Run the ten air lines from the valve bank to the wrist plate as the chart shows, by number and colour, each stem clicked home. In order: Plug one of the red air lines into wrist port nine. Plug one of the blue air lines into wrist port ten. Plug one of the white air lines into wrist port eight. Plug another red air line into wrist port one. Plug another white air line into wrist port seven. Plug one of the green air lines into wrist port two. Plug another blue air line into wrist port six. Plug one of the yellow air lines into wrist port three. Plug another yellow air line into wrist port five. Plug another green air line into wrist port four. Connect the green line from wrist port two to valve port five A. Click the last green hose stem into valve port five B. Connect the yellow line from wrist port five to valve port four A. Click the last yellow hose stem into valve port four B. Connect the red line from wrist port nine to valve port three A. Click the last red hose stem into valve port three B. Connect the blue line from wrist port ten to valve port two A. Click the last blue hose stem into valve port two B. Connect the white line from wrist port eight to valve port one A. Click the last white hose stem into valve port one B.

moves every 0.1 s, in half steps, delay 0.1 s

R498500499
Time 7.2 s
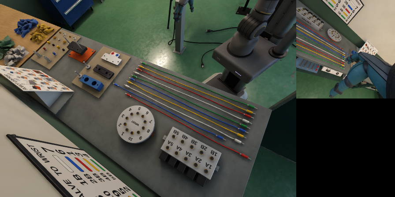C563 R524624423500600500417500444080t513490603i520589604m505590605e620587427

hold
Ri501500500
Rm501500500
Ri502500500m502500500
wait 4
Ri500499500
R495500497t500506501i500491501m500494500
R491500495t500511501i500486501m500488500
Rt500512501i500486501m500488500
Rt500512500i500488500m500488500
Rt500511500i500489500m500488500
Rt500512500i500489500m500488500
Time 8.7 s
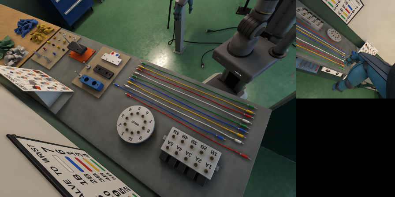C563 R523624423500600500417500444060t513502605i520573606m505577605e619587427

Rt500513500i500489500m500488500
Rt500511500i500488500m500488500
Rt500510500i500494500m500488500
Rt500508500i500495500m500495500
R496500498t500503500m500496500
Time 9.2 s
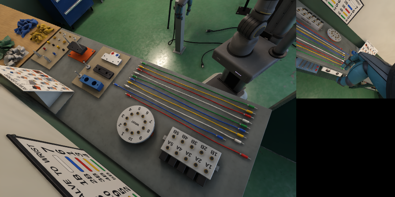C563 R523624423500600500417500444027t513518605i520557606m505559606e619587427

Rt500501500m500499500
Rt500506499i500496499m500495499
Rt500502500i500499500m500499500
hold
hold
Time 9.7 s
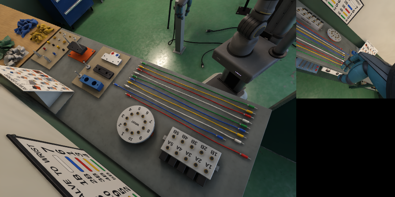C563 R522625423500600500417500444015t513525604i520553605m505553605e619587427

Ri500501500
R497494501
R497482501e500482500
R498464499e500464500
R498446499e500448500
R498440499e500442500
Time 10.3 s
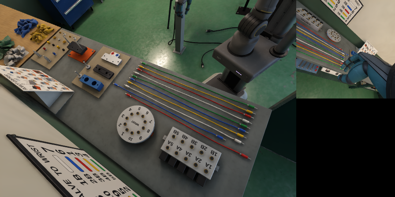C563 R522621423500600500417500444018t513524605i520554605m505554605e619585426

R498442499e500442500
R498456499e500450500
hold
hold
hold
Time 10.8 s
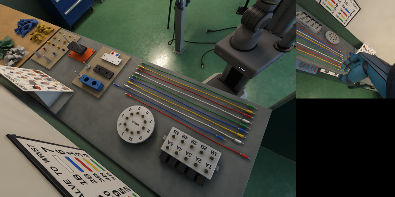C563 R522612423500600500417500444018t513524605i520554605m505554605e619574426

hold
B501499502
B507493510
B515483523
B525472537
B534464549
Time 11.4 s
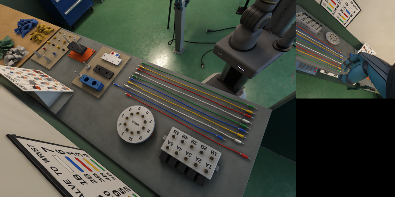C563 R520612420499600500419500442018t513524605i520554605m505554605e615574427

B541457559
B546453565
R497500500 B548451568
B548452568
B544455564
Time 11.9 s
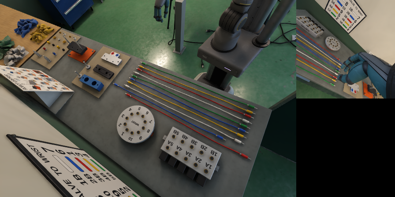C563 R493612405500600500432500427018t513524605i520554605m505554605e586574430

B539460556
B531467546
B523475534
B513486519
hold
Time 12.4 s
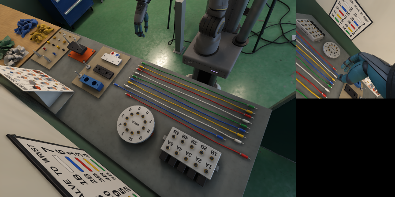C563 R473612386500600500446500416018t513524605i520554605m505554605e561574428

hold
hold
hold
hold
hold
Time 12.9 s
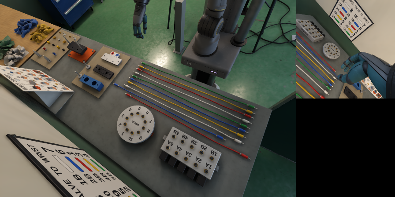C563 R472612385500600500447500415018t513524605i520554605m505554605e559574428

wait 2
R496504495503500500500
R491508489508502501500
R485518481517504502500e491494472
R476528473524506504500e485494458
R470540465532506505500e478492446
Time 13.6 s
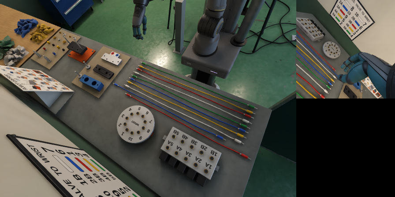C563 R472613384499600503446502416018t513524605i520554605m505554605e558574426

R462554458535506506500e467496442
R457570452537504504500e456498438
R454586447535504503500
R450602443534502501500
R451614437527498499500e420512451
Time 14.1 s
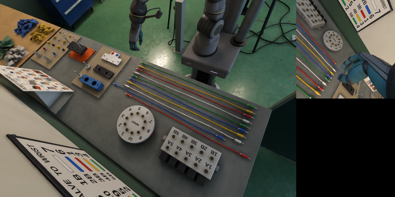C563 R465624377497597526443520420018t513524605i520554605m505554605e552573415

R454620435519496498500e412520462
R460622432509494495500e406526480
R466614430498494494500e404530497
R472600425488494494500e406534513
R476578425476496496500e411536526
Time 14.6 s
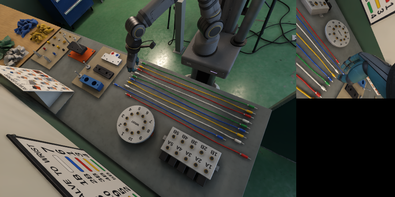C563 R456647365499592539445532423018t513524605i520554605m505554605e534577407

R479552425468498498500e421538539
R480526429462500497500e433538547
R479504438459500499500e442536553
R479486448460502501500e454532551
R481476459464504503500e464528548
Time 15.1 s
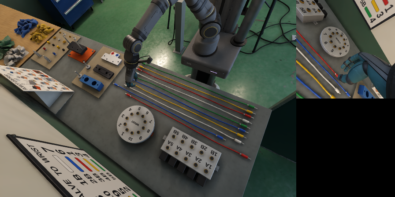C563 R452657350501598521447518417018t513524605i520554605m505554605e519584414

R481472469471504502500e474522541
R486474478478504502500e483516531
R490482487486502501500
hold
hold
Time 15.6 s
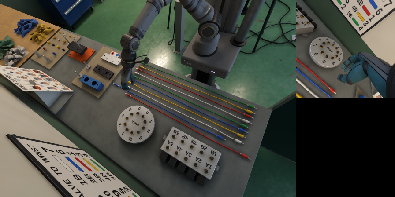C563 R449653344500600502445501416018t513524605i520554606m505554605e513588421

hold
hold
R500502500
hold
hold
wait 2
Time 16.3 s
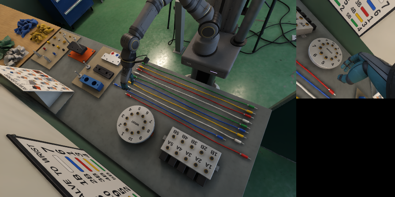C563 R449653343500600500445500416018t513524605i520554605m505554605e513588422

R483524508
R465550520
R445582533
R434598542
R435600543
R443588537
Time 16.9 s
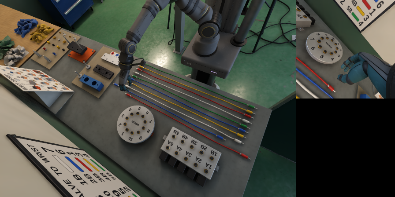C563 R442663347500600500445500416018t513524605i520554605m505554605e508594423

R460562527
R476536514498500501500
R489516506
hold
hold
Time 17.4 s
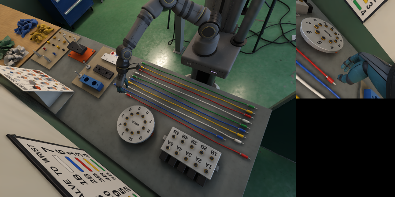C563 R434675353500600500445500416018t513524605i520554605m505554605e501602425

hold
hold
hold
hold
R502498499
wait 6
R500522500
R497546500
R497572500502498499500
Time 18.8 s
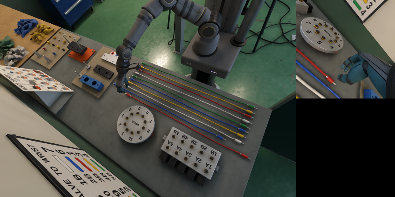C563 R434675353500600500445499416018t513524605i520554605m505554605e501602425

R494582499
R497576500
R499564498
R500548500
R500538500
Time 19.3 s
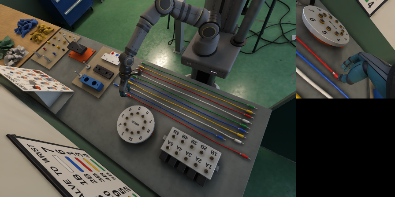C563 R433689352500600500446500416018t513524605i520554606m505554605e497609423

R499526498
R499516496
R498510497
hold
hold
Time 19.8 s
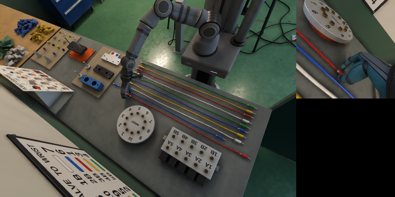C563 R433695352500600500446500416018t513524605i520554605m505554605e496611422

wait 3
R500502500
hold
R502504499
R502504499
R502506499
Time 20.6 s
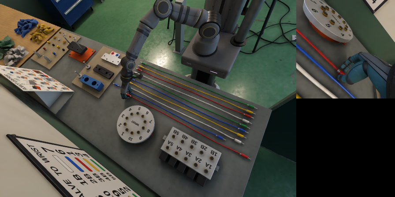C563 R433696352500600500446500416018t513524605i520554605m505554605e496612422

R500506500
R499506498
R499506498
R499500498
hold
Rt500501500
hold
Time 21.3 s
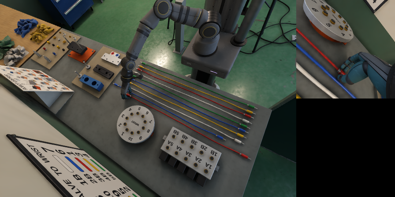C563 R433696352500600500446500416018t513524605i520554605m505554605e496612422

hold
hold
Rt500506500i500495500m500495500
hold
Rt500506500i500494500m500494500
Rt500507500i500494500m500494500
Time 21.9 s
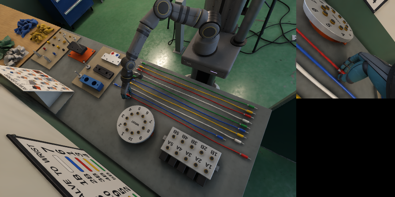C563 R433696352500600500446500416012t513526605i520551606m505551606e496612422

Rt500503499i500498499m500499499
Rt501511496i499496498m500496497
Rt502519492i498493496m499493495
Rt502525490i498490496m499490495
R500498500t502523491
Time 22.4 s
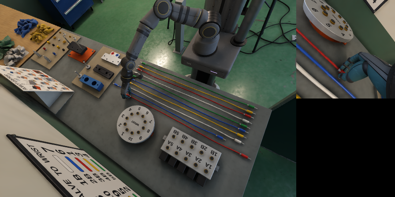C563 R433696352500600500446500416008t513528605i520549605m505549605e496612422

R500496500t502522491i498489496
R500494500
hold
hold
hold
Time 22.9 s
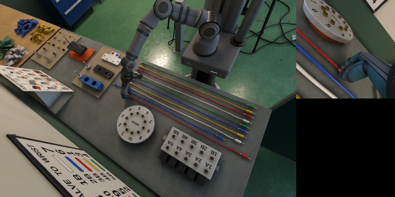C563 R433696352500600500446500416007t513530605i520549605m505549605e496612422

hold
R500472500495502497500
R499444498487506490500
R501422492478510482500
R504420482472512474500
R505430471467514470500
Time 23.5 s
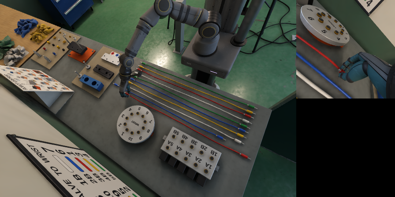C563 R433687351506600493443498418007t513530605i520549605m505549605e497611426

R508442461465514469500
R509452457462514468500
R511460453462514468500
R511464453462516468500
R513466452462516468500
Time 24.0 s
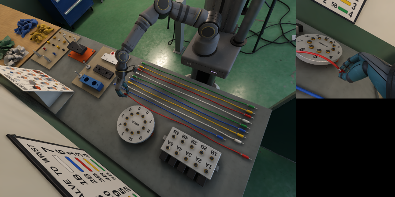C563 R436677343524592469434492425007t513530605i520549605m505549605e495615429

R513466452462516468500
R513468452462516468500
R513468452462516468500
R513468452462516468500
R513468452462516468500
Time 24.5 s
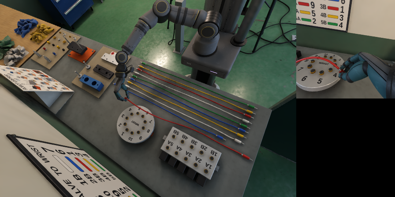C563 R438670334536576446425489434007t513530605i520549605m505549605e494620430

R515470450462516468500
R513472449462516468500
R515474448462516468500
R515480448462516468500
R517490444462514468500
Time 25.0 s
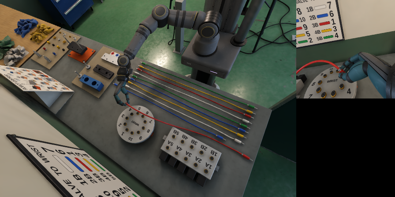C563 R441664323543551426417491445007t513530605i520549605m505549605e493627431

R519508440462514468500
R517524438465514469500
R518536442469514473500
R516538449474512477500
R511532466483508485500t501521491
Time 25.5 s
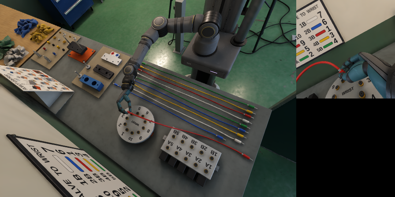C563 R445665310543520412410498456007t513530605i520549605m505549605e491646427

R507520479490506490500
hold
hold
hold
hold
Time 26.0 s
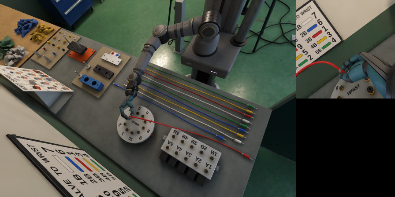C563 R446668307541512410409500459007t512530604i520549605m505549605e492652425

hold
hold
hold
hold
R508506478
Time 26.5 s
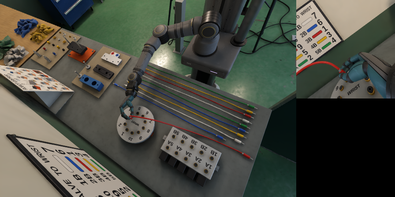C563 R446668307541512410409500459007t512530604i520549605m505549605e492652425

R519514457
R529522437
R533526428
R531526430
R531526435
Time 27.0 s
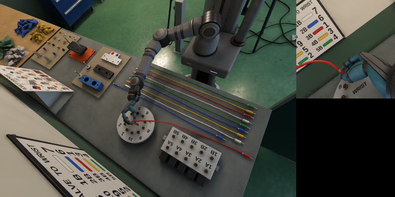C563 R449670299541512410409500459007t512530604i520549605m505549605e492654420

R520522454
R513518475
R505514491
R502512499
R500510500t503521491
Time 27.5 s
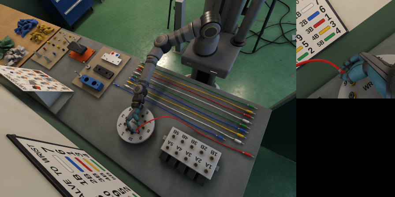C563 R453675291541512410409500459007t512530604i519549605m505549605e493658413

R500510500
hold
R500504500
hold
hold
R498502501
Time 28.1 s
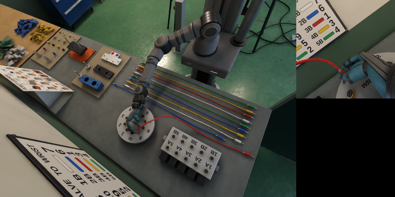C563 R453676291541512410409500459007t512530604i520549605m505549605e493660413

R498506504
R496508508
R496508508498498501500
R496508508501498502500
R497506505507500505500
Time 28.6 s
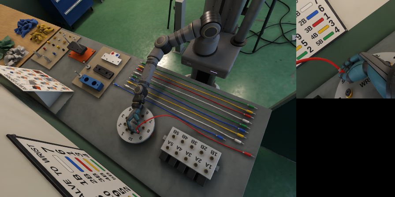C563 R453677292541512410409500458007t513530604i520549605m505550605e494660413

R497506502513500507500
R497506500519500508500
R499506498519500508500
R499504498514500504500
hold
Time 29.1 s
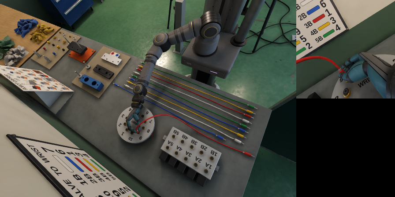C563 R453678292541522411409499458007t513530604i520549605m505550606e492654413

hold
hold
Rt502524489i498486494m500487493
R501510502t505535480i496480490m499481489
R501512504t505537477i496479489m499480488
R500514503t505538477
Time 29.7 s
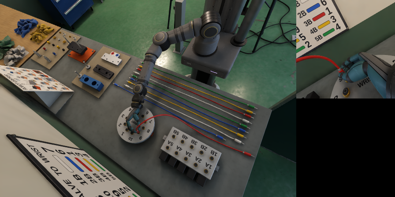C563 R453678292541523412409500458006t514530604i521548605m506549605e492653413

R498514501m498480488
R498514497
R501514494
R503516495t504536478i496477489
R506516498
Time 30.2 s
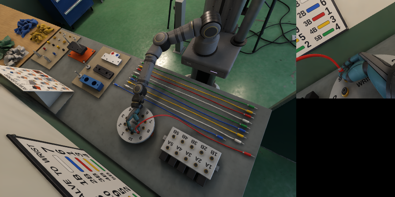C563 R452679292541523412409499458006t514531604i519549605m505549605e492654413

hold
R504516499
R503518498
R503520498t504538476i495479490
R503522498
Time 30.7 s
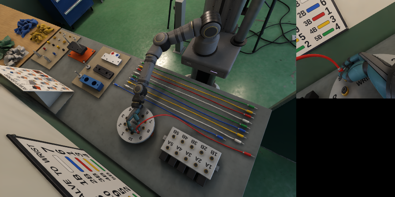C563 R453679292540523411409499458005t515531604i521549606m505549605e492655413

hold
hold
hold
hold
R500504497502500499500t501521491i498488496m499489495
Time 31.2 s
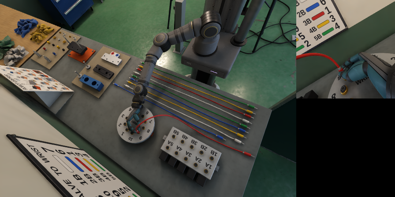C563 R453680292540523411409499458005t515532604i520550606m505550605e492655413

R502506499t499500500i500499500m500499500
R502502499t500499500i500501500m500501500
R498500501t500499500i500502500m500501500
R492492516503500500500t500499499i499502499m500502499
R481488540t500498499i499502499m500502499
R466476570507498505500t499494499i500503499m500504499
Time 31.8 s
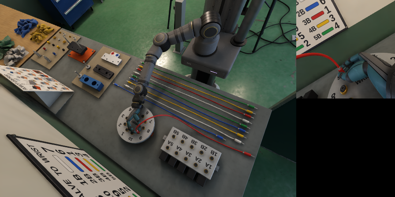C563 R452680292540523412409499458011t516529604i520553606m505552606e492655413

R454466594509494508500t498495500i500502500m500502500
R446456609514492512500
R443452616518490514500t498499501
R440452618521490517500i500499500
R440456618524488521500
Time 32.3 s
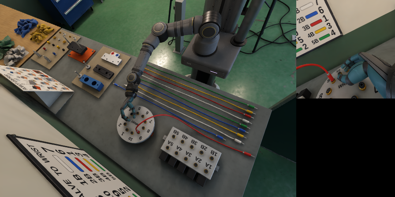C563 R444674310541531414410497456018t514524604i520555606m505555605e491644425

R442468611529486523500
R448478602532484528500
R454490587535484528500
R459498578536484530500
R463502570536484530500
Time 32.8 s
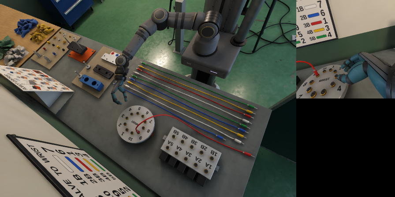C563 R433669331542553426416492447018t513524605i520554605m505555605e492630431

R465504566536482530500
R465506563536482530500
R465506563536482530500
R464506564538484532500
R467506564536484530500
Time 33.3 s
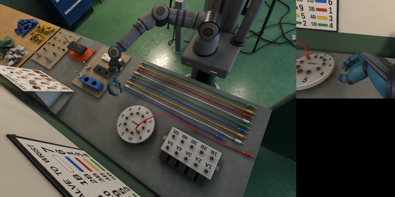C563 R426671345536577447424490435018t513524605i520554605m505555605e493624429

R467506564536484530500
R468508563536482530500
R467508564538482532500
R468508563536482533500
R468508563535484531500
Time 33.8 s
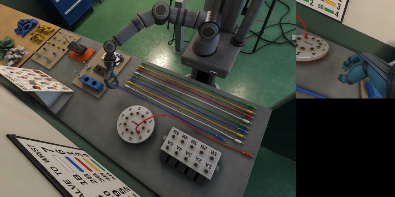C563 R419673359522593471434492425018t513524605i520554605m505555605e493620427

R470508562535484531500
R470510556532486528500
R474508548530486525500
R482506535521490517500
R489502521513494510500
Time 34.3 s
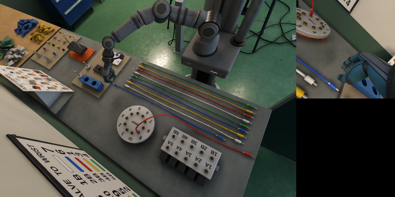C563 R412675372505600494444498417018t513524605i520554605m505555605e494618427

hold
hold
hold
hold
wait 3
R500528500
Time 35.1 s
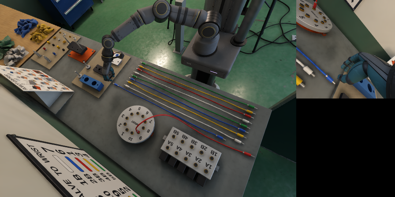C563 R411675375500600500446500416018t513524605i520554605m505555605e494617427

R499556498
R499586498e489544506
R499594498
R502584499
R502564499
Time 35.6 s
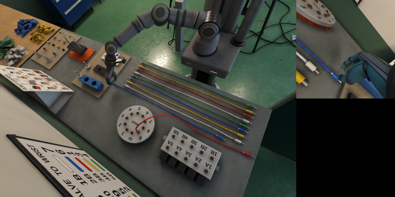C563 R410687375500600500446500416018t513524605i520554605m505555605e493622427

R502548499
R499538498
R500526500
hold
hold
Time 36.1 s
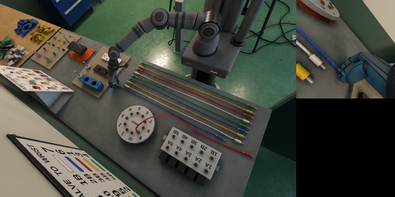C563 R410696375500600500446500416017t513524604i520554605m505555605e492628427

hold
Rt500503500i500497500m500498500
Rt500505500i500495500m500496500
Ri500494500m500496500
Rt500506500i500494500m500495501
Rt500506499i500493499m500495500
Rt500502499i500499499m500495500
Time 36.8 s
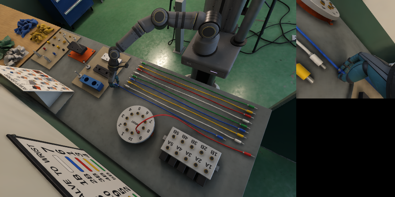C563 R411696375500600500446500416011t513526605i520550606m505551605e492628427

Rt500507498i499496499m500498499
Rt501516495i499493498m500495497
Rt502524491i498489496m499492495
Rt503525490i498489495m499491495
Ri497488495m499490495
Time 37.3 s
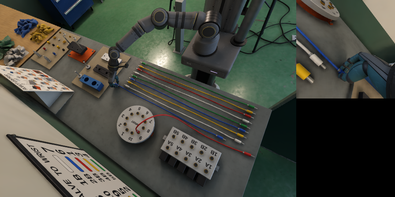C563 R410696375500600500446500416007t513528605i520548606m506549605e492628427

R500500497
R500494497
hold
hold
hold
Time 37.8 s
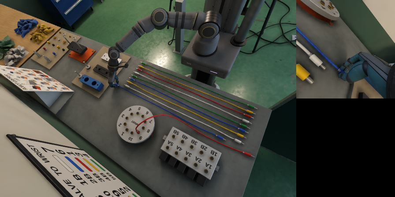C563 R410696375500600500446500416007t512529605i519548606m506548605e492628427

R500498500
hold
hold
R500472500495502497500
R500446497490504490500
R503424485481508482500
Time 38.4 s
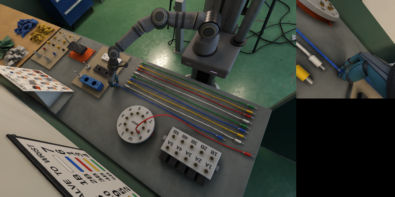C563 R410694375501600499446500416007t513529605i519548606m506548605e492627427

R510420467473512475500
R516432446468514472500
R524446430464516470500
R528460419464514470500
R529466414462514468500
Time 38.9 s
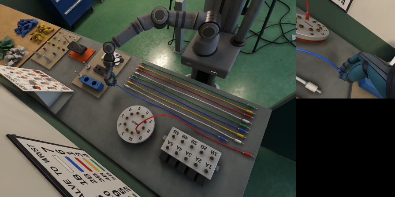C563 R414680364518596477437493422007t513529605i519548606m506548605e492626425

R529470411465514469500
R529472411464516467500
R531474410465516469500
R531474410462516468500
R531472410464516470500
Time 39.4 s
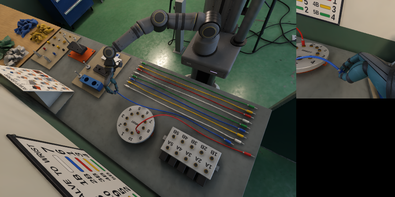C563 R420674348532583455429490430007t513529605i519548606m506548605e491627423

R532472411464514470500
R532474411464514470500
R532476411464514470500e495526491
R531474410462516468500e497532492
R532476408464516467500
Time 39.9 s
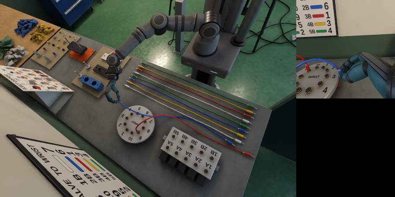C563 R426669330542562434420490440007t513529605i519548606m506548605e490630420

R532478408464516467500
R534486404464516470500
R536500403465514472500
R534512404469514473500
R534524410471512477500
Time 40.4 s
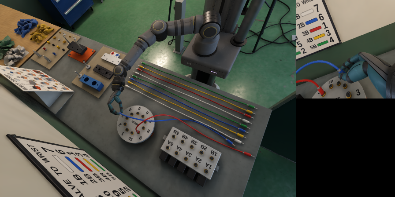C563 R433665309545532416413495452007t513529605i519548606m506548605e490640415

R531532417476512479500
R528534425478510482500
R525532435482508484500
R517526454487506490500
R511516471492504493500
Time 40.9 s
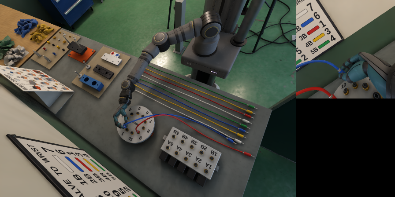C563 R438670295542515411410499457007t513529605i519548606m506548605e491650408

hold
R502502496
hold
hold
hold
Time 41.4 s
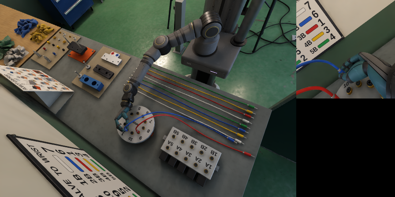C563 R439671292541512410409500458007t512529605i519548606m506549605e492653405

hold
hold
hold
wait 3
R510504497
R519510492
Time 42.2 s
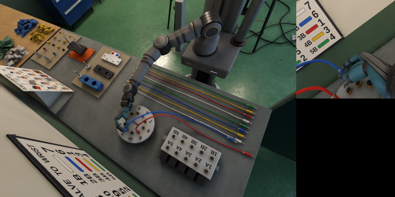C563 R439671292541512410409500458007t512529605i519548606m506549605e492653405

R529514488
R529514488
R521516491
R512516496
R506514498
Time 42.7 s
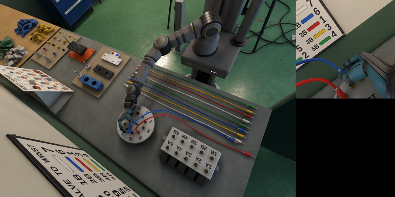C563 R443674291541512410409500458007t512529605i519548606m506549605e493655407

R502512499
R502510499
R500510500
hold
hold
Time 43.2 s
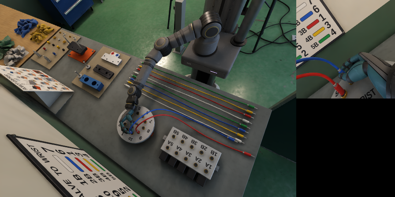C563 R444676290541512410409500458007t512529605i519548606m506549605e493657406

hold
hold
R498502501
R498506504
R498508507
R496508508
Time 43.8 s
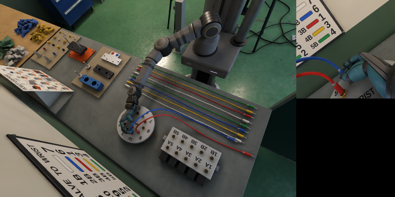C563 R444677291541512410409500458007t513529605i520548606m506549605e493657406

R496508508503500500500
R497508505507500502500
R498508501514500504500
R499508498519500508500
R499506498520500510500
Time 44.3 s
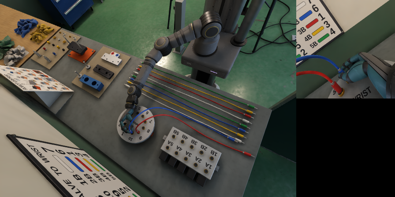C563 R444678292541514410409500458007t513529604i520548606m506549606e493656407

R499504498
hold
hold
hold
hold
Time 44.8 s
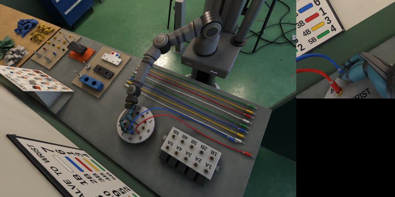C563 R444678291541523412409500458007t514529604i520548606m506549605e492652407

R501506502t503529486i497484493m499486492
R502510503t505538477i496479489m498481488
R502514503t505539476i496478489m497481488
R498514501m495480488
R496516498i495478489
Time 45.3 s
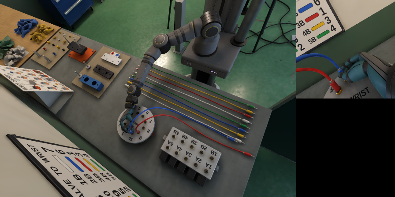C563 R444679292541523412409500458005t514530604i520548606m506548605e492652407

R499516496
R502516493t504538477m498481489
R506516495
R506516498
R504518499
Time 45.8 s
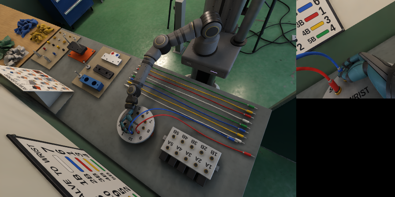C563 R443679291540523411409499458005t516530604i522548606m505548605e492653406

R503520498
R503522498
Rt503538476
R505516496
R505518496
hold
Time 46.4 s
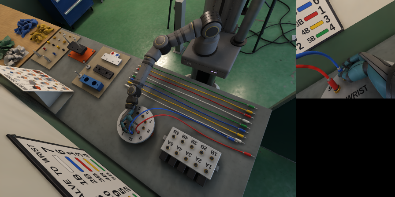C563 R444681292540523411409499458005t516531604i522549606m505548605e492654406

R505520496
hold
hold
R500506497502500499500t502534481i494480491m499484491
R502506499t500515494i497491497m499493497
R500504500t500499500i500501500m501500500
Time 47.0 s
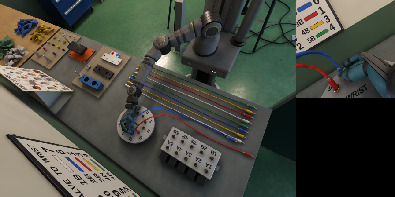C563 R444681292540523411409499459005t517531604i522549606m504548605e492654406

R499500506504500499500t500499500m501501500
R492496522t500498500i500501500m501502500
R482486545504498502500i500502500m500502500
R471472579507496505500t499496499i500504499m500504499
R466458606511494511500t498496500i499505499m500504500
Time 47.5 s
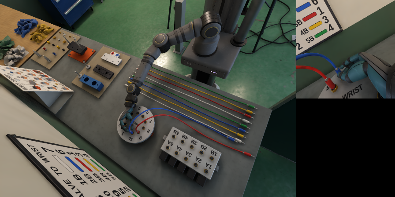C563 R442680296540524412409500458011t517528604i522552607m506551605e492652409

R465448624517492515500t497497500i498503499
R467446633522490518500t497498501
R470452630527486522500i499499500
R474462622533484525500
R480476607536482530500t499500500
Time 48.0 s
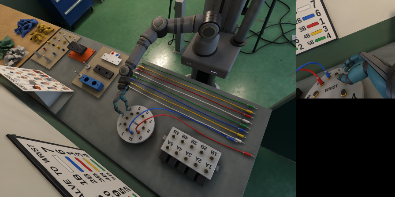C563 R436671320542540418412495453018t514524605i520555605m506554605e491639425

R486486592538482532500
R491494579539482533500
R493500572538482532500
R495504565538482532500
R497506564538480532500
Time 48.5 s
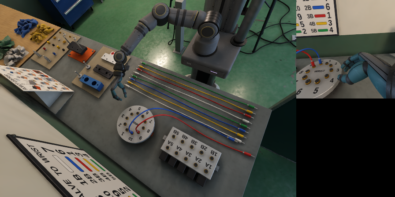C563 R433670338539567436420490441018t513524605i520554606m506554605e493625432

R497506564539482533500
R497506564539482533500
R497506564540482532500
R497508564539482530500
R498508562539482530500
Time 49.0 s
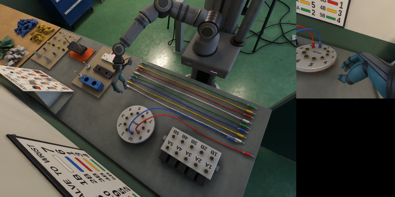C563 R432672351527588461430490429018t513524605i520554606m506554605e497616434

R498508562538482532500
R498508562539482533500
R498508562539482533500
R497508558536484530500
R498506550531486527500
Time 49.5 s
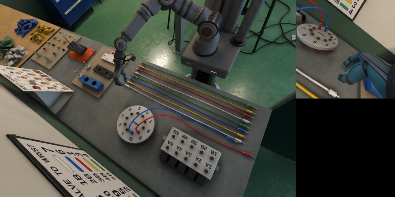C563 R431674366508599490441496419018t513524605i520554606m506554605e502605434

R497504535522490518500
R500504520513494510500
R499502508
hold
hold
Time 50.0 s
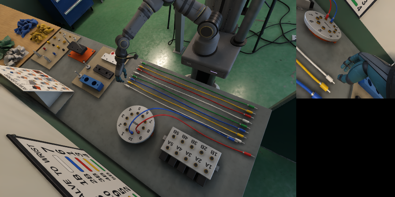C563 R430675371500600500445500416018t513524605i520554606m506554605e504602434

hold
hold
hold
hold
R500500497
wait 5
R500528497500498500500
R500556497e482528504
R502584496e475542504
R502594496
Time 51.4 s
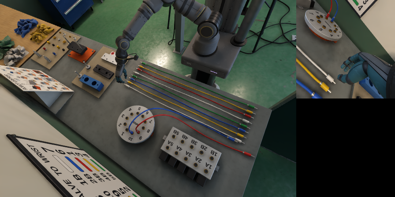C563 R430678370500600500446500416018t513524605i520554606m506554605e503604434

R502582496
R500564497
R500548500
R500538500
R502526499
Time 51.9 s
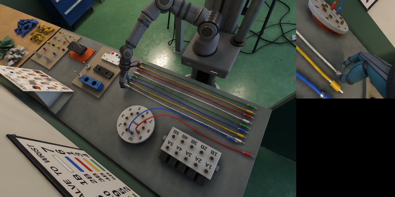C563 R430693370500600500446500416018t513524605i520554606m506554605e499611434

hold
hold
hold
Rt500505500i500494500m500495500
hold
Rt500506500i500494500m500495500
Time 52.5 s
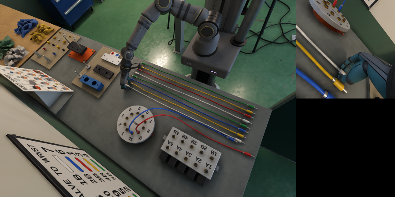C563 R430696370500600500446500416017t513524605i520554606m506554605e498612434

Rt500507500i500493500m500495500
Rt500502500i500496500m500495500
Rt500506498i499496499m500498499
Rt501515495i498493497m499495497
R500506500t502523491i497490495m499492495
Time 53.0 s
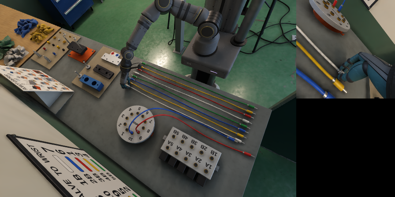C563 R430696370500600500446500416009t513526606i521548606m506548606e498612434

R499502498t503525490i498489495m499491495
R499496498t503525490i498489495m499491495
R499494498
hold
hold
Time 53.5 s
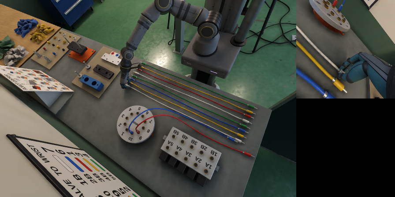C563 R430696370500600500446500416007t512528605i521547605m505548605e498612434

hold
hold
R499472498496502495500
R499446498490504490500
R503424488481508482500
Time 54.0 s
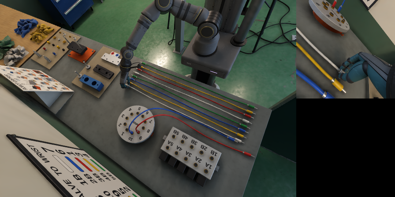C563 R430694370501600499446500416007t512528605i521547605m504548605e498612434

R507422474471510477500
R514434453468512472500
R520448441464514470500
R524462430464514467500
R524470427462514468500
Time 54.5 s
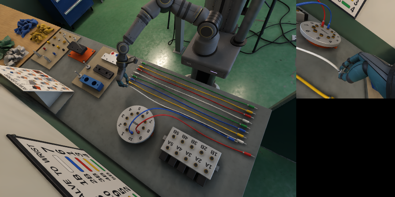C563 R433681363516597480439494421007t512528605i521547605m504548605e500611437

R525474425464514467500
R526476423464514470500
R526476423465516469500
R528476425464516470500i496488495
R526476423464514470500
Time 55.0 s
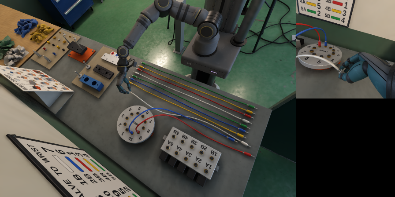C563 R439675347532583455430489430007t512528605i521547605m504548605e497616436

R529476424462514468500
R528476422462514468500
R528478422465514469500
R528478422465514469500
R528478422464514470500
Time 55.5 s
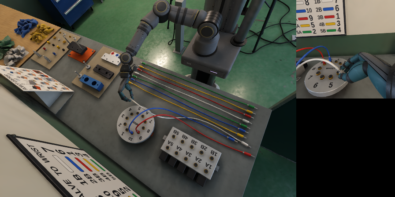C563 R444670331543561434421489440007t512528605i519548606m504548605e495623435

R531482423462516468500
R529486421464516470500
R531496417464516470500
R533508413467514470500
R533522413468512472500
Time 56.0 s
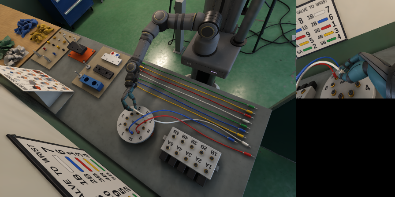C563 R450666315545534417414493450007t512528605i519548606m504548605e492635433

R531532420470512475500
R527536428476510479500
R525536437479510483500
R518528455486508488500
R512518473491504492500
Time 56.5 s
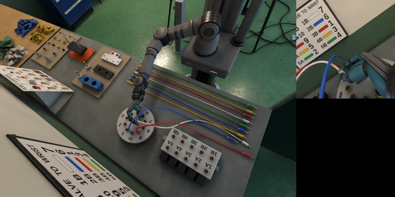C563 R456672299542510410410499457007t512528605i519548606m504548605e493658423

hold
hold
hold
hold
hold
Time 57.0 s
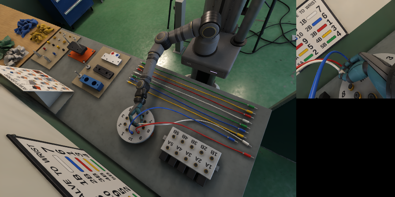C563 R457673298542508410409500458007t512528605i519548606m504548605e494660421

hold
hold
hold
R509504495t502524490m501491496
R518510491
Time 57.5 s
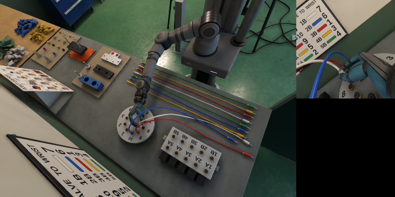C563 R457673298542508410409500458007t512528605i519548606m504548605e494660421

R518514491
R512514493
R503512498
R500512500
R500510500t505523491m498489495
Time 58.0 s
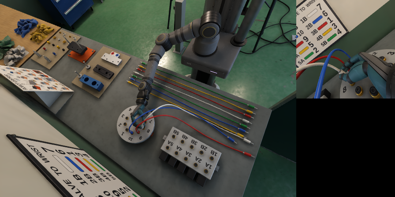C563 R459675297542508410409500458006t510529604i519547605m507549605e495663421

R500510500
hold
hold
hold
Rt506523491i499489496m498488494
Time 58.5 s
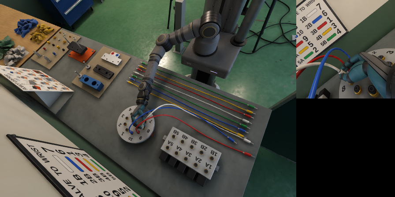C563 R459676297542508410409500458007t510529604i519547605m507549606e495664421

R500502500
R500496500
R502492499
hold
hold
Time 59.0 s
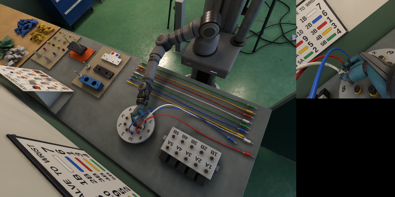C563 R459675297542508410409500458007t511529605i521547606m507549606e495663421

hold
Rt506523491m497487494
hold
hold
hold
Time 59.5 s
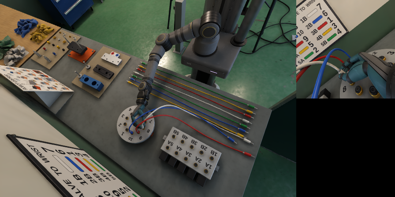C563 R459675297542508410409500458007t512528605i521547606m506549606e495663421

R500498500
R501498502
R501502502
R501506502
R500508500
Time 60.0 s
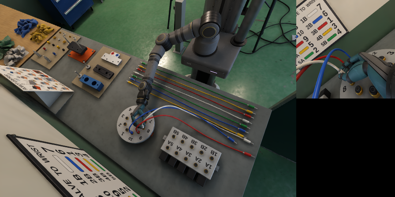C563 R460675297542508410409500458007t512528605i521547606m505548606e495663421

R500508500
R500506500
hold
hold
hold
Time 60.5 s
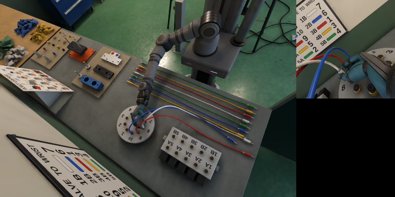C563 R459676297542508410409500458007t513528605i521547606m505548605e495664421

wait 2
R498504501
R495506504t506524490i497488495m499489494
R494508505500502500500
R494506505
R495506504507502502500
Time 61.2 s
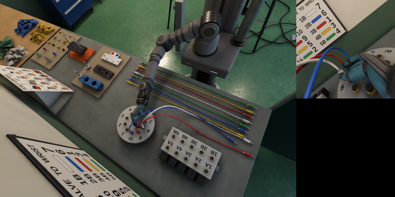C563 R459677297542508409409500458007t514528605i521547606m505548605e496664421

R498506501511500504500
R500506500519500508500
R500506497522500508500t502523491
R500506497519500508500
R502506496
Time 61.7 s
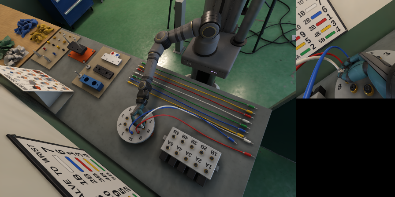C563 R459678298541517410409500459006t515528605i522548606m505548605e494659422

R500504497
hold
hold
R500502500t502527488i495485493m500488494
R501508502t504538478i494479489m499483490
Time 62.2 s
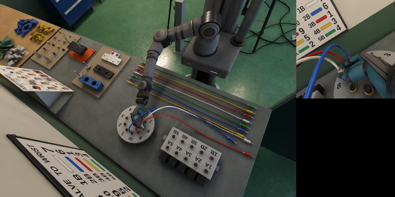C563 R459678297541521411409500459006t515528605i521548606m505548605e492656421

R502512503t504539476i494477488m499482489
R500514503t504540476m497482489
R499512498m498481489
R499512496
R499514493
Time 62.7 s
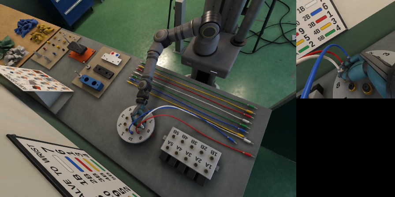C563 R459679298540521411409499459005t515530605i520548606m505547605e493657421

R503516495
R505516496
R506516498
R503518498t502538476i494476487
R503520498t503539475i495477488
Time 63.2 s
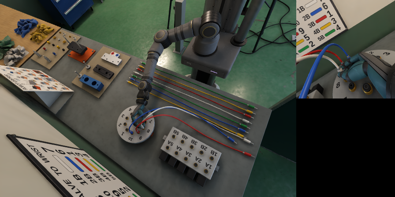C563 R459679297540520411409499459005t516530605i520548606m505547605e493657421

R503520498
hold
R505516496
R505518496
hold
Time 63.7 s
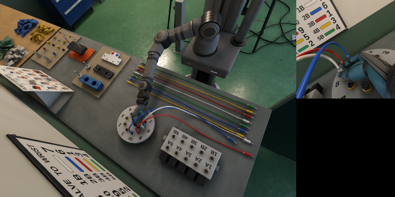C563 R459680298540520411409499459005t516530604i520549606m505548605e493658421

hold
hold
R500504497502500499500t501522491i497487495m499490495
R500506497t499500500i500499500m500499500
R499502498t500499500i500501500m500501500
R497498502t500499500i500502500m500501500
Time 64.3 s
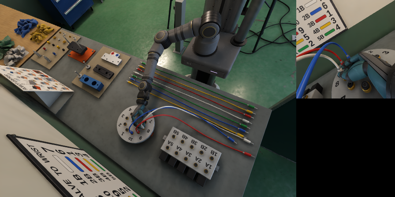C563 R459681298540520411409499459008t517529605i520550607m505549606e493658421

R490492520t499499499i500502499m500502499
R482486545503500500500t499498500i500503500m500502500
R475476578507498505500t498495500i500505500m500506500
R472466603512496509500t498496500i500504499m500504500
R474456622514492512500t497498500i500502499
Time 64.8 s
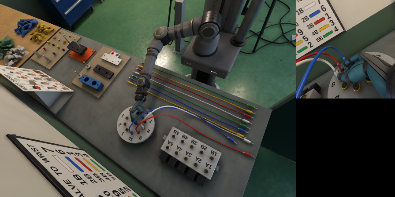C563 R456678305540523411409499459016t516525605i520554606m505553605e493655426

R474452632517490515500i500500499
R476454638521490517500
R477456640523488520500
R483466633529486523500
R486476625531484527500
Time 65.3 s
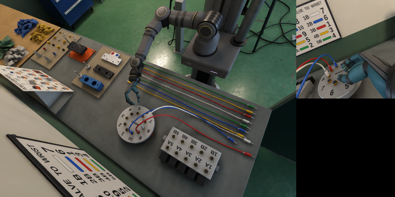C563 R451670331542538417412495453018t513524605i520555605m505555605e496637443

R494490612535482528500
R496498602536482530500
R499502592538482532500
R499504590538482532500
R500506587538482532500
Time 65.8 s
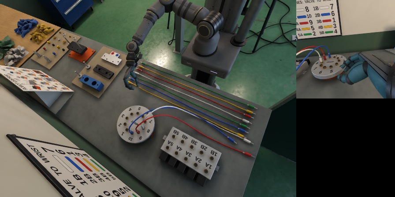C563 R450669353540563433419490442018t513524605i520555605m505555605e504621452

R500506587538482532500
R501506586538482532500
R501506586538482532500
R500506587538482532500
R502508587538482532500
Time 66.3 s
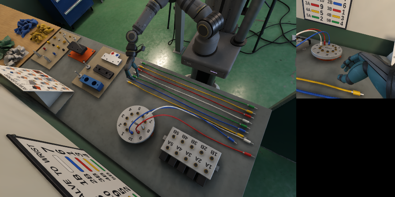C563 R450671371530585456429489431018t513524605i520555605m505555605e511610454

R502508587538482532500
R504508586538484532500
R501508586539484530500
R503508584538484532500
R502508577535484528500
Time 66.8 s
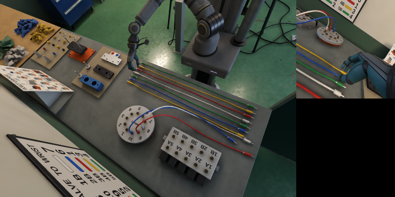C563 R450673389513598482439494421018t513524605i520555605m505555605e519602456

R503508569530486525500
R500506548521490517500
R499504528513494510500
hold
hold
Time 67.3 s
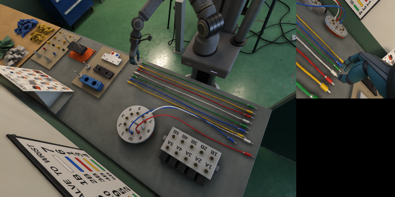C563 R449675401500600499446499416018t513524605i520555605m505555605e525597457

hold
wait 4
R500522497
R501546494502500499500
R501572494
R501582492
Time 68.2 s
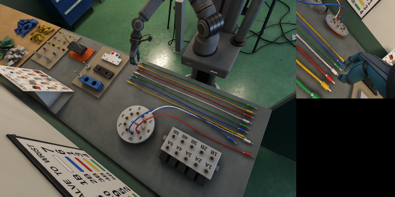C563 R450679401500600500446500416018t513524605i520555605m505555605e523599457

R501578494
R501564494
R500550497
R502540499
R502528503
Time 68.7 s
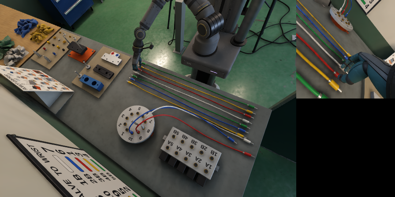C563 R450691400500600500446500416018t513524605i520555605m505555605e519603457

R506520508
R506514508
R504512505
R501510502
hold
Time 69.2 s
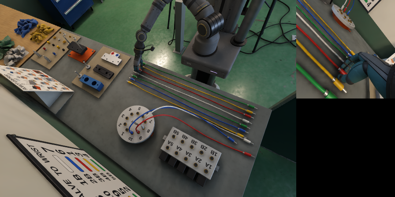C563 R451696402500600500446500416018t513524605i520555605m505555605e518605458

hold
hold
Rt500505500i500496500m500496501
hold
Ri500495500m500495500
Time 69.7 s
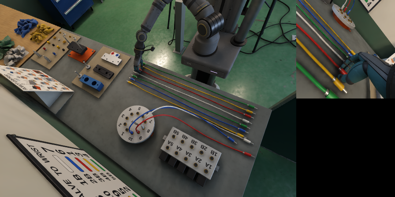C563 R451696402500600500446500416017t513524605i520554605m505554605e518605458

Rt500507499i500495500m500494499
Ri500495500m500494499
Rt500504499i500495500m500495500
Rt500510498i499497499m500498499
Rt501518494i498494497m500495496
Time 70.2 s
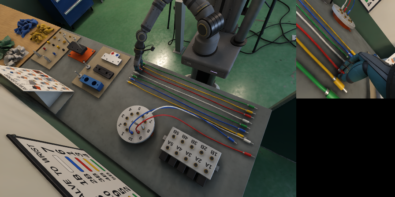C563 R451696402500600500446500416009t513526605i521548606m505547606e518605458

Rt502526490i497491496m499492495
hold
R499502498i498490496m499490495
R499496498
R499494498
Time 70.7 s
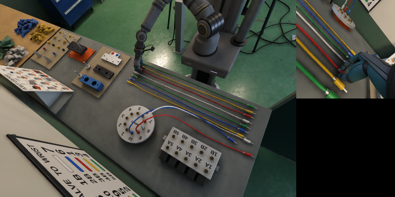C563 R451696402500600500446500416007t513528605i520548605m505547605e518605458

hold
hold
hold
hold
R499470498495504494500
R496442495489506489500e518498514
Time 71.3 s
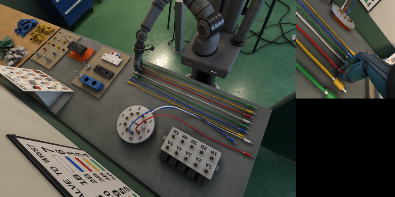C563 R451695402500600500446500416007t513528605i520548605m506547605e518605458

R493420475477510480500
R490420452470512475500
R484434421464514470500
R482452400462514468500
R481464385461514467500
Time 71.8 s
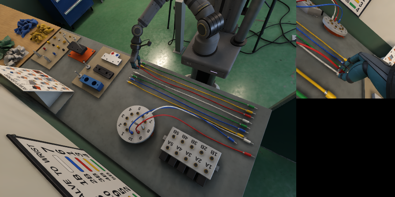C563 R450683396512598486441495420007t513528605i520548605m506547605e519606459

R482472380461516467500
R480474378461516467500
R480476378461516467500
R480476378461516467500
R482476377461516467500
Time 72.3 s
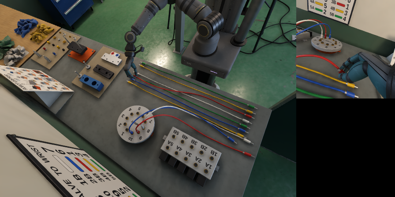C563 R446676370532584457430490429007t513528605i520548605m506547605e507615452

R482476377461516467500
R482478377461516467500
R483478378461516467500
R483478378461516467500
R485478377461516467500
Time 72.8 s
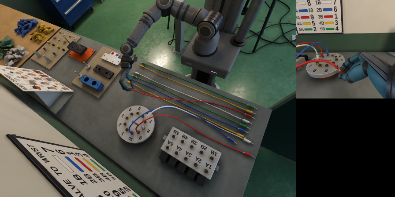C563 R443671347542564436422490438007t513528605i520548605m506547605e499623444

R484480376462518468500
R484486376462516468500
R484496376464516470500
R484508383469514473500
R486520391473514478500
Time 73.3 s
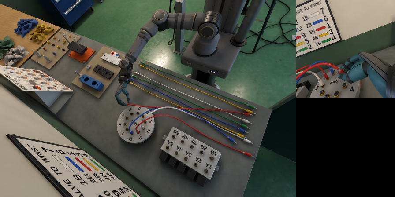C563 R440666323546535419414494449007t512528605i520548605m506548605e492636431

R488528400477512480500
R488534407479510483500
R490534416482510484500
R492532425485508487500
R495524445487506490500t505523491
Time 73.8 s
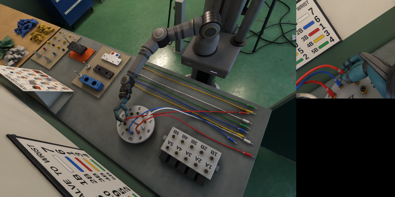C563 R437671301544514411410499456007t512528605i520548605m506548605e491651410

R497516467
hold
hold
hold
hold
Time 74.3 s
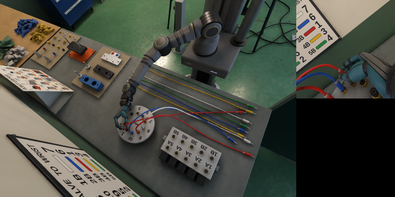C563 R437674295542508410409500458007t512528605i520548605m506548605e493654405

hold
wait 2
R500504497
R502510496
R502514496
R500514497
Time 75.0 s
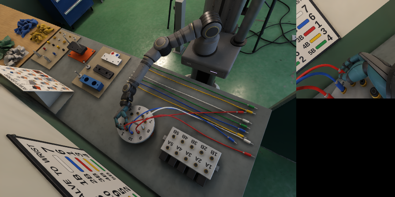C563 R437674295542508410409500458007t512528605i520548605m506548605e493655404

R500512500
R500510500
hold
hold
Rt506523491m499488494
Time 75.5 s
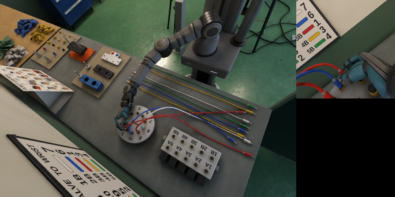C563 R437677295542508410409500458007t512528605i520548605m506548605e493656403

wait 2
R500502500
R497506502
R495508504502502499500
R495508504
R497508502504502499500m497487494
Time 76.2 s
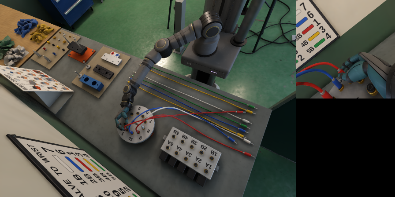C563 R437677295542508410409500458007t514528605i520548605m507548605e493656403

R497506502510502503500
R498506501515502506500
R500506500520500510500
R502506499520500510500
hold
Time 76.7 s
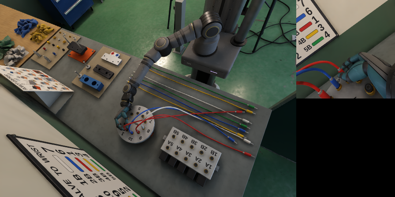C563 R436678296541516410409500459007t515529605i520548605m506548606e492653404

R500504497
Rt502522491i498490496m498487493
hold
hold
Rm500489494
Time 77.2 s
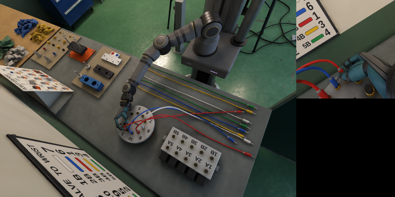C563 R436678295540521411409500459007t515529605i520548605m504548606e492651404

hold
hold
Rt501522491
R503508500t502532483i497485493m500483490
R504512502t504538477i496481491m500480487
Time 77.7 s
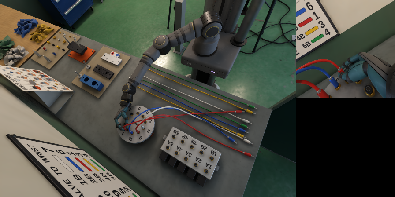C563 R436678295540521411409500459006t515529605i521548605m504548606e492651404

R504514502t504539477i495481491m500479487
R500514500m498478486
R498516497t503538477i496480490
R501514494
R503516495
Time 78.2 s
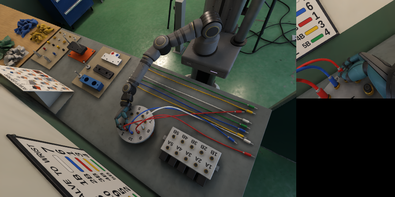C563 R436679296540520411409500459006t516530604i520549605m505548606e492652404

R506516495
R506518495
R505518496t503538476i496479490m499480488
R505520496
R505520496
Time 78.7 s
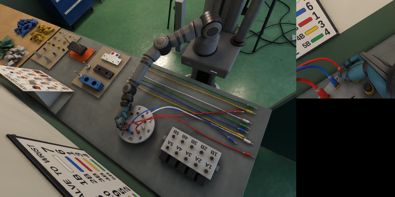C563 R436679296540520411409499459006t517530604i521549605m505548606e492653404

R505520496
R505520496
hold
hold
hold
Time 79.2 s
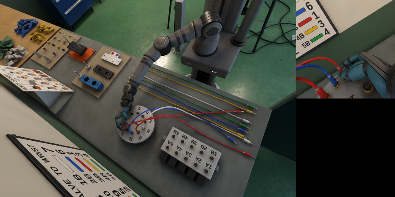C563 R436680296540520410409499459005t518531604i523549606m505549606e492653404

R506520495
R506522495
R506522498
R506524498
hold
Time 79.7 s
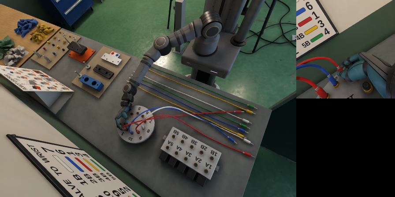C563 R436680296540520410409499459005t519531604i523550606m505549606e492653404

R506520495
hold
hold
hold
R500504497502500499500t500531483i493483492m499483490
R502504496t499513495i497493498m500493497
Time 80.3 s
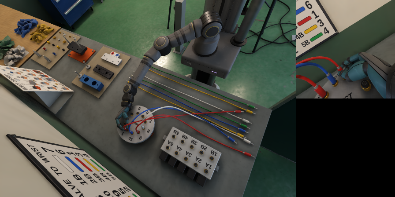C563 R436681296540520410409499459006t518531604i522550606m505549606e492654404

R500502497t500499500i501500500m501500500
R498500501i505501500m500501500
R492494519t500499500i502502500m499501500
R485486542503498500500t499499500i501502500m499502500
R481476576507496505500t499496499i501505499m500504499
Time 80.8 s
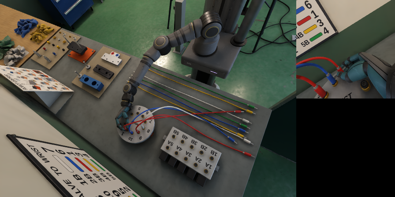C563 R436681297540521411409500459010t519528604i523552606m505551606e492653405

R482464603512494509500t497495500i499504499
R487456622515494513500t496496500i498502499
R491452634518492514500t496498501i497500500m500501500
R496454638521490517500t497500500
R499456638523488520500t498500500
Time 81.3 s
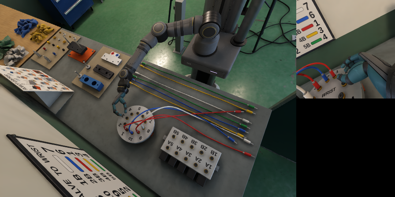C563 R433674318541531414410497456018t515524605i521555605m505555605e490644422

R504466629530484525500
R510478619532482528500t499500500
R514488606536482530500
R517498593536482530500
R520500586538482532500
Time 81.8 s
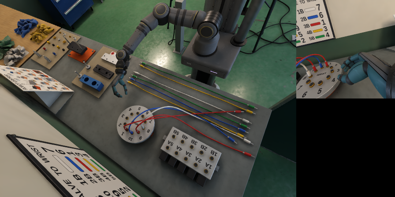C563 R434669343541554426416492447018t513524604i520555605m505555605e495629438

R519504582538482532500
R520504581538482532500
R520504581538482532500
R520506581538482532500
R520506581538482532500
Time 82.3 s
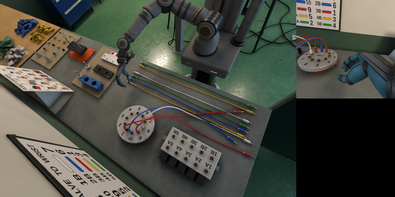C563 R438671360534578447425489435018t513524604i520555605m505555605e501617445

R522506580536482530500
R522506580536482530500
R522506580536482530500e544454521
R522506580538484532500e545456518
R522506580538484532500
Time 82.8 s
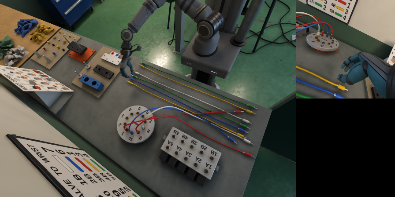C563 R441673377520594472435491425018t513524604i520555605m505555605e509607449

R522508580536484530500
R521508572534484527500
R518508562530486522500
R513504543522490516500
R507502525513494510500
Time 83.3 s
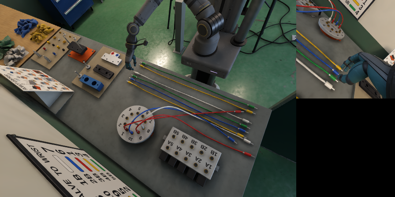C563 R445675392503600495444498417018t513524604i520555605m505555605e518598452

hold
hold
R500500500
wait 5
R499500498
hold
hold
R502524499
R502548499502498499500
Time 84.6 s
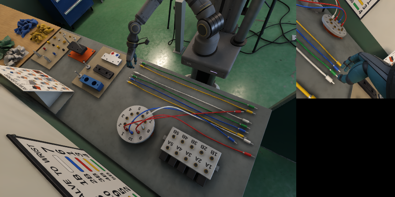C563 R445675395500600499446499416018t513524604i520555605m505555605e521597452

R504576499
R502586499502496499500
R504580499
R502566499
R502550499
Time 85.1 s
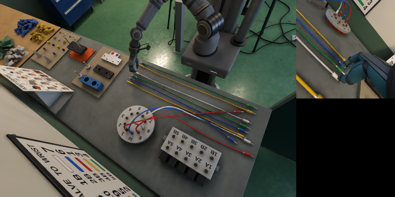C563 R446687395500600500447500415018t513524604i520555605m505555605e516602453

R500540500
R501528502
R502518503
R504512505
R502510503
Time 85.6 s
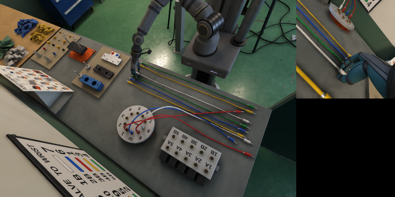C563 R446695395500600500447500415018t513524604i520555605m505555605e513606453

hold
hold
hold
hold
Rt500502500i500498500m500499500
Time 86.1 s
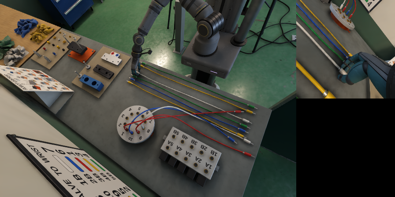C563 R447696396500600500447500415017t513524604i520555605m505553605e513606454

Rt500504500i500495500m500496500
Rt500505500
Ri500495500m500496500
Rt500506500i500495500m500496500
Rt500507499i500495500m500496500
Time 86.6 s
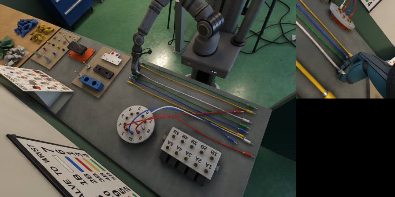C563 R447696396500600500447500415012t513525605i520550605m505549605e513606454

Rt500502499i500499499m500498500
Rt501510496i499496498m500498498
Rt501519494i498493497m500494497
Rt502526490i497490496m499492495
Rt502524491m499491496
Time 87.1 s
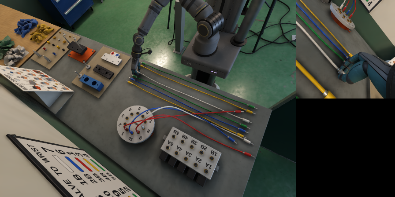C563 R447696396500600500447500415008t513527604i520548605m505547605e513606453

R498500497i498489496m499491495
R498496497
R499494498
hold
hold
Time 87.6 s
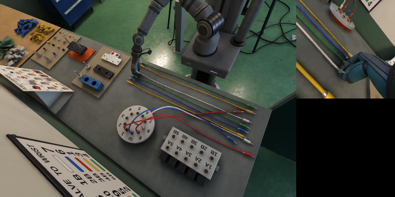C563 R446696395500600500447500415007t513528604i520548605m505547605e513606453

hold
hold
R499472498496502495500
R499444496489504489500
R498422481478508482500
R502420463470512475500
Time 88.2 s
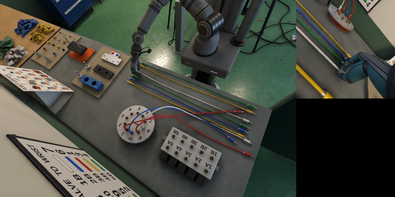C563 R447692395502600498447500415007t512528604i520548605m505548605e514605454

R505434438465514469500
R508450423464516467500
R510464409463514466500
R510470406462514468500
R510474403462514468500
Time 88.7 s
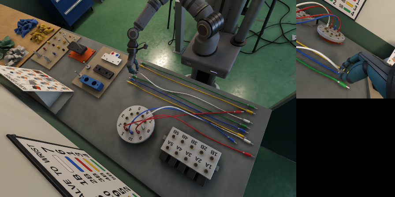C563 R448680384520595476438493421007t512528604i520548605m505548605e514607455

R510474403462516468500
R512474402461516467500
R512476402461516467500
R513476403462516468500
R513476403464514467500
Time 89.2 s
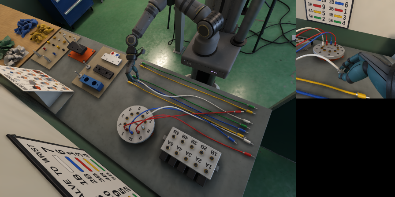C563 R451674364536579451429489431007t512528604i520548605m505548605e508613453

R512476402464514467500
R512478402464514467500
R512478402462516468500
R515478402462516468500
R515482399461516467500
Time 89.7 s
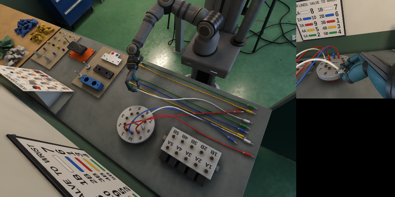C563 R453669344545556430420490441007t512528604i520547605m505548605e501623449

R514488398462516468500t504522491
R514500395465516469500
R515512396467514470500
R516526401472512474500
R514534408474512477500
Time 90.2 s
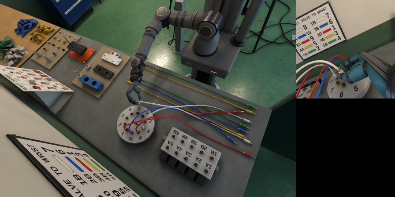C563 R456666324546527415413495451007t512528604i520548605m505548605e496639442

R513536416478510482500
R512534427480510485500
R508526448486506488500
R505518468
hold
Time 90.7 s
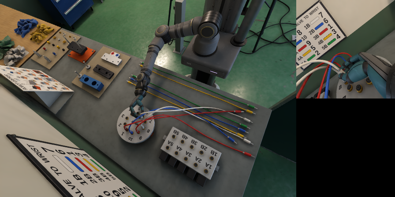C563 R459672307542506410410500457007t512528604i520548605m505548605e496660430

R502502496499502498500
hold
R500500500
hold
hold
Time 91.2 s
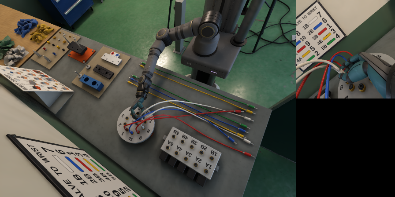C563 R459672306542505409409500458007t512528604i521548605m505548605e496662430

hold
hold
hold
hold
R511506494t504521492i497488495m500490495
R518514491
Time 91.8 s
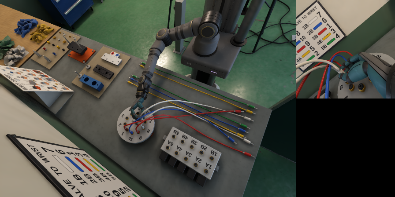C563 R459673306542505409409500458007t512528604i520548605m505548605e496662430

R521518491
R513516494
R506512498
R502512499
R500510500
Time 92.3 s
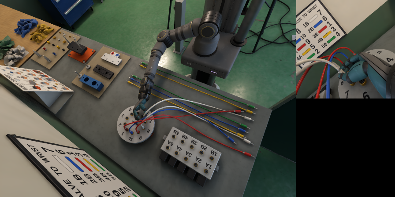C563 R461675305542505409409500458007t513528604i520547605m506548605e497665429

R500510500
hold
hold
R499506498
hold
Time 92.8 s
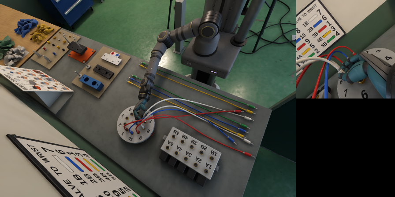C563 R461676305542505409409500458007t513528604i520548605m506548605e498666429

hold
hold
hold
R502498499
R502492499
hold
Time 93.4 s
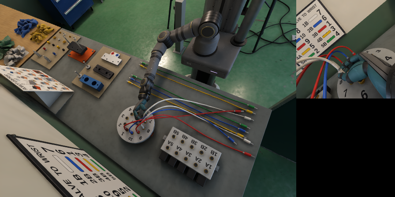C563 R461677305542505409409500458007t514528604i520548605m506548605e498666429

hold
hold
hold
R499498498
hold
hold
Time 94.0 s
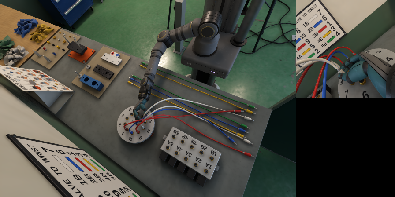C563 R462676305542505409409500458007t513528604i520547605m506548605e497665429

hold
R500500500
hold
R498500501
R498502501
R497506500
R499508498
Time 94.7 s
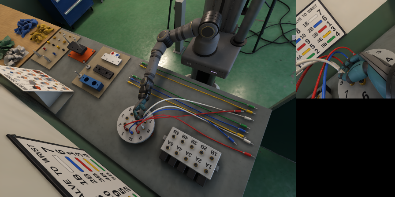C563 R461676305542505409409500458007t513528604i520547605m506548605e497665429

R499510498
R500508500
hold
hold
hold
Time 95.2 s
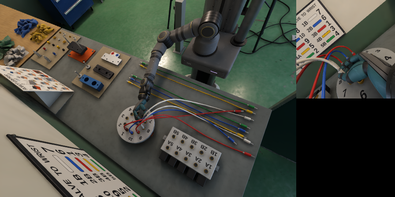C563 R461677305542505409409500458007t513528604i520547605m506548605e497666429

hold
R500502500
R500506500
R500508503
R498508504
R498508504503500500500
R498508501507500502500
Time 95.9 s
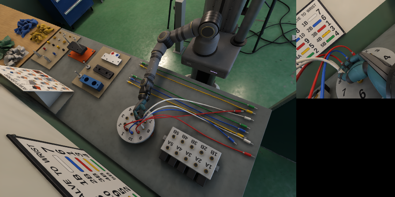C563 R461678305542505409409500458007t513528604i520547605m506548605e498666429

R497508500512500506500
R499506498519500508500
R500502497519500508500
R500502497515500506500
R500504497
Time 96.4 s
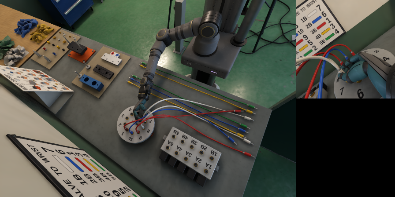C563 R461679306541513410409500458007t514528604i520547605m506548605e496661430

Ri498489495m498489494
hold
hold
R500506500t504528487i496486494m499486492
R501510502t505538478i494481490m499481488
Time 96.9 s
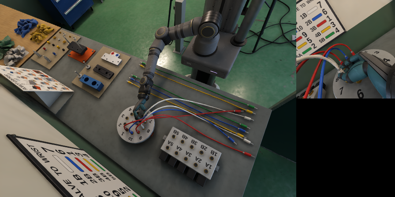C563 R461679305541517410409500458007t514528605i521547605m505548605e495659430

R501512502
R500514500i494480490m498480488
R498514497
R498514494
R501514492
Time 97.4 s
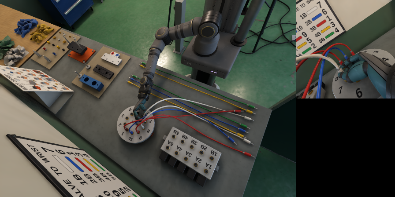C563 R461679306541516410409500458006t515529604i522548605m506548604e495659430

R505514493
R506514495
R505516496
R505518496t503538476m498482489
R505520496
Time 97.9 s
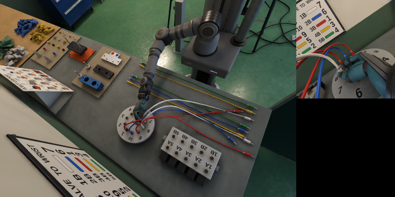C563 R461680306541516410409499458006t516530604i522548606m506548604e495660429

hold
R503520495
R503514495
hold
R503516495
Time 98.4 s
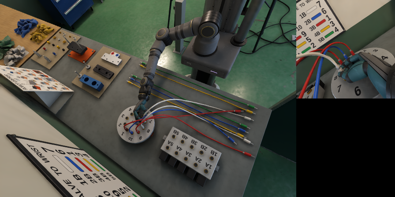C563 R461681306541516410409499458005t516530604i522549606m505548605e496661429

hold
hold
R500504497t502533481i495481491m499483491
Rt500515494i497492497m499493497
R500502497t500499500i501500500m501500500
R500498503i503501500m501501500
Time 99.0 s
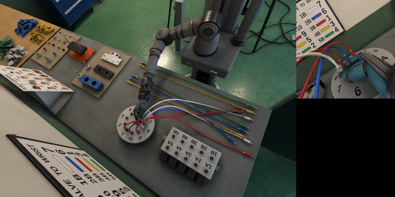C563 R461681306541516410409499458007t516530604i518550606m504549605e495661429

R492492519t500499500i501502500m501501500
R482486542501500502500t500499500i501502500m500502500
R471474573507498505500t500496499i501505499m500504499
R465464598512494509500t498496500i500504500m500504500
R459452616517492515500t497497500
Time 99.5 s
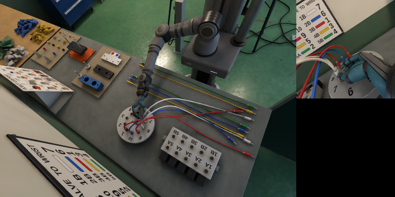C563 R457678315541520411409499458016t516525604i521554605m506553605e495654436

R461450625521490517500i499500500
R462450626524488521500
R465458624529488523500t499500500
R470470610532486528500
R476482595535484528500
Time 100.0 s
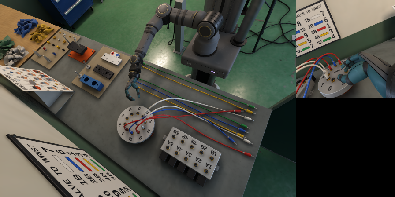C563 R451670337543537418413494452017t514524604i521555605m506554605e498636447

R482492580536482530500
R486498572538482532500
R486502567538484532500
R488502565538484532500
R488504563538484532500
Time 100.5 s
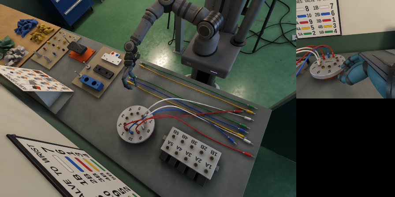C563 R447670355540567437421490440017t513524604i521555605m506554605e504617450

R490504561538484532500
R490506561538484532500
R490506561538484532500
R490506561538484532500
R491506560536484530500
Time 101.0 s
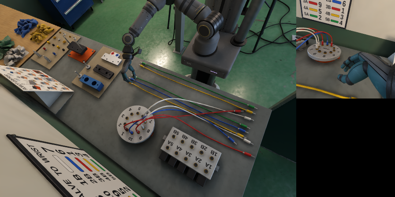C563 R445671367530585457429490430017t513524604i521555605m506554605e507609449

R491508560536484530500
R491508560536484530500
R491508560538484532500
R491508560538484532500
R493506556535484528500
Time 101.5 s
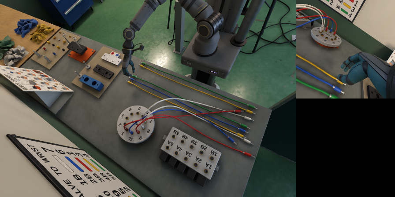C563 R443673380513598482439494421017t513524604i521555605m506554605e512602448

R493506549530486525500
R496504534521490517500
R498502520513494510500
hold
R498500501
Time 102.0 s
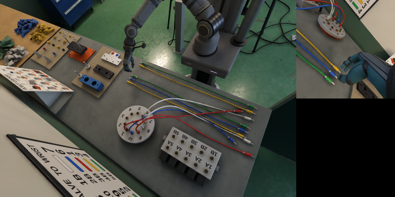C563 R441674388500600499446500416017t513524604i521555605m506554605e516597446

hold
hold
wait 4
R502522499
R503546500
R506574501
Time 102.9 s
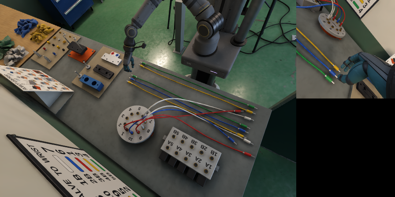C563 R441676388500600500446500416017t513524604i521555605m506554605e516596446

R506586501
R506580501
R503566500
R502550499
R500540500501500502500
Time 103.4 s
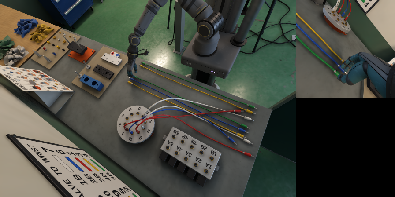C563 R442690389500600500446500416017t513524604i521555605m506554605e511602447

R504528505
R506520511
R507514509
R505514506
hold
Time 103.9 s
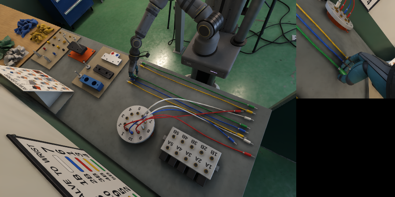C563 R443696390500600500446500416017t513524604i521555605m506554605e510605448

hold
hold
Ri499500500
hold
Rt499503500i500495500m500496500
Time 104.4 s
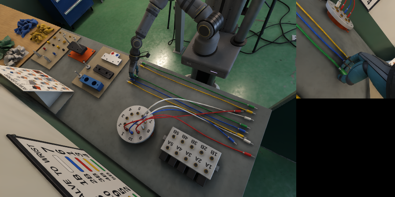C563 R443696390499600500446500416017t513524604i520554605m506554605e509605448

Rm500495500
Ri500495500
Rt500503501i500493500m500495500
Rt500503500i499493499m500495500
Rt500499500i499492499m499500500
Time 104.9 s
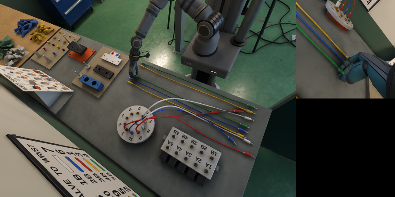C563 R443696390499600500446499416011t513527605i521551606m506549606e509605448

Rt500503499i499492499m499498499
Rt501512496i499493497m499495497
Rt502521493i498490496m500491496
Rt503524491i497488495m500489495
Ri497488495
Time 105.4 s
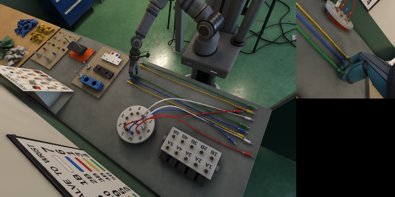C563 R443696390499600500446499416007t512528604i521548606m506548605e509605448

R502498499
R502496499t503521492m498489495
hold
hold
hold
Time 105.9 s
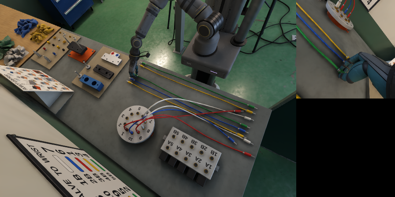C563 R443696390500600500446500416007t512528604i521548606m506548605e510605448

hold
R497470500493502495500
R498444497489504489500
R495422484477508480500
R493422465472512474500
R488436443465514469500
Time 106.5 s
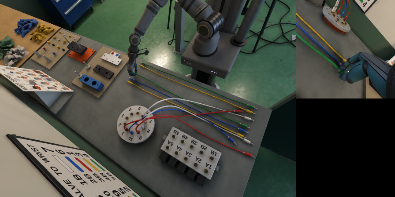C563 R443689389504600495444498417007t512528605i521548606m506548605e511604450

R486452424462514468500
R486464414462514468500e465544492
R487472409462514468500
R487476409462514468500
R487476406462516468500
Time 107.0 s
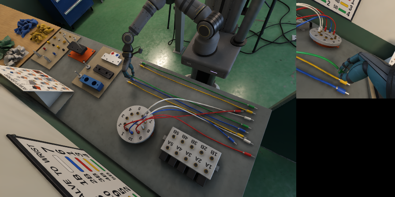C563 R441679375523593471436492424007t512528605i521548606m506548605e507610449

R487478406462516468500
R487478406462516468500t504522491i497489496
R488478407462514468500
R488478407462514468500
R488478407462514468500
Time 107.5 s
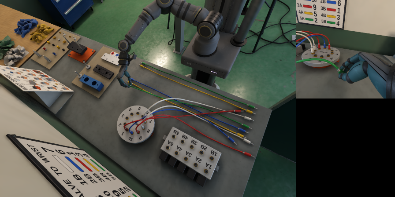C563 R439674356537576446426489433007t513528604i520548606m506548605e500619444

R487480406462516468500
R487480406464516467500
R489480405464516467500
R490484403462516468500
R491490401462516468500
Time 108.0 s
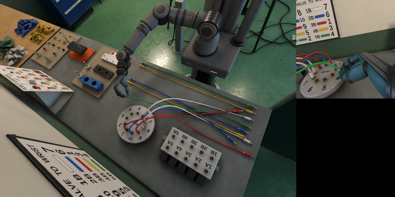C563 R437669337545550426418491443007t513528604i520548606m506548605e494629436

R489500399464516470500
R488512397467514470500
R489526402469512473500
R491534408473512478500
R493538417477510480500
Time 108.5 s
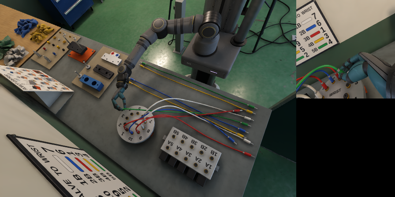C563 R435669315545519413412497454006t513528604i520547606m506548605e490646421

R494536428482510484500
R496528450487506487500
R497516470
R499506486
R499502496499502498500
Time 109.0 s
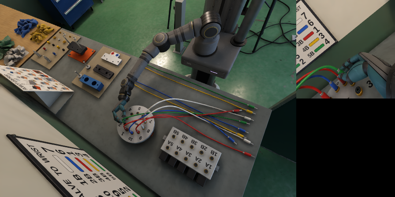C563 R433674304542506410409500458006t512529604i520547606m506548606e492654410

hold
R500500500
hold
Rt503522491i498491496m499488494
hold
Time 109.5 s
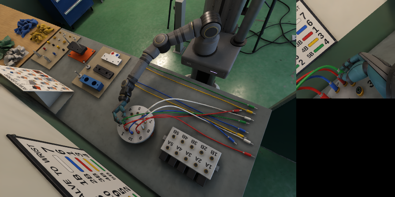C563 R433674304542505409409500458006t512529604i520547606m506548606e492654410

hold
hold
hold
hold
R500506500
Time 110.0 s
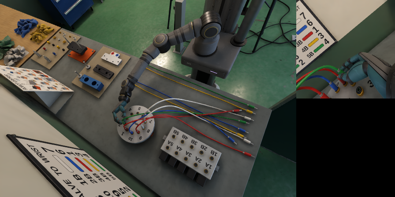C563 R434674304542505409409500458006t511529604i520547606m506548606e492654410

R502510499
R502514499
R502514499
R500512500t505522491i499491497m498487493
R498510501
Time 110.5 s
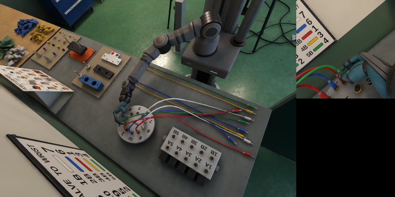C563 R434676303542505409409500458006t511529604i520547606m506548606e492655409

hold
R500506500
hold
hold
hold
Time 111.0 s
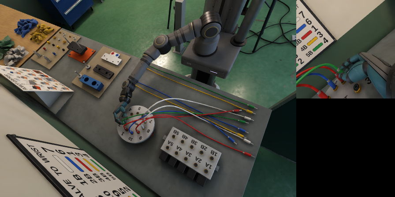C563 R434677304542505409409500458006t513529604i521547606m504548606e492656409

R500498500
R500492500
hold
hold
R500496500
hold
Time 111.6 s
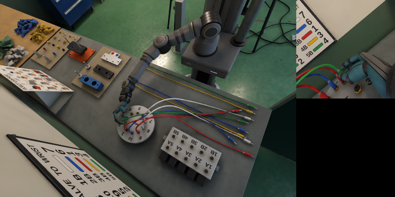C563 R434676304542505409409500458006t513529604i521547606m504548606e492655410

hold
hold
R499500498
R499502498t502521491m500488493
R499506498
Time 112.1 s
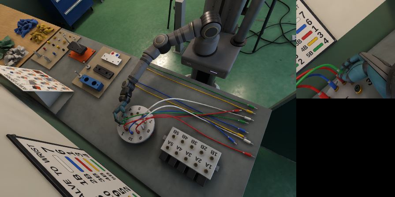C563 R434676304542505409409500458006t513529604i521547606m504548605e492655410

R499508498
R500510500
R502510499
hold
hold
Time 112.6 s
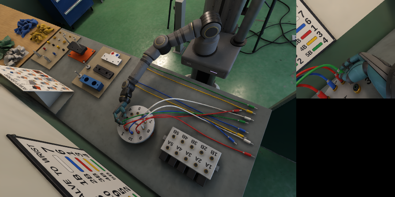C563 R433677303542505409409500458006t512529604i521547606m504548605e492656409

hold
R499504498
R498506501
R497508502500500500500
R495508504
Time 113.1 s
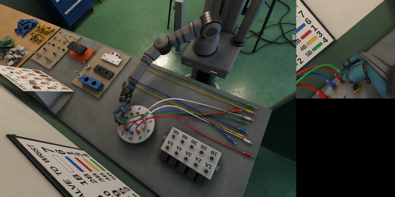C563 R433677303542505409409500458006t512529604i521547606m504548605e492656408

R495508504
R497508502504500502500
R497510502509500505500
R497508500516502508500
R499506498520502510500
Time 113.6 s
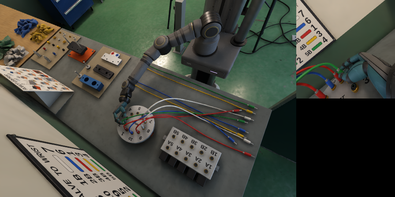C563 R433678304542507409409499458006t513529604i521547606m504548605e493656408

R500504497518500506500
R500504497511500504500
hold
hold
Rt500521492i497490496
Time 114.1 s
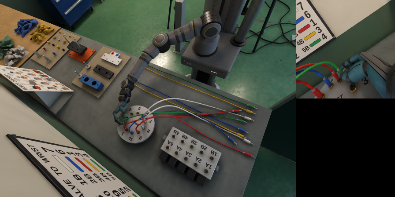C563 R433679304541516410409500459006t514529604i521548606m504547605e492652409

hold
hold
Rt500522491
R503508498t502533482i496484492m500484490
R504512499t503538477i495481490m500481488
R503514498t503539476i494480490
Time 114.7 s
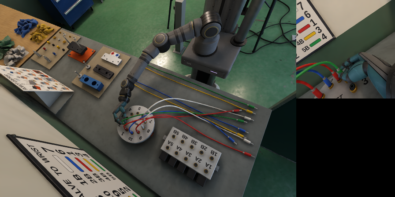C563 R433679304541516410409500459005t514529604i522547606m505546604e492652409

R500516497t503538477i493481491
R499516493m498480488
R501516492
R504518492
R507518492
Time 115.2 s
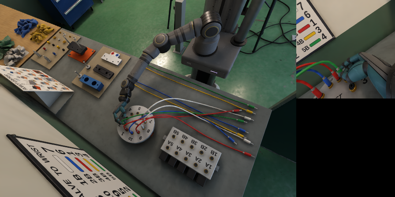C563 R433679304541516410409499459004t515530604i522548606m506547605e492653409

Ri493479489
R505520491t504537477i493478489m498481489
R505522491
hold
R507522492
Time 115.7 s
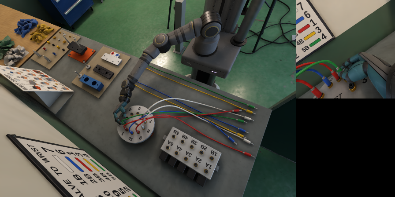C563 R433680304540515410409499459004t517531604i521549606m505547605e492653409

R507522492
hold
hold
hold
hold
R507522492
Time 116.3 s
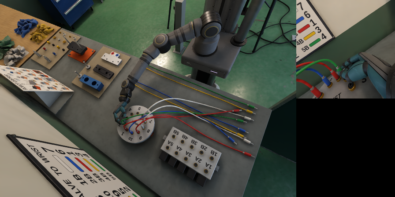C563 R433680304540515410409499459004t518532604i521549606m505547605e492654409

R508522494
R506524495
hold
R508522494
hold
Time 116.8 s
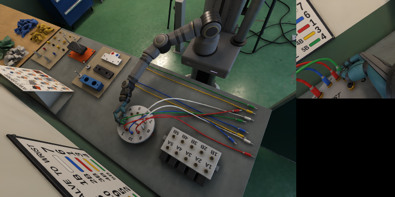C563 R433680305540515410409499459003t519533603i521550607m505548606e492654409

Rt499530481
Rt500522487i496482491m499492495
Rt501514493i496482493m500502503
Rt501512494m500503504
Rm500502503
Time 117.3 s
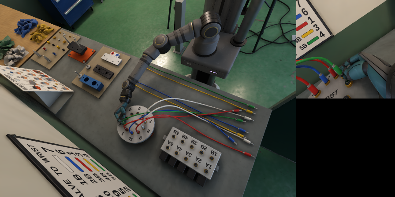C563 R433683305540516410409500459000t514546599i521546606m504531597e492655409

R509500493i494483493m500501502
R502498499500500500500t501505498i495487495m500503503
R506500498t501501500i496489496m500505504
R509500493500498500500t500490504i498498498m501513506
R513500490t499479506i499507499m503519506
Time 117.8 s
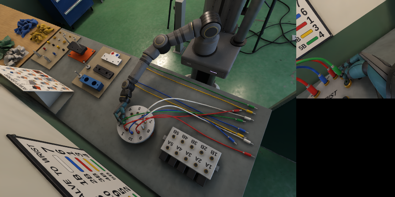C563 R432683305540516410408500460000t514549598i522544606m504531598e492654409

Rt499476506i499510500m502521507
Ri500509500m501524508
Rt498478506i500505500m501526508
Rt497477505i499502499m500525507
Rt497475506i499500500m500510503
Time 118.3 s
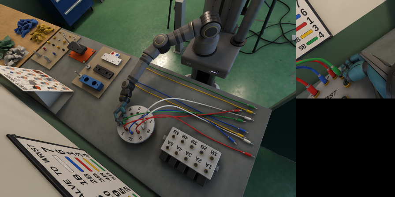C563 R432683305540516410408500460001t515539600i521554606m505551604e492654409

Rt497472506m500497500
R516498488t496470505m500492499
R516492488t496467505m500493499
R516484485t496465505
R516478485t496463505
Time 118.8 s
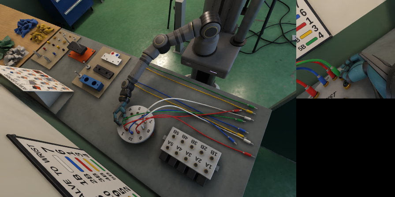C563 R431682305540516410408500460006t514536600i520554606m505556606e492654409

R516472485t498462504
R504476492t501494500
Rt502516499
Rt502521499
Rt501516499
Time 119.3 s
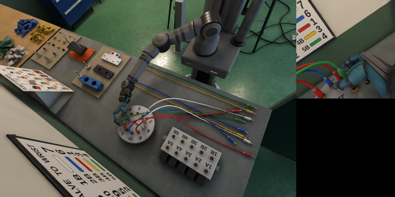C563 R433678303541517410409500459033t511508606i520554606m505554605e491651409

R500498500t501508499
hold
hold
Ri500498500m500499500
Rt500505500i500494500m500495500
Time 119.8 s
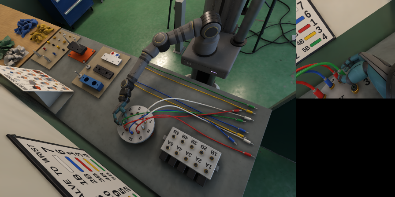C563 R433678303541517410409500459018t513524605i520554606m505554605e491651409

hold
Rt500501500i500493500m500495500
Rt500499500i500493500m500495500
Rm500495500
Ri500499499m500494500
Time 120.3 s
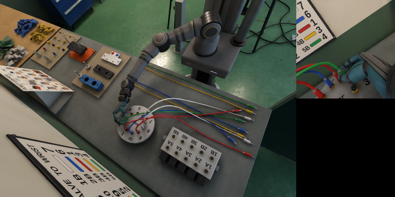C563 R433678303541517410409500459011t513525605i520547606m505549606e491651410

Rt501507498i499495498m500498498
R502500499t501515496i498493497m500496497
Rt502522493i497489496m499493495
Rt502521493m499492496
Ri497488496m499491496
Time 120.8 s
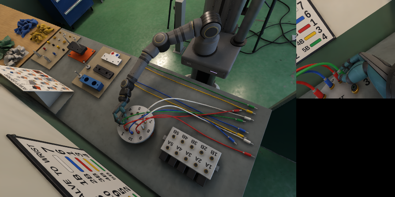C563 R433678303541517410409500459008t513526605i520545606m505547605e491651409

hold
Ri497488495
hold
hold
Rt503526489i496486494m499489494
R501506502t505537480i494480490m499483490
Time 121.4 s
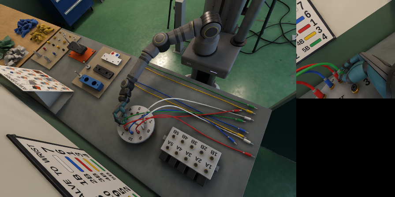C563 R433678303541516410409500459007t512526605i520545606m505546605e491651409

R501512502t506539477i494478488m499482488
R498516501t507539477i495476488m500480488
R496516498t506539477
R496516495
R499516493
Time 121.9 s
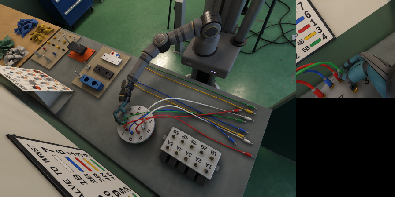C563 R433678304541516410409500459006t514528604i521546607m505547605e492652409

R503516495
R506516495
R505518496
R503520495
R503522495
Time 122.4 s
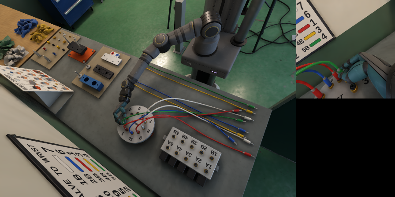C563 R433679304541516410409500459006t515528604i521546607m505547606e492653408

hold
R503522495
hold
R503522495
hold
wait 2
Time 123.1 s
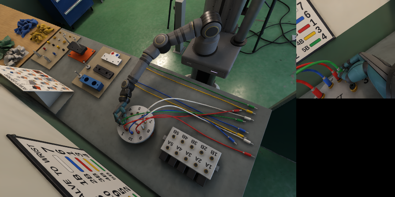C563 R433679303541515410409499459006t516528604i522546607m505547606e492653408

R503522498
R504524499
hold
hold
hold
R505516496
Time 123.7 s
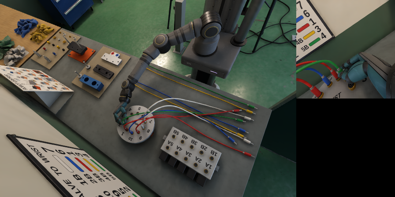C563 R433681304540516410409499459006t516529604i522547607m505547606e492654409

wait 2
R500504497t501528486i494482492m499485491
R503506498t500509497i498495498m500495498
R502502499t500499500i500501500m500501500
R500500503t500499500i499501500m501501500
R492494519t500498500i499501500m500501500
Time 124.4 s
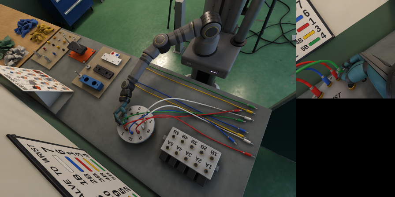C563 R433681304541516410409500459009t516527604i522549607m505549607e492653409

R484488541502498503500t500498500i499502500m500502500
R478474573508498507500t499495500i499507499m500506499
R479460600511494511500t498496500i499510499
R483450618517492515500t497499500i499505499m500504499
R486446628521490517500i499501499
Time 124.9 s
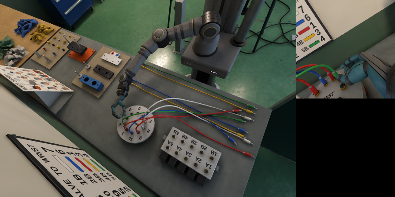C563 R430677315541521411410498457020t515522604i521556606m505555606e491649416

R492452626527488522500
R495460621531486527500m500499500
R503472604533484530500i500499500
R508484591536482530500
R512492577536482530500
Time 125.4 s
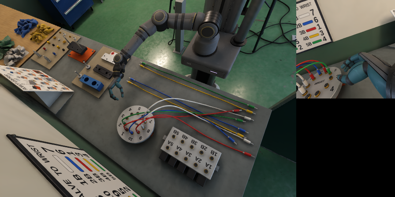C563 R429669339543544421414492450018t513524604i520555605m505554605e492634432

R512500567536482530500
R514502563536482530500
R514504560538482532500
R514504557538482532500
R514506557538482532500
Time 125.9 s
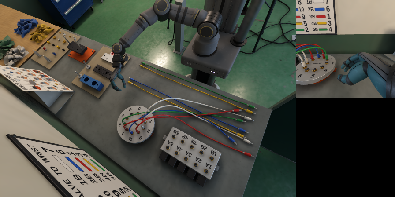C563 R431670354538572442424489437018t513524604i520554606m505554605e497620438

R516506556535482531500
R516506556535484531500
R517506558535484531500
R516506556536484530500
R516508556536484530500
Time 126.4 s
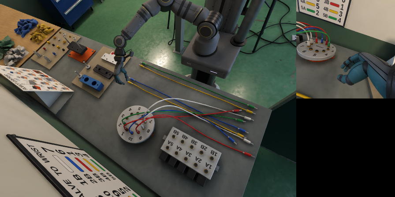C563 R434672365527589462432490427018t513524604i520554606m505554605e501612441

R516508556536484530500
R517508558538484532500
R517508558536482530500
R515508552535484528500
R512506544530486525500e528468503
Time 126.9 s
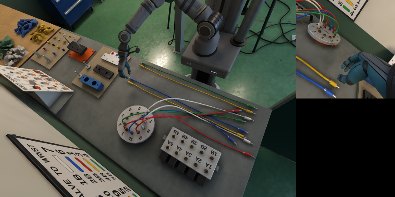C563 R436674377510599488443495418018t513524604i520554606m505554605e508602442

R509504531521490517500
R506502518
R503502508505498503500
hold
hold
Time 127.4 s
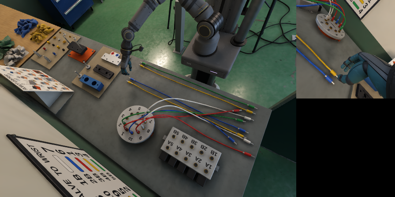C563 R438675383500600500447500415018t513524604i520554606m505554605e512598443

hold
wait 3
R502522499
R503546498500502500500
R504572499
R504584499501504502500
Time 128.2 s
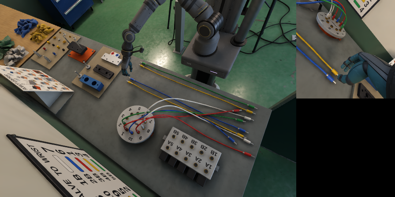C563 R438679383500600500447500415018t513524604i520554606m505554605e511599443

R504578499
R502566499
R502552499
R502542499
R502528503
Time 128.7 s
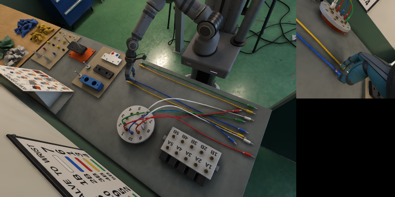C563 R438693383500600500446500416018t513524604i520554606m505554605e507604442

R505516506
R505510506
R502510503
hold
hold
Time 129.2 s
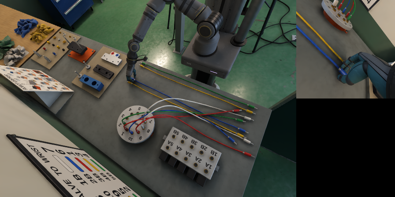C563 R439696384499600500446499416017t513524604i520554606m505553605e506606443

hold
R501500502m500502500
R502496503
R505496506m500503501
R505498509
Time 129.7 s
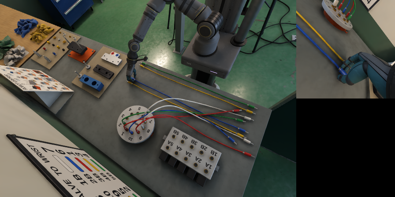C563 R439696384499600500446500416018t513524604i520554606m505554605e506606443

R505502506
R502506503m500499500
hold
hold
hold
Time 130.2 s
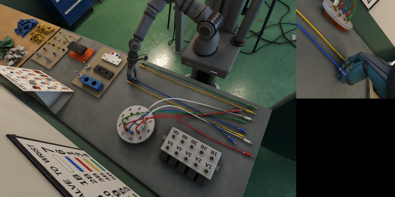C563 R440696385499600500446500416018t513524604i520554605m505555606e506606444

Rt500504500i500494500m500494500
hold
Rm500494500
Rt500504500i500492499m500494499
Rt500499500i500492499m500498499
Rt500504499i499496499m500498499
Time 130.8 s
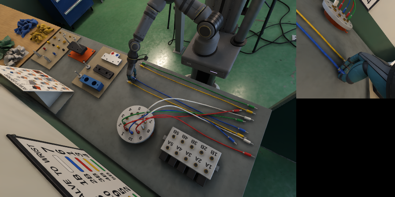C563 R440696385499600500446499416010t513527604i521550606m505549606e506606444

Rt501513495i498494497m500495497
Rt502522492i497492496m499492496
R501500502t503522491i498490495m499491495
R500496500t502520492i498489496m499490495
R500492500
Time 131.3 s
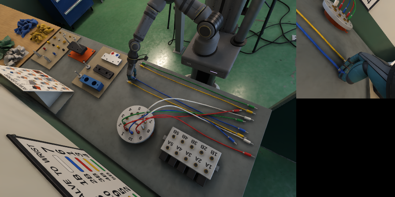C563 R440696385499600500446500416007t513528604i520549605m505548605e506606444

hold
hold
hold
hold
R500472500495502494500
R499446498489504489500
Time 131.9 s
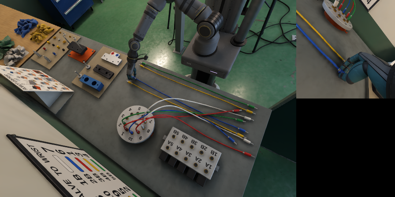C563 R440695385500600500446500416007t513528604i521548606m505548605e507605444

R499426488478508482500
R502424473470510475500
R504434456467514470500
R508448443464514467500
R509460434464514467500
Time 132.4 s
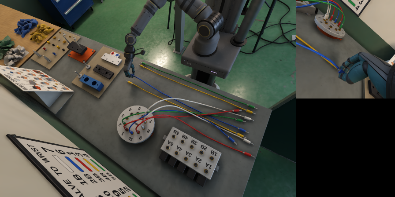C563 R441683382511598486441495419007t513528604i521548606m505548605e509605447

R511468430462514468500
R510472429462514468500
R512474427462514468500
R512474427462514468500
R513474426464514470500
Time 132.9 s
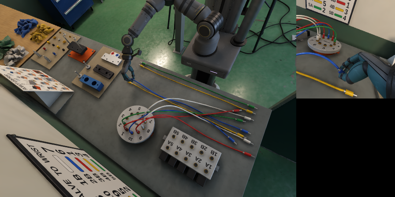C563 R443676368529587461432490427007t513528604i521548606m505548605e506610448

R512476427464514470500t503520492
R513476426462514468500
R513476426462514468500
R512476427462514468500
R513476426462514468500
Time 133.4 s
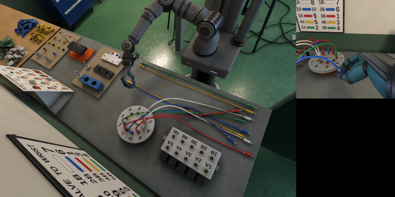C563 R446670351542565436423489438007t513528604i521548606m505548605e501620447

R513478426462514468500
R515480425462514468500
R514484423464514470500
R515494419464514470500
R517506415465514469500
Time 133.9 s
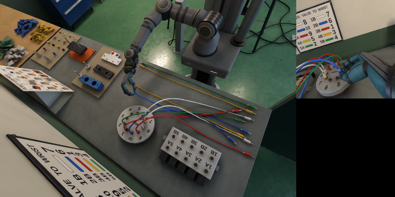C563 R449665338546540421416491447007t513528604i521548606m505548605e498629446

R517520415467514470500
R517532415469512473500
R516538424471512477500
R512536435477510480500
R510528454485508487500
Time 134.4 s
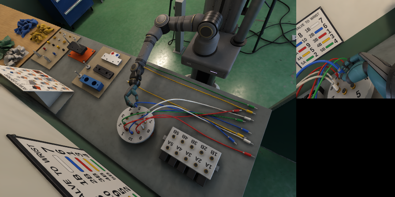C563 R452668321544512411411497455007t513528604i521548606m505548605e495649439

R506518472491504492500
hold
hold
hold
hold
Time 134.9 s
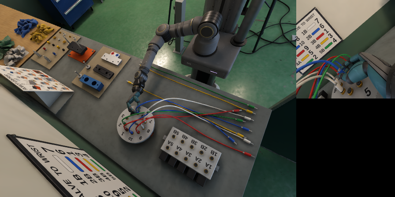C563 R453671315542503409409500458007t513528604i521548606m505548605e496658435

hold
Rt504520492i497489495
hold
hold
R509504495
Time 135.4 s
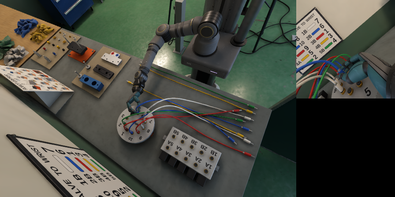C563 R453672315542503409409500458007t513528604i520548605m505548605e496658435

R518510491
R526516487
R527516486
R519516492
R512516496
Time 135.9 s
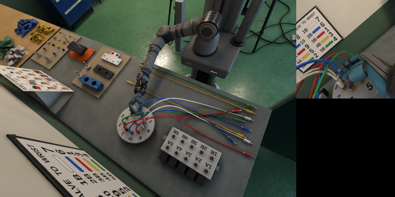C563 R456673314542503409409500458007t513528604i520548605m505548605e497661435

R504516499
R502514499
R499512498
R499510498
hold
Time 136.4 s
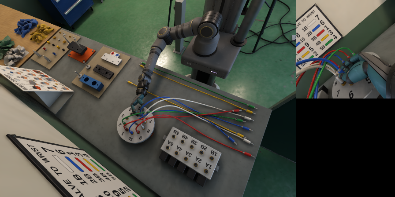C563 R458676313542503409409500458007t513528604i520548605m505548605e498663435

hold
hold
R502498499
R502492499
hold
hold
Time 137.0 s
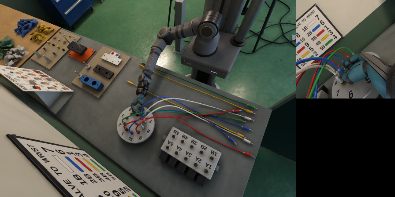C563 R458676313542503409409500458007t513528604i520548605m505548605e498663435

hold
hold
hold
R498500501
hold
R497504502
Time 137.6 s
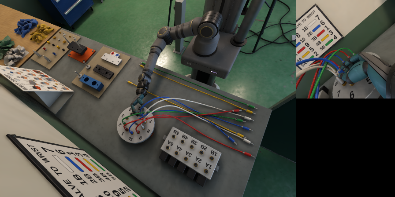C563 R458676313542503409409500458007t513528604i520548605m505548605e498663435

R498506501
R500510500
R499510498
hold
hold
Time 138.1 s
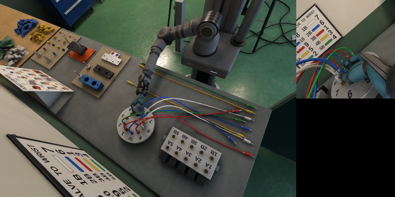C563 R457677314542503409409500458007t513528604i520548605m505548605e498664435

hold
Rm499491496
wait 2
R500502500
R501506502
R501508502
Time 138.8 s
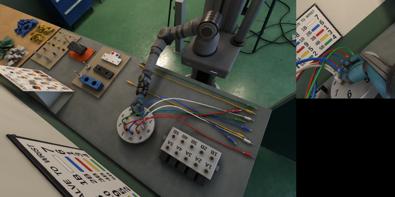C563 R457677314542503409409500458007t513528604i520548605m504548605e498664435

hold
R500508500503500500500
R500508500506500501500
R500508500510500503500
R500508497514500504500
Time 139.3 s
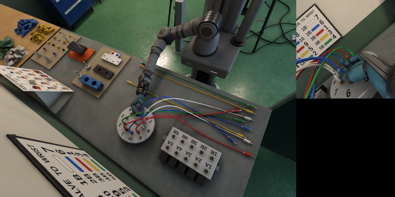C563 R457678314542504409409500458007t514528604i520548605m504548605e498664435

R502504496512500506500
Rt502520492i498489496
hold
hold
hold
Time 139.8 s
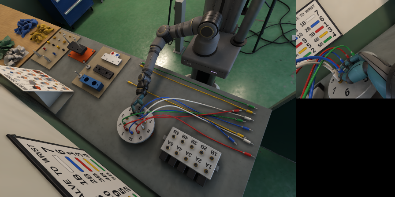C563 R458679314541510410409500458007t514529604i521548605m504548605e497660435

R502506499t503529486i496484493m500486493
R503510500t504536478i495480490m500482489
R503512500t504537478
R499514498t504538477i493479490m499480489
R498514497t504536478i495478489m499479488
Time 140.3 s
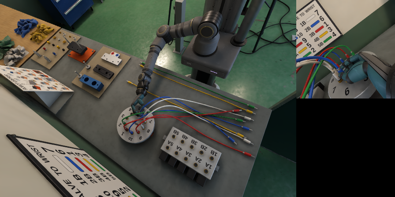C563 R458679314541510410409499458005t514530603i520548605m505548605e497661435

R499514493i496477489
R502514493
R505516493
R506516495
R505518496
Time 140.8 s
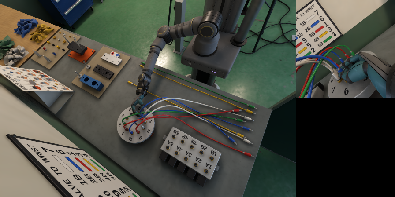C563 R458679314541510410409499458005t515530604i520549606m506548606e497661435

R503518495
R503520495
R503520495
hold
R503520495
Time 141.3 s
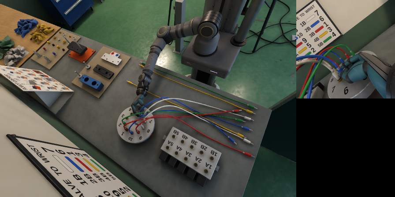C563 R458680314541509409409499458005t516531603i520549606m506548606e497662435

R503520495504500499500
hold
hold
hold
hold
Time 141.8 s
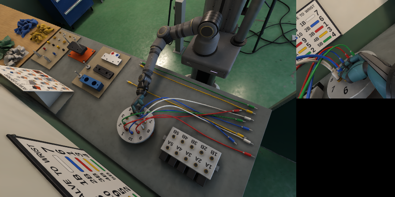C563 R458680314541510409409499458005t516531603i520549606m506548606e497662435

R505520496
R506520498
R506522498
hold
hold
R505516496
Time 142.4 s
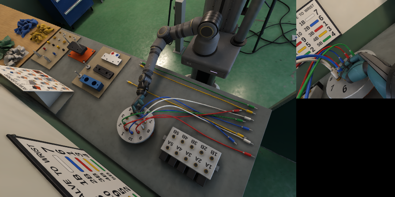C563 R458681314541510409409499459005t516531603i520549606m506549606e498662435

hold
hold
R500504497502500499500t501521491i497487495m499487494
Rt500502500i500499500m500499500
R500502497t500499500i500501500m500501500
R498496501503500500500t500499500i500502500m499501500
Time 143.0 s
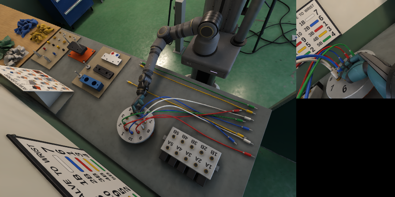C563 R458681314541510409409500459008t517529604i520550606m507549607e498662435

R491492517t499499499i500502499m499502499
R481484540504500502500t499499499i500502499m499502499
R467472572508496507500t498495500i500505500m499506499
R459458596514494512500t498496501i500504500m500504500
R452448611521490517500t497497501i499502500m500502500
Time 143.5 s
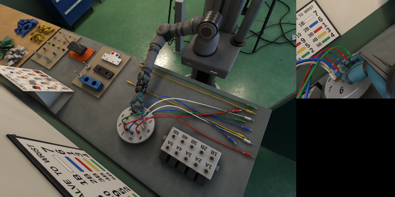C563 R456679319541512410409499459013t516527603i521553606m506553606e498658439

R452444617524490521500
R456452609530488525500m500499499
R460464595532486528500
R468476579536484530500
R474486564536484530500
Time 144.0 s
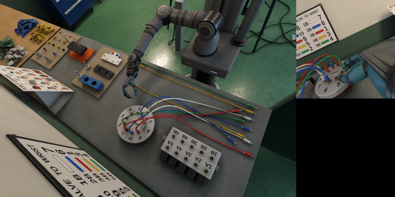C563 R447670340544533416412494452018t513524604i520555606m506554605e499636448

R479492554538484532500
R481498548538484532500
R483500544538484532500
R485504540538484532500
R485504540538484532500
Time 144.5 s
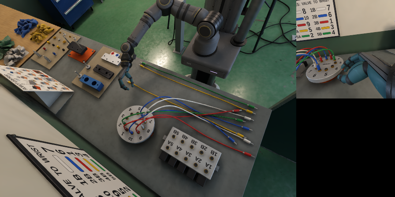C563 R442670353542561433420489441018t513524604i520555606m506554605e501621447

R485506540538484532500
R485504540538484532500
R487504538538484532500
R487506538538484532500
R487506538538484532500
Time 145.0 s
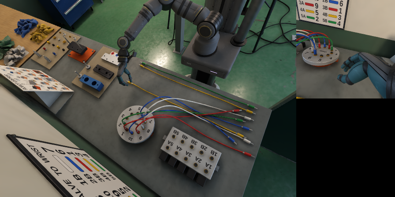C563 R439672362531585457430490429018t513524604i520555606m506554605e503610443

R488506540538486532500
R488506540536486533500
R488506540538486532500
R488508537538484532500
R489508534535486528500
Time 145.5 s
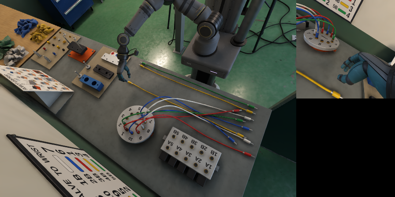C563 R436673371514597482440494420018t513524604i520555606m506554605e506602439

R491508530530486525500
R494504522521492517500
R496502514511494511500
R498500504507498505500
hold
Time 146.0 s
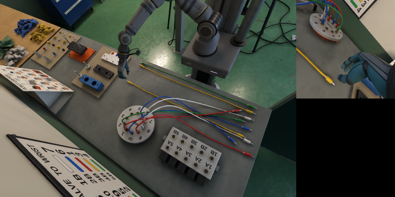C563 R434675376501600499446499416018t513524604i520555606m506554605e508599437

hold
hold
hold
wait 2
R502528499
R503558498
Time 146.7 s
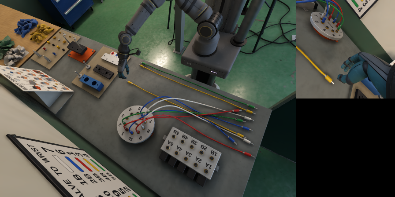C563 R434675377500600500446500416018t513524604i520555606m506554605e508598437

R504588499
R504596499500498500500
R503586500
R502566499
R502550499
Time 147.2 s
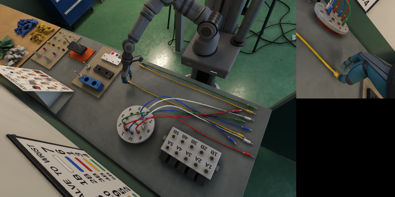C563 R434690377500600500447500415018t513524604i520555606m506554605e504605437

R502538499
R502526499
hold
hold
hold
Rt500505500i500495500m500495500
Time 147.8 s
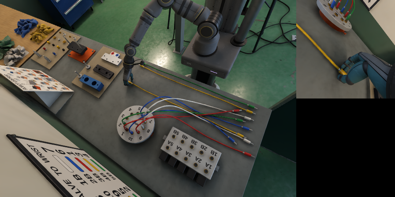C563 R435696376500600500447500415018t513524604i520554605m506554605e501608437

hold
Ri500494500
Rt500505500i500493499m500495500
R501506502t499499500i500492499m499500500
Ri500492499
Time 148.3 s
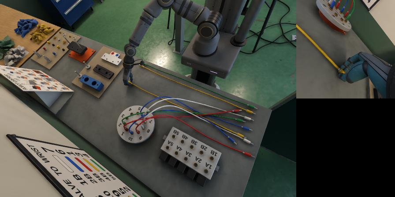C563 R434696376500600500447499415010t513528605i520551606m506550606e501608437

Rt500505498i499496498m499497498
Rt501516495i498494497m500493497
Rt503523492i498490496m500489496
Rt503523491i498489495m500489495
R501502502t502521491i498488495m499489495
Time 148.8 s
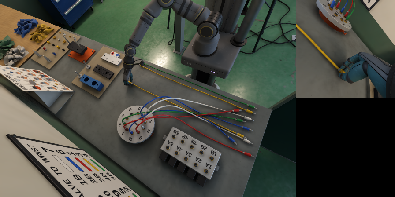C563 R434696376500600500447499415007t513529604i520550606m506549605e501608437

R501498502
R501496502
R500494500
hold
hold
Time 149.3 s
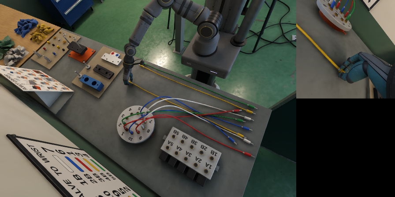C563 R434696377500600500447500415007t513530604i521549605m505549605e502608437

hold
hold
R500474500493502495500
R499448498487506490500
R497426490478510482500
R497424477473512475500
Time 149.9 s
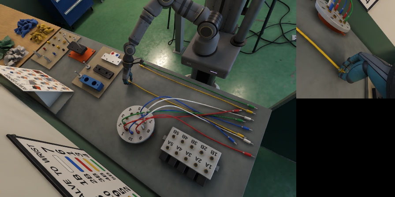C563 R434693376502600498446499416007t513530604i521549605m505549605e502607438

R498436461467512470500
R498450448465512469500
R497464441462514468500e481540505
R498472436462514468500e477544500
R498476436462514468500e478546497
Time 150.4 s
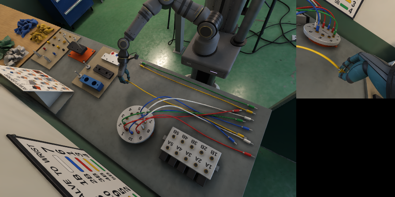C563 R435680369519595476438493422007t513530604i521549605m505549605e502610440

R499478434464514467500e478546494
R499478434465514469500t503520492m499488494e480544490
R499480434465514469500
R498478433464514470500
R498480433462514468500
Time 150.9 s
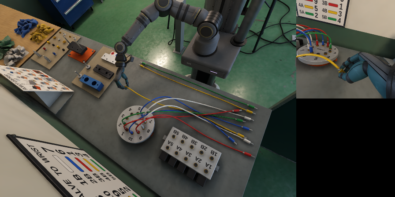C563 R435675355535581452429489430007t513529604i521549605m504549605e497619439

R500480432462514468500
R501480433462516468500
R501480433464516470500
R501480433464516470500
R501484433465514469500
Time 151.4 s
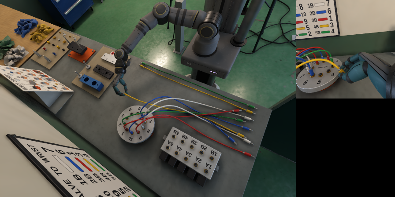C563 R435671341544557431421489440007t514529604i521549605m504548605e494627436

R501488430464514467500
R502496428462514468500
R502506425464514470500
R504520421465514472500
R503532419468514472500
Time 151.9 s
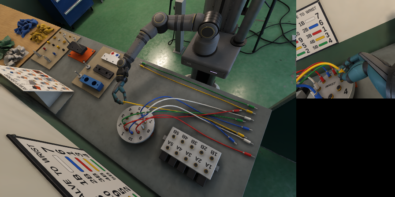C563 R435668327546529416413493450007t514529604i521549605m504548605e492639431

R503538426472512474500
R502538438476510479500
R501530456483508485500
hold
R501508489
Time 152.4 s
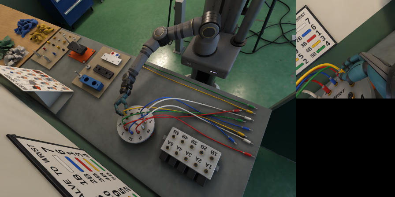C563 R436673313543505410410499457007t513529604i520549605m504548605e492653421

hold
hold
hold
R499500498
hold
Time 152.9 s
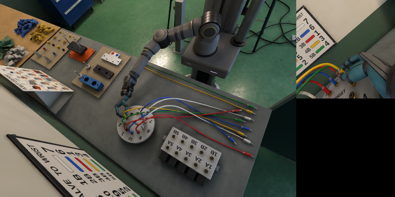C563 R436674312541503409409500459007t513529604i520549605m504548605e492655420

hold
hold
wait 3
R502504499
R500510497
R500514497
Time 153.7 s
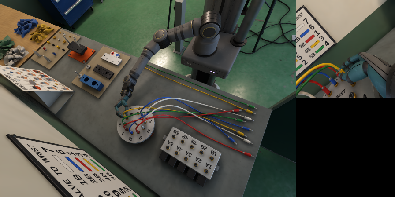C563 R436675312541503409409500459007t513529604i520549605m504548605e492655420

R499514498
R500510500
R500508500
R500508500
Rt501522491i497489496
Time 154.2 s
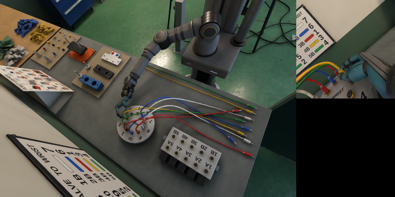C563 R436676312541503409409500459007t514529604i521549605m504548605e492656419

hold
hold
R500500500
R500496500
R500494500
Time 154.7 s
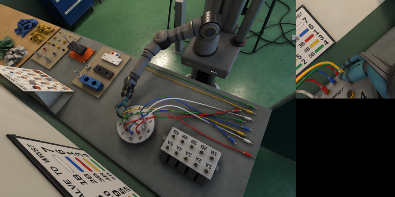C563 R436676312541503409409500459007t514529604i520549605m504548605e492657419

hold
hold
hold
hold
hold
R500498497
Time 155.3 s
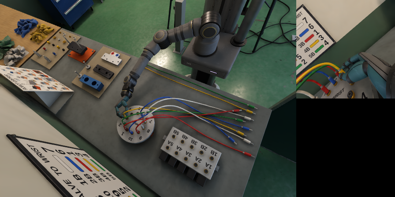C563 R436676312541503409409500459007t512529604i519549605m504548605e492656420

R499498496
R498502494
R499506496
R500508497
R502508499
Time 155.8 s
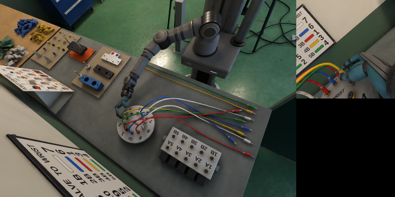C563 R435676311541503409409500459007t512529604i519549605m504548605e492656419

R500508500
hold
hold
hold
R500500497
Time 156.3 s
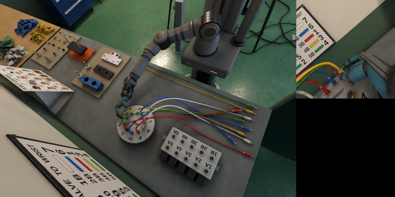C563 R435676311541503409409500459007t513529604i519549605m504548605e492656419

R500494497
hold
hold
Rt502521491i499490496m500488493
hold
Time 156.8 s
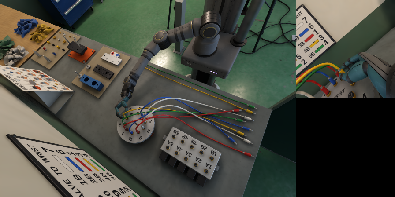C563 R435676311541503409409500459007t512529604i519549605m504548605e492656419

hold
hold
R501498504
R502498509
R502500509
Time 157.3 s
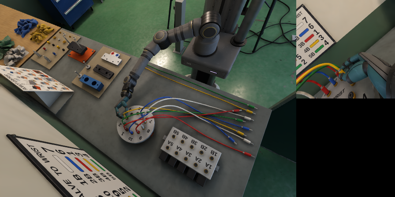C563 R435676311541503409409500459007t512528604i520548605m503548604e492656419

R501504504
R501508502
R500510500
hold
hold
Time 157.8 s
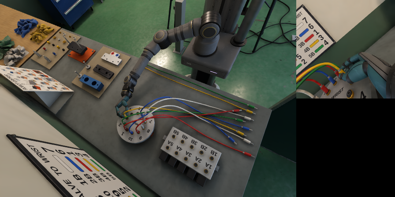C563 R436676312541503409409500459007t512528604i520548605m503548604e492656420

hold
R500498500
R500492500
R500490500
hold
hold
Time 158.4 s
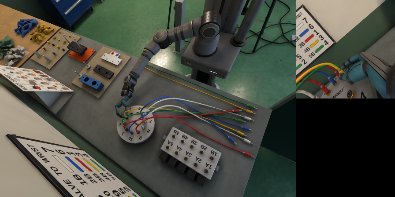C563 R435676312541503409409500459007t512528604i520548605m503548604e492656420

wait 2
R499502496t504522491
R495504494
R495506494
R496508495
R499508498
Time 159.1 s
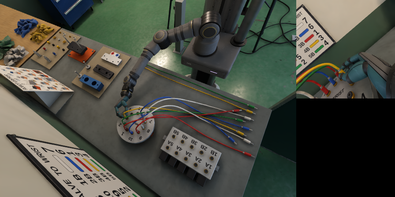C563 R435676312541503409409500459007t513528604i520548605m503548604e492656419

R500508500
R500506500
hold
hold
hold
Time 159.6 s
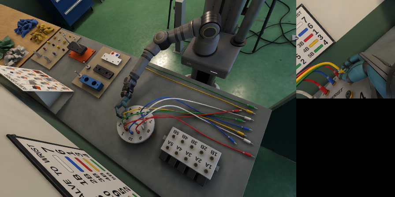C563 R435677312541503409409500459007t513528604i520548605m503548604e492656418

R500504500
R500506500
R500508503
R500508503
R500508503t501523491i497489496m501489495
R501510502506500501500
R500510500510500503500
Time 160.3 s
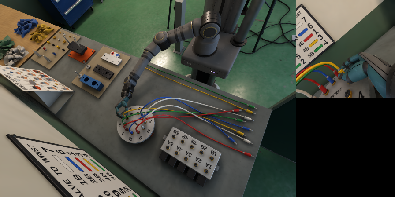C563 R435678312541503409409500459007t514529604i520548605m504548604e492657418

R502508499514500504500
R500504497512500506500i498489496m500490495
hold
R500504497
hold
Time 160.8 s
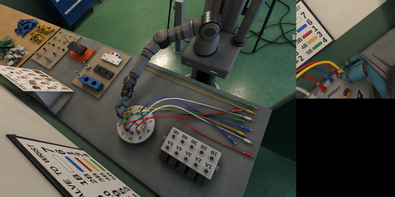C563 R435678312541510409409500459007t514529604i520549606m506548605e492654419

hold
hold
R502506499t502531484i497485493m497486493
R503510500t504538476i497480490m497482489
R503514500t504538476i497480490m498481488
R500516500m501478486
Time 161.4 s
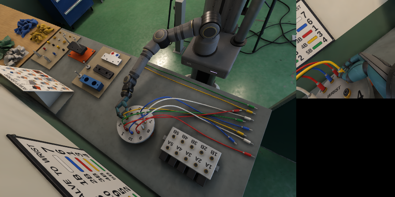C563 R435678312541510409409499459006t514530604i517549606m503549605e492654419

R499516498i498478490m499478487
R499514493
R502514493t502537477i496478489m498479487
R505514493
R506516495
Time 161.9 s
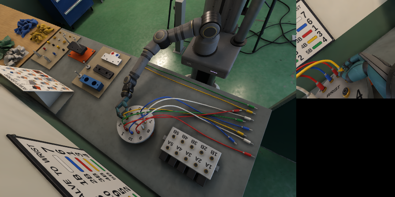C563 R435679312541510409409499459006t516531604i519550606m506549605e492655419

R505518496
R503520495t503536477m498480488
R503522495
hold
hold
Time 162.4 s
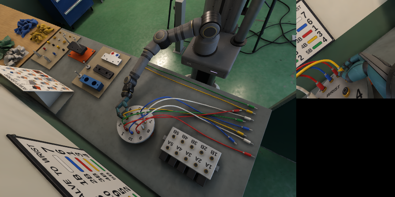C563 R435679312541510409409499459005t517531604i519550606m506549605e492656418

R505520496
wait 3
R505520496
R506522498
R504524499
hold
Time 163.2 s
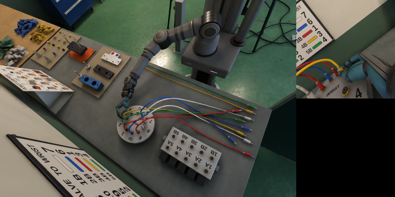C563 R435680312541509409409499459005t518532603i519550606m506550605e492656419

hold
hold
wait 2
R500498497t500521490i498486495m498488494
R503494498t500502500i500499500m500499500
R503492498t500499500i500501500m500501500
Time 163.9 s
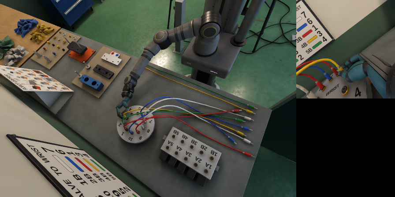C563 R435680312541510409409499459006t518532603i519551606m506550606e492656419

R503492498t500499500i500502500m501501500
R499488496t501499499i500502499m500502499
R496484495t501499499i500503499m500502499
R495486497t499496500i500503500m500504500
R496490498t497495500i500502500m499502500
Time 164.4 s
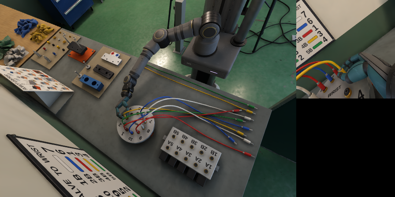C563 R436678312541511410409500458013t517528604i519554605m506553605e492654420

Rt495495501
Rt495497501
Rt497499501i501499500
Rt499501500
Rt501506500i500494500m500495500
Rt501506500i500494500
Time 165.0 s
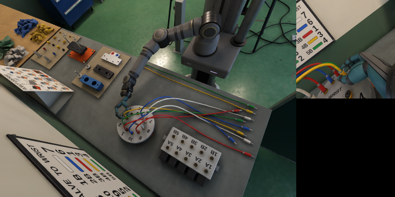C563 R435677312541511410409500459019t512523605i520555606m505555605e492653419

Rt501506500i500494500m500495500
Rt500499500i500493500m500494500
Ri500493500m500495500
Rt500503499i500495499m500499499
Rt501513497i499497498m500499498
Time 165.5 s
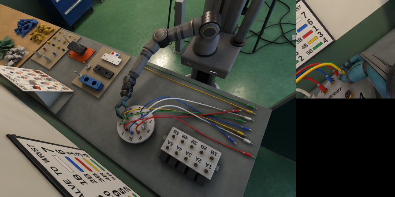C563 R435677312541510409409500459010t512524605i520546606m506548606e492653419

Rt502520494i498495497m499496497
Rt502524492i497492496m499491496
Rt502524492i498491495m499490496
hold
Ri498490495
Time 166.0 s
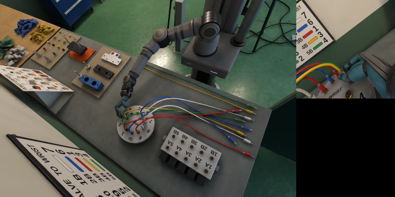C563 R435677312541510410409500458006t512527605i520544606m505547605e492653419

hold
hold
R500502497t503527489i496488495m499488495
R502506499t505538479i495482491m499482490
R504512499t506541475i495479489m499480488
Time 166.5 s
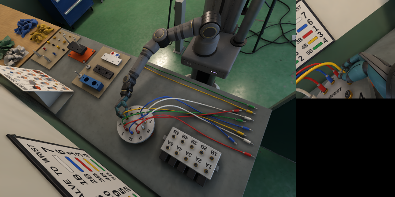C563 R435677312541511409409500459005t513528605i520545606m505548605e492653419

R502516499i495478488
R500518497t506540475
R498516494
R501516492
R502516493
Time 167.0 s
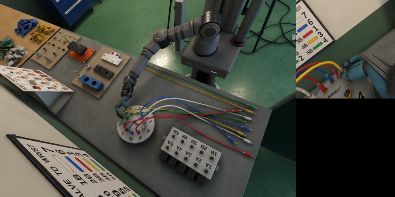C563 R435678312541510409409499459003t514530605i521545606m505548605e492654419

R506518495
R505518496
R503520498
R502518496
R503516498
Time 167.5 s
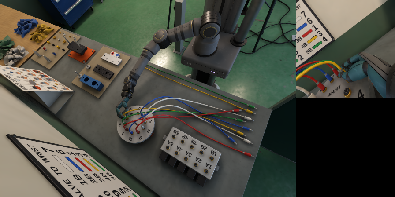C563 R436679311541510409409499459003t514530605i521545606m505548605e492655419

R503520498
hold
R502522496
hold
hold
hold
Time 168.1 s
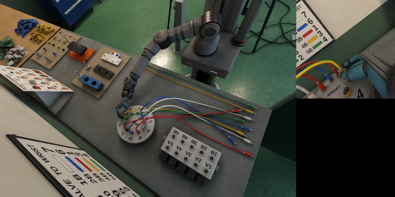C563 R436679311541510409409499459003t515531604i522545606m505548605e492655418

R500504497502500499500t504539476i493479489m498479488
R500506497503500498500t502530485i495485493m499485492
R500500497t499510496i498498498m500497498
R500498503t499495500i500507500m500505500
R492494519t499493500i504508500m502506500
R485484545503498500500t498492500i502507499m501506500
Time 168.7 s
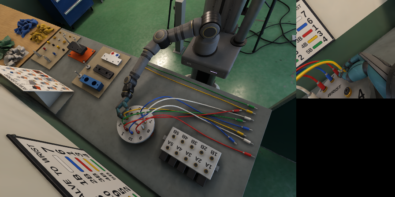C563 R436679311541510409409500459007t514530604i519549606m505550605e492655419

R483472579507498505500
R490462607513494510500t500498500i500501499m500501500
R496452628517494515500t500501500i500499500
R502450638521492517500
R506452640526490520500m500499500
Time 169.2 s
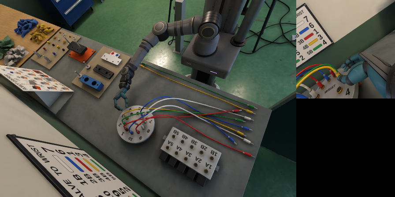C563 R433673329542518411410498457019t513523604i520555605m505555605e493644435

R512458638530488522500
R516470627534486527500
R523482614536484530500
R527494599539484530500
R528502587540484532500
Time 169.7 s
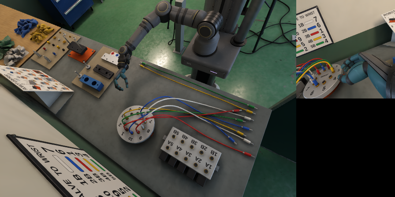C563 R436667352543540419413493450017t513524604i520554605m505554605e499630447

R530506581540484532500
R529506579540484532500
R529506576540484532500
R529506576539484530500
R531508575539484530500
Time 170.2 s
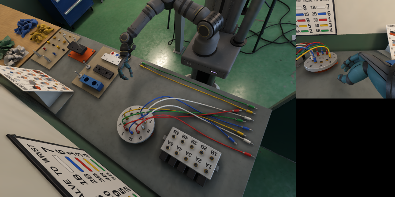C563 R441669370538568438421490440017t513524604i520554605m505554605e507617453

R532508577539484530500
R532508577540484532500
R531508575540484532500
R531510575540484532500e554452511
R531510575539486530500
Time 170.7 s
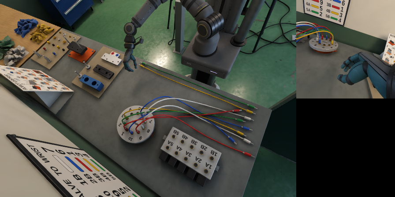C563 R447671386526589462430491430017t513524604i520554605m505554605e517605456

R531510575539486530500
R531510575539486530500
R529510569538486529500
R524510560533488525500
R518506542524492517500
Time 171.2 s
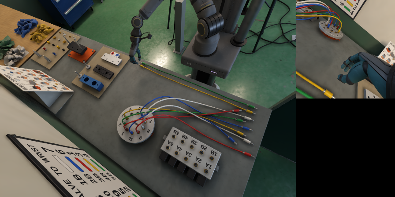C563 R453674403506599492439497421017t513524604i520554605m505554605e530595457

R510504525513494510500
hold
hold
hold
hold
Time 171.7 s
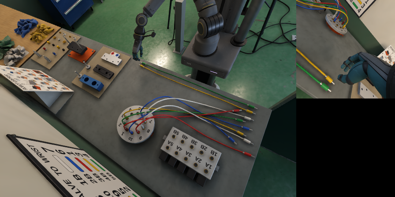C563 R454674408500600500442500419017t513524604i520554605m505554605e533593457

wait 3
R500524497
R499548496502500499500
R498574494
R496586495
R498580497501498502500
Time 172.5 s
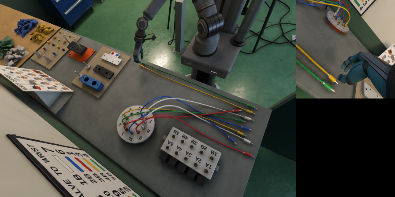C563 R454682408501600500442500419017t513524604i520554605m505554605e530595457

R500566497
R500552497
R500540497
R498530497
R498520497
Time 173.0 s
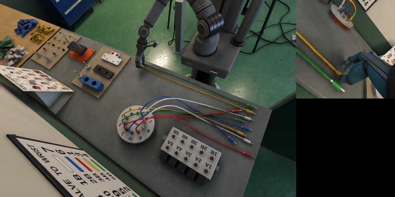C563 R454694407500600500442500418017t513524604i520554605m505554605e524601459

R498514497
R499512496
R500508497
hold
hold
Rt500504500i500496500m500495500
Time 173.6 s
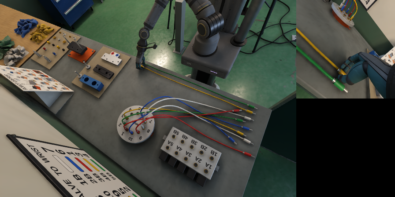C563 R454696407500600500442500418017t512524604i520554605m505554605e522602459

hold
Ri500495500m500495500
R499504498t500505500i500495500m500495500
Rt500506500i500495500m500495500
Rt500502500i500495500m500499500
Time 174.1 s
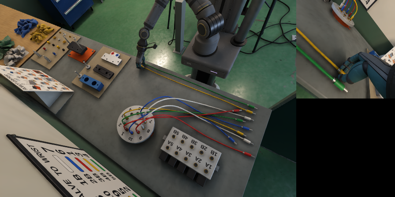C563 R454696407500600500442500418011t512525605i520549605m506549606e522602459

Rt501506498i499498499m500498499
Rt501515495i498495498m499494497
Rt502523491i498492496m499491495
Rt502524491i498491496m499490495
R499502496t502524491i498490496
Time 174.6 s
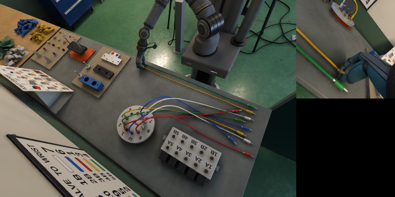C563 R454696407500600500442500418007t513527605i520547605m505547605e522602459

R499498496
R498494497
R499494498
hold
hold
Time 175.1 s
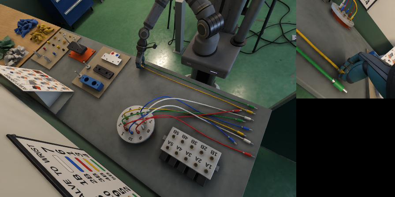C563 R454696407500600500442500418007t512528605i520547605m505547605e522602459

hold
R499472498493502495500
R498446497487506487500
R496424482477508480500
R494422464470510475500
R491434441465512472500
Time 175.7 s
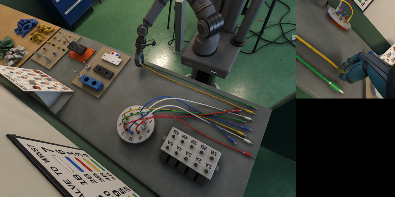C563 R454689407505600495440499420007t512528605i520548605m505547605e525601459

R491450423462514468500
R491462411462514468500
R490470406461512467500
R490474406462512468500
R491476405461514470500
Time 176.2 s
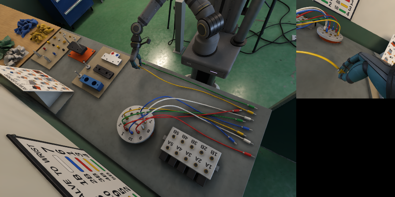C563 R453679392523593470433493426007t512528605i520548605m505547605e520605459

R491476405461514470500
R493476404461514470500
R490476403461514467500
R490478403462514468500
R490478403462514468500
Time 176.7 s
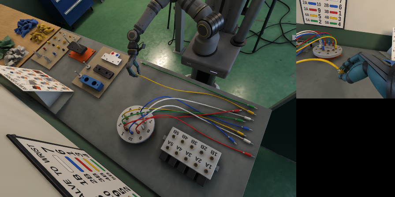C563 R451673370539573443424490436007t512528605i520548605m505547605e510615456

R493478404461514470500
R493478404461514470500
R495478402460514468500
R493482401462514468500
R495488400462514468500
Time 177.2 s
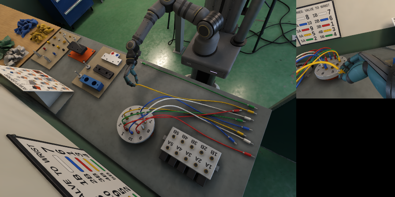C563 R450668353545549425417491444007t512528605i520547605m505547605e504624453

R495500397464514470500
R495514397465514472500
R495526400467512475500
R496534407473510478500
R496536417477508480500t503521492m499488494
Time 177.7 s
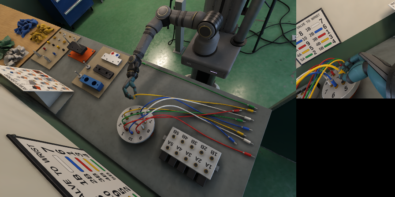C563 R449667333545520413412496453007t511528604i520547605m505548606e497641445

R496536427480508485500
R496526447486506488500
R500518467
hold
R501502494499502498500t505522492
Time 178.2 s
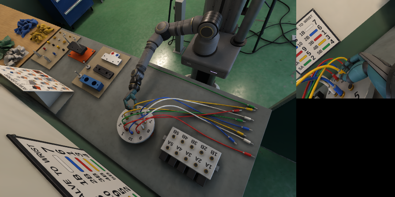C563 R448673319543504410410500457007t511528604i520547605m505548606e495655435

hold
hold
hold
hold
hold
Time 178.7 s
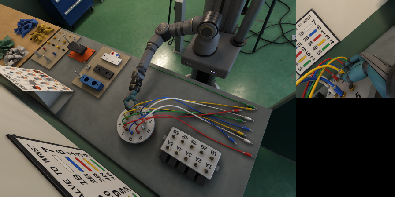C563 R448673319542503409409500458007t511528605i520547605m505548606e496656435

hold
hold
hold
R510506497
R521512494
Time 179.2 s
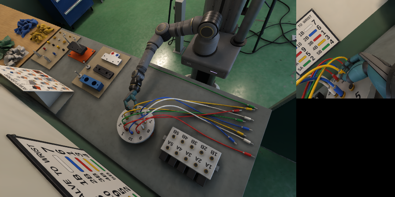C563 R448673319542503409409500458007t511528605i520547605m505548606e496656435

R521516494
R513516494
R506512498
R502512499
R500510500
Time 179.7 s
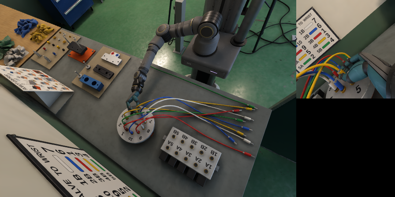C563 R451676318542503409409500458007t511528605i520547605m505548606e497659435

R500510500
hold
hold
hold
R499502498
R497506500
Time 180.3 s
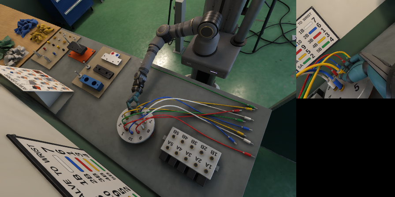C563 R451677318542503409409500458007t512528605i520547605m505548606e497660435

R497508500
R496508501
R496508501
R496508501504502502500
R497508500507502502500
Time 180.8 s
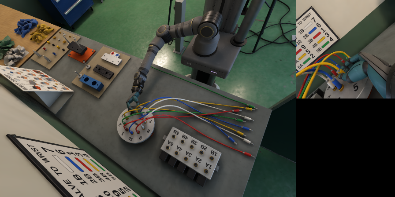C563 R451677318542503409409500458007t512528605i520547605m505548606e497660435

R499508498512500506500
R499506498514500504500
R499504498511500504500
R499504498
hold
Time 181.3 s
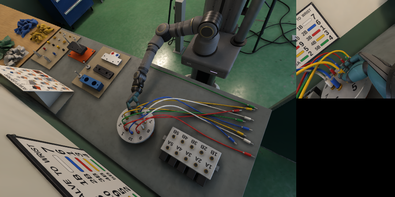C563 R451678318542509410409500458007t513528605i520547605m505548606e496657435

R499504498
hold
hold
R499506498t503525489i498488495m499486492
R500508500t505536480i496482491m499481488
R501512502t505538477i496481490m498479487
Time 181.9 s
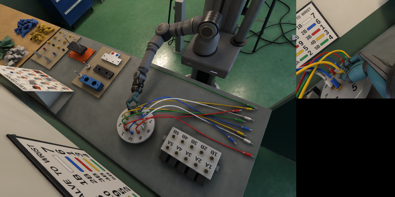C563 R451678318541510410409500458007t513528605i520547605m505548606e496656435

R498514501t505539476i495480490
R496514501m498478487
R496514498503500500500t505538477m497478486
R498514494
R502514496i496478489
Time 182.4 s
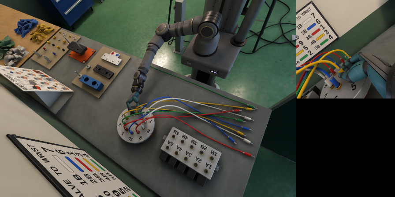C563 R450679318542510410409500458006t514530604i520548606m506548606e496657435

R503516498
hold
R502518499
R500520497t504538476m497479487
hold
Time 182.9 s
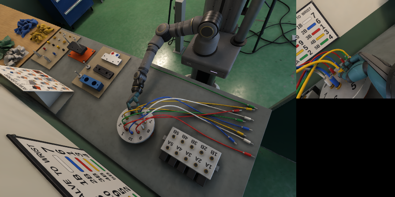C563 R451679318541510410409499458006t515530604i520548606m507548606e496657435

R500520497
R500520497
hold
hold
R502520499
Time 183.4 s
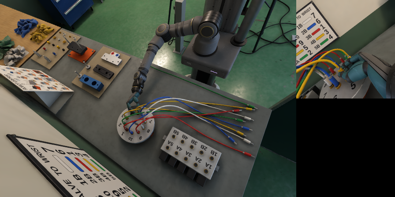C563 R451680318541510410409499458006t516530604i520549606m506548606e496658435

hold
hold
hold
hold
hold
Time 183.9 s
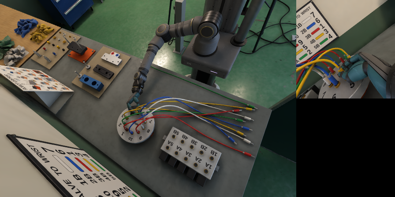C563 R451681318541510410409499458006t515530604i520549606m506549606e496658435

R500502497502500499500t501523490i497487495m498487494
Rt500502500i500499500m500499500
R499498498t500499500i500501500m500501500
R500494503t501499500i500502500m501501500
R490488520503500500500t500499499i500502499m500502499
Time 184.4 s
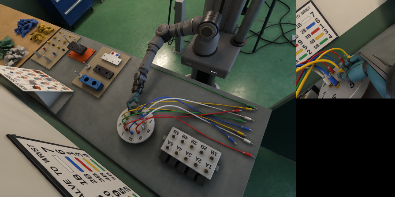C563 R451681318542510410409500458010t515528605i520550606m506550607e496658435

R483482546t500498499i500502499m500502499
R479472580508498507500t499495500i500505500m500506499
R481462609511494511500t498496500i500504500m500504499
R486454628518492516500t498498501i500502500
R491450637521490517500m500499500
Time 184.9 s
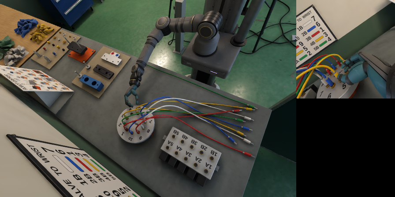C563 R447675333542517411410498457019t514524604i520555606m506555605e498647445

R495452639526488520500
R498458636529488523500
R502470626532486528500
R508482611536484530500
R511492595539482533500
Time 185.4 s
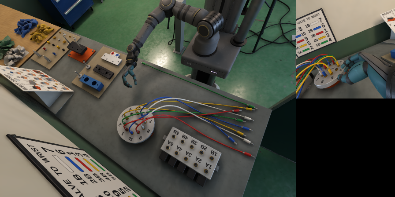C563 R447668359544540420414492449018t513524605i520555606m506554606e506628457

R514498586539482533500
R515502580539482533500
R516504576539482533500
R516506576539482533500
R517506573539482533500
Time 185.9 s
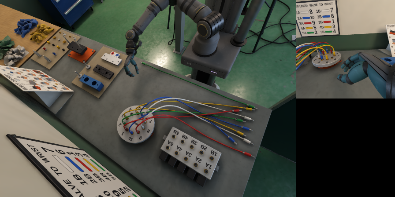C563 R450669375540566437422489439018t513524605i520555606m506554606e512617459

R518506575539484533500
R517506573539484533500
R518506575538484532500
R518506575539484530500
R518508575539484530500
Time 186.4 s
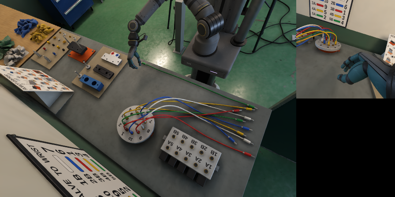C563 R453671391528587460432489428018t513524605i520555606m506554606e520607460

R518508575539484533500
R518508572539482533500
R518508572538484532500
R518508568535484528500
R514508560531486527500
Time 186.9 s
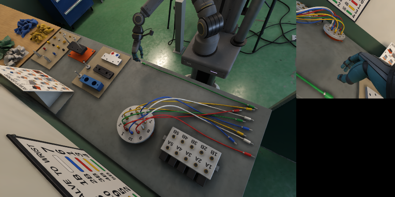C563 R456673408508599489443496418018t513524605i520555606m506554606e532597460

R511506543522490518500
R506504523514494512500
hold
hold
hold
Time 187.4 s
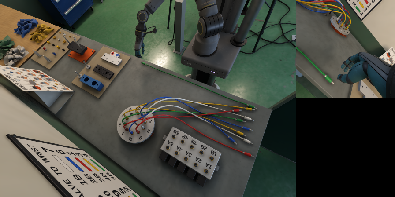C563 R457674414500600500447500415018t513524605i520555606m506554606e536594460

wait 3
R502528499
R502558499
R503588498
R502598496502500499500
R502586496
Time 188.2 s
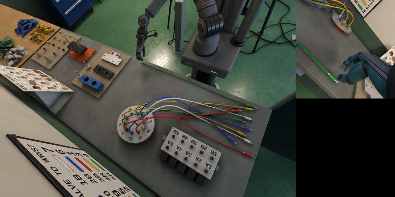C563 R457683414500600500447500415018t513524605i520555606m506554606e534597461

R500568497
R500550497
R500540497
R500526497
hold
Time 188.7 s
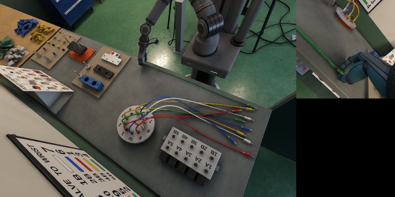C563 R458695413500600500447500415018t513524605i520555606m506554606e528603463

hold
R500504500
Rt499500500
Ri500499500m499501500
Rt499506500i500494500m500494500
hold
Ri500493500
Ri499492499m500496499
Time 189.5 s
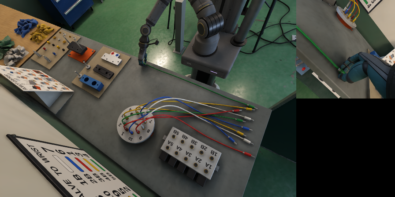C563 R458696413500600500447500415011t512528605i521553606m506550606e527603463

Rt500501499i499491499m500499499
Ri499490498
Rt501506498i499494498m499497499
Rt501515496i498492497m499493498
Rt503523492i497490496m499489496
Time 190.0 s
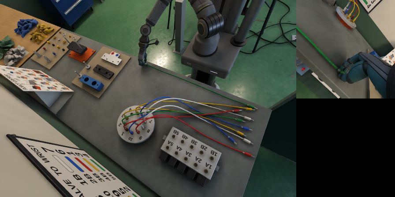C563 R458696413500600500447500415009t512527605i521549606m506549606e527604463

Rt503524491i497487495m499488495
R500502500m499488494
R498498501
R498494501
hold
hold
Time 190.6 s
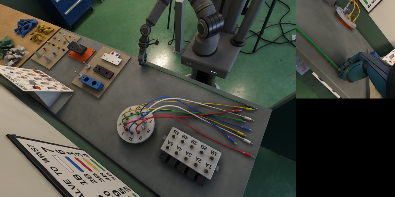C563 R458696413500600500447500415007t513529605i520549606m505549606e527603463

hold
hold
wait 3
R499472498492504493500e515502509
R498444497486506488500
R494422479477510480500
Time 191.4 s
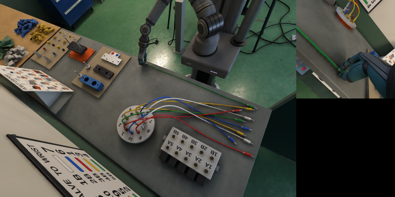C563 R458694413501600499446500416007t513529605i520549606m505549606e529603463

R489420457469512473500
R484436431465514469500
R480452414463514466500
R479466402463514466500
R478472395461514467500
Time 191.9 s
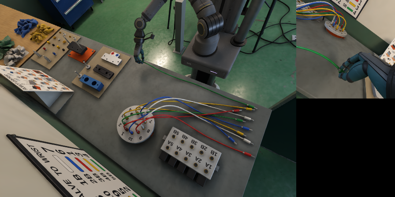C563 R456681405517597480439494421007t512529605i520549606m505549606e527604463

R480476394461514467500t502522491
R480478394461516467500
R480478394461516467500
R480478394461516467500
R480478394461516467500
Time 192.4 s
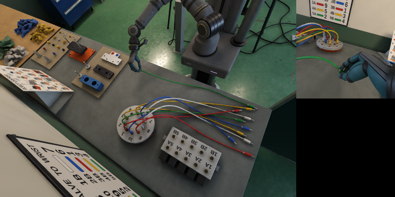C563 R453676384534582454430490429007t512529605i520549606m505549606e516611460

R480478394461516467500
R480478394461516467500
R482478392461516467500
R482480392461516467500
R482482392462516468500
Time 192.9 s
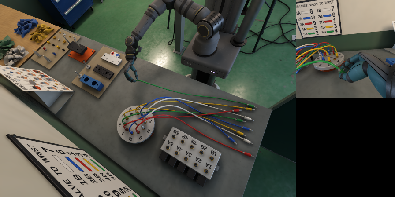C563 R449670362545558432421490440007t512529605i520549606m505549606e506621455

R482486390462516468500
R482492387462516468500
R482504387465514469500
R483516391468514472500
R485528400473512475500
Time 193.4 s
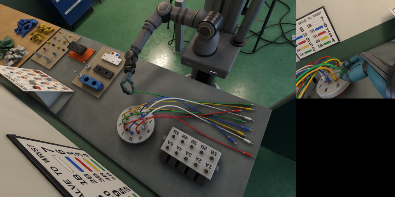C563 R446667340547528416414494450007t511529605i520548606m505549606e498635446

R487534406476512479500
R489536415479510483500
R489534425480510485500
R492526445487506490500m500487493
R495516468492504493500
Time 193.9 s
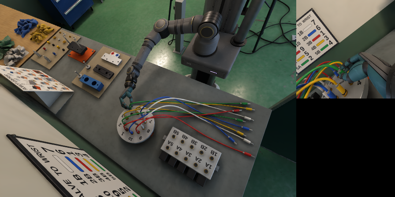C563 R443672322543507410410499456007t511529605i520548606m505549606e494651434

hold
R499502496499502498500
Rt506522491i498490496
hold
hold
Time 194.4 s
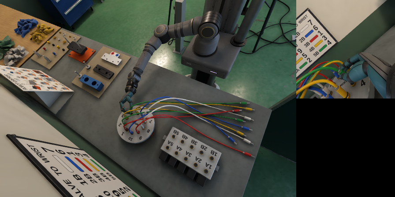C563 R442674317542503409409500458006t509529604i520547606m509550606e494655430

Rt507523491m496486493
hold
hold
hold
R504504499
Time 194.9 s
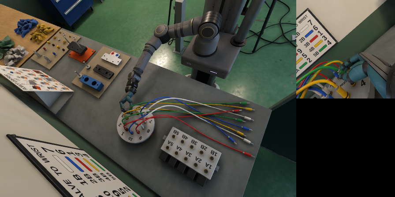C563 R442674317542503409409500458006t510529605i521547606m507550606e494655430

R507508499t508523490m497486492
R507512499
R503512500
R501512502
R500510500
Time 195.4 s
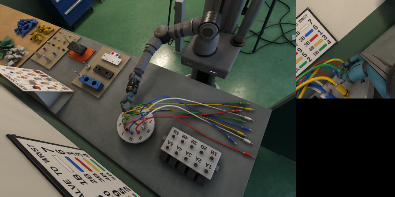C563 R443676317542503409409500458007t513529605i521548606m506549605e494656430

hold
hold
hold
hold
R500498500t504523490m499488494
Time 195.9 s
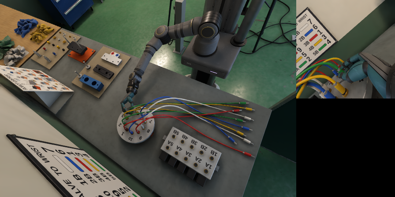C563 R443676318542502409409500458007t514529605i521548606m506549605e494657430

R500492500
R500490500
hold
hold
hold
hold
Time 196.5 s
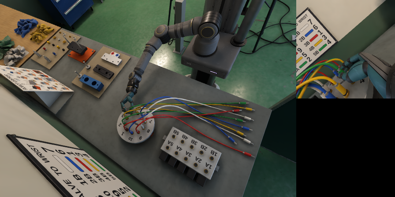C563 R443675318542503409409500458007t514529605i521548606m507549605e494656430

R499498498
hold
R498500497
R499506498
R499508498
R500510500
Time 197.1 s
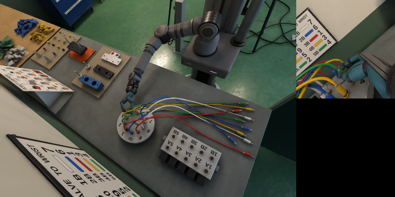C563 R443676317542503409409500458007t514529605i521548606m507549605e494656430

hold
hold
hold
hold
hold
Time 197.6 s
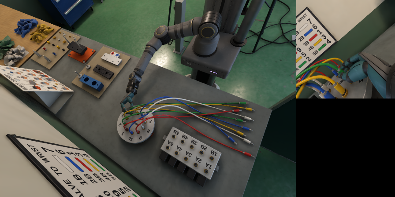C563 R443677318542503409409500458007t514529605i521548606m507549605e494657430

R499502498
R497506500
R496508501
R496508501
R496506501501500502500
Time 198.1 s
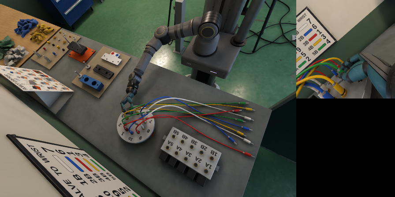C563 R442677318542503409409500458007t514529605i521548606m507549605e494657429

R497508500505500503500
R497508500509500505500
R499508498512500506500
R500506497514500504500
R500506497t502523490
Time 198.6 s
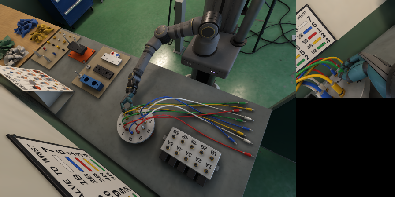C563 R442678318542507409409499458007t515529605i521548606m508549605e494656429

R500506497
hold
hold
hold
R500506500t503530485i496485493m497484492
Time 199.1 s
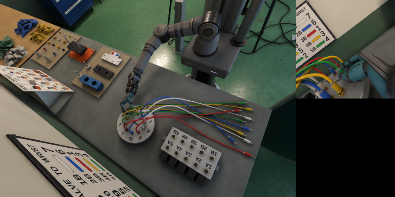C563 R442678317542510410409500458007t515529605i521548606m508549605e493654429

R501510502t504539476i494480490m496480488
R501514504i494479490
R498516501t505540475
hold
R498516494
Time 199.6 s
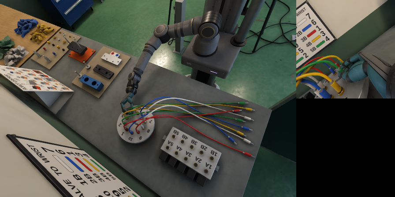C563 R442679318542510410409500458006t515530604i521549606m506549605e493654429

hold
R503516495
R505516496t503538476i494478489m498479487
R505518496
R503520498i494477488m498480488
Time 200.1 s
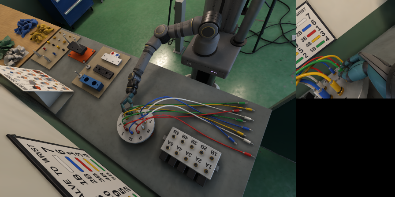C563 R442679318542510410409500458006t516531604i522549606m506549605e493655429

hold
R503522498
hold
hold
hold
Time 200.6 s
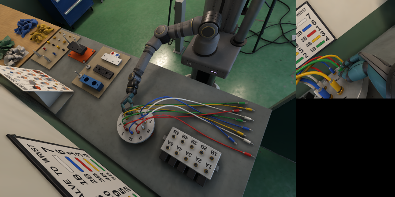C563 R442680318542509410409499458006t516531604i521550606m506550606e493655429

hold
hold
R503520498
R502522499
R503524500
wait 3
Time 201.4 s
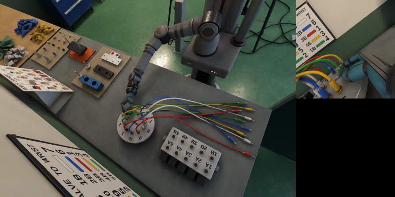C563 R442681318542510410409499458006t516532604i521550606m506550606e494656429

R503516498
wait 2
R500502497502500499500t501525488i497485494m499486493
R502504499503500500500t500504499i499497499m500497499
R502500499t500499500i500501500m500501500
R500494500t500499500i499502500m499501500
R494490515t500499500i499502500m499502500
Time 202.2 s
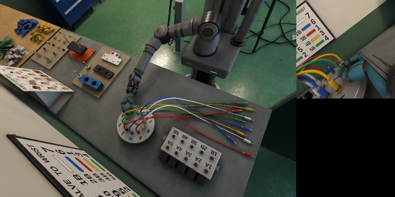C563 R442681318541510410409499458009t516530604i521551607m506551606e494656429

R485484530t500498499i499502499m500502499
R479464544t499495499i500504499m500505499
R479442547t498495500i500503499m500502499
R480418546t497496501i500501500
R482404542
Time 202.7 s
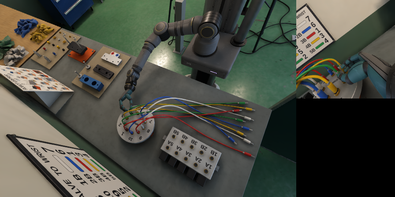C563 R439675324541511410409500458018t515525604i520555605m506556605e494649434

R482396539t498500500m500499500
R481396538
R485404532
R487420528
R494446518
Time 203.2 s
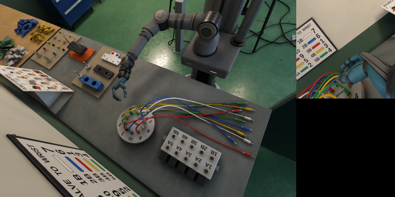C563 R436657331541511410409500458018t513524604i520555606m506555605e494637439

hold
hold
hold
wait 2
R504498489
R513492465502498503500
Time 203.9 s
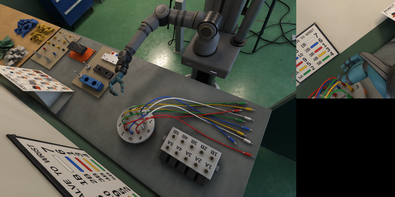C563 R435650334542511410409500458018t513524604i520555606m506555605e495632440

R533484426505496506500e490478465
R557476382509494511500e486468443
R590470340512492516500e484452418
R631470308518490519500e487444396
R675474289524486524500e497432380
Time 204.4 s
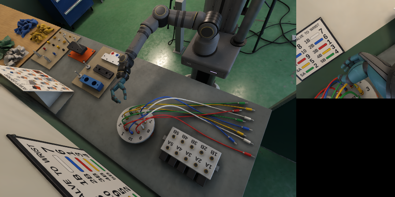C563 R442647319543516411410497456018t513524604i520555606m506554605e493628432

R723486282532484528500
R768498294540478535500e529418350
R809514324549474540500e550414346
R839530368557470547500e574410351
R855544424563466555500e594412360
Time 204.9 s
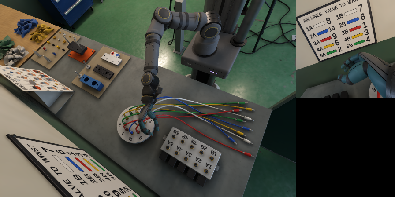C563 R485645279548542423418491444018t513524604i520555606m506554605e495614406

R850556482565462561500e610414378
R827558538566458565500e622420399
R792558584565458566500e625428422
R748552615560458567500e621436443
R701542630552460563500e611446464
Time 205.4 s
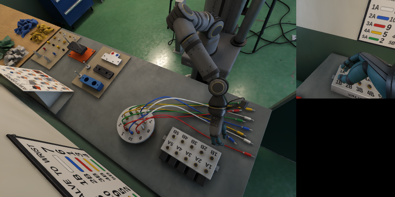C563 R556658277533588467441492419018t513524604i520555606m506554605e520595380

R653532629546464558500e595456479
R610522614537470547500e577468488
R573514590528478536500e556478494
R541508559519486524500
hold
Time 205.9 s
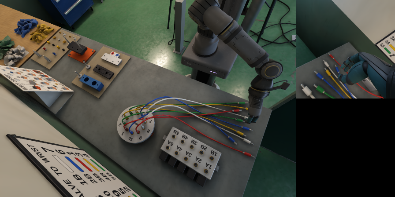C563 R581664299505600495461498408018t513524604i520555606m506554605e534589378

R504500512
hold
hold
hold
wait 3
R497498502
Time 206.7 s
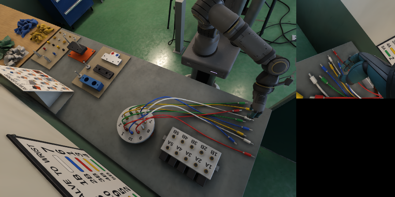C563 R584665303500600500464500407018t513524604i520555606m506554605e536588377

hold
hold
R497500500
hold
hold
hold
R498500501
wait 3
R498518501
R498536501
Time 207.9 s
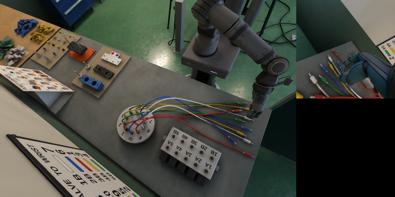C563 R584665303500600500464500407018t513524604i520555606m506554605e536588377

R498552501
R498554501
R497542500
hold
R497510500
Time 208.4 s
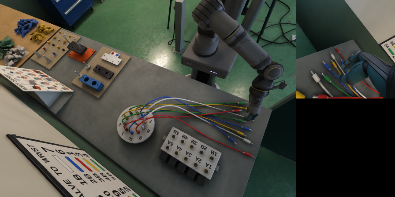C563 R584673303500600500464500407018t513524604i520555606m506554605e537591374

hold
hold
hold
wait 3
R497528502
R495556504502498499500
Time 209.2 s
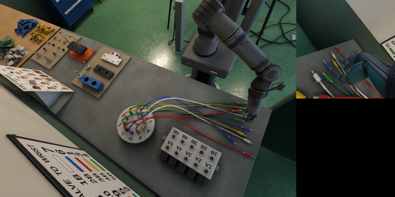C563 R583675303500600500464500407018t513524604i520555606m506554605e537592373

R494586502
R494594502
R494582502
R496564501
R497548502
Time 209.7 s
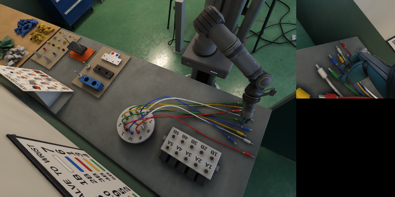C563 R583689304500600501465501406018t513524604i520555606m506554605e537597367

R498538501499498498500
R498526501
hold
hold
hold
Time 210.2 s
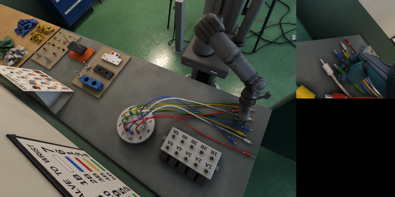C563 R583696304501600500465500406017t513524604i520554606m506554605e538601364

Rt500502500i500496500m500497500
Rt500504500i500494500m500495500
Rm500495500
Rt500504500i500493499m500495500
Rt500499500i500491499m500499500
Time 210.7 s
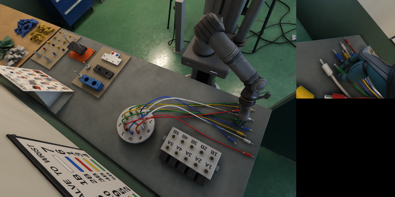C563 R582696303501600499465500406011t513527604i521552606m506550606e538601364

hold
Rt500505499i499497499m500497499
Rt501515496i498495497m499493497
Rt503522492i497491496m499490496
Rt503522491i497489495m499490495
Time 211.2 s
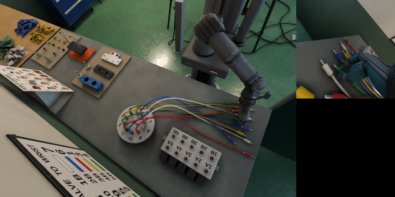C563 R583696304501600500466500406008t513528604i521549606m505549605e538601364

Ri497488496m499489495
R497498502t502520492i497487495
R497494502e494502502
hold
hold
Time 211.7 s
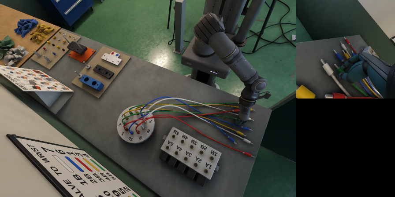C563 R583696304501600500466500406007t513529604i520549606m504548605e537601365

hold
hold
hold
R500468500501500507500
R496440498502498516500
R480416490505494529500
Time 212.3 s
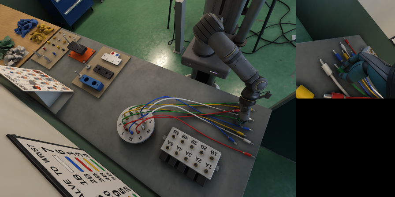C563 R583694304499600500466500406007t513529604i520549606m504548605e537601365

R456414483508492539500
R432426472510490545500
R412442465510490548500
R399456459510490551500
R394462459510490551500
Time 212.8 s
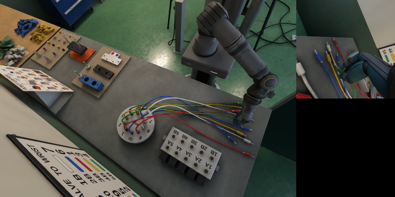C563 R572679299473596505472497404007t513529604i520549606m504548605e540594369

R393464457510490551500e496504495
R393464457510490551500e495506494
R391464458510490551500t501520492
R391466458510490551500
R392466460508490549500
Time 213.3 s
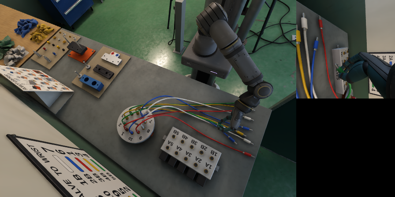C563 R550672291442581508480495402007t513529604i520549606m504548605e539595369

R391466458507488551500
R391466458507488551500
R391468458508488552500
R389472460510490551500
R388480458508490549500
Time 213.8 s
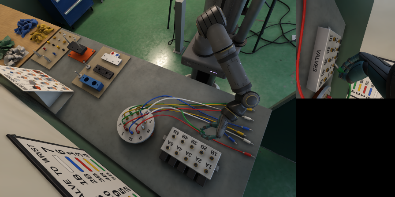C563 R528665283417556506489495401007t513529604i520549606m504548605e539596367

R389492460507490545500
R395508460507492541500
R403522464507492535500e479548473
R411532468506494531500t500520492i498488496
R419536472505494526500
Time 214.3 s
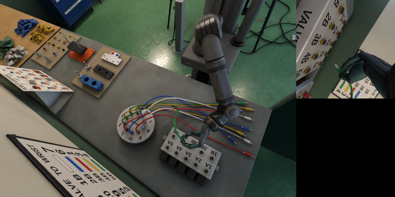C563 R507664275405530504496498400007t513529604i520549606m504548605e537603363

R430534476503494523500
R449524484
R468514492
R485506497500498503500
hold
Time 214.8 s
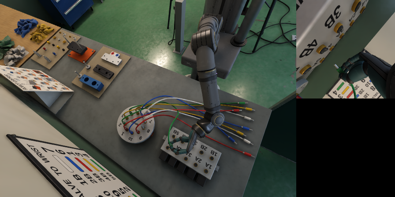C563 R495669270402518502498500400007t512529604i519549606m504548605e534611359

hold
hold
hold
R498498501
hold
R500498503
R500498503
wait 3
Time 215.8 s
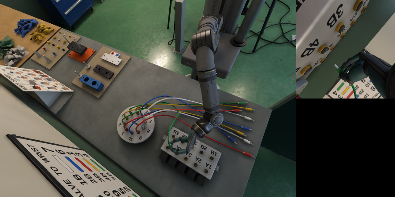C563 R495669271402517501499500400007t512529604i519549606m504548605e534611359

hold
Rt499520492i498488495
hold
hold
hold
R488510501
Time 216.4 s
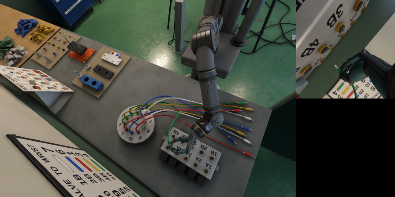C563 R495669271402517501499500400007t511529604i519548606m504548605e534611359

R477520500
R467530500
R467532500
R476528501
R487522503
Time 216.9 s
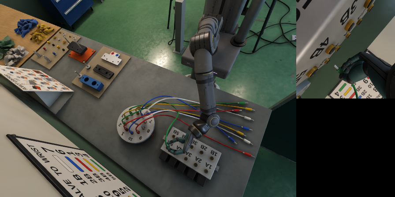C563 R492673270402517501499500400007t511529604i519548606m504548605e533614358

R494516502
R498512501
R498510501
R498508501
R498506501
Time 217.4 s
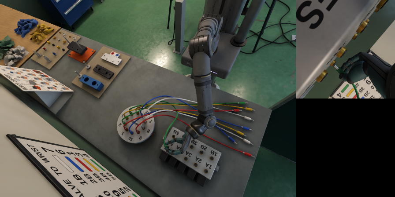C563 R490676271402517501499500400007t511529604i519548606m504548605e532616358

hold
hold
R498496501t503520492m500489494
R498490501
hold
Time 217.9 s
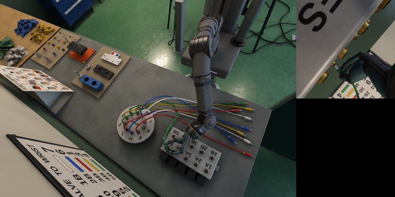C563 R490677270402517501499500400007t510529604i519548606m504548605e532617357

hold
hold
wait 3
R500498500
R502500499
R502502499
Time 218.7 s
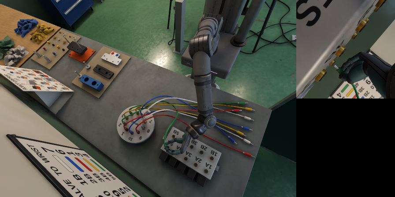C563 R490676270402517501499500400007t511528604i519548606m504548605e532616358

R502506499
R500508500
R500510500
hold
R498504501
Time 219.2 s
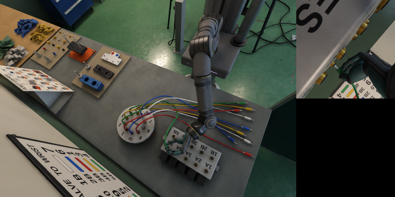C563 R490677270402517501499500400007t511528604i519548606m504548605e533617357

hold
hold
hold
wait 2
R498502501
hold
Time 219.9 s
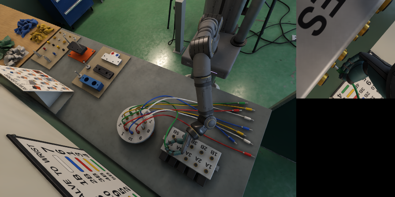C563 R490677270402517501499500400007t511528604i519548606m504548605e533617357

hold
hold
R501502502
R506508501
R508512501
R510514500501500502500
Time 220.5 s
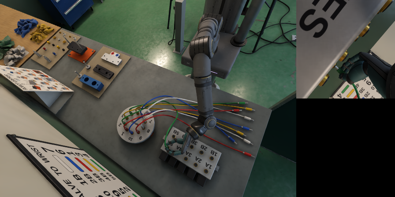C563 R491678270402517501499500400007t511528604i519548606m504548605e533618357

R508514501
R506512501502500499500
R503506500501500494500
R501508502501500492500
R501510502501500492500
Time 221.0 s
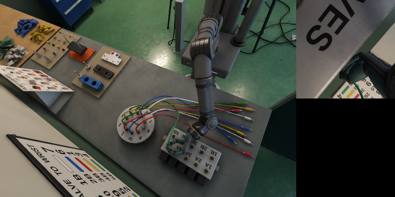C563 R492679270402518501499500400007t510528604i519548606m504548605e533619356

R498510501t504521492i499490496
hold
R496508501
hold
Rt506521492
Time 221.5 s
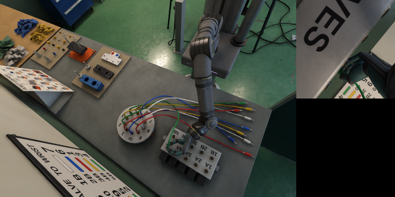C563 R492679270402520501499500400006t509529604i520547605m504548605e533618357

hold
hold
R497498500t503511497i499495499m500495498
R496496501t499500500i500499500m500499500
R496494501501500504500t500499500i500501500m500501500
R496492501499500511500t500499500i500502500m500502500
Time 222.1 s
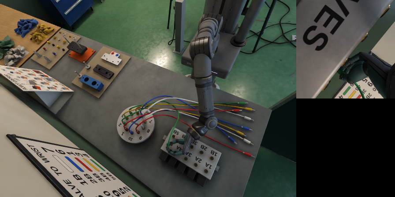C563 R492679270402520501499500400008t509527604i520548606m504549605e533618357

R497484502500500513500t500499499i500503499m500502499
R498480501t500498500i500503500m500503500
R498482501t499496500i500504500m500503500
Ri500503500
Rt500499500i500503500m500502500
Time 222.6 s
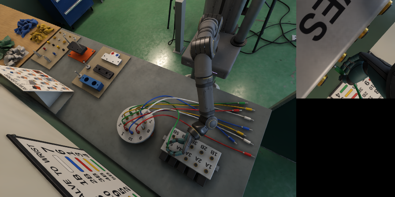C563 R492677270401515501499500400015t509524604i520551606m504552605e534617357

Rt502501500
Rt503501500m501501500
Rt503501500m501501500
hold
hold
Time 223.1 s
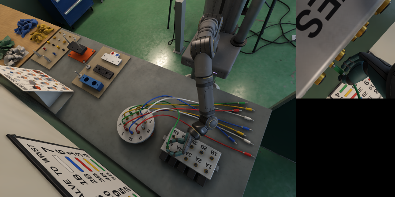C563 R492676270401515501499500400018t511523604i520554606m505554605e534617357

Rt501502500i500498500m500499500
Rt501505500i500494500m500495500
hold
Rt501500500i500494500m500495500
Ri500494500m500495500
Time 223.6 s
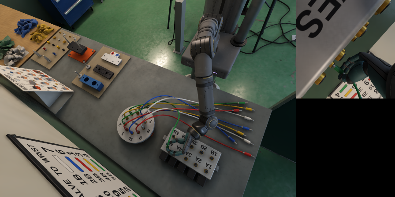C563 R492676270401515501499500400011t512526605i520550606m505550605e534617357

Ri500499500m500495500
Ri500500499m500495500
Rt500501500m500495500
Rt500508498i499493498m500498498
Rt501515496i498490498m500496497
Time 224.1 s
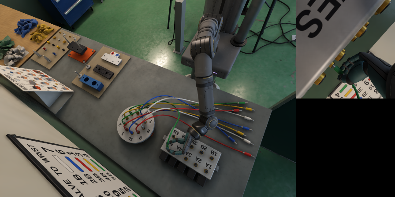C563 R492676270401515501499500400010t513524605i520548605m505544606e534617357

Rt502521493i497487496m499493495
hold
Rt502520493m499492496
hold
Ri498487495
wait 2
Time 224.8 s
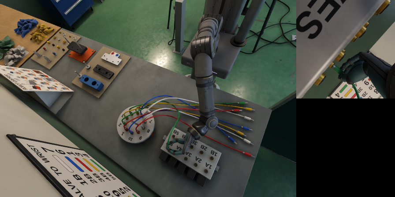C563 R492676270401515501499500400006t512526604i520546606m504545605e534617357

R498502501t503528488i495483493m500488493
R499506506t506539478i493477489m499482488
R499514508t506540477i492477488
R495520509t506540476i491477488m499481488
R492522506i492476487
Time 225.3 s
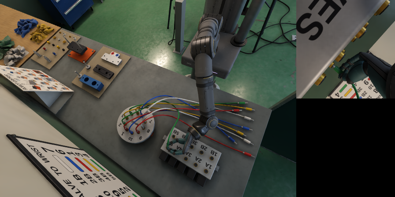C563 R492677270401514501499499400004t512528604i521546607m505544605e534617357

R493522501i492475487m498481488
R494520499
R499520498
R500518503t508540476i492475487m498480487
R498520507
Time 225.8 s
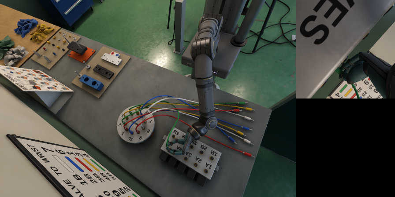C563 R492677270401514501499499400004t511528604i521545606m505544605e534619356

R496522508
R493520508
R493518508
R493522508
hold
hold
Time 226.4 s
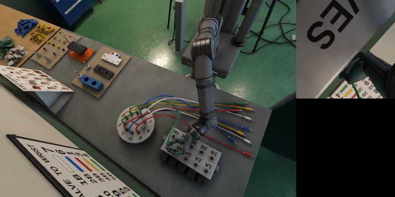C563 R492678270401514501499499400004t511528604i521546607m505544605e534619356

R495522507
hold
hold
R497504502502500499500t508539478i493477489m498481488
R498506504503500498500t505527488i496486493m499490493
R498502504t503507498i499502499m500504498
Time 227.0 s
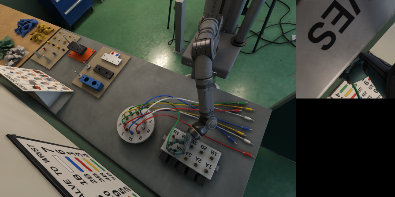C563 R492678270401513501499499400004t511528604i521546607m505544605e534619356

R502496503t502497501i499506499m501510500
R521492501t502496500i499509499m501510500
R545486503502500496500t502495500i499507498m501509500
R576476516501500492500i499504499m500503500
R599464532499500486500t500499500i499501500
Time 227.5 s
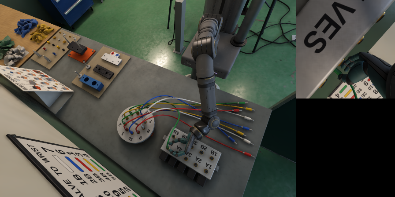C563 R496677270401515501499500400018t513525604i520555605m505556605e535618356

R614456545498502481500
R622452554498502478500i500499500
R624452560499502476500i500499500m500499500e522430534
R623456563499502470500
R617464568499504463500
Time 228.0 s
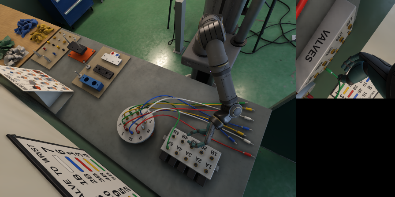C563 R518670279404528501499499400018t513524604i520555605m505555605e540605361

R608474570499504457500
R597488571499504453500
R587498569497504451500
R577504566498504448500
R573506564498504448500
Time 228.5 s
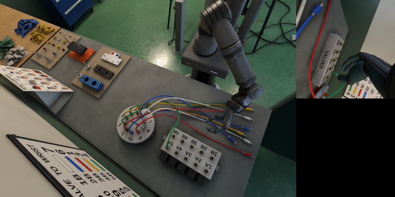C563 R539667293416554502497499400018t513524604i520555605m505554605e542593369

R572508566498504448500
R572510566498504448500e494464551
R569510565498504448500e494466551
R569510565498504448500
R569510565499504447500
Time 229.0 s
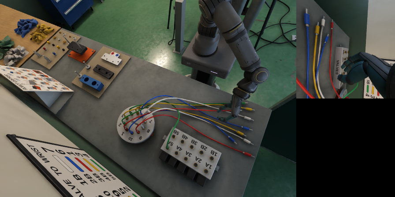C563 R554670305439579502495498400018t513524604i520555605m505554605e542585379

R569510565499504447500
R569510565498504448500
R568510564498504448500
R569510565498502448500
R568512564499502450500
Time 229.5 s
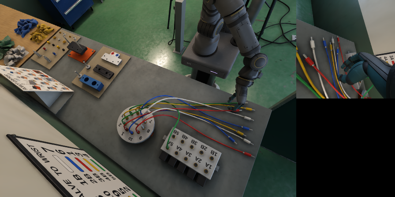C563 R569672318470595501492498400018t513524604i520555605m505554605e544578391

R563510557499502453500e541478565
R555510551499502460500e536484553
R536508536499502470500e520492535
R520506522e505496516
R507504509501500492500
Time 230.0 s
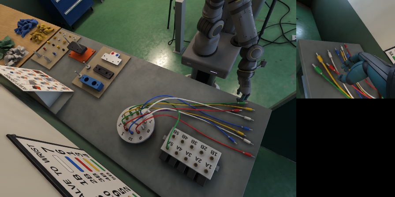C563 R582674328498600500490500400018t513524604i520555605m505554605e551574403

hold
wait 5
R499498498
hold
hold
R497498500
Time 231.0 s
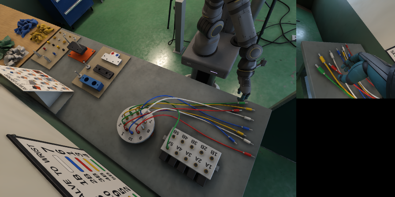C563 R582675329500600500490500400018t513524604i520555605m505554605e550574403

hold
hold
hold
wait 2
R506514498e500504480
R516528498499502498500e487512454
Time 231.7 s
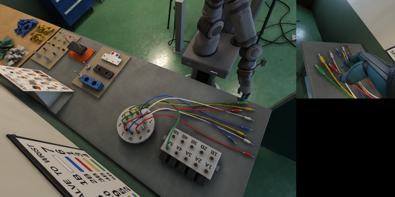C563 R582674329499600500490500400018t513524604i520555605m505554605e550574403

R528548496e470528417
R539566495500504500500e461546386
R542576495500504500500
R539578498
R529568498
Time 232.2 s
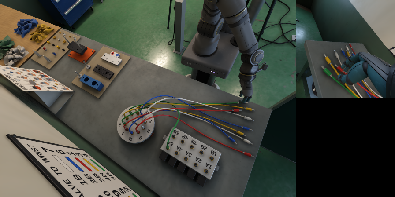C563 R588683328500600500489500401018t513524604i520555605m505554605e545580388

R516554500
R506540501
R500534500
R498526501
R498518501
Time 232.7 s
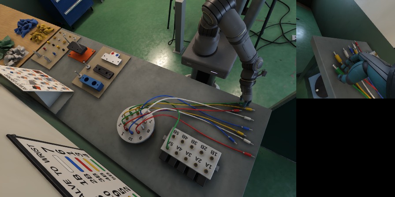C563 R592694328500600500488500401018t513524604i520555605m505554605e545588374

hold
hold
hold
Rt500501500i500498500m500499500
Rt500504500i500495500m500496500
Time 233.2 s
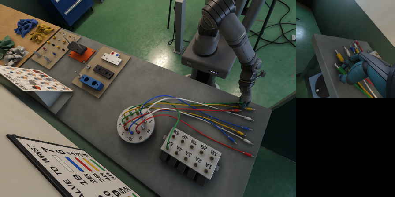C563 R592696328500600500488500401017t513524604i520555605m505554605e545589373

hold
Ri500494500m500496500
R497504500t500505500i500494500m500495500
Rt500505500i500495500
Rt500501500i500494500m501500500
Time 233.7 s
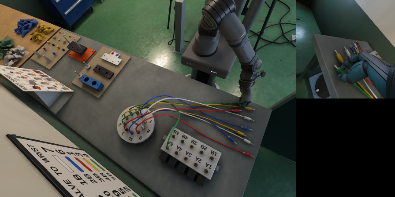C563 R592696328500600500488500401011t512525605i520549606m505550605e545589373

Rt501507498i499496499m500497499
Rt501516495i498492497m499493497
Rt502524491i497489495m499489495
Rt503525491i497488495m499489495
R497500500
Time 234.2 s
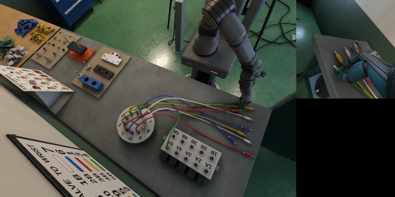C563 R592696328500600500488500401008t512526605i520546606m505547605e545589373

R497496500
hold
hold
hold
hold
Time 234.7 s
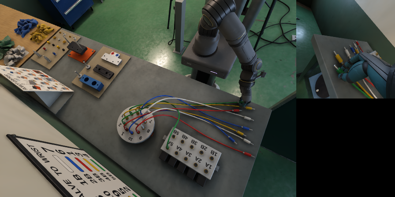C563 R592696327500600500488500401007t512527605i519546606m505547605e545589373

hold
R497468500501500507500
R495440497501500514500e513464543
R477416487502498529500e516454559
R451416477502498539500e510460555
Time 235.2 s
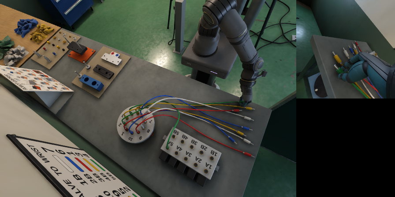C563 R591692327497600500488500401007t512527605i519547606m505547605e546587376

R422430462504496548500
R400446451504498550500
R388458445504496553500
R383464442504498553500
R380468441504496553500
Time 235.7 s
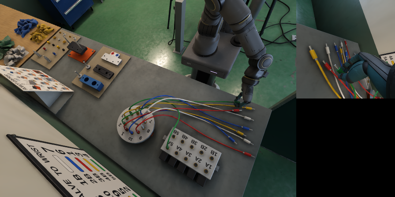C563 R577679320468595502490498400007t513527605i519547606m505547605e547581383

R380468441504496553500
R379470443504496553500
R379470443502496554500
R379470443502496554500
R379470443502496554500
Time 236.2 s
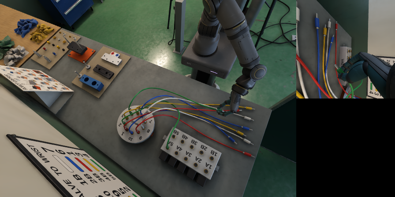C563 R553672309437578503494498400007t513527605i519547606m505547605e545583381

R379470443504496553500
R379472443504496553500e478530466
R379480443502496552500e476536463
R380490444503498549500t501524490i499487494
R388504448501498543500
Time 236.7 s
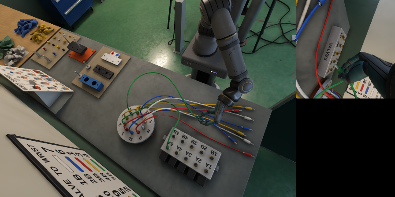C563 R528666297414550502497499400007t513527605i519547606m505546605e542588375

R399516452501496537500
R408526458501496530500
R415532460501496527500
R422534465500498523500
R431534468500498520500
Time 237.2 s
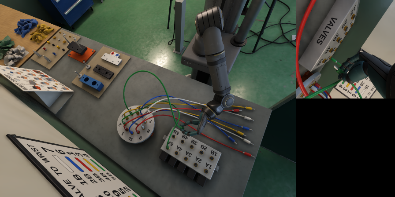C563 R508668288404527502498500400007t512527605i521545605m505547605e537597367

R450526478501498514500t503525490i496489496
R469516486
hold
hold
hold
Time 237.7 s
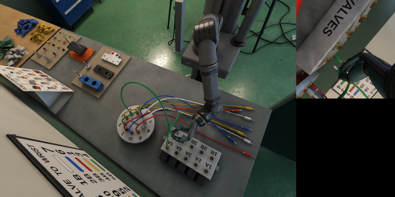C563 R498672283401517501499500400007t512527605i521546606m505547605e535604362

hold
hold
hold
Rt504525490i497488494
hold
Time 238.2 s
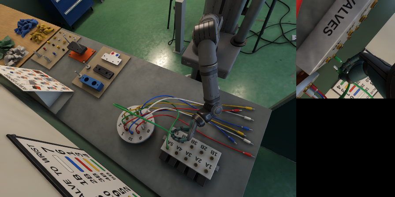C563 R498672283401517501499500400007t512527605i521546606m505547605e535604362

hold
hold
hold
R498508497
R497518492
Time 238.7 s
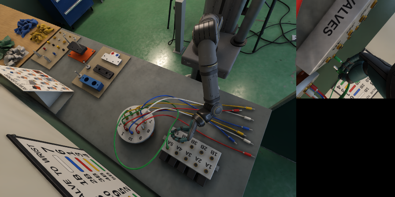C563 R498672283402517501499500400007t512527605i522545605m505547605e535604362

R497522492
R498520494t505525490i495488495
R499514498
R498512501
R498510501
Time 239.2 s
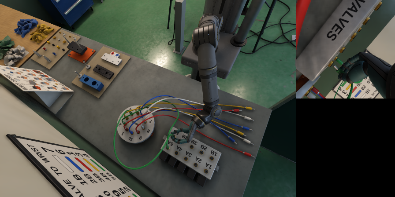C563 R498676282402517501499500400007t513527605i519546606m505547605e535607361

R498510501
hold
hold
hold
hold
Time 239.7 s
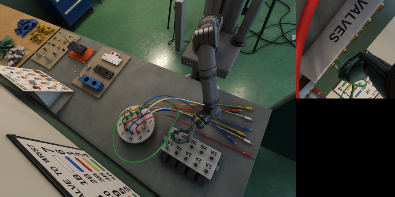C563 R498677282401517501499500400007t513527605i517547606m505546605e535608360

R500498500
R500494500
R500492500
hold
hold
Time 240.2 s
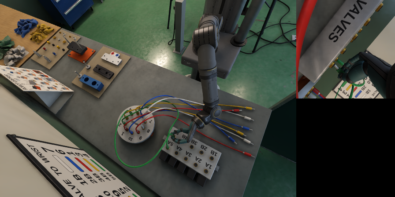C563 R498676282402517501499500400007t514527605i517547606m505546605e535608361

hold
Rt502525490i500487495
hold
hold
hold
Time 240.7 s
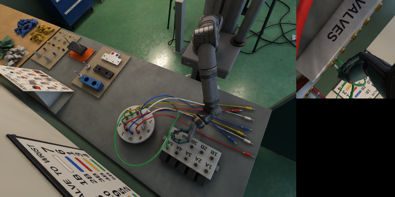C563 R498676282402517501499500400007t514527605i520546606m505546605e535607361

R498498507e492500503
R499498511
R499502511
R499506508
R500508503
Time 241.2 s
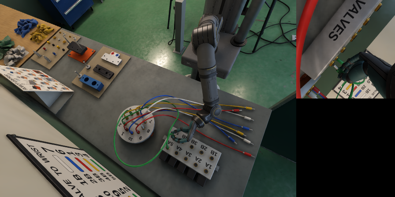C563 R498676283402517501499500400007t513527605i521546606m505547605e534607361

R498508501
R498508501
R498506501
hold
Ri496487494
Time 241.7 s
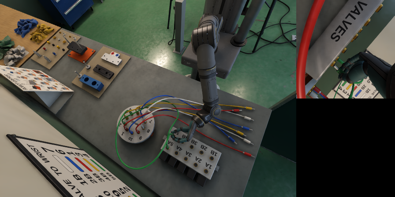C563 R498677283401517501499500400007t512527605i520546606m505547605e534608361

hold
hold
Rt505525490i499488495
R498502501
R498494501
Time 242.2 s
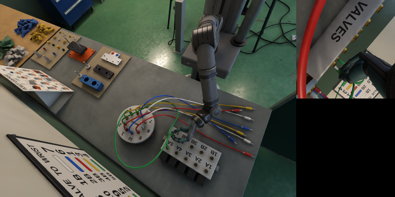C563 R498677283401517501499500400007t511527605i517546606m505547605e534608361

R498492501
R498492501
hold
hold
hold
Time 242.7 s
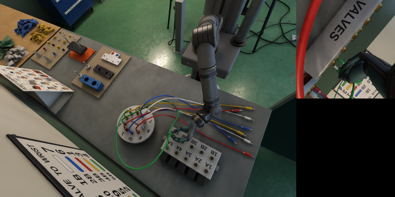C563 R498676283402517501499500400007t512527605i518546606m505547605e535607361

hold
R499498498
R499498496
R499502496
R499506496
R499508498
R500508500
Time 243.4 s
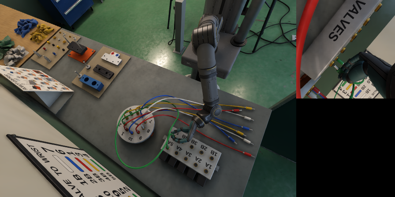C563 R498676283402517501499500400007t512527605i518546606m505547605e535607361

R498506501
hold
hold
hold
hold
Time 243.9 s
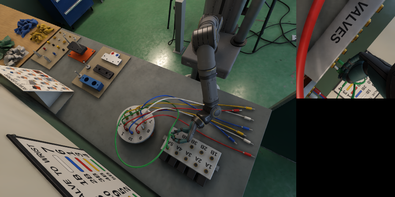C563 R498677283401517501499500400007t512527605i518546606m505547605e535608361

hold
R500502503
hold
hold
hold
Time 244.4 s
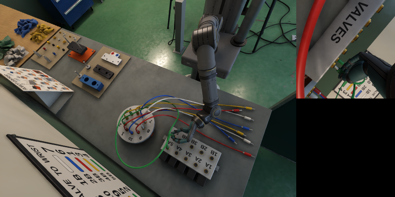C563 R498677283401517501499500400007t512527605i518547606m505547605e535608361

hold
R504504502
R508508501
R511510501
R511508501
R508508501
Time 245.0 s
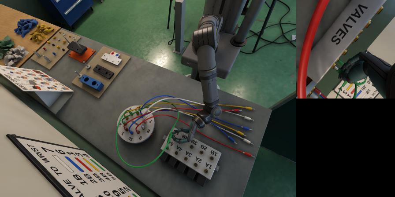C563 R499678283401517501499500400007t512527605i518547606m505547605e535609360

R507510499499500496500
R506510501499500493500
hold
R501508502499498493500
hold
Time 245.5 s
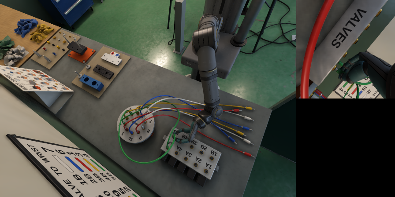C563 R500679283402519501499499400007t512527605i518547606m505547605e535609360

R498508501
R497508500
R496508501502500499500
hold
R498506501
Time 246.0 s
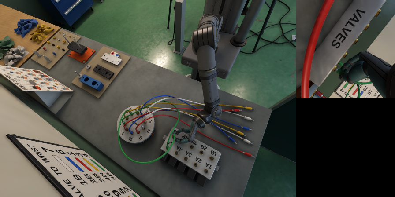C563 R500679283402520500500499400007t511527605i518547606m505547605e535609360

hold
hold
hold
R498498501t504515495i500492497m500493497
R498496501500500500500t501503500i500499500m500499500
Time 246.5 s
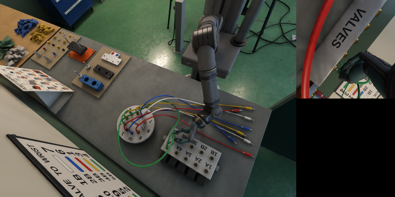C563 R500679283402520500500499400007t511527605i518547606m505547605e535609360

R500496503501500504500t500499500i500501500m500501500
R500494503500500510500t499499500i499502500m500502500
R500488503500500513500t500499499m500502499
R500482503t500498499i499502499m500502499
Rt500495499i500507499m500505499
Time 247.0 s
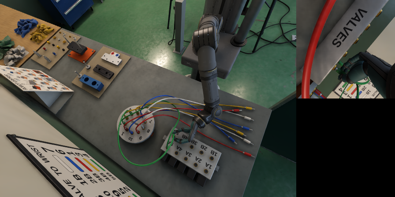C563 R500678283401517500500500400012t511525605i518549606m505550605e535609360

R498490501t501497500i501506499m500504500
Rt501500500i502504500
hold
Rt501502500
hold
Rt501505500i501495500m500496500
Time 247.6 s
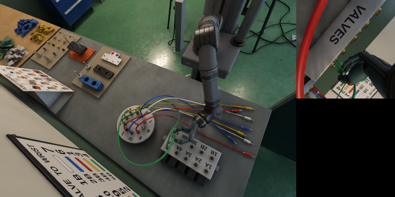C563 R500676283401514500500500400018t512524604i519555605m505554605e536608360

hold
Ri500494500m500496500
Rt500504500i500494499m500496500
Rt500499500i500497500m500496500
Ri500499499m500496500
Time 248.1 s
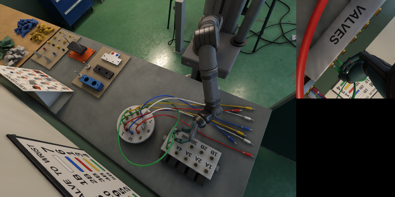C563 R500676283401514500500500400009t513528605i520550606m505549605e536608360

Rt500502499i499498499m500500499
Rt501511497i499495498m500498498
Rt501518494i498492497m499496497
Rt502520493i498490497m499493497
Rm499492497
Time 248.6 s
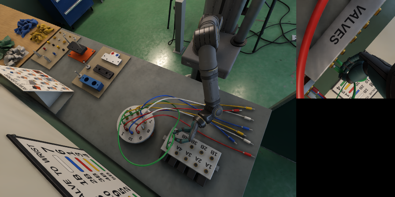C563 R500676283401514500500500400006t513529604i520549605m505548604e536608360

hold
Ri498490496
Rt502518493i498489496m500492496
hold
hold
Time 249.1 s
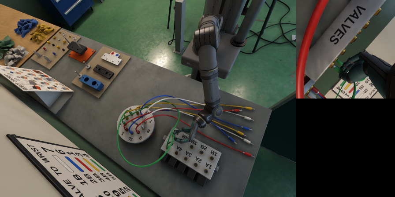C563 R500676283401514500500500400006t512530604i520548606m505547605e536608360

R498500501t503522491i498488495m500490495
R499504506t505533482i497482491m499485491
R499510508t506538477i496479489m498482489
R496516508
R494520505i499478489
R494524502m498482489
R494522499t507537476
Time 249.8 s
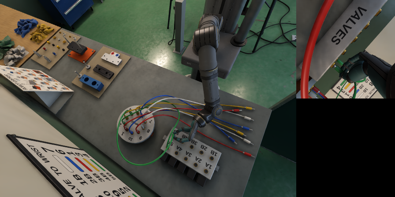C563 R500677284401514500500499400004t512531604i519548605m505547604e536609360

R497518500
R500512500
R498514504
R497518505
R495520507
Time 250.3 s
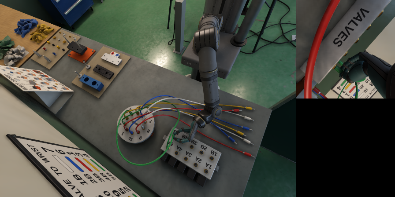C563 R500678283401514500500498400004t512531604i519548606m506547605e536610359

R495522507
R495522507
R495522507
hold
hold
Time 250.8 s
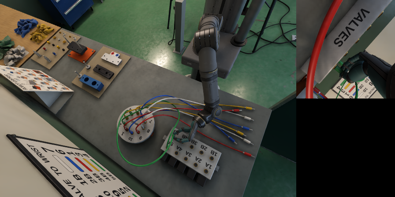C563 R500678284401513500500498400004t512531603i519549606m505547605e536610359

hold
hold
hold
R497504500503500498500t507537478i496478489m498481489
R497506502503502495500t505531484i497482492m499485492
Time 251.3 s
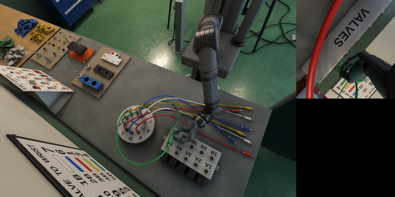C563 R500678284401513500500498400004t512532603i519549606m505547605e536610359

R498502501t503513495i499493497m499496497
R501496502t501497500i500504499m500506500
R520492502t501493501i499506500m502508501
R544486504t501492501i499506500m501507501
R577474511499500493500i499504500
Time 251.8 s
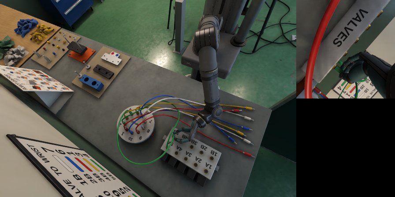C563 R500678284401515501499499400010t512529604i521552605m505551605e536609360

R601464522499502486500t500498500i499501500m500501500
R619456531498502478500
R625452536499504476500i500499500
R629452541496504472500e529450528
R626456544497506470500e526454530
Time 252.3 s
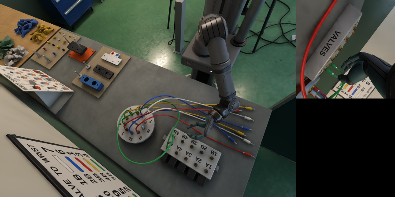C563 R522671288403525501498498400018t512524604i520555605m505555605e544599364

R620466546496506462500e519458531
R608478547495506455500
R594490546495508451500
R583500544495508451500
R575506543495508451500
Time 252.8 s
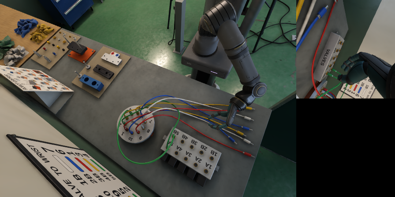C563 R544667297414550503494496400018t512524604i520554605m505555605e546592370

R569508542495508451500
R568508541493506449500
R568508541495506448500
R568508541493506449500
R566508542496508450500
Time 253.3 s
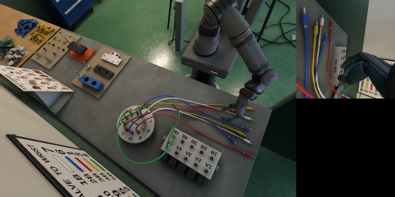C563 R558669304433574504488495401018t512524604i520554605m505555605e546587375

R567510544495508451500e491482530
R566510542495508451500
R566510542495506451500
R566512542496506450500
R566512542495506448500
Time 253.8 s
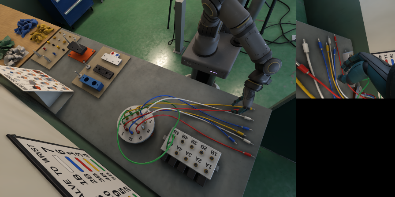C563 R574672313464593503482496402018t512524604i520554605m505555605e545583382

R565512541495506451500
R560510537494506454500
R552510533496506460500
R536506523498504471500
R521504514499502483500
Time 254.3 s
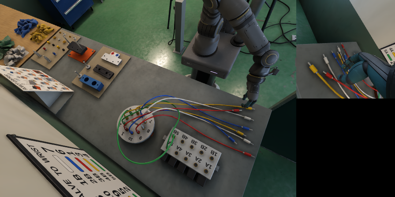C563 R586674320492600500477498403018t512524604i520554605m505555605e545580387

R508500507
hold
hold
hold
hold
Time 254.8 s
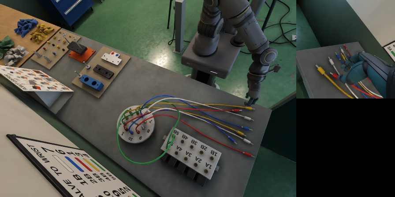C563 R589675322499600500476500403018t512524604i520554605m505555605e545580388

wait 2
R509518495499502498500
R521540491499504498500
R536564487
R542578485500506500500
R539578488
R529572492500504500500
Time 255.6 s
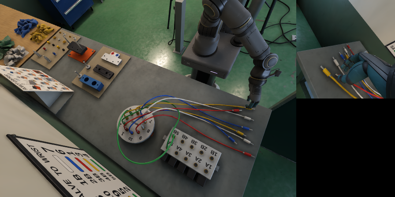C563 R594682320500600500474500403018t512524604i520554605m505555605e546585378

R518556496
R507544499
R502534499
R498530501
R498520501
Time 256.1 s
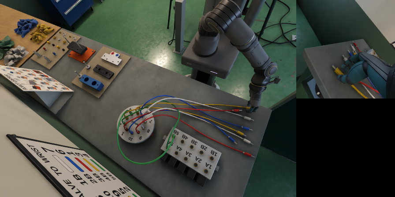C563 R598694319500600500473500404018t512524604i520554605m505555605e549594368

hold
hold
hold
Rt500502500i500497500m500497500
Rt500505500i500495500m500495500
Rm500495500
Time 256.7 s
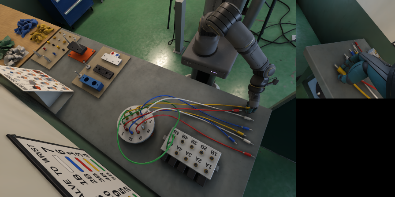C563 R598696319500600500473500404017t512524604i520553605m505554605e550595366

Ri500495500m500495500
Rt501506500i500495500m500495500
Rt501506500i500495500m500495500
Rt501506499i500498499m500498499
R497506500t501514495i499495498m500495497
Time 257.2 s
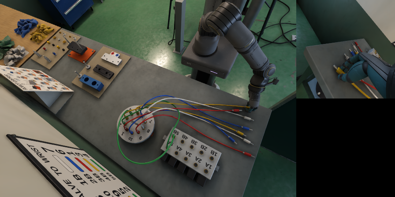C563 R598696319500600500473500404010t512525606i520547606m505548606e550595366

Rt502522491i498492496m499492495
Rt503525490i498491496m499491495
R496504498i498490496m499490495
R496500498
R496496498
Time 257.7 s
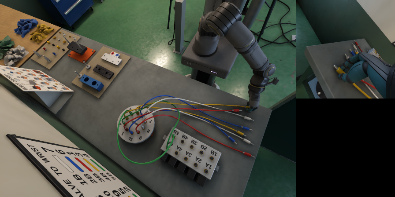C563 R598696320500600500473500404007t512527605i520547605m505547605e550595366

R498494497m499491496
hold
hold
hold
hold
hold
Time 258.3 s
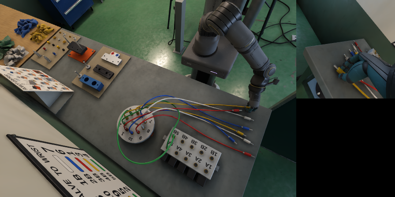C563 R598696319500600500473500404007t512527605i520547605m505547605e550594367

hold
R498472501501500507500e497488510
R496444498501496514500e500476523
R477420487501494527500e499466534
R456416473503490536500
R425430457503490543500
R406446444504488548500
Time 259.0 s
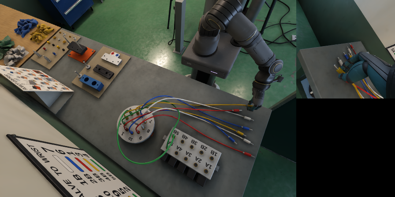C563 R595686318489599500476497403007t512528605i520547605m505547605e549590371

R391460436504488550500
R384466433502488552500
R383470432502488552500
R381470433503488549500
R383472432503488549500
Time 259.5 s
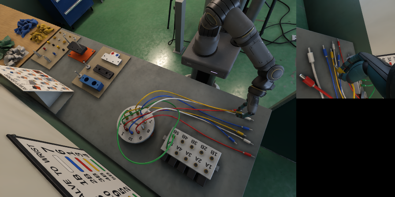C563 R574677306457590500485493401007t512528605i520547605m505547605e548588373

R381472433503488549500
R381472433504488550500
R381472433504486550500
R381472433504486550500
R381474433501486550500e480524480
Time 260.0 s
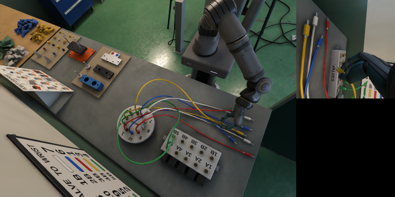C563 R551671292430571498496493400007t512528605i520547605m505547605e546591371

R383474435501488550500
R383478435503488549500
R385488438502488544500
R392498440501488540500
R401512448502490534500
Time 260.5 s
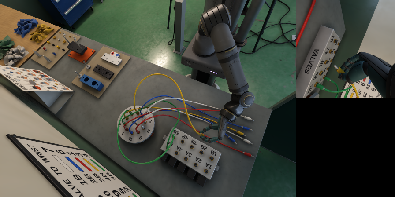C563 R525665278410542492507496400007t512528605i520547605m505547605e542597366

R412522452502492529500
R417530456501492524500
R424532458502494522500
R428532460500494520500
R434528465501494517500
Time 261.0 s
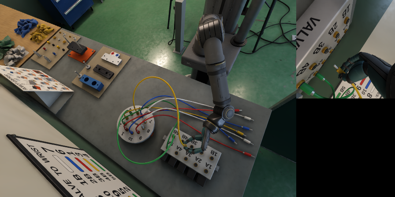C563 R509669269404526488512499401007t512528605i520547605m505547605e539605361

R452522474500496513500
R470512485
R488506494500498503500t502523491i498489496
hold
hold
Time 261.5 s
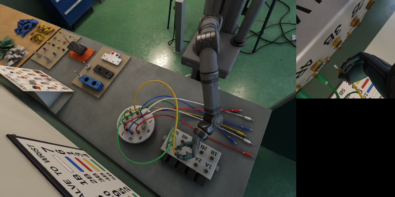C563 R500672264403517486514500401007t512528605i520547605m505547605e537612358

hold
hold
hold
hold
hold
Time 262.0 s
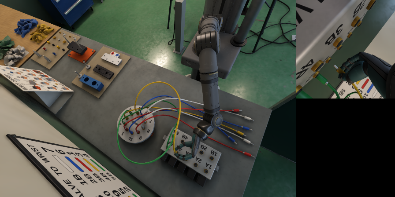C563 R500673264403517486515500401007t512528605i520547606m505547605e537612358

hold
R498506501
R500514500
R500518500
R500516500
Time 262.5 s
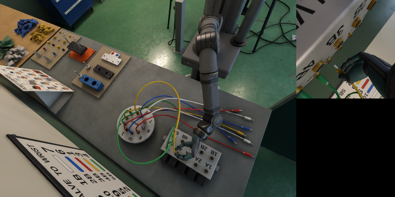C563 R500673264403517486515500401007t512528605i520547606m505547605e537613357

R498514501
R498510501e493510498
R498510501
R498508501
R498508501
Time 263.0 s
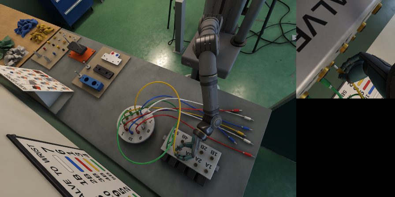C563 R500676263403517486515500401007t512528605i520547606m505547605e537615357

hold
Rt501523491i497488495
hold
hold
hold
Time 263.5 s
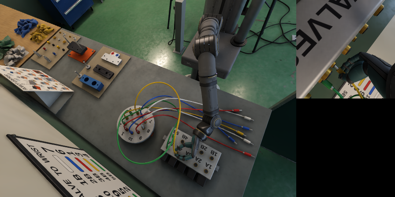C563 R500677263403517486515500401007t511528605i519547606m505547605e537616356

R501500502
R504506502
R507510502
R508514501
R507518502
hold
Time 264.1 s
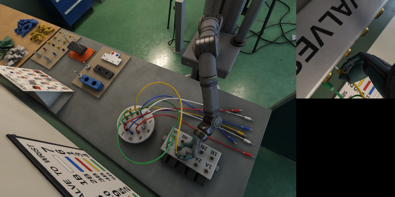C563 R501678264403517486515500401007t510528604i519547606m505547605e537616356

R504514502501498494500
hold
R501508502501500492500
R498510501
Rt505522491
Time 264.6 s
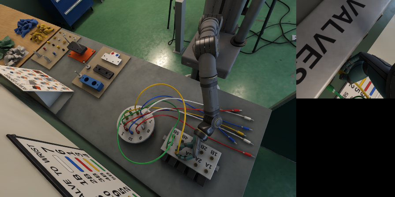C563 R502679264403520485515499401007t509528604i519547605m505548605e537617356

R496510501
hold
hold
hold
Rt507522491
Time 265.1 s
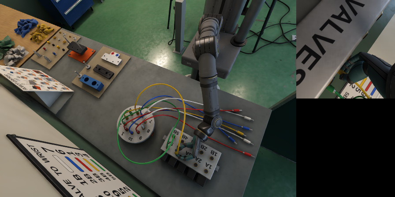C563 R502680263403520485515499401006t509528604i519547605m505548605e537617356

R497500500500500500500t504514496i499493497m500494497
R497500500502500499500t501502500i500499500m500499500
R497498502501500502500t500499500i500501500m500501500
R497496502501500507500t500499500i500502500m500502500
R497492502499500511500t500499500i500502500m500502500
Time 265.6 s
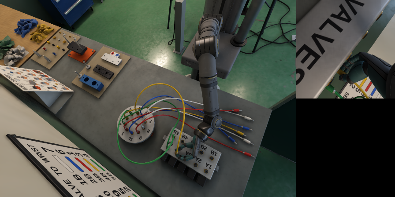C563 R502679263403520485515499401010t509526605i519548606m505549606e537617356

R498484501t500498500i500503500m500503500
R498480501t501496500i500506500m500505500
Rt502497500
Rt503499500i501503500
Rt502501500m501501500
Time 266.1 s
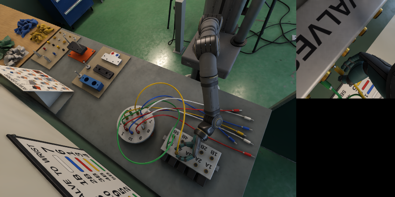C563 R502677264402515485515499401019t510522605i519554606m505554606e538616356

Rt502502500
hold
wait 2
Rt500505500i500495500m500495500
Rt500507500i500494500m500494500
Rt500502500i500494500m500494500
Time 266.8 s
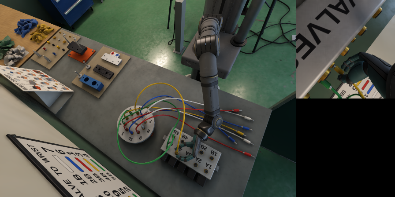C563 R502677264402515485515500401017t512524605i520554606m506554606e538616356

Ri500493499m500494499
Ri500499499m500494499
Rm500494499
Rt501505499i499498500m499500500
Rt501513496i499494498m499498498
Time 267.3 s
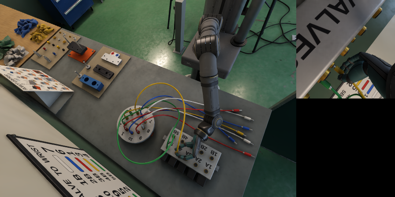C563 R502677264402515485515499401010t512525605i520549605m506545605e538616356

Rt502516495i499492498m499496497
hold
Rt502516495i498492497m500494497
Ri498491497
hold
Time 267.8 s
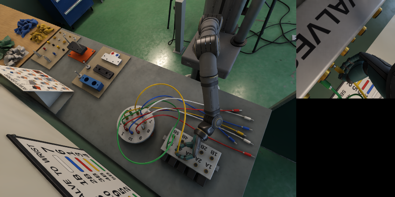C563 R502677264402515485515499401007t512527605i521548606m505546605e538616356

Rt502516495
Rm499493497
Rt502517494
Rt502518494i497490497
Ri497490496
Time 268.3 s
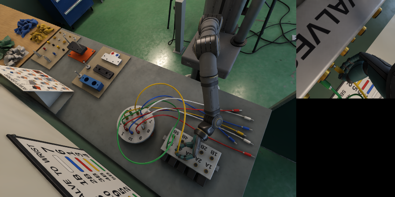C563 R502677264402515485515499401007t512527605i521548606m505546605e538616356

R498500501t503523491i497488495m499490495
R497504505t505534483i496482491m499485491
R493510508t506537479i496480490m499483489
R491516507t506538478i495479490m499483489
R491522505t507540476i494478489m499482489
R493524501
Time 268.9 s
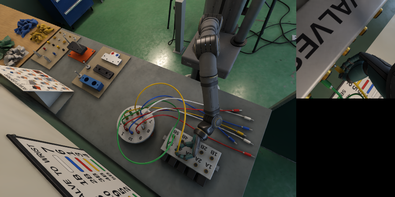C563 R501677264402515485515499401005t512529604i520548606m505545604e537616356

R496524498i495477488m498481488
R499520498t507540475
R501520502
R498514504
R495518507
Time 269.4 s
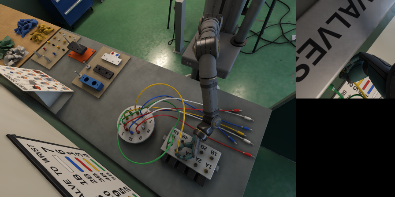C563 R501679264402514485515499401004t511529604i520547606m505545605e537618355

R495522507
R495524507
hold
R495524507
hold
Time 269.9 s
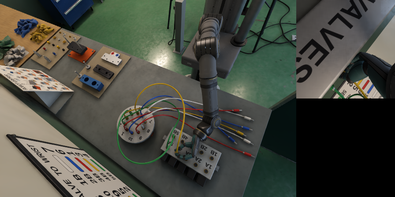C563 R501679264402514485515498401004t511530604i520548606m505546605e537618355

hold
hold
hold
hold
hold
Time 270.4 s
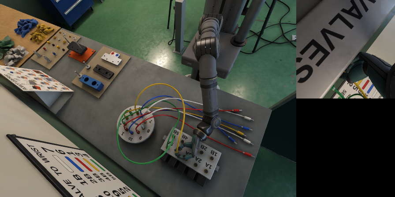C563 R501679264402514485515498401004t511530604i520548606m505546605e537618355

R497506500502500499500t507537479i496478490m499482489
R497508502504500499500t505523490i498488495m500491495
R498504501t503504498i500501498m500503499
R501500502t502495500i501507499m500509500
R521496504503500498500t502494500m500509500
R546488507502502496500t502494501i500505500m500508501
R581472515498504491500i500502500m500503500
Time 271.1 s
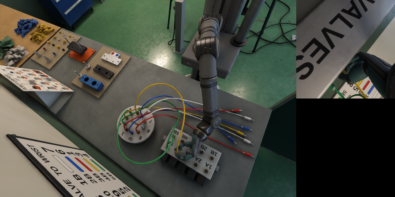C563 R502679264402515485515500401016t513525604i520554605m505554605e538616356

R605458524495508484500t500499500m500499500
R623450530494510477500t499501500i500499500m500499500
R628444534493512472500m500499500
R627450535493514465500
R618460534492518461500
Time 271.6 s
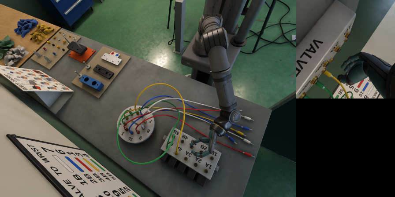C563 R521672268404525489511496401018t513524604i520555605m505555605e544609358

R603474531491520456500e516478510
R587486526491522453500
R571496523490522452500
R563502522490522452500
R557504521490520452500
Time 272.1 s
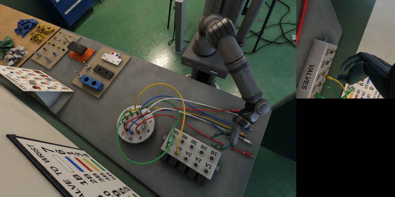C563 R542668274414551498496489401018t512524604i520554605m505555605e548604360

R554506521489520453500
R553506522489520453500
R553508522489520453500
R553508522490520452500
R553508522490520452500
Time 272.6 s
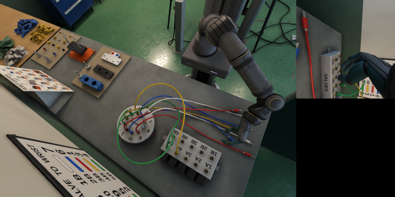C563 R554670279434575504478485404018t512524604i520554605m505555605e548602361

R552508520490520452500
R553508522490520452500
R553508522490520452500
R551510523490520452500
R551510523491520453500
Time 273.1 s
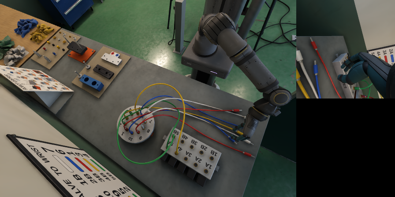C563 R566672283463593505461489409018t512524604i520554605m505555605e546600363

R550510522490520455500
R547508521491520456500
R540508519490518462500
R528506513493512472500
R516504508
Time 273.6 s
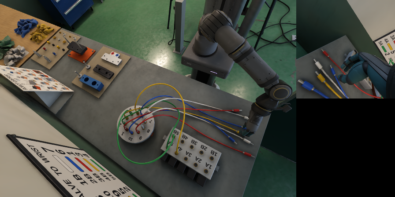C563 R577675287495600501446498416018t512524604i520554605m505555605e543598365

R507502505499502493500
R500500503
hold
hold
hold
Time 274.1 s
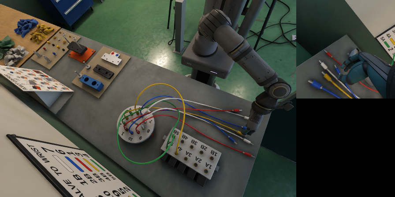C563 R579675288499600500444500417018t512524604i520554605m505555605e542598365

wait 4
R498520501
R501544502499502498500
R502570503
R504582505e502538473
R501576504
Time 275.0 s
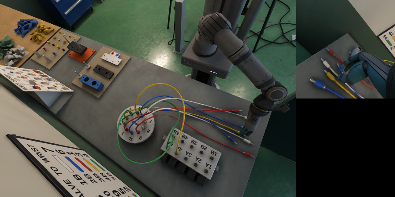C563 R579682288500600500444500417018t512524604i520554605m505555605e543600363

R501562504
R498548501
R501538502
R501530504
R503522508
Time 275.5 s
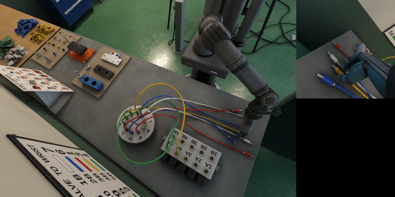C563 R580694288500600500444500417018t512524604i520554605m505555605e543606359

R502514509
R502510506
R500506503
hold
hold
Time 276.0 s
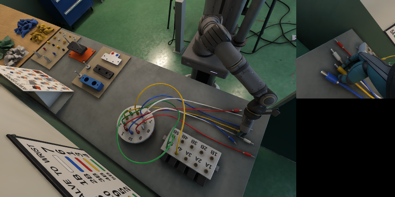C563 R580696289500600499444499417017t512524604i520554605m505555605e544608358

Rt501500500
hold
Rt501504500i500496500m500495500
hold
Rt500504500i500495500m500495500
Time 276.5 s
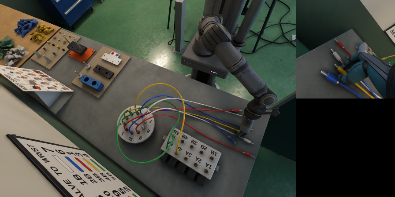C563 R580696289500600499444500417015t512525604i520553605m505553605e544608358

Rt500505500i500495500m500495500
Rt501506500i500495500m500495500
Rt501502500i500495500m500500499
Rt501506498i499498499m500498498
Rt502514495i498495498m500494497
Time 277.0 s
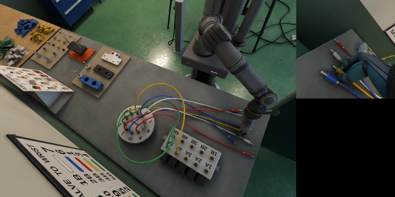C563 R581696289500600499444500417010t512526605i521547606m505549606e544608358

Rt503522492i498492496m499490496
Rt503524491i498491496m499490496
R497500500i498490496
R497496500
R497494500
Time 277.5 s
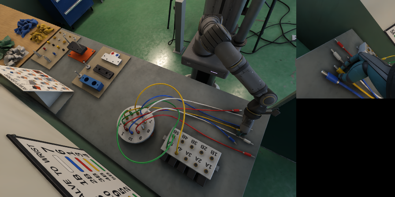C563 R581696289500600500444500417007t512527605i520547605m505548605e544608358

hold
R498494501
hold
hold
hold
hold
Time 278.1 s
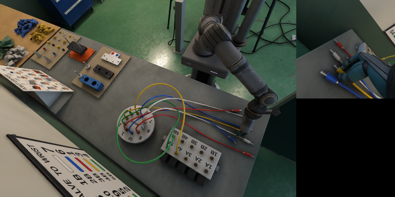C563 R580695289500600500444500417007t512528605i519547605m505548605e544607358

hold
R498470501502496506500
R497442500504494515500
R485420497507488528500
R467418493508484537500
R447432491511480543500
R432446488511480547500t501522491
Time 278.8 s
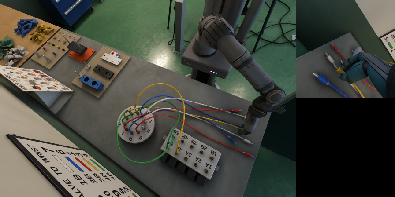C563 R579686289488599502448496415007t512528605i519547605m505548605e545603361

R423460486511480547500
R420466486510480548500
R418470486510480548500
R418472486511480547500
R418472486511480547500
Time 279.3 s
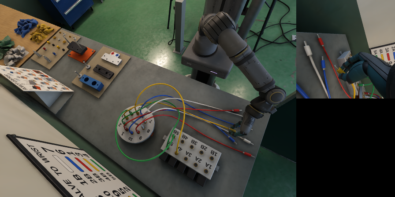C563 R564677286458590505463488408007t512528604i519547605m505548605e546600363

R418472486511480547500
R419472487510478548500
R416472487510478548500
R417474489510478548500
R416474487511480547500
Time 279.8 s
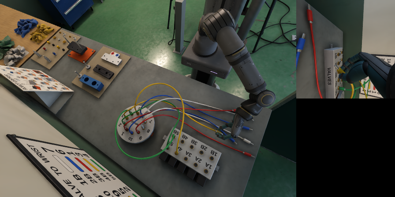C563 R545670283428570503483486402007t512528604i519547605m505548605e545598365

R416476487511480547500e485498507
R413478487511480547500e484498505
R409488488511480547500e481504502
R406500487510478545500e480508498
R406516487509480544500
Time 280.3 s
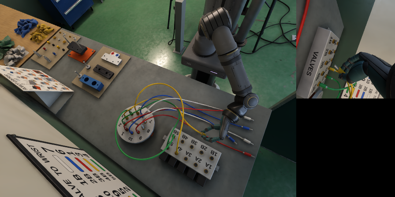C563 R530666280411546497499491400007t512528604i519548605m505548605e543597366

R409530488508482539500
R417536489507484535500
R429538490507486528500
R449528494505490519500
R469518496
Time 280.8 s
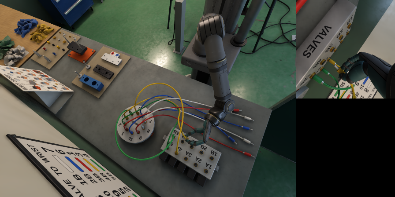C563 R512670277403522488512498401007t512528604i520548605m505548605e539602363

R486508498501498504500
R493502501
hold
hold
hold
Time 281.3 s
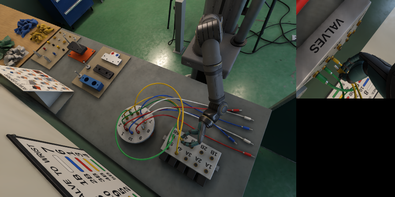C563 R508672277403517486515500401007t512528604i520548605m505548605e538604362

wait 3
R500510500
R500520500
R500524500
R500520500
R500514500
R498512501
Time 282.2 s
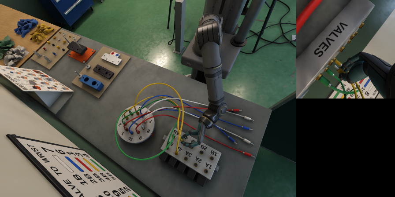C563 R509675277403517486515500401007t512528604i520548605m505548605e538606361

R498510501
R498508501
R498506501
hold
Rt501521492i498489495m500490495
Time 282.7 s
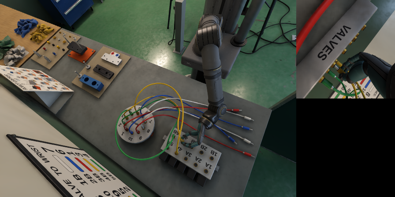C563 R509677277403517486515500401007t512528604i520548606m505548605e538607360

hold
hold
R501502502
R506506501
R508510501
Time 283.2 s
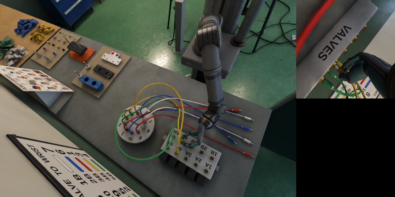C563 R509678277403517486515500401007t512528604i519548605m506548605e538608360

R510512503501498502500
R508510504
R505508503502498499500
R504508502502500493500
R501510502503500490500
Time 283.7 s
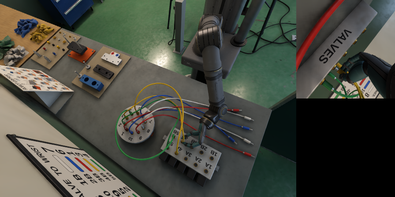C563 R510679277403516485515500401007t510528604i519547605m506548605e539608359

hold
R498506501t504521492m498489495
R497506502
R496506501
hold
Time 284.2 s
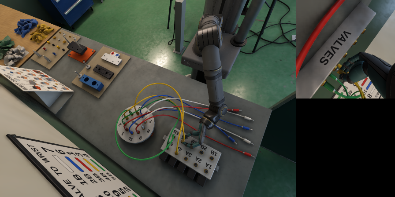C563 R511680277403520485515500401006t509528604i519547605m504548605e538608359

R496506501
Rt506521492
hold
hold
R497498500t503511497i500495498m501494497
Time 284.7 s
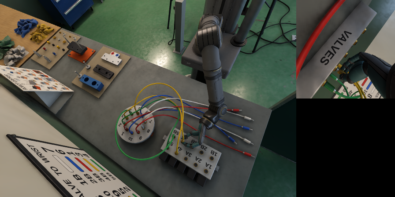C563 R510680277403520485515500401006t509528604i519547605m504548606e538608359

Rt499500500i500499500m500500501
R498496501499500506500t500499500i500501500m500501500
R498492501499500511500t499499500i499502500m499502500
R498486501t500499499i500502499m499502499
R500480500t500498500i500503500m499503500
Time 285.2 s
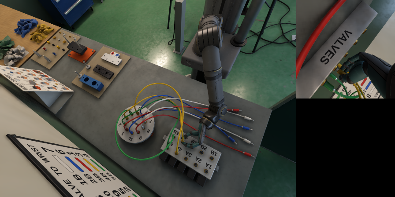C563 R510679277403517485515500401011t509526605i519549605m504550606e538608359

R500482500t500496499i500504500m500504500
Rt500497500m500503500
Ri500501500
Rt502500500i500501500m501501499
Rt503501500i501501500
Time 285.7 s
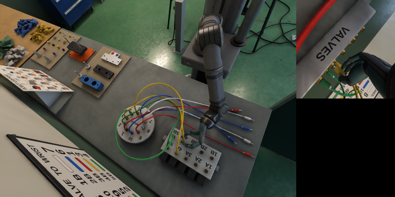C563 R510677277402515485515500401018t510523604i519553605m504554605e539607360

Rm502501500
hold
Rt501501500
hold
R496500501
hold
R494500499
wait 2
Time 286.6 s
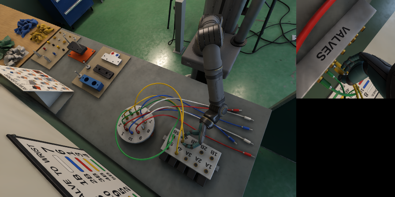C563 R510677277402515485515500401018t512524604i520554605m505555605e539607360

hold
Rt501500501m500499500
Ri500497501m500495500
Rt501500500
Ri500496501m500494500
Ri500494500m500494500
Ri500493500m500494500
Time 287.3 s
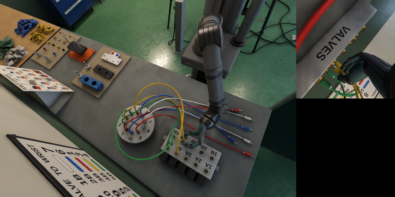C563 R510677276402515485515500401015t513523605i520551606m505550606e539607360

Ri500492499m500494500
Rt500503500i499497499m500499499
Rt501511497i499495497m500497497
Rt501518494i498493496m499495496
Rt502520493i498491496m499493496
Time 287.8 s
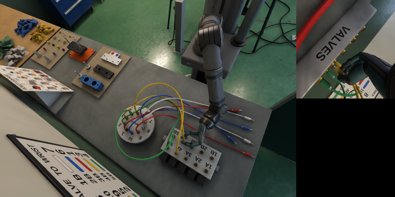C563 R510677276402515485515500401009t513524605i520546606m505544605e539607360

Rt502519494i497490496
Rm500493497
hold
Rt502519494i498489496m500492497
hold
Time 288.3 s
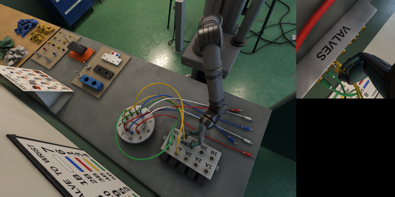C563 R510677276402515485515500401006t513526604i520546606m505544605e539607360

hold
hold
Rt502520493i497488496m499491496
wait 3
Rt502519494i497489496m500493496
R498498501t501511497i499497498m500500498
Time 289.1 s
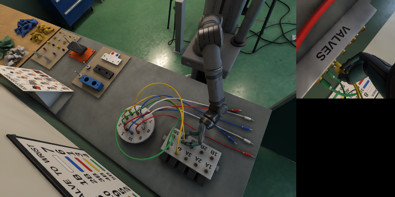C563 R510677276402515485515500401006t513526605i521545606m505543605e539607360

Rt500502499i500506499m500509500
Rt500499500i501508499m500511500
Rt500498500i500509499m500511500
Rt500497500i499506499m500506500
Ri499502500m500502500
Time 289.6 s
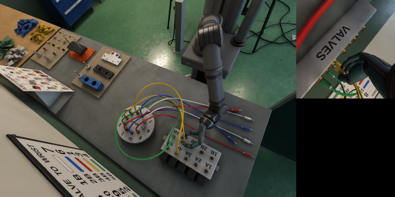C563 R510677277402515485515500401018t513524604i521555605m505555605e539607360

Rt500499500
Rt500501500
R501498502t500501500
hold
R501500502
R501500502
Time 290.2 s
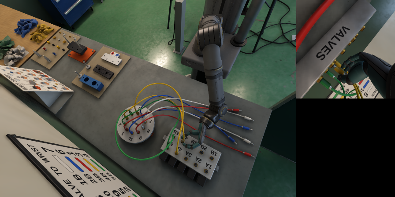C563 R510676277402515485515500401018t513524604i520555605m505555605e539607360

hold
hold
Rt500505500i500495500m500496500
hold
Rt500502500i500495500m500496500
Rt500498500i500495500m500496500
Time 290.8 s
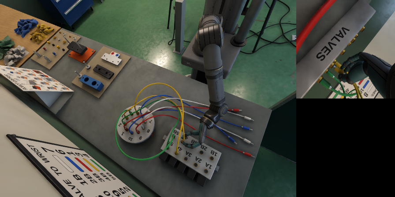C563 R510677277402515485515500401012t513526605i520551605m505552605e539607360

Ri500495500m500496500
Ri500494500m500496500
Ri499500500m500496501
Rm500496500
Rm500495500
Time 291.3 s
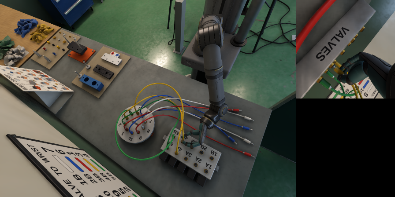C563 R510677277402515485515500401011t513523605i520547606m505546606e539607360

Rt500507499i500495499m500499499
Rt501514496i499491497m500497497
hold
Rt501513496m499496497
Rt501514496i498491497m499495498
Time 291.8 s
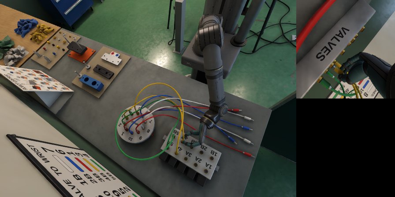C563 R510677277402515485515500401007t513526604i520546606m506545604e539607360

hold
hold
R497502502t502521492i497487495m499491495
R497508505t503529487i496483493m499487493
R496514508t504530487
R494518505t505533484i495481491m500486492
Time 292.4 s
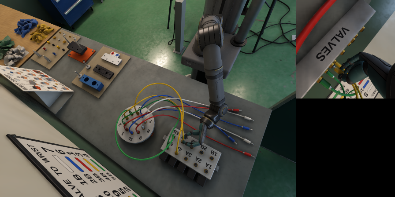C563 R510677277402515485515500401005t512527604i519546606m505544604e539607360

R494522502500500500500t506536480i496477489m499483490
R493524498t507539476i496475487m499481488
R496520498
R498518501t507539476i493475487m499480487
R497512502
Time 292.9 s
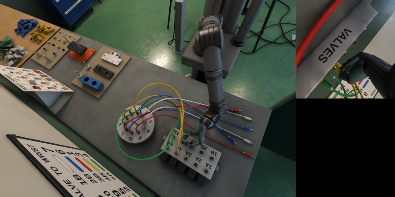C563 R510679277402514484516499401004t512528604i520546606m505544605e539609359

R495514507
R493518508
R493520508
R493522508
R493522508
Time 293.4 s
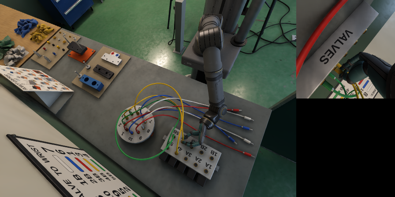C563 R510679277402514484516499401004t511529604i520546607m505544605e539609358

hold
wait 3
R496506501502500499500t507536479i494477488m499481488
R497508502503502498500t504522491i498491496m500492494
R497504502t502503499i500503498m501505499
R501498502t501496501i500507499m501510500
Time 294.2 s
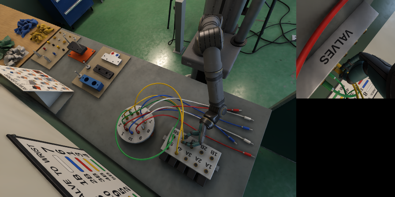C563 R510679277402514484516498401005t511528604i520547607m505545605e539609358

R522494503503500498500t502495501i500509499m500510500
R545486503502500496500t502495501i500508499m500509501
R578472502500502490500t501497500i500504500m500503500
R603460498498506484500t500499500i499500500
R619448493496510475500i500498500m500498500
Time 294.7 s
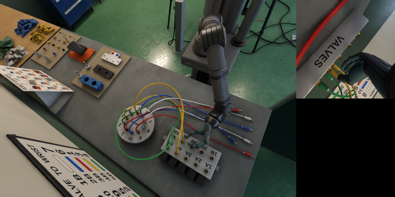C563 R520676277403518486514499401020t513523605i520556605m505556605e543606359

R627444490495512471500t500501500i500498500
R620450487494514464500e531486504
R607462484493514459500
R590476482493516455500
R575488482493516452500
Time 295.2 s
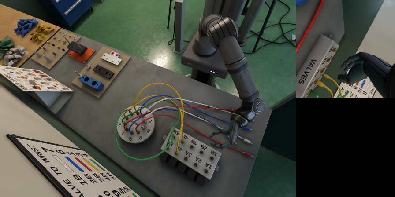C563 R541668275408538492506493400017t513524605i520554605m505555605e549604360

R562496482493518452500
R554500481493516452500
R549504482493516452500
R546506481491516453500
R545506483491518453500
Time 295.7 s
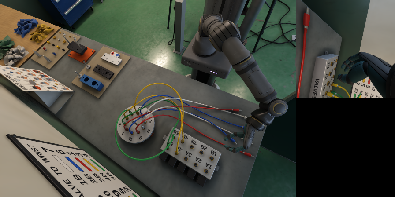C563 R554669271424565500491489401017t513524605i520554605m505555605e551606358

R545508483491518453500
R545506483491518453500
R545508483493516452500
R545508483491516453500
R543508484493516452500
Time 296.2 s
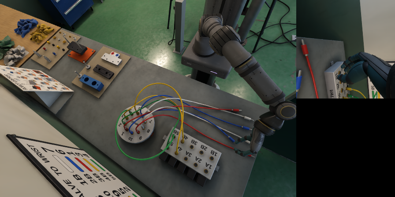C563 R564671268448585503476489404017t513524605i520554605m505555605e552610356

R543508484490516452500
R543508484492516451500
R543510484491516453500
R542510482491516453500
R539510485492516458500
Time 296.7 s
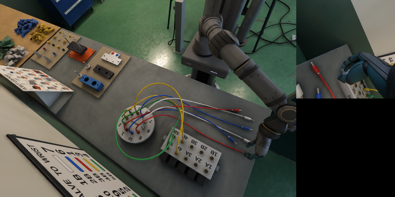C563 R574673265478598503462494408017t513524605i520554605m505555605e551613355

R533508487493514462500
R522504493496510472500
R515504496
R506500498498502491500
hold
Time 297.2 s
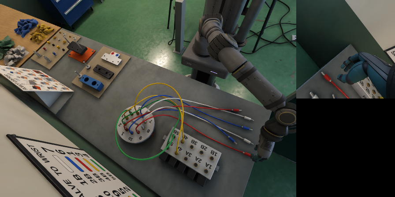C563 R581675262499600500454500411017t513524605i520554605m505555605e551616354

hold
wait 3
R497498502
hold
hold
hold
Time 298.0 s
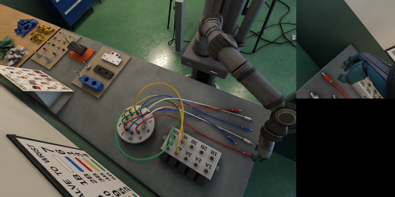C563 R581675262500600500454500411017t513524605i520554605m505555605e550615354

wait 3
R498526501
R498556501
R500586503
R500594503
R498582504
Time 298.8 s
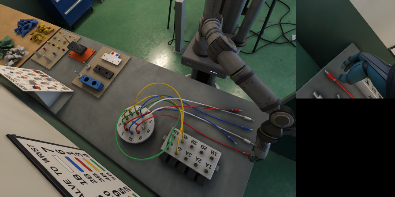C563 R581683262500600500454500411017t513524605i520554605m505555605e550618353

R500564503
R497548502
R498538501500500500500
R498526501
hold
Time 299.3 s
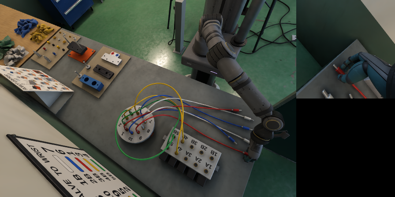C563 R581695263500600500454500411017t513524605i520554605m505555605e551623351

hold
hold
Rt500505500i500495500m500495500
hold
Ri500495500m500495500
Rt500506500i500495500m500494500
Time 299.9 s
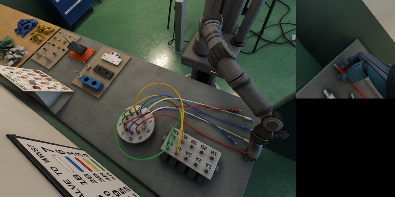C563 R581696263500600500454500411012t512526605i520550605m505551605e552624351

Rt500507500i500495500m500494500
Rt500503499i500494499m500500499
Rt501511496i499496498m500496497
Rt502520493i498494497m499493496
Rt503527489i497492496m499489495
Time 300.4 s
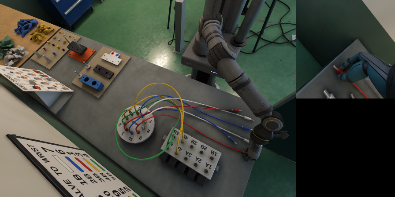C563 R581696263500600500454500411009t512526605i521547605m506548605e552624351

Rt503525490i497491496
R496500501i498490496
R497494500
R497492500
R497492500
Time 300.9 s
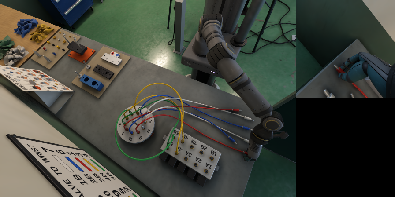C563 R581696263500600500454500411007t512528605i521547605m506548605e551624351

hold
hold
hold
R498470501501496507500
R497444500502494516500
R484422500504490528500
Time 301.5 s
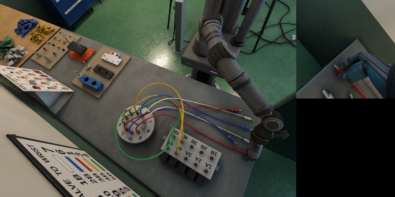C563 R581695263499600500455500411007t512528605i521547605m506548605e551623351

R470420498507486538500
R451430495509484544500
R435444495509484547500
R427458494509484547500
R422466495507482548500
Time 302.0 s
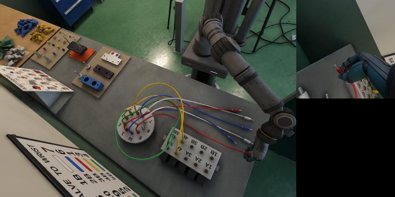C563 R574681262476597503464494407007t512528605i521547605m506548605e554618352

R419470495507482548500
R419472495507482548500
R418472496507482548500
R418472496507484548500
R419472497507484548500
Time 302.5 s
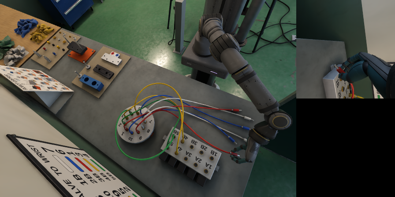C563 R558675261446584503478489403007t512528605i521547605m506548605e553616353

R421472496509484547500e481492505
R419472495509482547500
R418474496510482548500
R415476495508482549500
R416480497507484548500
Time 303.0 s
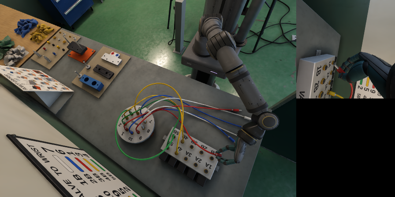C563 R541669259422562499493490401007t512528605i521547605m506548605e549613355

R411488496507484548500
R408500496507484548500
R406516497507484545500
R409530498505484539500
R418538499506486533500
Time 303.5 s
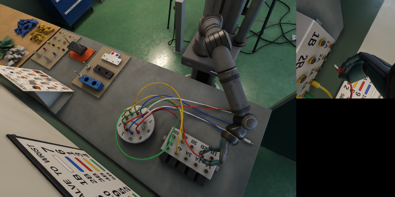C563 R524666258406534492507495400007t512528605i521548605m506548605e546612355

R429538497504488528500
R450526498503492520500
R469516499
hold
hold
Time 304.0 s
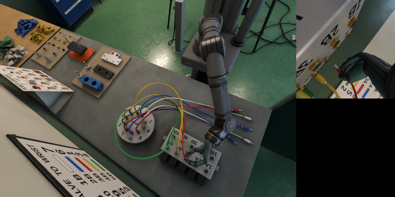C563 R511672257403517485515500401007t512528605i521548605m506548605e542617354

hold
hold
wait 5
R497508500
R496518501
R496522501
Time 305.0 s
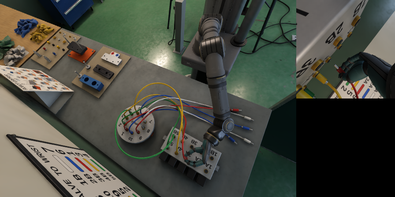C563 R510673257402516485515500401007t512528605i521548605m506548605e542617354

R497518500
R497514500t504522491i497489495m499488494
R498512501
R498510501
R498508501
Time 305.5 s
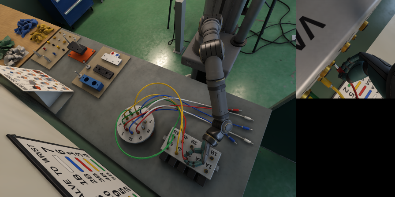C563 R510676257402516485515500401007t514528605i520548605m507548605e542620353

hold
hold
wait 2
R503504500
R507508502
R512512503
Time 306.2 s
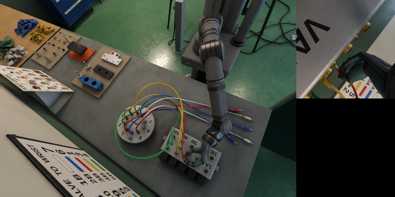C563 R510677257402516485515500401007t514528605i520548605m507548605e542621353

R515514503
R514512502500500497500
R510510503502500496500
R506508501502500493500
R504508502503500490500t502523491m498490495
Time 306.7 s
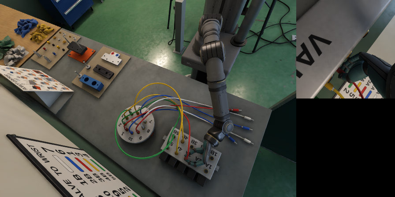C563 R512678257403517485515500401007t513528605i520548605m507547605e543621353

R501510502
hold
R498510501
R496510501
hold
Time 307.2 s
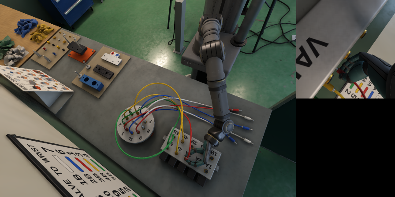C563 R512679257403520485515499401006t511528605i520547605m506547605e543621353

hold
hold
R498498501t504519493i498492497m499491496
Rt502507498i499497499m499497499
R498496501501500504500t500499500i500501500m500501500
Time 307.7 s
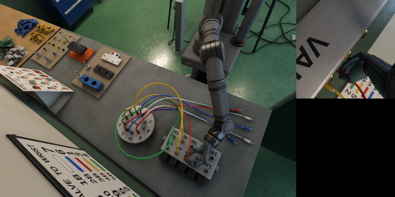C563 R512679257403520485515500401007t511528605i520547605m506548605e543621353

R498494501499500511500
R498488501t499499500i500502500m500502500
R497482500t500498500i500502500m500502500
Rt500496500i500505500m500505500
R498490501t501497499
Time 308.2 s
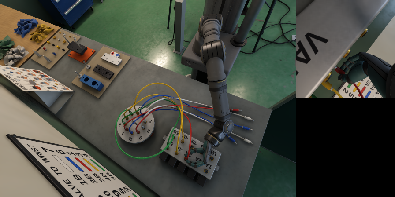C563 R512677257402516485515500401013t511525605i520550605m506550605e544621353

R498496501t501499499
Rt501501500
hold
hold
Rt501506500i500496500m499494500
Rt501507500
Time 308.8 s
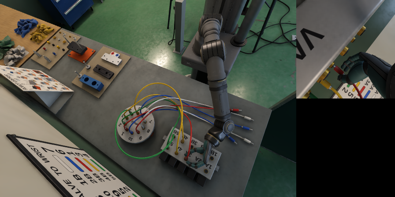C563 R512677257402516485515500401018t512524605i520554605m506554605e544620353

Rt500503500
Rt500500499i500496500m500494499
Ri500496500m500494499
Ri500495500m500495500
Rt501506499i499499499m500499499
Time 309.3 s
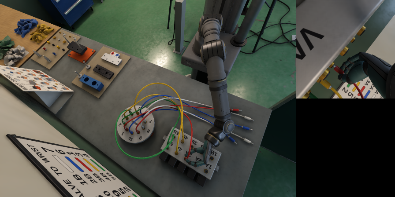C563 R512676257402516485515500401009t512525605i520548605m505546605e544620353

Rt501514496i499497498m500497497
Rt502521494i498493497m500494496
Rt502521493m499492496
hold
Ri498491497
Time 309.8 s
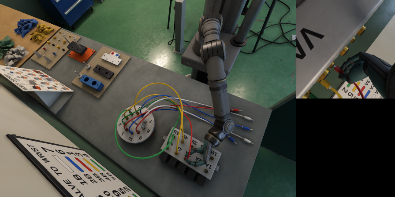C563 R512676257402516485515500401006t512528604i520548605m505546605e544620353

Rt502519493
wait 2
R497502502t504529486i498486494m500486492
R495508507t506538477i497480490m499481488
R493514508t507539477
R491518507t507538477
R490522503m499480488
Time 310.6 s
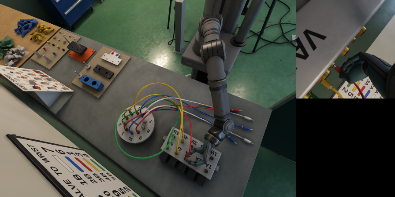C563 R512677258402515485515500401005t512530604i519548605m505546605e544620353

R492522499t507539476i497479489
R495522497
R499520498503500500500
R498520501
R494516505
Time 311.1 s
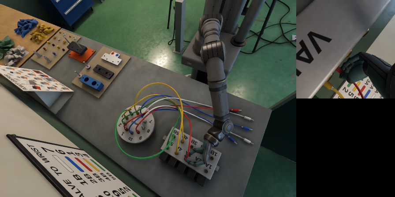C563 R512678257402515485515499401004t511530604i520548605m505546606e544622352

R493518508
R493520508
R492522506
R492524506m498479486
hold
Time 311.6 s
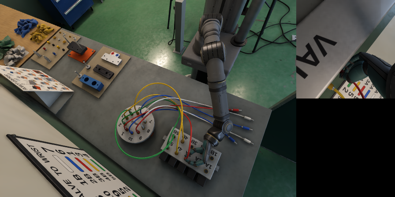C563 R512679258402514485515499401004t511530604i520548605m505547606e544622352

hold
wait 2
R496506501502500499500t507535479i496481491m498481488
R497508502503502498500t504521491i498490496m499491494
R497506502t502501499i499502499m500503498
R502500503t501494500i499506500m500508499
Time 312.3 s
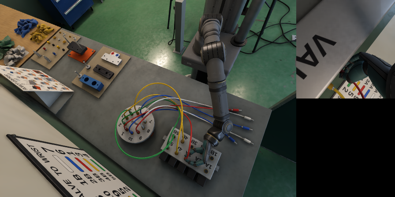C563 R512679258402514485514498401006t511530604i520550605m505548606e544622352

R519496505504500499500t502493501i500506500m501508500
R543488509503500498500t502493501m501506500
R571474526501500492500t501497500i500502500
R592464542500502484500i500499500m500499500
R604454558500504480500t500501500i500499500
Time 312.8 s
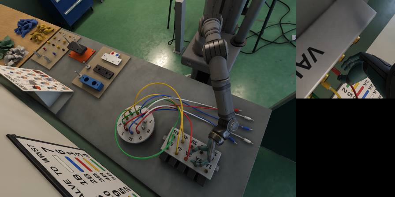C563 R518677260402517486514500401020t513523604i520555605m506556605e546619353

R609450567501504476500
R611450573501506472500
R609454577501506466500e509426541
R596466577501508459500
R582478575501508453500
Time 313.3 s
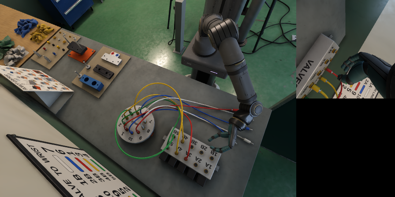C563 R540669273407534488512498401017t513524604i520554605m506554605e550604359

R567492569502508450500
R558500567502508450500
R552506563502508450500
R548506561502510450500
R545508561502510450500
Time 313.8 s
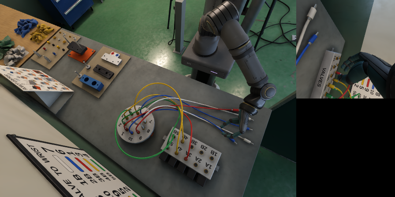C563 R554668286422562492506495400017t513524604i520554605m506554605e548594367

R547508560502508450500
R545508561502508450500
R545508561502508450500
R545508561502508450500
R545510561502508450500
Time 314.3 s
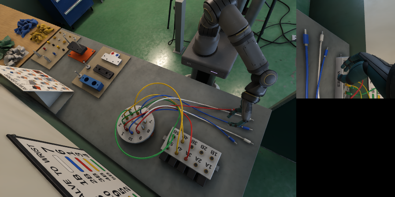C563 R565671300450586497498495400017t513524604i520554605m506554605e545585377

R545510561502508450500e489474547
R545512561502508450500
R543512561502508450500
R544510559502508450500
R539510556501508453500
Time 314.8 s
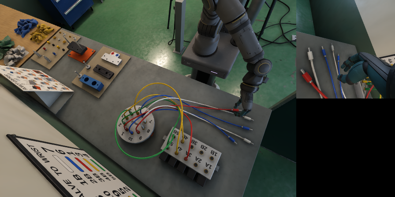C563 R574673310477597499492497400017t513524604i520554605m506554605e544581385

R535510548502506460500
R524508534502504470500
R513504520
hold
hold
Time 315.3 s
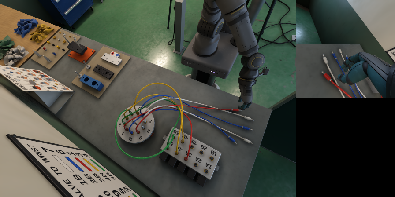C563 R581675318499600500489500401017t513524604i520554605m506554605e546577393

hold
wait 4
R500520500
R500544500499502498500
R503570500
R503582500
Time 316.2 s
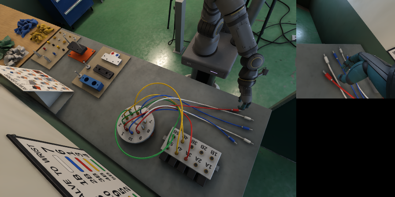C563 R581679318500600500488500401017t513524604i520554605m506554605e544580388

R501576502500502500500
R501564502
R500548503
R500540503
R498528504
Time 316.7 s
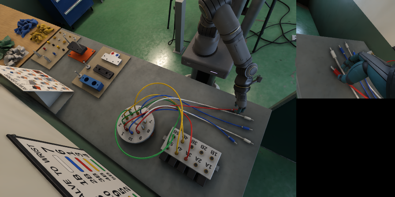C563 R582691318500600500487500401017t513524604i520554605m506554605e542586378

R499518506
R498512507
R499512506
R498510504
hold
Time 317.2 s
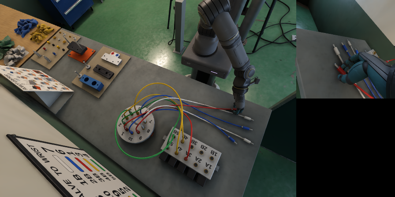C563 R582696319500600500487500401017t513524604i520554605m506554605e541589375

hold
hold
Rt500502500i500497500m500497500
Rt500504500i500495500m500495500
hold
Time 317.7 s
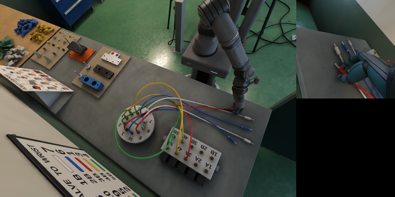C563 R582696319500600500487500401016t513524604i520554605m506553605e541589374

Rt500505500i500494500m500495500
Rt500505500i500493500m500495500
Rt499500500m499500500
Ri499491499
Rt500510497i498493497m499495497
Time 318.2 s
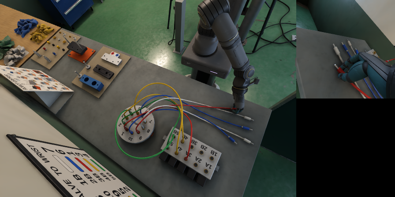C563 R582696319500600500487500401010t513527605i521550607m506549606e541589375

Rt502519494i498491496m500490496
Rt503525490i497489494m500488494
Ri497488495m499489495
R498498501
R498494501t503522491
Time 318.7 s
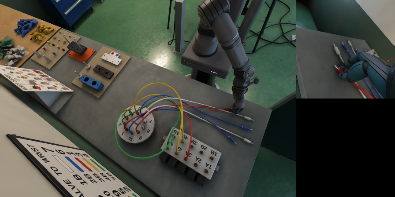C563 R582696319500600500487500401007t512529604i520548606m506548605e541589374

hold
hold
hold
hold
R500472500499498506500e506484518
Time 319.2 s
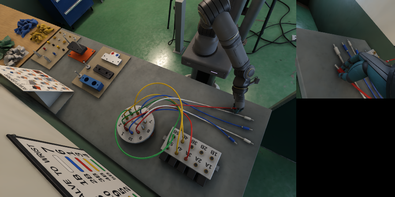C563 R582696319500600500487500401007t513529604i519549606m504548605e541588375

R498444497500498516500e518468536
R487422487498496527500
R473418475498494537500
R456430463501492543500
R442444452501492547500
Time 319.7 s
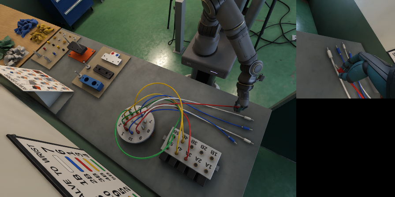C563 R579685317486599499490497401007t513529604i519549606m504548605e544583381

R432458446501492550500
R427466443500492551500
R426470441500492551500
R425470440498492550500
R425472440498492550500
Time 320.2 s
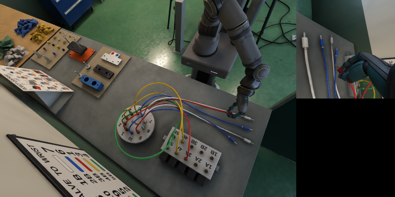C563 R564676305451587498497496400007t513529605i519549606m504548605e546584379

R425470440498492550500
R426472441498492550500
R426472441498492550500
R423472441498492550500
R423472441498492550500
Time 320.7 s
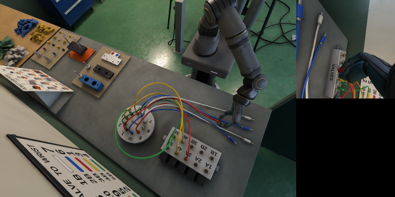C563 R550670294428569494503495400007t513529605i519549606m504548605e546587375

R422476439498492550500
R420482441500492548500e493534465
R419492439500492548500t501522491e489542460
R419506439500492546500
R421520442499492541500
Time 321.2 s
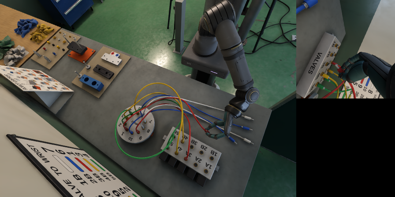C563 R534666282410542490510497401007t513529605i519549606m504548605e546593368

R427532446498492537500
R435536452499494531500
R442536459500494526500
R459526471
R474516483500498510500
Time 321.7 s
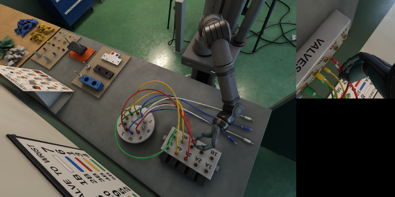C563 R520671271403519486514500401007t513529605i519549606m504548605e544606359

hold
hold
hold
hold
R498500501499498498500t500522491i499488495
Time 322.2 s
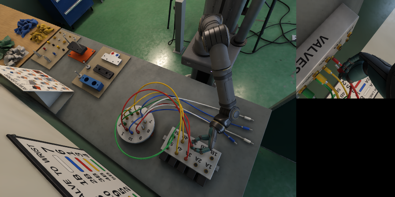C563 R519672270402517486514500401007t513529605i519549606m504548605e544608358

hold
hold
R498498501500500500500
hold
hold
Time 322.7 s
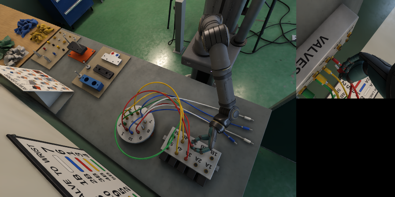C563 R519672270403517485515500401007t512529605i521548606m504548605e544607358

hold
hold
R497510502
R497520505
R497524505
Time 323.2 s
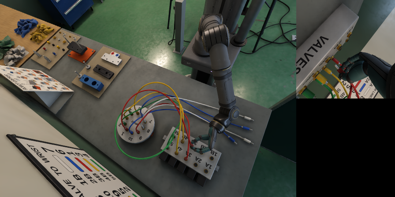C563 R519673270403517485515500401007t512529605i521548606m504548605e544607358

R495520504
R497514502
R497512502
R498510501
R498510501
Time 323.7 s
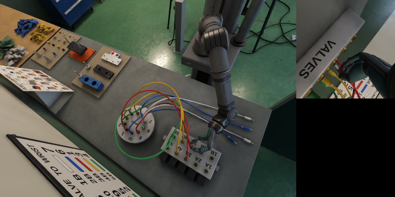C563 R518677271403517485515500401007t512529605i521548606m504548605e544610357

hold
hold
hold
hold
R503506500
R508508501
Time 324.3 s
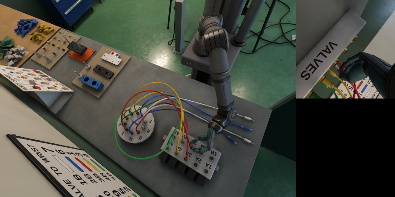C563 R518677271403517485515500401007t512529604i521548606m504548605e544611357

R513510500
R513508500t503522491m500488494
R510508500
R506510501502500496500
R503510500502500493500
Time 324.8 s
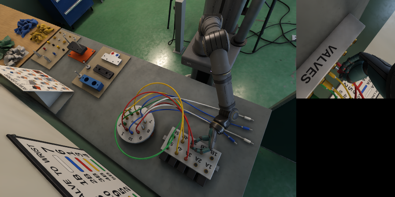C563 R520678271403517485515500401006t511529604i521548605m504548605e545612356

R501510502501500492500
R498510501
hold
R496506501
R494506499
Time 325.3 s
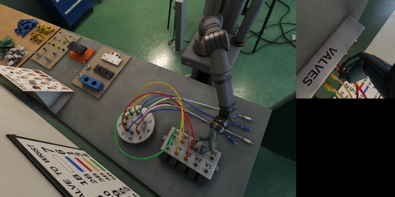C563 R521679271403520485515499401006t511529604i521547605m503548605e545612356

Rt505522491i497490496
hold
R497504502502500499500
hold
hold
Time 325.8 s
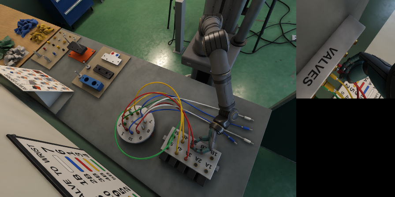C563 R520680270403520485515500401006t510529604i520547605m503548605e544612356

R497504500t506522491
R497500500t503512496i499495498m501494497
Rt499500500i500499500m500499500
R497498500500500503500t500499500i500501500m500501500
R497494500499500508500t500499500i500502500m499502500
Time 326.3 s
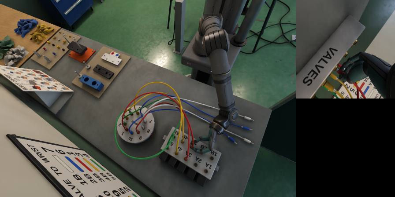C563 R520680270403520485515500401009t510527605i520548606m504549606e544612356

R497488500499500511500t500499500i500503500m499503500
R497482500t500498500i500503500
R498482501499500506500t501497500i500505500m501504500
R498486501t502497500
Rt502499500m502502500
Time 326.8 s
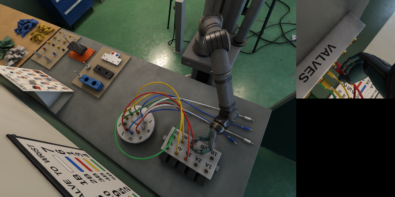C563 R520677270402515485515500401016t511524605i520553605m503553606e545611356

Ri500501500
Rt501501500
hold
Rt500505500i500497500m501496500
Rt500507500i500495500m501494500
Rt500505500i500495500
Rt500500499i500494500m500493499
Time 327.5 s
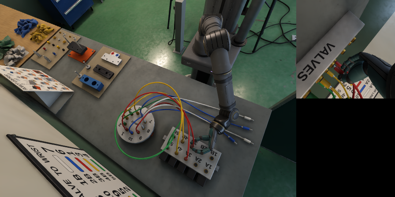C563 R520677270402515485515500401013t512526605i520552605m506551606e545611356

Ri500498500m500493499
Rt501506498i500498499m499498499
Rt502516496i499496498m499498498
Rt502521494i499493497m499494496
Rt502520494
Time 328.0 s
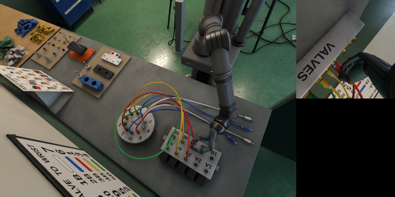C563 R520677270402515485515500401008t512527604i520549605m505547606e545611356

Ri498492497
Rt502518493
Rt502519493i498491497m499491496
hold
Rt503520492m499490495
Ri498490496
R498502504t504530486i497485494m499485492
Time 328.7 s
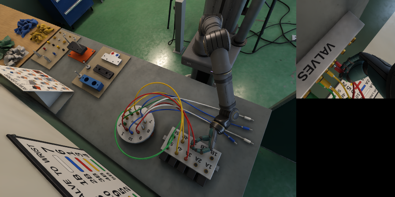C563 R520677270402515485515500401006t512530605i520549605m505548606e545611356

R498508507t506539476i496480490m498480488
R495514509t507539475
R492518506t507539475i496479490m500480487
R490524503
R492522499t507539475
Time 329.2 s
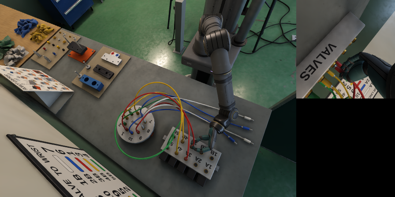C563 R520677271402514485515499401005t511531604i520549605m505547606e545611356

R496520498
R500518500
R498514501
R495516507
R492518506
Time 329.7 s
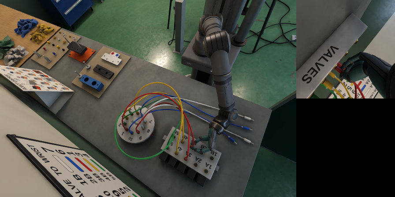C563 R520679271402514485515499401004t511531604i520549605m504547606e545613355

R492520506
R492522506
R492524506
hold
R492522506
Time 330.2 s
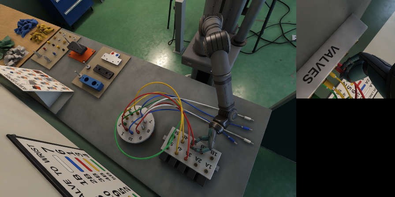C563 R520679271402514485515498401004t510531604i520549606m504548606e545613355

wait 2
R496506501502500499500t508536479i496480491m500481489
R497508502503502498500t505521490i498490495m500491494
R497504502t503501499i499501499m501502498
R501498502506502498500t502493501i500505500m501507500
R521494504t503492501i500504500m501507500
R543486507503500498500t503492501i500503500m501505500
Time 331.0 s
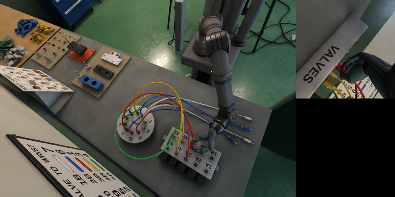C563 R520679271402515486514499401012t512528604i520553605m505552605e546612356

R573470512497506490500t501497500
R594456516492510481500i500501500m501500500
R603446518489518473500i500499500m500499500
R602444517487520467500
R587456513486522463500i500499500
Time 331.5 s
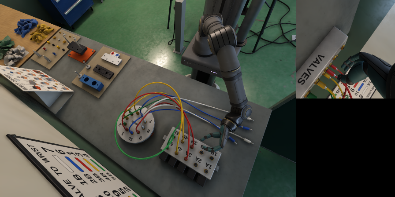C563 R535673274403524490509495401019t513524605i520555605m506555605e552607357

R568470512486524460500
R553482509485524458500
R542488508485524458500
R535494506485524458500
R529498505486524460500
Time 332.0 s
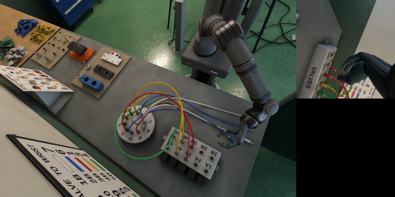C563 R548668276411546500492486401018t513524605i520554605m505555605e554606358

R527500505486524460500
R525502506486524460500
R522502506485524458500e488504497
R521506507485524458500
R519506505483524460500
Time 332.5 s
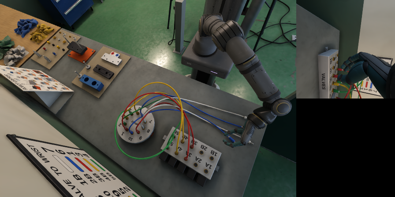C563 R554669277428569508472482406018t513524605i520554605m505555605e553606358

R518508506486526460500
R521506507486524460500
R518506506486524460500
R518506506483524460500
R519508508483524460500
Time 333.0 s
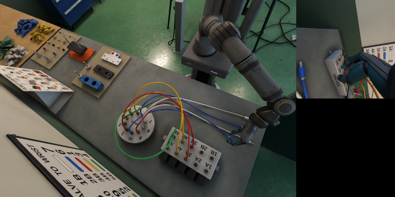C563 R559671278451587510452483414018t513524605i520554605m505555605e551606358

R518508506485524458500
R519508508485524458500
R516508508485524458500
R519508508486524460500
R516508508486522463500
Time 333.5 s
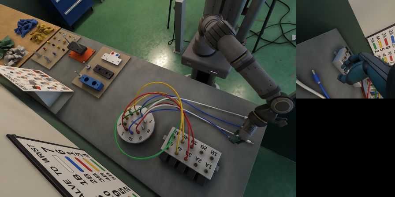C563 R564673279479597506435490425018t513524605i520554605m505555605e547605359

R515506506488520466500
R509504505491514476500
hold
hold
R498500501
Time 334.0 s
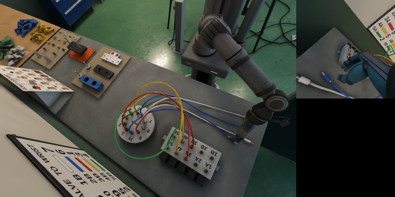C563 R568675280499600500425500434018t513524605i520554605m505555605e543604361

hold
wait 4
R498528501500502500500
R498556501500504500500
R498586504500506500500
R500594503499506498500
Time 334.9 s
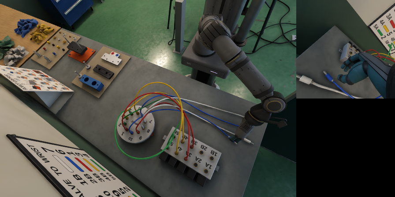C563 R568680280500600500424500435018t513524605i520554605m505555605e543605360

R498582504499506498500
R500564503
R498548501
R498538501
R498526501
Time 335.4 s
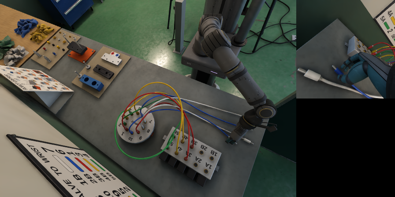C563 R568694280500600500422500437018t513524605i520554605m505555605e545612356

hold
R498504501
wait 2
Rt500504500i500495500m500495500
hold
Rt500505500i500495500m500495500
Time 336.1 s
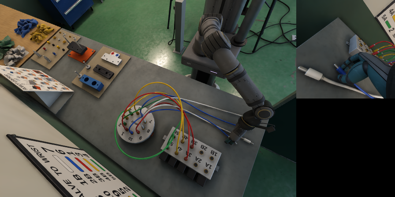C563 R568696280500600500422500437017t513524604i520554605m505554605e545613355

Rt500506500i500494500m500495500
Rt500506500i500495500m500495500
Rt500502500m500497500
Rt500511497i499497498m500497498
Rt501519493i498493497m499494496
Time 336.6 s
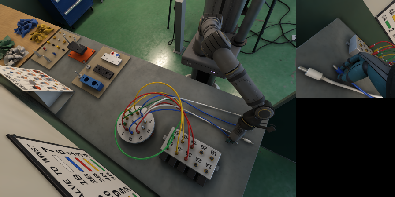C563 R568696280500600500422500437010t513525606i520547606m506548606e545613355

Rt502526490i498491496m499491495
Ri498491496
R497502500i498489495m499490495
R497496500
R497494500i498489496
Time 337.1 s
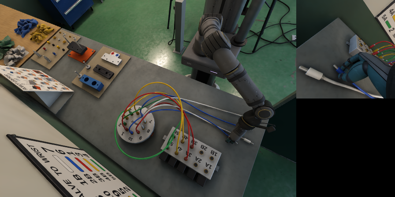C563 R568696280501600500422500437007t513527605i520547605m505547605e545613355

hold
hold
hold
hold
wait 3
R498502501
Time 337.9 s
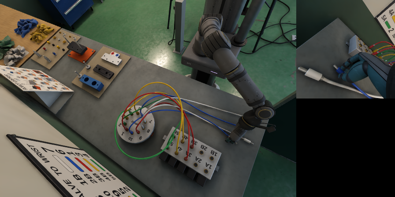C563 R568695280500600500422500437007t513528605i520547606m504547605e545613355

R498504501
hold
hold
hold
hold
Rt501518494i499491497m501493497
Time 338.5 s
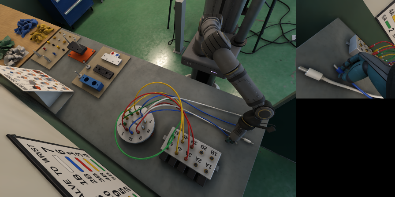C563 R568696280500600500422500437007t513528605i520547606m504547605e545613355

Rt500506498i500497499m500497499
Rt500499500i500501500m500501500
Rt500499500
Rt500498500i499502500m499502500
Rt500498500i499502500m499502500
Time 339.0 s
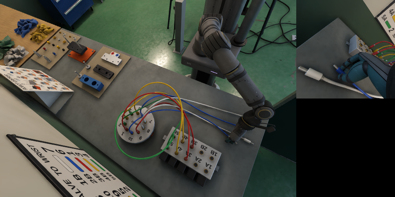C563 R568696280500600500422500437011t512526605i520549606m504549605e545613355

Rt500496500i500506500m500505500
Ri500507500
Rt500497500m501503500
Ri501504499m501501500
Rt501499499
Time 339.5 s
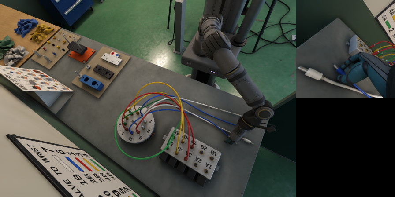C563 R568696280500600500422500437019t512523605i519556606m504554605e545613355

Ri501500500
Ri500498501
Ri499500500
Rt500507499i499498499m500497499
Rt501515496i499494498m500493497
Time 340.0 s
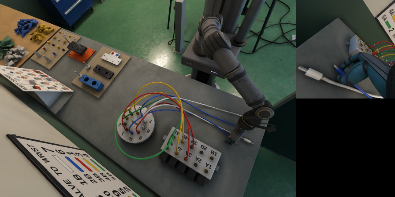C563 R568696280500600500422500437020t513522604i520556605m505554605e545613355

Rt502521494i499491498m500491496
Rt500497501i500502500m501501500
R498500501t499497501i500501500m500499500
Rt499500500i500499500m500498500
Ri500499500m500498500
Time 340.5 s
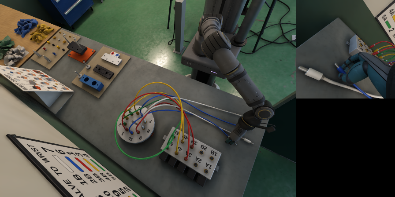C563 R568696280500600500422500437012t513528603i519554604m505551604e545613355

Ri500499500m500498500
Rt500501500
R497500500t500499501m500499500
Rt500498501i500501501
Rt500500501
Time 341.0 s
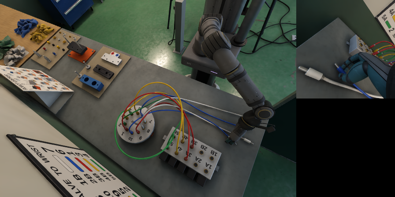C563 R568696280500600500422500437011t513528604i519553605m505551605e545613355

R498500501t501507498i500497499m500496498
Rt502515495i499493498m499492497
Rt502518493i499491497m499491496
Rt502518493m499490496
R498496501i499492497
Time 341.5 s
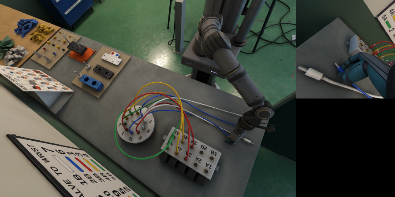C563 R568696280500600500422500437007t514530603i519551604m505549604e545613355

R498494501m500490496
Rt501517493
R498494501
hold
hold
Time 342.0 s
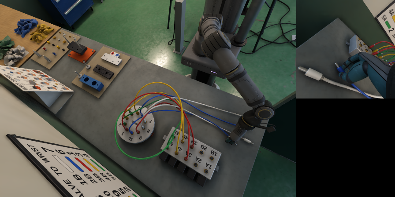C563 R568696280500600500422500437007t514530603i519551604m505549605e545613355

hold
R498472501503496508500
R499444498507490515500
R492424493510484525500
R482422486513478533500
R471434479514476537500
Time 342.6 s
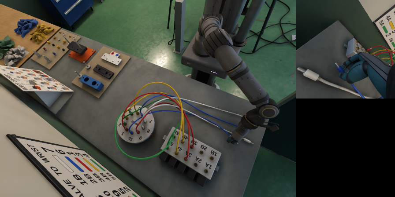C563 R568689280494600502425497434007t514530603i519551604m505549605e546610356

R462448474517474540500
R458460472517474540500
R454468470517474540500
R454472470515474542500
R452472469515474542500
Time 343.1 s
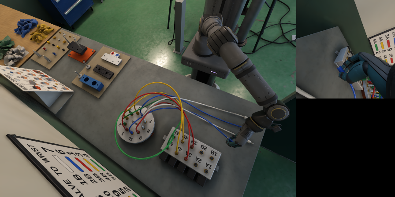C563 R560679276467594510439487422007t514530603i519551604m505549605e550610356

R452472469515474542500
R451474470515474542500
R452476471515474542500
R452476471515474542500
R451476470517474540500
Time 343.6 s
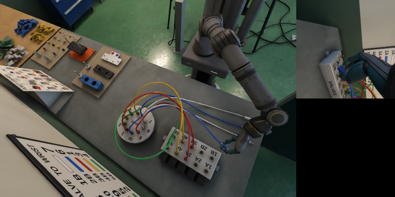C563 R551674269441580511459481411007t514530603i519551604m505549605e553612355

R451474470517474540500
R452476471517474540500t500517493i499493498m499490495
R452476471515474542500
R451480470515474542500
R449482471515474542500
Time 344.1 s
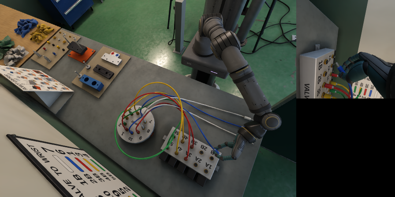C563 R541668263420559506480483403007t514530603i519552605m504549605e553614354

R445490469517474540500
R442498469517474540500
R438514467515474539500
R438528467514474537500t498516493i500491497
R442536469513478533500
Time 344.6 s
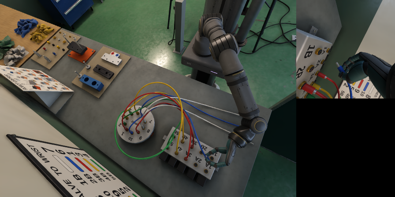C563 R530666257406535496501492400007t514530603i519552605m504548605e552616353

R451538473511480530500
R465528482508486519500
R479516489504492512500
R489506496
hold
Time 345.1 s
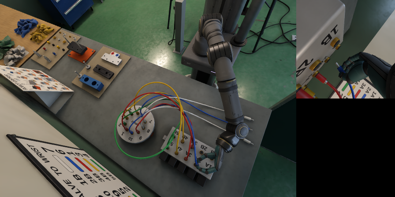C563 R521672251403518486514500401007t514530603i520551605m504548605e550623351

hold
hold
hold
hold
hold
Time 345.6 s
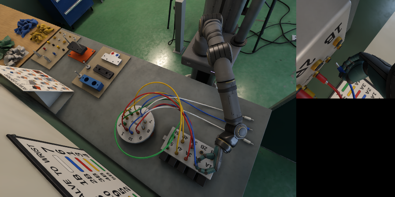C563 R520672251402517486514500401007t514530603i520551605m504548605e550623351

hold
hold
R497508510t498517493m501490494
R494516515e488496504
R492518516
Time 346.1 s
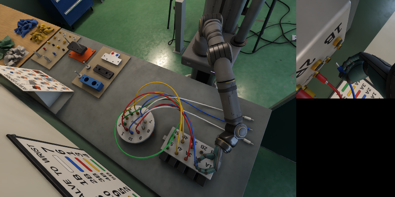C563 R521672251402517486514500401007t513530603i520551605m504548605e550623351

R493516511
R497512505
R500512503
R500510500
R498510501
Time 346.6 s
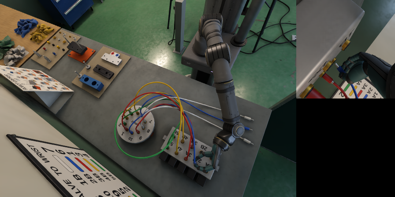C563 R520676253402517486514500401007t513530603i520551605m506549604e549624351

hold
hold
hold
Rt501517493i498493498m498490495
R498502501
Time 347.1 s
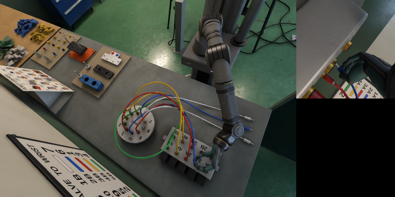C563 R520676253402517486514500401007t512530603i520551605m506549604e549624351

R498496501
R500490500
hold
hold
R498496501
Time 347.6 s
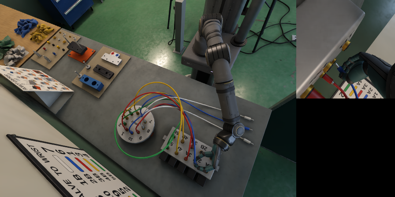C563 R520676253402517486514500401007t513530603i519551605m504549604e549624351

hold
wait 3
R500500500
R500502500
R500506500
R498508501
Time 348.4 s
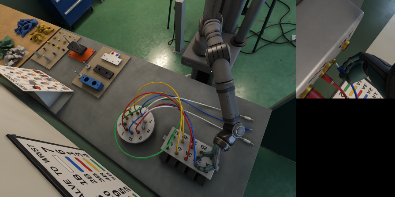C563 R520676253402517486514500401007t513530603i519551605m504549604e549624351

R498508501
R498506501
hold
hold
hold
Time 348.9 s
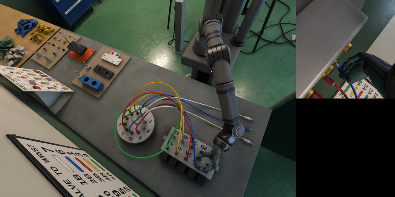C563 R520677253402517486514500401007t513530603i519551605m504549604e549625351

hold
hold
R502504499
R505510496
R508514494
R508518494500498500500
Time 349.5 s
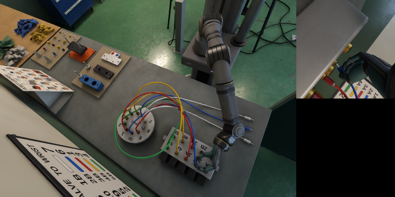C563 R521677252402517486514500401007t513530603i519551605m504549604e549625351

R506516495
R505514496500498497500
R503508498501498494500
R503506500501500492500
R500508500
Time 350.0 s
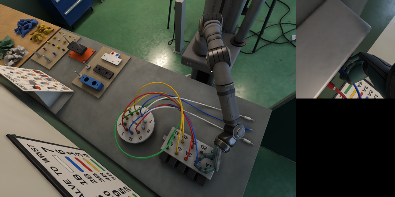C563 R522679252403518485515500401007t510530603i519550605m504549604e550627350

R499510498501500494500
R497510500t505518494m500489495
R494508499
hold
hold
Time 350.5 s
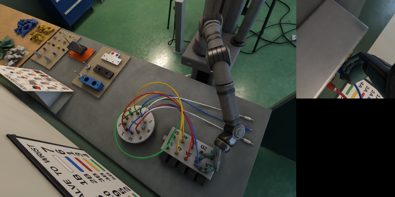C563 R522680251403520485515499401007t509529603i519550605m504549604e550627350

hold
R497498500t504511496i500496499m501493497
Rt501502500i500499500m500499500
R498496497501500504500t500499500i500501500m500501500
R499494496499500511500t499499500i500502500m499502500
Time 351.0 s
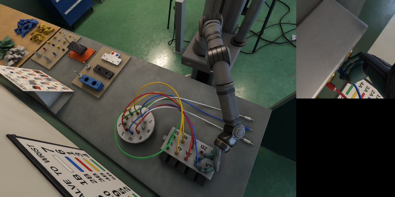C563 R522679251403520485515500401008t510529604i519550605m504549605e550627351

R498486497t500499500i500503500m500502500
R499480498499500508500t500499500m500502500
R500480500i499500500
Rt500499499i500499500
hold
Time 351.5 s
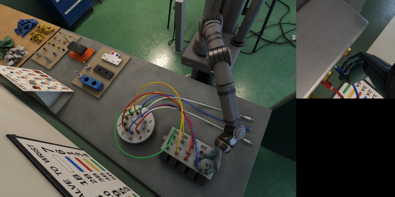C563 R522677251402515485515500401014t510526604i519553605m504552605e551627350

hold
hold
Rt499501500
hold
Rt503501500i501499500m502498500
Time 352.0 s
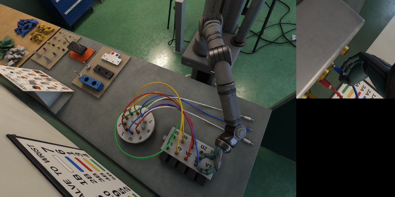C563 R522676251402515485515500401015t509525604i519552605m504552605e551627350

Rt504503501i501497500m502496500
Rt503499501i501496500m501496500
Ri500496500m500495500
Ri500496500m500495500
Ri500496500m500495500
Rt501500500i500501500m500495500
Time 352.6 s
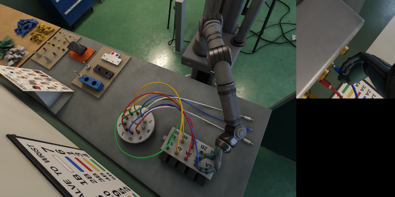C563 R522676251402515485515500401011t512524605i520548605m505547605e551627350

R497500502t501509498i499498499m500498499
Rt502516496i498495498m499496497
Rt503522493i498490497m499493495
hold
Ri498490496m499492496
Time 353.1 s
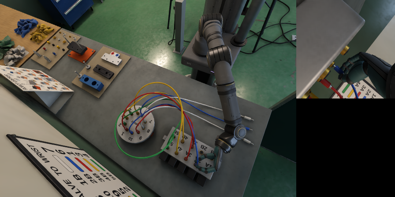C563 R522676251402515485515500401007t512527604i520547605m505545605e551627350

Rt503520493m499491496
Ri498489496
hold
hold
hold
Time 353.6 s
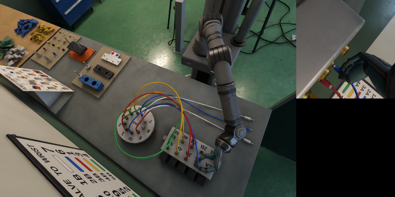C563 R522676251402515485515500401006t512527604i520547606m504544606e551627350

hold
hold
Rt503525490i497487494m500488493
R498506504t505536481i495481491m499483489
R496512508t506540477i495479489m499480487
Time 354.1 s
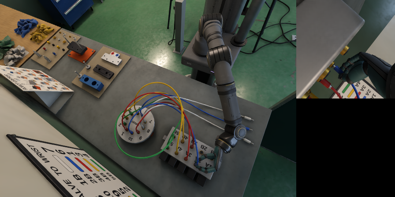C563 R522676251402515485515500401006t512527604i520547606m504544605e551627350

R493518508t507540476
R491522505i494478489
R491522502t507540476
R493522498
R496522498i495476488m497479487
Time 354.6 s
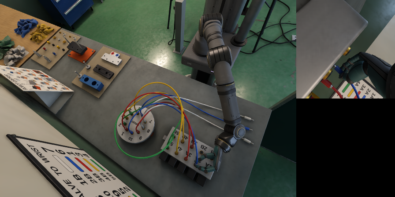C563 R522677251402514485515499401004t511528604i520547606m505544605e551627350

R498522501
R498522504
R493524508
R491524507t508541476i494476488m497479486
R491526507
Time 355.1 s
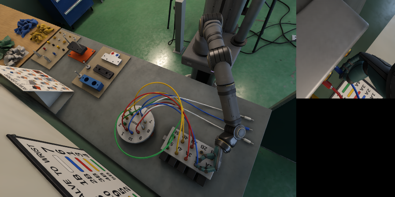C563 R522677251402514485515499401004t510528604i519546606m506544606e551628350

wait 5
R492526506
R493526508
hold
R493528508
R493528508
hold
hold
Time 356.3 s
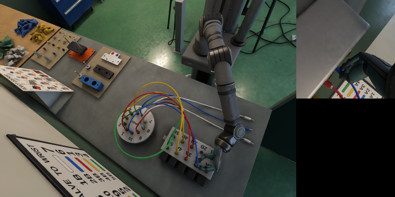C563 R522677251402513484515498401004t510529604i521547607m505544606e551628350

Rt508541475m497477485
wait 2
R494500502503500498500t508538479i494478489m498480487
R494498505505500496500t505523490i497489494m499491493
R494498502t503502499i499502498m500505498
R493498498t502495500i500509500m500510499
R496498495t502494500i500506498m500509499
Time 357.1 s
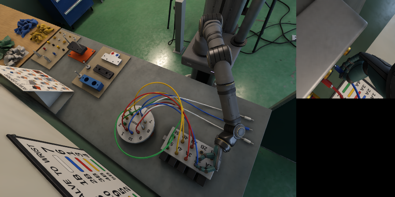C563 R522677252402515484516499401007t511529604i521550606m505548605e550626351

R498496494t502494501i499505499m500508500
Rt500497500i499501499m500503500
Rt500499500m500500501
Rm500498500
Rt500501500
hold
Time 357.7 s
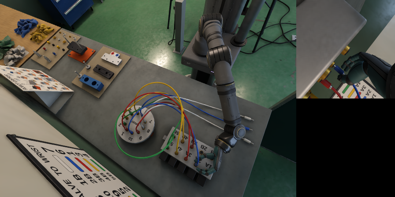C563 R522677251402515485515500401018t513524604i520555605m505555605e551627351

hold
Rt500504500i500496500m500495500
hold
Rt500502500
Rt500498500i500496500m500495500
Ri500496500m500495500
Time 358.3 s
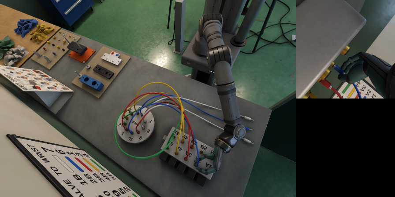C563 R522677251402515485515500401012t513526605i520551605m505550605e551627351

Rm500495500
Ri500496500m500495500
Ri500496500m500496500
Rt500502500i501500500m500499500
Rt500510498i499498499m500497498
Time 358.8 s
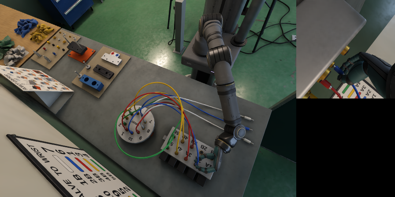C563 R522677251402515485516500401010t513523605i520547606m505544606e551627350

R497500502t501518495i498493497m499493496
Rt502521493i498491497m499491495
Rt502520493i499491496
Ri499491496m499491495
hold
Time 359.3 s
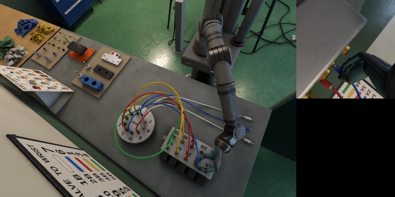C563 R521677251402515485516500401006t513526604i520547605m505544605e551627351

hold
R497502502t503529487i496486494m501486492
R497508505t505538478i495481491m500481488
R495514507t506539477i496480490
R494518505m499481487
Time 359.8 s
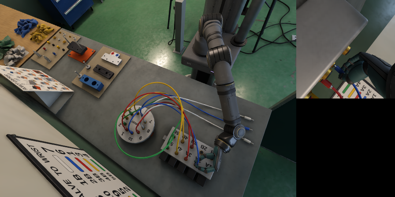C563 R521677251402515485516500401005t512528604i519547605m505543605e550627351

R492524503t506539477i496479489m498480486
R494524499
R496524498
R499522498
R498522501
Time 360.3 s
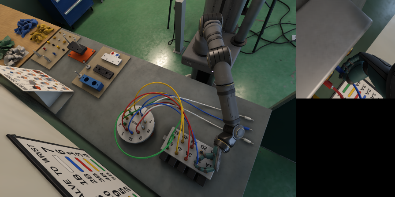C563 R521677251402514485515499401004t511528604i519547605m505544605e551628350

R497522505
R492520506
R493520508
R492522506
R492524506
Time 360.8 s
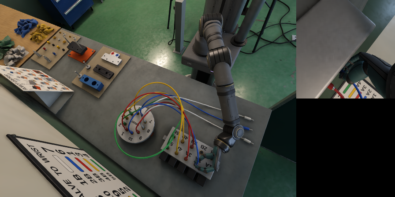C563 R521679251402514484516499401004t511529604i519547605m505544606e551628350

hold
hold
R494524505
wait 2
R496506501502500499500t507538479i496479490m498479487
R495508504503502498500t505530486i497484493m499486491
R497504502t503511497i500497498m500499497
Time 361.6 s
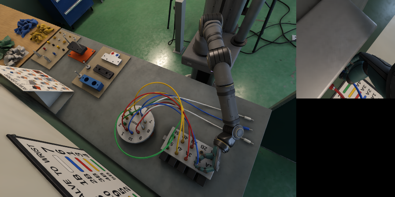C563 R521679251402514484516498401004t511529604i519547605m505544606e551629350

R500500503t502497500i502505499m500509499
R518494504t502495501i504506500m501510500
R543488509502500499500t502494501i502505500m501509500
R573474522499502493500i501504500
R594460535498504484500t500498500i501501500m500501500
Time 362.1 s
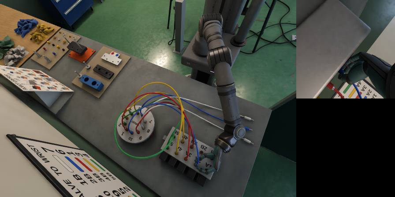C563 R523678252402515485515500401016t513525604i520554605m506554605e552627350

R610450546497508477500m500499500
R616444554498510471500i500499500
R613450556496512465500
R606458557496514460500t500501500
R589472555495516455500
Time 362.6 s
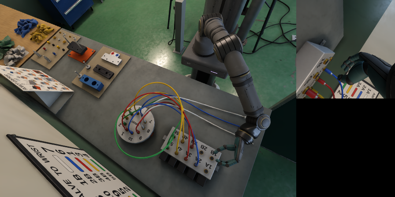C563 R544670260405529489510496401018t513524604i520555605m506555605e557616353

R575484550494516454500
R561494546493516452500
R552502543493516452500
R545504541495516451500
R542506541495516451500
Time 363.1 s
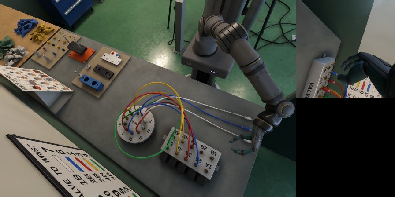C563 R561668271419559497497490401017t513525604i520555605m506555605e557606358

R544508539495516451500
R542508541495516451500e476480511
R542508541496516452500
R539506540496516452500
R541508539493516452500
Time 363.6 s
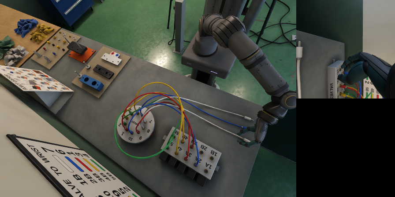C563 R569670278440580501485489402017t513525604i520555605m506555605e554603360

R541508539493516452500
R539510540493516452500
R539510540496516452500
R541510542495516451500
R541510542496516452500
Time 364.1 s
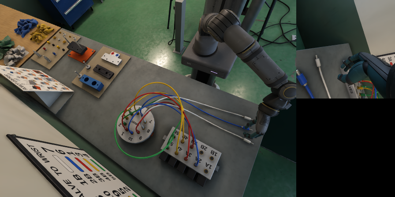C563 R579673286471596502470493405017t513525604i520555605m506555605e548597364

R535510538495514455500
R532510534496512462500
R521506524496508472500
hold
R505500506498502491500
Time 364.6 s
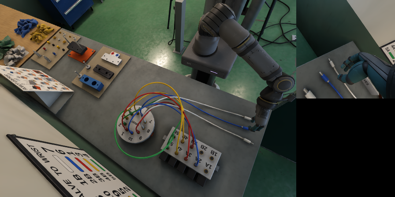C563 R587675293496600500461499408017t513525604i520555605m506555605e545595367

hold
hold
hold
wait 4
R496528501502502499500
R496556501
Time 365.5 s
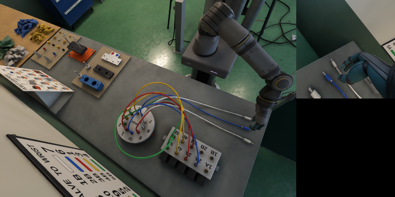C563 R588675293500600499460499408017t513525604i520555605m506555605e544594368

R494584499502504499500
R496594498500504500500
R497582500500504500500
R498564501
R498548501
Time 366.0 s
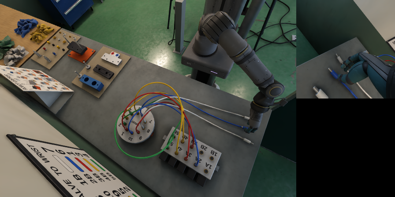C563 R587689293500600500458500409017t513525604i520555605m506555605e546600362

R497538502
R498526501
hold
hold
hold
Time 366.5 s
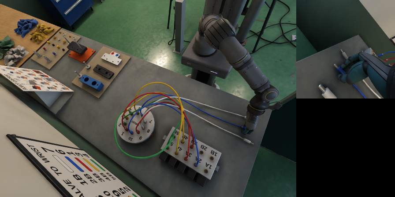C563 R587696293500600500458500409017t513525604i520555605m506555605e547604360

Rt500502500i500497500m500497500
Rt500504500i500495500m500495500
hold
Rt500505500i500495500m500495500
Rt500505500i500495500m500495500
Rt500504500i500495500m500495500
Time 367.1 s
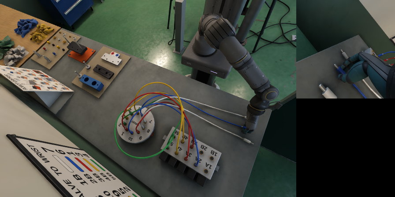C563 R587696293500600500458500409011t512526605i520550606m506550606e547604360

Rt501505498i499498499m499498499
Rt501514495i498495498m499495497
Rt502522491i498492496m499492495
Rt503524490i498491496m499491495
Rt503523491i498490496
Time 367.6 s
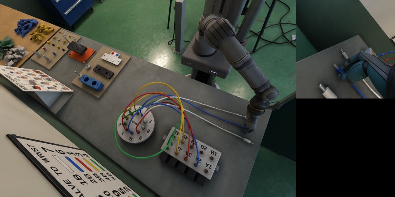C563 R587696293500600500458500409008t512527604i520548605m505548605e547604360

R497498500
R497494500
hold
R497494500
hold
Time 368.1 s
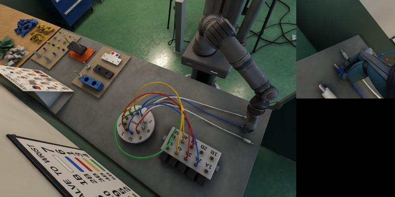C563 R587696293500600500458500409007t512528604i520548605m504548605e547604360

hold
hold
R498470501502498506500e499492506
R497444500502494516500e501482512
R487422493504490528500t502521492
R476418486506488536500
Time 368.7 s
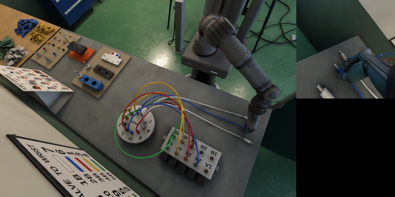C563 R587693293497600501459500409007t512528604i520548605m504548605e547603361

R460430478506486543500
R449444474507484545500
R441458470507484548500
R436466467507484548500
R434470465507484548500
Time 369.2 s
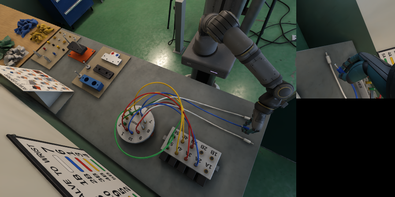C563 R579680289470595503469493405007t512528604i520548605m504548605e549599363

R433472466507484548500
R434472468507484548500
R432472469507484548500
R432472469506484546500
R433472466506482546500
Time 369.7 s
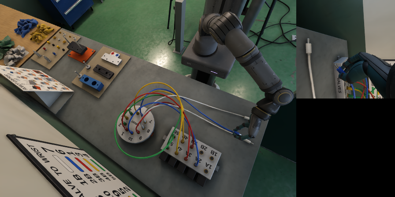C563 R566674282441581503482490402007t512528604i520548605m504548605e551600361

R433472466507482548500t501521492
R431474468505484549500
R431476468505484549500
R431478468504484548500
R427486466506484546500
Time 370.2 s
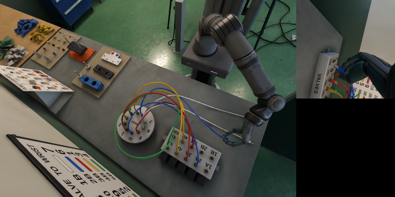C563 R552668276418558498496491400007t512528604i520548605m504548605e552602360

R424496465506484546500
R422514465507484545500
R423528467507484541500
R430536469506486536500
R439538474505490529500
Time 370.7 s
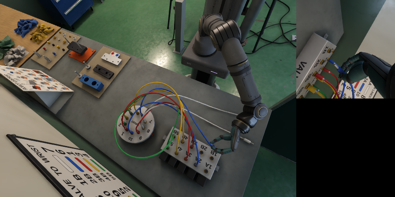C563 R537667268405530490509496400007t512528604i520548605m504548605e552606358

R457530481503492520500
R473518488
hold
hold
hold
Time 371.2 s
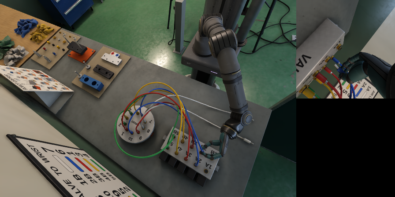C563 R529672264403517486514500401007t512528604i520548605m504548605e551612355

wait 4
R497510502
R497518502
R497522502
R498518501
R498514501t500521492i498489496
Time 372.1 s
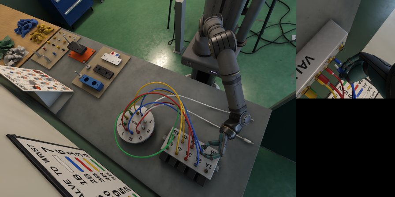C563 R528674264403517486514500401007t512528604i520548605m504548605e551613354

R498512501
R498510501
R498510501
hold
hold
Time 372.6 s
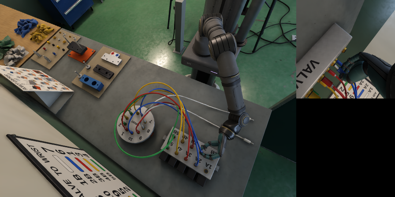C563 R528677264403517486514500401007t511528604i520547605m504548605e551615354

R498504501500500500500
hold
hold
R498496501
R498490501
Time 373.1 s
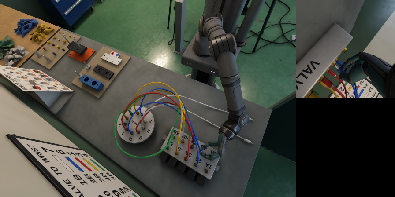C563 R528677264402517486514499401007t510528604i520547605m504548605e551615354

Rt503521492i498489495m500490495
R497492502
hold
hold
hold
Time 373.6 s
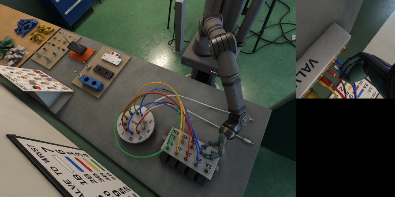C563 R528676264403517486514500401007t510528604i520547605m505548605e551614354

R500498497
R501500494
R501502494
R500506497
R498508501
R498508501t504521492
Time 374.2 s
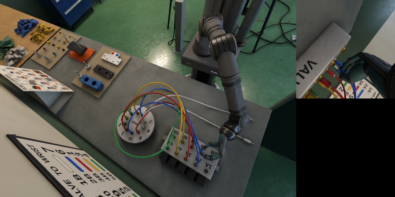C563 R529676263402517486514500401007t511528604i520547605m505548605e551615354

hold
R498504501
hold
hold
R498496501
R498490501
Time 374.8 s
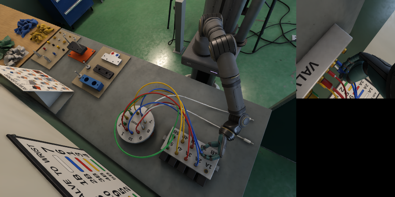C563 R529677263402517486514500401007t511528604i520547605m505548605e551616353

hold
hold
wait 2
R497498502
R496498501502500499500e490500500
R496500501
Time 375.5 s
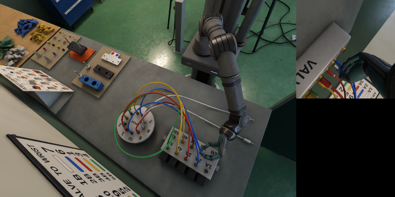C563 R529676263403517486514500401007t512528604i520547605m505548605e551615354

R496504501
R497508502
R497508502
hold
R498502501
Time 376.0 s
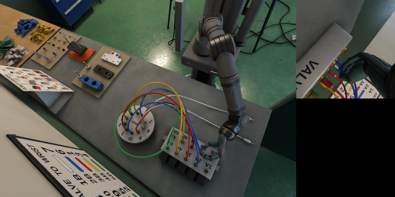C563 R528677264403518486514500401007t512528604i520547605m505548605e550616353

Ri497488495
hold
hold
R501502502
R507508502
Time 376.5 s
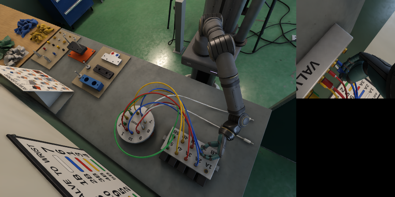C563 R528677264403518486514500401007t512528604i520548605m505548605e550616353

R512512503
R515516503
R512516503
hold
R506506501502498496500
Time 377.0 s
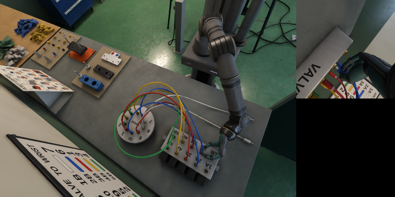C563 R530679264402517486514500401007t511528604i519548605m504548605e551617353

R504506502502498493500
R504508502
R501510502502500493500
hold
R497508500
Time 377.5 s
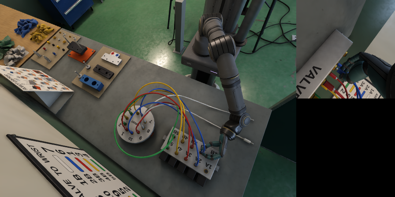C563 R530679264403519485515500401007t510528604i519548605m504548605e551617353

hold
hold
Rt506522492m500491497
hold
hold
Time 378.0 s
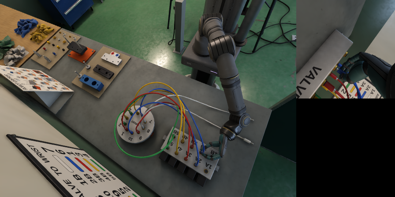C563 R530679264403520486515500401007t510528604i519547605m504548605e550617353

hold
R498498501500500500500t503512496i499493497m500495497
Rt500501500i500499500m500499500
R498496501499500506500t500499500i500501500m500501500
R500494500499500511500t500499500i500502500m500502500
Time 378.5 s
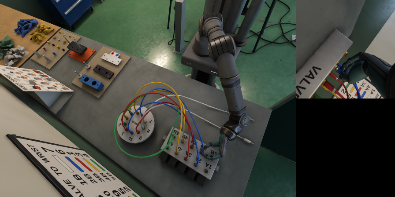C563 R530679264403520486515500401009t510526605i520548605m504548605e550616353

R500486500t500499500i500502500m500503500
R500482500t500498500i500503500m500503500
R498482501t500496499i500504500m500504500
hold
hold
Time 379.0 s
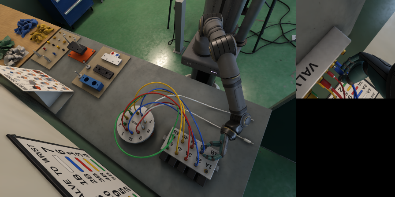C563 R530677264402515486515500401017t510523605i520552605m504552605e551616353

Rt501500500m500501500
Rt502502500i500501500
Rm501501500
hold
R496500501
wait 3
Rt501502500i500497500m500497500
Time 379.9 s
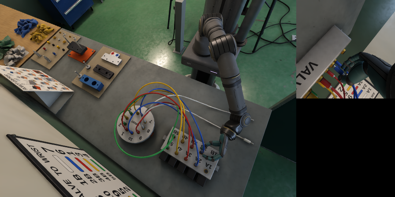C563 R530677264402515486515500401018t512523604i520554605m505555605e551616353

Rt501504500i500495500m500495500
Rm500495500
Rt500499500i500495500m500495500
Ri500495500m500495500
Ri500495500m500495500
Ri500495500m500494500
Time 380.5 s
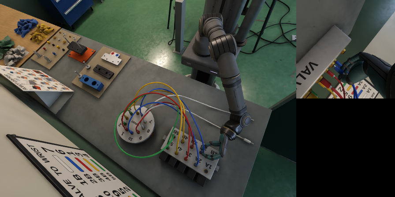C563 R530677264402515486515500401011t512524604i520548606m505548606e551616353

Rt501504500i500497499m500498499
Rt501511497i499495497m500497497
Rt502518495i498492496m499495496
Rt502521493i497489496m499492496
hold
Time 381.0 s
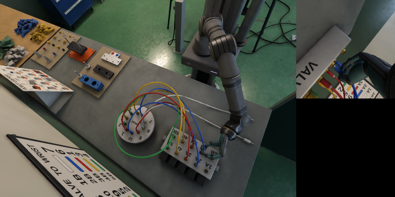C563 R530677264402515486515500401007t512525604i520546605m505544604e551616353

Ri498489496
R497498500m499492496
Ri498488495
hold
hold
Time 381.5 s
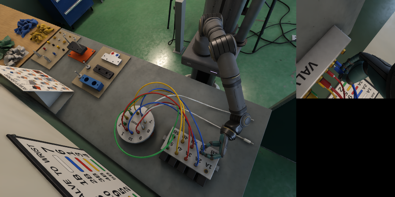C563 R530677264402515486515500401006t512526604i521546606m504544605e551616353

R498500501t503524490i497487494m500489494
R499504506t505535482i495481490m500484490
R499510508t506539478i494478489m499482488
R496518508t506540477i493478489m496482488
R494522505m497481488
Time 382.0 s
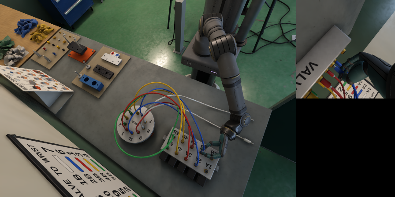C563 R530677264402515485515500401005t512527604i520546606m505543605e551616353

R493522501i494476488
R496522498
R499520498
R501520502t507541476i493476487m497479486
R499520506
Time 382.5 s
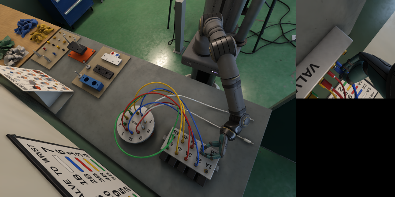C563 R530678263402514485515499401005t511527604i520545606m505543605e552617353

R496520508
R493516511
R492520509
hold
R493522508
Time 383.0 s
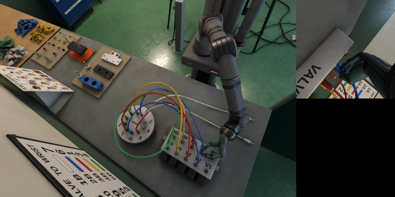C563 R530678264402514485515499401004t511527604i521545606m506543605e552618353

hold
R493522508
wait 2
R497504502502500499500t507538479i493478489m498481488
R495506504504500499500t505523491i497490496m499493495
R497502502t503504499i500505500m500506499
R501496502t502497500i499508499m500511499
R520492502503502498500i500511500m500511500
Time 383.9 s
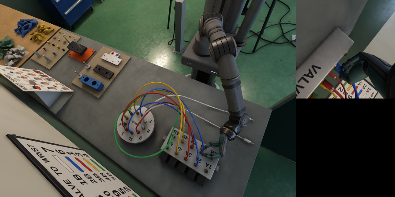C563 R530678264402514485515499401006t511527604i521547607m505545605e552617353

R545484505500502497500t502496501i499507498m500509500
R577468513497506490500i500503499m500503500
R600454521495510481500t500499500i499499499m500499500
R613444523492514471500
R614444525492516463500
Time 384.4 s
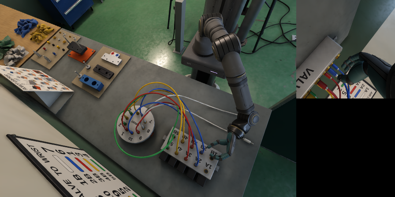C563 R539675265403518487513498401020t513523605i520556605m505556605e555615353

R599454522491518459500i500499500
R582468520489520457500
R561482516488522456500
R551492513487522454500
R543498512487522454500
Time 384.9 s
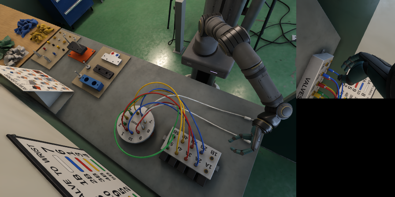C563 R560667270411546498497489401018t513524604i520554605m505554605e561611355

R537500512489522453500
R534502511490522455500
R530504512490522455500
R530506512488522456500
R529508511487522454500
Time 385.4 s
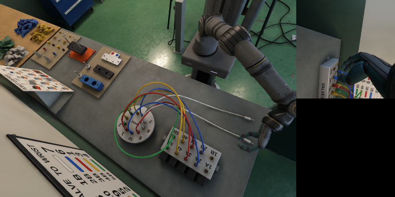C563 R568669272430571505479486403018t513524604i520554605m505554605e560610356

R529508511487522454500
R527508512487522454500
R527508512488520456500
R527510512490520455500
R525510513490520455500e471494502
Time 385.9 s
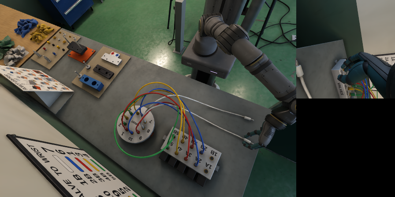C563 R574671274453588507462486409018t513524604i520554605m505554605e558609356

R527510512489522453500
R525508513487522454500
R525510513487522454500
R525508513489520457500
R523508513490518462500
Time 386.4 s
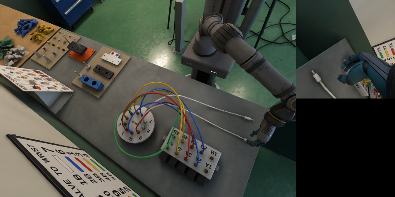C563 R581673277482598504446493416018t513524604i520554605m505554605e553607357

R516506508493512472500
hold
hold
hold
hold
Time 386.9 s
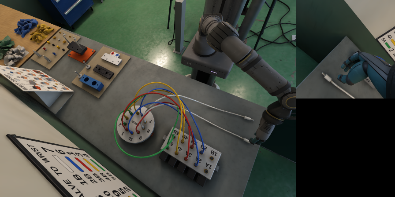C563 R585675278500600500439500421018t513524604i520554605m505554605e549606358

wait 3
R497526502500498500500
R497556502
R498586504501496502500
R500594503500496500500
R500584503500496500500
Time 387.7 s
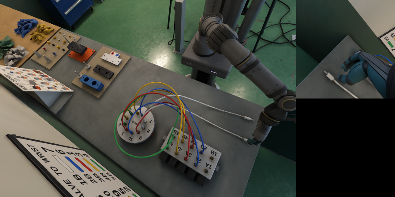C563 R585681278500600500440500420018t513524604i520554605m505554605e549608357

R498564501
R498548501
R497538502
R498524501
R498512501
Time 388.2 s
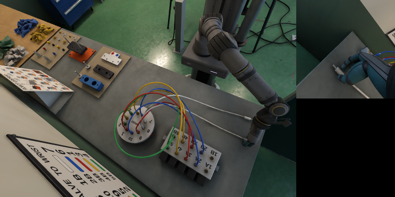C563 R585695278500600500441500419018t513524604i520554605m505554605e550614354

R498504501
hold
Rt500501500
Rt501506499i500498500m500497499
Rt501513497i499494499m500494498
Rt502520493i499490497m500491496
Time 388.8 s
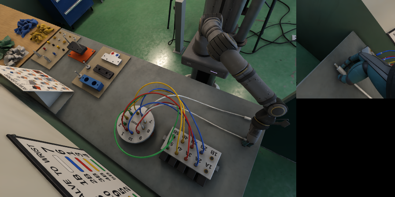C563 R585696278500600500441500419015t513526604i520554605m505553605e550615354

R498500501t502517494i499490497m500492497
R498494501t501515494i499490497m499491497
R498492501
Rt501515494
Rt501516494m500491497
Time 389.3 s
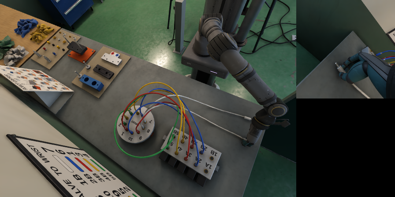C563 R585696278500600500441500419007t513531603i520551605m505550604e550615354

Rm500491496
hold
hold
R498470501502496509500
R499442498504492518500
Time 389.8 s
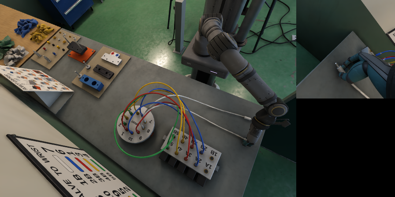C563 R585695278500600500441500419007t513530603i520551605m505550604e550614354

R490420490507486528500
R476418483508484537500
R462432474511480543500
R452446469510480545500
R446460464511478547500
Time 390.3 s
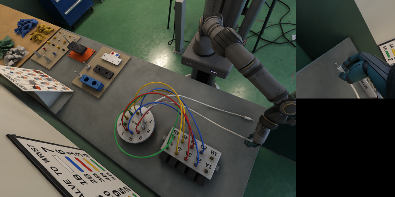C563 R580682276479598504450493414007t513530603i520551605m505550604e554611355

R442466462511480547500
R439470461511480547500
R439470461511478547500
R439472461511478547500
R440472463511478547500
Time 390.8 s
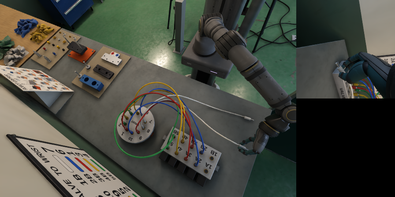C563 R567675267446584506468487406007t513530603i520551605m505550604e558614354

R440472463510478545500
R440474463510478545500
R439474461510478545500
R439474461511478547500
R438476463511478547500
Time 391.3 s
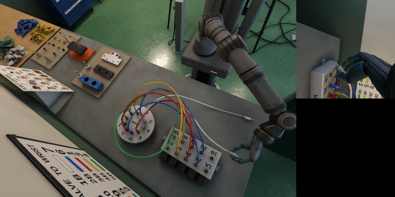C563 R556670260424565503485487402007t513530603i520551605m505550604e560617353

R436478464511478547500
R434484461509478547500
R431496460510478545500
R429514459510480545500
R428528457511480543500
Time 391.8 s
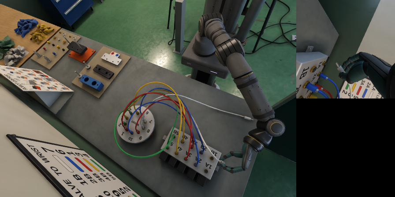C563 R541666251407536493505493400007t514530603i520551605m505550604e559623351

R434538461508482537500
R441538467506486531500
R458528479503490520500
R475516487503494513500
R488506494
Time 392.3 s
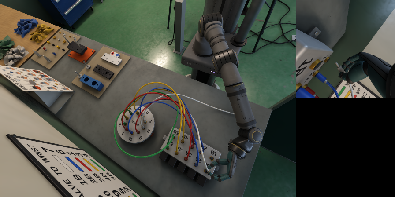C563 R531672245403518486514499401007t514530603i520551605m505549604e558632350

hold
hold
hold
hold
hold
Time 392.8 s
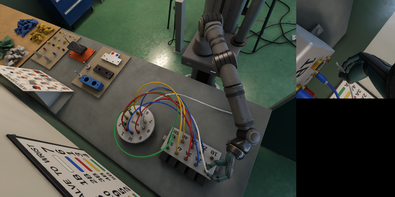C563 R531672244402516486515500401007t514530603i520551605m505549604e558634349

hold
hold
hold
R495508507
R489516511t499517493m500493497
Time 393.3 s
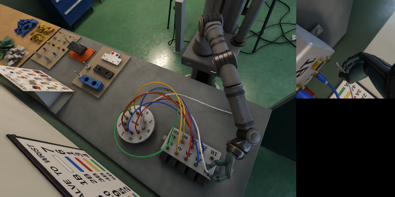C563 R531672244402516486515500401007t514530603i520551605m505549604e558634349

R489520511
R492516509
R497512505
R498510501
R498510501
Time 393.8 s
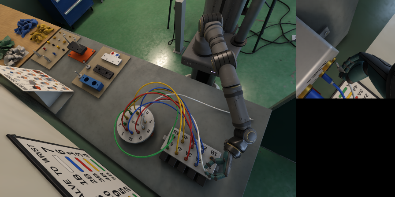C563 R529676246402516486515500401007t514530603i520551605m506549604e557633349

R498508501
R498506501
hold
hold
hold
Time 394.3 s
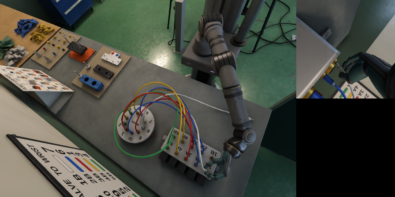C563 R529677246402516486515500401007t513530603i520551605m506549604e557635349

hold
R506506501
R513510497
R518510496
R518508496500500497500
R513510497
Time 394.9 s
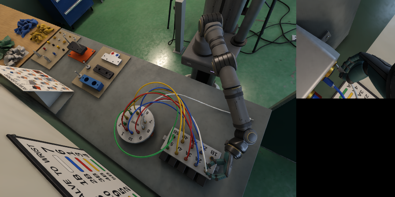C563 R531677245402516486514500401007t512530603i520551605m506549604e558637349

R509510498501498494500
R504510499501498492500
R503510500503498490500t504517493i499493498m499491496
R500510500
R497510500
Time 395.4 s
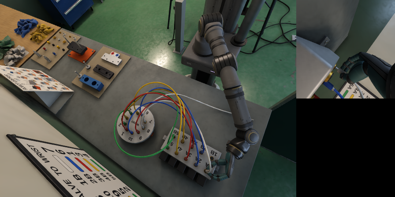C563 R533679245403520485515500401006t511531603i520550605m506550604e559638349

Rt505519493i499492497m499490495
R493506501
hold
hold
hold
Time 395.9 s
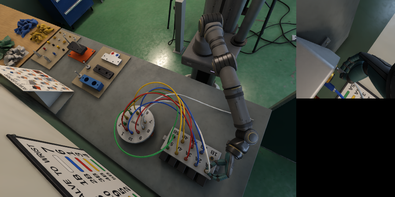C563 R532679245403521485515500401006t510531604i520549605m505550604e558638349

R497498500t505514494i499494498m500492496
R497496500500500500500t502505499i500498500m500497499
R496496498499500506500t500499500i500501500m500501500
R498494497499500511500i500501500
R498488497499502511500t500499500i500502500m500502500
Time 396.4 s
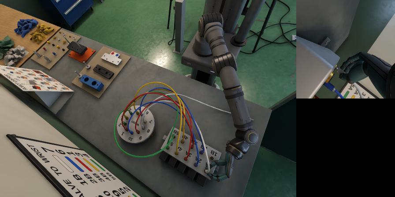C563 R532679245403520485515500401009t511529604i520550605m505551605e558638349

R499482498t500498500i500503500m500503500
R497482500498500504500i500502500m500502500
Rt499499499
Rt499500499
R498498501500500500500
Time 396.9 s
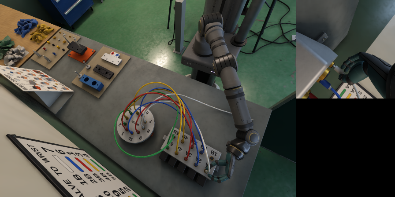C563 R532676244402515485515500401014t511526604i520552605m505553605e559639349

hold
Rt500501500
hold
hold
R501500502
Rt500501500
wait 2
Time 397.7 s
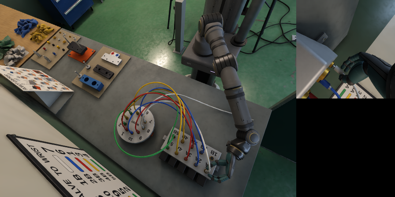C563 R532676244402515485515500401014t510526604i520552605m505553605e559639349

Rt500502500
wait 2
Rt503498501i500496501m501496501
hold
Ri500495500
Ri500493500m500494500
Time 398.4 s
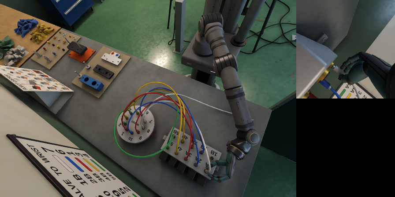C563 R532676244402515485515500401012t512525605i520550606m506550606e560639349

Ri500493500m500494500
Ri499496500m500494500
Rt500506499i498495498m500499499
Rt501514496i498493497m499497497
Rt502521493i498490496m499494496
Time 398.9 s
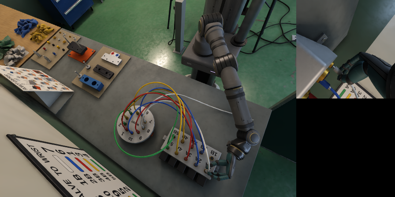C563 R533676244402515485515500401008t513523605i520545606m506544606e560639349

Rt502522492i498490495m499494496
Rt502519494m500495498
Rt501513496i497492497m500498499
Rt501509498i498494498m500499500
hold
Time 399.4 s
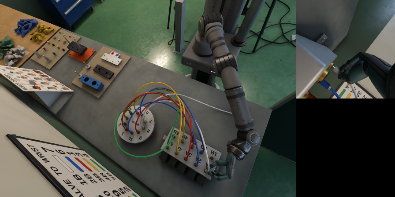C563 R533676244402515485515500401004t513526605i521544606m505542604e560639349

hold
Ri498495498m500500501
R497498502t500505499i500501500m500505501
Rt500500499i499507499m500510501
Rt500499500m500512501
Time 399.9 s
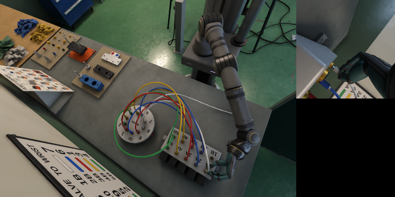C563 R533676244402515485515500401006t513525605i521545606m505544605e560639349

Rt500498500i500511499
Ri500508499
Ri500504500
hold
R496498501
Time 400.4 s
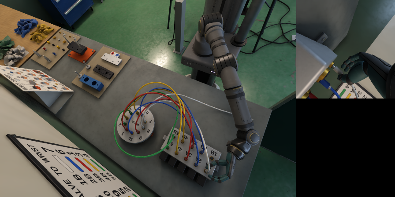C563 R532676244402515485515500401018t513524605i520555605m505555605e559639349

hold
R494498499
R496500501
Rt500501500
hold
hold
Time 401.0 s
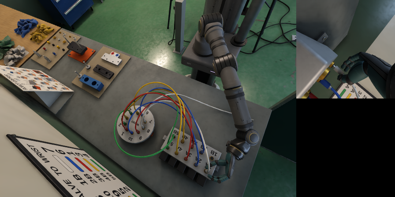C563 R532676244402515485515500401018t513524605i520555605m505555605e559639349

hold
Rt500507500i500495500m500495500
Rt500503500
Rt500501500i500495500m500494500
Rt500499499i500495500m500494500
Ri500495500m500494500
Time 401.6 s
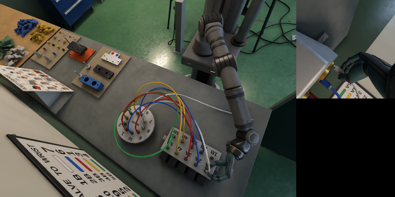C563 R532676244402515485515500401011t512526605i520550605m505549606e559639349

Ri500494500m500494500
Rt501505499i499498499m500498499
Rt501513497i499496498m500497497
Rt502520494i498494497m499495496
Rt502522492i498490496m499492495
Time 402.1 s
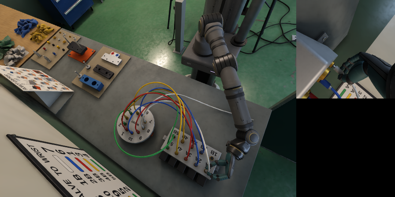C563 R532676244402515485515500401007t513526604i520547605m506545605e559639349

Rt502520493
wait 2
R500502503t504529486i497485493m499486492
R501508507t506538478i495480490m499481489
R499514508t506539477i494479490m498481488
R495520507i493480490m498481488
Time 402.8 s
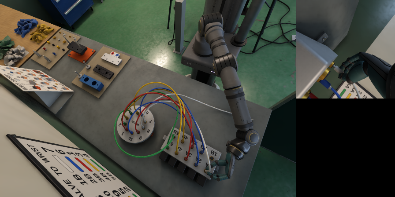C563 R532676244402515485515500401005t513528604i523547605m505545605e559638349

R492522503t506539476i494479489
R492522499t506539476i494478489m498480487
R496520498
R499520498
R500520503
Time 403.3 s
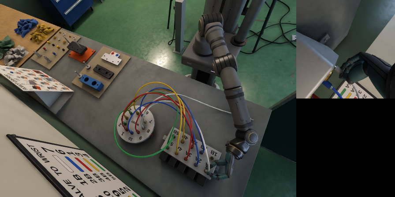C563 R532677245402514485515499401004t511529604i520547606m505545605e560641349

R497522505
R493524508
hold
R492520506
R492522506
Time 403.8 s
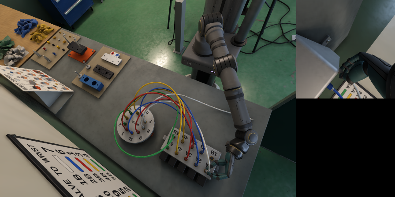C563 R532679245402514485515499401004t511529604i520547606m505545606e559640349

hold
R494524505
hold
hold
hold
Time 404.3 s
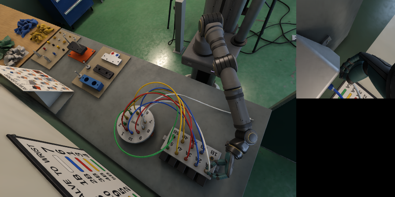C563 R532679245402514485515498401004t511529604i520547606m505545606e560641349

R496506501502500499500t507538478
R497508502503500498500t506531485i496484492m499485491
R497504502t503511496i499497497m500498497
R502498503t502497500i500506499m500508499
R519494505503502498500t502495501i501507500m500509500
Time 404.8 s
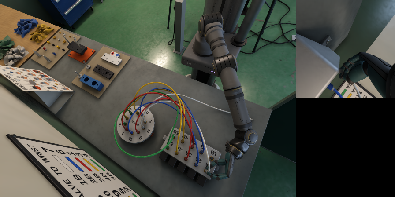C563 R532679245402515485515499401006t511529604i519549606m505547605e559640349

R544488511t502494501i501506500m500508500
R573474529501504492500t501495501i500503500
R594460548498506484500t500498500m500501500
R605448565496508475500i500499500
R608444576495510471500t500501500m500499500
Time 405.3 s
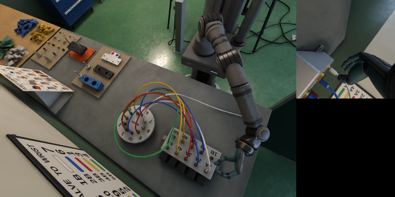C563 R544675249403520487513498401019t513523605i520555605m505556605e562634350

R606448580494514467500
R599458580493516462500
R583472577494518457500
R567484572493518452500
R553494568493520452500
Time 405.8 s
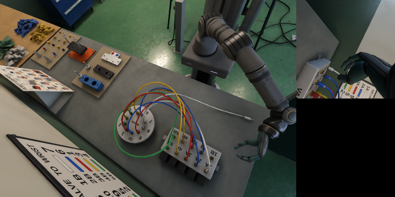C563 R565667266411545494502491400017t513524605i520554605m505555605e564614355

R543500565492520451500
R541504562493520452500
R537506560492520451500
R537508560493518452500
R534508560493518452500
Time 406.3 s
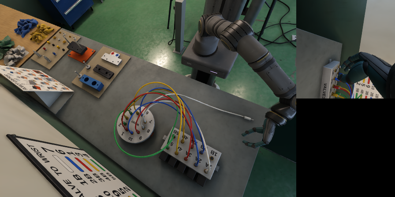C563 R574669278430571501486488402017t513524605i520554605m505555605e561605358

R535508561493518452500
R534508560493518452500
R537508560493518452500
R537508560493518452500e467470523
R535508561493518452500
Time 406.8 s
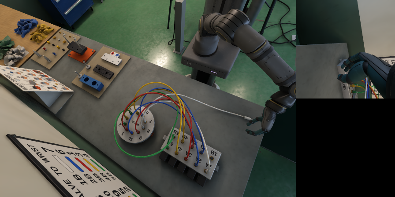C563 R581671289453588503473489404017t513524605i520554605m505555605e557599362

R534510560493520452500
R533510561493518452500
R534510560493518452500
R532510557493516455500
R525510549495514461500
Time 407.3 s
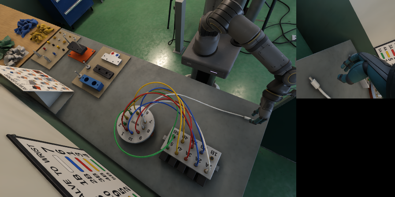C563 R589674300484599502459495409017t513524605i520554605m505555605e551593368

R517506535496510472500
R509502521498506484500
R505500509499504493500
hold
hold
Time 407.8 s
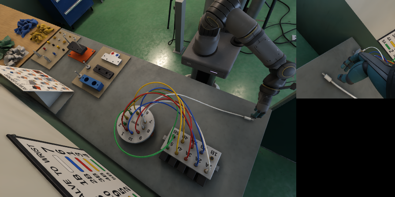C563 R593675306500600499453499412017t513524605i520554605m505555605e548589371

hold
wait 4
R496528501500498500500
R494556502500496500500
R494586502502494499500
R494596502502494499500
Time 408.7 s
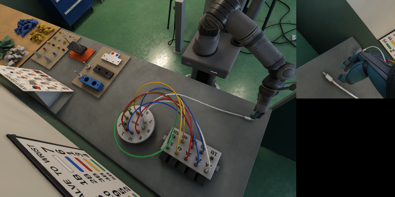C563 R593680306500600500453500412017t513524605i520554605m505555605e549592369

R495584504
R497566502499496498500
R497548502
R498538501
hold
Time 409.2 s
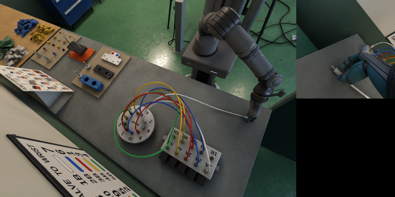C563 R593694306500600500456500410017t513524605i520554605m505555605e550598363

R497512500
hold
hold
Rt500503500i500497500m500497500
Rt500505500i500495500m500495500
Ri500495500
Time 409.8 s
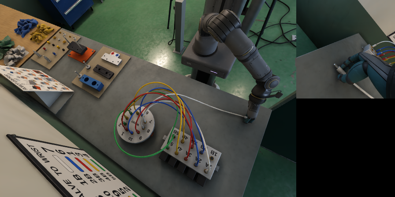C563 R593696306501600500456500410016t513525605i520553605m505554605e550599363

R497504500t500506500i500495500m500495500
Rt500507500i500495500m500495500
Rt500504499i500494500m500495500
Rt500508498i499497499m500498499
Rt501517494i498494497m500495497
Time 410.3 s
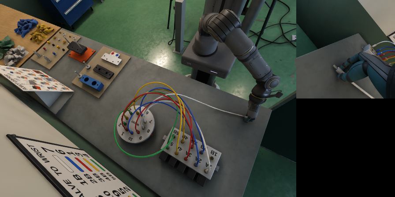C563 R593696306501600500456500410009t513525606i521547606m505548606e550599363

Rt502525490i497492496m500492495
Rt503526490i498491496
Ri498489496m499490495
R496498498
R496494498
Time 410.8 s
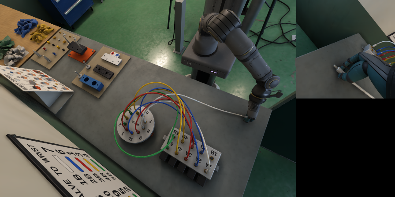C563 R593696306501600500456500410007t513528605i520547606m505548605e550599363

hold
R497494500
hold
hold
hold
R498470501501498507500
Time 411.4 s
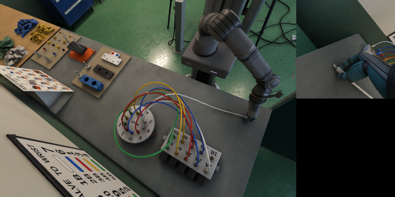C563 R593695306500600500456500410007t513528605i520548606m505548605e550598363

R499444498502496516500
R489422489504490528500
R477418477507488538500e508482514
R462430461507484545500
R452446451509484547500
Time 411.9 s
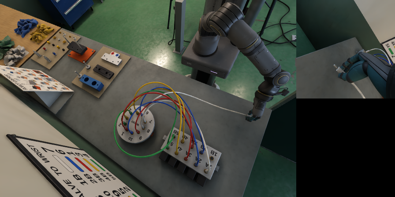C563 R590684304486599502461496408007t513528605i520548606m505548605e551595366

R444460445507482548500
R441466444507482548500
R438470444507482548500
R438470444507484548500
R437472443507484548500
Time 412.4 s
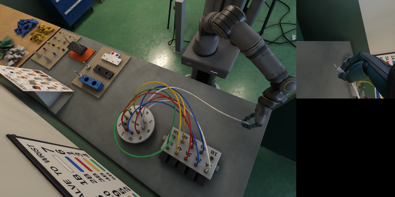C563 R579676294455589503475490404007t513528605i520548606m505548605e553596364

R437472443507484548500
R438472444507482548500
R438472444507482548500
R438472444507482548500
R437472443507482548500
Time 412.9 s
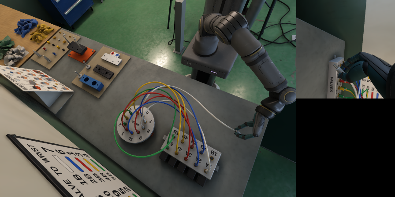C563 R566670282428570501489490401007t513528605i520548606m505548605e556600361

R437474443507482548500
R434478442505482549500
R431488442505482549500
R430500440506482546500
R430516440506484543500
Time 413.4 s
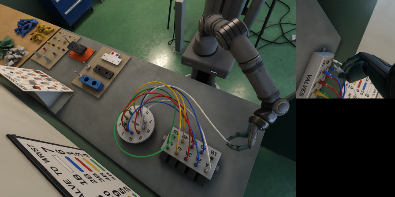C563 R553665270410543494503493400007t513528605i520548606m505548605e557605358

R431528442505486539500
R438536447504488535500
R447538455504488528500
R461530470502492519500
R475518481501494512500
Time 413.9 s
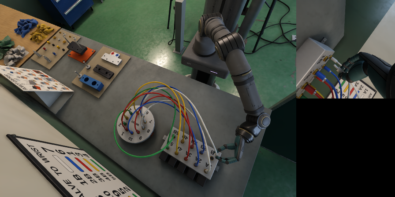C563 R541670259403520487513499401007t513529605i520548606m505548605e557615353

hold
Rt501523490i497488494
hold
hold
hold
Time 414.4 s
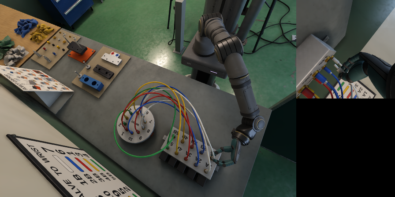C563 R539672257402517485515500401007t513529605i519548605m505548605e557618352

hold
hold
hold
R496510501
R493518501
R493522501t501522491i499487495
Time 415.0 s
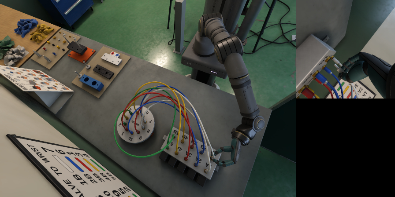C563 R539672258403517485515500401007t513529605i519549605m505548605e557619352

R496518501
R497512500
R498510501
R498510501
R498510501
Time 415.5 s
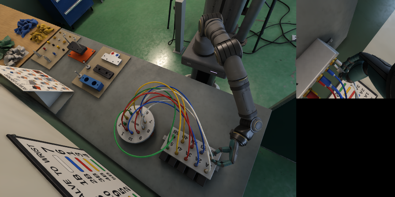C563 R538676257403517485515500401007t513529605i521548605m505548605e557621352

hold
hold
hold
hold
hold
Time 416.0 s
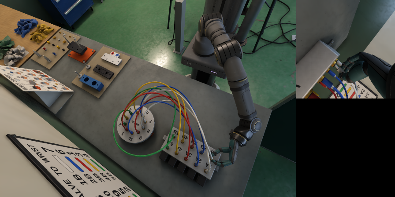C563 R538677257403517485515500401007t513529605i521548605m505548605e558622351

R501504502
R508508504
R511512504
R514514504
R511512504500500497500
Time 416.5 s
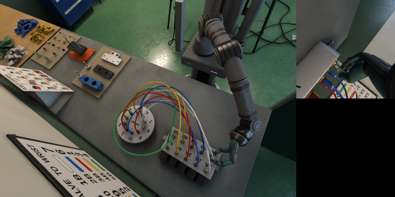C563 R539677258402517485515500401007t513529605i521548605m505548605e558622351

R508510504501500494500
R507506502502500493500
R504508502503500490500
R504510502
R501510502
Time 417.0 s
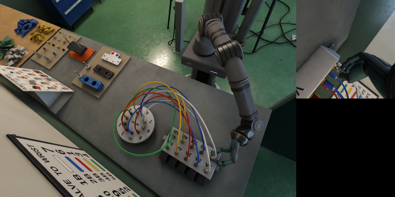C563 R540679258403519486515500401007t512529605i521548605m505548605e558623351

R498508501
R496508501t504522492
hold
hold
Rt506522491
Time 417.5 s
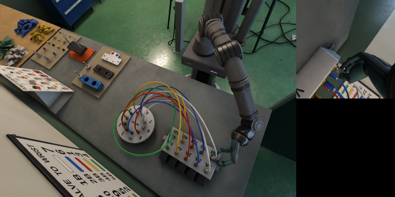C563 R541679258403521486515499401007t511529605i521548605m505548605e558623351

hold
hold
R498498501t503514495i498492497m500493497
R497496502t500502500i500499500m500499500
R496496501501500504500t500499500i500501500m500501500
R497494500499500511500t499499500i500502500m500502500
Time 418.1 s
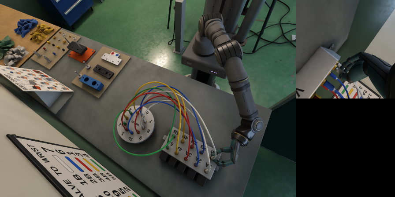C563 R540679258403521486515500401008t512528605i521548605m505549605e558622351

R497488500t500499500i500502500m500502500
R497482500499500508500t500498500i500502500m500503500
Rt500496500i500505500m500504500
Rt501497499i499504500
R500496500t501499499
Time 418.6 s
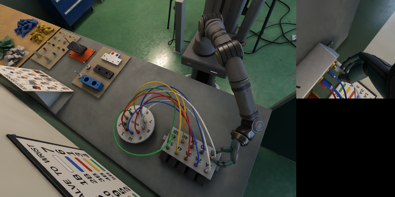C563 R540677258402516486515500401015t512525605i521552606m505552606e559622351

hold
hold
R498498501
hold
R498498501
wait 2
Rt500505500i500494500m500494500
hold
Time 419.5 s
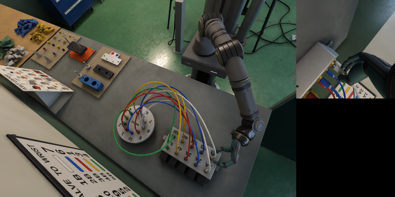C563 R540676257402515486515500401018t512524604i520555606m505554606e559622351

Rt500505500i500493499
Rt500499500i500493499m500494499
Ri499498500m500494500
R498500501
Rt501505499i499498499m500499499
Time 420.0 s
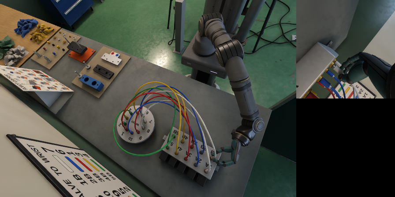C563 R540676257402515486515500401009t512525605i521548606m505546605e559622351

Rt501513497i499493498m500497497
Rt502520493i498490496m499493495
Rt502521493i498489496
Rm499492496
hold
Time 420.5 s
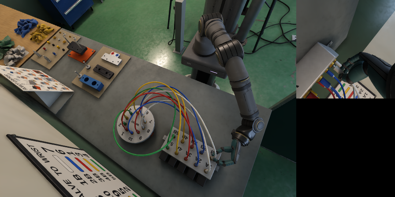C563 R540676258402515486515500401006t512527604i520547606m504545605e559622351

hold
Rt502520493m500491496
R497502502t504528487i496484493m500487492
R498508507t506539477i494479489m499481488
R496514508t506539476i493478489
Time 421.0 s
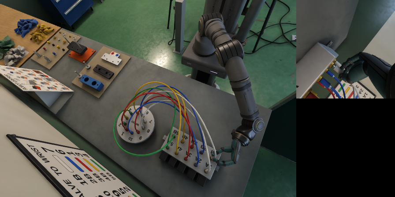C563 R540676257402515486515500401005t512528604i522547606m504545605e559622351

R493520508i492479490
R491522505t506539476i493478489m499481488
R493520501i493477488m498480487
R494520499
R497520500
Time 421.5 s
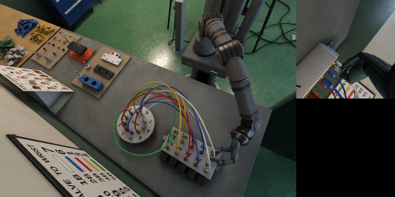C563 R540677258402515485515499401004t511529604i521547606m505545605e559623351

R498522501
R497522505
R493522508
R492524509
hold
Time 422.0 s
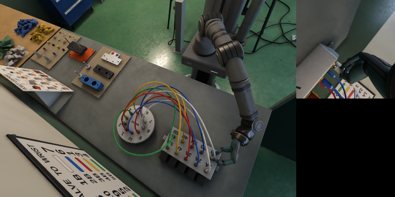C563 R540678258402514485515499401004t511530604i521547606m505545605e559624351

R493518508
R492520506
R492522506
hold
hold
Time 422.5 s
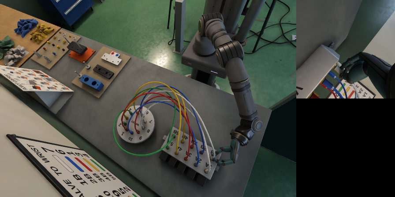C563 R540678258402514485515498401004t511530604i521547606m505545605e559624351

hold
R496504501502500499500t507537478i494478489m498481488
R495506504503500498500t505525489i496487494m499490494
R497502502t502505498i499501498m500503498
R500496503t502495501i500508500m500509500
R518492504t502494501i500507499m501509500
R541484506t502493501m501508501
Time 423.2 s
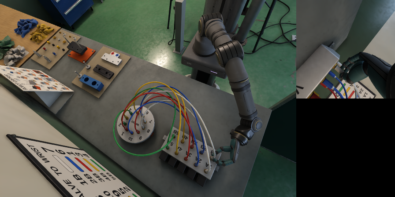C563 R540678258402515485515499401008t511529604i520551606m505549604e559623351

R563466509t501496500m500503500
R574446513t500499500i499500500
R580430514i500499500m500499500
R582418514
R582414514
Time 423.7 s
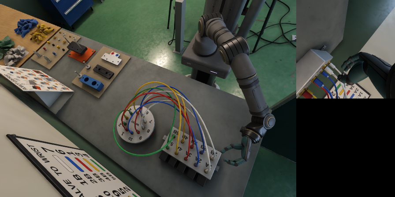C563 R551671260402515485515500401019t513523604i520555605m505555605e563619352

R582414514
R574422513
R564434511
R542456508
hold
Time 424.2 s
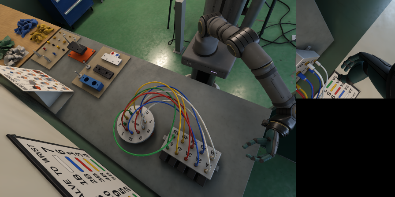C563 R567656262402515485515500401018t513524604i520554605m506555605e569614356

hold
hold
hold
hold
hold
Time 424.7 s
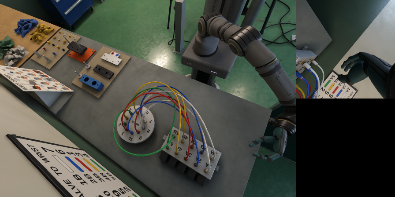C563 R570653263402515485515500401018t513524604i520554605m506555605e571613356

hold
hold
hold
hold
hold
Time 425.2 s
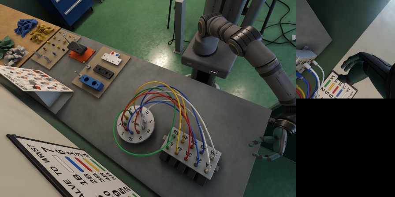C563 R570653263402515485515500401018t513524604i520554605m506555605e571613356

done
